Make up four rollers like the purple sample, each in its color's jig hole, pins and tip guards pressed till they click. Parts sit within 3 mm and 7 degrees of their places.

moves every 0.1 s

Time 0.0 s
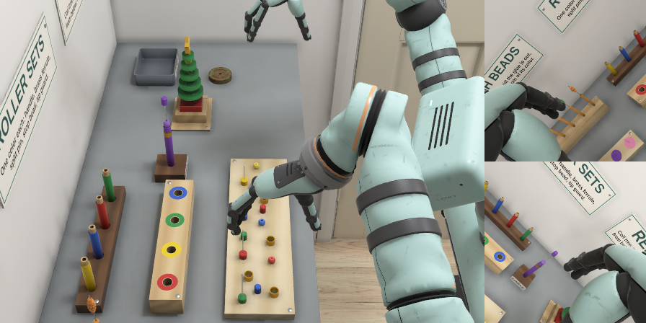C544 R517662499500600500400500504081t513490603i520589604m505590605e588666528 L512661387500600500600500496081t513510603i518411604m503410605e552648320

R501498499 L501499499
hold
Ri501500500
Rm501500500
Ri502500500m502500500
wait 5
B502505500
B508516500
L500499496 B514528500
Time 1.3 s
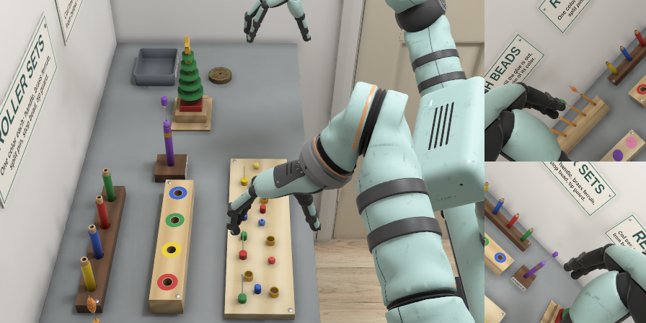C544 R517662498500600499400500504081t513490603i520589604m505590605e586666525 L512660386500600499600500496081t513510603i518411604m503410605e551648317

B516534500
B514531500
R503498500 B509519500
hold
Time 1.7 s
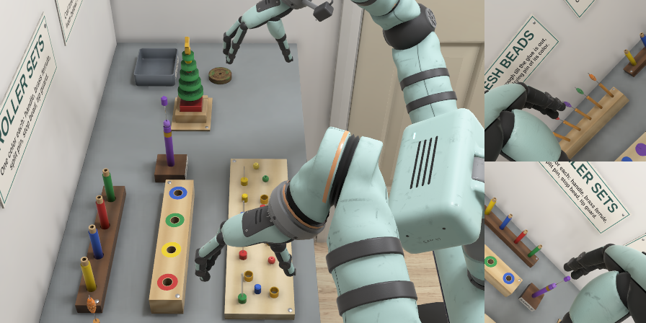C544 R508662481501600501400501504081t513490603i520589604m505590605e580666513 L503662369501600501600499497081t513510603i518411604m503410605e545648305

hold
hold
hold
hold
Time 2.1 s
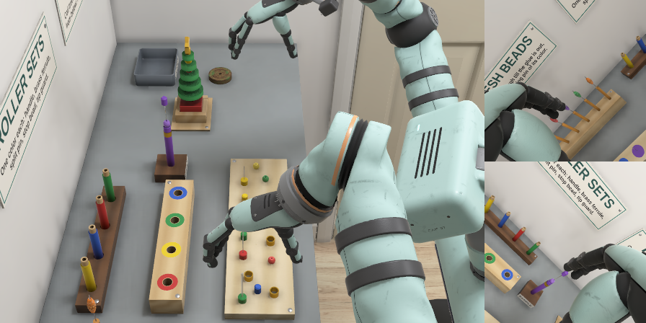C544 R510662485500600500400500504081t513490603i520589604m505590605e580666513 L505660373500600500600500496081t513510603i518411604m503410605e545648305

hold
hold
hold
hold
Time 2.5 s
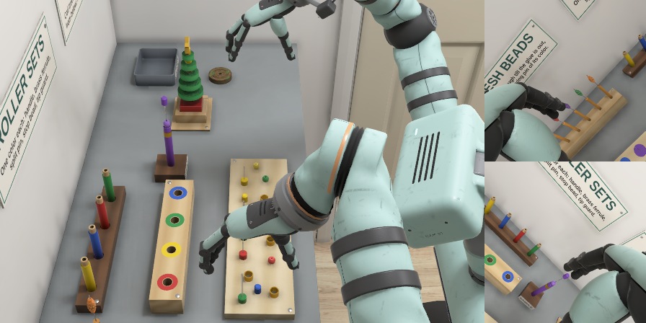C544 R509662484500600500400500504081t513490603i520589604m505590605e580666513 L504661372500600500600500496081t513510603i518411604m503410605e545648305

hold
hold
R501498501500501500500
R502498505499502501500
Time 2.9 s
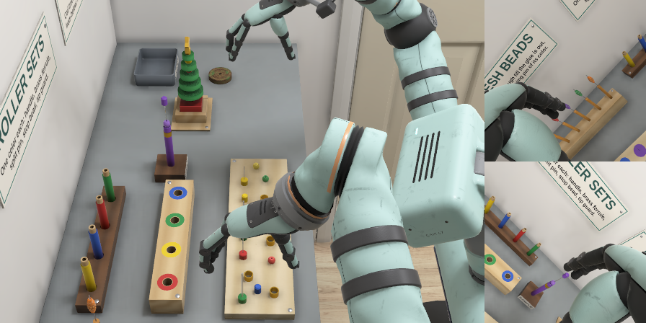C544 R509662484500600500400500504081t513490603i520589604m505590605e580667513 L504661372500600500600500496081t513510603i518411604m503410605e545648305

R503498510499503501500
R503499514498503501500e506503504
R503500518497504502500e509504505
R503501521496505502500e508507506
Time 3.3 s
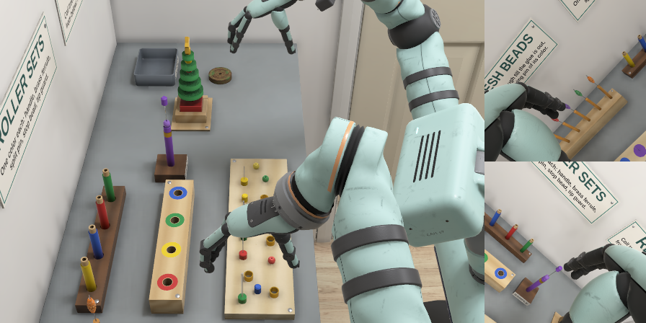C544 R510663491498600496400498509081t513490603i520589604m505590605e583669515 L504661372500600500600500496081t513510603i518411604m503410605e545648305

R502502523496506502500e506509507
R501505525495506502500e505511508
R499508525494505502500e504513509
R497511524493505501500e501515509
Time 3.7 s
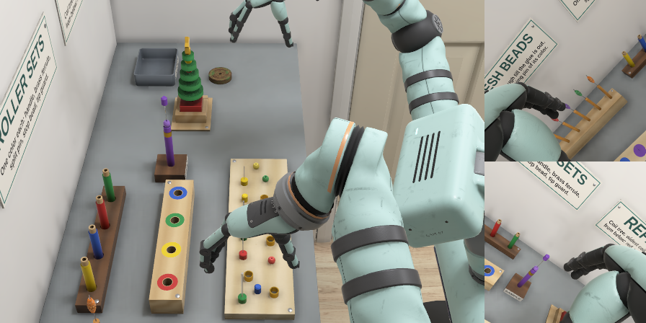C544 R510666502494599488402497518081t513490603i520589604m505590605e585674519 L504661372500600500600500496081t513510603i518411604m503410605e545648305

R494514521493504500500e498515508
R490517517493502500500e495516507
R486518512494501500500e491516506
R483519506494500499500e487514505
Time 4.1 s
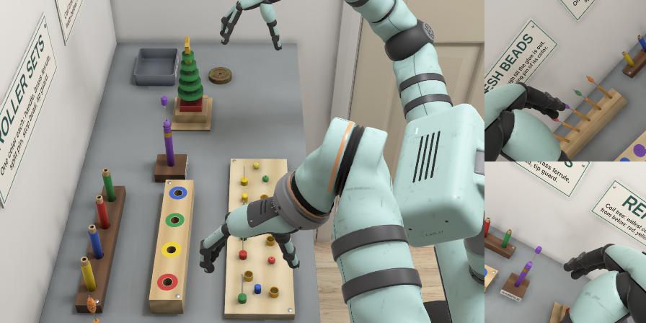C544 R504673510494597477402499522081t513490603i520589604m505590605e583682523 L504661372500600500600500496081t513510603i518411604m503410605e545648305

R480518498495498499500e483512503
R478517491496496499500e478511501
R476515485498495498500e474508498
R474511479500495498500e472503495
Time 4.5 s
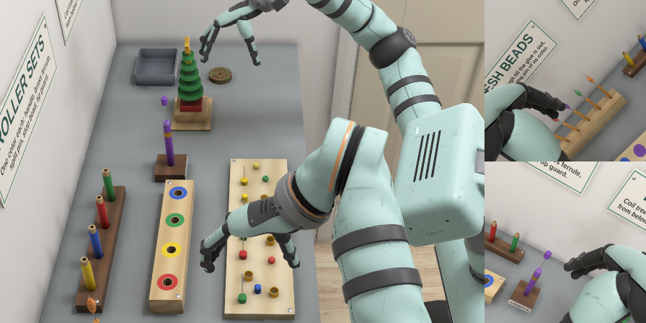C544 R494681507498596471401503517081t513490603i520589604m505590605e575686523 L504661372500600500600500496081t513510603i518411604m503410605e545648305

R475506474502494499500e473499493
R477502472503494499500e476494491
R480498471505495500500e477489489
R483495472507495500500e479486487
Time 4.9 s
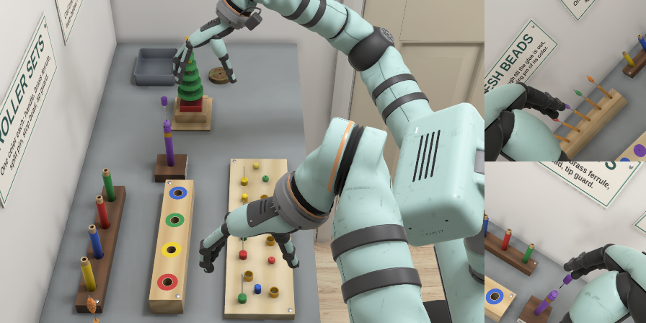C544 R483684495502597475400505508081t513490603i520589604m505590605e564683519 L504661372500600500600500496081t513510603i518411604m503410605e545648305

R486493474507495500500e483482486
R489490476508496501500e488483487
R492488480508498502500e489482487
R495488483508498502500e492483488
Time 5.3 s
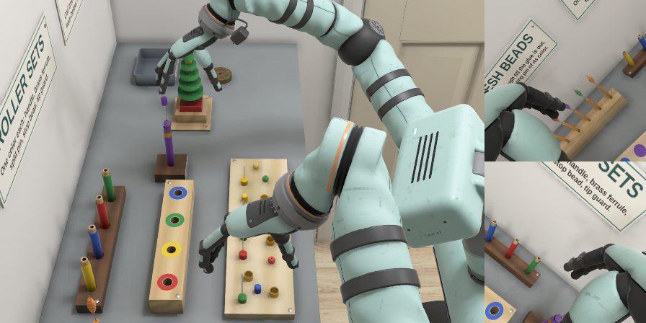C544 R477681485503599487400503503081t513490603i520589604m505590605e559675514 L504661372500600500600500497081t513510603i518411604m503410605e545648305

R497488487507499502500e495484489
R498489490506500502500e496485490
R499490492506500501500e497488491
R500492494505500501500e498491493
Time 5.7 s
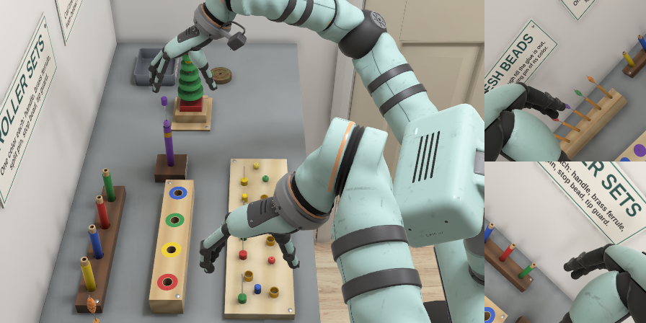C544 R476676481501600497400501502081t513490603i520589604m505590605e558668510 L504661372500600500600500496081t513510603i518411604m503410605e545648305

R501494497503500501500e499495496
hold
hold
R501498499
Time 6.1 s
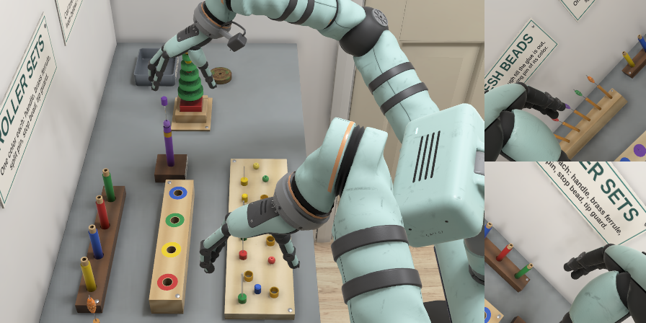C544 R476675481500600500400500502081t513490603i520589604m505590605e558666509 L504661372500600500600500496081t513510603i518411604m503410605e545648305

hold
hold
hold
R502498499
R503497498
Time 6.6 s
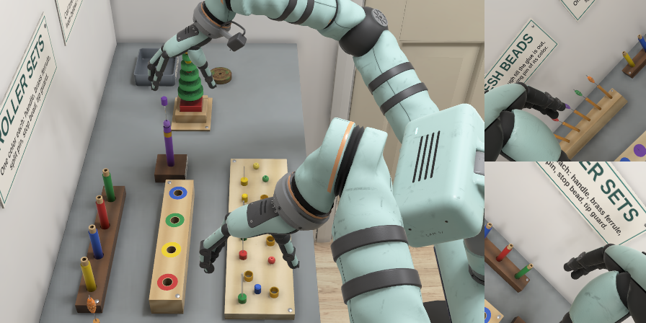C544 R476675481500600500400500502081t513490603i520589604m505590605e558666509 L504661372500600500600500496081t513510603i518411604m503410605e545648305

hold
hold
R501499499i500499500
R496503499t500506501i500491501m500494500
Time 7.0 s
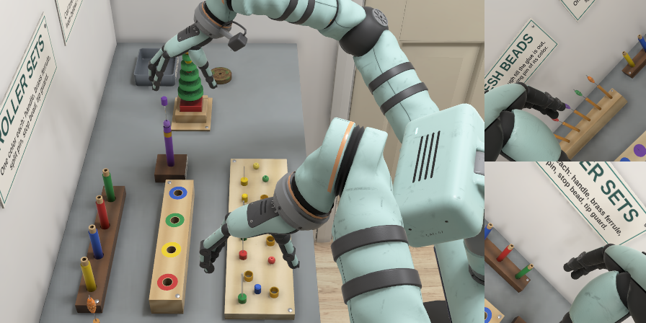C544 R476675480500600500400500502081t513490603i520588605m505589605e558666509 L504661372500600500600500496081t513510603i518411604m503410605e545648305

R489508498t500511501i500486501m500488500
R479517497t500512501i500487501m500488500
R470525496t500512500i500488500m500488500
R465530495t500511500i500489500m500488500
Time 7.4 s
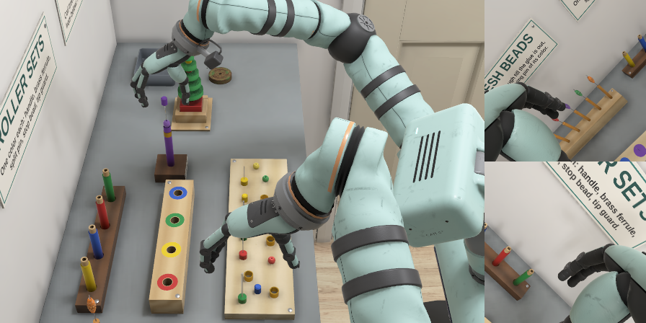C544 R465685479501600500400501502056t513504605i520571606m505574605e552668506 L504661372500600500600500496081t513510603i518411604m503410605e545648305

R464532495t500512500i500491500m500488500
R465533495t500505500i500495500m500495500
R465533495t500504500m500495500
R465534495t500503500
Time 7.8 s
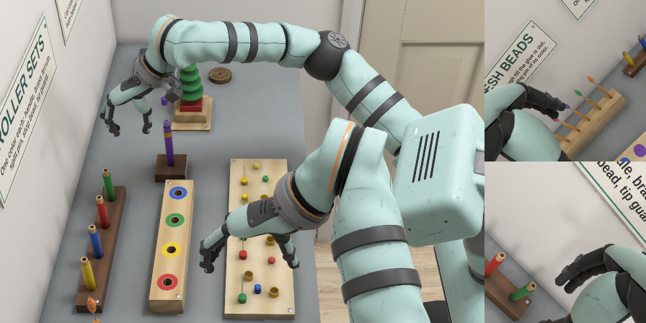C544 R448700477501600500400501502040t513512605i520564606m505565605e541674501 L504661372500600500600500496081t513510603i518411604m503410605e545648305

R467534495501499501500t501511499i500494499m500494499e474515480
R471533496t500501500i500499500m500499500
R477530497t500499500i500501500
R487522498
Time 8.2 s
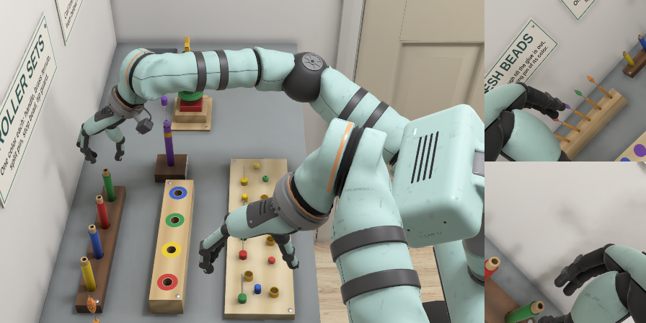C544 R436715476501600501400501501035t513516605i520563605m505563605e531680493 L504661372500600500600500496081t513510603i518411604m503410605e545648305

R495514499
R500506499
R502500499500500501500
hold
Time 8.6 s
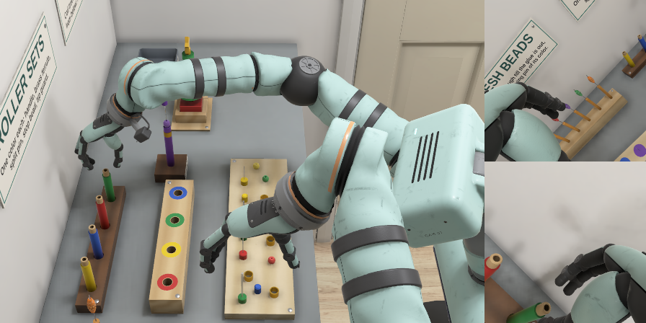C544 R435718476500600501400500501036t513515605i520563605m505563605e530683493 L504661372500600500600500496081t513510603i518411604m503410605e545648305

R501498499
R501499499t500503500i500497500m500497500
R502506499t500509500i500491500m500491500
R503513500t500512500i500488500m500488500
R503515500499501500500t500511500i500491500m500492500
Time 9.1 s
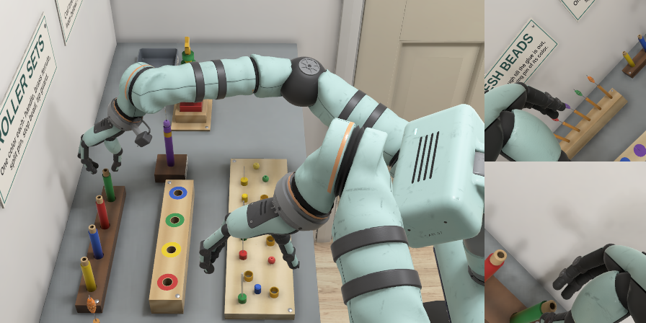C544 R435721476500600501400500501021t513522605i520556606m505556606e531684494 L504661372500600500600500496081t513510603i518411604m503410605e545648305

R502514500t500504499i500497499m500498499
R502510500500500500500t500501500i500497500m500498500
R502506499i500499500m500499500
Rt500505499i500497499m500497499
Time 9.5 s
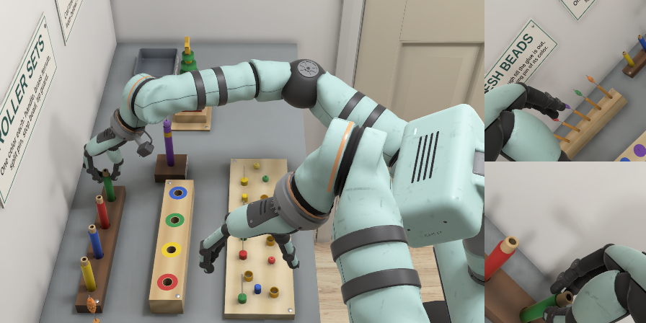C544 R436726476500600500400500501013t513526605i520551606m505552605e531686496 L504661372500600500600500496081t513510603i518411604m503410605e545648305

Rt501510497i499495498m500495498
Rt501512496i499495498m500494497
Rm500495498
Ri499495499
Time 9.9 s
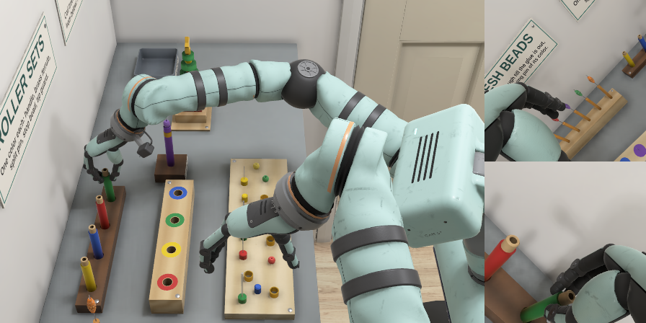C544 R436727476500600500400500501009t513529604i520550605m505551605e531686496 L504661372500600500600500496081t513510603i518411604m503410605e545648305

hold
R501497499m499495498
R501495499
R502487500
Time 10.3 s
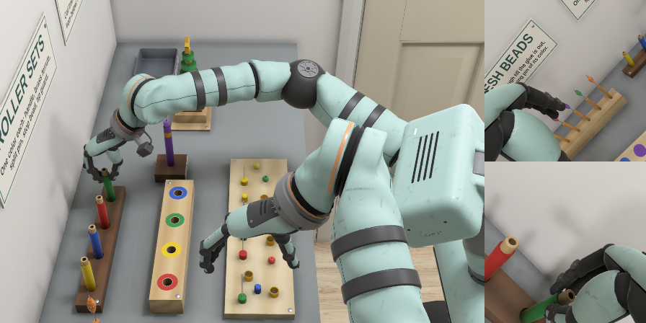C544 R436726476500600500400500501009t513529604i520550605m505551605e531686496 L504661372500600500600500496081t513510603i518411604m503410605e545648305

R504479499
R511475494
R521474489e510484504 Le497502500
R532476482
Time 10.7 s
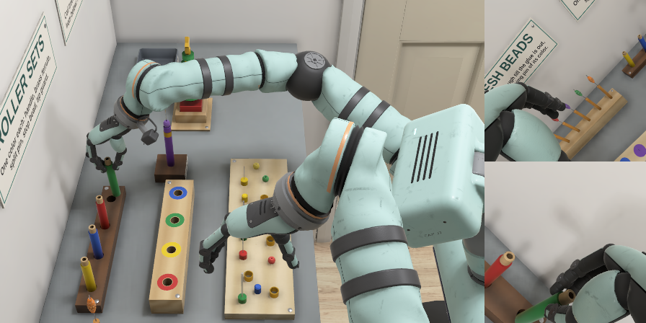C544 R440716474500600500400500501009t513529604i520550605m505551605e534680497 L504661372500600500600500496081t513510603i518411604m503410605e545648305

R541480477
R545486476
R545491475
R542497477t500509497i499494498
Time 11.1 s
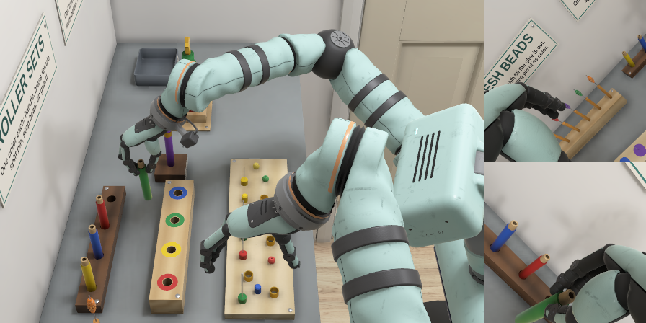C544 R458710464499600500400499502009t513529604i520550605m505551605e544675504 L504661372500600500600500496081t513510603i518411604m503410605e545648305

R537502480
R524507486
R511509493
R504506498
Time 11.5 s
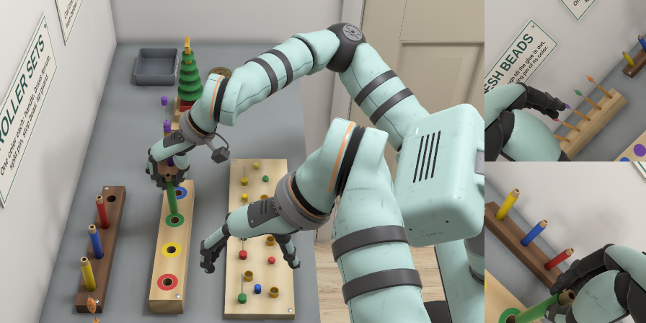C544 R469713458499600500400499501009t513529604i520549605m505551605e548674507 L504661372500600500600500496081t513510603i518411604m503410605e545648305

hold
hold
hold
R502504499500500502500
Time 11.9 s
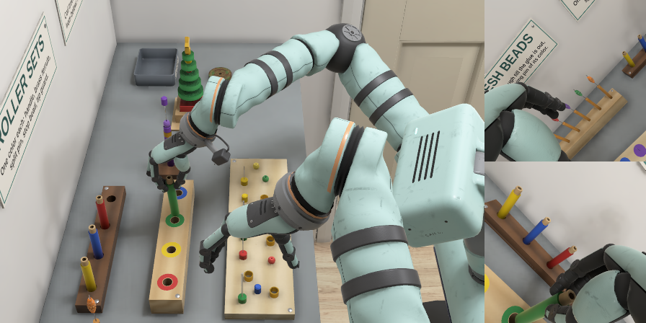C544 R469714458500600500400500501009t513529604i520549605m505551605e549674507 L504661372500600500600500496081t513510603i518411604m503410605e545648305

R503509498499500505500
R503508499
R502504499
R501503499
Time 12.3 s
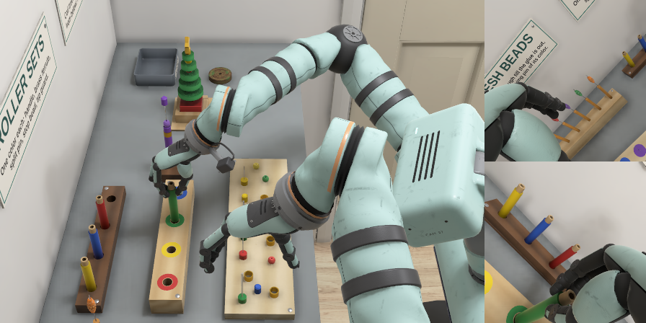C544 R469718457496600499400496501009t513529604i520549605m505551605e550676509 L504661372500600500600500496081t513510603i518411604m503410605e545648305

R501504499
hold
hold
hold
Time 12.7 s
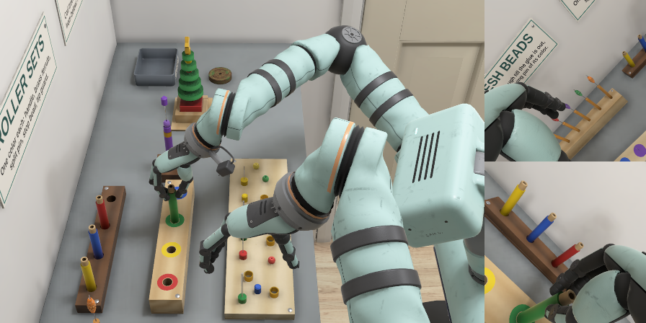C544 R469719457496600499400496501009t513529604i520549605m505551605e549676509 L504661372500600500600500496081t513510603i518411604m503410605e545648305

R501505499
R501512499e497502499
R501513500e498501499
R501512500e497504500
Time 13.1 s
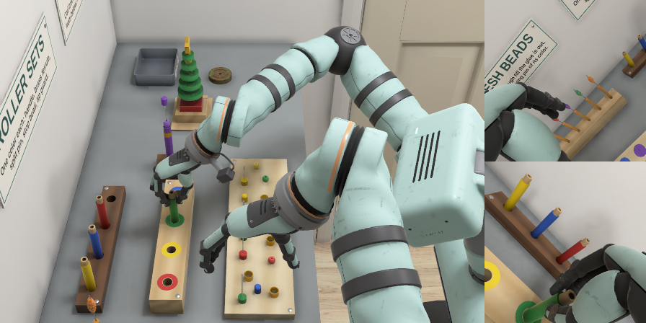C544 R469724457496600499400496501009t513529604i520549605m505551605e549677509 L504661372500600500600500496081t513510603i518411604m503410605e545648305

R501508499
R502504499
hold
R501499500
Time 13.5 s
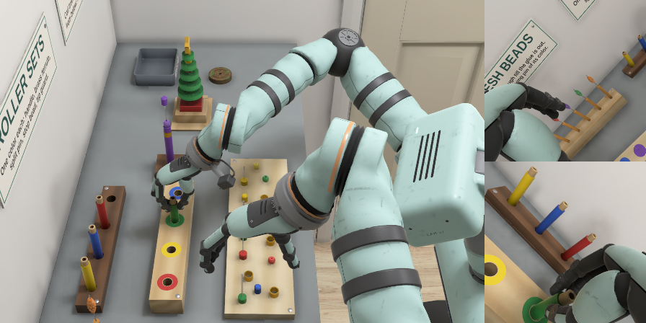C544 R470727457496600499400496501009t513529604i520549605m505551605e549678510 L504661372500600500600500496081t513510603i518411604m503410605e545648305

hold
hold
R501498499t500506498i499496498m500496498
R501497499t500502500i500499500m500499500
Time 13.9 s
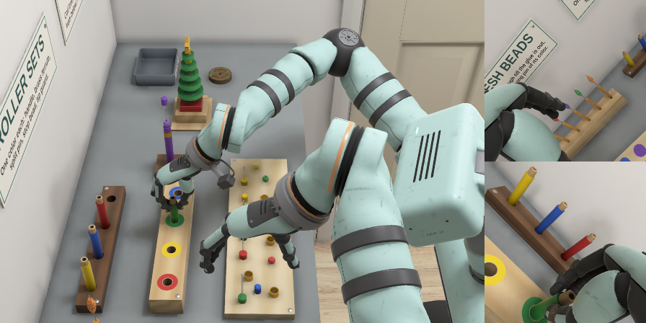C544 R470727457496600499400496501009t513528604i520549605m505551605e549678510 L504661372500600500600500496081t513510603i518411604m503410605e545648305

Rt500499500i500501500m500501500
Ri500502500m500502500
Rt500499500i500502500m500502500
Rt500498500i500503500m500503500
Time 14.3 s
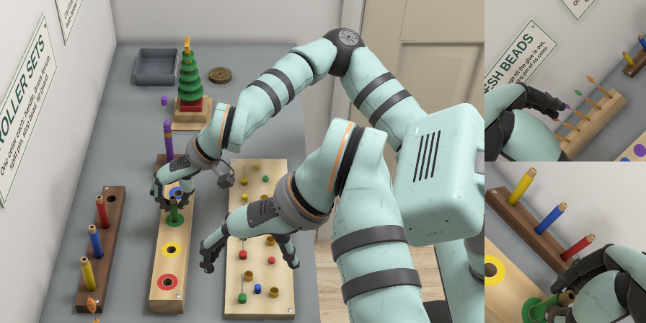C544 R469726457496600499400496501013t512527604i520552605m505553605e549678510 L504661372500600500600500496081t513510603i518411604m503410605e545648305

R501496500t500494500i500507500m500505500
R501493500t500489500i500511500m500510500
R501486499
R500478499m501506500
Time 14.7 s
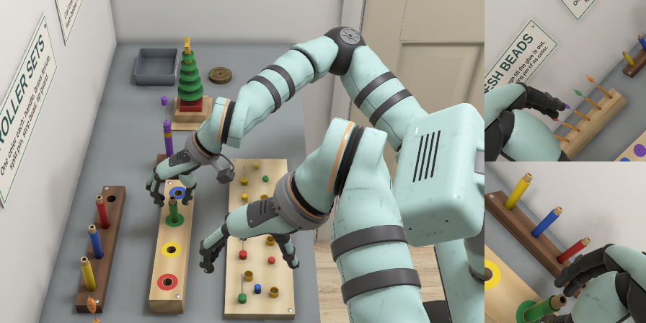C544 R469722457496600499400496501033t512517604i520562605m505562605e549677509 L504661372500600500600500496081t513510603i518411604m503410605e545648305

R494475499
R486475500i500501500
R471480500501500499500
R458486500
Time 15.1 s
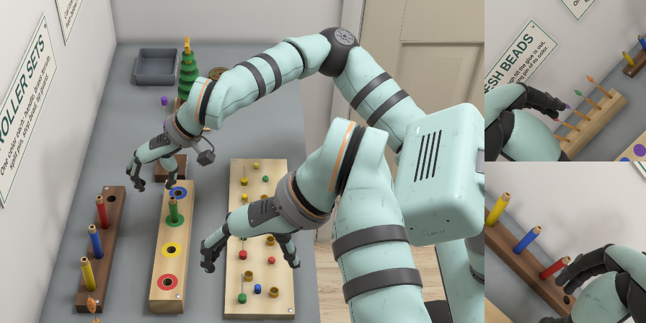C544 R459713458497600499400497501035t512516604i520563605m506564605e545675505 L504661372500600500600500496081t513510603i518411604m503410605e545648305

R453493500500500499500
R453498500500500499500e466506466
R457504500501500499500
R465509501
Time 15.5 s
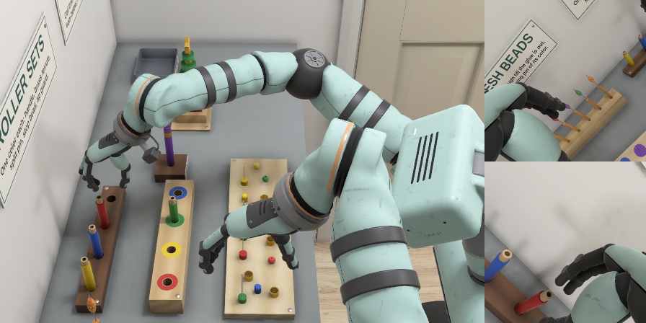C544 R439714458501600500400501501036t512516604i520563605m506564605e531677491 L504661372500600500600500496081t513510603i518411604m503410605e545648305

R479511501
R492510500
R499505500
R501501500500500500500
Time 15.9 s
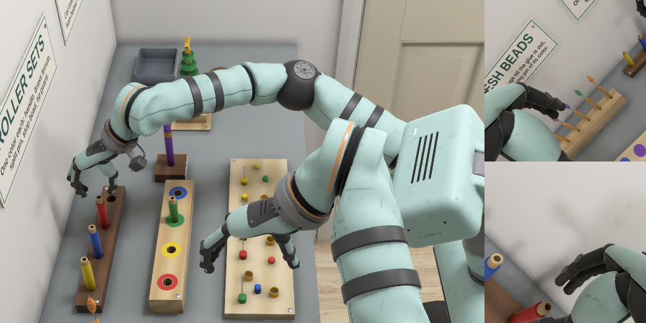C544 R435718458500600500400500501036t512516604i520563605m506564605e527680487 L504661372500600500600500496081t513510603i518411604m503410605e545648305

hold
hold
R502506499t500502500i500498500m500498500
R502513500t500508500i500492500m500492500
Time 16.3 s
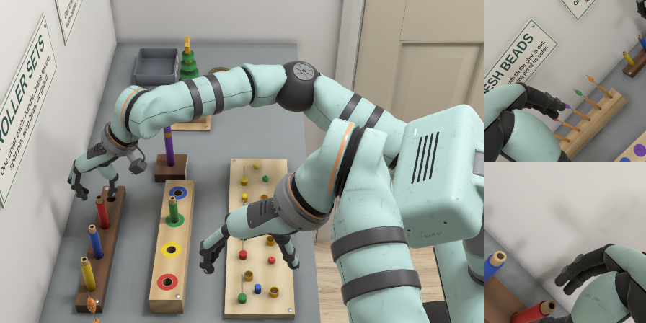C544 R435720458500600500400500501033t512517604i520562605m506563605e527681487 L504661372500600500600500496081t513510603i518411604m503410605e545648305

R502515500501500500500t500511500i500488500m500488500
R502514500t500511500i500489500m500488500
R502510500t501501500i500499500m500499500
R502505500t501505499i499498499m500498499
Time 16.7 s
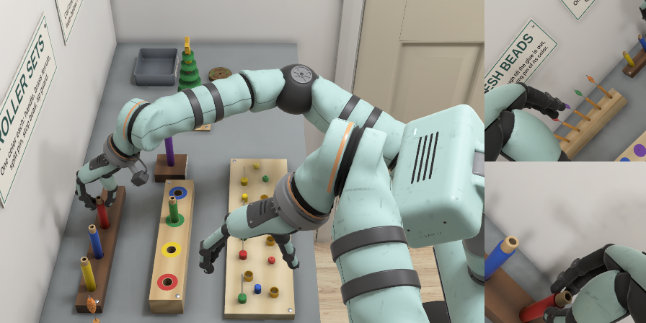C544 R436726458501600501400501501015t513526604i520553605m506553605e527684489 L504661372500600500600500496081t513510603i518411604m503410605e545648305

Rt500502500i500497500m500497500
R501499500
Rt500499500i500501500m500501500
R501499499t501505498i499500499m500499499
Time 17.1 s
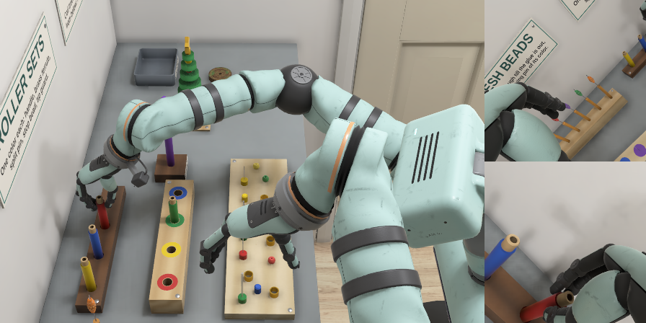C544 R435727458500600501400500501013t513526604i520551605m506552605e527684489 L504661372500600500600500496081t513510603i518411604m503410605e545648305

Rt501510497i499498499m499497498
Rt501510497i499496498
R502497500i500494498m500495498
R502495500
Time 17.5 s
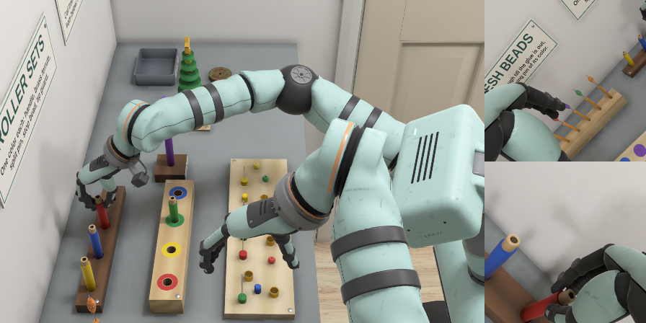C544 R435726458501600501400501501009t513529603i520551605m505551605e527684489 L504661372500600500600500496081t513510603i518411604m503410605e545648305

R502488500
R503480498
R508476491t500509497
R515476484e503485497
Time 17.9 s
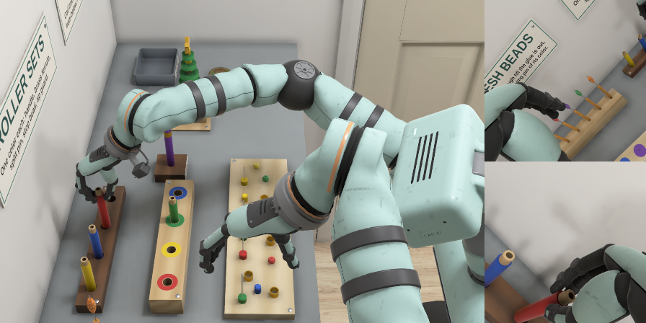C544 R438719456500600501400500501009t513529603i520550604m506551605e528681488 L504661372500600500600500496081t513510603i518411604m503410605e545648305

R524478475
R532481466
R535486462
R535489462
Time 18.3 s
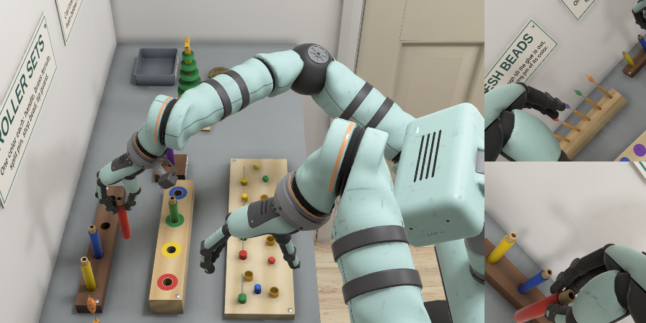C544 R451712441500600501400500501009t513529603i520550604m506551605e532673489 L504661372500600500600500496081t513510603i518411604m503410605e545648305

R535492462
R535495462
R533499465
R529504470e501490490
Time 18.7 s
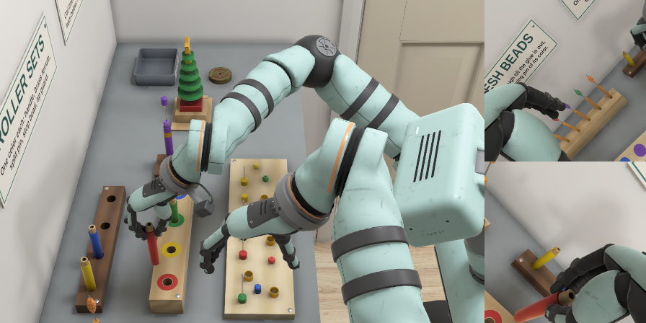C544 R465711425500600501400500501009t513529603i520550604m506551605e534667486 L504661372500600500600500496081t513510603i518411604m503410605e545648305

R519508481
R509509492
R503505498
hold
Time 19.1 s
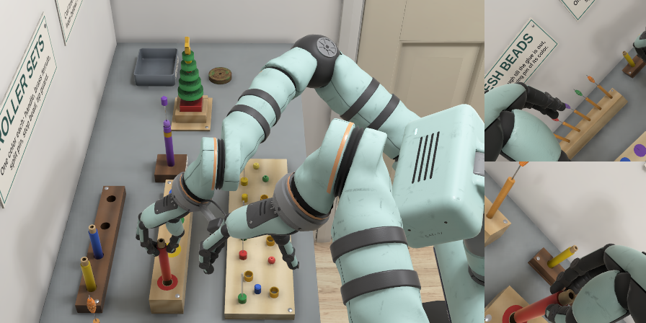C544 R469714422500600501400500501009t513529603i520550604m506551605e534665484 L504661372500600500600500496081t513510603i518411604m503410605e545648305

R501498500
Rt502509497m499494498
R501499500
R502504500501500501500
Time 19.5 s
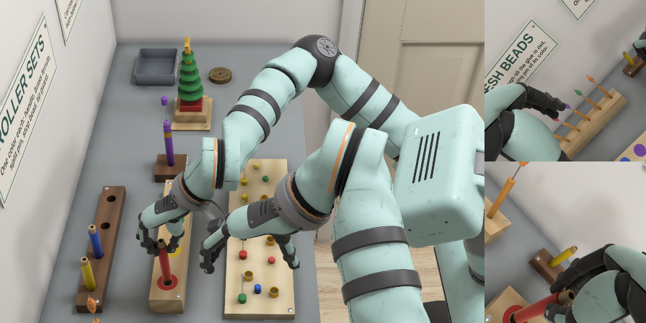C544 R469715422500600501400500501009t514529603i520550604m505550605e533665484 L504661372500600500600500496081t513510603i518411604m503410605e545648305

R503508500502500502500
R502507500501500502500
R501504500
R501503500
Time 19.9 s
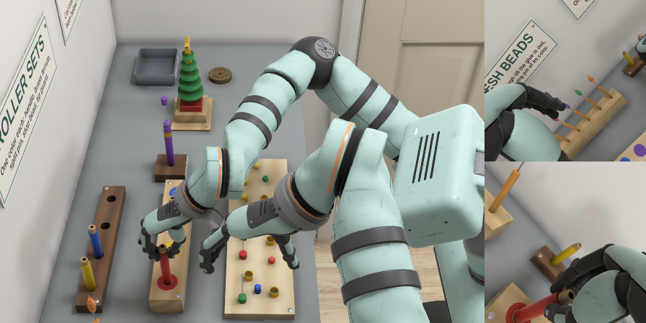C544 R469718422498600502400498501009t514529603i520550604m505550605e533666484 L504661372500600500600500496081t513510603i518411604m503410605e545648305

R502503500
R502502500
hold
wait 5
Rt500509497
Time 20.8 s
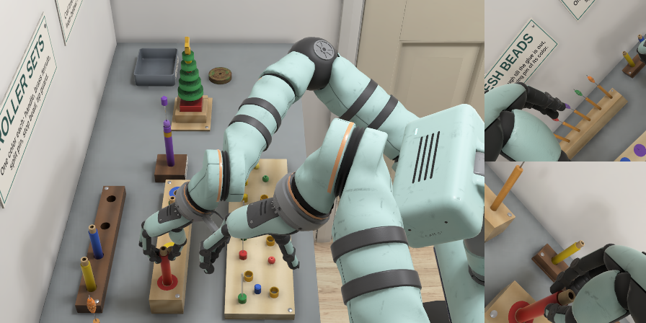C544 R469719422498600502400498501009t514529603i520550604m505550605e533667484 L504661372500600500600500496081t513510603i518411604m503410605e545648305

hold
hold
R501505501
R501512501
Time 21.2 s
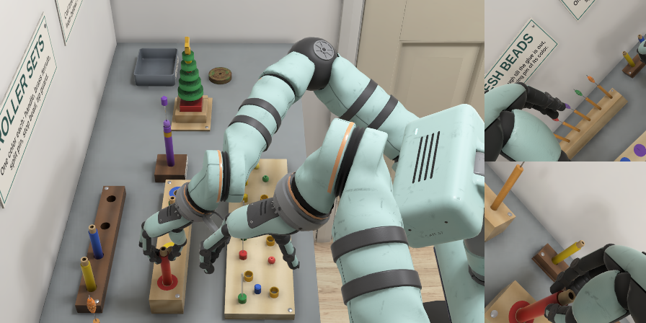C544 R469720422498600502400498501009t513529603i520550604m505550605e533667485 L504661372500600500600500496081t513510603i518411604m503410605e545648305

R500514500
R501513500
R501509500
R501504500
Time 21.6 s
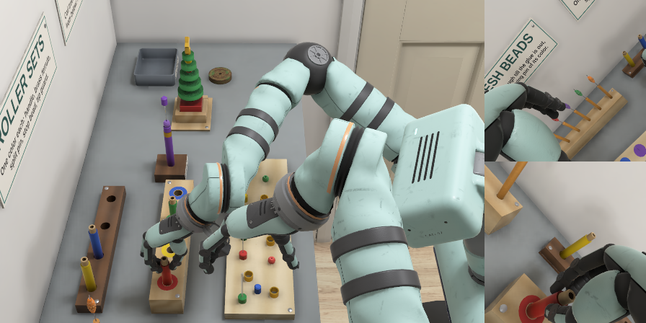C544 R469726422498600502400498501009t513529603i520550604m505550605e531670485 L504661372500600500600500496081t513510603i518411604m503410605e545648305

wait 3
Rt500507498i499497499m500496498
R501498500t500502500i500499500m500499500
Rt500499500i500501500m500501500
Rt500499500i500501500m500501500
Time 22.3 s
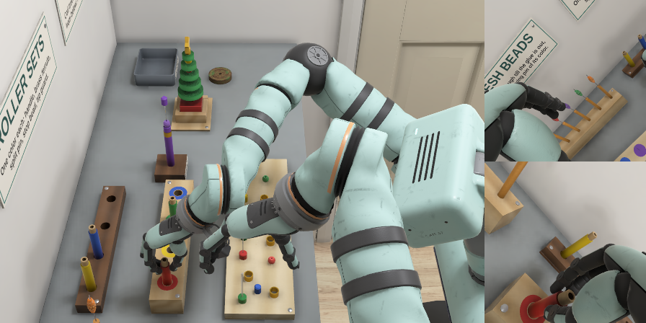C544 R469727422498600502400498501011t513527604i521551605m505551605e531670485 L504661372500600500600500496081t513510603i518411604m503410605e545648305

Rt500498500i500502500m500502500
R502498500t500498500i500503500m500503500
R502496500t500494500i500506500m500507500
R501493500t500490500i500510500m500510500
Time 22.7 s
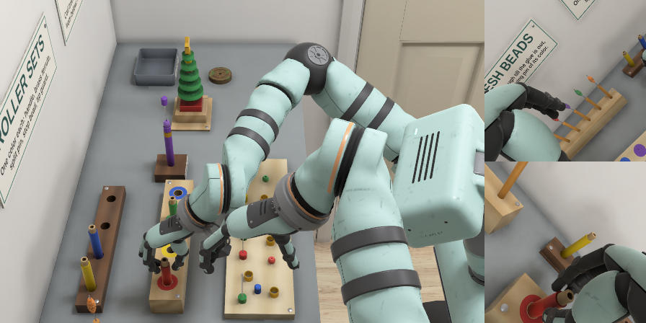C544 R469726422498600502400498501020t513523604i521556605m505557605e531670485 L504661372500600500600500496081t513510603i518411604m503410605e545648305

R501486500
R500479500t500494500m500505500
R494474500
R485474500
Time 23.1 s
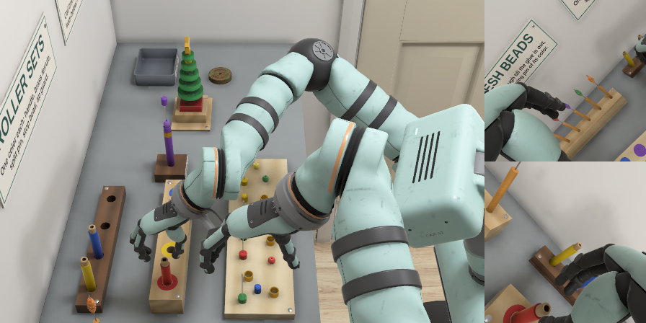C544 R467717422498600502400498501034t513516604i521563605m505563605e532667484 L504661372500600500600500496081t513510603i518411604m503410605e545648305

R471480500
R459487500499500499500
R453493500
R452498501
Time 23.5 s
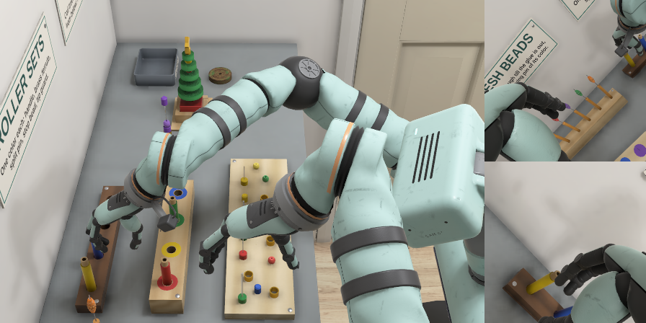C544 R448712422500600501400500501035t513516604i521563605m505563605e526671476 L504661372500600500600500496081t513510603i518411604m503410605e545648305

R457504501499500501500
R465510501
R479512501500500501500
R493511501e495507491
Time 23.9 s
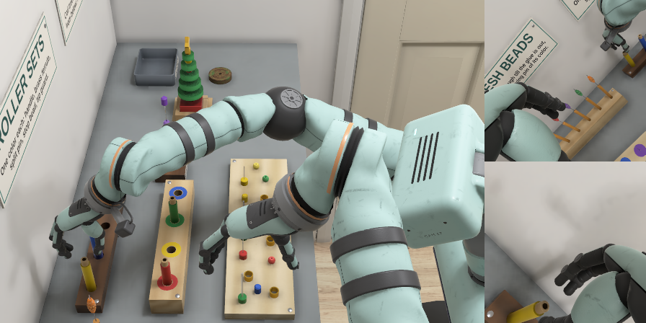C544 R435717422501600501400501501035t513516604i521563605m505563605e520679465 L504661372500600500600500496081t513510603i518411604m503410605e545648305

R499505501e497503495
R501500501
R502499500
hold
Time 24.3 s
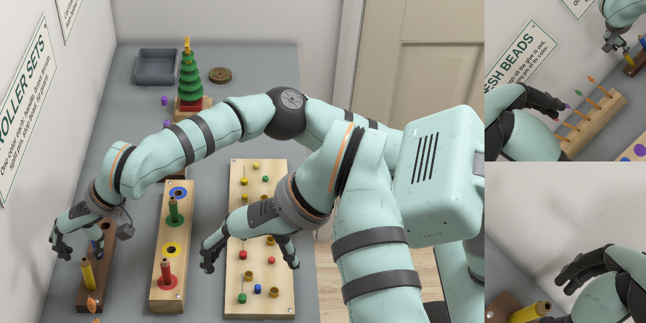C544 R435718422500600501400500501035t513516604i521563605m505563605e520678465 L504661372500600500600500496081t513510603i518411604m503410605e545648305

R502500500t500502500i499498500m500497500
R502506500t500508500i499493500m500492500
R502512500t500511500i500489500m500488500
R502514500t500511500i500489500m500489500
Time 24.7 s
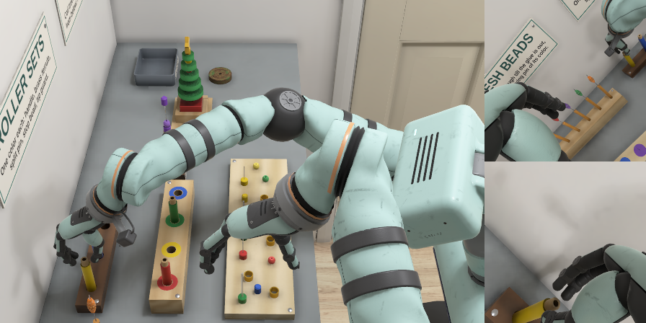C544 R435722422500600501400500501018t513524604i520555605m505554605e519680466 L504661372500600500600500496081t513510603i518411604m503410605e545648305

R502514501t500505501i500496501m500495500
R501510501499500500500t500502500i500496500m500497500
R501505500t500499500i500499500
R502502500t500505498i499497499m500497499
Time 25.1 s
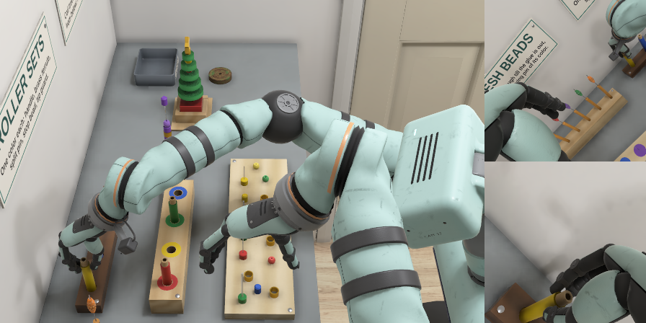C544 R435726422500600500400500501012t513526604i520551605m505550605e519682467 L504661372500600500600500496081t513510603i518411604m503410605e545648305

Rt501510497i499496499m500496498
Rt501511496i499496498m500495497
Rt501511497i499494498m500494498
hold
hold
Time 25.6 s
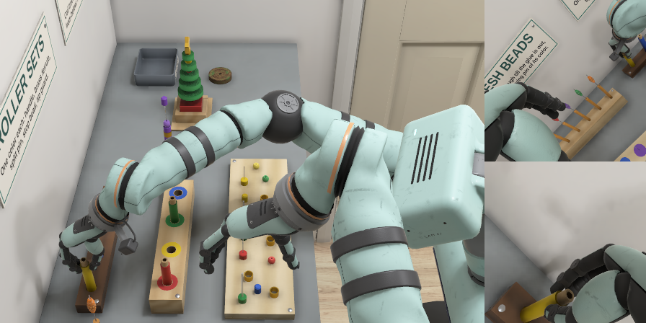C544 R435727422500600500400500501009t513528604i520550605m505549605e519682467 L504661372500600500600500496081t513510603i518411604m503410605e545648305

R502498500t500508498i499496499m500496499
R501495500t500507498m500497498
R501487500
R503480501i500496499
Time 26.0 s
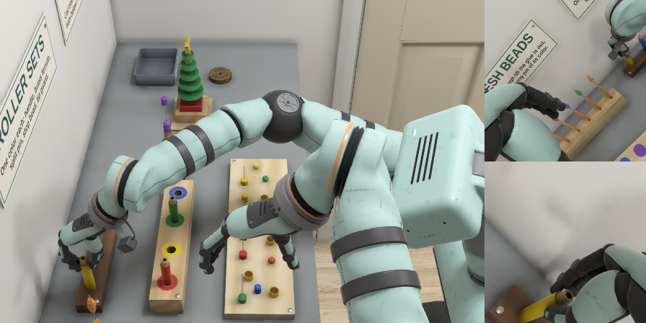C544 R435725422500600500400500501009t513528604i520551605m505549605e519681467 L504661372500600500600500496081t513510603i518411604m503410605e545648305

R512475505
R522473510
R532476517
R541480522t501509497m500496498e522480535
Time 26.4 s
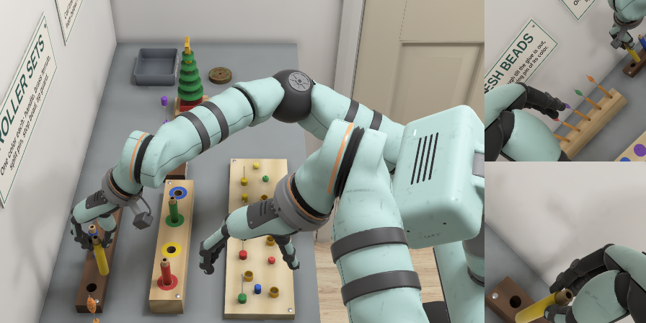C544 R443714426500600500400500501009t513528604i520550605m505549605e524674475 L504661372500600500600500496081t513510603i518411604m503410605e545648305

R546485524t501510496i499495498m500495498
R547490524
R543497522
R536503518
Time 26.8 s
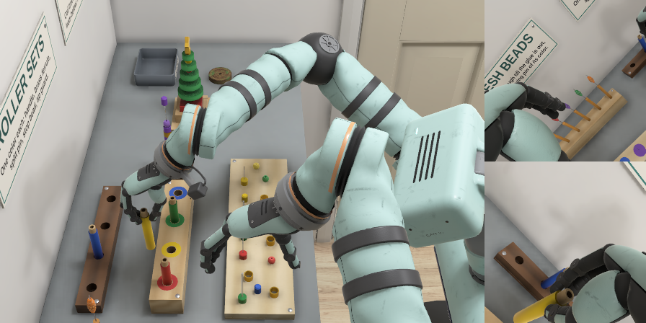C544 R463710436499600500400499501009t513528603i520550605m506549605e537668492 L504661372500600500600500496081t513510603i518411604m503410605e545648305

R523507512
R511509506
R505506501
hold
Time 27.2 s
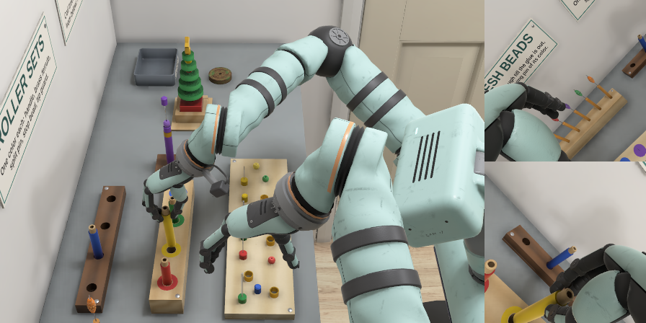C544 R469714440500600500400500501009t513528603i520550605m506549605e541669497 L504661372500600500600500496081t513510603i518411604m503410605e545648305

R501498500500500499500
R501498500
hold
R501500500
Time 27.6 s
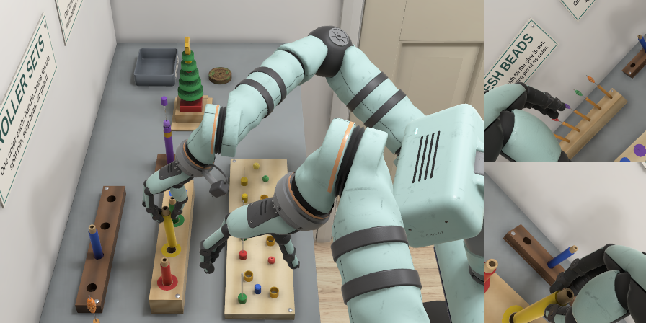C544 R469714440501600500400501501009t513528603i520550605m506549605e541669497 L504661372500600500600500496081t513510603i518411604m503410605e545648305

R502504501500501503500
R503508501499500505500
R502507500499500504500
R501504500
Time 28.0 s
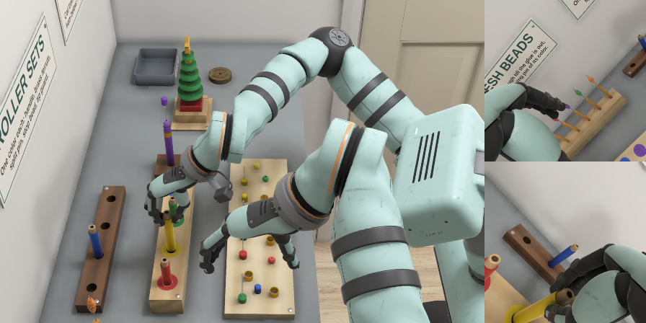C544 R469717440496600499400496502009t513528603i520550605m506549605e541671499 L504661372500600500600500496081t513510603i518411604m503410605e545648305

R501504500
R501504499
hold
hold
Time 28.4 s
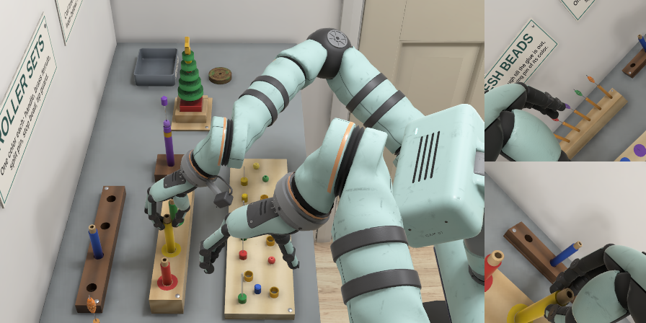C544 R469719440495600499400495502009t513528603i520550605m506549605e541672499 L504661372500600500600500496081t513510603i518411604m503410605e545648305

R502498500
hold
R501499500
R501505500
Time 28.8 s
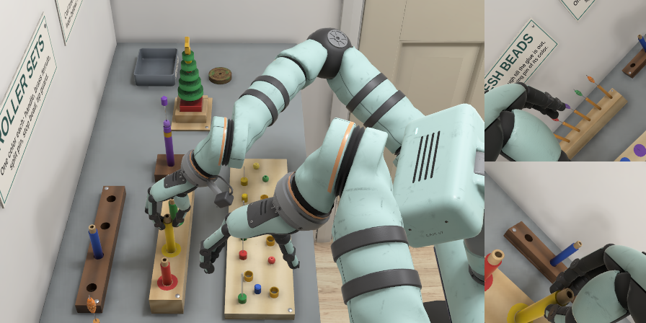C544 R469720440495600499400495502009t513528603i520550605m506549605e541672499 L504661372500600500600500496081t513510603i518411604m503410605e545648305

R501511499
R501514499
R501513500
R502508500
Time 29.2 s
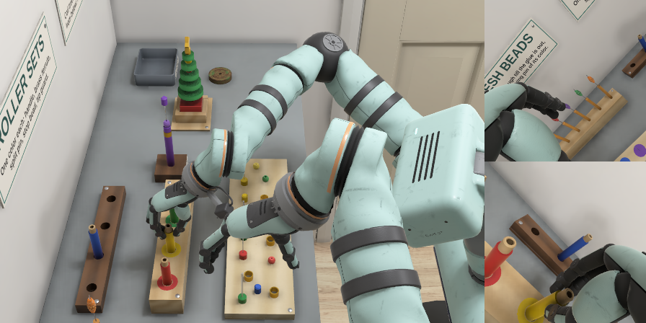C544 R469726440495600499400495502009t513528603i520550605m506549605e540674500 L504661372500600500600500496081t513510603i518411604m503410605e545648305

R502504500
hold
hold
hold
Rt501506499i499497499m499496499
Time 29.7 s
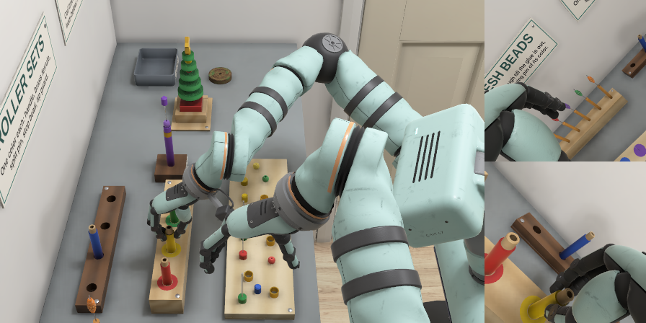C544 R469727440495600499400495502009t513529603i520550605m506549605e540674500 L504661372500600500600500496081t513510603i518411604m503410605e545648305

R501498500t500502500i500499500m500499500
Rt500499500i500501500m500501500
Ri500501500m500502500
Rt500498500i500502500m500502500
R501498499t500498500i500503500m500503500
R501496499t500494500i500506500m500507500
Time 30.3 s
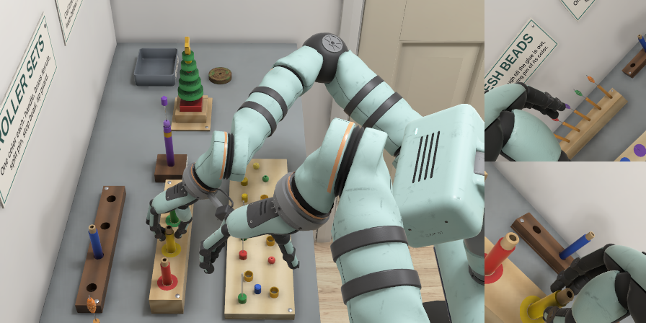C544 R469727440495600499400495502014t513526604i521553605m505552605e540674500 L504661372500600500600500496081t513510603i518411604m503410605e545648305

R501493500t500490500i500510500m500511500
R501486500m500510500
R500478500t500494501
R494474500
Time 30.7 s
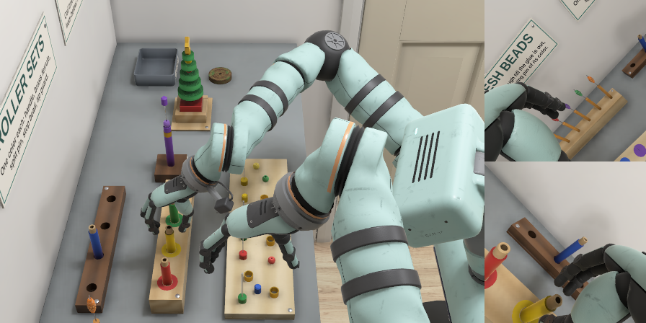C544 R469721440495600499400495502034t513517604i521563605m505563605e541673500 L504661372500600500600500496081t513510603i518411604m503410605e545648305

R486475499
R471481499501500499500e485496480
R458486499501500498500
R453492499
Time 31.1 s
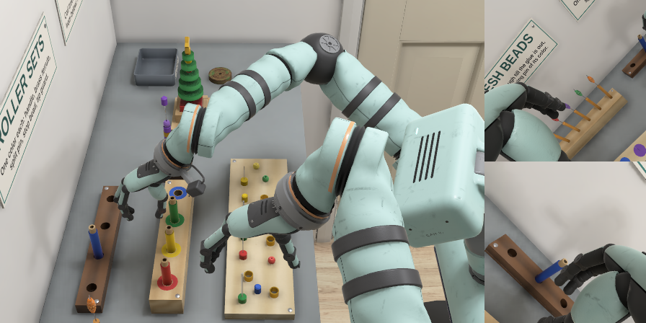C544 R456713440498600499400498502036t513515605i521563605m505564605e535671492 L504661372500600500600500496081t513510603i518411604m503410605e545648305

R453498500500500499500
R458505501
R465510500501500500500
R479511500
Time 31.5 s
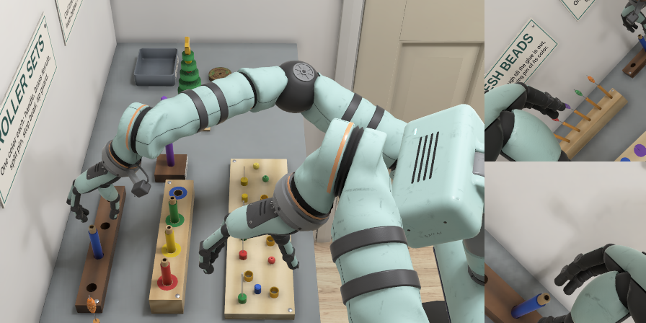C544 R437715440501600500400501502036t513515605i521563605m505564605e525677479 L504661372500600500600500496081t513510603i518411604m503410605e545648305

R492511500
R499506500
R502501500500500500500
R502499500
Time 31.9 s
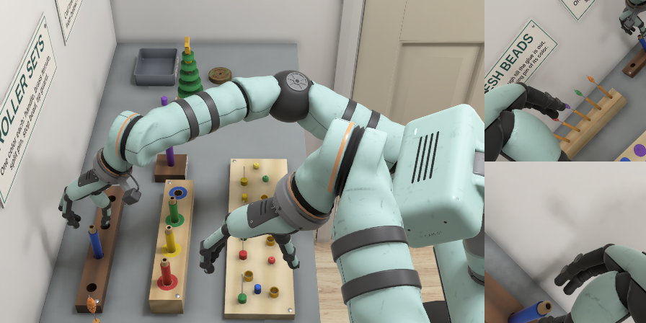C544 R435718440500600500400500502036t513515605i521563605m505564605e523679478 L504661372500600500600500496081t513510603i518411604m503410605e545648305

hold
R501500500t500504500i499497500m500497500
R501506500t500510500i499492500m500492500
R502512500t500513500i500488500m500488500
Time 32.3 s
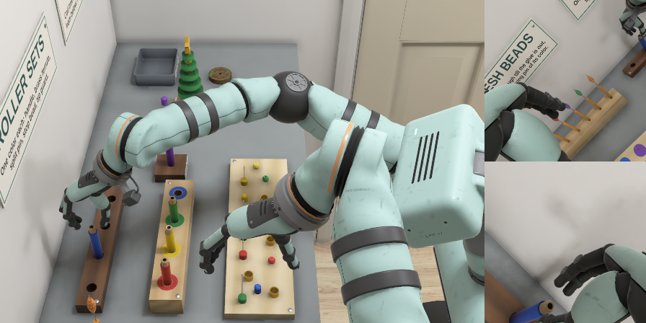C544 R435720440501600500400501502029t513519605i520560605m505561605e523680478 L504661372500600500600500496081t513510603i518411604m503410605e545648305

R502514501t500506500i500491500m500491500
R501513500t500505498i500498499m500498499
R501509500t500502500i500498500m500498500
R502505500t500502500m500499500
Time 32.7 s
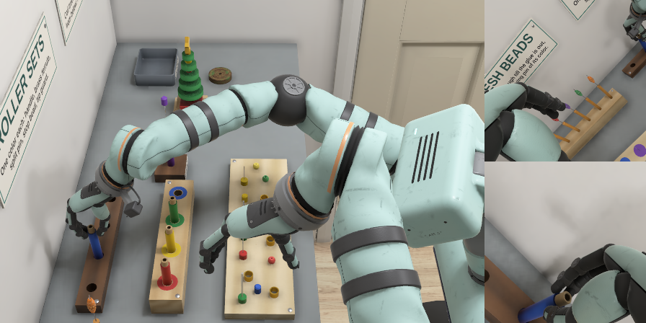C544 R435726440500600500400500502013t513527604i520552605m505553605e523682479 L504661372500600500600500496081t513510603i518411604m503410605e545648305

R502502500t500506498i499496499m500496499
Rt501510496i499495498m500495498
Rt501511496i499495498m500495498
hold
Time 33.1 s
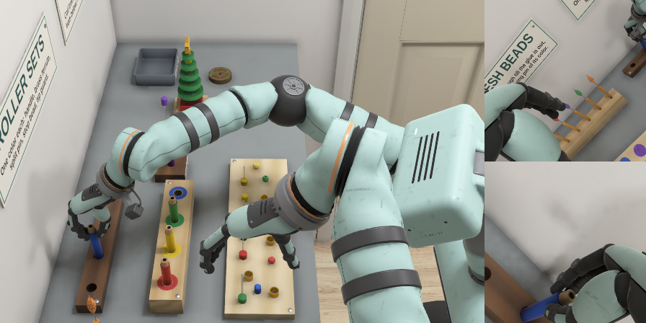C544 R435727440500600500400500502009t513529604i520551605m506551605e522683479 L504661372500600500600500496081t513510603i518411604m503410605e545648305

Rm499495498
hold
R502497500
R502495500
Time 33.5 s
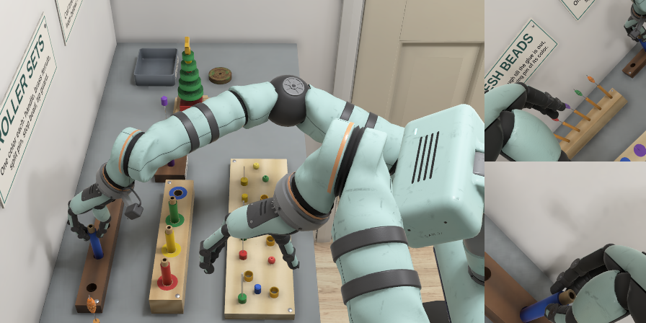C544 R435727440500600500400500502009t513529604i520551605m505551605e523683479 L504661372500600500600500496081t513510603i518411604m503410605e545648305

R501487499e499495493
R502480501
R509476507
R517476515
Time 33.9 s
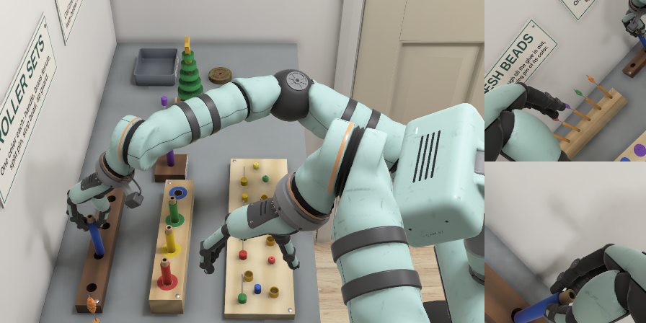C544 R436720441500600500400500502009t513529604i520551605m505551605e524679480 L504661372500600500600500496081t513510603i518411604m503410605e545648305

R525479525
R532482533
R536485536t500509497
R537488537
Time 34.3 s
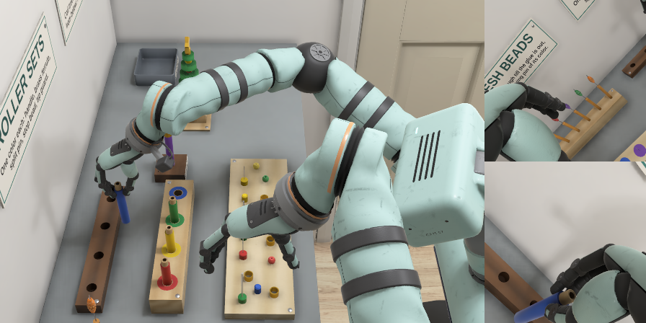C544 R449712455500600500400500502009t513529604i520551605m505551605e535675495 L504661372500600500600500496081t513510603i518411604m503410605e545648305

R536492537
R536495536
R534499534
R529503529
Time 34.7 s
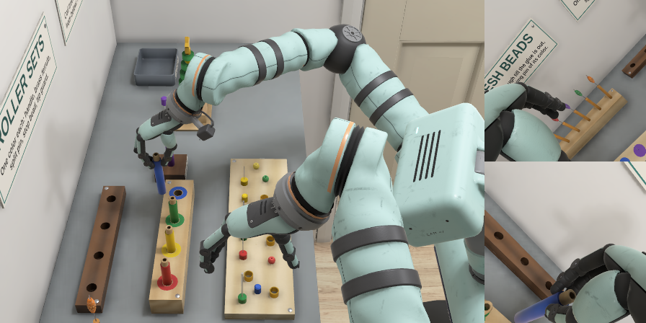C544 R464710470499600500400499502009t513529603i520550605m505551605e551676510 L504661372500600500600500496081t513510603i518411604m503410605e545648305

R519508518
R509509508
R503505502
hold
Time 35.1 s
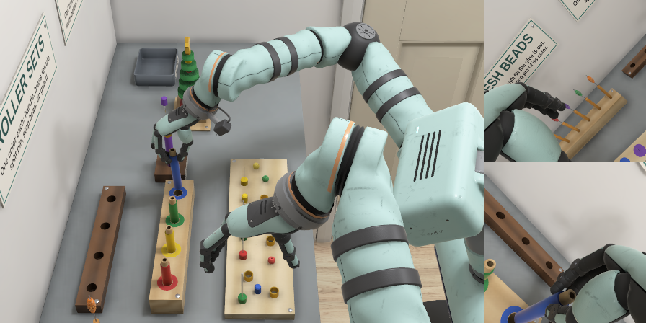C544 R469714476500600500400500502009t513529603i520550605m505551605e556678514 L504661372500600500600500496081t513510603i518411604m503410605e545648305

hold
hold
hold
hold
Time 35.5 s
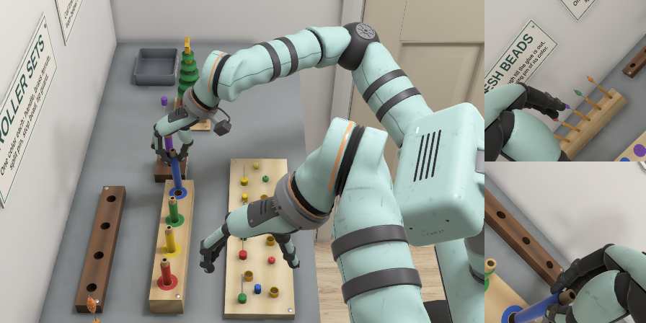C544 R469714476500600500400500502009t513529603i520550605m505551605e556678514 L504661372500600500600500496081t513510603i518411604m503410605e545648305

hold
hold
R502504498501500503500
R503509498502500505500
R503508498501500504500
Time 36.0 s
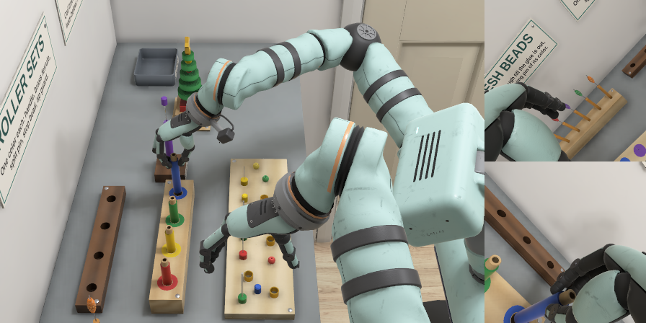C544 R470717475496600502400496502009t513529603i520550605m505551605e557679515 L504661372500600500600500496081t513510603i518411604m503410605e545648305

R502505499
R501503499
R501503499
hold
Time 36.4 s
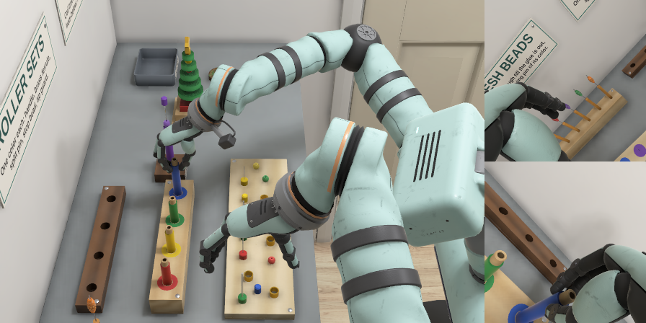C544 R470719475495600501400495502009t513529603i520550605m505551605e558679516 L504661372500600500600500496081t513510603i518411604m503410605e545648305

hold
hold
R501505500e498498498
R501512500
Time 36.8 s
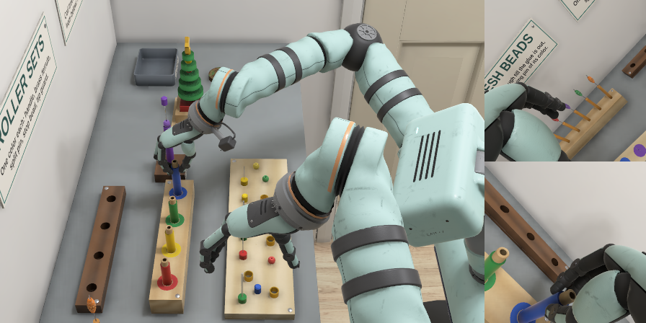C544 R470721475495600501400495502009t513529603i520550605m505551605e558679515 L504661372500600500600500496081t513510603i518411604m503410605e545648305

R501513499
R501512499
R501508499
R501504499
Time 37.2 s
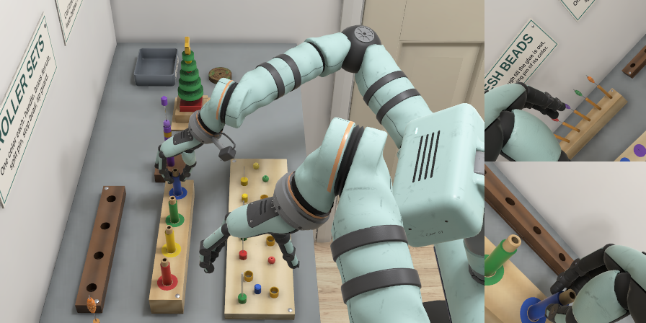C544 R470726475495600501400495502009t513529603i520550605m505551605e558680516 L504661372500600500600500496081t513510603i518411604m503410605e545648305

Rt500508498i499495499m500495498
hold
hold
R501499500t500510497m500494497
hold
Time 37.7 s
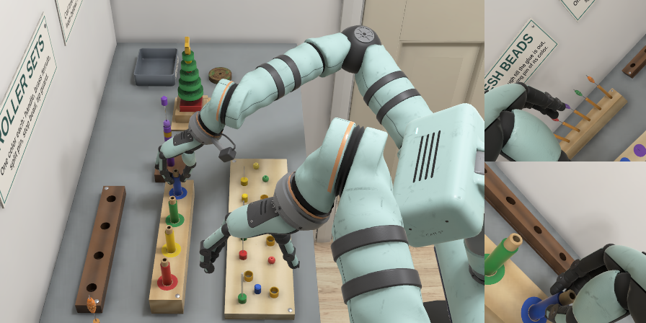C544 R470727475495600501400495502009t512529604i520550605m505551604e558680516 L504661372500600500600500496081t513510603i518411604m503410605e545648305

hold
R501498499t500505499i500497499m500497499
Rt501500500i500501500m500500501
Rt500499500m500501500
Rt500499500i500502500m500502500
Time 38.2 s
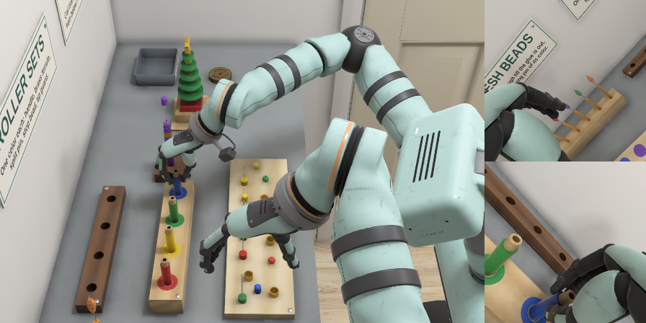C544 R470727475495600501400495502012t512527604i520551605m505552605e558680516 L504661372500600500600500496081t513510603i518411604m503410605e545648305

Rt500498500i500502500m500502500
Rt500497500i500503500m500503500
R502497499t500491500i500509500m500508500
Rt500490500i500510500m500509500
R501498500t500492500i500508500m500507500
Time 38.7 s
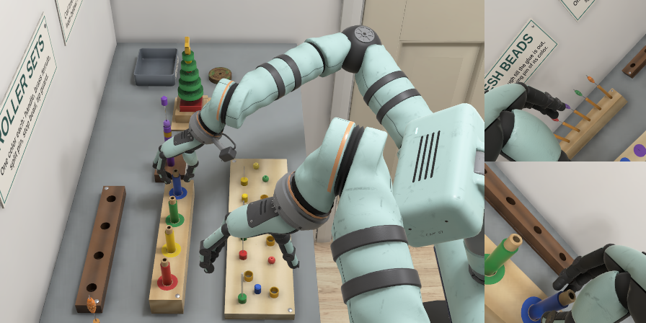C544 R470726475495600501400495502027t512520604i520559605m505560605e558680516 L504661372500600500600500496081t513510603i518411604m503410605e545648305

Rm500504500
Ri500502500
R501497499500500501500 L502498499
R502492499e498500500 L503493499e504494500
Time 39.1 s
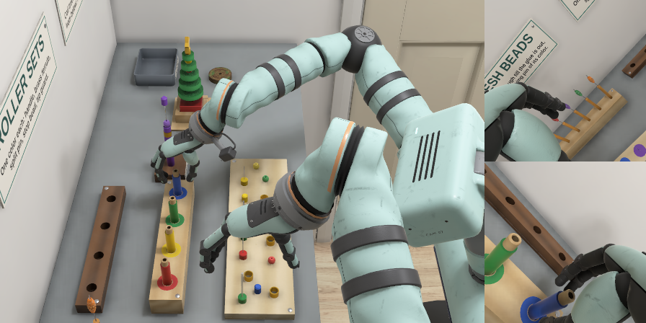C544 R470726475495600501400495502035t512516604i520563605m505563605e558680516 L504661372500600500600500496081t513510603i518411604m503410605e545648305

R503483499e499495500 L504485499500500501500e510483500
R503476499500500501500e500487498 L506477499e512475500
R503472499e499483497 L506473499500500501500e512472501
R502471499e499483497 L503472499e510473503
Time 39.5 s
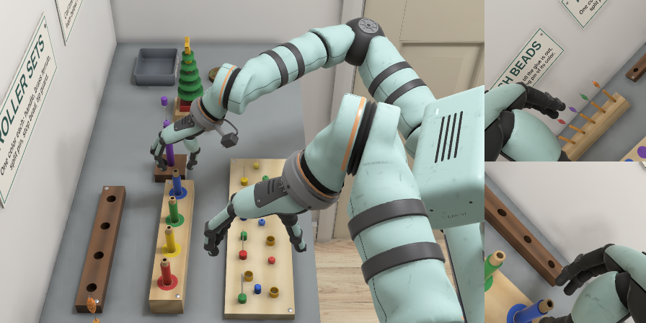C544 R471717475494600501400493502035t512516604i520564605m505563605e559675516 L506651372499600500600501496081t513510603i518411604m503410605e551637305

R501476499e498485496 L500477499e507476502
R500480499e499484496 L498479499e505477501
R499480499e499483496 L499480499e505477501
R500479499e499483496 L501480499e505477501
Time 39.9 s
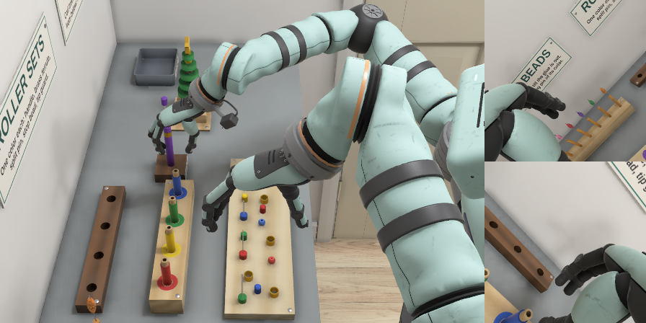C544 R470707475494600501400494502035t512516604i520564605m505563605e560667515 L506641372499600500600501496081t513510603i518411604m503410605e555626306

R502479499e499484496 L501479499e505478502
R501480499e499486496 L500480499e504479502
R500483499e498488495 L499482499e503480502
R499485500e498490495 L498484499e502481502
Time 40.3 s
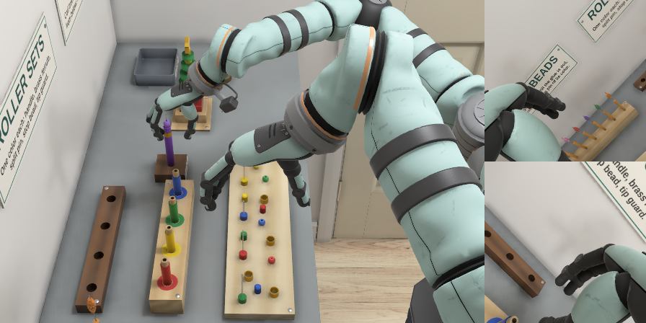C544 R470698475494600501400494502035t512516604i520564605m505563605e560660513 L506633372499600500600501496081t513510603i518411604m503410605e558616307

R499490499500500499500e497493496 L498489499500500499500e501484500
R500496499e496500497 L498496499e498492500
Re498504499 L499500499
R500500499
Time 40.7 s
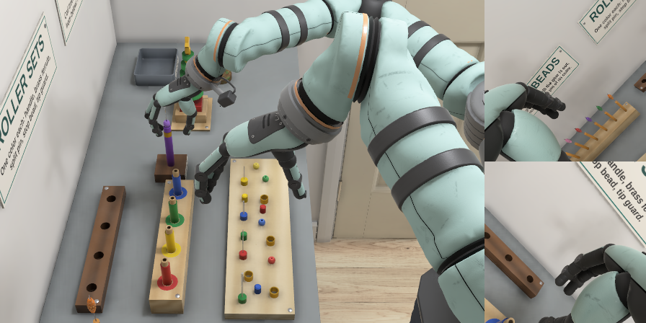C544 R470697475495600501400495502035t512516604i520564605m505563605e559659512 L504631372500600500600500496081t513510603i518411604m503410605e558612307

R500497499
hold
R503496499
R508500496
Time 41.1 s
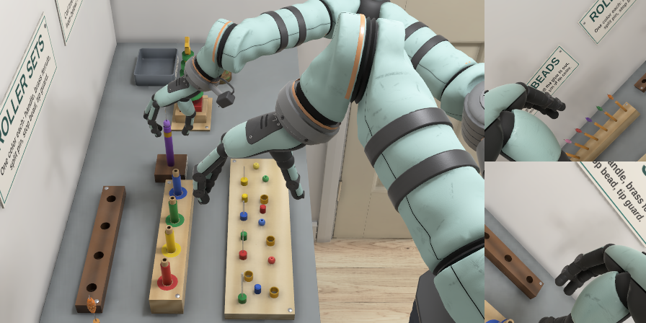C544 R470697475495600501400495502035t512516604i520564605m505563605e560659512 L504631372500600500600500496081t513510603i518411604m503410605e558612307

R514505492
R524512486500500499500
R533519480
R539523477500500499500
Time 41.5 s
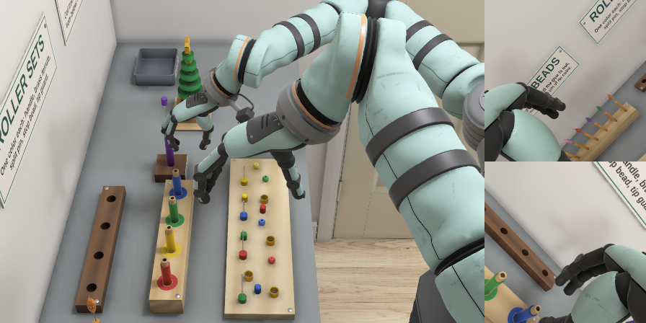C544 R479703470495600501400495502035t512516604i520564605m505564605e564660515 L504631372500600500600500496081t513510603i518411604m503410605e558612307

R541524476500500498500
R541525475
R541526476499499498500
R540527476499499498500
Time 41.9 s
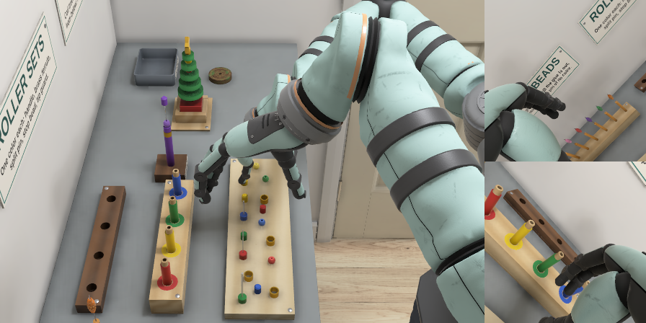C544 R497715459497600501400497501035t512516604i520564605m505564605e567662518 L504631372500600500600500496081t513510603i518411604m503410605e558612307

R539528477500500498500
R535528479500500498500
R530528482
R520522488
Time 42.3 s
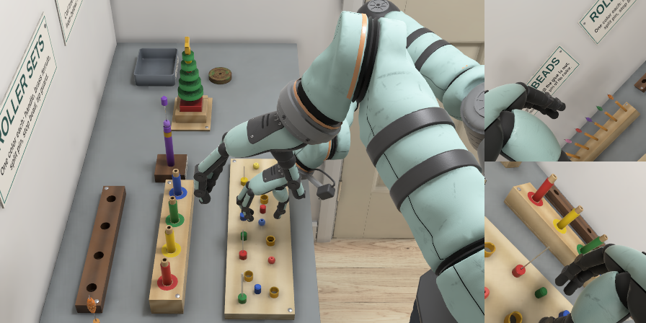C544 R512728450499600501400499501035t512516604i520564605m505564605e565669517 L504631372500600500600500496081t513510603i518411604m503410605e558612307

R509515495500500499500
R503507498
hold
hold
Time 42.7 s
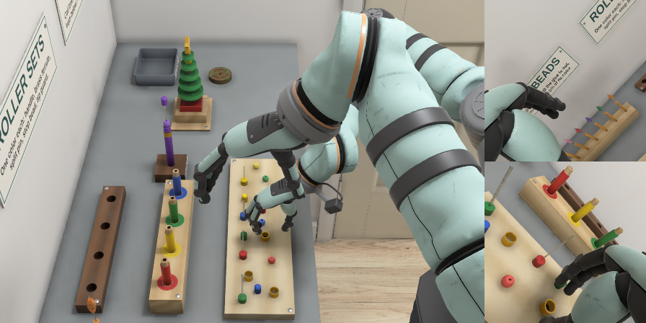C544 R515733449500600501400500501035t512516604i520564605m505564605e564672517 L504631372500600500600500496081t513510603i518411604m503410605e558612307

hold
R501490500
R501481500
R500475499
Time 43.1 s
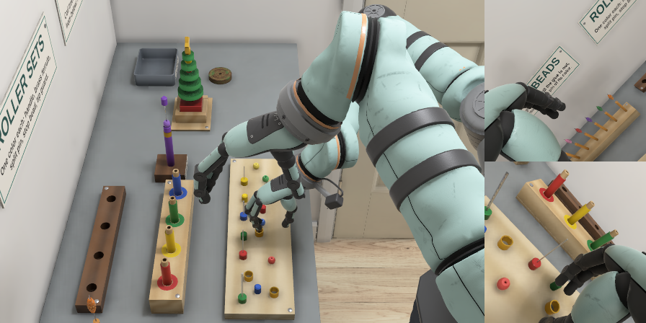C544 R515729449500600501400500501035t512516604i520564605m505564605e565669517 L504631372500600500600500496081t513510603i518411604m503410605e558612307

R499473496
R494477484
R487484471e470496479
R481494461
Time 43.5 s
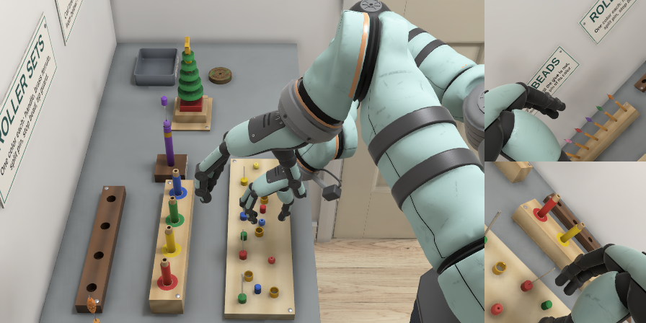C544 R511720442500600501400500501035t512516604i520564605m505564605e558665512 L504631372500600500600500496081t513510603i518411604m503410605e558612307

R479504457
R484519467499500500500
R492530482
R498527493
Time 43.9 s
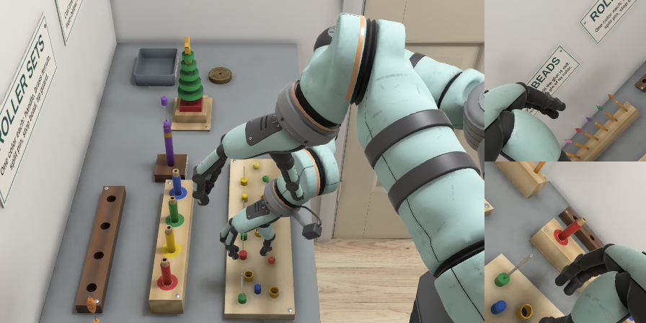C544 R504728428501600500400501501035t512516604i520564605m505564605e546673500 L504631371500600500600500496081t513510603i518411604m503410605e558611307

R501518499
R502509500
hold
hold
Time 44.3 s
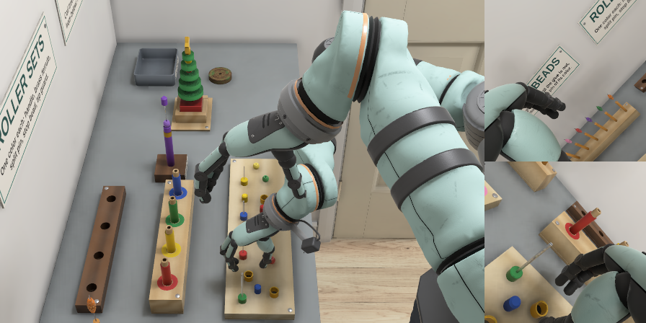C544 R504733428500600500400500501035t512516604i520564605m505564605e545677500 L504631372500600500600500496081t513510603i518411604m503410605e558611307

hold
R501504500t500503500i500498500m500498500
R501510501t500505500i500495500m500495500
R501513500
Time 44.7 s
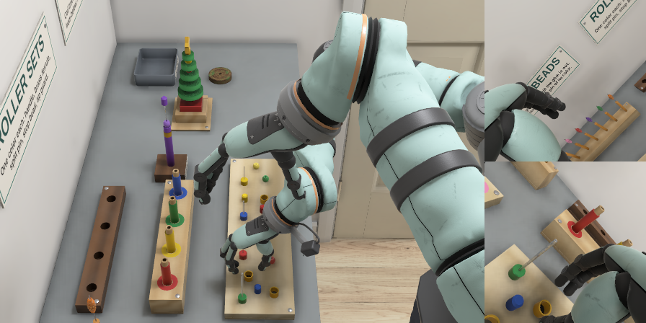C544 R504736428500600500400500501031t512518604i520562605m505562605e546678500 L504631372500600500600500496081t513510603i518411604m503410605e558611307

R502512500t500504500i500495500m500495500
R502508500t500504500i500495500m500495500
R501505499i500495500m500495500
Rt500504500i500495500m500495500
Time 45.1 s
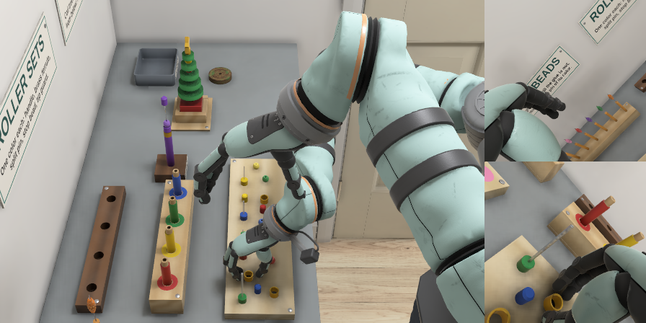C544 R504740428500600500400500501020t512523604i520555605m505555605e546682499 L504631372500600500600500496081t513510603i518411604m503410605e558611307

R501499500t500504500i500495500m500495500
Rt500504500i500495500m500495500
Rt500504500i500495500m500495500
Rt500499500i500495500m500497500
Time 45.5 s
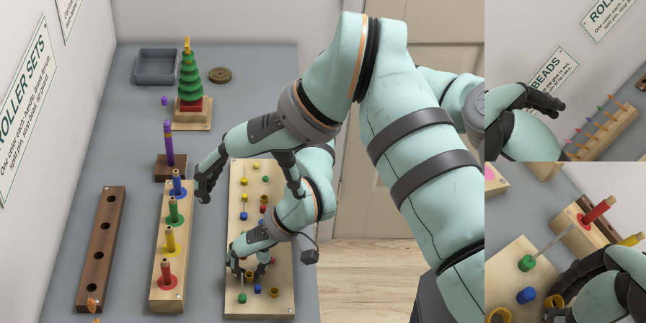C544 R504740428500600500400500501012t513526605i520550606m505550606e546682499 L504631372500600500600500496081t513510603i518411604m503410605e558611307

Rt500503499i500499499m500499499
R501498500t501508498i499498499m500498499
R500495500t501513496i499497498m500497498
R499488499m500496498
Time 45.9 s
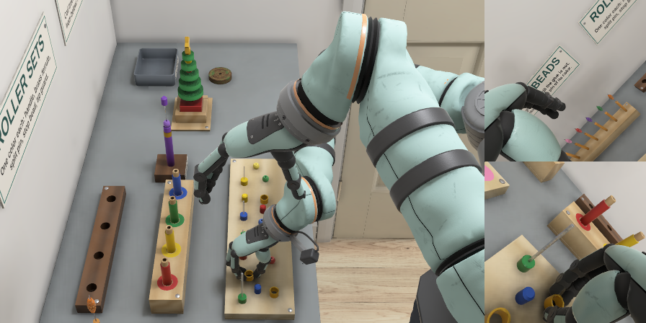C544 R504740428500600500400500501010t513527604i520550605m505550605e546681499 L504631372500600500600500496081t513510603i518411604m503410605e558611307

R495480498i499494498m500495498
R484472496
R472466494
R465466493
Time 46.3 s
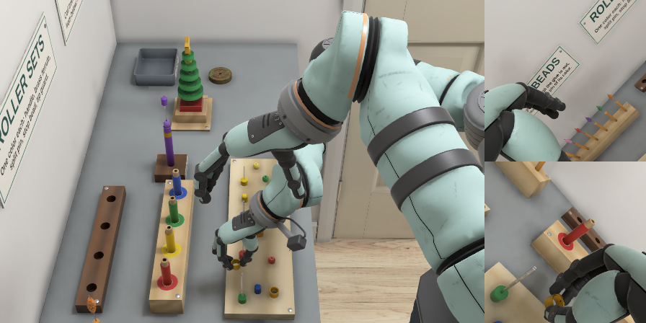C544 R496729427500600500400500501009t513528604i520549605m505550605e543675497 L504631372500600500600500496081t513510603i518411604m503410605e558611307

R462468493
R460471492
R459474492
R463480493
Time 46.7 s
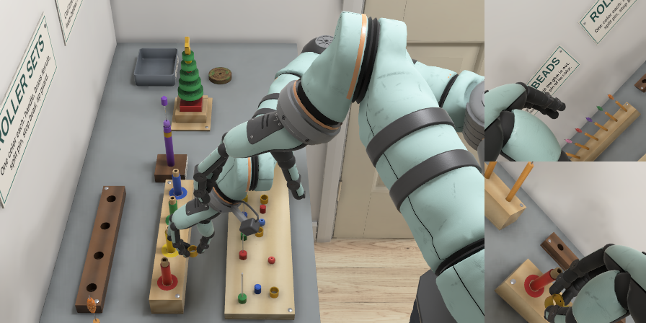C544 R478716423501600500400501501009t513528604i520549605m505550605e538670489 L504631372500600500600500496081t513510603i518411604m503410605e558611307

R469488494
R481498496
R492505498
R499505500
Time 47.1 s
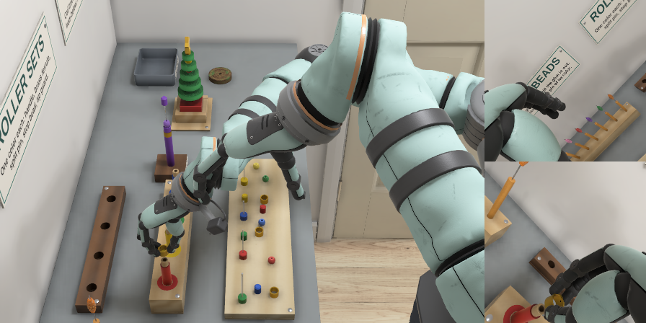C544 R468715421501600500400501501009t513528604i520549605m505550605e535671483 L504631372500600500600500496081t513510603i518411604m503410605e558611307

R501501501
hold
hold
hold
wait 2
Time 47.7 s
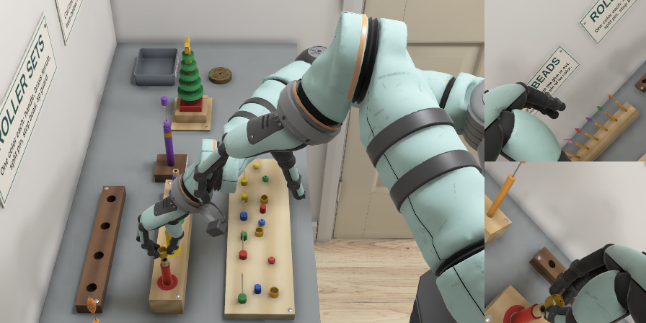C544 R468716422500600500400500501009t513528604i520549605m505550605e535671483 L504631372500600500600500496081t513510603i518411604m503410605e558611307

hold
hold
R502504501500500503500
R503508501501500505500
R503508500
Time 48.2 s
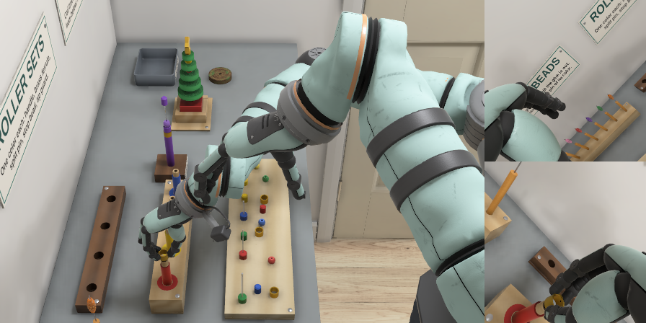C544 R469718422496600501400496501009t513528604i520549605m505550605e535673484 L504631372500600500600500496081t513510603i518411604m503410605e558611307

R502508500500500501500
R501508500
R501507499t502509498m500494497
R501504500
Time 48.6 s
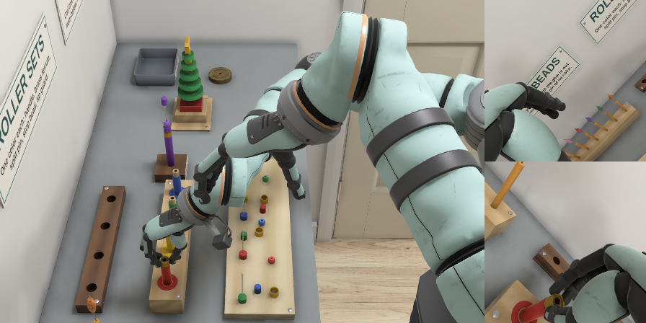C544 R469722422496600501400496501009t513527604i520549605m505549605e536675484 L504631372500600500600500496081t513510603i518411604m503410605e558611307

hold
R502499500
hold
R501499500
Rt500508498i499496499m500497499
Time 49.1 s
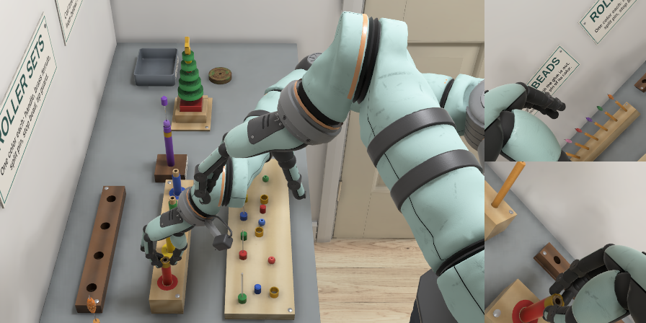C544 R469722422496600501400496501009t513527604i520549605m505549605e536675484 L504631372500600500600500496081t513510603i518411604m503410605e558611307

Rt500503500i500499500m500499500
R501498500t500499500i500501500m500501500
Rt500499500i500501500
Rt500498500i500502500m500502500
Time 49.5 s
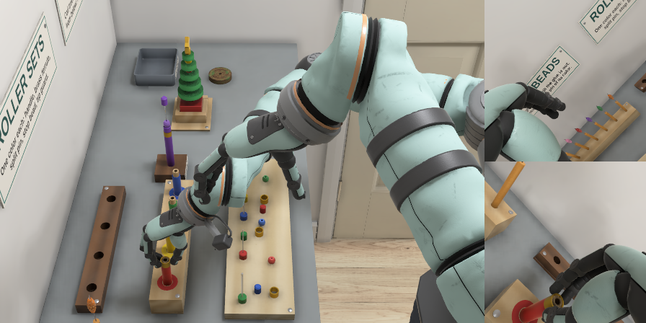C544 R469722422496600501400496501013t513525605i520551606m505550605e536675484 L504631372500600500600500496081t513510603i518411604m503410605e558611307

R501498500t500498500i500503500m500502500
Rt500494500i500506500m500506500
R501496500t500490500i500511500m500512500
R501492500i500510500e499494500
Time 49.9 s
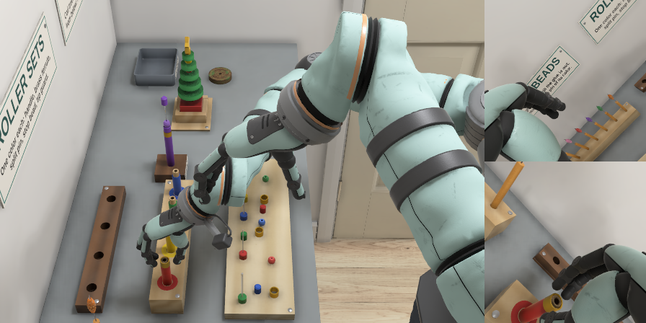C544 R469722422496600501400496501029t513518605i521559606m505559605e536675484 L504631372500600500600500496081t513510603i518411604m503410605e558611307

R502484500500498500500
R502474500500497500500
R501461500500495500500
R501451499500492500500
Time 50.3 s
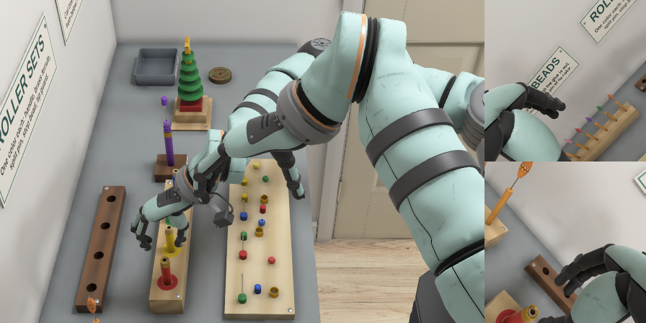C544 R469708422496600500400496495036t513515605i521563606m505563605e536669485 L504631372500600500600500496081t513510603i518411604m503410605e558612307

R502447499500491500500
R502445500500491499500
R505445500500490499500
R511447500500490500500
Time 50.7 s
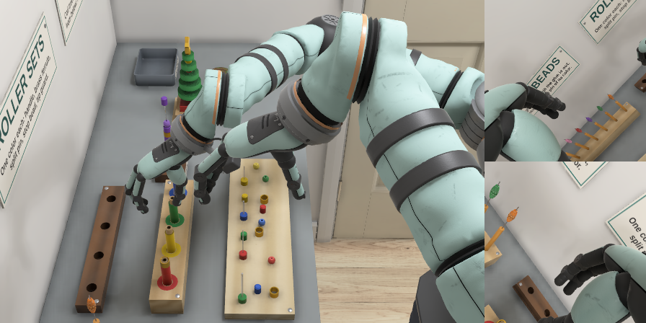C544 R470685422496600500402496480036t513515605i521564606m505563605e537658486 L504631372500600500600500496081t513510603i518411604m503410605e558612307

R522454499500490500500
R534462498501489499500
R544476498501488499500
R550491497500488499500
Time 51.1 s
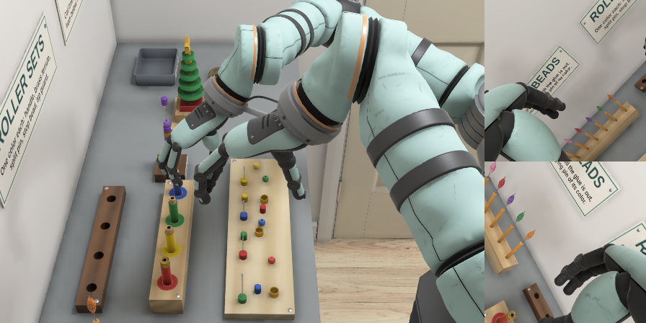C544 R486671421497600500407497463036t513515605i521564606m505563605e542650491 L504631372500600500600500496081t513510603i518411604m503410605e558612307

R551506497500488499500
R549519498500488498500
R544530499500488498500
R538537498501487498500
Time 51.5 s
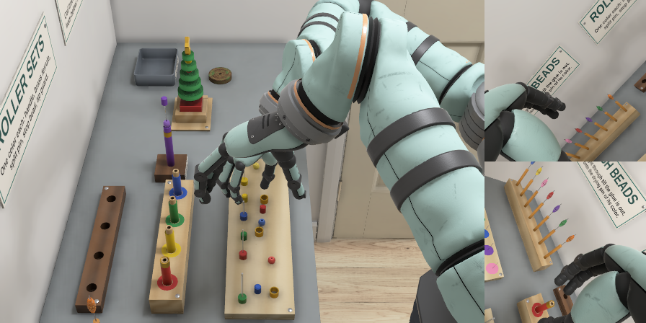C544 R506681420497600500415498447036t513515605i521564606m505563605e549652501 L504631372500600500600500496081t513510603i518411604m503410605e558612307

R531543498501488498500
R523548499500489498500
R515551499500489499500
R509552499500489499500
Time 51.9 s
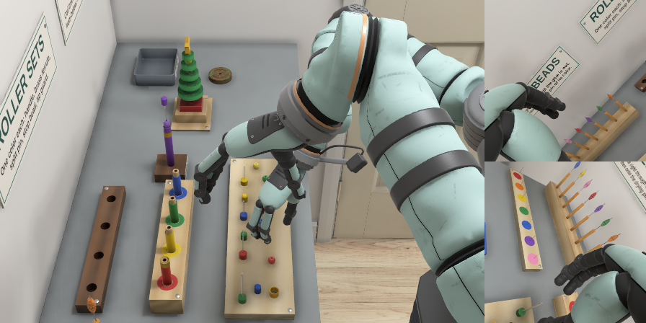C544 R515703420499600500426499433036t513515605i521564606m505563605e552665506 L504631372500600500600500496081t513510603i518411604m503410605e558612307

R504552499500490499500
R502551500500490499500
R501548500500491499500
R501542500500492500500
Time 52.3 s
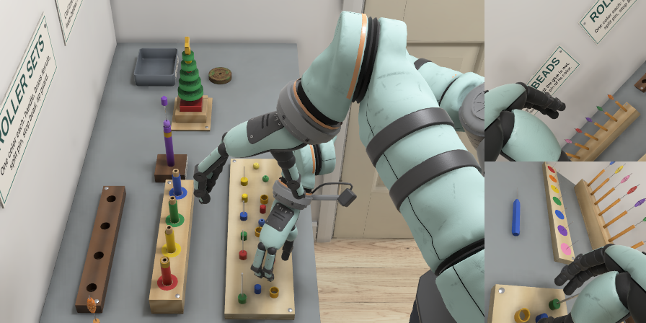C544 R515726420500600500437500423036t513515605i521564606m505563605e553680508 L504631372500600500600500496081t513510603i518411604m503410605e558612307

R501530500500493500500
R502518500500495500500
R501508499
hold
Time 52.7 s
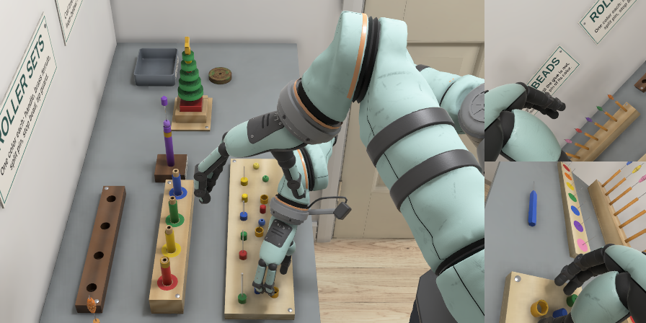C544 R515733420500600500442500419036t513515605i521564606m505563605e555687508 L504631372500600500600500496081t513510603i518411604m503410605e558612307

hold
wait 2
R501504500t500504500i499496500m500497500
R501511500t500507500i499494500m500495500
R501513500m500495500
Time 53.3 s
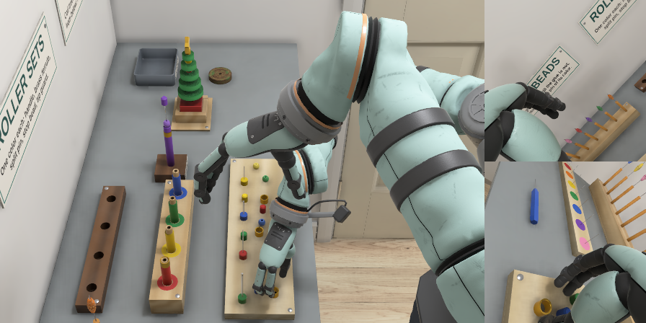C544 R515736420500600500442500419030t513518605i520560606m505561605e555689507 L504631372500600500600500496081t513510603i518411604m503410605e558612307

R501512500t500506500i500494500m500495500
R501508500t500505500i500494500m500495500
R501505499t500505500i500494500m500495500
Rt500505500i500494500m500495500
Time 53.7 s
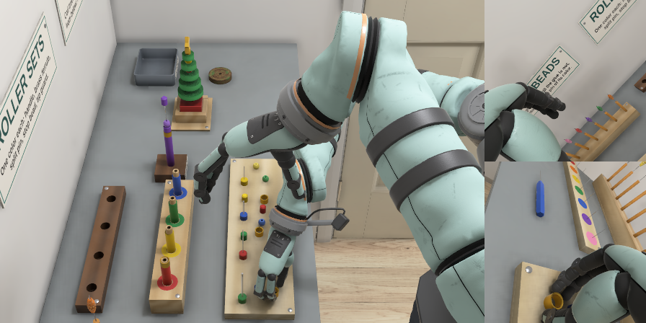C544 R515740420501600500441500419017t513524605i520553606m505555605e555691507 L504631372500600500600500496081t513510603i518411604m503410605e558612307

Rt500505500i500494500m500495500
Rt500506500i500494500m500495500
Rt500502499i500498499m500499500
Rt500506498i499497499m500499499
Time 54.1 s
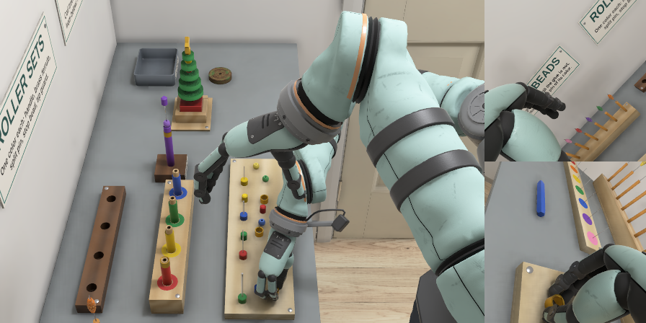C544 R515740420500600500441500419011t513526606i520549606m506551606e555692507 L504631372500600500600500496081t513510603i518411604m503410605e558612307

Rt501511496i499496498m500497498
R501498500t501513496i499494498m500495498
R501495500
R501487500m499495498
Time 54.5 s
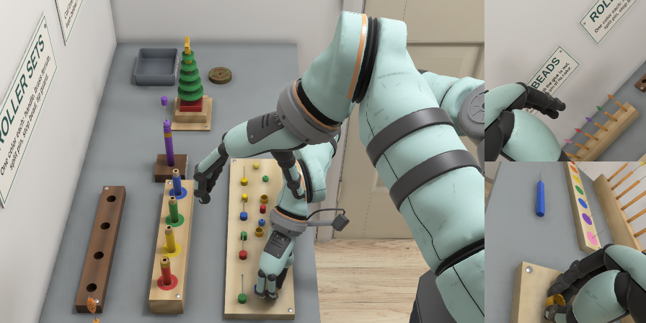C544 R515740420500600500441500419009t513528604i520549606m506551605e555691507 L504631372500600500600500496081t513510603i518411604m503410605e558612307

R501478499500502500500
R501466499500504500500
R501454500501505500500
R502449499501506500500
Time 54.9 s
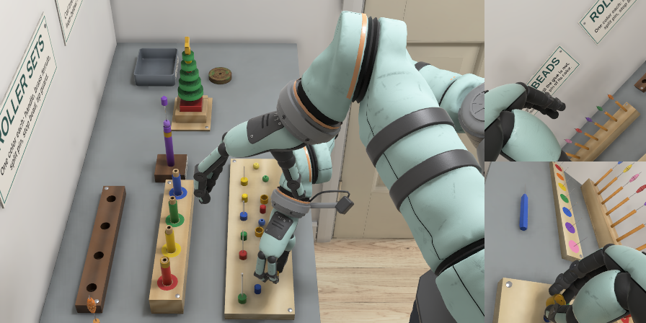C544 R515726420500600500437500422009t513529604i520549606m505551605e553682508 L504631372500600500600500496081t513510603i518411604m503410605e558612307

R501448499500507500500
R498448500500507500500
R496448502500507500500
R490449504500507500500
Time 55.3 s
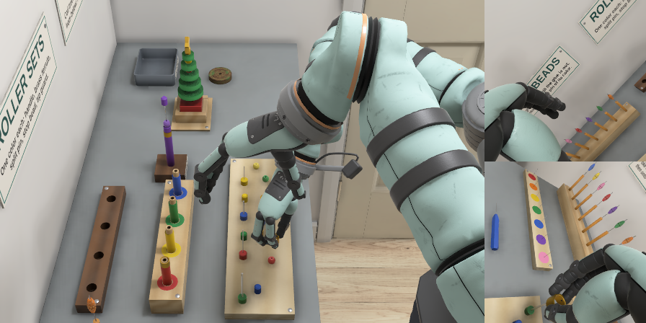C544 R514703420500600500429500429009t513529604i520549606m505551605e552667507 L504631372500600500600500496081t513510603i518411604m503410605e558612307

R484451506500508500500
R479455509500508500500
R474458511500508500500
R469462513500509500500
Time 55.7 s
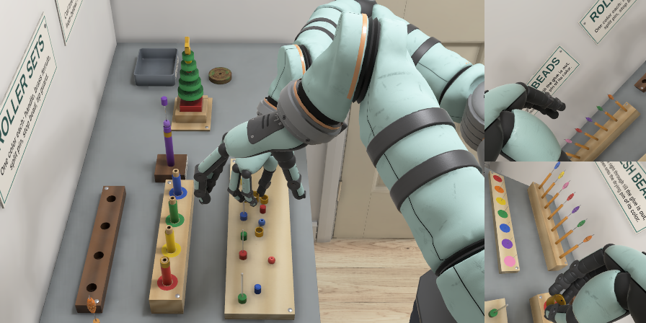C544 R504683424501600500421501438009t513529604i520549606m505551605e551655505 L504631372500600500600500496081t513510603i518411604m503410605e558612307

R466467515500509501500
R462473517500509501500
R459479518501509501500
R456491518501509501500t502510497i498493497m500494497
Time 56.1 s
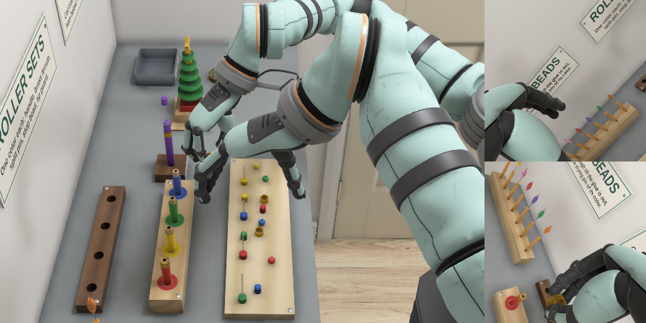C544 R487671432501600500413501450009t513529604i520549606m505551605e548651500 L504631372500600500600500496081t513510603i518411604m503410605e558612307

R457503518500509501500
R464520516500509501500
R473535512501509501500
R484545508501508501500
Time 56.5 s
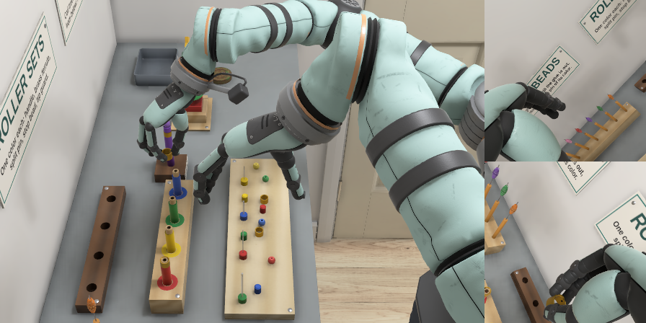C544 R471679439501600500407501462009t513528605i520548605m505551605e544656496 L504631372500600500600500496081t513510603i518411604m503410605e558612307

R494550503501507501500
R500551501500507501500
R501550500500507501500
R501546499500507501500
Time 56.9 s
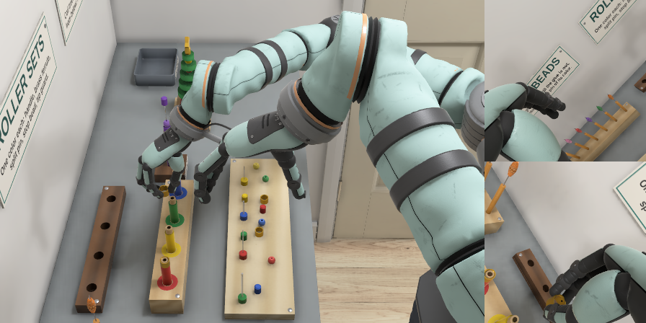C544 R469701440500600500404501472009t513528605i520548605m505551605e544666498 L504631372500600500600500496081t513510603i518411604m503410605e558612307

R502540499500506500500
R502528499500504500500
R501516500500503500500
R501506500500502500500
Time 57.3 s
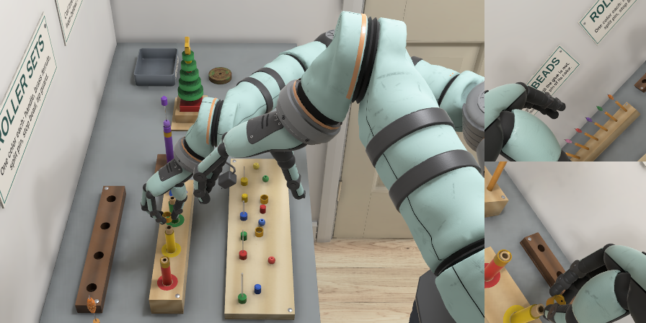C544 R469715440501600500402501480009t513528605i520548605m505551605e544673498 L504631372500600500600500496081t513510603i518411604m503410605e558612307

R502501499
R502499499t500511496i499494498m500495498
hold
hold
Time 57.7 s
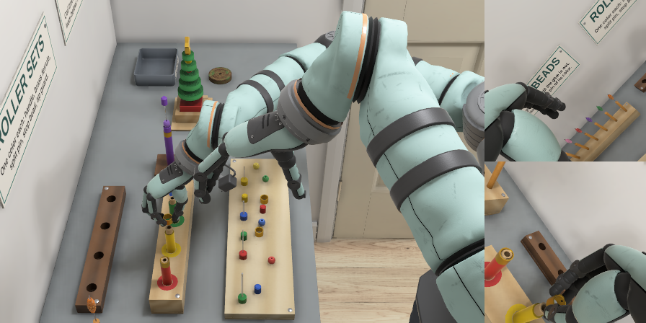C544 R469716440501600500402501480009t513528604i520548605m505551605e544673498 L504631372500600500600500496081t513510603i518411604m503410605e558612307

R501503500499500500500
R501508500498500500500
R501508499
R501506499
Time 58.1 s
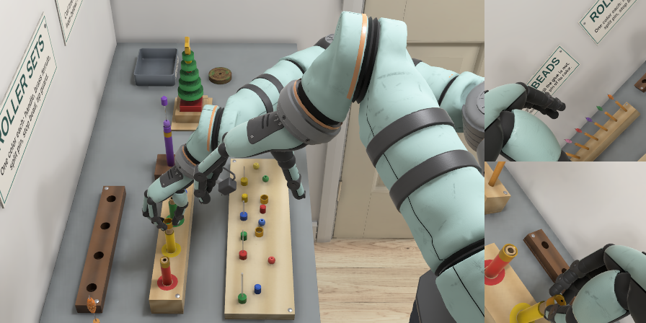C544 R469719439501600498402500480009t513528604i520548605m505551605e544675498 L504631372500600500600500496081t513510603i518411604m503410605e558612307

R501508500
R501508500
R501504499
hold
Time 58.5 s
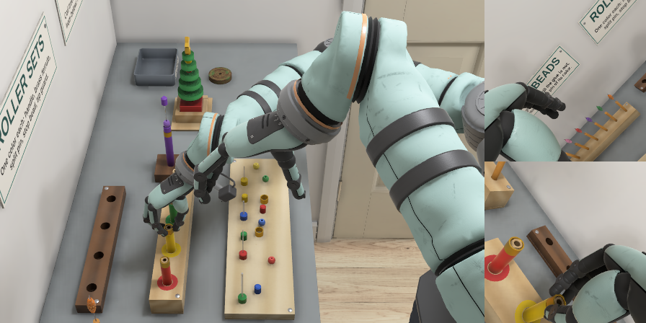C544 R469722439501600498402500480009t513528604i520548605m505551605e544677498 L504631372500600500600500496081t513510603i518411604m503410605e558612307

hold
Rt500508498i499496499m500497499
Rt500503500i500499500m500499500
R501497500t500499500i500501500m500501500
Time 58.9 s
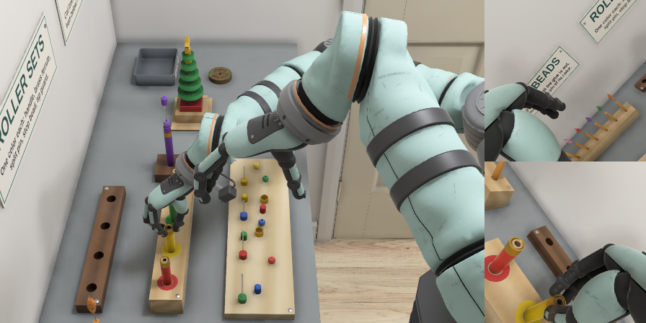C544 R469722439501600498402500480010t513528605i520549606m505551605e544677498 L504631372500600500600500496081t513510603i518411604m503410605e558612307

Rt500499500m500501500
Rt500499500i500502500m500502500
Rt500498500i500502500m500502500
R501496500t500494500i500507500m500506500
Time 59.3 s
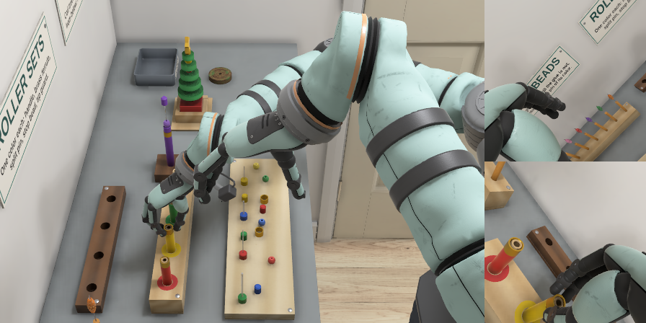C544 R469722439501600498402500480014t512526605i520551606m505553605e544677498 L504631372500600500600500496081t513510603i518411604m503410605e558612307

R502493500t500490500i500512500m500511500
R503488501m500508500
R505484505500501500500
R513486517500502500500
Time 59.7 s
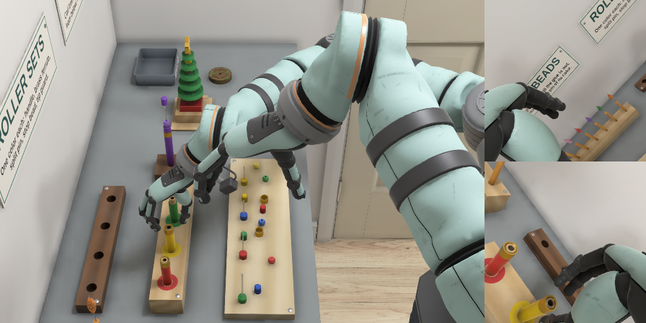C544 R470718441501600498402500481033t512517605i520562606m505563605e545674499 L504631372500600500600500496081t513510603i518411604m503410605e558612307

R522491530500504500500
R527496539500505500500
R529500542501505500500
R530504543501505500500
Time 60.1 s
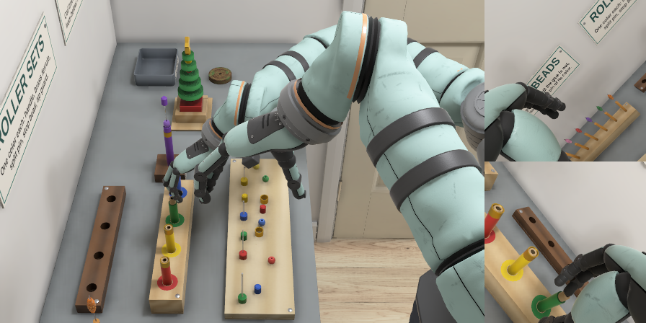C544 R480716456500600499401499487034t512516605i520563606m505563605e558671512 L504631372500600500600500496081t513510603i518411604m503410605e558612307

R530506543501505499500
R530508542501505499500
R529509541501505500500
R528511540500505500500
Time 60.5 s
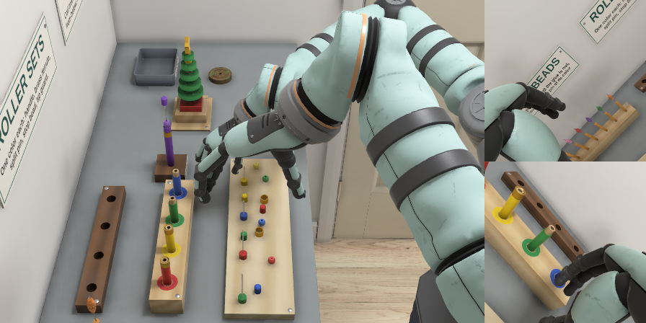C544 R493720475499600500400499495034t512516605i520563606m505563605e575666522 L504631372500600500600500496081t513510603i518411604m503410605e558612307

R526514537500504499500
R520518527501504499500
R512521515
R505519506500502500500
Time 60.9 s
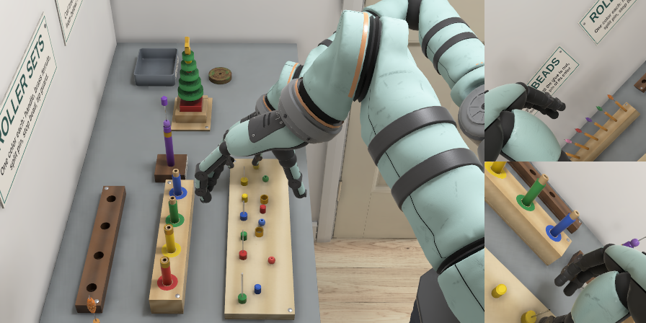C544 R502729488500600500400500500034t512516605i520563606m505563605e586663525 L504631372500600500600500496081t513510603i518411604m503410605e558612307

R501513501500501500500
R501506499
hold
hold
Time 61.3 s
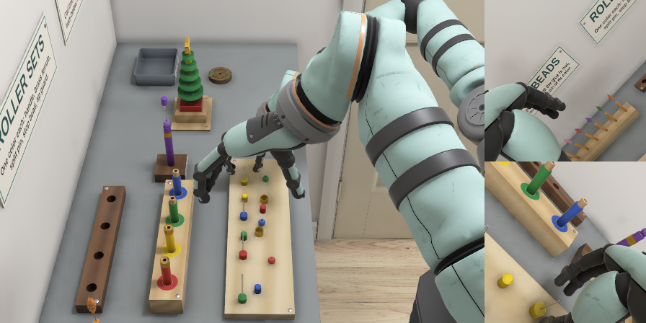C544 R502733488500600500400500501034t512516605i520563606m505563605e586665525 L504631372500600500600500496081t513510603i518411604m503410605e558612307

R501498499
hold
hold
R500498499
hold
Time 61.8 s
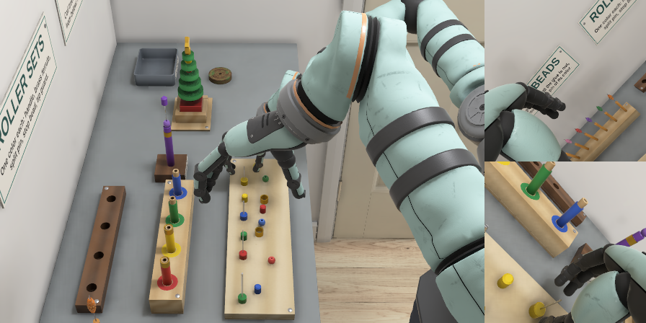C544 R502733488500600500400500501034t512516605i520563606m505563605e585665525 L504631372500600500600500496081t513510603i518411604m503410605e558612307

R501498498
hold
hold
hold
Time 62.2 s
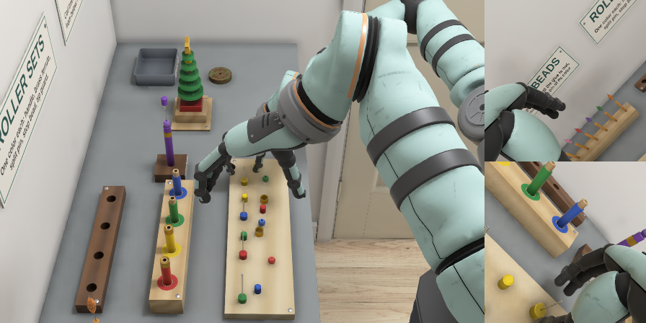C544 R502733488500600500400500501034t512516605i520563606m505563605e585665525 L504631372500600500600500496081t513510603i518411604m503410605e558612307

R501509500t500507500i500494500m501495500
R501519500
R501516499i500494500m500495500
R501509499t500505500i500494500m500495500
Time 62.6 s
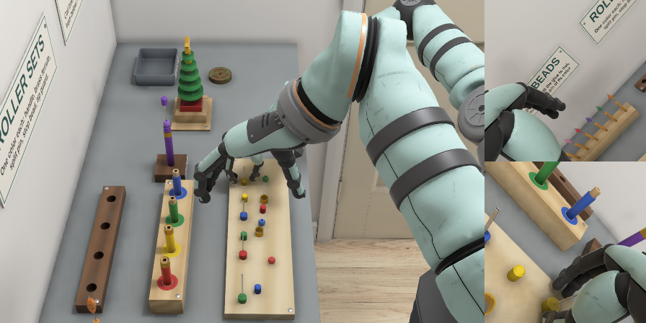C544 R502739488500600500400500501022t512523605i520557606m505557605e584668525 L504631372500600500600500496081t513510603i518411604m503410605e558612307

R502503499t500505500i500494500m500495500
Rt500505500i500494500m500495500
R501498499t500506500i500494500m500495500
Rt500506500i500494500m500495500
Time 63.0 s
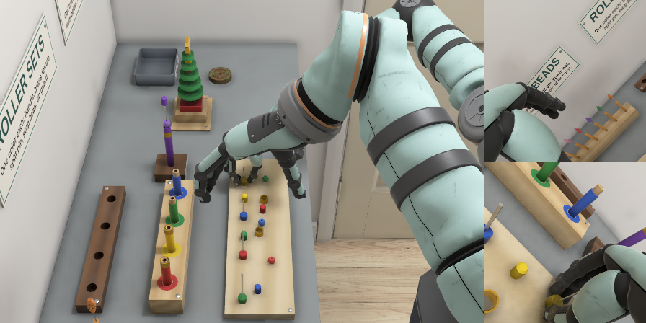C544 R502740488500600500400500501010t512528605i520550606m505551605e584669525 L504631372500600500600500496081t513510603i518411604m503410605e558612307

Rt500501500i500495500m500495500
Rt501505498i499496498m500499499
Rt501513495i498494497m500496497
Rt502521492i498492496m499494496
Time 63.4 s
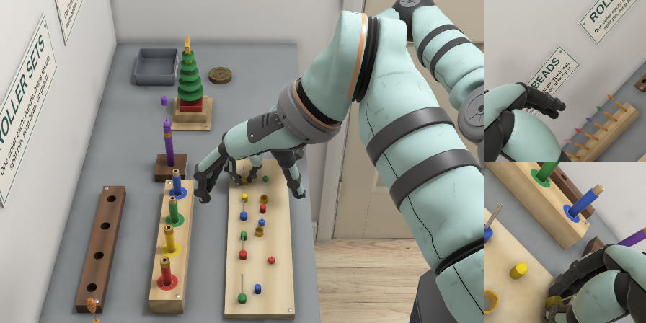C544 R502740488500600500400500501008t512529605i520548605m506550605e584669525 L504631372500600500600500496081t513510603i518411604m503410605e558612307

Rt503521492i498490496m499492496
R501495499
R500488499
R498481496
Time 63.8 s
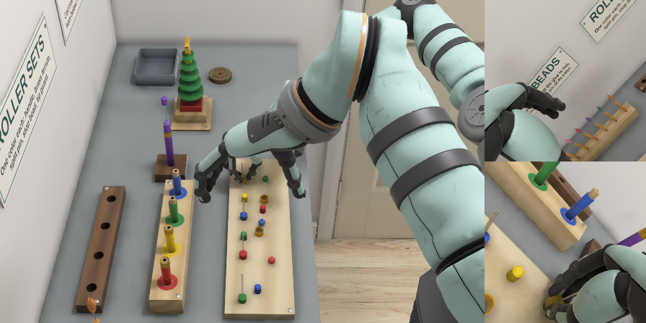C544 R502737488500600500400500501006t512530604i521547605m505550605e584668525 L504631372500600500600500496081t513510603i518411604m503410605e558612307

R491475485
R485472474
R480473467e470504489
R476474464
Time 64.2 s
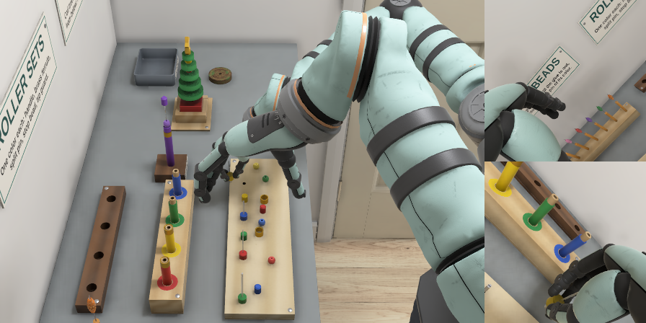C544 R494726477500600500400500501006t512530604i521547605m505550605e577668523 L504631372500600500600500496081t513510603i518411604m503410605e558612307

R475475462
R476478461
R475479461
R475480460
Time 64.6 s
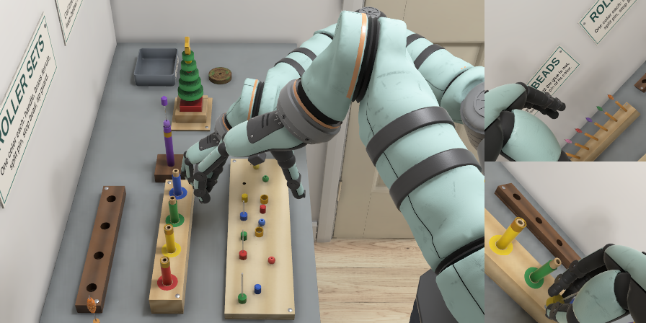C544 R482717460500600500400500501006t512530604i521547605m505550605e560670514 L504631372500600500600500496081t513510603i518411604m503410605e558612307

R475482460
R475483460
R477488464
R481494469
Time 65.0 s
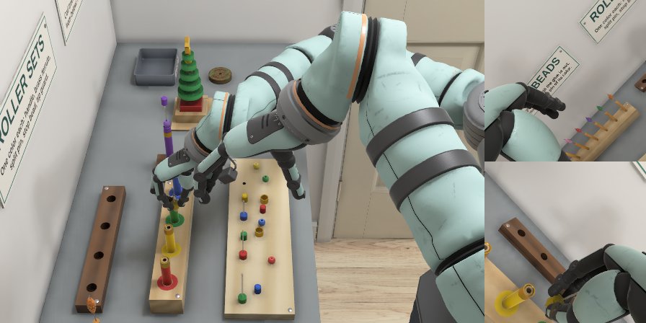C544 R471712443501600500400501501006t512530604i521547605m505550605e546671500 L504631372500600500600500496081t513510603i518411604m503410605e558611307

R489501481
R496505492
R500504498
hold
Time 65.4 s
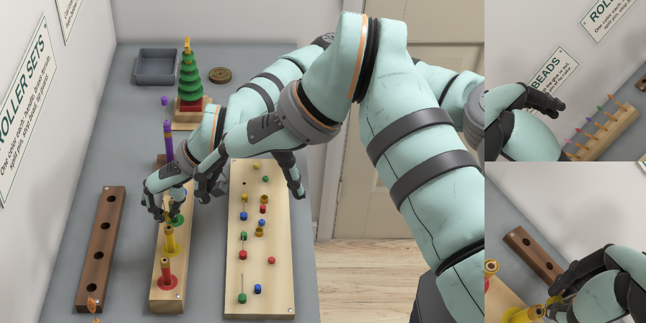C544 R469713439500600500400500501006t512530604i521547605m505550605e542672495 L504631372500600500600500496081t513510603i518411604m503410605e558611307

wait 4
R501498500
hold
hold
R503502500501500503500
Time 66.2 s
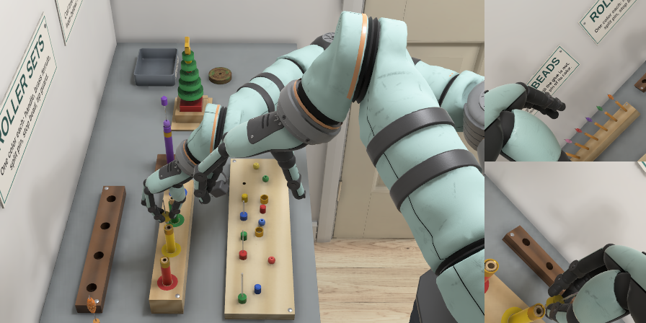C544 R469714439499600500400499501006t512530604i521547605m505550605e542672495 L504631372500600500600500496081t513510603i518411604m503410605e558611307

R504507500501500505500
R503507500
R502506500
R501506500
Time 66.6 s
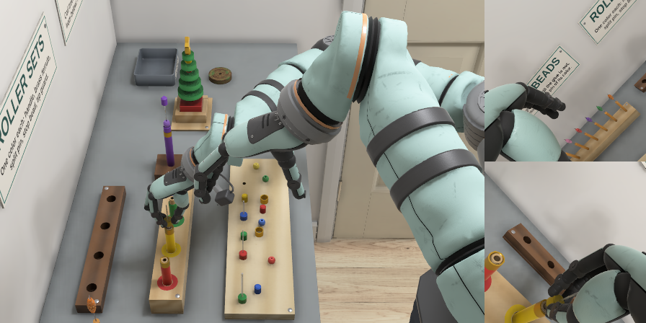C544 R469717440495600501400495501006t512530604i521547605m505550605e543675497 L504631372500600500600500496081t513510603i518411604m503410605e558611307

R501506500
R501507500m500491496
R501509500
R501511500
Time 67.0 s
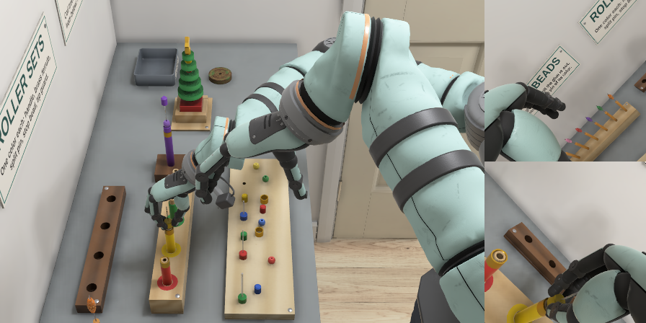C544 R469719439495600501400495501006t512531604i521547605m505551605e543676497 L505631372500600500600500496081t513510603i518411604m503410605e558611307

R501512500
R501511500
R500511501
R500510501
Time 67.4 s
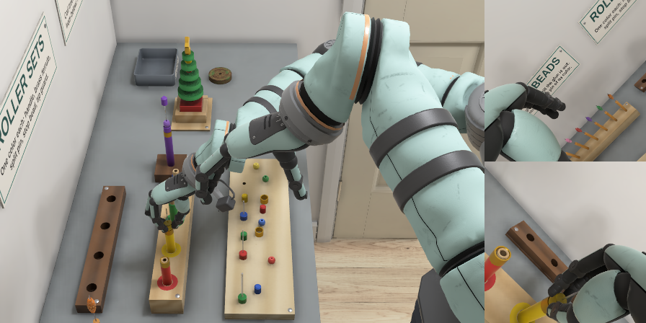C544 R469720439495600501400495501005t512531604i521547605m505551605e543677496 L505631372500600500600500496081t513510603i518411604m503410605e558612307

hold
R501506501501500500500t502514495i498493497m500493497
R502503500t501505498i499498499m500497499
R502499500500500500500t500499500i500501500m500501500
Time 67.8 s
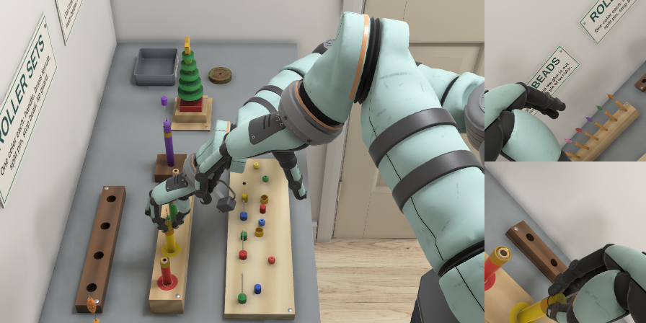C544 R470720439494600502400494501007t512531604i521548605m505552605e543677496 L504631372500600500600500496081t513510603i518411604m503410605e558612307

Rt500499500i500501500m500501500
Rt500498500i500502500m500502500
R502498500t500498500i500502500m500502500
Rt501494500i500507500m500506500
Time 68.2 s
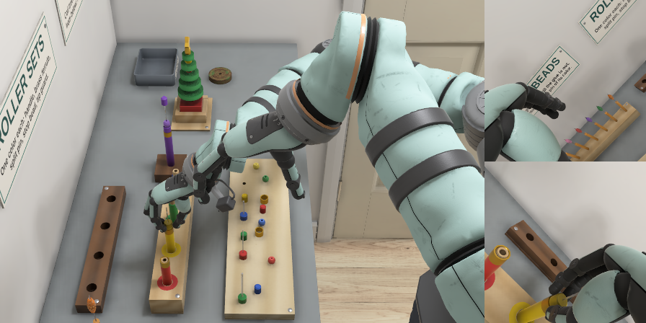C544 R470720440494600501400494501012t511528604i521550605m505555605e543676497 L504631372500600500600500496081t513510603i518411604m503410605e558612307

R502496499t501488500i499514500m500511500
R501493499i499512500
R501485500t500492500m500504500
R501478500
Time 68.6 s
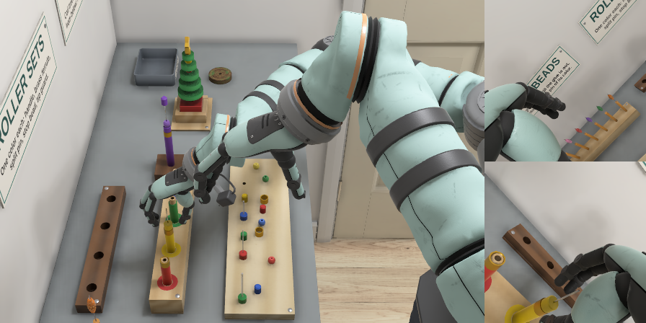C544 R470716440494600501400494501034t512517604i520563605m505564605e543675497 L504631372500600500600500496081t513510603i518411604m503410605e558611307

R501471500
R504468500e499481499
R515477500500500499500
R527490500500500498500
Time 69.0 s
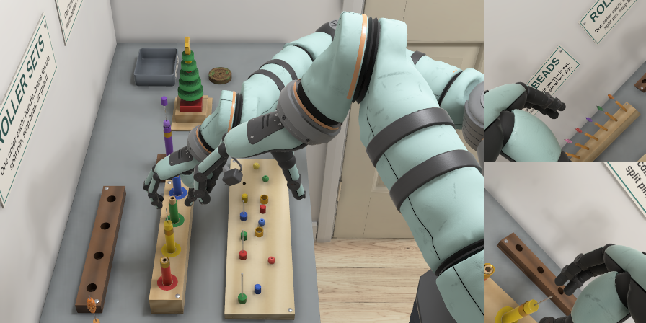C544 R474705440495600501400495501035t512516604i520563605m505563605e544668498 L504631372500600500600500496081t513510603i518411604m503410605e558611307

R538503501
R545512501500500498500
R547519501
R544524501500500497500
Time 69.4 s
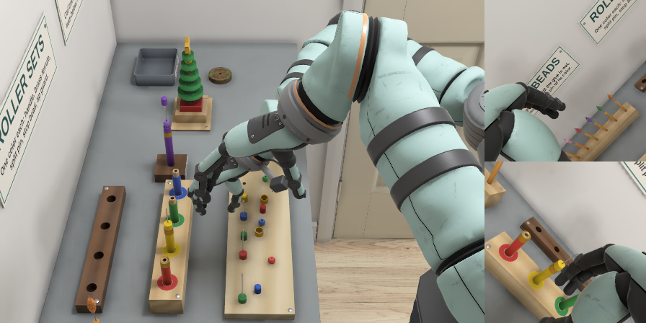C544 R493712440497600501400497501035t512516604i520563605m505563605e551667506 L504631372500600500600500496081t513510603i518411604m503410605e558612307

R535528501
R525531500499500498500
R514534500499500498500
R505534500500500498500
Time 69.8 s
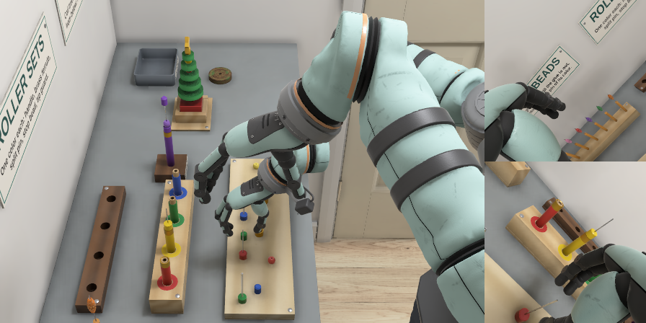C544 R502726441500600500400500501035t512516604i520563605m505563605e554673509 L504631372500600500600500496081t513510603i518411604m503410605e558612307

R501526500
R501516499
R502507499
hold
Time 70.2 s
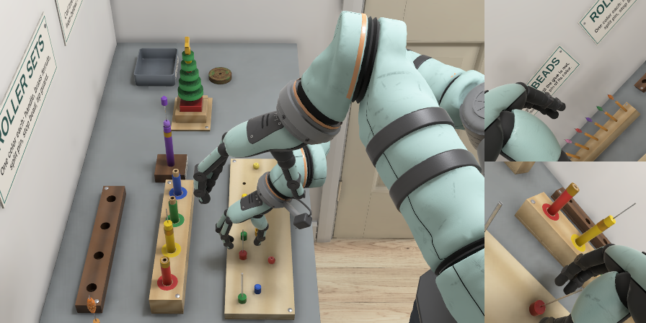C544 R502733441500600501400500501035t512516604i520563605m505563605e554678509 L504631372500600500600500496081t513510603i518411604m503410605e558612307

hold
hold
R500504499t501503500i500498500m500498500
R500511499t501505500i500495500m500496500
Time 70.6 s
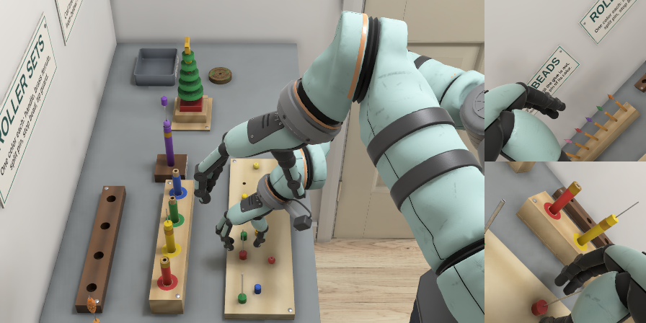C544 R502735440500600501400500501033t512517604i520562605m505562605e554679509 L504631372500600500600500496081t513510603i518411604m503410605e558612307

R500513500m500496500
R501512500t500504500i500495500m500496500
R502508499t500503500i500496500m500496500
R501505499t500503500i500496500m500496500
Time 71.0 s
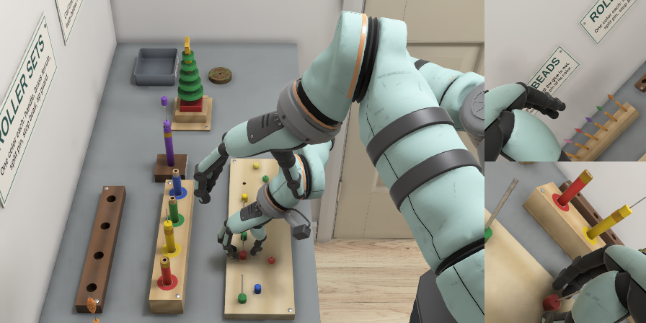C544 R502740440500600500400500501022t513522604i520556605m505557605e554683508 L504631372500600500600500496081t513510603i518411604m503410605e558612307

Rt500503500i500496500m500496500
R501499500t500503500i500496500m500496500
Rt500503500i500495500m500496500
Rt500503500i500495500m500496500
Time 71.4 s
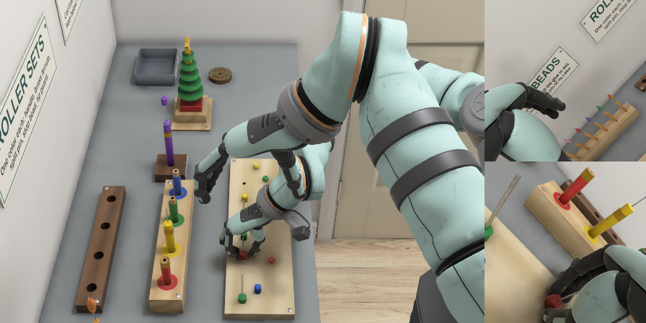C544 R502740440500600500400500501014t513525604i520551605m505552605e554683508 L504631372500600500600500496081t513510603i518411604m503410605e558612307

Rt500503500i500495500m500496500
Rt500503500i500495500m500496500
Rt500502500i499500500m500496500
Rt500499500m500495500
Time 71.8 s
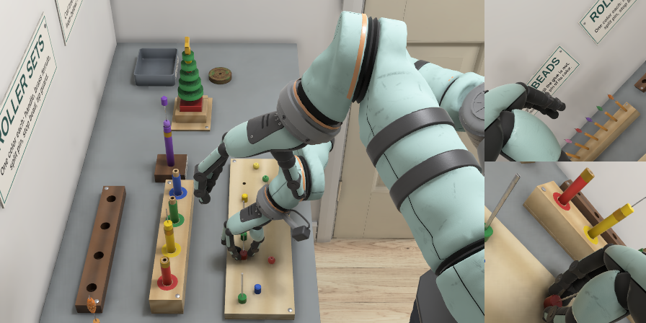C544 R501740440500600500400500501010t513526605i520549606m505548606e554683508 L504631372500600500600500496081t513510603i518411604m503410605e558612307

R501498500t500506498i499495498m500498498
R501496499t501512496i499491497m500496497
R500488499t501514495
R497478497t501513496m500496498
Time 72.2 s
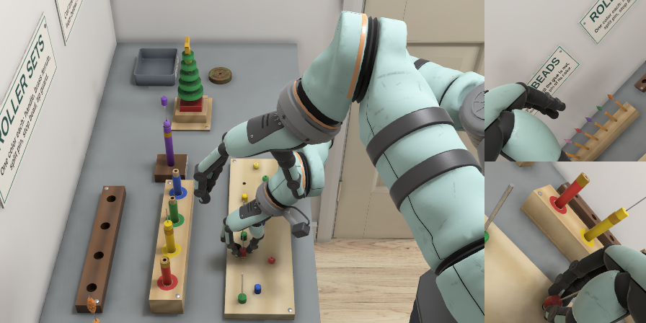C544 R501737440500600500400500501007t513528604i521548605m506548605e554682508 L504631372500600500600500496081t513510603i518411604m503410605e558612307

R487470491
R475465485m499495498
R468464480
R465466478
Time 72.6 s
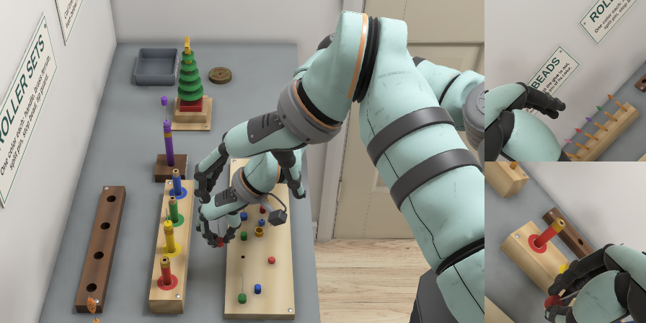C544 R489722433501600501400501501007t512528604i521548605m505548605e547676502 L504631372500600500600500496081t513510603i518411604m503410605e558612307

R463468477
R463472477t503513496i497491497m500494497
R466478479t503515495m500493497
R470486482t503517494i497489496m500492496
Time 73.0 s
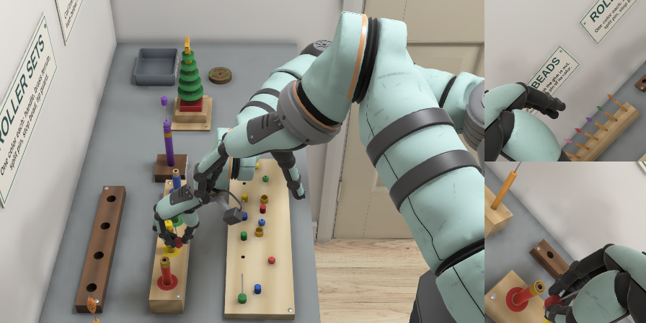C544 R473712424501600501400501501007t512529604i520548606m505548605e537671488 L504631372500600500600500496081t513510603i518411604m503410605e558612307

R481496489
R492505495t503516494
R498505499t503514495i498491496m500494497
Rt502511497i498492497m500495498
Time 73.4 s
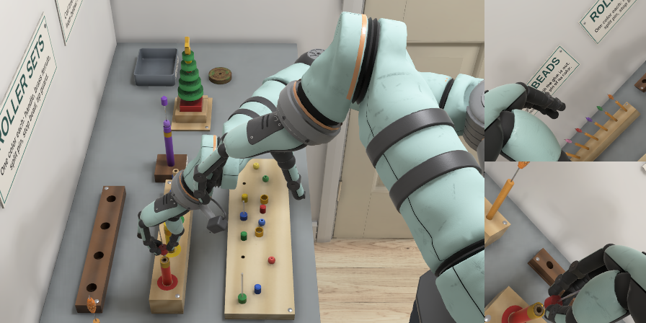C544 R469713422501600501400501501007t513528604i521548605m505548605e535672483 L504631372500600500600500496081t513510603i518411604m503410605e558612307

hold
hold
R501503501499500503500
R501507501499500504500
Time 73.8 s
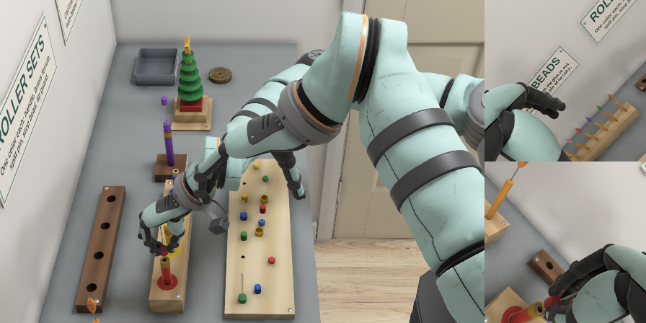C544 R469715422498600500400498501007t512528604i520548606m505548605e535673484 L504631372500600500600500496081t513510603i518411604m503410605e558612307

R501507501e501503502
R501506500500500501500
R501505500
R501506500
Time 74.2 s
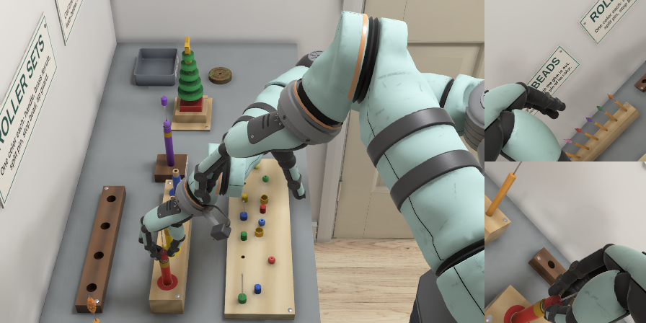C544 R469717422496600500400496501007t512528604i520548606m505548605e536674484 L504631372500600500600500496081t513510603i518411604m503410605e558612307

R501508500t503514495m500494497
R501509500t503515494i498491496
R501510500t503517493i498490496m499493496
R501512501m499492496
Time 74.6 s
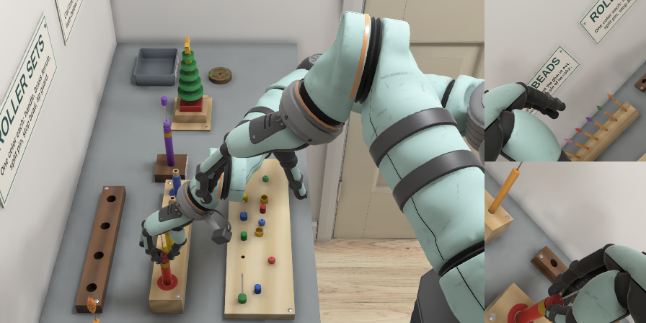C544 R469720422496600500400496501006t512529603i521547605m505548604e536676484 L505631372500600500600500496081t513510603i518411604m503410605e558612307

Rt503516494
Rt502516495m500493497
hold
hold
R501503500500500500500t501508498i498495499m500496499
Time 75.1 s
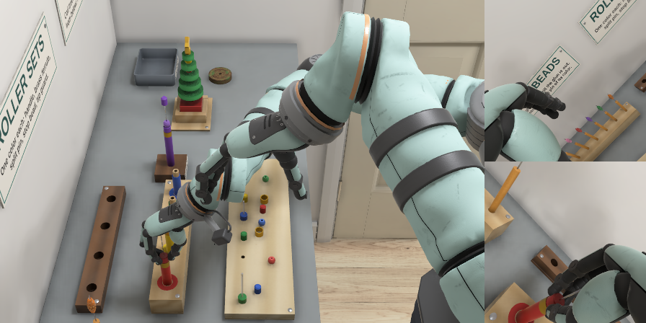C544 R469720422496600500400496501006t512529604i521547605m505548604e536676484 L505631372500600500600500496081t513510603i518411604m503410605e558612307

R501500500t500500499i500499500m500499500
R501499501t500499500i500501500m500501500
Rt500499500m500502500
R502499500t500499500i500502500m500503500
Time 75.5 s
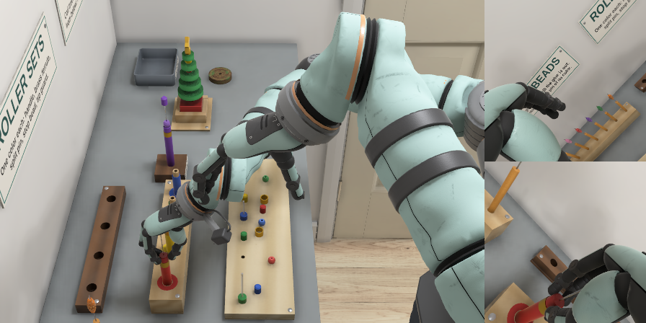C544 R469720422496600499400496501010t512527604i522549606m505549605e536676485 L504631372500600500600500496081t513510603i518411604m503410605e558612307

Rt500498500i500503500m500503500
R502496500t501490500i500512499m500510500
R501495500t501488500i499514499m500512500
R501496500t501491501i499511500
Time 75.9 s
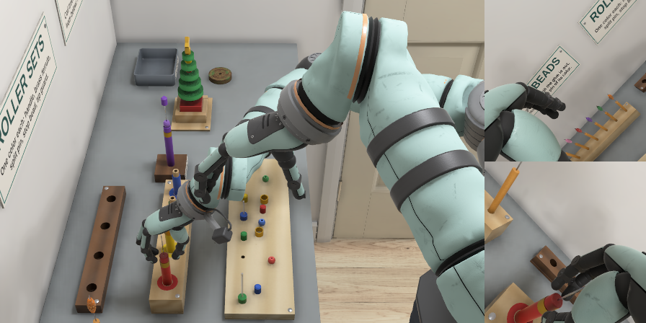C544 R469719422496600500400496501027t513519604i521559605m505558605e536676485 L504631372500600500600500496081t513510603i518411604m503410605e558612307

Ri499505500
R501498500
Rm501501501
hold
Rt500497500i499504501m500497499
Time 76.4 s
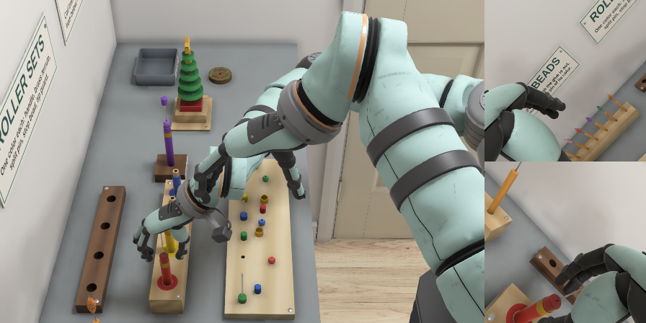C544 R469719422496600499400496501036t513515605i520564605m506563605e536675485 L504631372500600500600500496081t513510603i518411604m503410605e558612307

Rt500490501i497512502m499485489
Rt500481500i496520500m499475473
Rt500479499i495520498m500479465
Rt500484498i495513497m501489473
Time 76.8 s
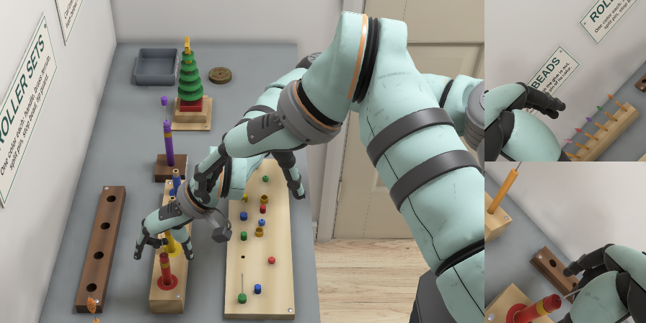C544 R469719422496600499400496501055t513495605i516586605m505538574e536676485 L504631372500600500600500496081t513510603i518411604m503410605e558612307

hold
Rm500498494
Rm500500496
R501497500t500506501i500497501
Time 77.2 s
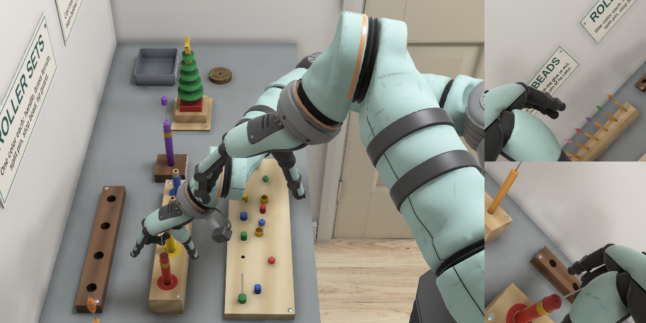C544 R469719422496600499400496501060t513490603i513589604m505536564e536676485 L504631372500600500600500496081t513510603i518411604m503410605e558612307

R501491500t500512501i500492501m500501498
R501482500t500515501i500489501
R501469500t500512500i500488500
R502459500t500511500i500487500
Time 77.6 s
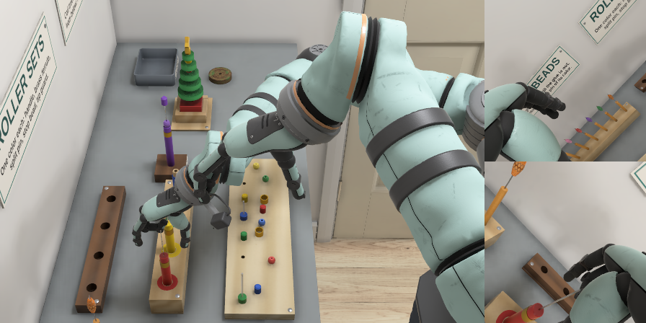C544 R469709422496600500400496501038t513506605i513575605m505537562e536671485 L504631372500600500600500496081t513510603i518411604m503410605e558612307

R503463502499500500500t500507500i500487500
R505474507t500506500i500494500
R511488520498500499500t500504500i500495500
R517499533
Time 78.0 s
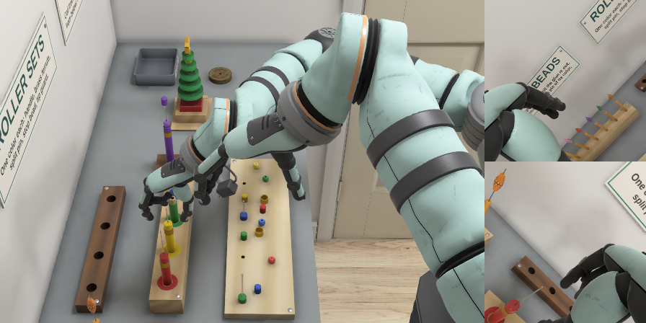C544 R472700428496600497400496501026t513513605i513565605m505537562e538666489 L504631371500600500600500496081t513510603i518411604m503410605e558612307

R521507542498500499500t500503500
R523511546t500504500i500495500
R524513546498500499500t500501500i500499500
R524515545498500499500
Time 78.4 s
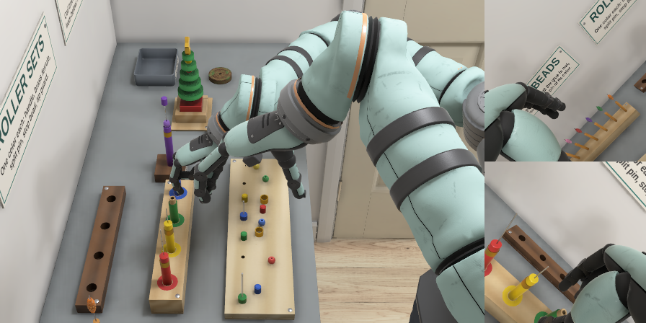C544 R482706448497600494400497501021t513516605i513562605m505537562e552668507 L504631372500600500600500496081t513510603i518411604m503410605e558612307

R524516545498500499500
R523516544498500499500
R523517544498500499500
R523517544498500499500
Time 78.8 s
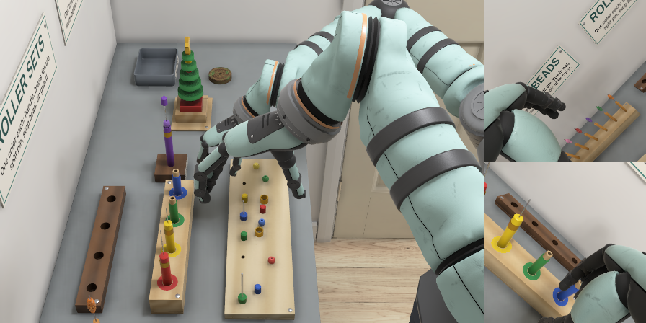C544 R492714468498600491400498501023t513515605i513563605m505537562e570667520 L504631372500600500600500496081t513510603i518411604m503410605e558612307

R523518544
R523519543499500499500
R522520542498500498500
R522520541
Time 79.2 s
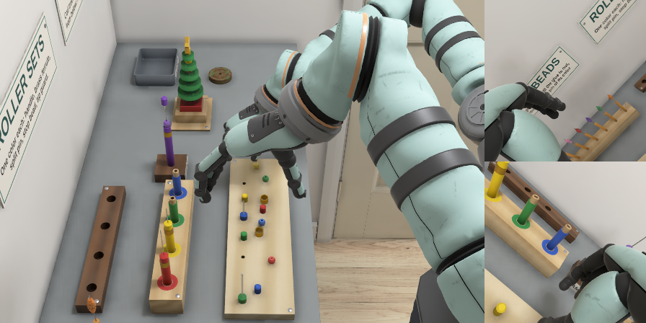C544 R502723488499599488400499501023t513515605i513563605m505537562e588661525 L504631372500600500600500496081t513510603i518411604m503410605e558612307

R520521538499500500500
R517521532498500500500
R511517520
R506512509
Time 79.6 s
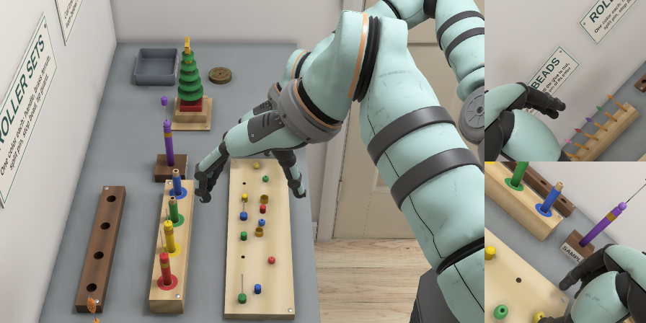C544 R508732500499599486400499501023t513515605i513563605m505537562e595658526 L504631372500600500600500496081t513510603i518411604m503410605e558612307

R503506502500500499500
hold
hold
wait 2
R500498499
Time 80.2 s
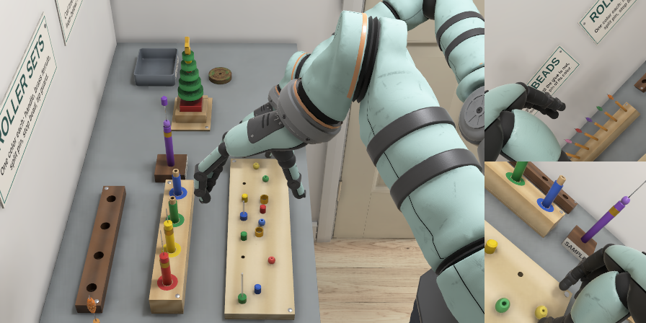C544 R508733500500599486400500501023t513515605i513563605m505537562e595658526 L504631372500600500600500496081t513510603i518411604m503410605e558612307

R500498498
hold
hold
hold
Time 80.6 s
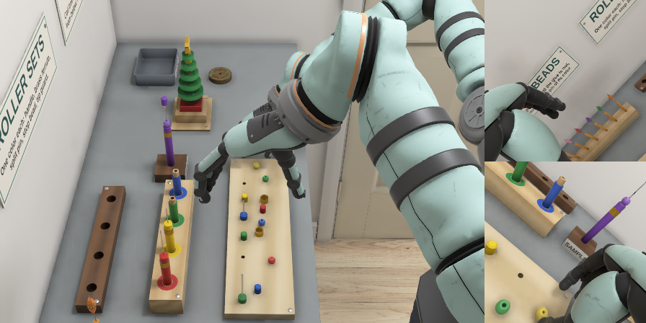C544 R508733500500599486400500501023t513515605i513563605m505537562e595658526 L504631372500600500600500496081t513510603i518411604m503410605e558612307

R502504499t500505500i500495500
R502511499
R501513499t500505500
R501512499t500505500i500495500
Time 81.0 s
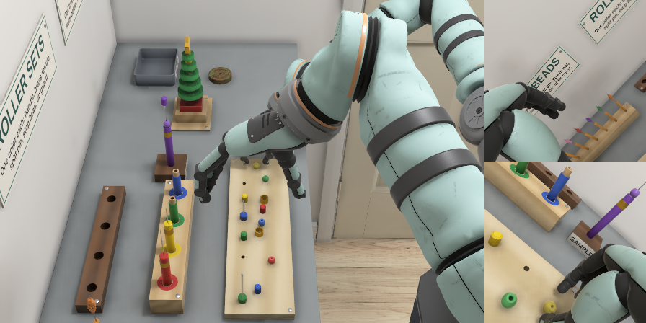C544 R508738500500599486400500501015t513520605i513559605m505537562e594661527 L504631372500600500600500496081t513510603i518411604m503410605e558612307

R501508499t500505500
R501504499t500505500i500495500
R501501499t500505500i500495500
Rt500505500i500495500
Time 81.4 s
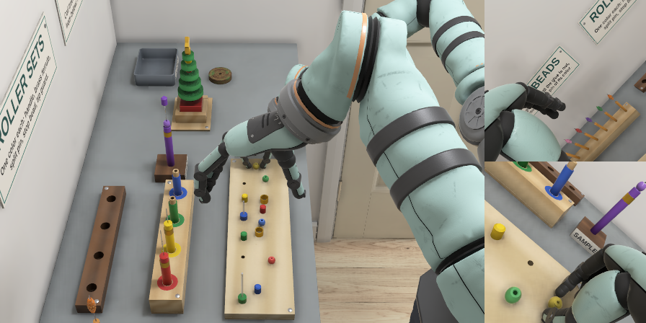C544 R508741500500599486400500501007t513526605i513553605m505537562e593662527 L504631372500600500600500496081t513510603i518411604m503410605e558612307

Rt500505500i500495500
Rt499505500i500495500
Rt500503499i500497499
Rt500507497i501494497m500500498
R501498499t501508497i502492497m500500497
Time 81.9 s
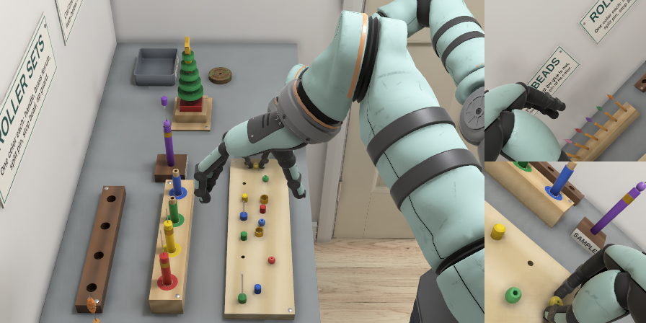C544 R508741500500599486400500501003t513528605i513550605m505537562e593662527 L504631372500600500600500496081t513510603i518411604m503410605e558612307

R501495499
R499488496t501508498i501492498m500500497
R496481491
R489474481m500500497
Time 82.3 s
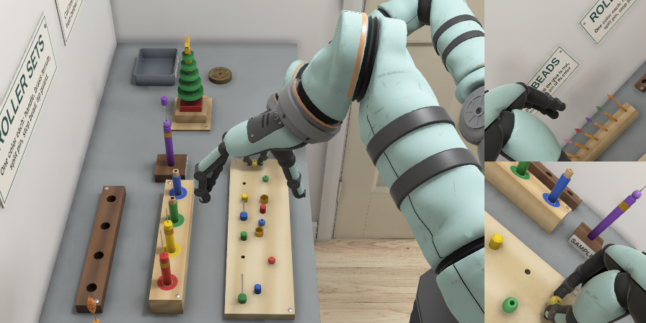C544 R507736498500599486400500501003t513528604i513550605m505537558e593661526 L504631372500600500600500496081t513510603i518411604m503410605e558612307

R482470471e485503498
R478470464e476508496
R476471462m500500498e472512494
R476472462e468512492
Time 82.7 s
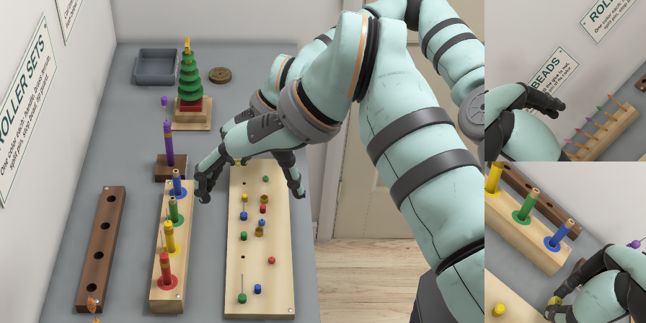C544 R497724484500599486400501501003t513528604i513550605m505537556e584664525 L504631372500600500600500496081t513510603i518411604m503410605e558612307

R476473461e465510489
R476474460m500500498
R476475461
R475476460
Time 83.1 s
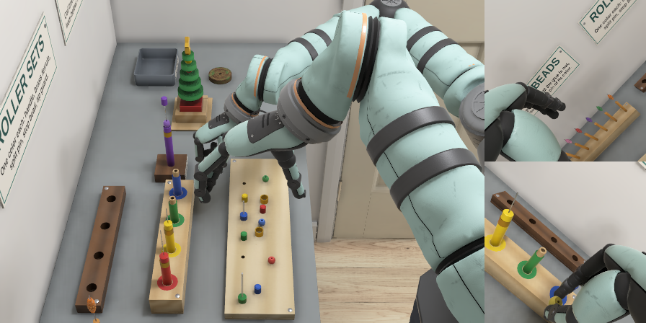C544 R486713467500599486400501501003t513528604i513550605m505537554e568667519 L504631372500600500600500496081t513510603i518411604m503410605e558612307

R475477459
R475478459
R475480460
R478485464
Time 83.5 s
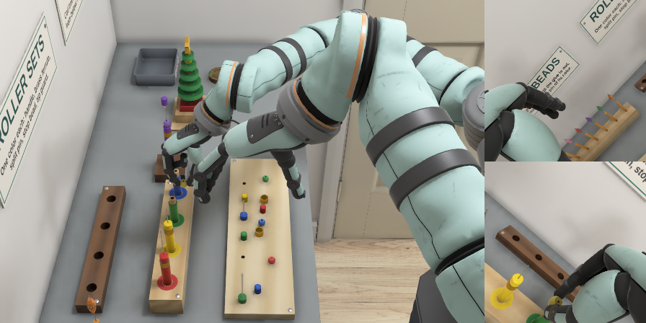C544 R474704449501599486400501501003t513528604i513550605m505537554e551668506 L504631372500600500600500496081t513510603i518411604m503410605e558612307

R482490469
R489497480
R495503491
R499503497
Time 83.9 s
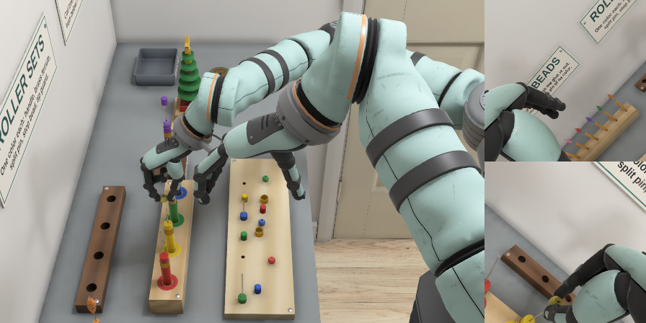C544 R468703440500599486400501501003t513528604i513550605m505537554e544668498 L504631372500600500600500496081t513510603i518411604m503410605e558612307

hold
hold
R501499500
hold
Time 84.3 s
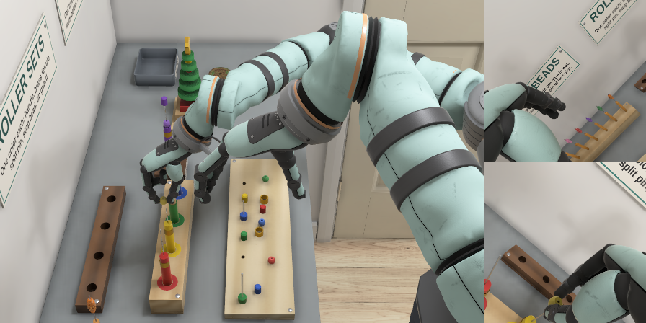C544 R468704440500599486400500501003t513528604i513550605m505537554e544669498 L504631372500600500600500496081t513510603i518411604m503410605e558612307

hold
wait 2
R502499501
hold
R501498500
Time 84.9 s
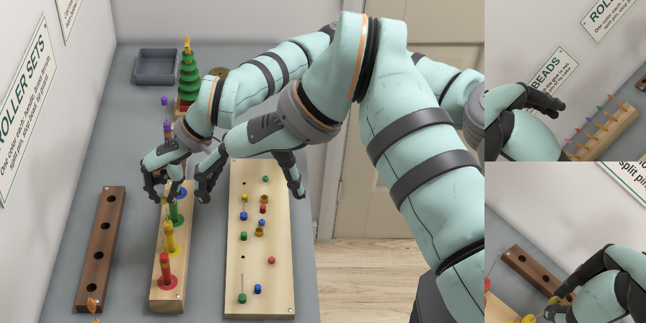C544 R468704440500599486400500501003t513528604i513550605m505537554e544669499 L504631372500600500600500496081t513510603i518411604m503410605e558612307

hold
R502501499501500501500
R503506499501500502500
R503507499
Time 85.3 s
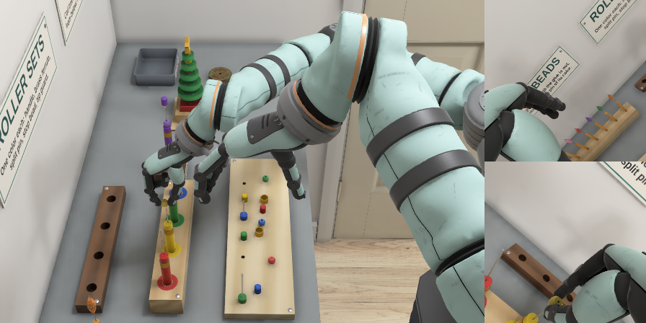C544 R468706440498599487400499501003t513528604i513550605m505537554e545670499 L504631372500600500600500496081t513510603i518411604m503410605e558612307

R502506500
R502504500
R502503499
R501502499
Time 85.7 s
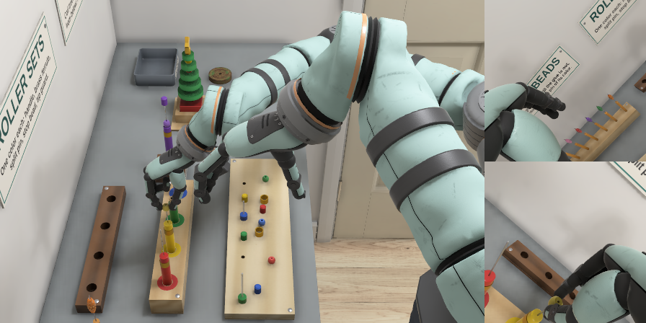C544 R469708440498599487400499501003t513528604i513550605m505537554e545671499 L504631372500600500600500496081t513510603i518411604m503410605e558612307

hold
hold
hold
R501506500t501504499i501496499
R501513500t499500500i500499500
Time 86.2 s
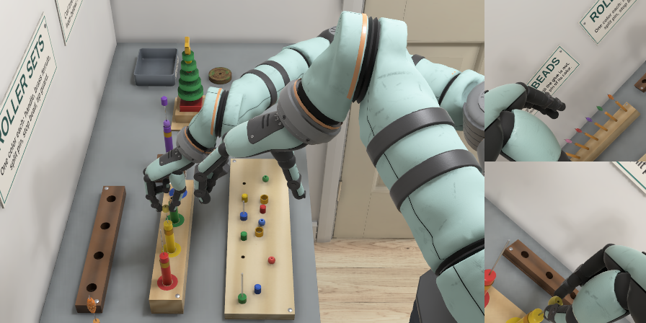C544 R469710440498599487400498501003t513528605i513550606m505537554e545672499 L504631372500600500600500496081t513510603i518411604m503410605e558612307

R501515499t500499500i500501500
R501513499t500498500i500502500
R501508500t500498500
R502503500t500497500i499503500
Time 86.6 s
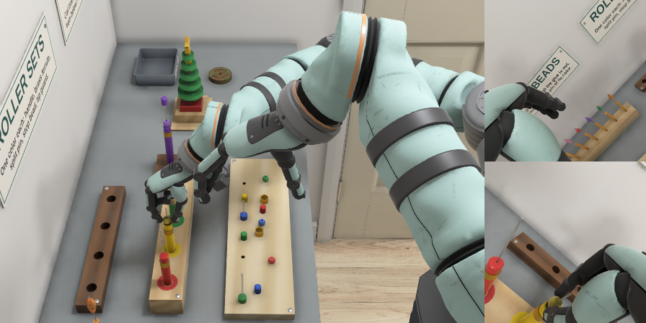C544 R468716440499599487400499501006t513526605i513552606m505537553e545675499 L504631372500600500600500496081t513510603i518411604m503410605e558612307

R502500500t500492500i499508500m500500502
Rt500490500i499511500m500499506
R501496500
R501493499m500500503
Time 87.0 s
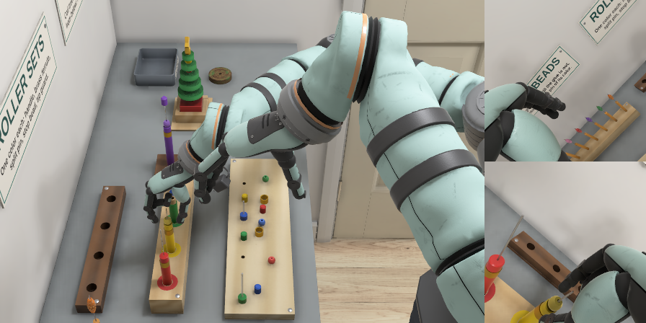C544 R469716440498599487400499501020t513517605i512562606m505536558e545675499 L504631372500600500600500496081t513510603i518411604m503410605e558612307

R501485499m500500504
R502477500
R505473500
R510472498
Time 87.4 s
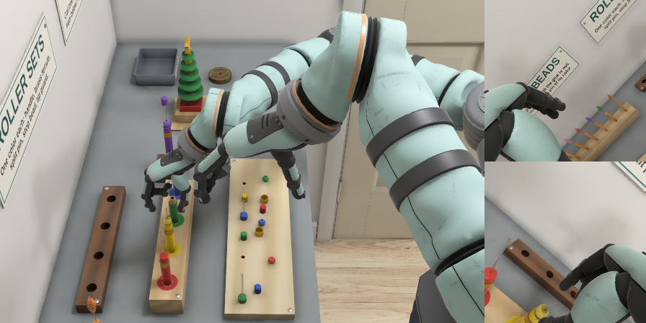C544 R469708440498599487400498501022t512515605i512564606m505536562e545671500 L504631372500600500600500496081t513510603i518411604m503410605e558612307

R523485498
R537500498
R543512498
R545520497500500499500
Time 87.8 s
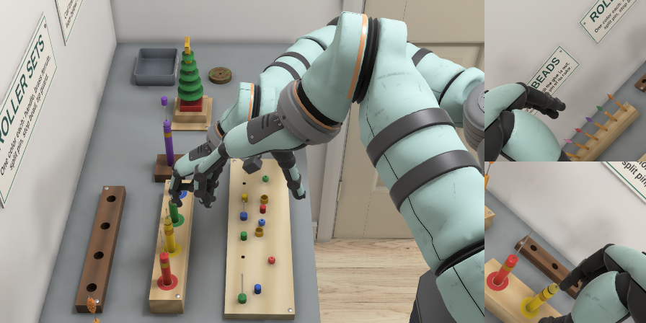C544 R483707439498599487400498501022t512515605i512564606m505536562e551669506 L504631372500600500600500496081t513510603i518411604m503410605e558612307

R545525497
R543528498
R542530498500500498500
R540530497
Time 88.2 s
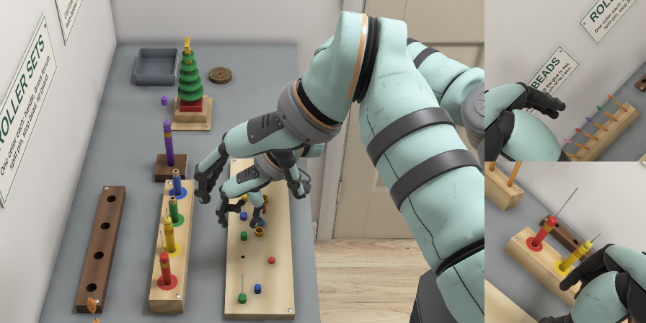C544 R502719438499599487400499501022t512515605i512564606m505536562e557672512 L504631372500600500600500496081t513510603i518411604m503410605e558612307

R535530497
R528528498e506513504
R517521499
R508513499
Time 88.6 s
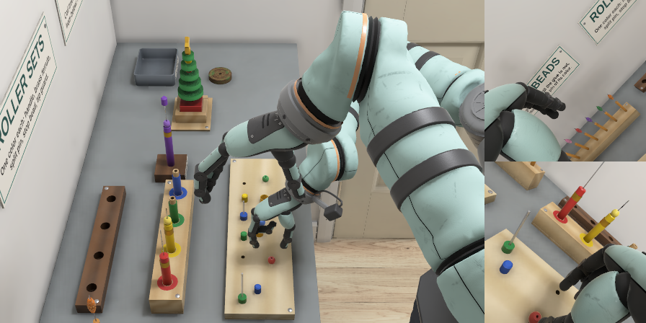C544 R514731437499599487400499501022t512515605i512564606m505536562e560678514 L504631372500600500600500496081t513510603i518411604m503410605e558612307

R503506499
R501501499
hold
hold
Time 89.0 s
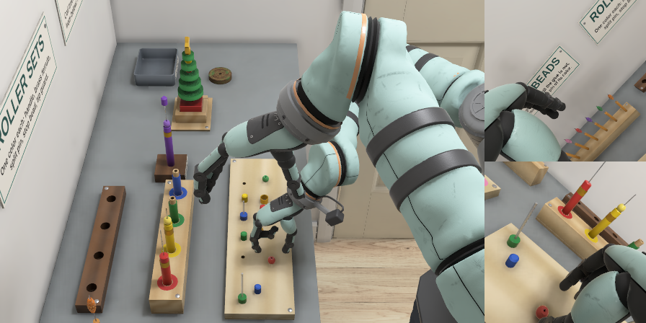C544 R514734437500599487400500501022t512515605i512564606m505536562e560679513 L504631372500600500600500496081t513510603i518411604m503410605e558612307

R501509500t500504500i500495500
R501519500t500506500i500493500
R501517500t500506500i500493500
R501509499499500500500t500505500i500493500
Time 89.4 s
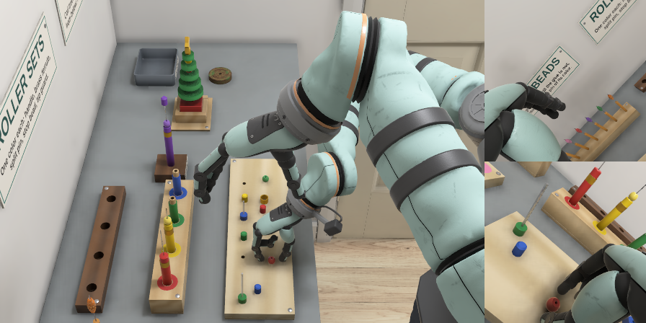C544 R514740437500599487400500501013t513521605i512557606m505536562e561684513 L504631372500600500600500496081t513510603i518411604m503410605e558612307

R501503499t500505500i501493500
Rt500505500i501493500
Rt500505500i501492500
Rt500505500i501492500
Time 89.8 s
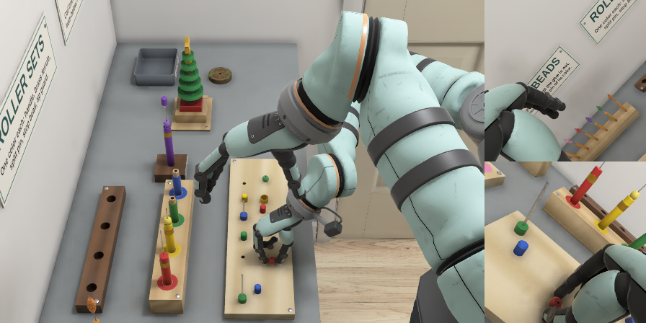C544 R514741437500599486400500501005t513526605i513551607m505536562e561684513 L504631372500600500600500496081t513510603i518411604m503410605e558612307

Rt500505500i501491499
Rt500504499i501493498
Rt501508497i502490496m500501498
Rt501509497i502490496m500500497
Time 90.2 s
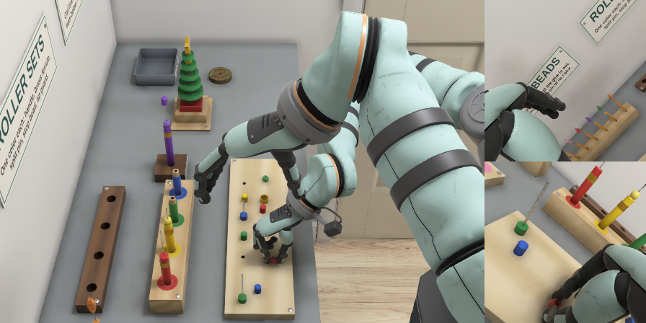C544 R514741437500599486400500501004t513525605i514546606m505537561e561684513 L504631372500600500600500496081t513510603i518411604m503410605e558612307

R501498500i501492497
R500496500i500494497m500500497
R499489499i500494497
R495480497
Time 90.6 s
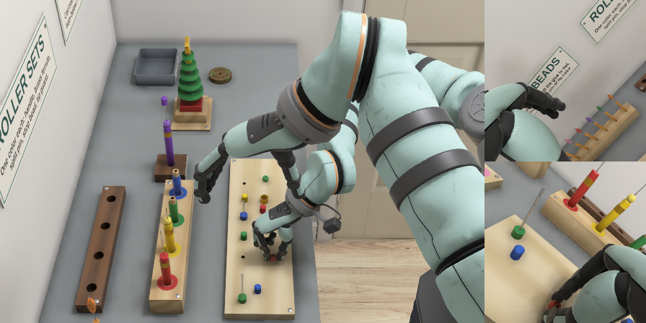C544 R514738437500599486400500501004t512524605i514545606m505537558e561683513 L504631372500600500600500496081t513510603i518411604m503410605e558612307

R486471494i501495498m500500497
R477464491
R471462489
R468463488t502512497i501495498m500500498
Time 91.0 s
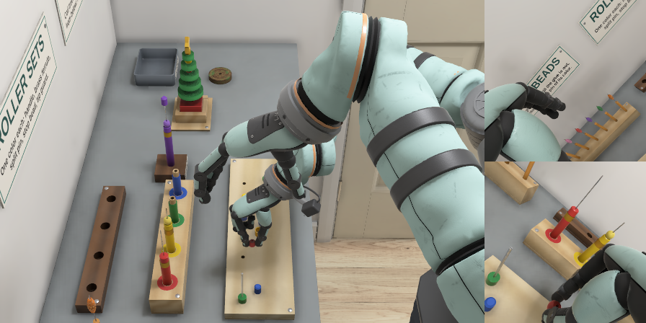C544 R502723433500599486400500501004t512524605i514545606m505537555e555676509 L504631372500600500600500496081t513510603i518411604m503410605e558612307

R467463488
R466464488
R465465488i501495498m500501499
R465466488
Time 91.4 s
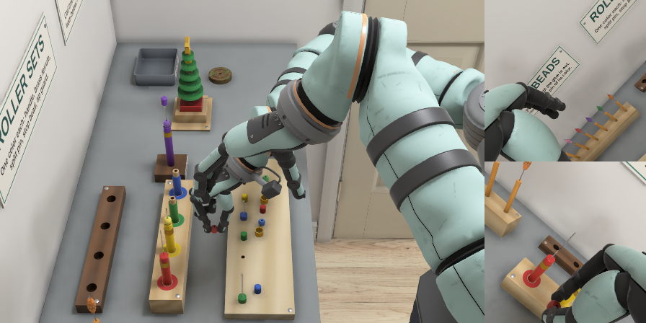C544 R486708428501599486400501501004t513524605i514545606m505537553e546669501 L504631372500600500600500496081t513510603i518411604m503410605e558612307

R465467487
R465469487
R468476489
R474484491
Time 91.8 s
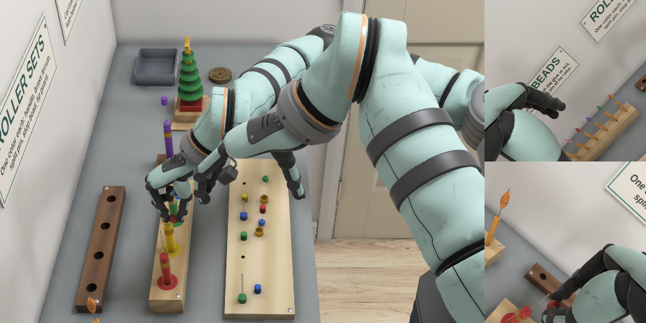C544 R471696423501599486400501501004t513524605i514545606m505538553e539665490 L504631372500600500600500496081t513510603i518411604m503410605e558612307

R484494494
R494503498
R499504500
hold
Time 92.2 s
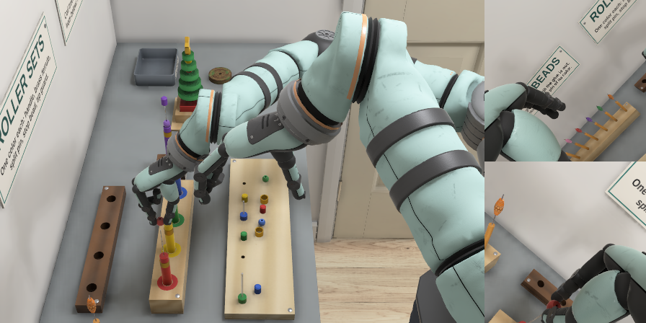C544 R468697422500599486400500501004t513524605i514545606m505538553e537665486 L504631372500600500600500496081t513510603i518411604m503410605e558612307

hold
hold
R500504500
R500508500501500499500
R500507500t503512497i500495498
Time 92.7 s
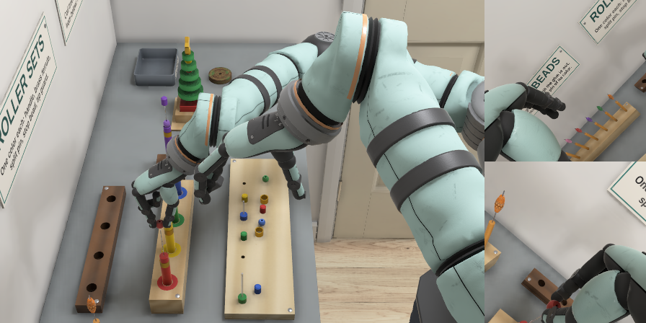C544 R468699422501599487400501501004t513524605i514545606m505538553e536666486 L504631372500600500600500496081t513510603i518411604m503410605e558612307

R501505500
R501504500
R501502500
hold
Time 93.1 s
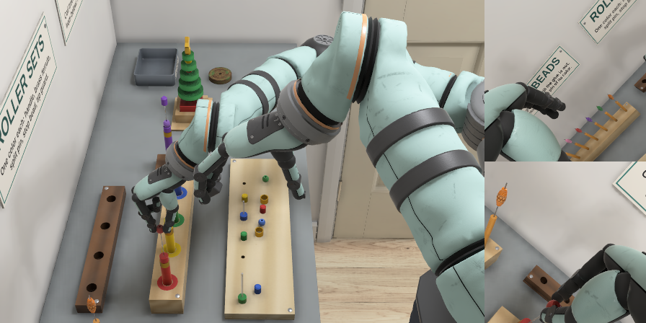C544 R467701422501599487400501501005t514524605i514545606m505538553e536668486 L504631372500600500600500496081t513510603i518411604m503410605e558612307

R502499500
hold
hold
R501512500t500509498i500497499
R501526500t500503499i500499500
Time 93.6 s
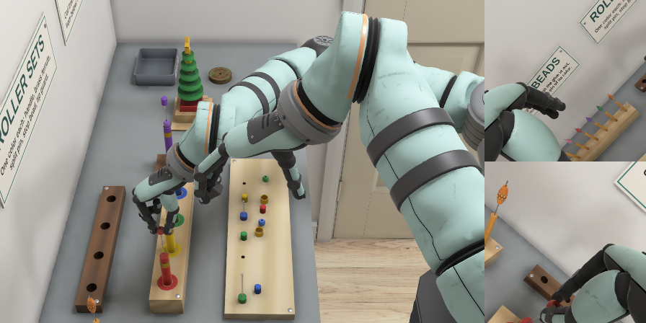C544 R467704422501599487400501501005t514524605i514545606m505538553e536669486 L504631372500600500600500496081t513510603i518411604m503410605e558612307

R501531500t500499500i500501500
R501528500t500499500i500501500
R502517500t500498500i500502500
R502506500t500498500i499504501
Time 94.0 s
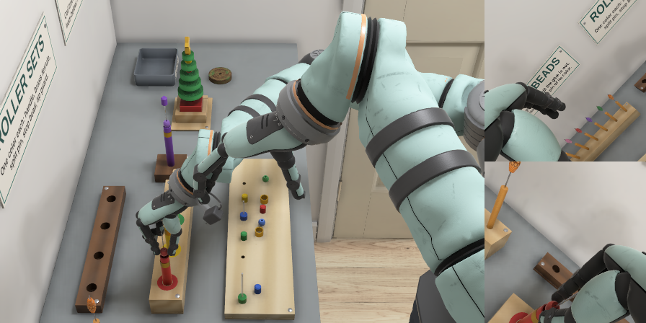C544 R467716422501599487400501501008t514521606i514545606m505538553e537676487 L504631372500600500600500496081t513510603i518411604m503410605e558612307

Rt500496499i499509500m500500501
Rt500492499i499519499m500499505
R501497500t499491499m500498504
R501494500t499495499i500510499m500498504
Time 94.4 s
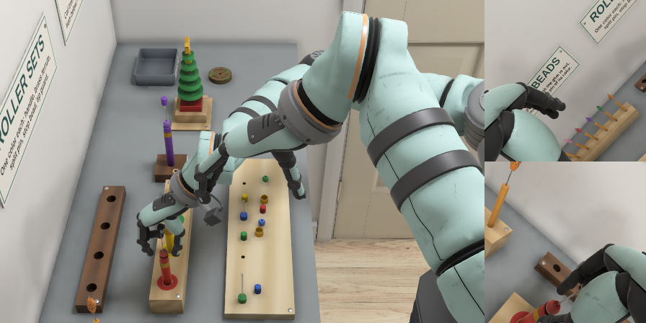C544 R468716422501599487400501501021t514514605i513560606m505536557e537676487 L504631372500600500600500496081t513510603i518411604m503410605e558612307

R501485500t499500500m500500505
R501475500t499503500
R501466499500501500500
R502463500501503500500
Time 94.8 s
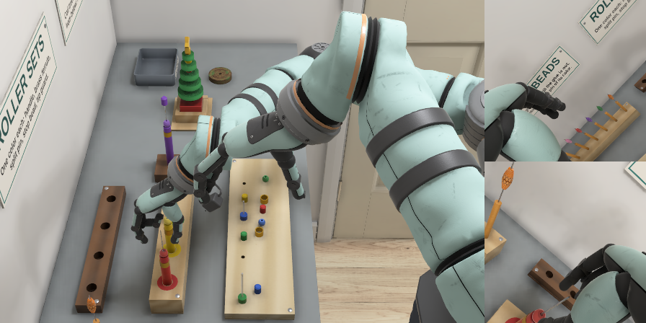C544 R467707422501599487400501502022t513515604i513563605m505536562e536671486 L504631372500600500600500496081t513510603i518411604m503410605e558612307

R507471506502503500500t500501500m500500501
R513484513502503500500
R523497523502504500500
R531507532502505500500
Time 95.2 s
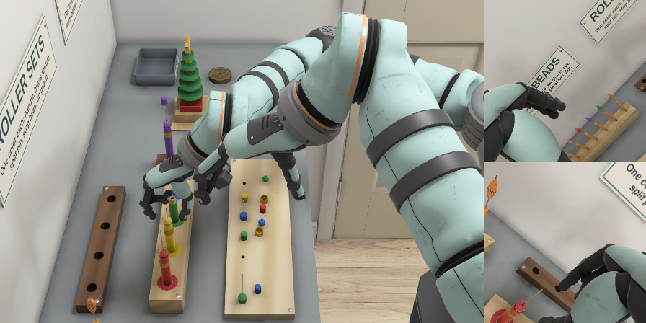C544 R473699428500599490400501508021t513516604i513563605m505536562e540665492 L504631372500600500600500496081t513510603i518411604m503410605e558612307

R534513536502505499500
R535516537503504499500
R535518536503504499500
R534520535503505499500e529498527
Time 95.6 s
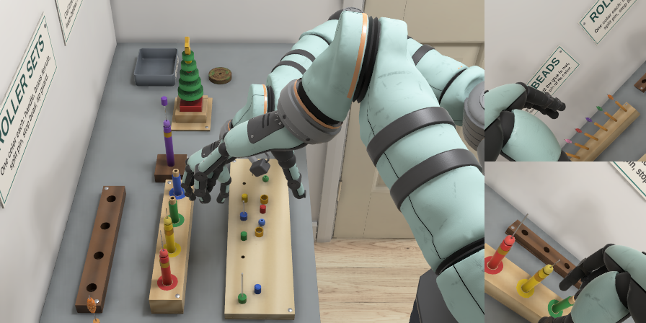C544 R488706444499600493401500514021t513516604i513563605m505536562e552665507 L504631372500600500600500496081t513510603i518411604m503410605e558612307

R533522534503505499500
R533524533503505499500
R532526533503504499500
R530527531502504499500
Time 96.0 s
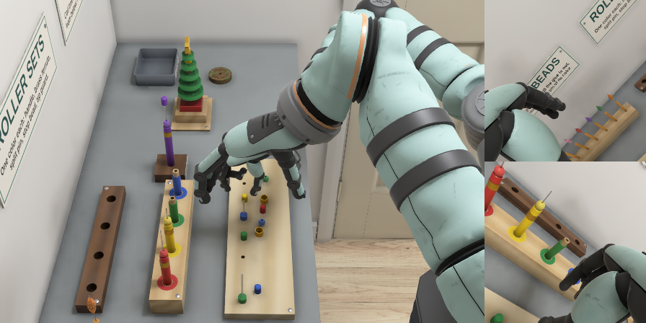C544 R502718459499600497402500521021t513516604i513563605m505536562e567665518 L504631372500600500600500496081t513510603i518411604m503410605e558612307

R526529526502504499500
R521529521502504499500
R513523512
R505515504501501499500
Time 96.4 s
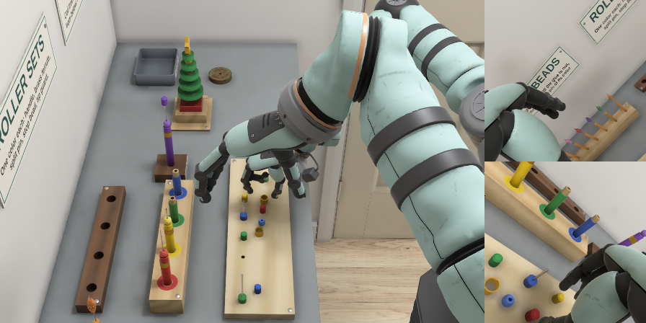C544 R511730468500600499404500526021t513516604i513563605m505536562e575667522 L504631372500600500600500496081t513510603i518411604m503410605e558612307

R501507500501501500500
R501501499
hold
hold
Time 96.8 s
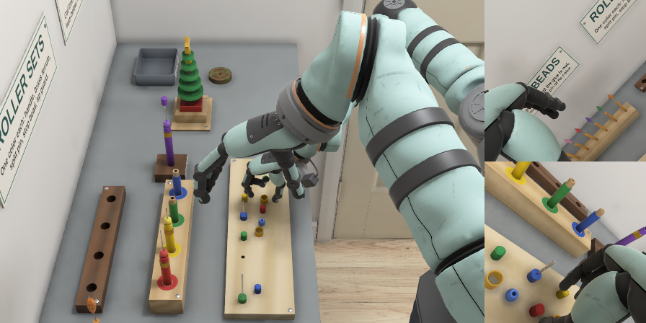C544 R511732469500600500404500527021t513516604i513563605m505536562e575668522 L504631372500600500600500496081t513510603i518411604m503410605e558612307

hold
hold
R500505499t500505500i500496500
R500511499
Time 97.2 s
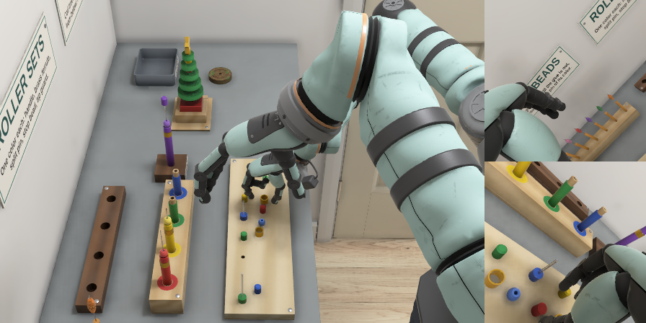C544 R511734469500600500404500527018t513518604i513561605m505536562e575669522 L504631372500600500600500496081t513510603i518411604m503410605e558612307

R501512499i500496500
R502511499t500504500i500496500
R501508499t500504500i500496500
R501505499t500504500i500496500
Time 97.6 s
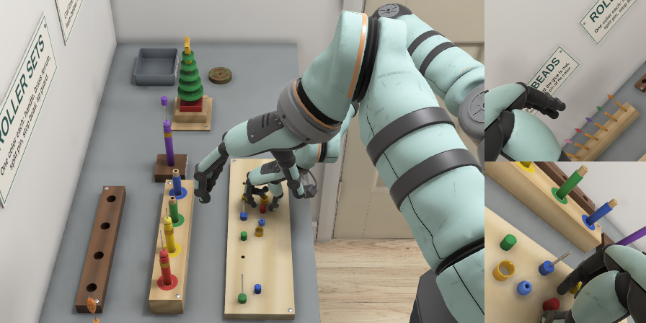C544 R511739469500600500404500527011t513523605i513557605m505536562e574672522 L504631372500600500600500496081t513510603i518411604m503410605e558612307

Rt500504500i500496500
Rt500504500i500496500
Rt500504500i500495500
Rt500504500i500495500
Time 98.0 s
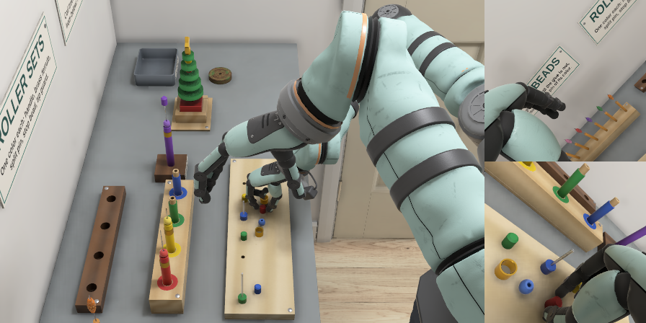C544 R511740469500600500404500527004t513527605i513551605m505536562e574673522 L504631372500600500600500496081t513510603i518411604m503410605e558612307

Rt499504500i500495500
Rt500505500i501495500
Rt500503499i500496499
Rt501507497i501493497m500500498
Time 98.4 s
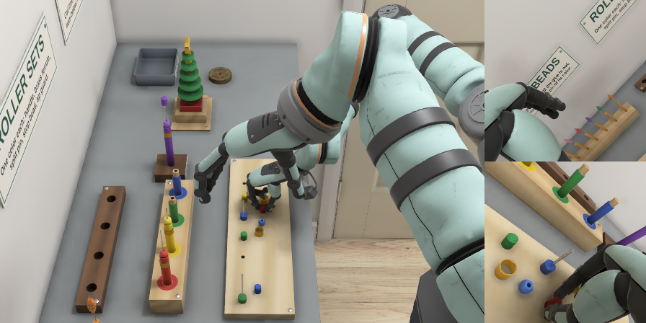C544 R511740469500600500404500527002t513528605i513549606m505536562e574673522 L504631372500600500600500496081t513510603i518411604m503410605e558612307

Rt501508497i501492497m500500497
R501496500t501510497i501491497
R501487499m500500497
R500477498m500500497
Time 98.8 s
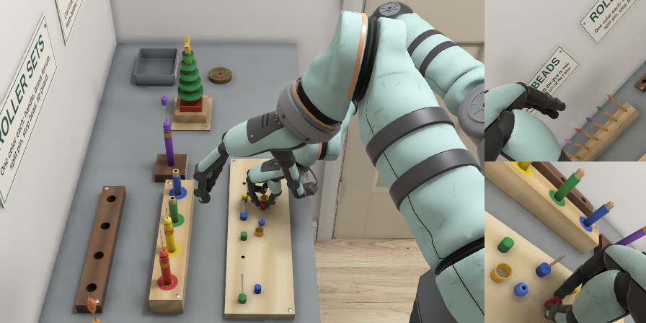C544 R511736468500600500404500527001t513529604i513549606m505536559e574671522 L504631372500600500600500496081t513510603i518411604m503410605e558612307

R495468492
R488461486500499500500m500500497
R481461478
R476464472501499499500e466492480
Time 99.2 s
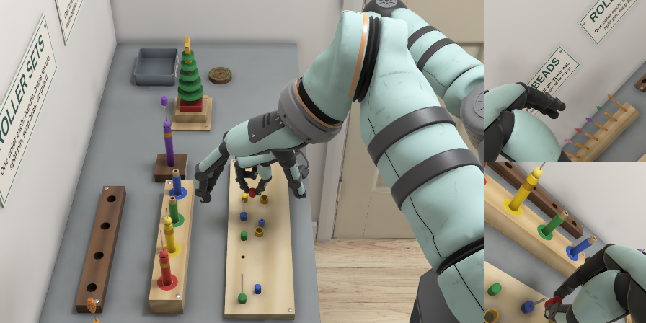C544 R504721461500600500404500526001t513529604i513549606m506537556e569667519 L504631372500600500600500496081t513510603i518411604m503410605e558612307

R473467469m500500498
R472469467500499501500
R472471466
R472472467500499501500m500501498
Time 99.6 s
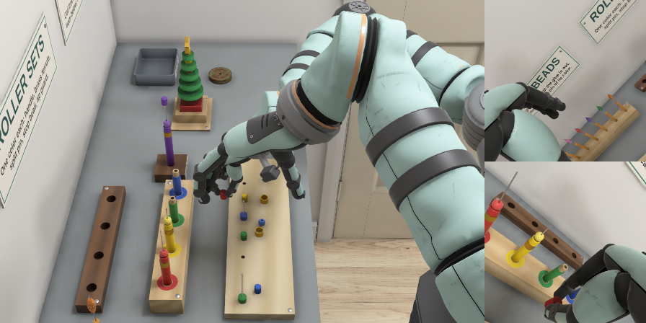C544 R491708447501600501403500525001t513529604i513549606m506537554e553663508 L504631372500600500600500496081t513510603i518411604m503410605e558612307

R471474466500498500500
R471475465
R470477465
R470479465500499501500
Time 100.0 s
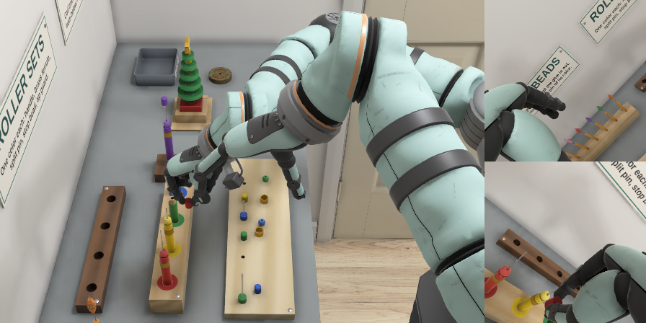C544 R477698432502600501403502523002t513529604i513549606m506538553e540660492 L504631372500600500600500496081t513510603i518411604m503410605e558612307

R473484468
R477490473
R485498483499499502500
R493505493
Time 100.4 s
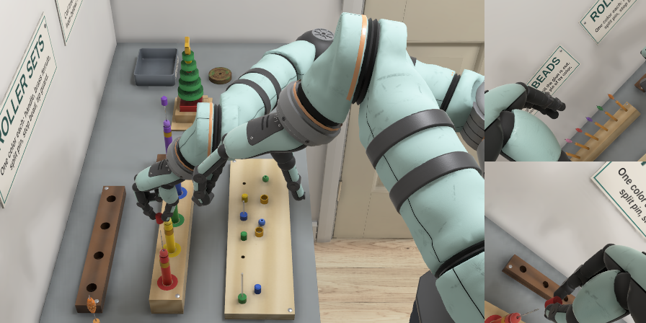C544 R468695421501600501402501522002t513529604i513549606m506538553e534659478 L504631371500600500600500496081t513510603i518411604m503410605e558612307

R499505499
hold
hold
hold
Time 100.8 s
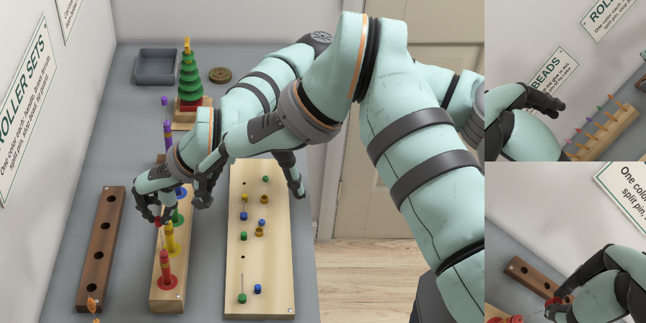C544 R468696421500600500402500522002t513529604i513549606m506538553e533661478 L504631372500600500600500496081t513510603i518411604m503410605e558612307

R502503501500500502500
R503508501500500504500
R503508501
R502506501
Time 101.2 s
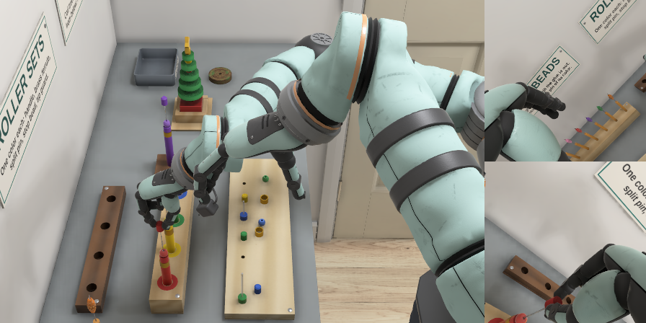C544 R469700422497600500402497522002t513529604i513549606m506538553e534662479 L504631372500600500600500496081t513510603i518411604m503410605e558612307

R501505500
R501505500
R502504500
R502504500t502509498
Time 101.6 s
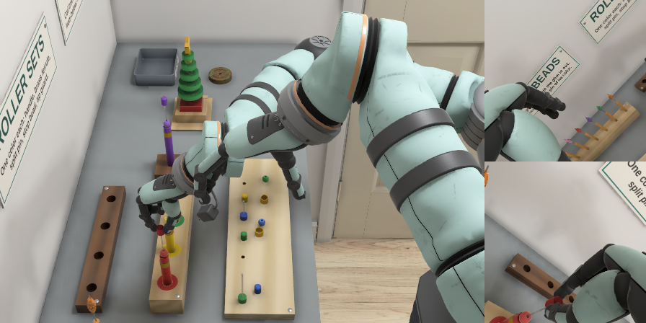C544 R469702422497600500403497522001t513529604i513549606m506538553e534664480 L504631372500600500600500496081t513510603i518411604m503410605e558612307

hold
hold
hold
R500500500t501506498i501493498
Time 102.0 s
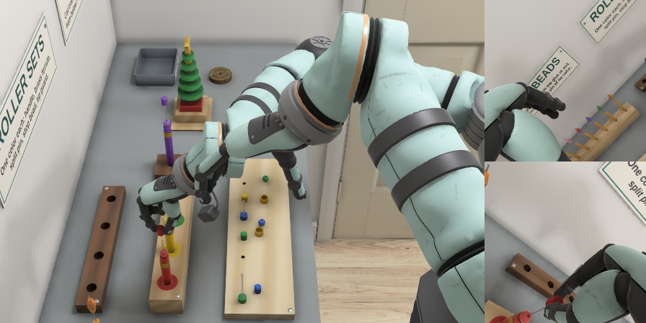C544 R469702422497600500403497522001t513530605i513549606m506538553e534664480 L504631372500600500600500496081t513510603i518411604m503410605e558612307

R501499500499500499500t500502499i500498499
Rt500499500i500501500
Rt500499500i500501500
Rt500498500i500502500
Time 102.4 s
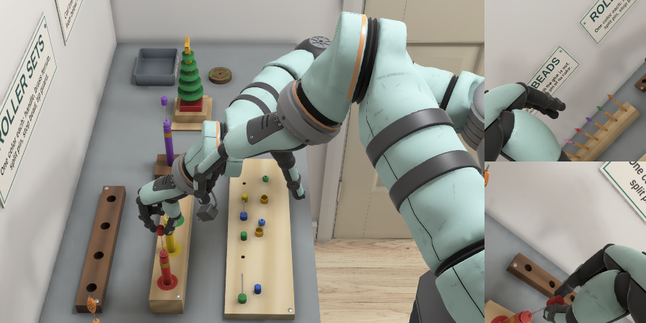C544 R469702422497600499402498522004t513528605i513551606m506538553e534664480 L504631372500600500600500496081t513510603i518411604m503410605e558612307

R501497501t500498500i500502500
R501495500t500495500i499505500m500500501
R502493500t500490500i500510500m500500502
R502488500t500490500i500510500m500499506
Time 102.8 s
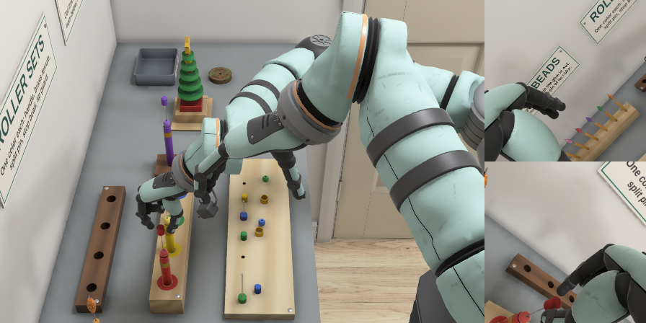C544 R469700422497600499402498522014t513521605i513558606m506538554e534663480 L504631372500600500600500496081t513510603i518411604m503410605e558612307

R503485503m500500505
R509490512500498500500m500500505
R515498523500497499500m500500505
R520508532500497499500
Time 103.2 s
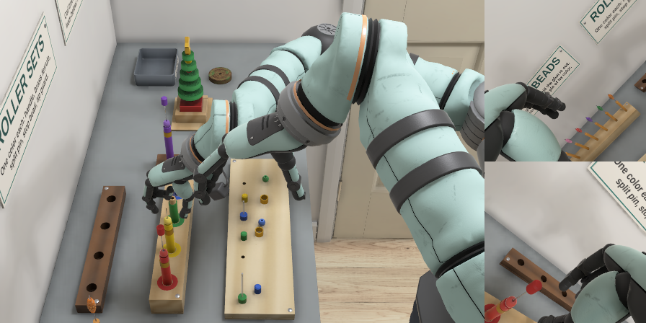C544 R473698429498600499402498519021t513516605i513563606m506537561e537662486 L504631372500600500600500496081t513510603i518411604m503410605e558612307

R524515538500497499500
R525518540500497499500
R525519539501496499500
R524521538501496499500
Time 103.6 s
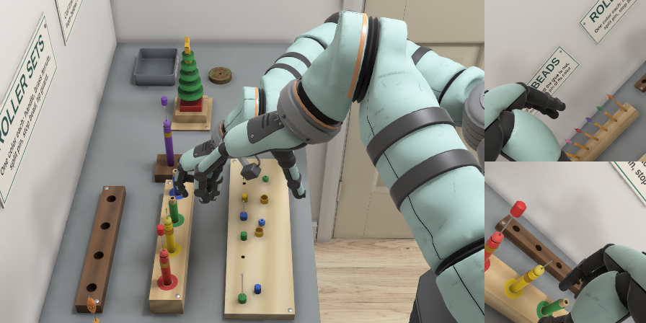C544 R484707446498600500401498513021t513516605i513563606m506537562e548666503 L504631372500600500600500496081t513510603i518411604m503410605e558612307

R524522537500496499500
R524523537500496499500
R523523536500496499500
R523524535500496499500
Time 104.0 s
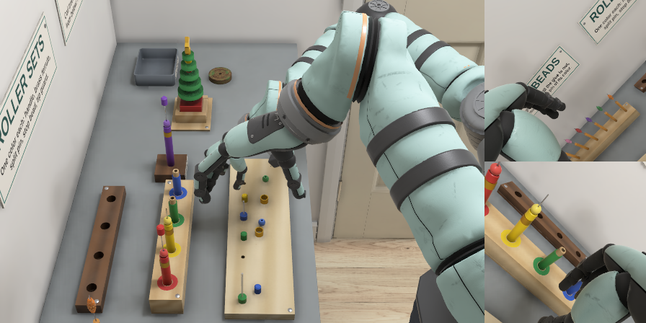C544 R494718463499600499400499507021t513516605i513563606m506537562e565668517 L504631372500600500600500496081t513510603i518411604m503410605e558612307

R523525534501496499500
R520525530501497499500
R516524525500497499500
R510519515
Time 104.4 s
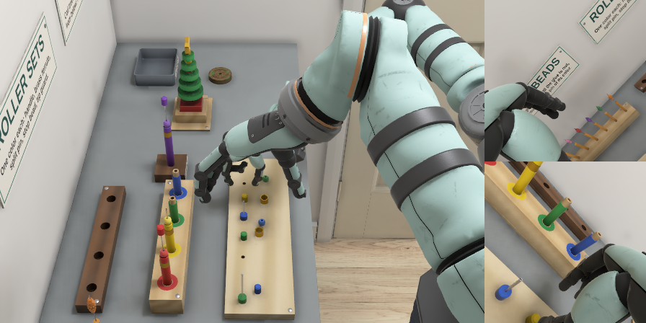C544 R502729475500600500400500502021t513516605i513563606m506537562e578667523 L504631372500600500600500496081t513510603i518411604m503410605e558612307

R505512506501499500500
R502505501
hold
hold
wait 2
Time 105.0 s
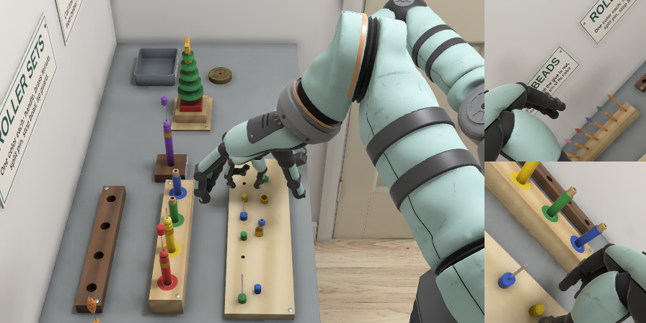C544 R502732476500600501400500501021t513516605i513563606m506537562e580668524 L504631372500600500600500496081t513510603i518411604m503410605e558612307

hold
R500499498
hold
R501498499
hold
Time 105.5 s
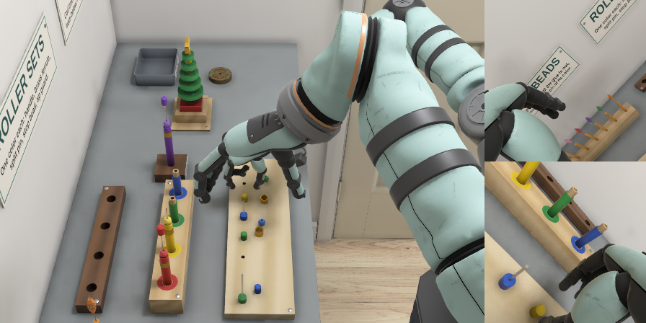C544 R502732476500600501400500501021t513516605i513563606m506537562e579668524 L504631372500600500600500496081t513510603i518411604m503410605e558612307

hold
R501509499t500504500i500496500
R501519499499500500500t500506500i500494500
R501517500t500506500i500494500
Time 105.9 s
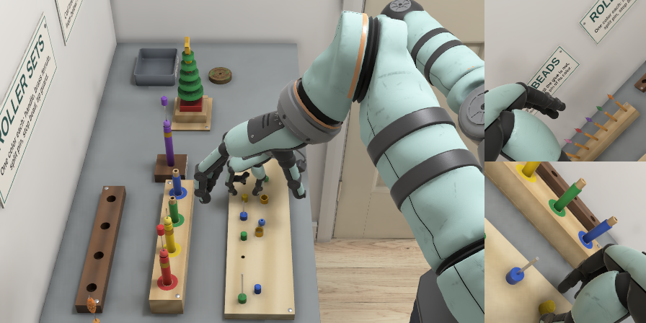C544 R502738476501600500400501501015t513520605i513559606m506537562e579671524 L504631372500600500600500496081t513510603i518411604m503410605e558612307

R501510500t500505500i500494500
R501503499t500505500i500494500
Rt500504500i500493500
Rt500505500i501493500
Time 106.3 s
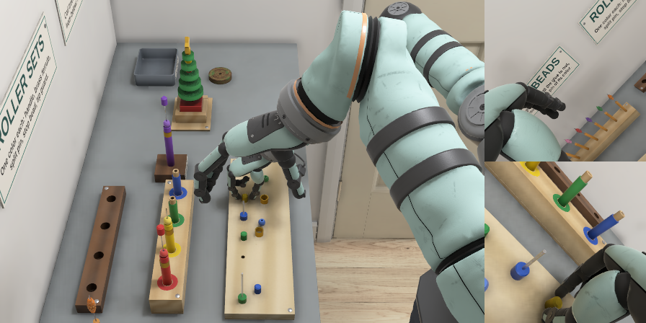C544 R502740476500600500400500501006t513525605i513551606m506537562e578673524 L504631372500600500600500496081t513510603i518411604m503410605e558612307

Rt500505500i501493500
Rt500505500i501493500
Rt500503499i501496498
Rt500507498i501492497m500500498
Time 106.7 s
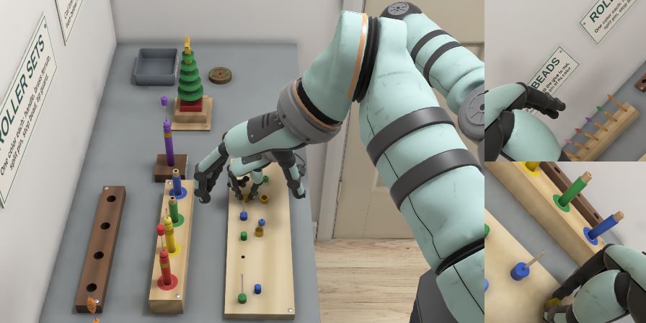C544 R502740476500600500400500501003t513527605i514548606m506537562e578673524 L504631372500600500600500496081t513510603i518411604m503410605e558612307

Rt500509497i501491496m500500497
R501497499t501509497
R501495499t501510497i501490497m500500497
R500489498t501508498i501492498
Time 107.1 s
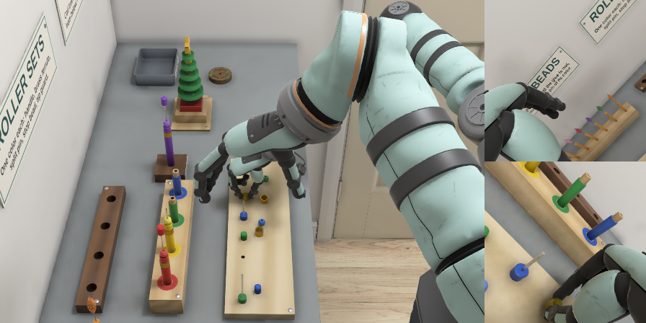C544 R502739476500600500400500501002t513528605i513547606m506537559e579672524 L504631372500600500600500496081t513510603i518411604m503410605e558612307

R497481495t501505499i501494499m500500497
R490473488
R483468480i501494498
R478467475e472497487
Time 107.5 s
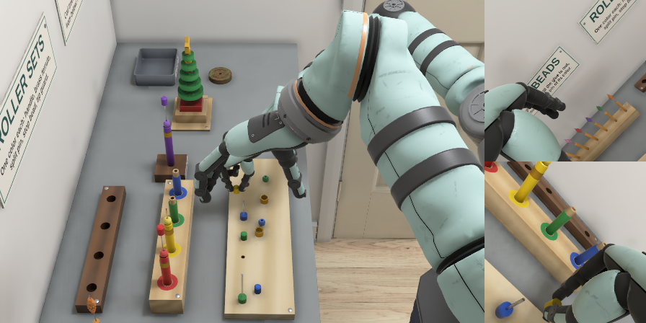C544 R496727470500600500400500501002t513527605i513547606m506537556e574670522 L504631372500600500600500496081t513510603i518411604m503410605e558612307

R476467472
R476468471
R475469471
R475470470
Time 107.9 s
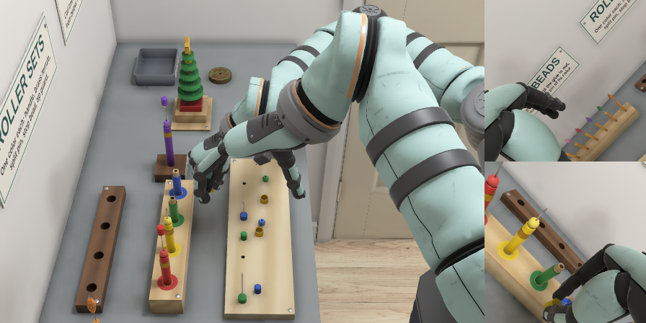C544 R485714457501600500400501502003t513527605i513547606m506537556e560669514 L504631372500600500600500496081t513510603i518411604m503410605e558612307

R475471470
R474473470
R474475470
R477481473
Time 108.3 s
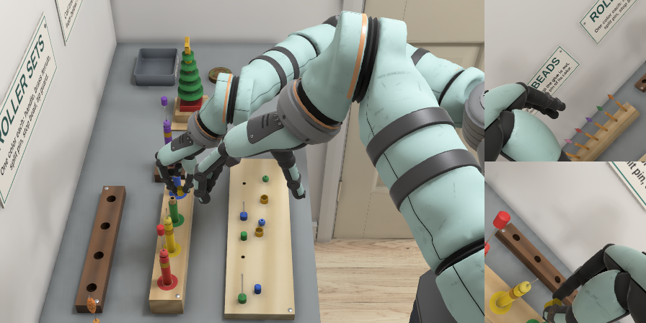C544 R473703444501600500400501501003t513527605i513547606m506537556e547666501 L504631372500600500600500496081t513510603i518411604m503410605e558612307

R482488478t500507498i501494498
R490497487t500508498i501493498
R497503494t500507498
R500503498t501506498i501495498
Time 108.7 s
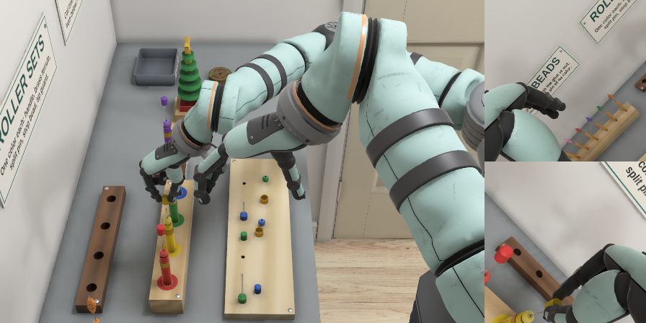C544 R468703439501600500400501501002t513528605i513548606m506537556e541666495 L504631372500600500600500496081t513510603i518411604m503410605e558612307

hold
R501499501m500500501
Rt500505499
hold
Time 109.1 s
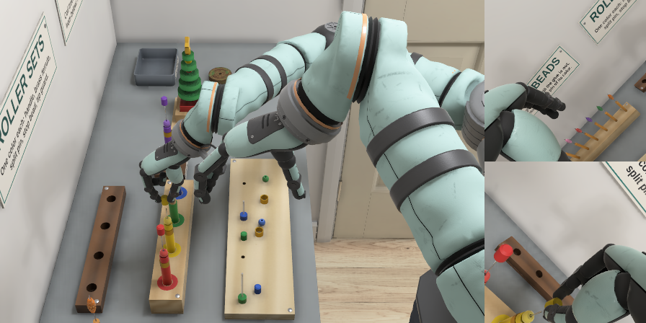C544 R468703439500600500400500501002t513528605i514548606m506537557e541667495 L504631372500600500600500496081t513510603i518411604m503410605e558612307

hold
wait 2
R502498500
hold
hold
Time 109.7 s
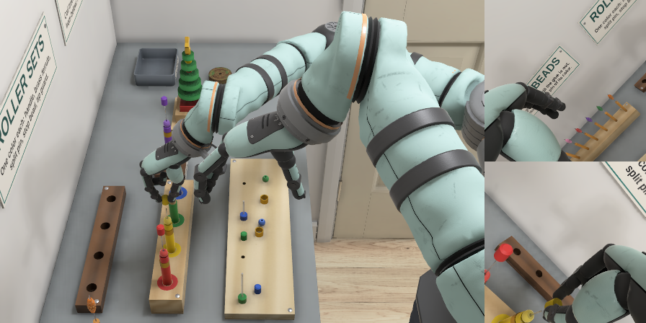C544 R468703439500600500400500501002t513527605i514548606m506537557e542667495 L504631372500600500600500496081t513510603i518411604m503410605e558612307

R501504500
R501509501
R501509500
R502507500
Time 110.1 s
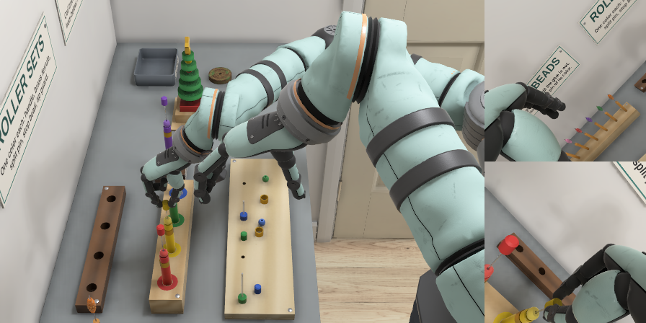C544 R468707440500600500400500501002t513527605i514548606m506537557e542668495 L504631372500600500600500496081t513510603i518411604m503410605e558612307

R502505500
R501504500
R501504500
R502504500
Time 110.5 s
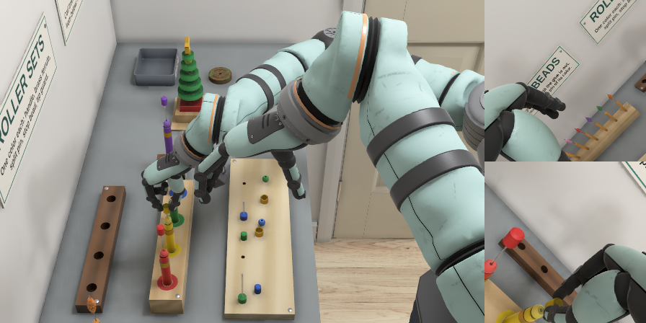C544 R468709440500600500400500501002t513527605i514548606m506537557e542670495 L504631372500600500600500496081t513510603i518411604m503410605e558612307

hold
Rt501506498
Rt502507498i501494498
Rt501508498i501493498m500500499
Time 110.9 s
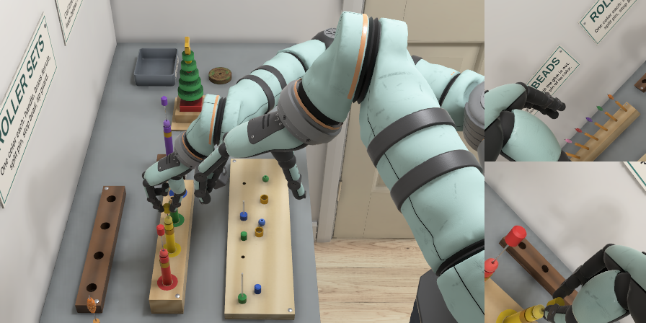C544 R469709440500600500400500501002t513528604i514547606m506537557e542670495 L504631372500600500600500496081t513510603i518411604m503410605e558612307

Rt501506499i501494499
R501499499t500502500i500498500
Rt500499500i500500499m500500501
Rt500498499i500501499m500500501
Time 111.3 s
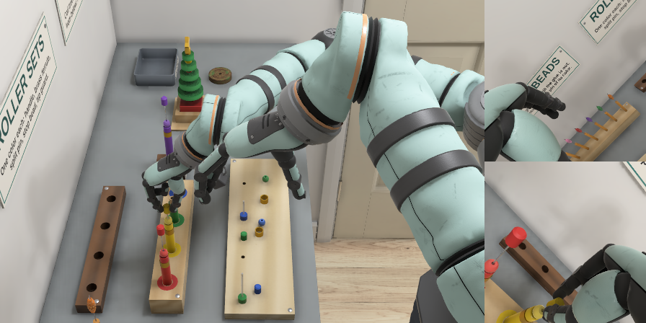C544 R469709440500600500400500501003t513527605i514548606m506537557e542670495 L504631372500600500600500496081t513510603i518411604m503410605e558612307

R501499500t500498500i500502500
R501498500500500501500t500498500i500503500
Rt500495500i499507500m500500501
R502496499t500490500i499512500m500499503
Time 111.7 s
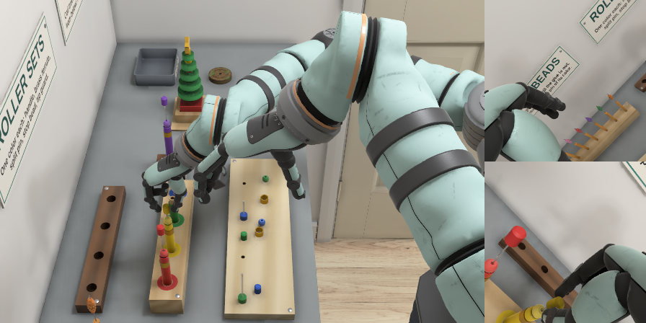C544 R468709440500600500400500501010t513523605i513553606m506537558e542670495 L504631372500600500600500496081t513510603i518411604m503410605e558612307

R502494499t500490500i500512500
Rt500494500i500508500m500499503
Rm499500502
hold
Rm500501501
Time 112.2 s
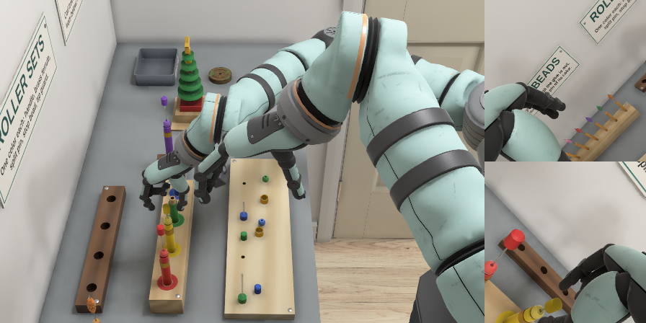C544 R469708439500600500400500501022t513515605i513563606m505536562e542670495 L504631372500600500600500496081t513510603i518411604m503410605e558612307

R501498500
Rt500497500i500504500m500500504
Rt500490501i502513501m499504519
Rt500481500i504519500m499523536
Rt500478498i506518499m500544537
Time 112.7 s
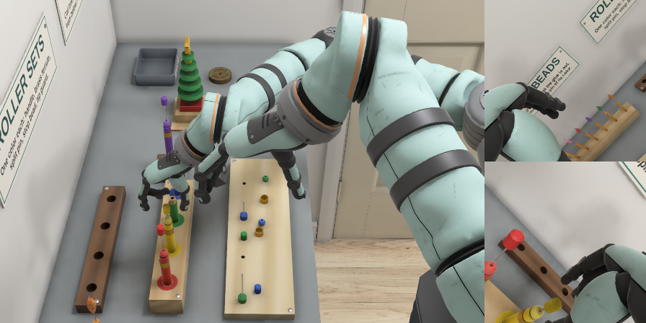C544 R469708440500600500400500502040t513506605i515576607m504541583e542669495 L504631372500600500600500496081t513510603i518411604m503410605e558612307

Ri505514498m501547523
Rm501530506
Rm501515500
hold
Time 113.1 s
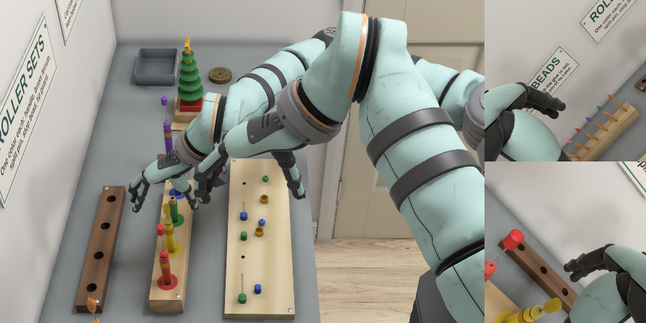C544 R469708440500600500400500501081t513490603i519588605m505586605e542669495 L504631372500600500600500496081t513510603i518411604m503410605e558612307

Rt500499500
hold
R501495500t500511502i500494501m500494500
R501488500t500517502i500489501m500488500
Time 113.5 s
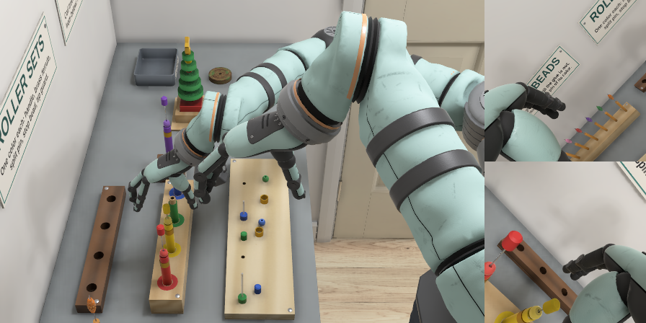C544 R468707440500600500400500502077t513495604i519584606m505586605e542669495 L504631372500600500600500496081t513510603i518411604m503410605e558612307

R508484505t500515501i501489500m500488500
R519486513t500510500m500488500
R528495522t500510500i500493499m500488500
R535506528t500506500i500489500m500488500
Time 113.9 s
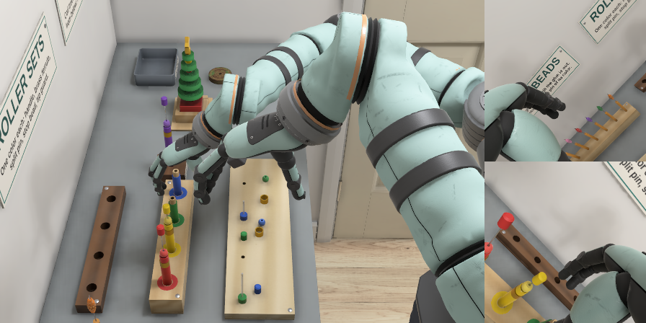C544 R477704447499600500400499502048t513510605i520572605m505570605e548666502 L504631372500600500600500496081t513510603i518411604m503410605e558612307

R538514531500500499500t500505500i500490500m500495500
R538519531t500504500i500495500m500496500
R537522530t500501500i500500499
R536523529t500505499i500498499m500495499
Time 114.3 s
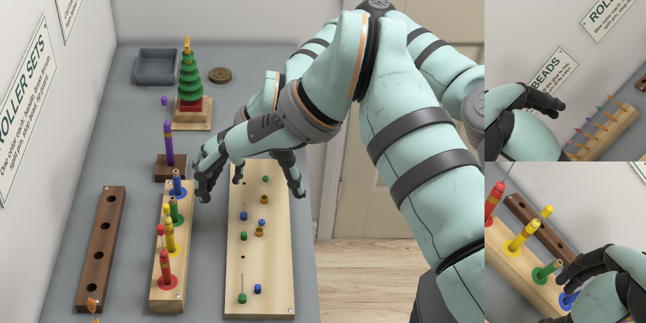C544 R494713461499600500400499501038t513514605i520565605m505564605e564666516 L504631372500600500600500496081t513510603i518411604m503410605e558612307

R536525528t500500499i500499500m500499500
R535527527t500504499i500497500m500498499
R532528525t500499500i500500501m500501500
R528527522
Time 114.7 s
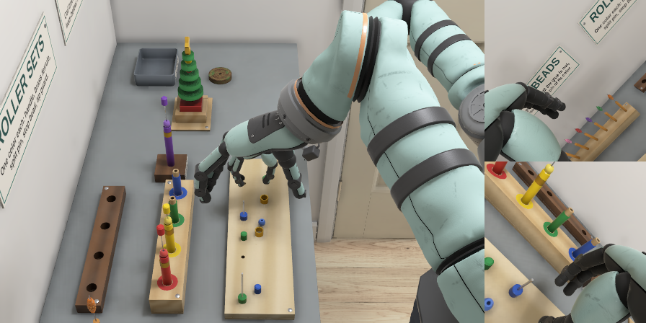C544 R508726472499600500400499501034t513516604i520563605m505563605e581664524 L504631372500600500600500496081t513510603i518411604m503410605e558612307

R521523516
R511517508
R504510502501500499500
hold
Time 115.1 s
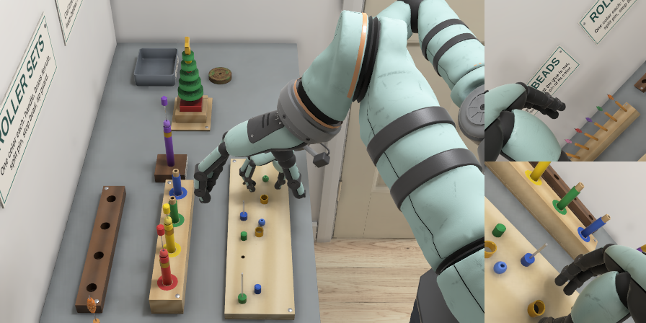C544 R512733476500600500400500501036t513515604i520564606m505563605e586664525 L504631372500600500600500496081t513510603i518411604m503410605e558612307

R501500499
hold
hold
hold
hold
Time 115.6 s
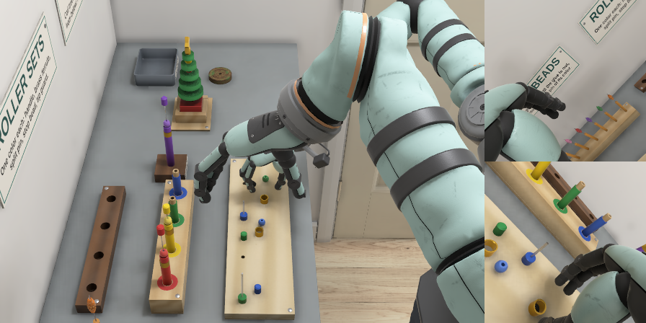C544 R512733476501600500400501501036t513515604i520564606m505563605e586665525 L504631372500600500600500496081t513510603i518411604m503410605e558612307

R500498498
hold
hold
hold
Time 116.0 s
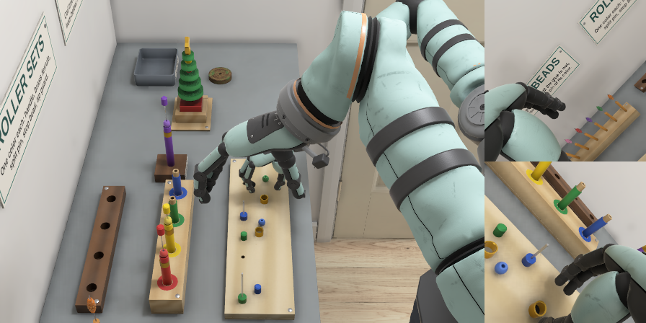C544 R512733476501600500400501501036t513515604i520564606m505563605e586665525 L504631372500600500600500496081t513510603i518411604m503410605e558612307

R501504499t500505500i500494499m500496500
R501511499
R501513499i500494499m500496500
R501512499t500504500i500496500m500496500
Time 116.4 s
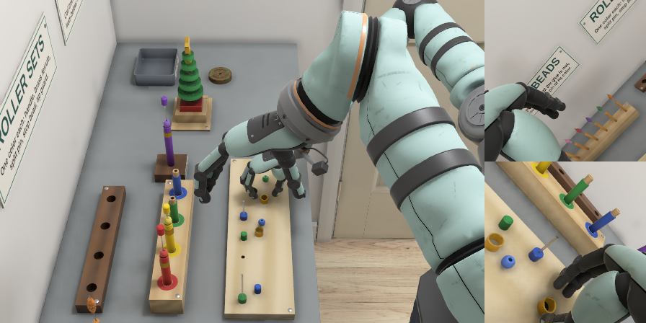C544 R512738476501600500400501501026t513520604i520558605m505559605e585667525 L504631372500600500600500496081t513510603i518411604m503410605e558612307

R501508500i500496500m500496500
R501504500t500503500m500496500
Rt500504500i500496500m500496500
R501499499t500504500i500496500m500496500
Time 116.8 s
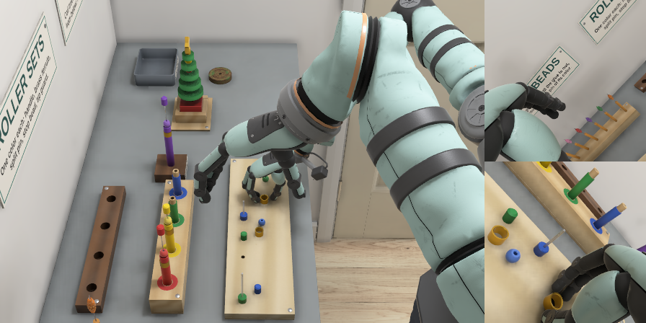C544 R512740476501600500400501501018t513524604i520553605m505554605e584669525 L504631372500600500600500496081t513510603i518411604m503410605e558612307

Rt500504500m500496500
Rt500504500i500496500m500496500
Rt500504500i500496500m500496500
Rt500499500i500501500m500495500
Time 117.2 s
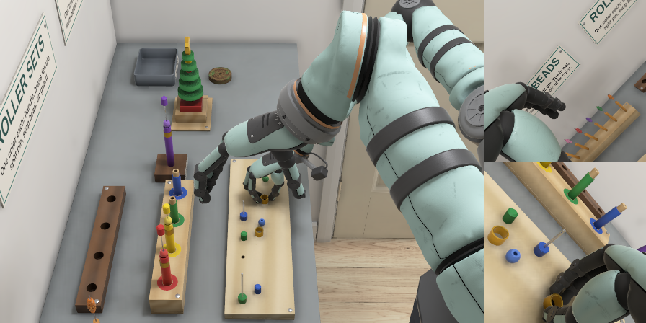C544 R512740476501600500400501501012t513526605i520550605m505550605e584669525 L504631372500600500600500496081t513510603i518411604m503410605e558612307

R501498499t500502500i499499500m500499500
R501496499t500507498i499497499m500499499
R499489498t500510497i499496499m500499498
R495481496t500507498
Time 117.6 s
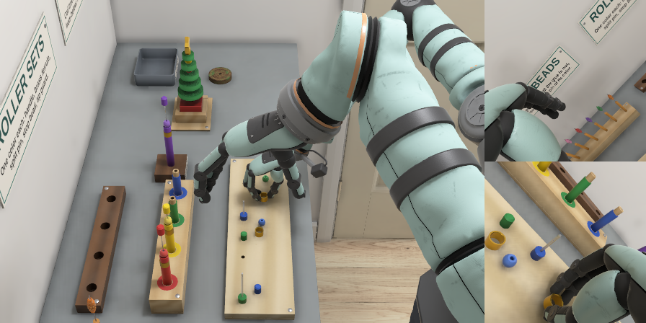C544 R511737475501600500400501501010t513528604i520551605m505550605e584668525 L504631372500600500600500496081t513510603i518411604m503410605e558612307

R484474492t501507498m500497499e487493496
R473471488
R466471484
R463472483t501507498i499496499
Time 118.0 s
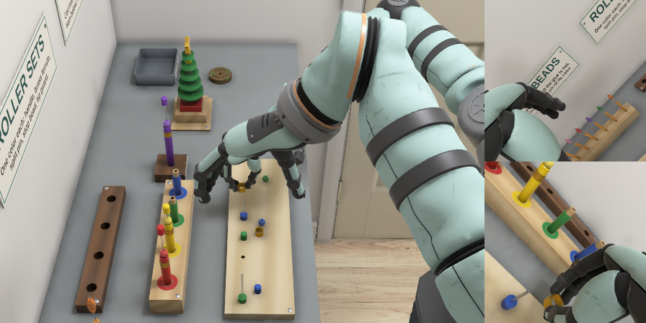C544 R499726470501600500400501501010t513528604i520551605m506550605e576667522 L504631372500600500600500496081t513510603i518411604m503410605e558612307

R462474482500500501500
R462475482t501508498m499496498
R461477482i499495498
R460480482t501510497i499494498m500495498
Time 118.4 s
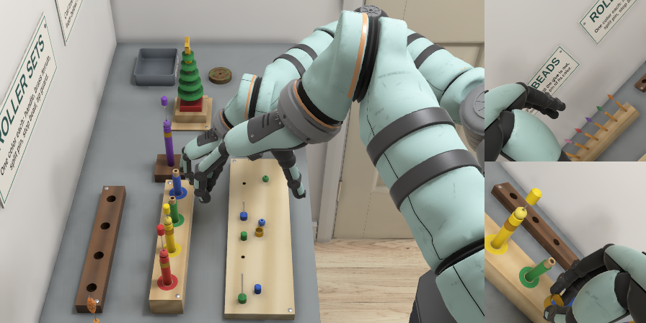C544 R481716462501600500400501501010t513528604i520550605m505549605e561669514 L504631372500600500600500496081t513510603i518411604m503410605e558612307

R464487484m500496498
R471493486
R483500491
R493505497
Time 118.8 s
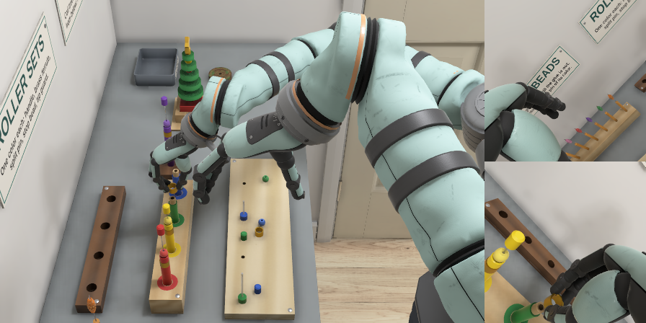C544 R470714457501600500400501501010t513528604i520550605m505549605e550671506 L504631372500600500600500496081t513510603i518411604m503410605e558612307

R499505500
hold
hold
R501498499
R501499499
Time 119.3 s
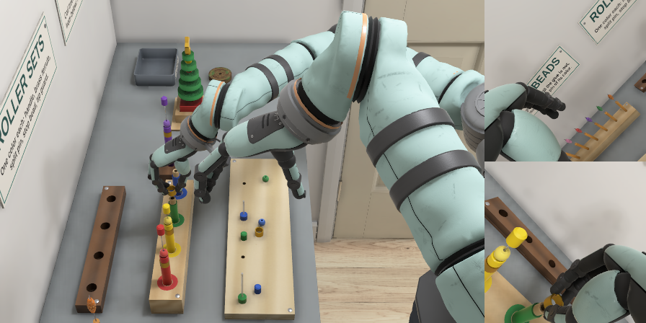C544 R469716457500600500400500501010t513528604i520550605m505549605e550672505 L504631372500600500600500496081t513510603i518411604m503410605e558612307

R501503500496500502500
R501506501494500503500
R502507501496500502500
R501507500
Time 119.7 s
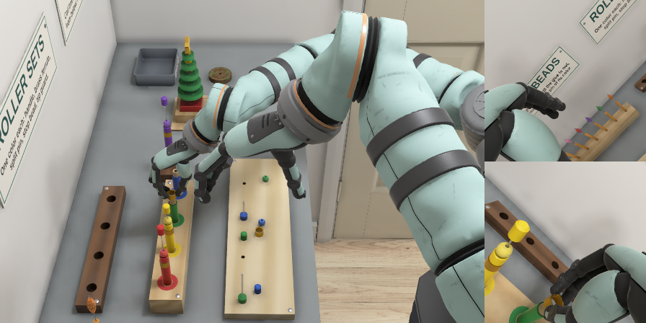C544 R469719458497600494400497502010t513528604i520550605m505549605e552675507 L504631372500600500600500496081t513510603i518411604m503410605e558612307

R501508500
R501508499
R501504499
hold
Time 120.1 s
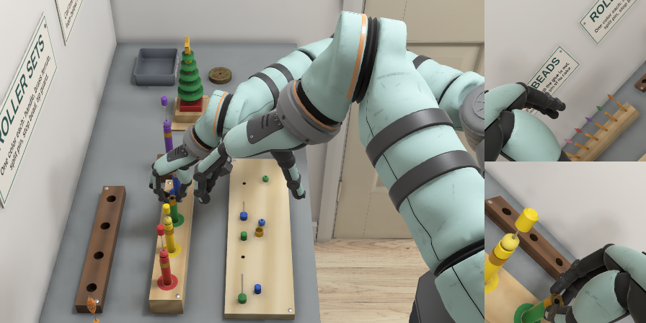C544 R469722458497600494400497501010t513528604i520550605m505549605e552676507 L504631372500600500600500496081t513510603i518411604m503410605e558612307

R502499500
hold
hold
hold
R501498499t500505499i500497499m500498499
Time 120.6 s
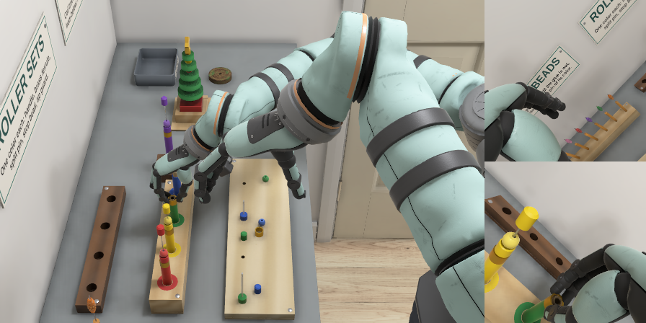C544 R469722458497600494400497502010t513528604i520550605m505549605e552676507 L504631372500600500600500496081t513510603i518411604m503410605e558612307

R501497499t500499500i500499500m500499500
Ri500501500m500501500
Rt500499500i500502500m500502500
Rt500499500i500503500m500503500
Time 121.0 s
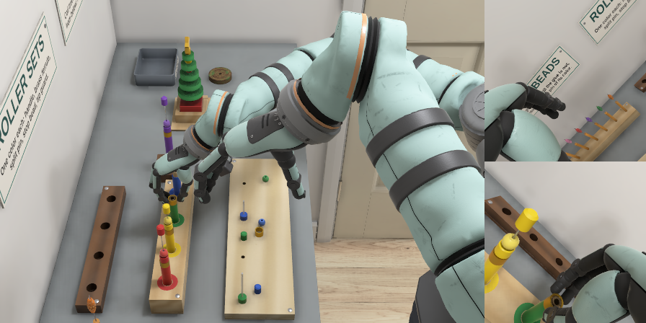C544 R469722458497600494400497502013t513526605i520552605m505551605e552676507 L504631372500600500600500496081t513510603i518411604m503410605e558612307

Rt500498500i500503500m500503500
R501496500t500492500i500508500m500509500
R501493499t500491500i500509500m500510500
R501485499
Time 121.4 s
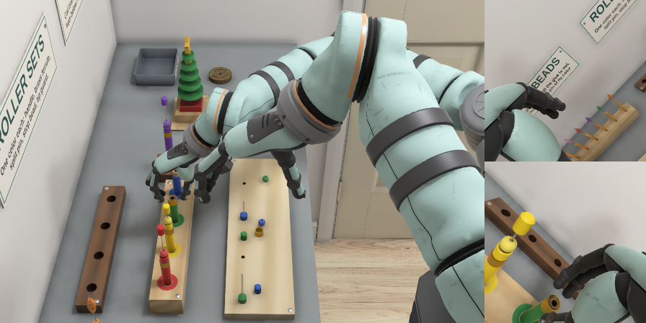C544 R469720458497600494400498502029t513518605i520561606m505560605e552676507 L504631372500600500600500496081t513510603i518411604m503410605e558612307

R503477497t500496500i500504500
R509469488m500502500
R516465479501500499500
R523469471
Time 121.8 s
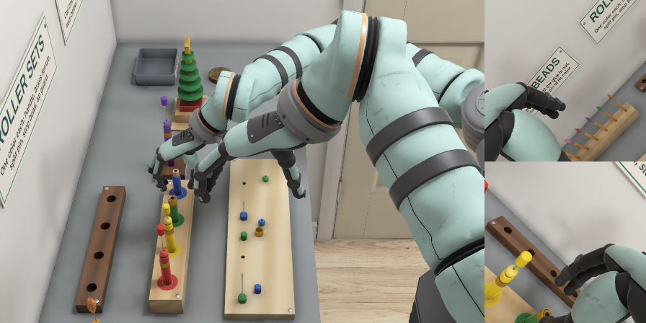C544 R474707451498600495400498502035t512516605i520563606m505563605e551670507 L504631372500600500600500496081t513510603i518411604m503410605e558612307

R528478465
R530488462501499499500
R531495460502499499500
R531501460
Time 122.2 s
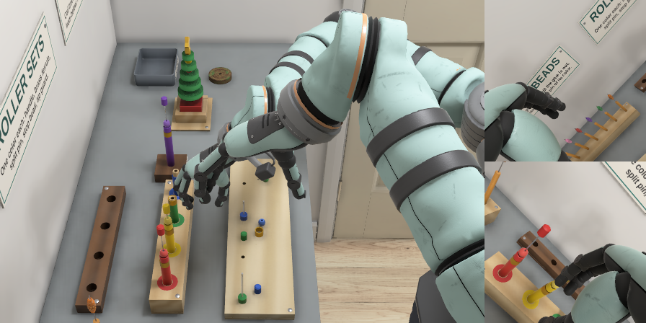C544 R487703435498600497400498501035t512516605i520563606m505563605e548665503 L504631372500600500600500496081t513510603i518411604m503410605e558612307

R531508461501500499500
R529516463501500499500
R526523467501500499500
R520532475501500499500
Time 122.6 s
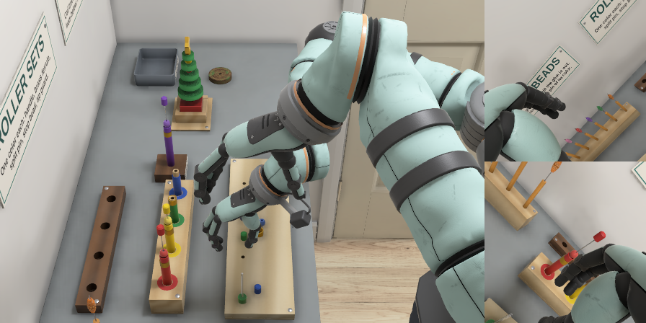C544 R499712419499600499400499501035t512516605i520563606m505563605e541665494 L504631372500600500600500496081t513510603i518411604m503410605e558612307

R514540483501500499500
R508541492501500499500
R503537498
R501527500
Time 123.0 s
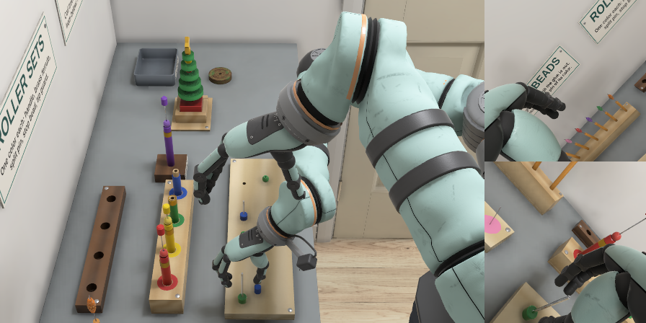C544 R501730416500600500400500501035t512516605i520563606m505563605e538676489 L504631372500600500600500496081t513510603i518411604m503410605e558612307

R502516500
R502506500
hold
hold
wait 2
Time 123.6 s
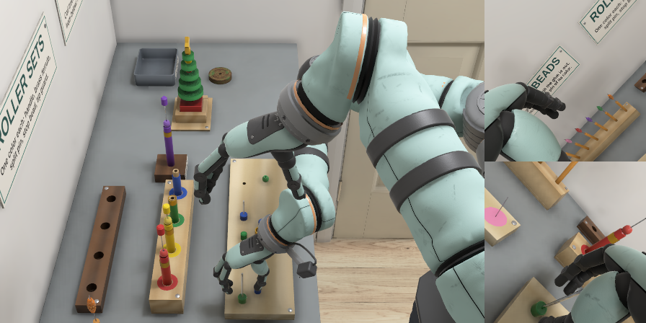C544 R502733416500600500400500501035t512516605i520563606m505563605e538679489 L504631372500600500600500496081t513510603i518411604m503410605e558612307

R500498501
hold
R501499501
hold
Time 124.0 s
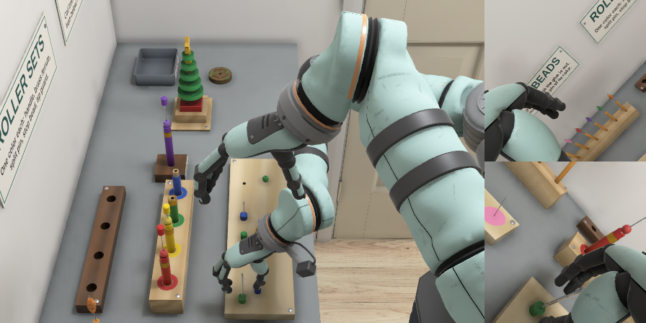C544 R501733417500600500400500501035t512516605i520563606m505563605e538679489 L504631372500600500600500496081t513510603i518411604m503410605e558612307

hold
R501505499t500504500i500497500m500498500
R501511499t500506500i500494500m500496500
R501513500
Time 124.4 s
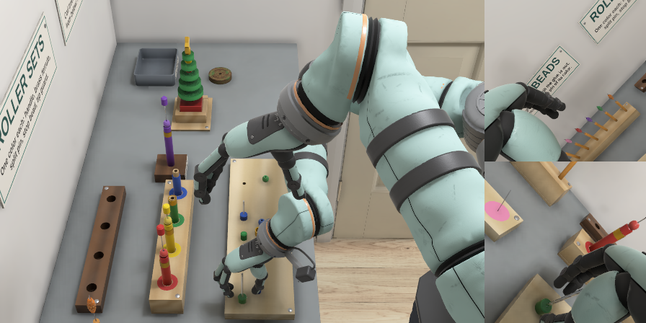C544 R501736416500600500400500501028t513520605i520559606m505561605e538681489 L504631372500600500600500496081t513510603i518411604m503410605e558612307

R501512500t500505500i500494500m500496501
R502508500t500505500i500494500m500496501
R502504500i500494500m500495500
R501501499t500504500i500494500m500494500
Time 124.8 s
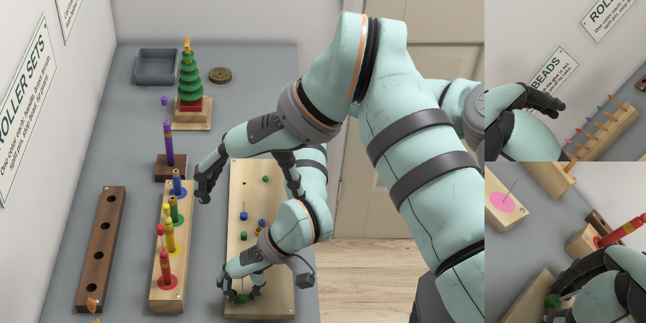C544 R501740416500600500400500501016t513525605i520552606m505555606e539684489 L504631372500600500600500496081t513510603i518411604m503410605e558612307

Rt500505500i500494500m500494500
R501499500t500505500i500494500m500494500
Rt500505500i500498500m500494500
Rt500500499m500494499
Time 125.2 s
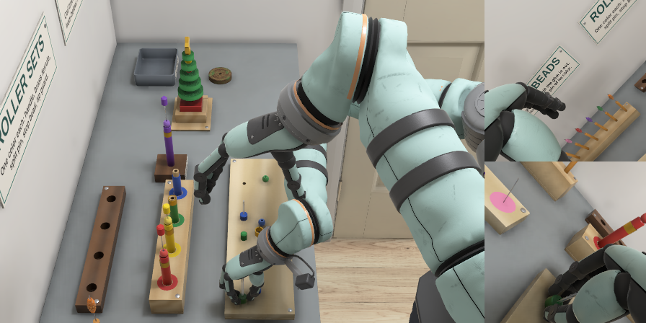C544 R501740416500600500400500501009t513528605i521549606m505550606e539684489 L504631372500600500600500496081t513510603i518411604m503410605e558612307

Rt501508498i499494498m500497498
R501498500t501515495i498490497m500494497
R501495500t501517494i498490496m500494496
R501487500t501514495i498492497e499489500
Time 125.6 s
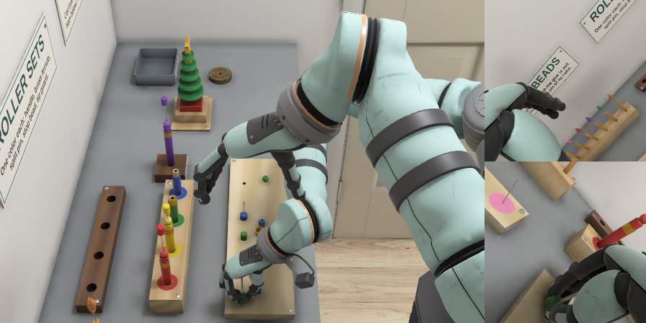C544 R501739416500600500400500501007t512529604i521547606m505549605e539684489 L504631372500600500600500496081t513510603i518411604m503410605e558612307

R501477501t502514495
R497466506
R491458512
R484458520
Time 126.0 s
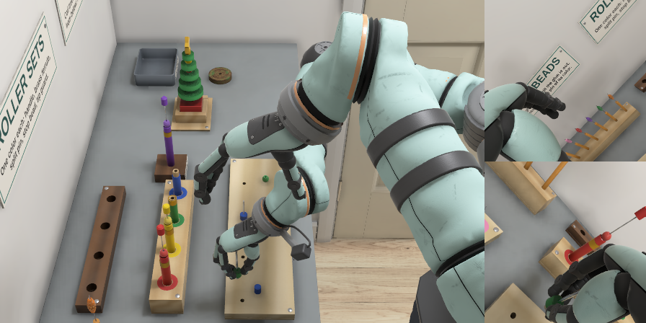C544 R498724420500600500400500501007t512529604i521547606m506550605e539674492 L504631372500600500600500496081t513510603i518411604m503410605e558612307

R479462528
R475466533t503515495i498492497m499493497
R473469536
R472474537t504516494i498491496m499492496
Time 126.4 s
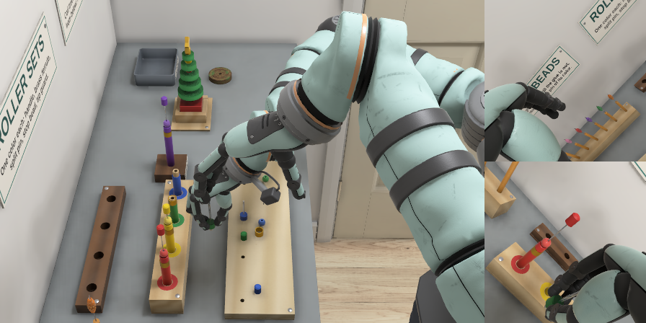C544 R486710435500600500400500501007t512529604i521547606m505549605e545666500 L504631372500600500600500496081t513510603i518411604m503410605e558612307

R471478538t504518493i497490496
R470484539t504519493i497489496m500491496
R471492538
R475505533
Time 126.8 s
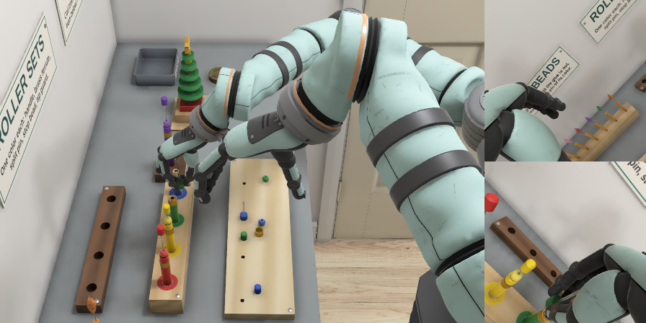C544 R473705452501600500400501501006t512530604i521547606m505549605e549665504 L504631372500600500600500496081t513510603i518411604m503410605e558612307

R482517525
R491520513
R498516503t503516494i497490496m500493496
R501507500t503514495i498491496m500493497
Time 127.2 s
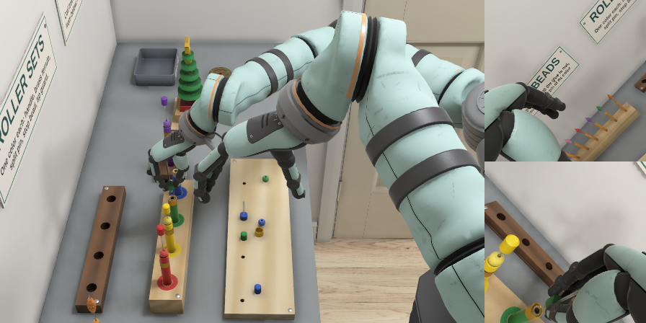C544 R469713458501600500400501501007t512529604i520547606m505549605e550670505 L504631372500600500600500496081t513510603i518411604m503410605e558612307

Rt503513495m500494497
R501498499
Ri497492497
hold
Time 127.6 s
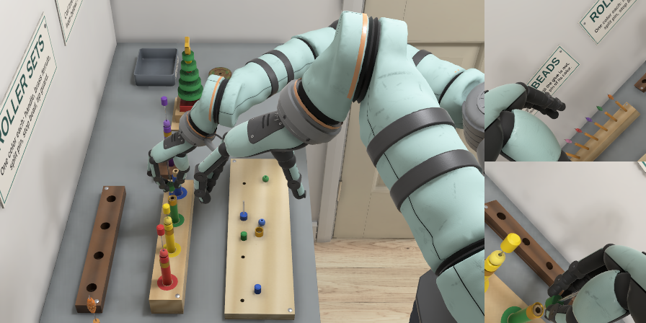C544 R469713458500600500400500501007t512529604i521547606m506549605e550670505 L504631372500600500600500496081t513510603i518411604m503410605e558612307

hold
hold
R502498498
hold
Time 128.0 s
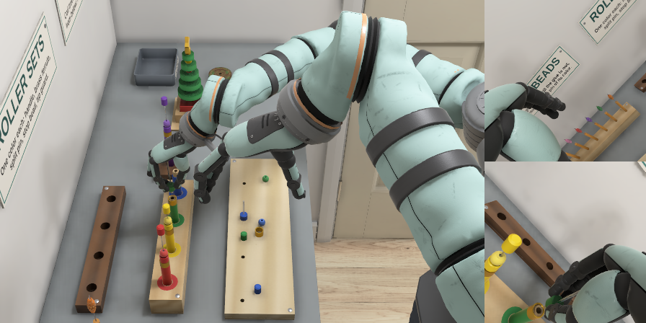C544 R469713457500600500400500501007t513529604i520548606m506549605e550670505 L504631372500600500600500496081t513510603i518411604m503410605e558612307

hold
hold
R501503500498500501500
R502507500497500503500
R502508500498500502500
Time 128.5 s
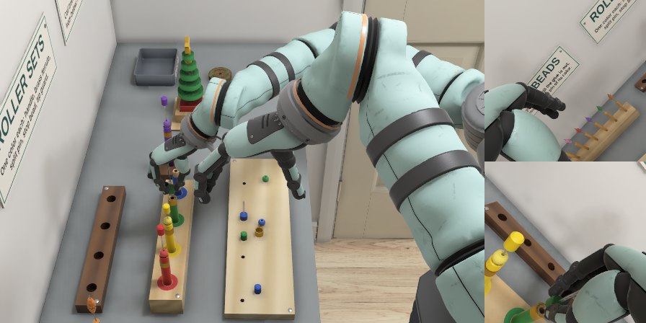C544 R469715457498600498400498501007t513529604i520548606m506549605e551672506 L504631372500600500600500496081t513510603i518411604m503410605e558612307

R501506500
R501506500
R501506499
R501507499t503515495
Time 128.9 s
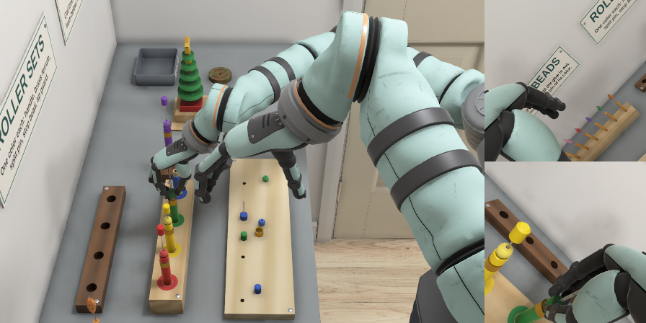C544 R469718457498600497400498501007t513529604i520547606m506549605e551673506 L504631372500600500600500496081t513510603i518411604m503410605e558612307

R501508500t503517494i498490496m499493497
R501510500t504518493i498489496m499492497
R501511500t504519493
R501508500
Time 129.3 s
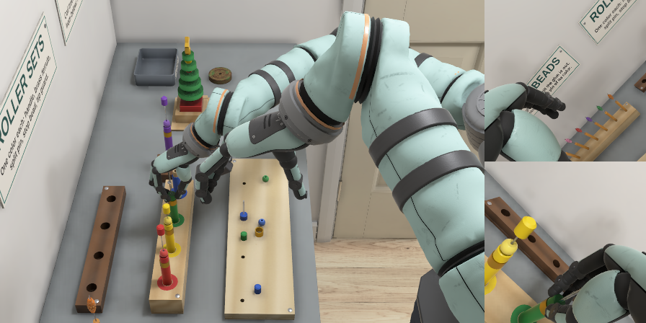C544 R469720457497600497400497501006t513530604i521547606m505549605e551674506 L505631372500600500600500496081t513510603i518411604m503410605e558612307

hold
hold
R501503500500500500500t503514495i498492497m500494497
R502499500t501505499i499497499m500498499
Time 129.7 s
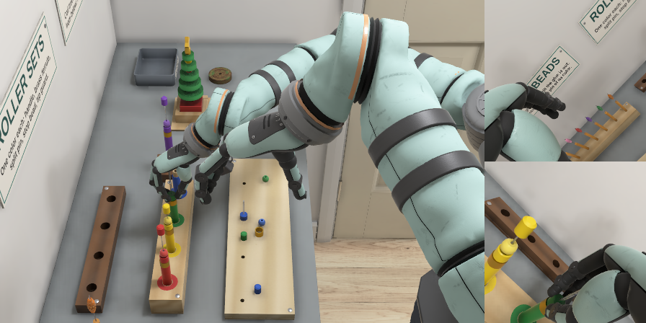C544 R469720457497600497400497501006t513530604i521547606m505549605e551674506 L504631372500600500600500496081t513510603i518411604m503410605e558612307

R502499500t500499500i500501500m500501500
Rt500499500i500501500m500501500
R502499499t500498500i500502500m500502500
R502498499t500498500i500502500m500502500
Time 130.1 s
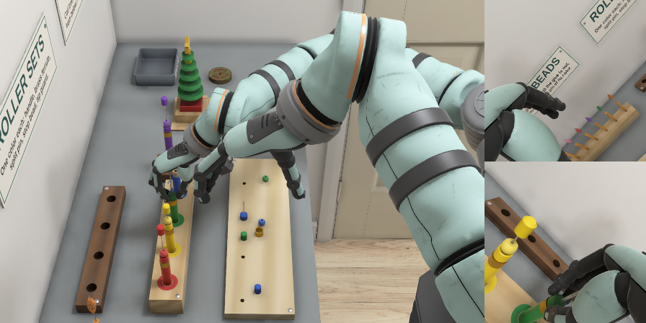C544 R469720457497600497400497501011t512527604i521549606m505552605e551674507 L504631372500600500600500496081t513510603i518411604m503410605e558612307

R501496500t500494500i500507500m500506500
R501495500t500489500i499513499m500511500
Ri499513499m500510500
R501497499t500493500
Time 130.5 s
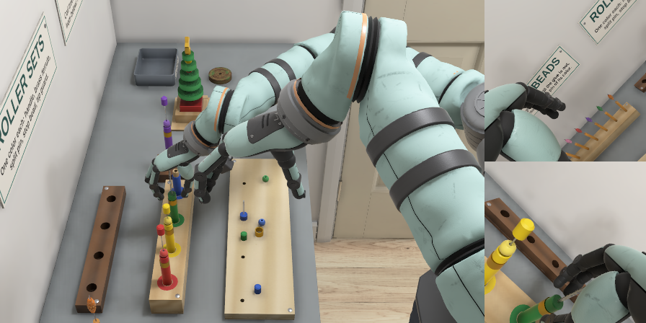C544 R469719457497600497400497501032t512517604i520561605m505562605e552674507 L504631372500600500600500496081t513510603i518411604m503410605e558612307

Rm501503500
hold
hold
Rt500497501i499504502m500496499
Rt500489501i497512502m499484490
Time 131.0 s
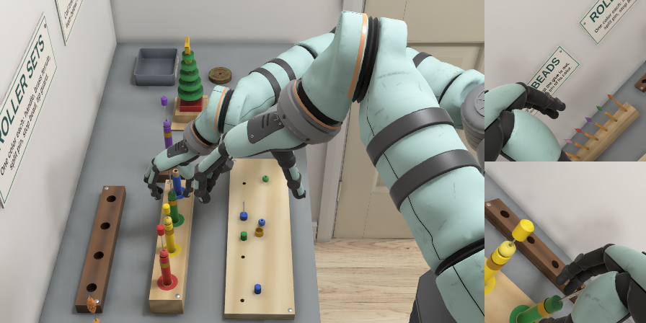C544 R469719457497600497400497501038t512513605i520567606m505561604e551674507 L504631372500600500600500496081t513510603i518411604m503410605e558612307

Rt500481500i495519500m499477476
Rt501479498i495519497m500479463
Rt501484498i496513497m501489472
Ri497507498m501496486
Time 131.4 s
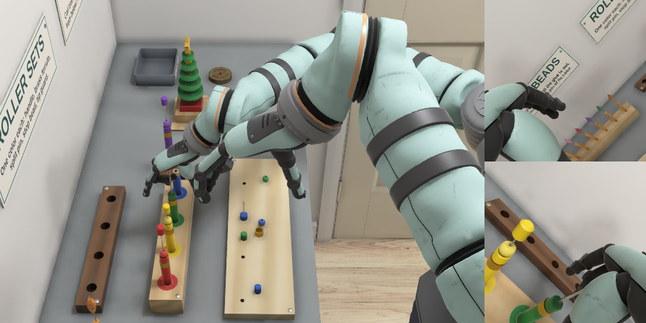C544 R469719457497600497400497501059t513491604i514588604m505537567e551674507 L504631372500600500600500496081t513510603i518411604m503410605e558612307

Rm500499494
Ri499500500m500500496
hold
R501497500t500503501i500497501
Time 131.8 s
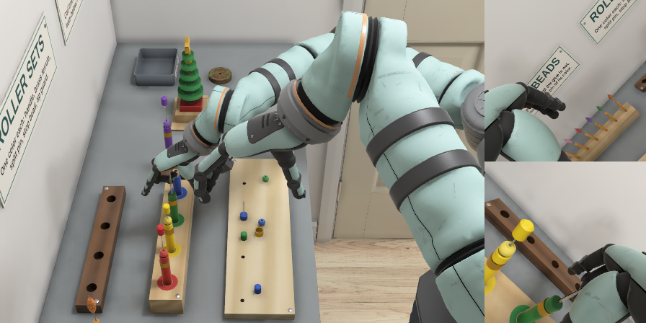C544 R469719457497600497400497501061t513489603i513589604m505537563e551674507 L504631372500600500600500496081t513510603i518411604m503410605e558612307

R501491500t500508501i500492501
R501483499t500511501i500489501
R501471499t500512500i500488500
R502461499t500511500i500487500
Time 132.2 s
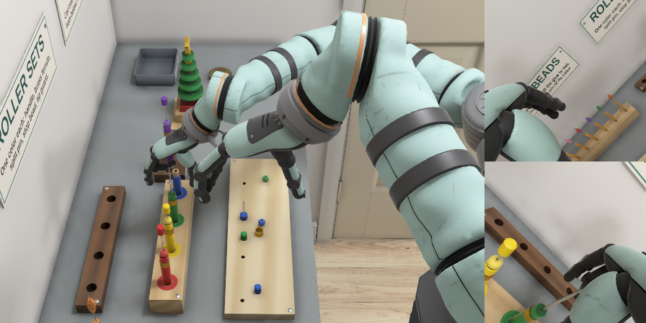C544 R469709457497600497400497501041t513502605i513575605m505537563e551670507 L504631372500600500600500496081t513510603i518411604m503410605e558612307

R502463500499500500500t500512500i500487500
R505472502498500500500t500504500i500497500
R514487509498500500500t500509500i500493500m500500498
R524501518498500499500t500503500i500496500m500500499
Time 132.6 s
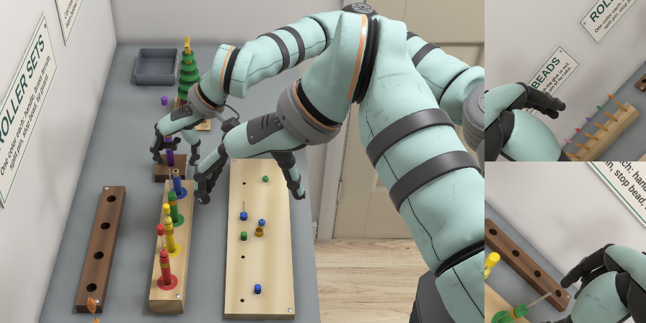C544 R473701460497600495400497501027t513512605i513565605m505537562e554665509 L504631372500600500600500496081t513510603i518411604m503410605e558612307

R532511524498500499500t500503500
R536517527498500499500i500498500m500500501
R537521527498500499500t500508499i501491499m500500499
R537523526498500499500t500501500i500501500m500500501
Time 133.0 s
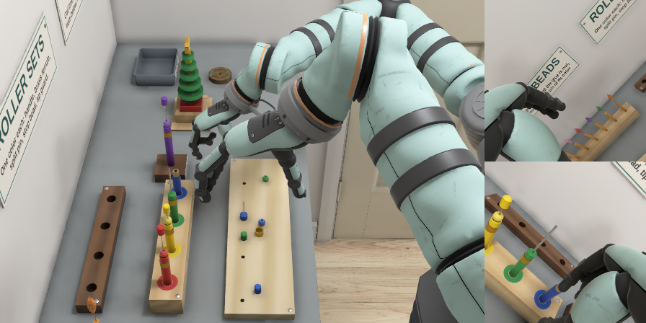C544 R489709472498600492400498501019t513516604i513559605m505537561e571664520 L504631372500600500600500496081t513510603i518411604m503410605e558612307

R536525526498500499500t499500500
R535526526498499499500m500500501
R534526525498500499500t500499500
R533527524498500499500
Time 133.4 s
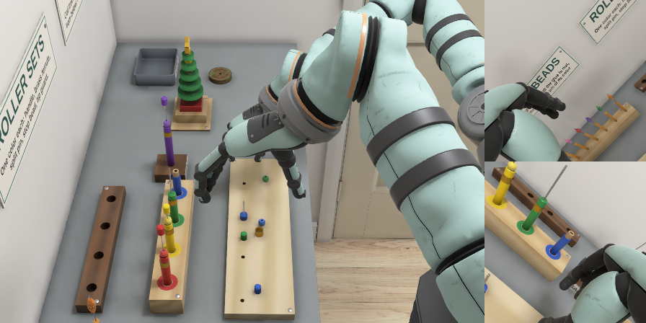C544 R504721484498599488400499501023t513515604i513564605m505536563e588659525 L504631372500600500600500496081t513510603i518411604m503410605e558612307

R529527521
R524526517499500499500
R515520510499500499500
R507513504499500499500
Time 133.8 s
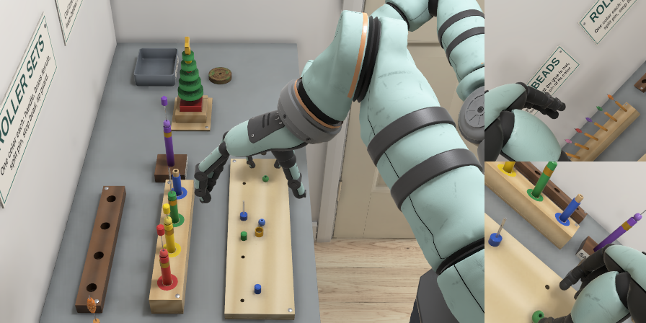C544 R513732490500599486400500501023t513515604i513564605m505536563e596656526 L504631372500600500600500496081t513510603i518411604m503410605e558612307

R503506500
hold
R501498499
hold
R501499499t500503500i500498500
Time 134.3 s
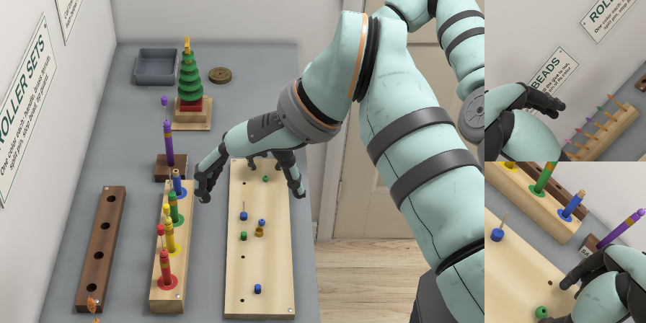C544 R513733490500599486400500501023t513515604i513564605m505536563e596657526 L504631372500600500600500496081t513510603i518411604m503410605e558612307

R500505499t500505500i500495500
R500511499t500505500
R501513499t500505500i500496500
R501511499t500504500i500496500
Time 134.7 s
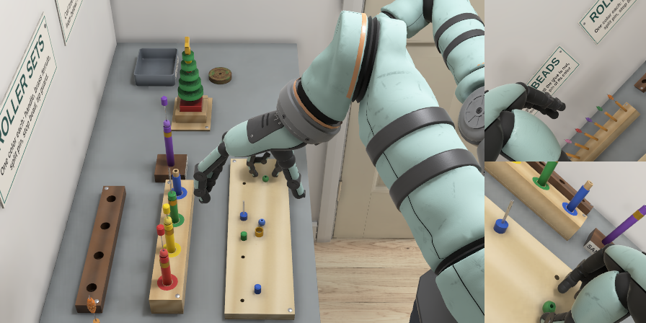C544 R513738490500599486400500501015t513521604i513559605m505536563e594659526 L504631372500600500600500496081t513510603i518411604m503410605e558612307

R501508499t500504500i500496500
R502505499t500504500i500496500
Rt500504500i500495500
Rt500504500i500495500
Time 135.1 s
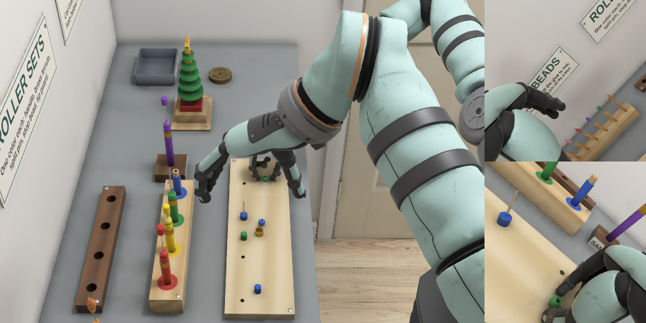C544 R513741490500599486400500501008t513525605i513554605m505536563e594661527 L504631372500600500600500496081t513510603i518411604m503410605e558612307

Rt500504500i500495500
Rt499505500i500495500
Ri500495500
Rt500503499i500497499
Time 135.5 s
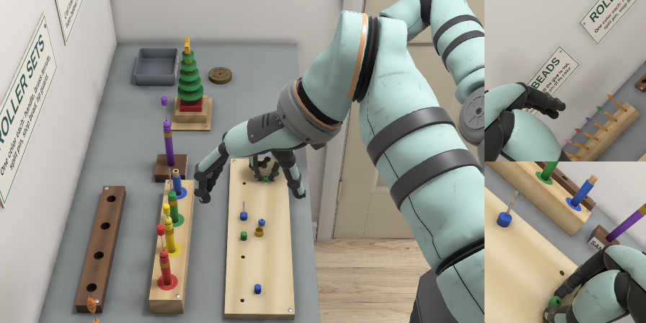C544 R513741490500599486400500501004t513527605i513550606m505536563e594661527 L504631372500600500600500496081t513510603i518411604m503410605e558612307

R500498499t501507497i501493497m500500498
R500495499t501508497i501492497m500500497
R499487497t501510497i501491497
R495479495t501509498m500500497
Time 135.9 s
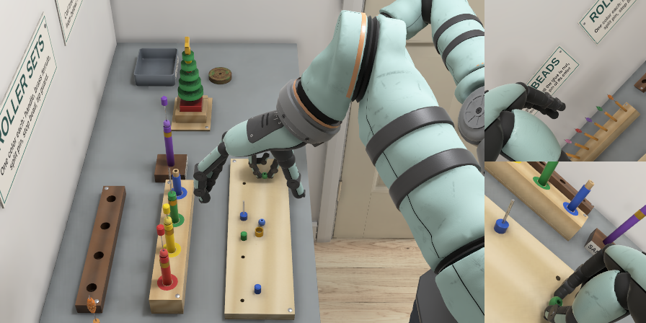C544 R512737490500599486400500501003t513528604i513549605m505537560e594660526 L504631372500600500600500496081t513510603i518411604m503410605e558612307

R486471488
R477464481m500500497e483500497
R472462477e476505496
R469463475e472509495
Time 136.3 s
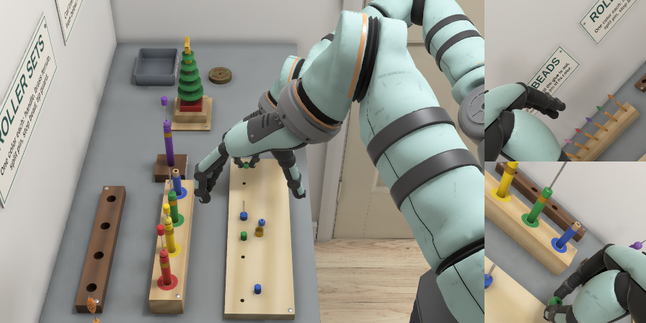C544 R501722482500599486400501501003t513528605i513549605m505537557e588660525 L504631372500600500600500496081t513510603i518411604m503410605e558612307

R469464475m500500497e466510492
R469465475e463507488
R468466475
R467467474m500501498
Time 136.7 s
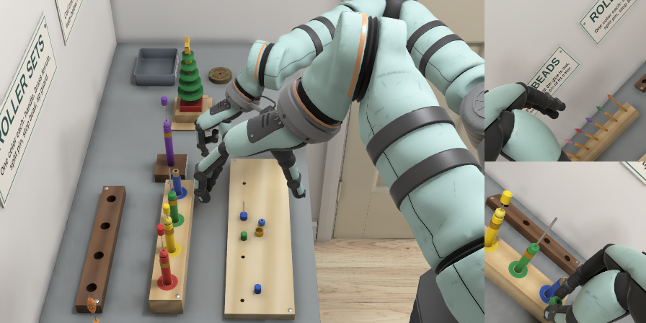C544 R486708471501599486400501501003t513528605i513549605m505537554e573663521 L504631372500600500600500496081t513510603i518411604m503410605e558612307

R467468473
R467470473
R470475476
R475482480
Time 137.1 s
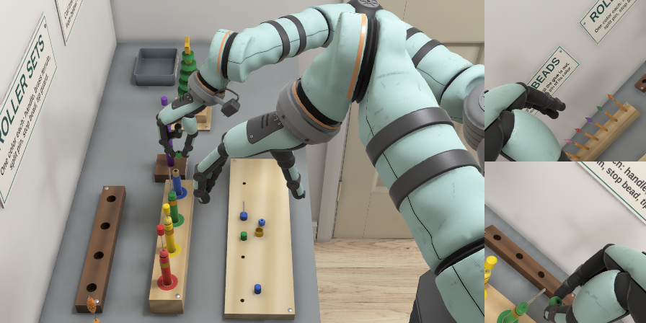C544 R472696460501599486400501501003t513528605i513549605m505538553e557663511 L504631372500600500600500496081t513510603i518411604m503410605e558612307

R484493487
R493502493
R499503498
R501501500
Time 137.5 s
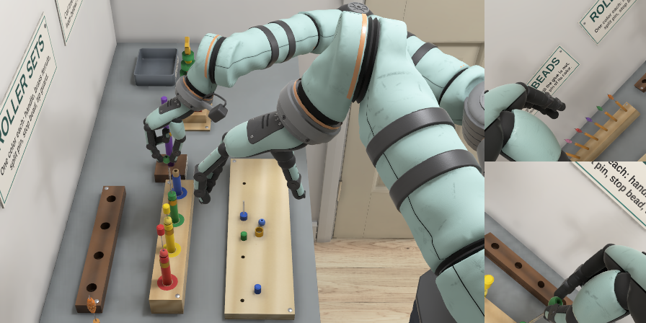C544 R468697457500599486400500501003t513528605i513549605m505538553e552664507 L504631372500600500600500496081t513510603i518411604m503410605e558612307

hold
hold
R502503499
R503508500501500500500
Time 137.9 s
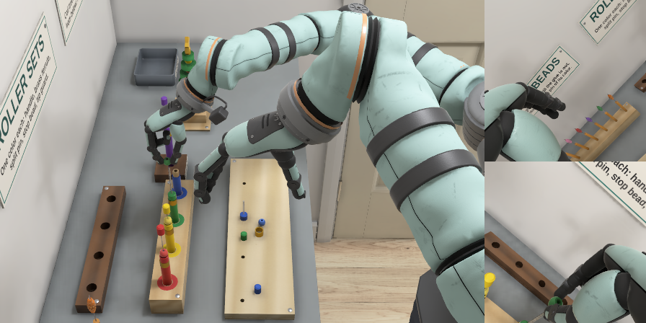C544 R469699457500599486400500501003t513528605i513549605m505538553e552664507 L504631372500600500600500496081t513510603i518411604m503410605e558612307

R503507500
R502505500
R501504500
R501502499
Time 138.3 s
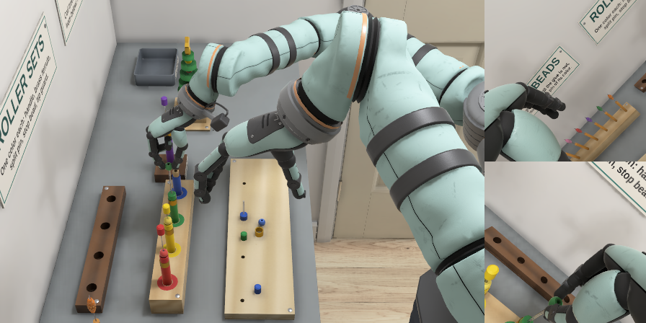C544 R469702458500599487400500501003t513528605i513549605m505538553e552665507 L504631372500600500600500496081t513510603i518411604m503410605e558612307

R501500499
hold
hold
R501512500t501507498i501494498
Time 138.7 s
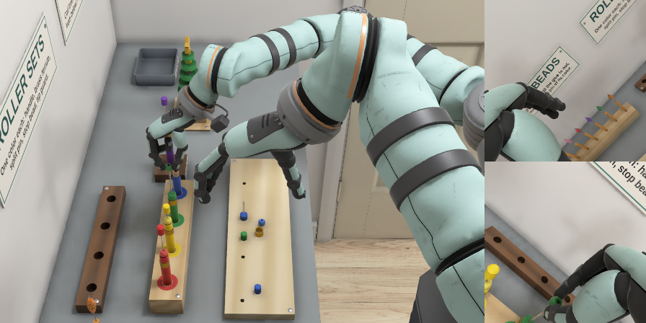C544 R469702458500599487400500501003t513528605i513549605m505538553e552666507 L504631372500600500600500496081t513510603i518411604m503410605e558612307

R501526500t500502499i500498499
R501530499t500499500i500501500
R501528499t500499500i500501500
R502518499t500498500i500502500
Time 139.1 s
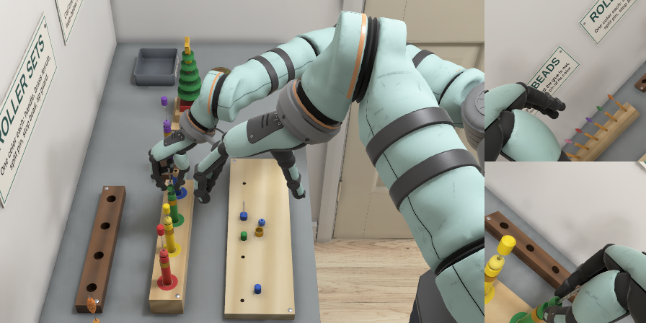C544 R469716458500599487400501501006t513526605i513551605m505538553e552672508 L504631372500600500600500496081t513510603i518411604m503410605e558612307

R502506500t500498500i500502500
Rt500495500i500505500m500500501
Rt500490500i499510500m500501503
R501497499m500499505
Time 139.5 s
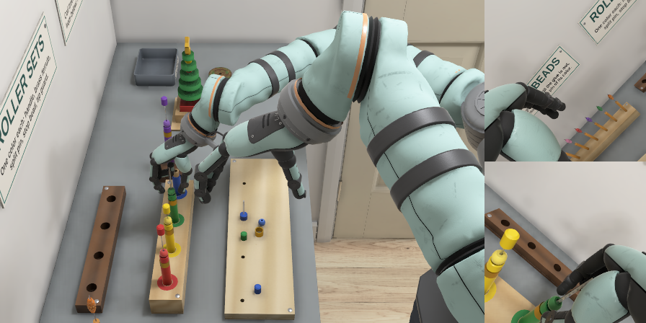C544 R469716458500599487400500501016t513519605i513559605m505538555e553673508 L504631372500600500600500496081t513510603i518411604m503410605e558612307

R501493499i500506500m500500505
R501484499t500498500m500500505
R501475499m500499504
R501463499501502500500m500499503
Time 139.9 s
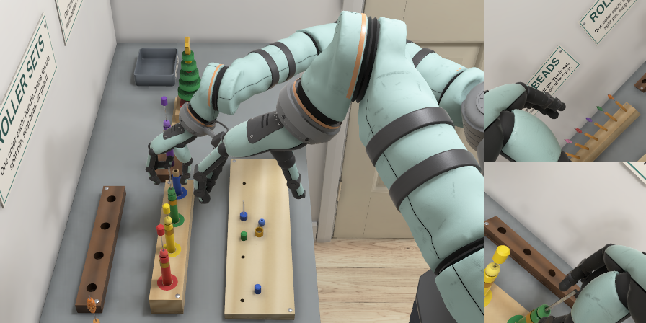C544 R469709458500599487400500502021t512516605i513562605m505537561e552670508 L504631372500600500600500496081t513510603i518411604m503410605e558612307

R503457499502503500500
R512466497502504500500
R522481494502505500500m500500501
R533501493503505500500
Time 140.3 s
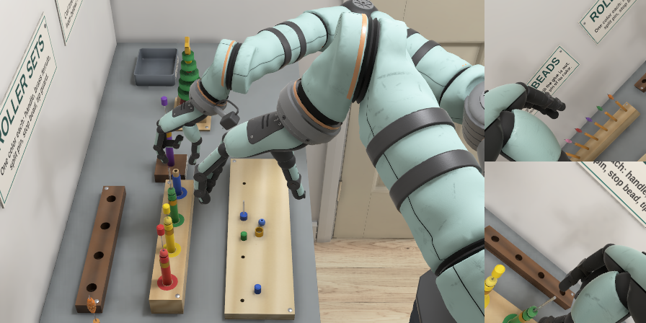C544 R475697456499600490400500508021t512516605i513563605m505537562e554662508 L504631372500600500600500496081t513510603i518411604m503410605e558612307

R541518492503506499500
R542528492503506499500
R540534491503506499500
R536539492503506498500
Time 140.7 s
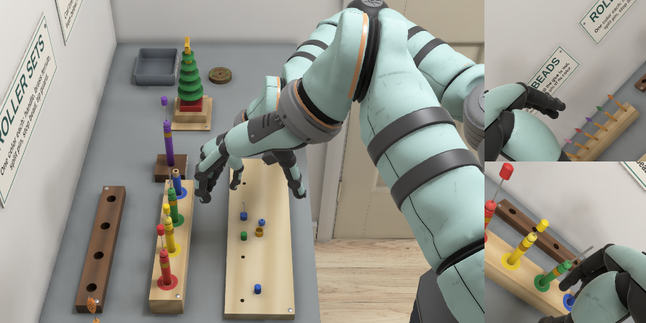C544 R493711453499600495402500518021t512516605i513563605m505537563e559663513 L504631372500600500600500496081t513510603i518411604m503410605e558612307

R531541493503506498500
R523541495503505499500
R514539497503504499500e493517496
R507529498502504499500
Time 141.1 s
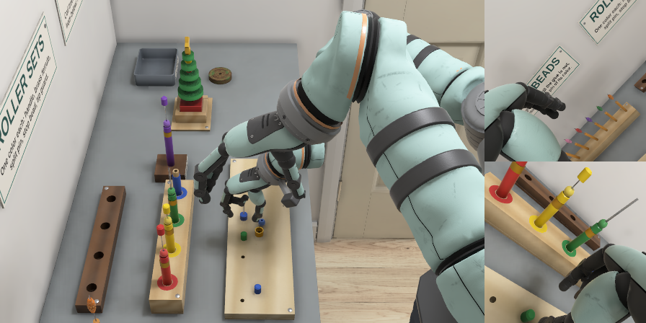C544 R502729451500600499403500525021t512516605i513563605m505537563e558670512 L504631372500600500600500496081t513510603i518411604m503410605e558612307

R503517499
R502507499501501500500
hold
hold
R500498500
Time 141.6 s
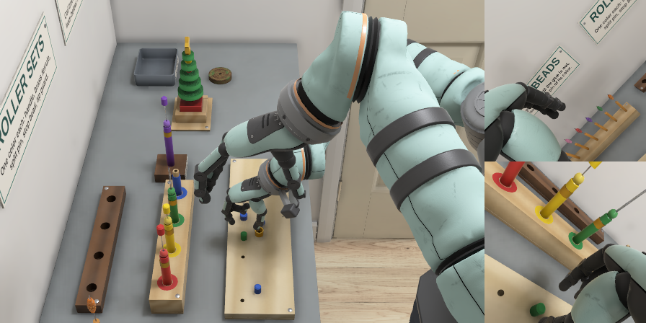C544 R502732451500600500404500527021t512516605i513563605m505537563e556673511 L504631372500600500600500496081t513510603i518411604m503410605e558612307

R500500500t500504500i500497500
R501505499t500506500i500495500
R501510499t500506500i500495500
R501512500t500505500i500495500
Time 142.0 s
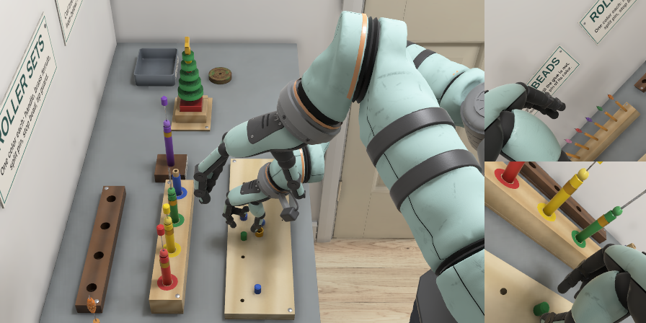C544 R502735451500600501404500527014t513521605i513558605m505537563e556675511 L504631372500600500600500496081t513510603i518411604m503410605e558612307

R501512500t500505500i500495500
R501509499t500505500i500495500
R501505499t500505500i500494500
Rt500505500i500494500
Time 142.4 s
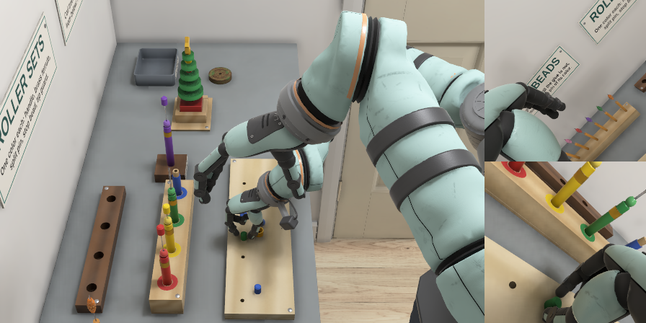C544 R502740451500600500404500527006t513526605i513553606m505537563e556678510 L504631372500600500600500496081t513510603i518411604m503410605e558612307

Rt500505500i501494500
R501498500i501495500
Rt500504498i501495498m500500499
Rt501509497i501491497m500500497
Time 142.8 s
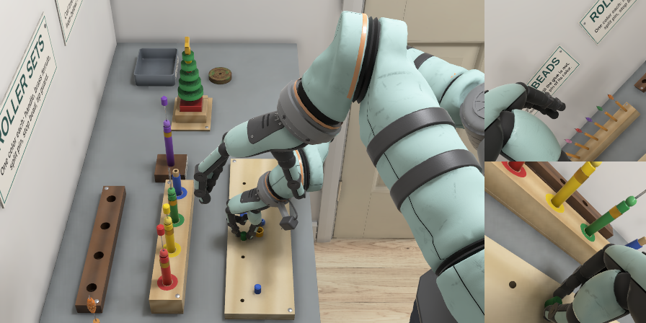C544 R502740451500600500404500527002t513528605i513549606m505537562e556678511 L504631372500600500600500496081t513510603i518411604m503410605e558612307

hold
Rt501510497i501491497m500500497
R501495499m500500497
R500487499
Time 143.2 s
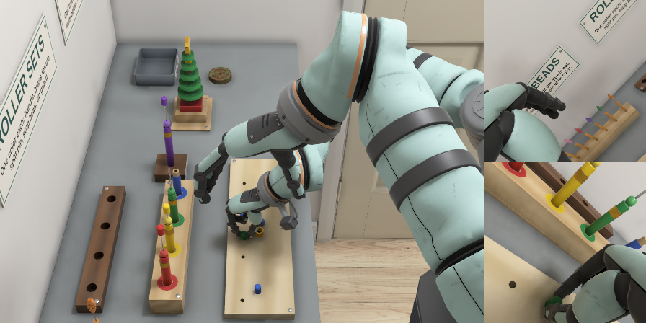C544 R502739451500600500404500527001t513529605i513549606m506537559e556677511 L504631372500600500600500496081t513510603i518411604m503410605e558612307

R498478500m500500497
R491467502
R483458503500499500500
R477455503m500500498
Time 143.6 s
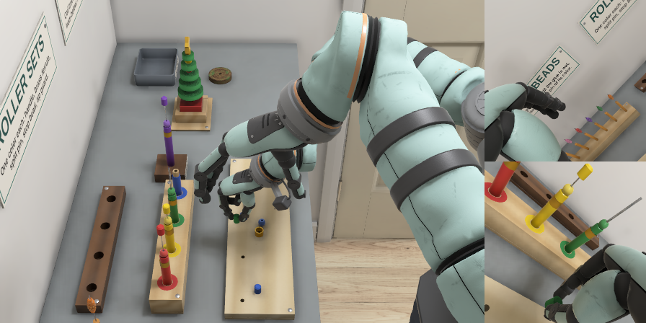C544 R497726452500600500404500526001t513529605i513549606m506537556e556670511 L504631372500600500600500496081t513510603i518411604m503410605e558612307

R474455504500499500500
R471456505500498500500
R469458505m500501498
R468461506500499500500
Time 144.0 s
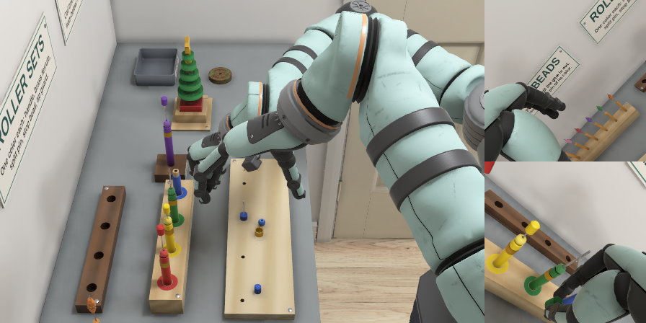C544 R484707455501600500403501524001t513529605i513549606m506537554e553663508 L504631372500600500600500496081t513510603i518411604m503410605e558612307

R467463506500499501500
R470470505500499501500
R476479504500499501500
R485492503
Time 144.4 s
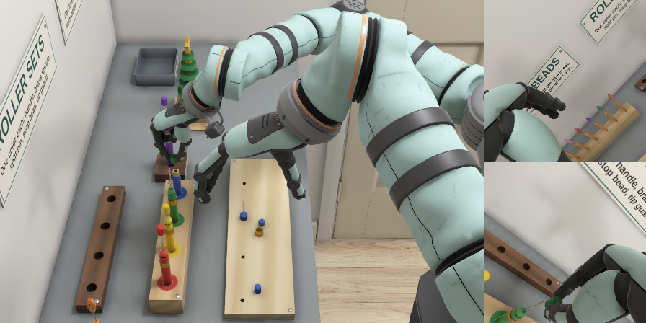C544 R470695457501600500403501523002t513529605i513549606m506538553e548660502 L504631372500600500600500496081t513510603i518411604m503410605e558612307

R493503502
hold
hold
R502499499
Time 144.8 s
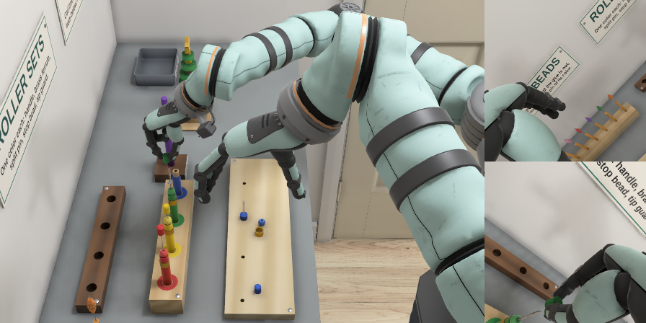C544 R468696458500600500403500523002t513529605i513549606m506538553e547661501 L504631372500600500600500496081t513510603i518411604m503410605e558612307

hold
hold
hold
R502504499501500502500
R503509499502500504500
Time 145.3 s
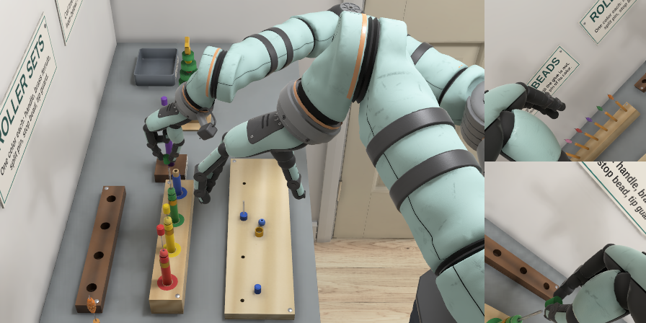C544 R468697457499600501403499523002t513529605i513549606m506538553e548661502 L504631372500600500600500496081t513510603i518411604m503410605e558612307

R503508500
R502506500
R502505499
R502505499
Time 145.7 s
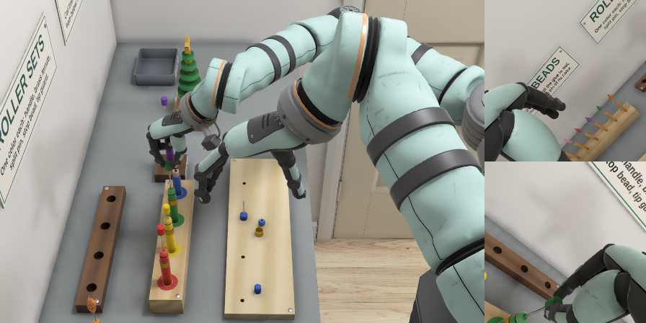C544 R469701458497600502403497523002t513529605i513549606m506538553e548663503 L504631372500600500600500496081t513510603i518411604m503410605e558612307

R501504500
R501503500
R501503500
R501502500
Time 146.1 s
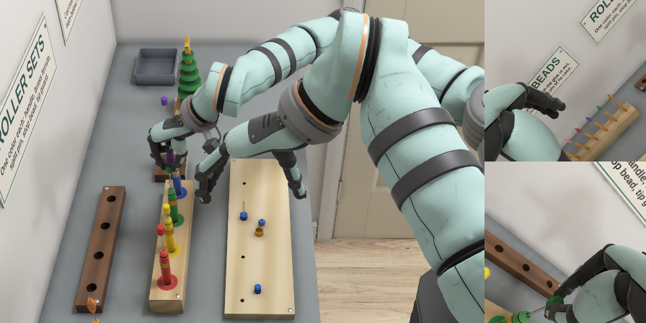C544 R469702458497600502403496523002t513529604i513549606m506538553e548664503 L505631372500600500600500496081t513510603i518411604m503410605e558612307

hold
hold
R501500500t501504499i501495499
R502499500t500499500i500500501
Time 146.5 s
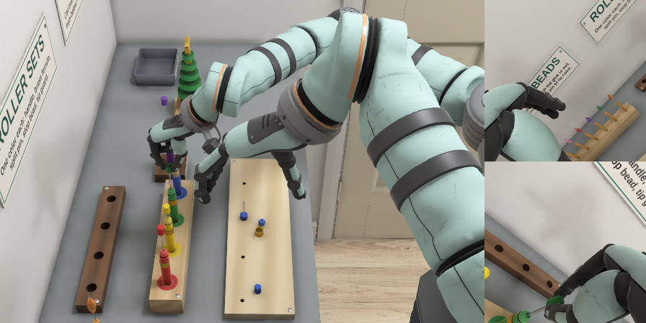C544 R469702458497600502403496523002t513529605i513549606m506538553e548664503 L504631372500600500600500496081t513510603i518411604m503410605e558612307

Ri500501500
R501499500t500498500i500501499
R501498499500500501500t500498500i500502499
R501497499t500497500i499503500
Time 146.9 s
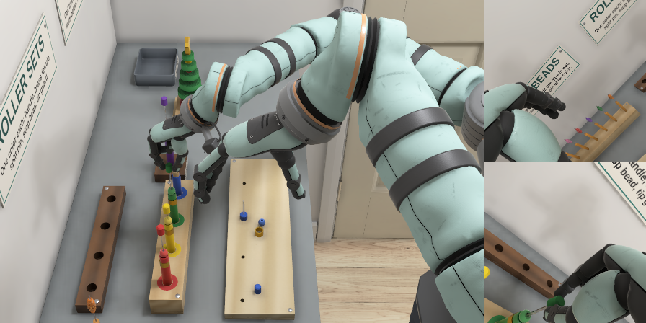C544 R469702458496600502403496522005t513527605i513551606m506538553e548664503 L504631372500600500600500496081t513510603i518411604m503410605e558612307

R501496500t500492500i499509500m500498503
R501495500t500488500i500512500m500499503
R501495499t500491500m500499506
Rm500500505
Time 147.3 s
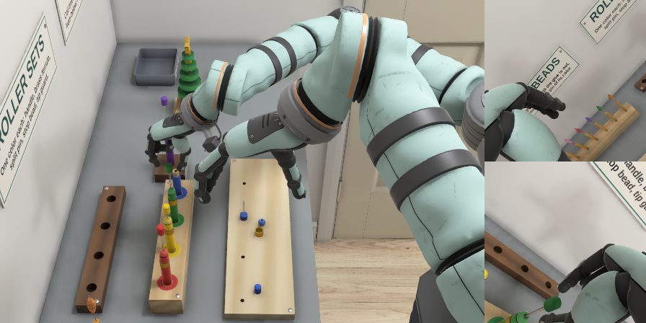C544 R469701458496600502403496522020t512517605i513562606m506537556e548663503 L504631372500600500600500496081t513510603i518411604m503410605e558612307

Rm500500505
Rm500500504
R502499500
Rt500497500i500504500m499500504
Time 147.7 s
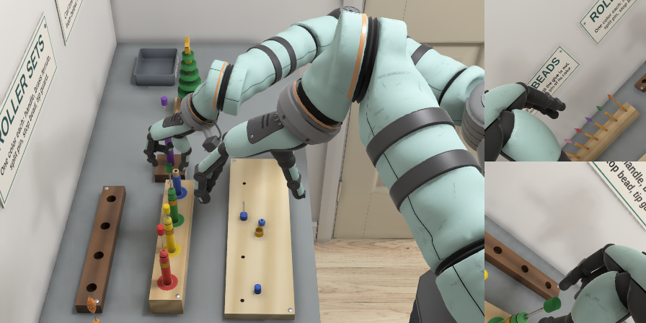C544 R469701458496600502403496522022t512515605i513564606m506536562e548663503 L504631372500600500600500496081t513510603i518411604m503410605e558612307

Rt500489501i502512501m499504519
Rt500481500i504520500m499523536
Rt500478498i505519498m499544537
Ri505513498m500547523
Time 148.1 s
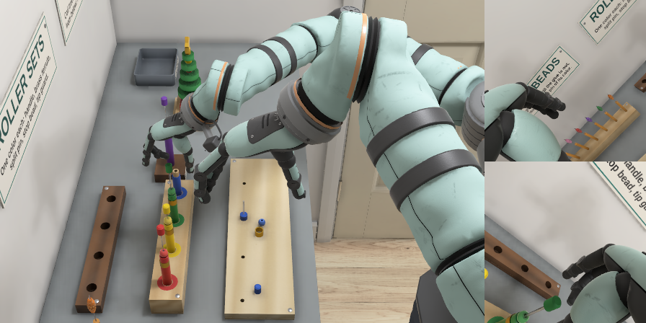C544 R469701458496600502403496523059t512498605i516584606m503556599e549663503 L504631372500600500600500496081t513510603i518411604m503410605e558612307

R501498499m502532506
Rm502515500
hold
hold
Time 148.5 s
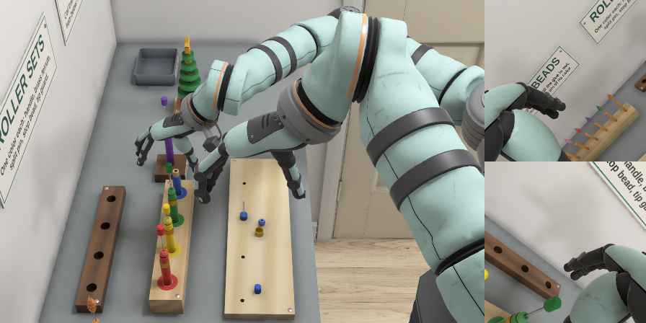C544 R469701458496600502403496523081t512490603i520589604m506589605e548663503 L504631372500600500600500496081t513510603i518411604m503410605e558612307

Rm500501500
R501495500t500510501i500492501m500494500
R501488500t500516501i500486501m500489500
R508483499500499500500t500515501i500486501m500488500
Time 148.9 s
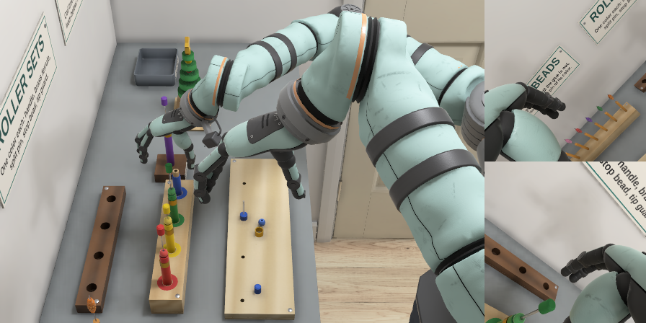C544 R469698458496600502403496522066t512501604i519578605m506581605e548662503 L504631372500600500600500496081t513510603i518411604m503410605e558612307

R520483497500497499500t500513500i501489500m500488500e509487507
R532490496500496499500t500512500i501489500m500488500
R542502496500496499500t500506500i500491500m500488500
R546514496500496499500t500505500i500495500m500495500
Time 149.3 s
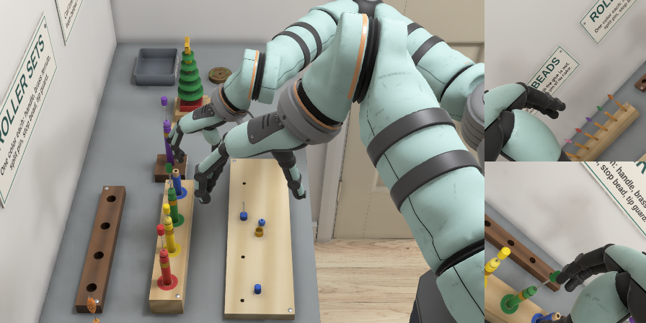C544 R484697456497600502401496517041t512513604i520565606m506567605e555658509 L504631372500600500600500496081t513510603i518411604m503410605e558612307

R545522496500495498500t500499500i500499500m500498500
R542528496499495498500t501504500i500498500m500499500
R538532496499495498500t500501500i500499500m500497500
R533536497500495498500t500502500i500497500
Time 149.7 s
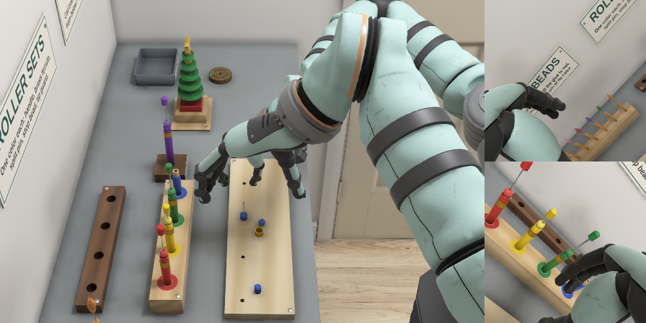C544 R501710455498600501400498509037t513515604i520564606m506565605e564661516 L504631372500600500600500496081t513510603i518411604m503410605e558612307

R529540497500496498500i500499500
R521541498500496499500
R512539499499496499500i500501500
R506531499499496499500
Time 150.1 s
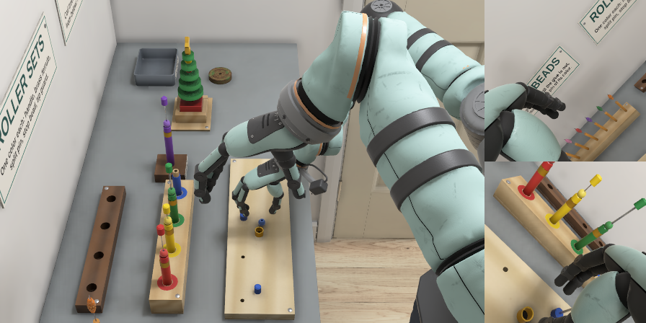C544 R509728454500600500400500503035t513515604i520563606m506563605e567668518 L504631372500600500600500496081t513510603i518411604m503410605e558612307

R503520499500497499500
R501510499
R501503499
hold
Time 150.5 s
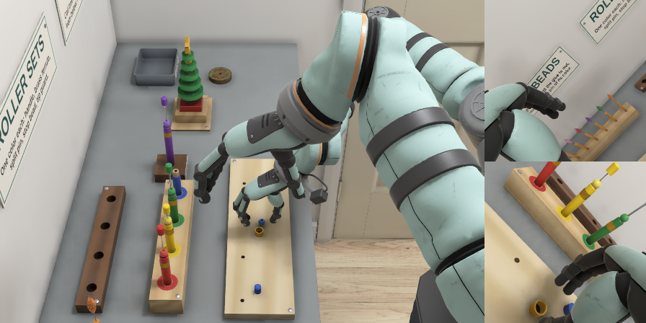C544 R509733454500600501400500501036t513515604i520564606m506563605e567672518 L504631372500600500600500496081t513510603i518411604m503410605e558612307

hold
hold
R500505500t500505500i500494500m500495500
R500511499
R501513499t500505500i500494500m500495500
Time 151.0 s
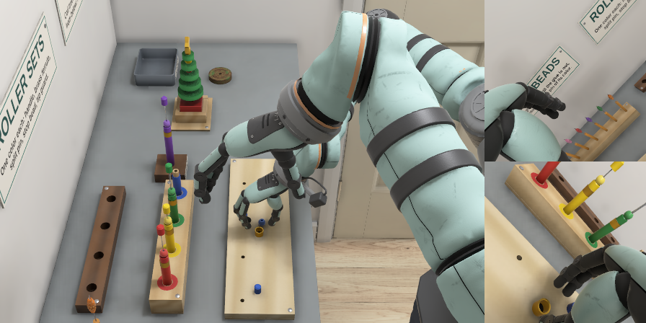C544 R509736454500600500400500501029t513519605i520559606m506560605e567674518 L504631372500600500600500496081t513510603i518411604m503410605e558612307

R501512499t500504500i500494500m500494500
R501508500t500504500i500494500m500495500
R501504500t500504500i500493500m500494500
R501501499t500504500i500493500m500494500
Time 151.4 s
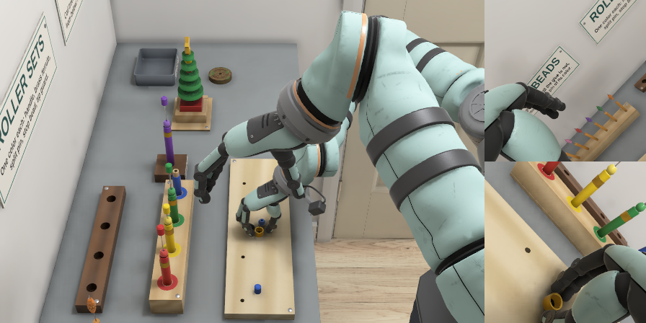C544 R509740454500600500400500501017t513523605i520552606m506554606e567676518 L504631372500600500600500496081t513510603i518411604m503410605e558612307

Rt500504500i500493500m500494500
Rt500505500i500493500m500494500
Rt500500499i499498499m500494500
Rt501505499i499496498m500498499
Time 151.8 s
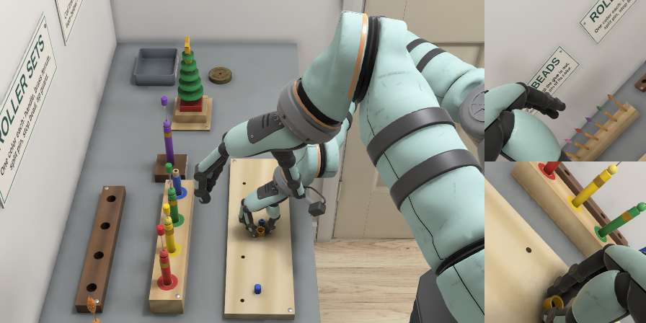C544 R509740454500600500400500501011t512524605i521547607m506548606e566677518 L504631372500600500600500496081t513510603i518411604m503410605e558612307

Rt501510497i499495497m499498497
R501498499t501511497i499496498
R501495499
R500488500m500497499
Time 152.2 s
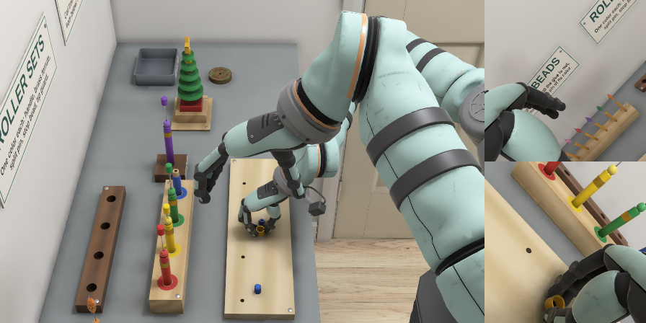C544 R509740454500600500400500501010t512526604i520547606m505549605e566676518 L504631372500600500600500496081t513510603i518411604m503410605e558612307

R497480502t501508498i499495498m500496499
R488472506
R479467511i499494498
R471467515t501509498
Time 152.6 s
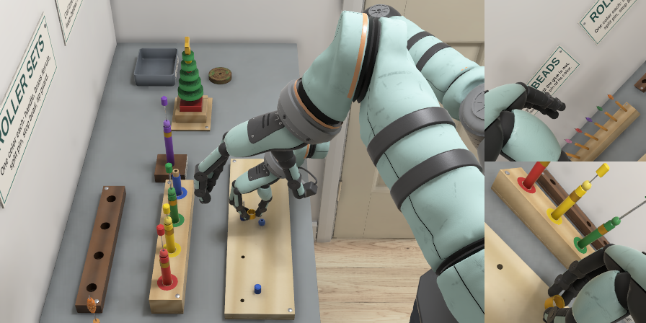C544 R504729457500600501400500501009t512526604i521547605m505549605e567670518 L504631372500600500600500496081t513510603i518411604m503410605e558612307

R466470518
R464474519m500496498e493489495
R463478520t502511497i498494498m500495498
R461480520
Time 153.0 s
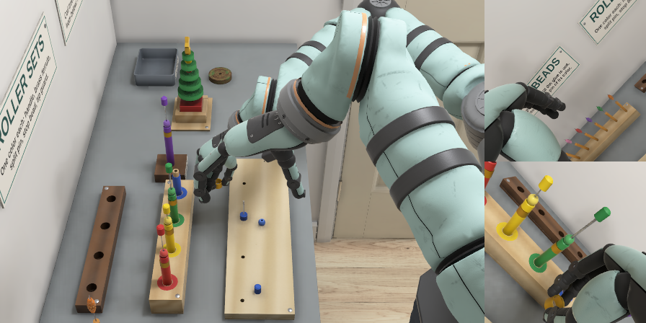C544 R487718466501600500400501501009t512526604i521547605m505548605e565665516 L504631372500600500600500496081t513510603i518411604m503410605e558611307

R461483520
R464489519
R471496516
R482502509
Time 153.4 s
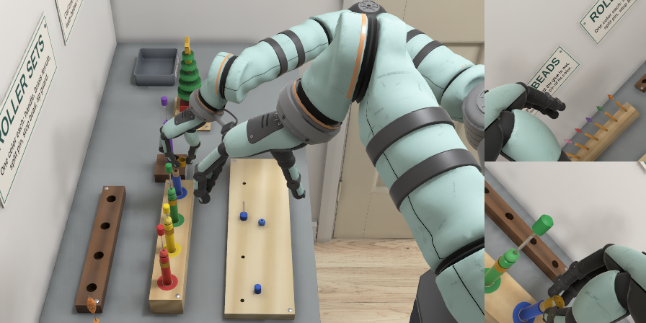C544 R471713474501600500400501501009t513526604i521547606m505548605e558666512 L504631372500600500600500496081t513510603i518411604m503410605e558611307

R493507504
hold
hold
R501499499
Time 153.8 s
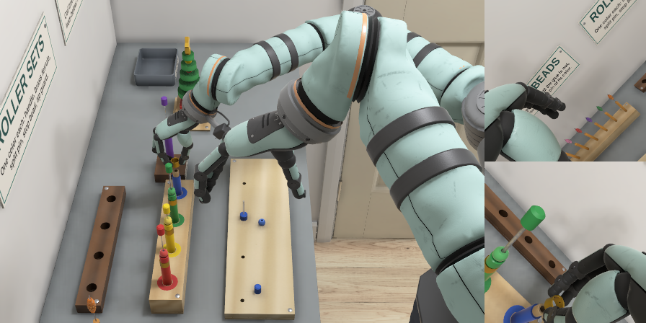C544 R469716476501600500400501501009t513526604i521547606m505548605e557668512 L504631372500600500600500496081t513510603i518411604m503410605e558611307

hold
R501500499
R501504499
R500508499501500501500
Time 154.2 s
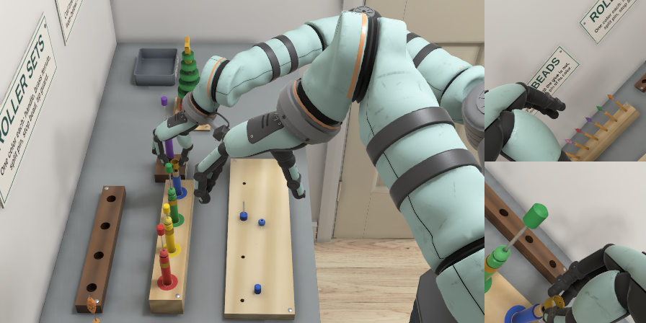C544 R469717475501600501400500501009t513526604i521547606m505548605e557669512 L504631372500600500600500496081t513510603i518411604m503410605e558611307

R500508500
R501507499501500500500
R501507499
R501507499
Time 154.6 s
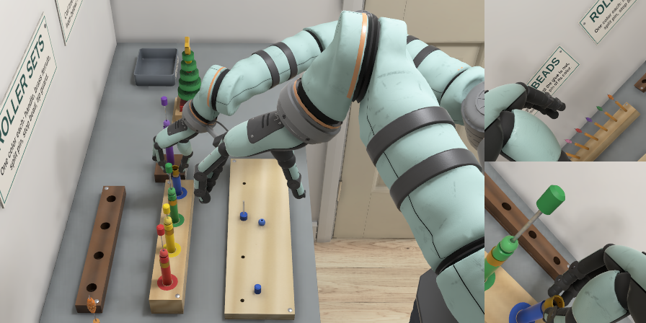C544 R469721476500600502400500501009t513526604i521547606m505548605e557670511 L504631372500600500600500496081t513510603i518411604m503410605e558611307

R502504499
hold
R501499500
hold
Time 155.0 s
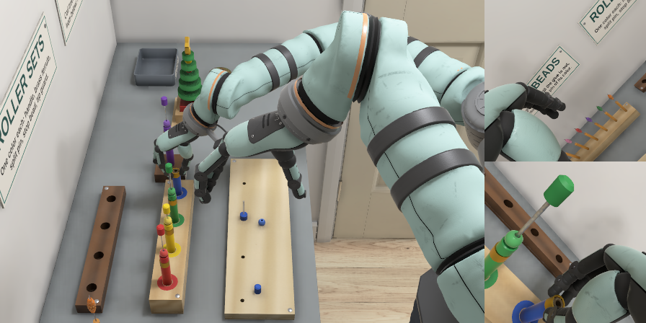C544 R469723476500600502400500501009t513526604i521547606m505548605e557671511 L504631372500600500600500496081t513510603i518411604m503410605e558611307

R501499499t501509497i499495498m500496498
R501498499t500503499i500498499m500499499
Rt500499500i500501500m500501500
Rt500499500i500502500m500501500
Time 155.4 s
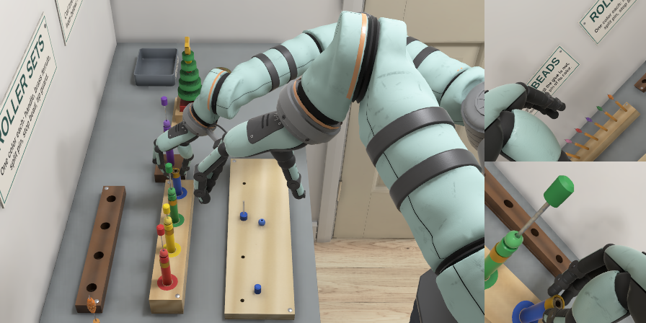C544 R469723476500600502400500501012t512524604i521548606m505549605e557671511 L504631372500600500600500496081t513510603i518411604m503410605e558611307

Rt500498500i499502500m500502500
Rt500498500i500503500m500503500
R501497499t500495500i500507500m500507500
R501495499t500490500i500513500m500512500
R501493499t501492500i499512500
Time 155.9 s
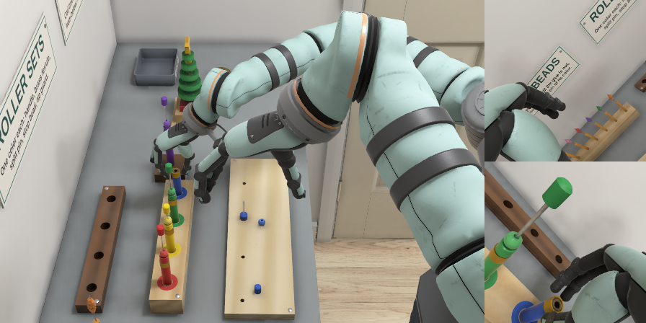C544 R469722476500600502400500501025t512519605i521555606m505557605e557671511 L504631372500600500600500496081t513510603i518411604m503410605e558611307

R503488499t501496500
R507483497
R520486492
R535492488499500500500
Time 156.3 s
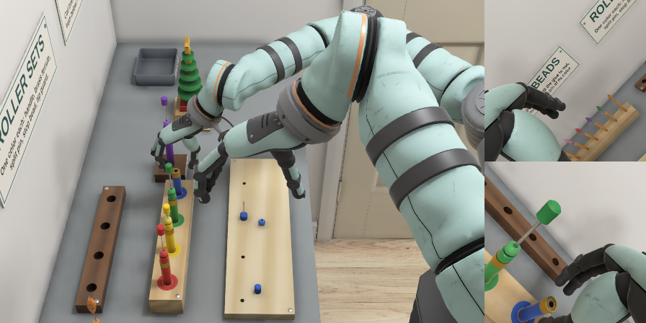C544 R473717474500600502400500501036t513515605i520563605m505563605e559668513 L504631372500600500600500496081t513510603i518411604m503410605e558611307

R544500485
R548508484
R547515484
R543520485499500499500
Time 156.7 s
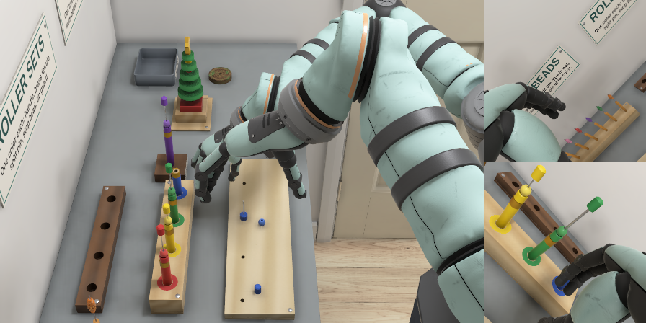C544 R492720468499600501400499501036t513515605i520563605m505563605e569666519 L504631372500600500600500496081t513510603i518411604m503410605e558611307

R532523489
R520525493
R509522496
R503515498e496505499
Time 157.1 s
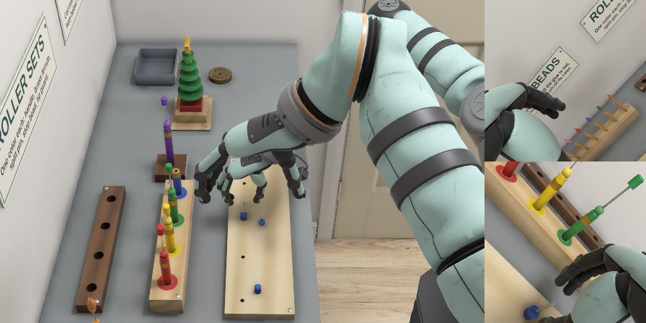C544 R502731464500600501400500501036t513515605i520563605m505563605e571670520 L504631372500600500600500496081t513510603i518411604m503410605e558611307

R501506499e497501499
R501500500
hold
R502499499
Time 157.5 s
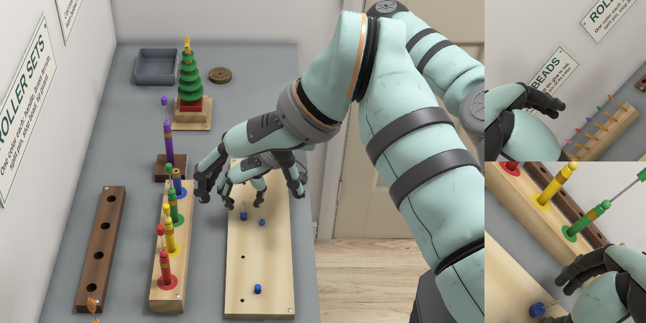C544 R502733464500600500400500501036t513515605i520563605m505563605e571669520 L504631372500600500600500496081t513510603i518411604m503410605e558612307

R501500499t500504500i500497500m500497500
R501505499t500506500i500495500m500495500
R501510499i500495500m500495500
R501512499t500505500i500494500m500495500
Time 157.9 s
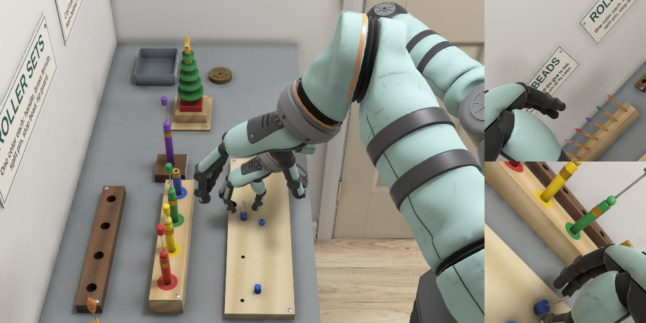C544 R502736464500600500400500501027t513520605i520559606m505559605e571671520 L504631372500600500600500496081t513510603i518411604m503410605e558612307

R502512499t500504500i500494500m500495500
R502509499t500504500i500494500m500495500
R501504500500500500500t500504500i500494500m500495500
R501501500t500504500i500494500m500495500
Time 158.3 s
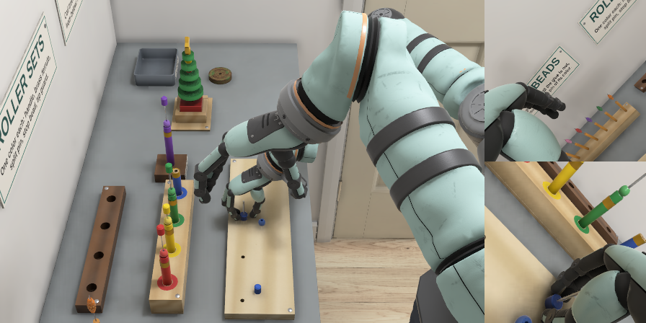C544 R502740464500600500400500501016t513524605i520552606m505553605e570674520 L504631372500600500600500496081t513510603i518411604m503410605e558612307

Rt499505500i500494500m500495500
R501499499t499505500i500497500m500495500
Rt500501499i500497499m500499499
Rt501507498i499494498m500496498
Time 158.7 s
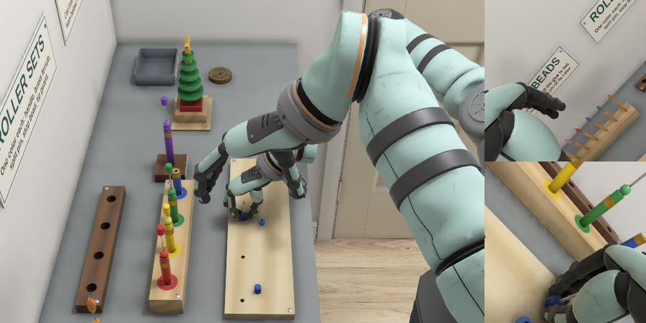C544 R502740464500600500400500501010t513527605i520549606m506549606e570674520 L504631372500600500600500496081t513510603i518411604m503410605e558612307

Rt502515495i498491497m499493497
R501497499t502519493i498490496m499491496
R501495499
R500488500t502518493i497489496m500490496
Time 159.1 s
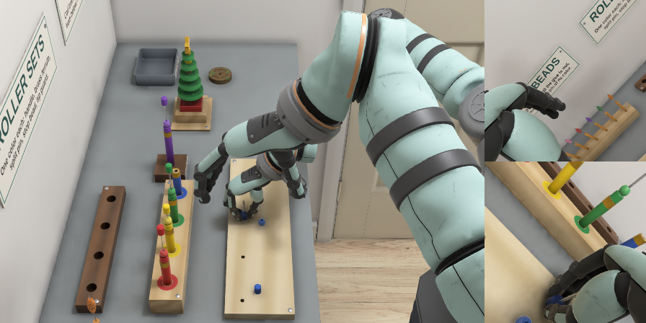C544 R502740464500600500400500501006t513529604i521547605m505549605e570674520 L504631372500600500600500496081t513510603i518411604m503410605e558612307

R497479501m500490495
R487470504
R476464508
R468463510
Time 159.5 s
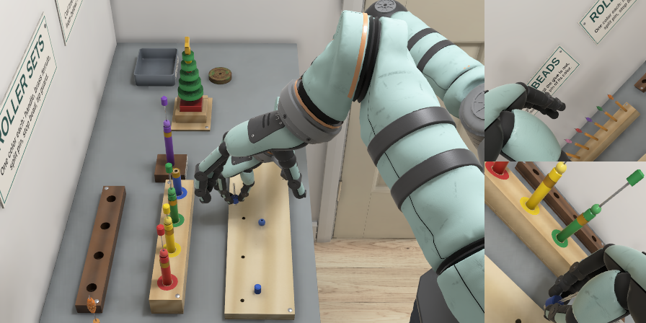C544 R496728467500600500400500501007t513529604i520547606m506549605e569668519 L504631372500600500600500496081t513510603i518411604m503410605e558612307

R464465511
R461468512
R461471513
R465478512
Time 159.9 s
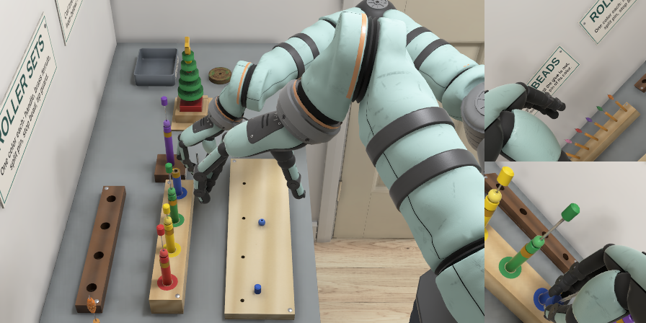C544 R479715472501600500400501501007t513529604i520547606m506549605e563666515 L504631372500600500600500496081t513510603i518411604m503410605e558612307

R471486510
R482497506
R492504502
R498504501
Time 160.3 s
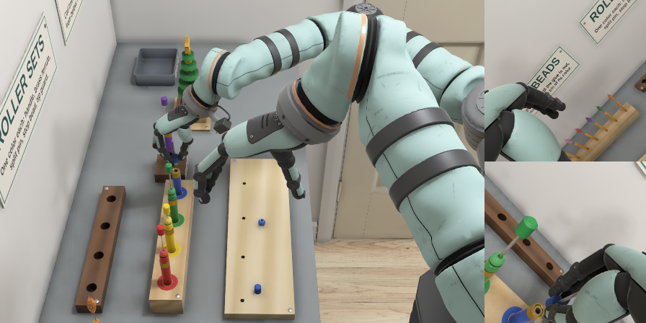C544 R469713475501600500400501501007t513529604i520547606m506549605e558667512 L504631372500600500600500496081t513510603i518411604m503410605e558612307

R501501500
hold
hold
R502503499500500503500
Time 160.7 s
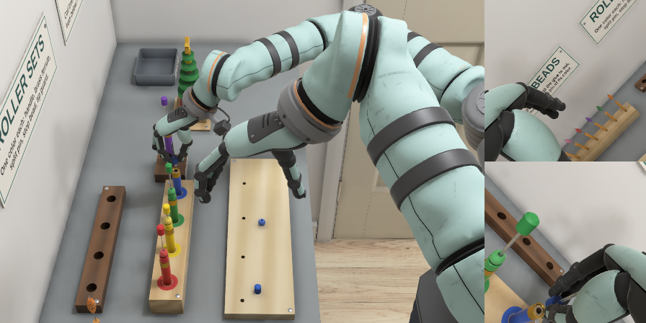C544 R469714476500600500400500501007t513529604i520547606m506549605e558667512 L504631372500600500600500496081t513510603i518411604m503410605e558612307

R502507499500500505500
R502507499500500504500
R502506499
R502506499
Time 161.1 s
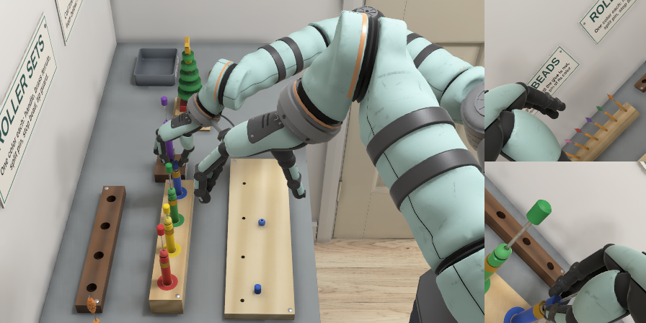C544 R469717475495600500400495501007t513528604i520547606m506549605e559669513 L504631372500600500600500496081t513510603i518411604m503410605e558612307

R501506499
R501507500
R501509500
R501511500e497502498
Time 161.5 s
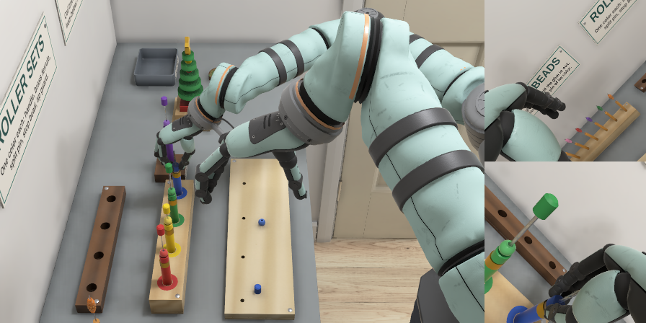C544 R470719475494600500400494501007t513529604i519547606m506549605e559670513 L505631372500600500600500496081t513510603i518411604m503410605e558612307

R501512500
R500509500
hold
R501508500
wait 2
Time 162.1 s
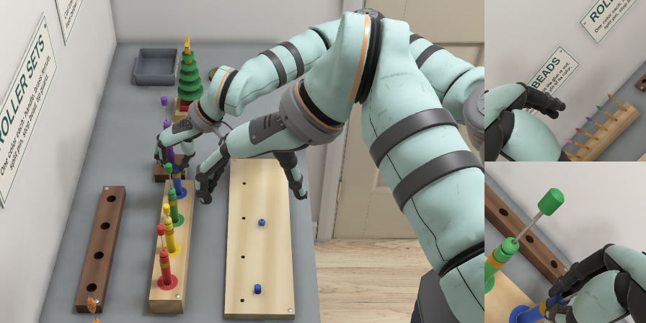C544 R469720475494600500400494501007t512529604i519547606m506549605e559670513 L505631372500600500600500496081t513510603i518411604m503410605e558612307

R501503500t502514495i499492497m499493497
R501499500499500500500t500505499i500497499m500498499
R501499500499500501500t500499500i500501500m500501500
Rt500499500
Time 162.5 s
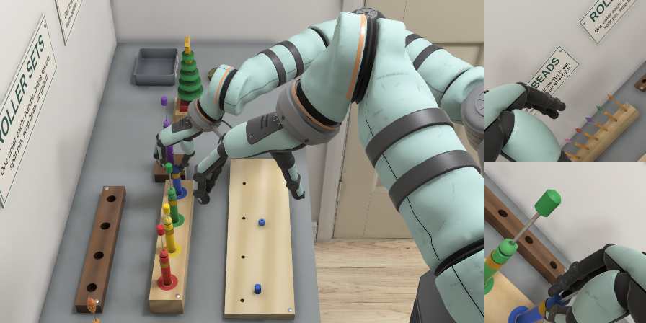C544 R469720475494600499400494501009t512528604i520548606m506550605e559670513 L504631372500600500600500496081t513510603i518411604m503410605e558612307

Rt500498500i499502500m500502500
R502498500t500498500i499502500m500502500
R501496500t500495500i500507500m500506500
R501494499t500489500i500514499m500511500
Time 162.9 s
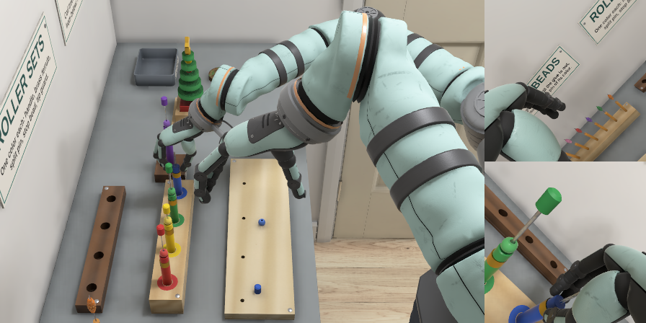C544 R469719475494600499400494501015t512524604i519551606m506553605e560670513 L504631372500600500600500496081t513510603i518411604m503410605e558612307

Ri500513499m500511500
hold
Ri500503500
hold
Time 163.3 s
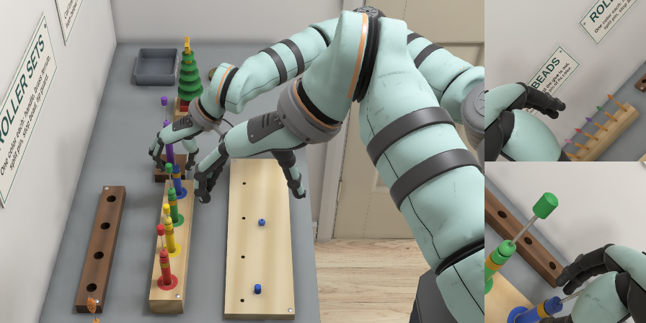C544 R470719475494600499400494501036t512515604i519564605m506563605e560669513 L504631372500600500600500496081t513510603i518411604m503410605e558612307

hold
Rt501497501i500504501m499497499
Rt501490502i498512502m498484489
Rt500481500i495520500m499477476
Rt500479498i495520497m500478463
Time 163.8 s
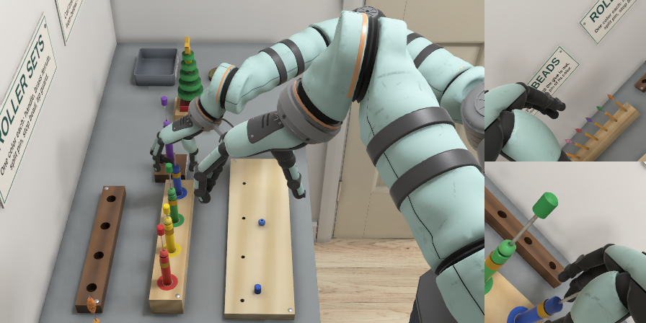C544 R469719475494600499400494501044t513505606i518576607m504548593e560669513 L504631372500600500600500496081t513510603i518411604m503410605e558612307

Rt500484497i495513497m501488473
hold
Rm500499495
Rm500500496
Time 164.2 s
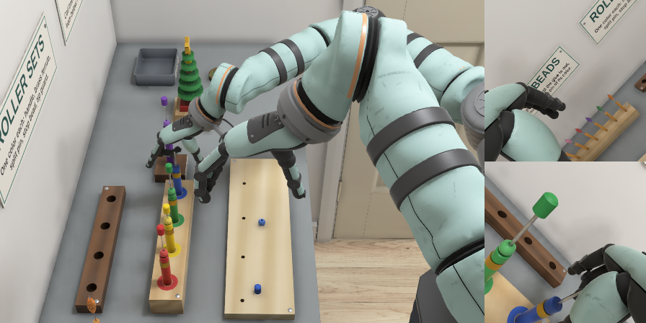C544 R470719475494600499400494501060t512490603i513589604m505536566e560669513 L504631372500600500600500496081t513510603i518411604m503410605e558612307

R501497499t500508501i500497501m500501496
R501491499t500513502i500492502
R501482499t500516501i500489501
R502471499t500513500i500487500
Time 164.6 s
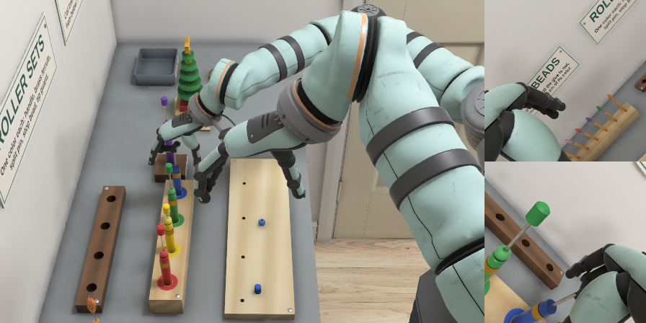C544 R469715475494600499400494501045t513501605i513581606m505537562e560668513 L504631372500600500600500496081t513510603i518411604m503410605e558612307

R505464498499500499500t500511500i500489500
R517472493498500499500i500488500
R530487489498500499500i500498500
R539502485497500499500t500508499i500496500m500500499
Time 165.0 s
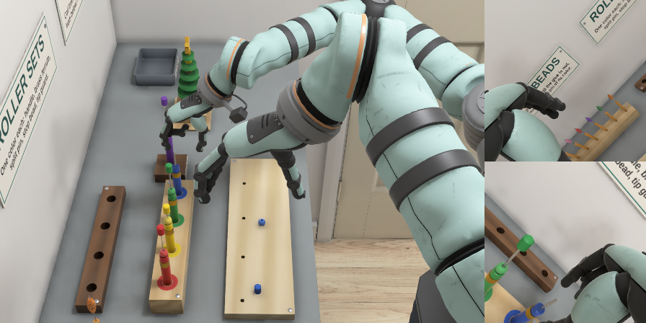C544 R476705473495600497400495502029t513511605i513568605m505537562e564662516 L504631372500600500600500496081t513510603i518411604m503410605e558612307

R544513484496500498500t500500499m501500500
R545521484496500498500t500502500i500495500
R543526484497499498500t500504500i500494500
R541531484497499497500t501513498i501488498m500500498
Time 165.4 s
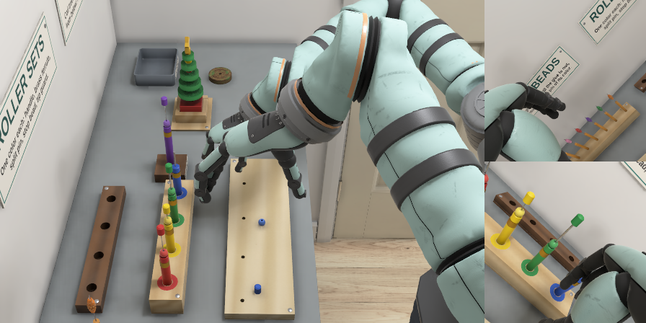C544 R495713466496600492400497502023t513515604i513564605m506537562e574662521 L504631372500600500600500496081t513510603i518411604m503410605e558612307

R538533485496500497500t500502500i500497500m499500500
R532534488497500498500t500496500i500503500
R524533491497500499500m500500501
R514525494498500499500
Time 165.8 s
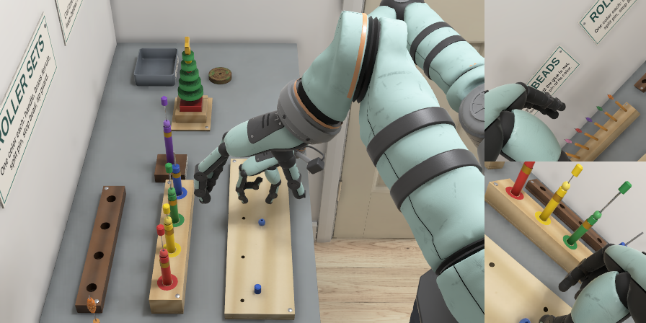C544 R509729461499599487400499502021t513516604i513562605m505537562e578666523 L504631372500600500600500496081t513510603i518411604m503410605e558612307

R506516497499499499500
R502507499
hold
R501499499
hold
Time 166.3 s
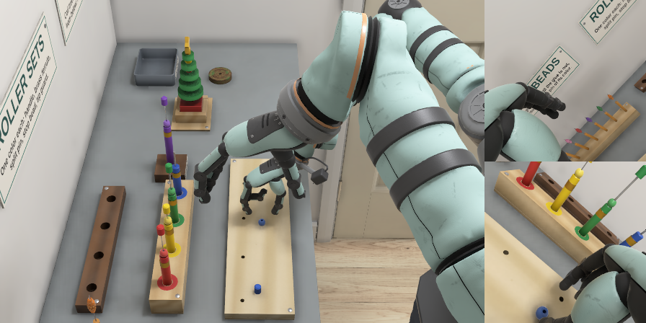C544 R510733460500599486400500501022t513515604i513563605m505537562e577669523 L504631372500600500600500496081t513510603i518411604m503410605e558612307

R501499499t500502500i500498500
R501504499t500505500i500496500
R501510499500501500500i500496500
R501513500i500496500e496506499
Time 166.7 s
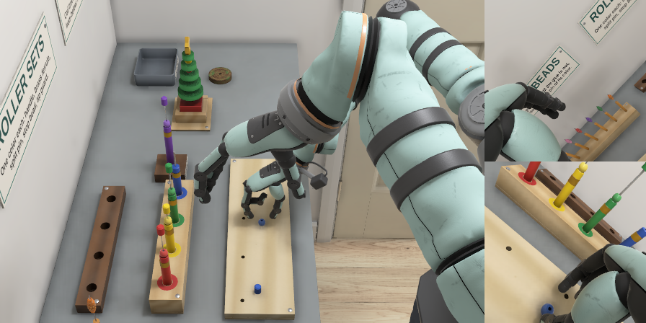C544 R510737460500599486400500502017t513519604i513560605m505537562e577670523 L504631372500600500600500496081t513510603i518411604m503410605e558612307

R501512500500500500500t500503500i500496500
R501508499i500496500
R501505499t500503500i500496500
Ri500496500
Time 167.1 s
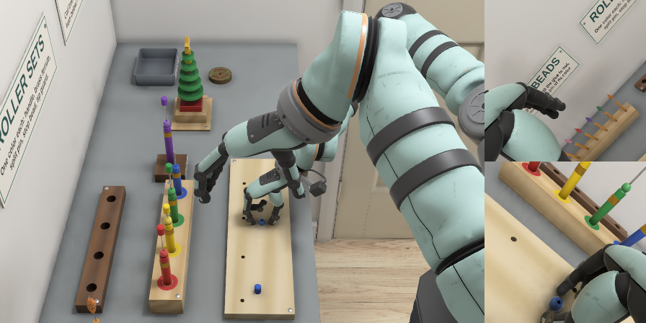C544 R510741460500599486400500501012t513522604i513555605m505537562e576672523 L504631372500600500600500496081t513510603i518411604m503410605e558612307

Rt500503500i500496500
Ri500496500
Rt500503500i500496500
Rt499503500i500495500
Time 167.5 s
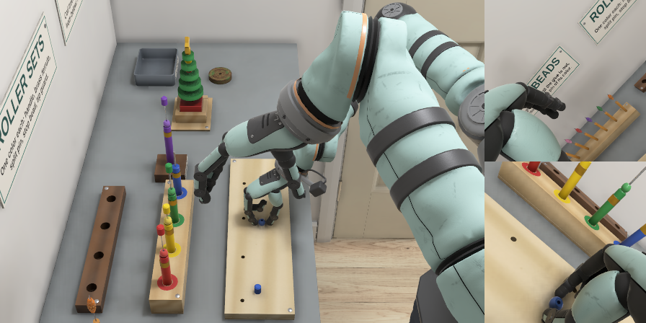C544 R510741460500599486400500501007t513525604i513551605m505537562e576672523 L504631372500600500600500496081t513510603i518411604m503410605e558612307

Ri500495500
R501498499t500503500i501495500
R501495500t501501500i501497499
R499488500t501506498i501494497m500500498
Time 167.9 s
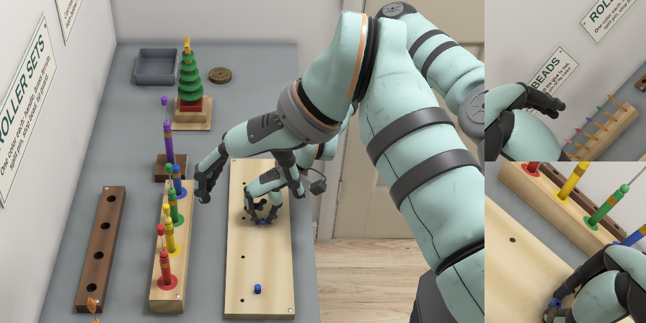C544 R510740460500599486400500502005t513525604i514548606m505537562e576672523 L504631372500600500600500496081t513510603i518411604m503410605e558612307

R495479501t501508498i501493497m500500497
R485470505t501509498i501493498
R474463509m500500497
R468462511i501492498
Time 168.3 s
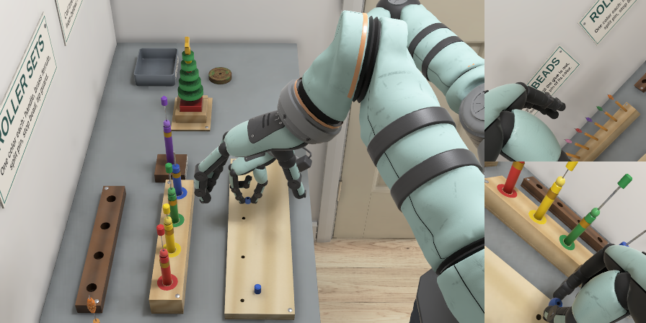C544 R501726464500599486400500501003t513527604i514548606m505537558e576666522 L504631372500600500600500496081t513510603i518411604m503410605e558612307

R465463512t500507498i501492497m500500497
R463464513
R463465514t500504499i501495498m500500497
R463466513t501505498i501494498
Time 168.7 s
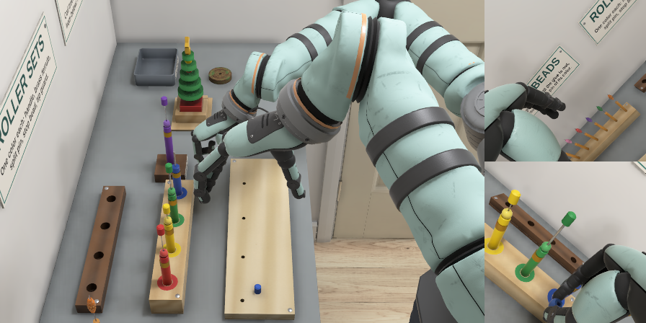C544 R485711470501599486400501501004t513526604i513548605m506537555e570663519 L504631372500600500600500496081t513510603i518411604m503410605e558612307

R463468513t501507498i501493498
R466475512m500501499
R471483510m500501499
R482494506
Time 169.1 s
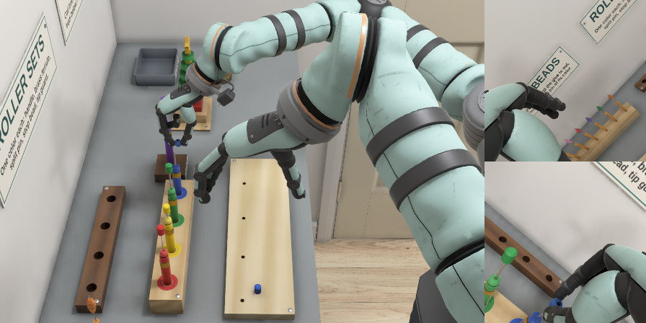C544 R470702475501599486400501501004t513527604i513548605m506538554e561663514 L504631372500600500600500496081t513510603i518411604m503410605e558612307

R492503503m500500499
R499504501
hold
hold
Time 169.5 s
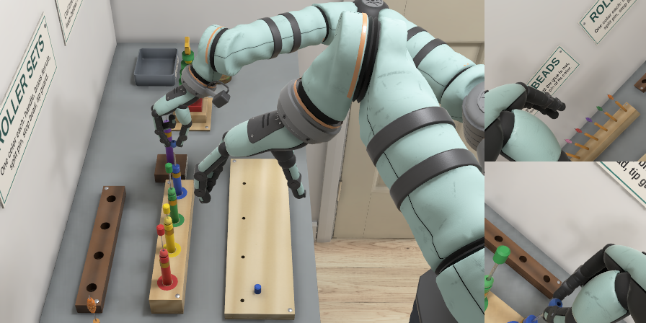C544 R469704475500599486400500501004t513527604i513548605m506538553e560664513 L504631372500600500600500496081t513510603i518411604m503410605e558612307

hold
R500504500500500503500
R501508500500500505500
R502507500
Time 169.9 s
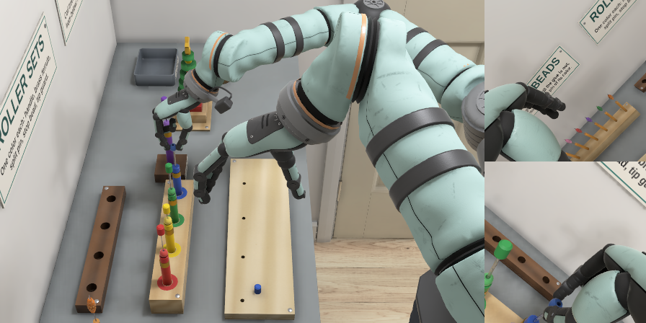C544 R469707476496599486400496501004t513527604i513548605m506538553e561665514 L504631372500600500600500496081t513510603i518411604m503410605e558612307

R502504499
R501503499
R501503499
hold
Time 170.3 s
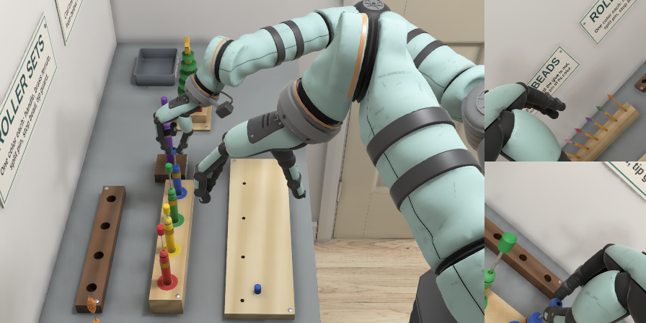C544 R469709476496599486400496501004t513527604i513548605m506538553e561666514 L504631372500600500600500496081t513510603i518411604m503410605e558612307

R501499499
hold
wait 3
R501506499t500504499i501496499
R501513499t500501500i500499500e498504499
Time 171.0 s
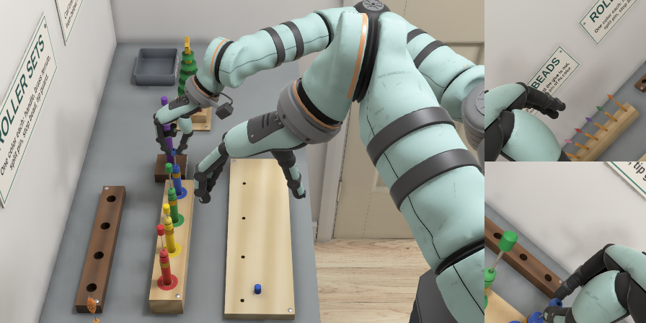C544 R469710476496599486400496501004t513526604i513548606m506538553e561667514 L504631372500600500600500496081t513510603i518411604m503410605e558612307

R501514499t500499500i500501500
R501512499t500498500i500501500
R501508499t500498500i500502500
R501503499t500497500i499503500
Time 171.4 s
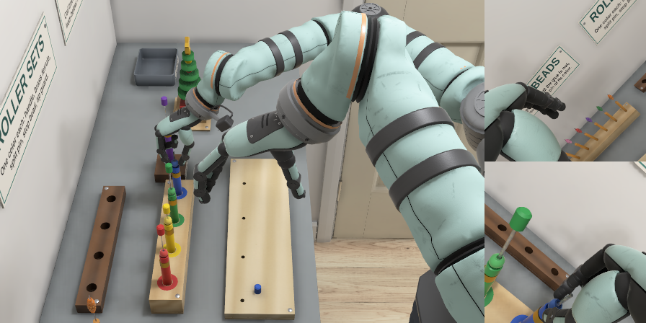C544 R469716476496599486400496501007t513524604i513550606m506538553e561668514 L504631372500600500600500496081t513510603i518411604m503410605e558612307

Rt500492500i499510499m500500502
Rt500491500i499512499m500501504
R501496499t500494500m500499504
R501493500t500498500i500505500m500499506
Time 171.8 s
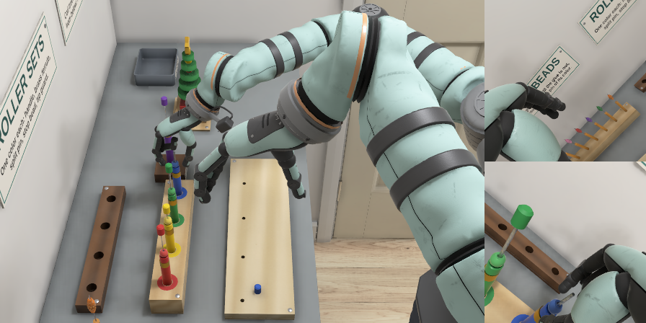C544 R469716475496599486400496501021t513516604i512561605m506538556e561668514 L504631372500600500600500496081t513510603i518411604m503410605e558612307

R501485500m500499505
R502476499m500500504
R503464496501500500500
R506456492
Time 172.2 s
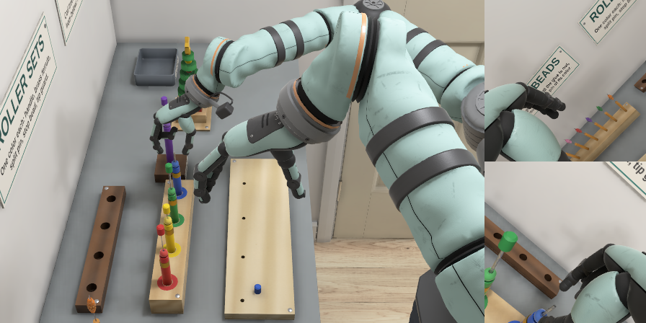C544 R469706475496599486400496502021t513516604i513562605m506537562e561664514 L504631372500600500600500496081t513510603i518411604m503410605e558612307

R514462481502500499500
R522475469502500499500
R527491462502500499500
R529505460502500499500
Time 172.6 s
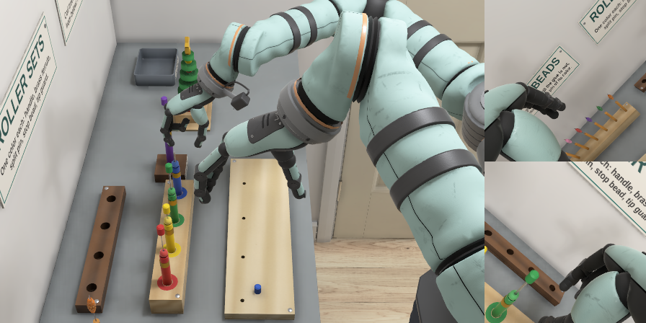C544 R477696463497599489400497502021t513516604i513563605m506537562e561659513 L504631372500600500600500496081t513510603i518411604m503410605e558612307

R528515460503500499500
R528520461503500499500
R527523462502500499500
R526525463502499499500
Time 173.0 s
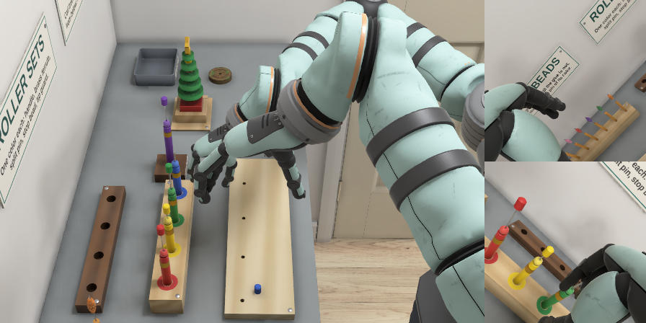C544 R489705447497600493400497502021t513516604i513563605m506537562e557660511 L504631372500600500600500496081t513510603i518411604m503410605e558612307

R526527464502499498500
R525528465502500498500e479509482
R524529467502500499500
R524530468502500499500
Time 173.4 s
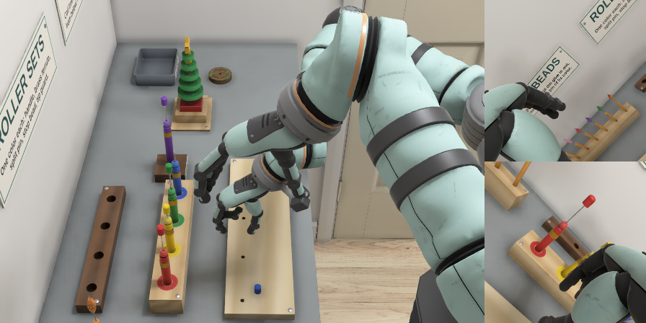C544 R500718431499600497400499501021t513516604i513563605m506537562e548664503 L504631372500600500600500496081t513510603i518411604m503410605e558612307

R521531472502500499500
R517528476502500499500
R511521485
R505514494501500500500
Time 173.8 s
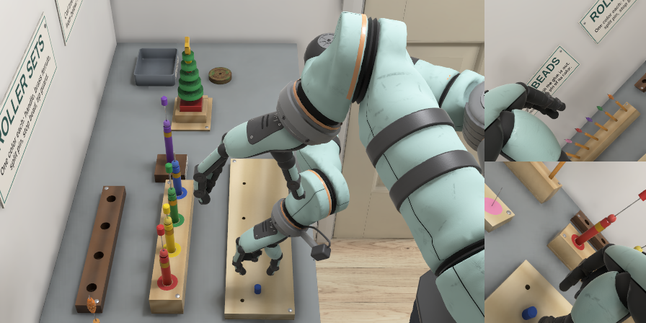C544 R507730421500600500400500501021t513516604i513563605m506537562e541672494 L504631372500600500600500496081t513510603i518411604m503410605e558612307

R503506499
R502501500
hold
hold
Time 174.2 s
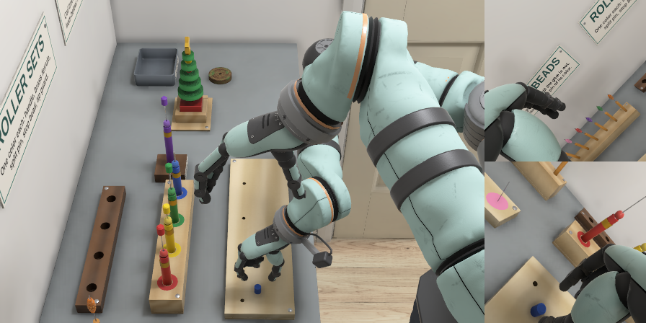C544 R508733421500600500400500501021t513516604i513563605m506537562e540674493 L504631372500600500600500496081t513510603i518411604m503410605e558612307

R500504500t500502500i500498500
R500510500t500505500i500496500
R501513500i500496500
R502512500t500504500i500496500
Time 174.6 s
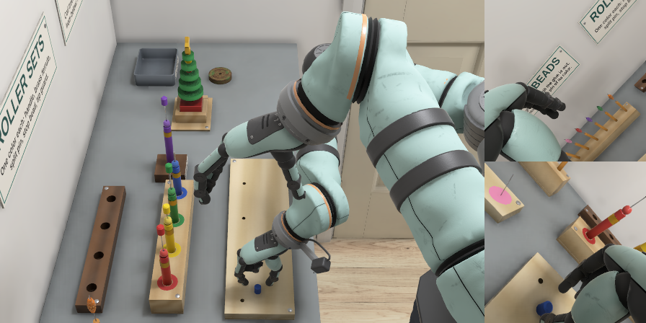C544 R508737421500600500400500501016t513520604i513559605m506537562e541677493 L504631372500600500600500496081t513510603i518411604m503410605e558612307

R501508500t500504500i500496500
R501505500i500496500
Rt500504500i500496500
R501499500i500496500
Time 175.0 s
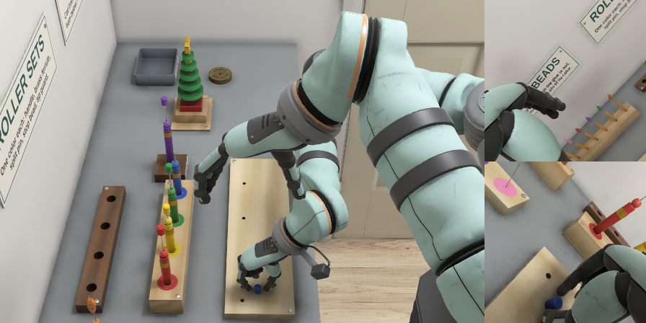C544 R508740421500600500400500501010t513524604i513555605m506537562e541679493 L504631372500600500600500496081t513510603i518411604m503410605e558612307

Rt500504500i501496500
Rt500504500i501496500
Rt500504500i501496500
Rt500504500i500496500
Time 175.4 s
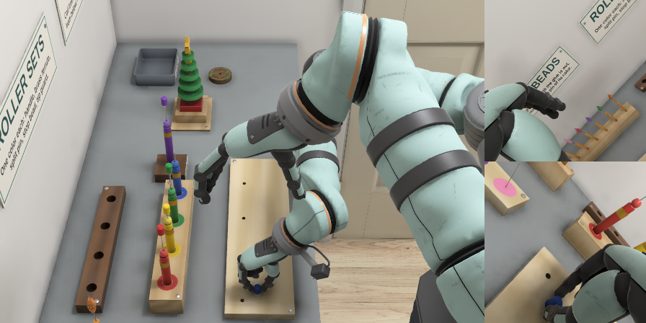C544 R508740421500600500400500501004t513528604i514551605m506537562e541679493 L504631372500600500600500496081t513510603i518411604m503410605e558612307

R501497500t500501500i500499500
R501495500t500504498i500496498
R500488501t500508497i501492497m500500497
R498478504
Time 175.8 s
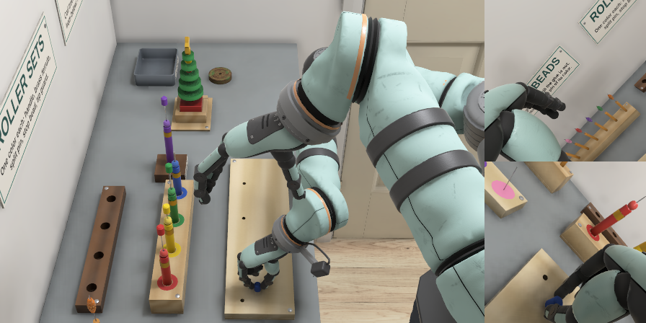C544 R507737421500600500400500501002t513529604i513549605m506537561e541677493 L504631372500600500600500496081t513510603i518411604m503410605e558612307

R491468513
R485462522t501507498m500500497
R481461529
R478463532m500500497
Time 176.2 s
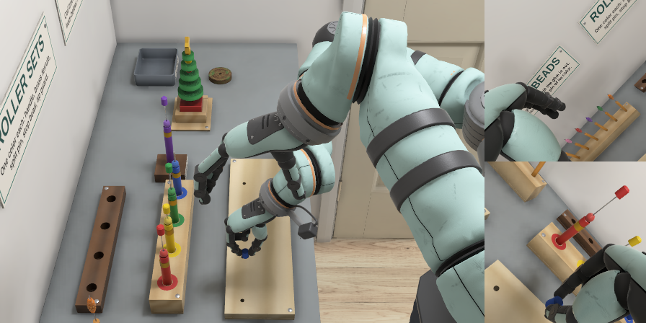C544 R501723430500600500400500501002t513529604i513549605m506537557e546667501 L504631372500600500600500496081t513510603i518411604m503410605e558612307

R477465534
R476467535m500500498
R475468535
R475470536m500500498
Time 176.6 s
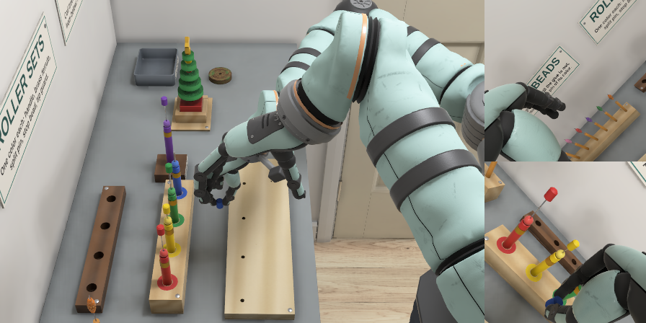C544 R490708446501600500400501501002t513529604i513549605m506537555e554660508 L504631372500600500600500496081t513510603i518411604m503410605e558612307

R474473537
R473475539
R473479540
R473485539
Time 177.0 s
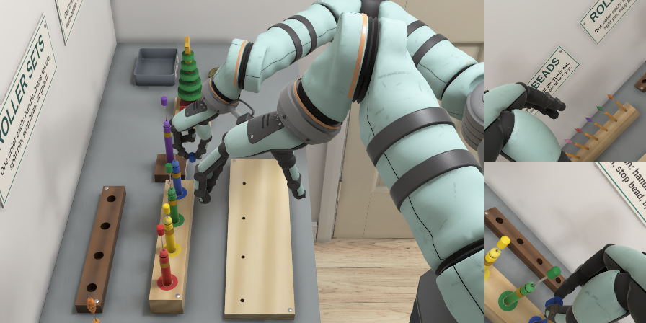C544 R478698463501600500400501501002t513529604i513549605m506537554e558658511 L504631372500600500600500496081t513510603i518411604m503410605e558612307

R476498535
R481510527
R489514515
R497513505
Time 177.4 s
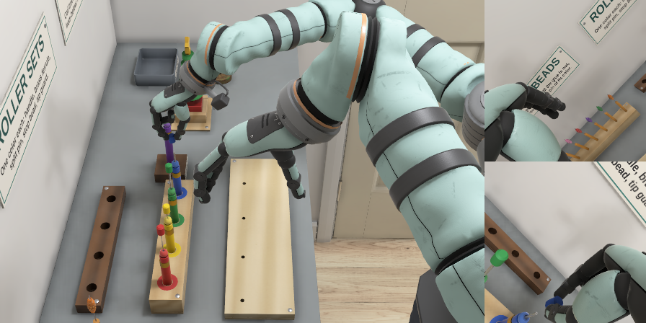C544 R469701476501600500400501501002t513529604i513549605m506537554e557661511 L504631372500600500600500496081t513510603i518411604m503410605e558612307

R501507500
hold
hold
hold
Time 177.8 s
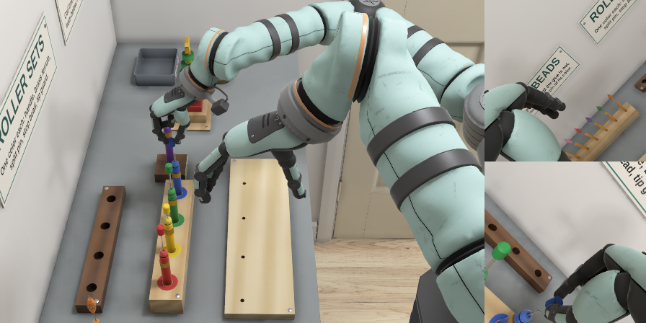C544 R469703476500600500400500501002t513529604i513549605m506537554e557662511 L504631372500600500600500496081t513510603i518411604m503410605e558612307

R502504499499500502500e501500501
R504509499499500503500
R504509499
R502507499500500501500
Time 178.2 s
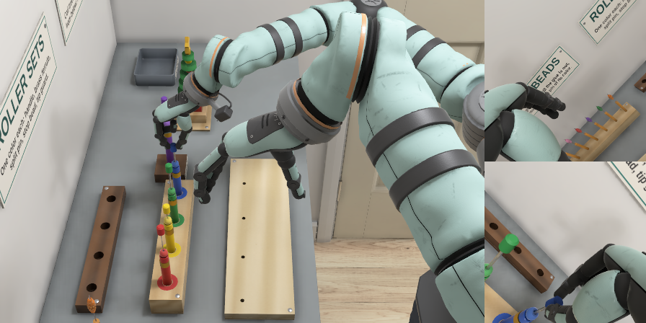C544 R469706476498600500400498501002t513529604i513549605m506537554e559662512 L504631372500600500600500496081t513510603i518411604m503410605e558612307

R501505499
R501504499
R501504499
R501504499
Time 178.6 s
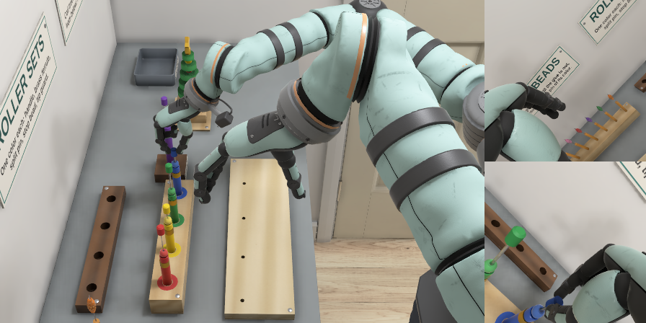C544 R469709476497600499400497501002t513529604i513549605m506537554e559664512 L504631372500600500600500496081t513510603i518411604m503410605e558612307

hold
hold
hold
hold
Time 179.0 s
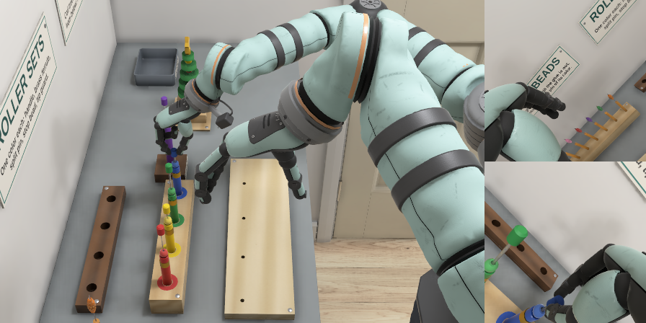C544 R469709476497600499400497502001t513529604i513549605m506537554e559664512 L504631372500600500600500496081t513510603i518411604m503410605e558612307

hold
R501500500498500499500t501505499i501494499m500500499
R501499500496500499500t500502500i500498500
R501499500t500499500i500501500m500500501
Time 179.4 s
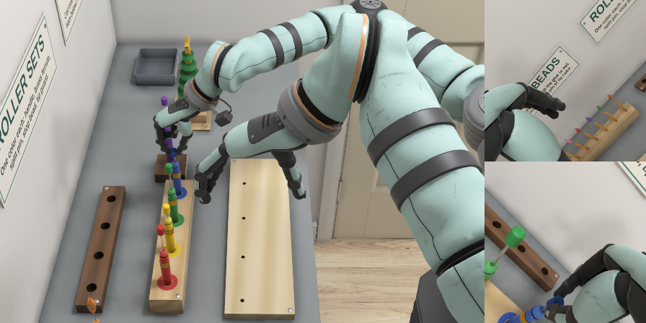C544 R469709476498600496400498502002t513529604i513549606m506537553e559664513 L504631372500600500600500496081t513510603i518411604m503410605e558612307

R501499500499500500500t500499500m500500501
Rt500498500i500502500
Rt500498500i500502500
R501496499t500495500i499506500m500500501
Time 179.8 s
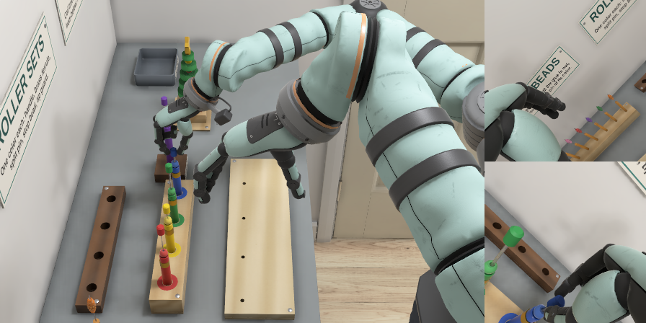C544 R469709476498600495400498502005t512527604i513552605m506537554e559664513 L504631372500600500600500496081t513510603i518411604m503410605e558612307

R501492499t500492500i499508500m500498503
R502483499m500498504
R501476499t500495500i500504500m500498504
R501482499i500502500m499501505
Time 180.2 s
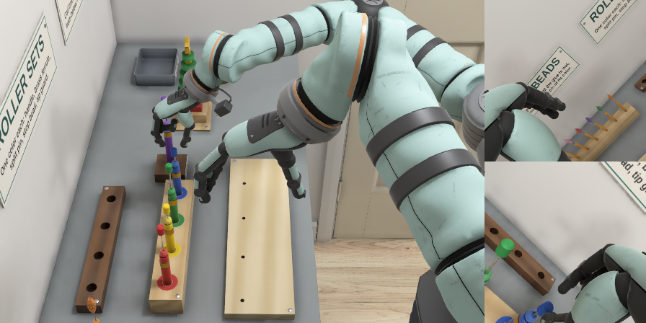C544 R469703476498600495400498502015t512519604i512559605m506535558e559662513 L504631372500600500600500496081t513510603i518411604m503410605e558612307

hold
Rm500500502
Rm500501502
Rt501500500i500501500
Rt513504501i500510500m500500502
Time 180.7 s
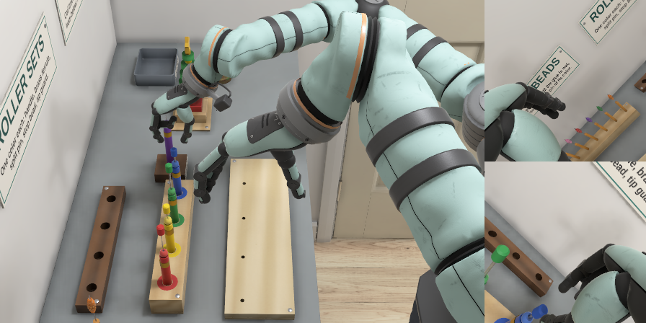C544 R469702476498600495400498502018t512518604i512561605m505536562e559661512 L504631372500600500600500496081t513510603i518411604m503410605e558612307

Rt534521494i500529496m499509527
Rt542539481i504546486m497545543
Rt530551467i507546478m498583525
Rt502552462i507528484m500582495
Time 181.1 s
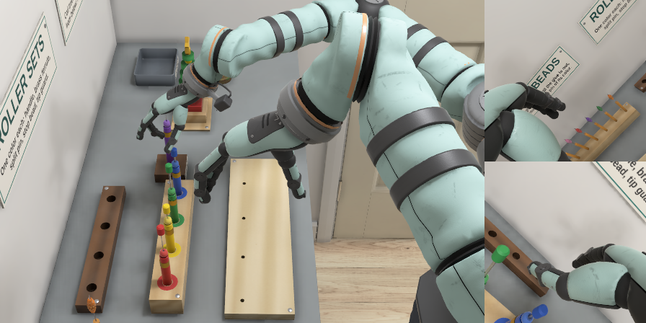C544 R469702476498600495400498502027t557552589i516605594m503578607e559661512 L504631372500600500600500496081t513510603i518411604m503410605e558612307

Rt489535474i506511491
Rt490516488i504505494m501518486
Rt493505497m500506495
R501499499t496502500i501504496
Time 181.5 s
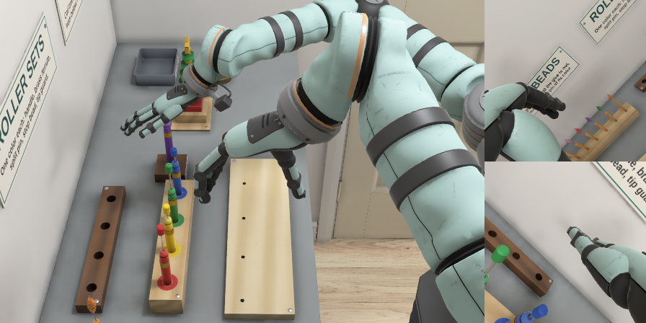C544 R469702476498600495400498502025t549586563i522619583m504628586e559661512 L504631372500600500600500496081t513510603i518411604m503410605e558612307

R498504498501500505500
R495509497501500511500
R492514496501500514500
R491518495502500515500t501500500
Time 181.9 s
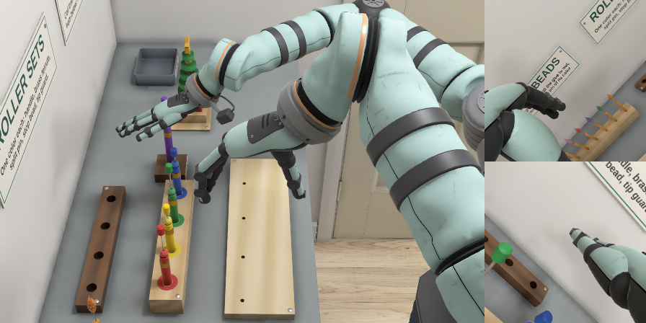C544 R466706475485599497401485502025t547587563i522621581m504629586e560665514 L504631372500600500600500496081t513510603i518411604m503410605e558612307

R491521495502501516500
R492522496502501517500
R494522496502500516500
R496522497502500514500t499501500
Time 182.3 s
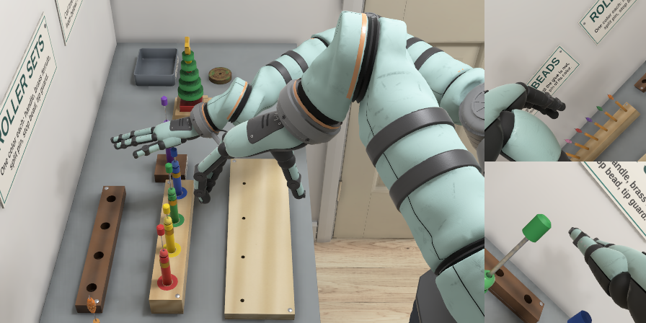C544 R461716473462592500408462502026t548587563i522621581m504629586e561675515 L504631372500600500600500496081t513510603i518411604m503410605e558612307

R499518498501500509500
R501513499500500505500
R501509499
R501506499
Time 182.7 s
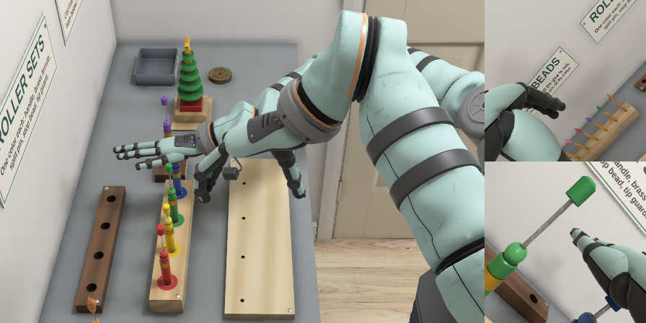C544 R461723473453588500412453502025t547587563i522621581m504629586e562682515 L504631372500600500600500496081t513510603i518411604m503410605e558612307

R501504499501500500500
R501503499
R501504500
R500505500
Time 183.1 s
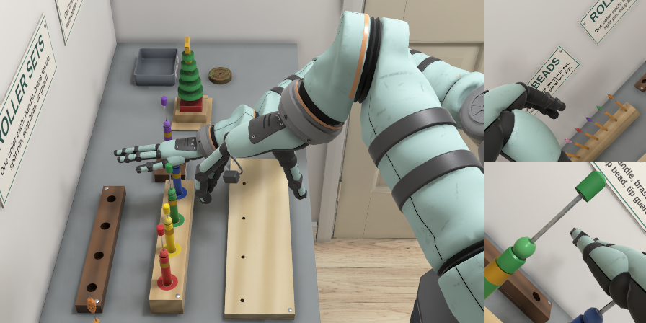C544 R461725473453589501411453501025t547587563i522621581m504629586e562683514 L505631372500600500600500496081t513510603i518411604m503410605e558612307

hold
hold
R500504501
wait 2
R500501500
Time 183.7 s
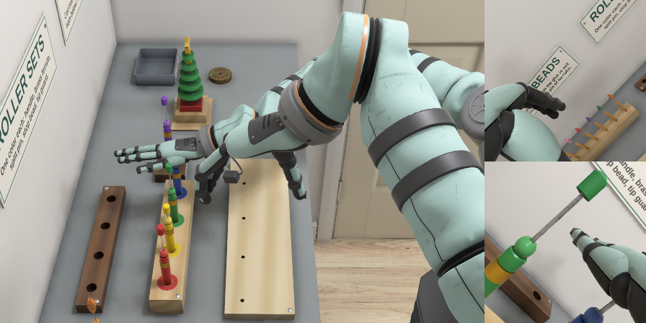C544 R461725473454589501411454501025t547587563i522621581m504629586e562683514 L504631372500600500600500496081t513510603i518411604m503410605e558612307

R500499500
R500496501e500498500
R500492500e499494500
R501483498
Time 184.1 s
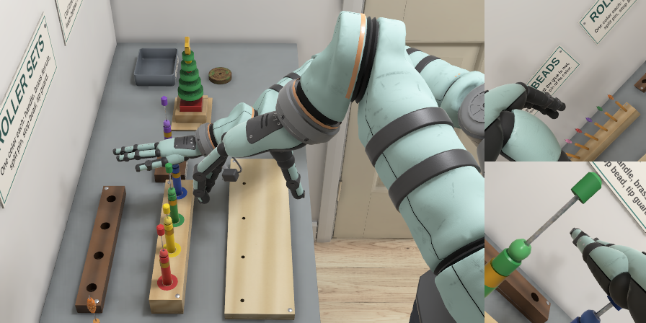C544 R461723473454589501411454501025t547587563i522621581m504629586e562681514 L504631372500600500600500496081t513510603i518411604m503410605e558612307

R502474494
R501468481
R500469468
R500485461
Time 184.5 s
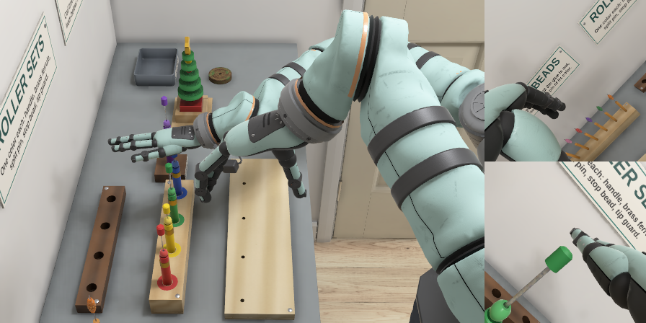C544 R461712465453588501412453501025t547587563i522621581m504629586e559677513 L504631372500600500600500496081t513510603i518411604m503410605e558612307

R500502463
R500510477e488510488
R501512492e495507494
R502510498
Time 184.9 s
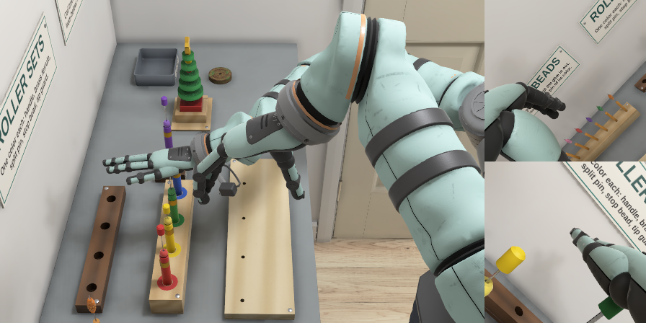C544 R460715455453588501412453501025t547587563i522621581m504629586e554681508 L504631372500600500600500496081t513510603i518411604m503410605e558611307

R502507499
R501504500
R501504500
R501505500
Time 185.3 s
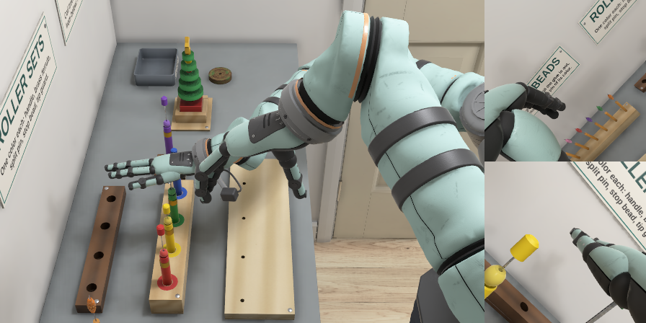C544 R461717455453588501412453501025t547587563i522621581m504629586e554682508 L505631372500600500600500496081t513510603i518411604m503410605e558611307

R501506500
hold
hold
hold
R500502501
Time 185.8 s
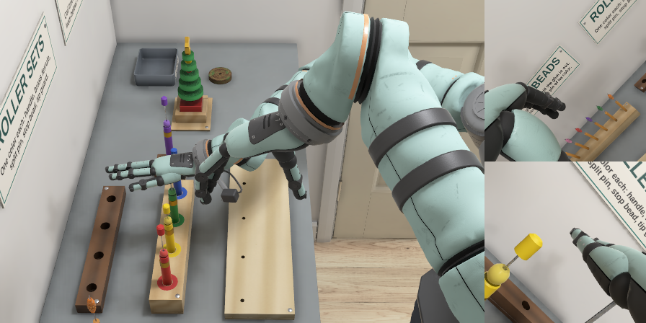C544 R461718455454589501411454501025t547587563i522621581m504629586e554683507 L505631372500600500600500496081t513510603i518411604m503410605e558612307

R500499501
R500496501
R500493500
R501489497
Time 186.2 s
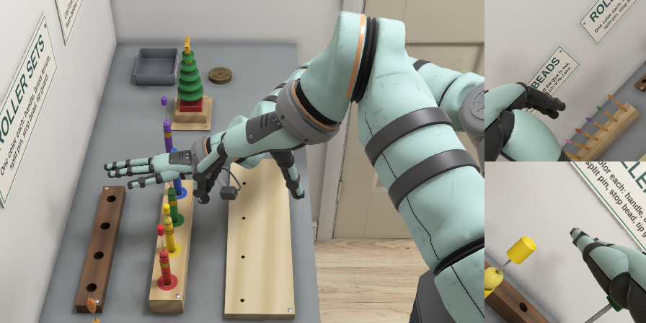C544 R460716455454589501411454501025t547587563i522621581m504629586e554682508 L504631372500600500600500496081t513510603i518411604m503410605e558612307

R502487491
R502493477
R501501464e482508480
R500511463
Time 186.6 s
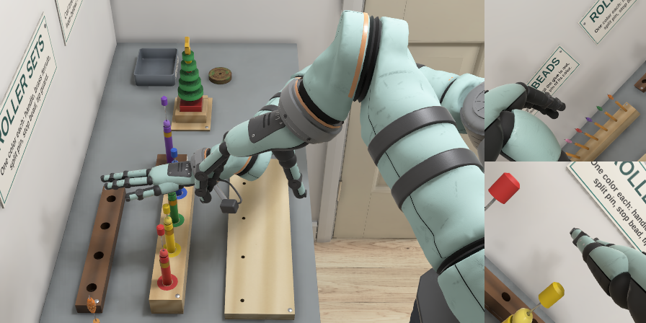C544 R461715443453588501412453501025t547587563i522621581m504629586e549683503 L504631372500600500600500496081t513510603i518411604m503410605e558612307

R500518469
R501518481
R501513494
R502509500
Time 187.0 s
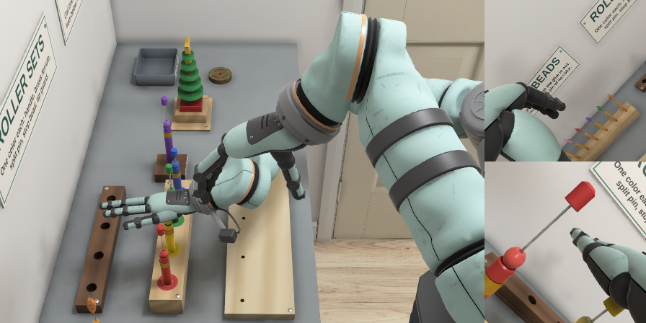C544 R460723437453588501412453501025t547587563i522621581m504629586e546689497 L504631372500600500600500496081t513510603i518411604m503410605e558612307

R502507500
R501504500
R501503500
R500505500
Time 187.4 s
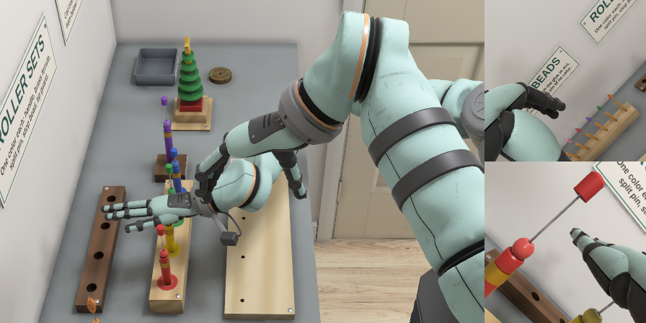C544 R461724437453588501412453501025t547587563i522621581m504629586e546691497 L505631372500600500600500496081t513510603i518411604m503410605e558612307

R500506500
hold
hold
hold
R500502500
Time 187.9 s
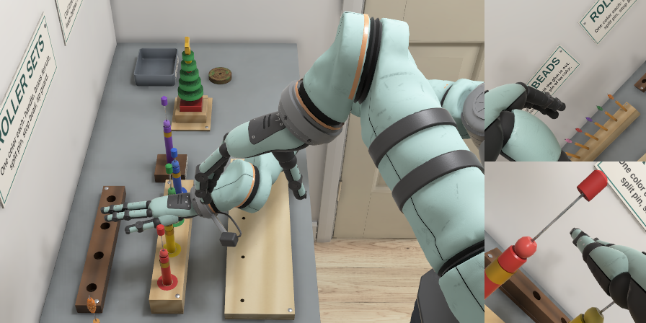C544 R461725437454589501411454501025t547587563i522621581m504629586e546691496 L504631372500600500600500496081t513510603i518411604m503410605e558612307

R500499500
R500496501
R501492500
R501483498e498490501
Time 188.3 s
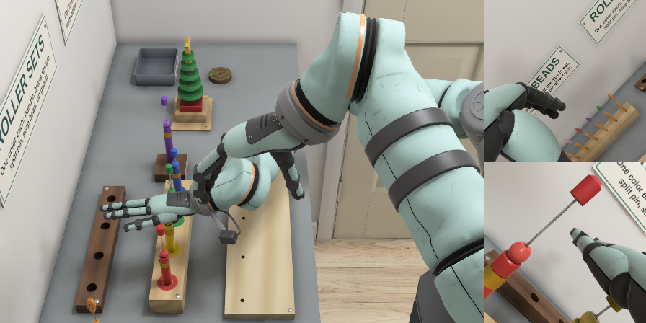C544 R460723437454589501411454501025t547587563i522621581m504629586e546690497 L504631372500600500600500496081t513510603i518411604m503410605e558612307

R501474495
R502469482
R501470468
R500484462
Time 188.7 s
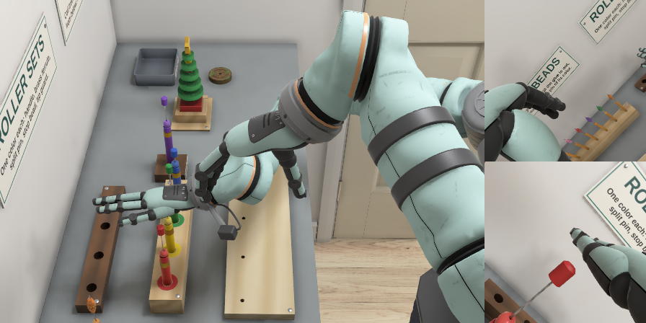C544 R460711427453588501412453501025t547587563i522621581m504629586e541685492 L504631372500600500600500496081t513510603i518411604m503410605e558611307

R500502463e485505472
R501511477
R501512492
R502510499
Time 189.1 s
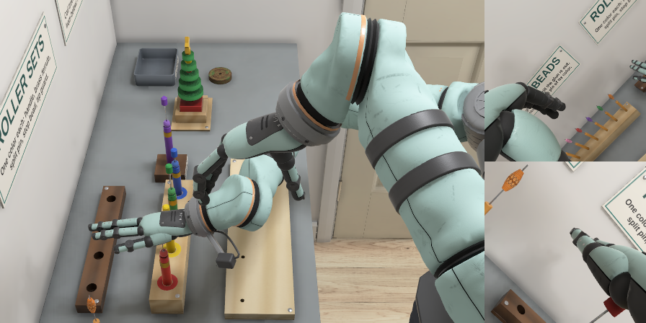C544 R460716419453589501411453501025t547587563i522621581m504629586e537688484 L504631372500600500600500496081t513510603i518411604m503410605e558612307

R502507501
R501504501
R501504500
R501505500
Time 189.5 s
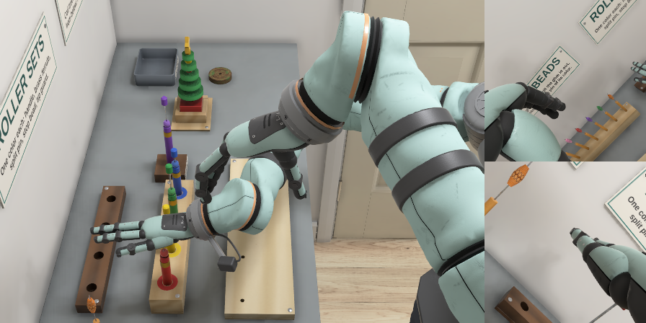C544 R460718419453588501412453501025t547587563i522621581m504629586e538689484 L505631372500600500600500496081t513510603i518411604m503410605e558612307

R500506500
hold
hold
R500502501
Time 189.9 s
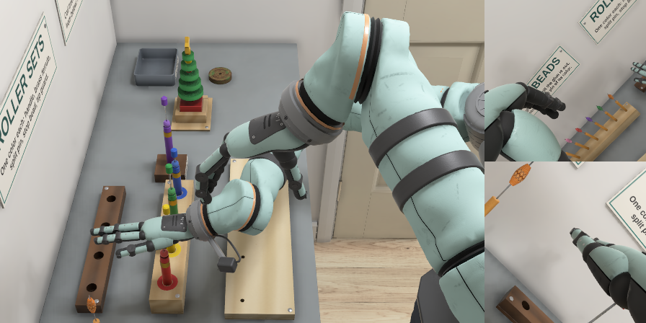C544 R460718419454589501411454501025t547587563i522621581m504629586e538690484 L505631372500600500600500496081t513510603i518411604m503410605e558612307

R500499501
R500496501
R501493501
R502485500
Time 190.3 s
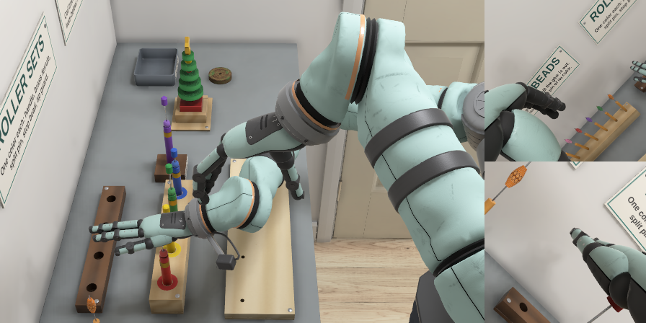C544 R460716419454589501411454501025t547587563i522621581m504629586e538689484 L504631372500600500600500496081t513510603i518411604m503410605e558612307

R505476500e498487502
R518470500
R531468499
R539471500
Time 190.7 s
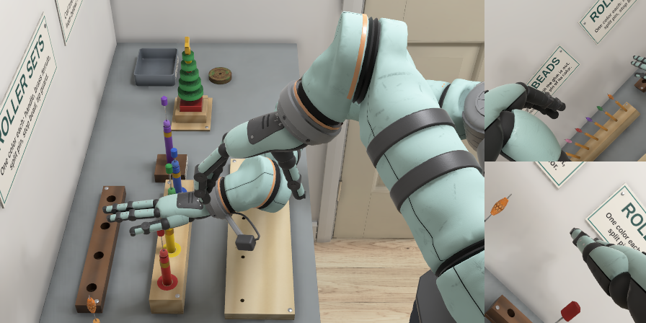C544 R469703419453588501412453501025t547587563i522621581m504629586e538684487 L504631372500600500600500496081t513510603i518411604m503410605e558612307

R544476500e505492511
R544482499e503492507
R540486499
R529492499
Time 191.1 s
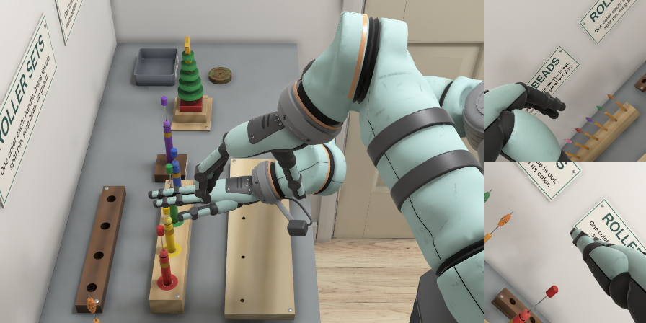C544 R487696418453588500412453501025t547587563i522621581m504629586e540681491 L504631372500600500600500496081t513510603i518411604m503410605e558612307

R518495500
R509498500
R504499500
hold
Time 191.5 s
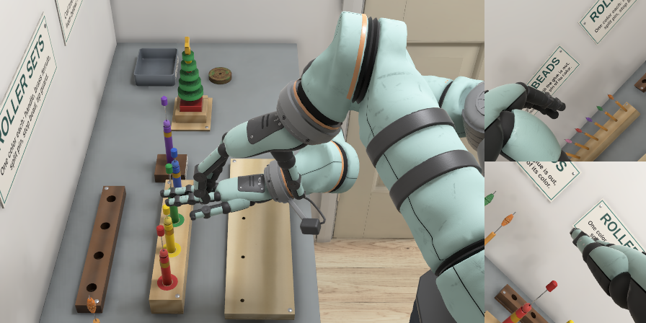C544 R490696419453588501412453501025t547587563i522621581m504629586e540681491 L504631372500600500600500496081t513510603i518411604m503410605e558612307

hold
Rm500501498
Rt509493504i500496505m500499501
Rt519472517i498486513m500493506
Rt512447532i497478518m500477515
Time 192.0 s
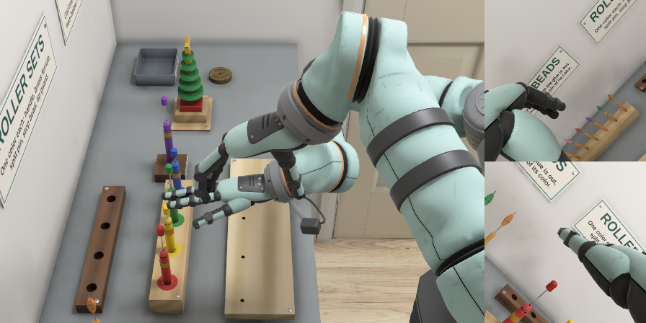C544 R490696419453588501412453501033t560572572i521612590m504623592e540681491 L504631372500600500600500496081t513510603i518411604m503410605e558612307

Rt483428537i496474517m500467515
Rt451427526i497481511m500473510
Rt454454512m500485503
Rt471473499m500493501
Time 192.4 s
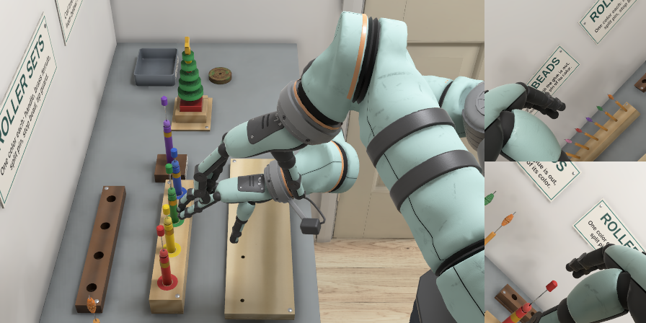C544 R490696419453588501412453501081t520498606i518590604m504592605e540681491 L504631372500600500600500496081t513510603i518411604m503410605e558612307

Rt488489497
hold
hold
hold
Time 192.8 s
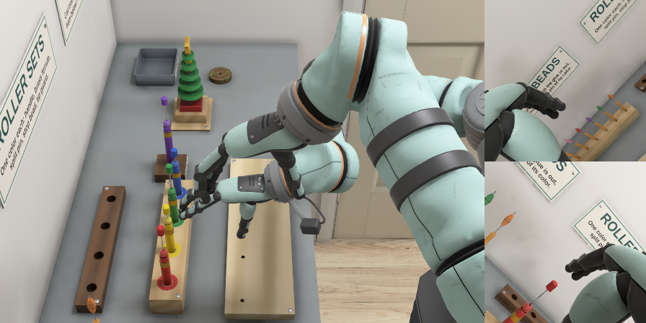C544 R490696419453588501412453501081t513490603i517589604m504590606e540681491 L504631372500600500600500496081t513510603i518411604m503410605e558612307

hold
hold
hold
hold
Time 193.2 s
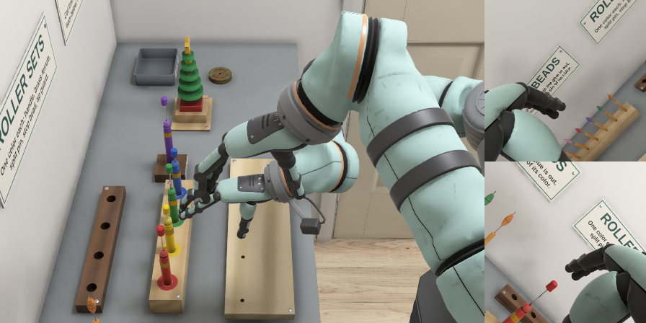C544 R490696419453588501412453501081t513490603i517589604m504589606e540681491 L504631372500600500600500496081t513510603i518411604m503410605e558612307

hold
hold
hold
hold
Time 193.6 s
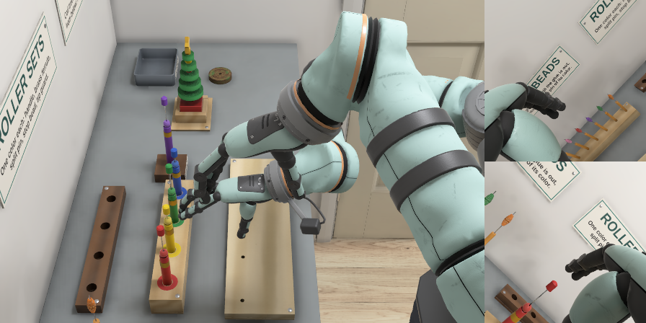C544 R490696419453588501412453501081t513490603i517589604m504589606e540681491 L504631372500600500600500496081t513510603i518411604m503410605e558612307

done
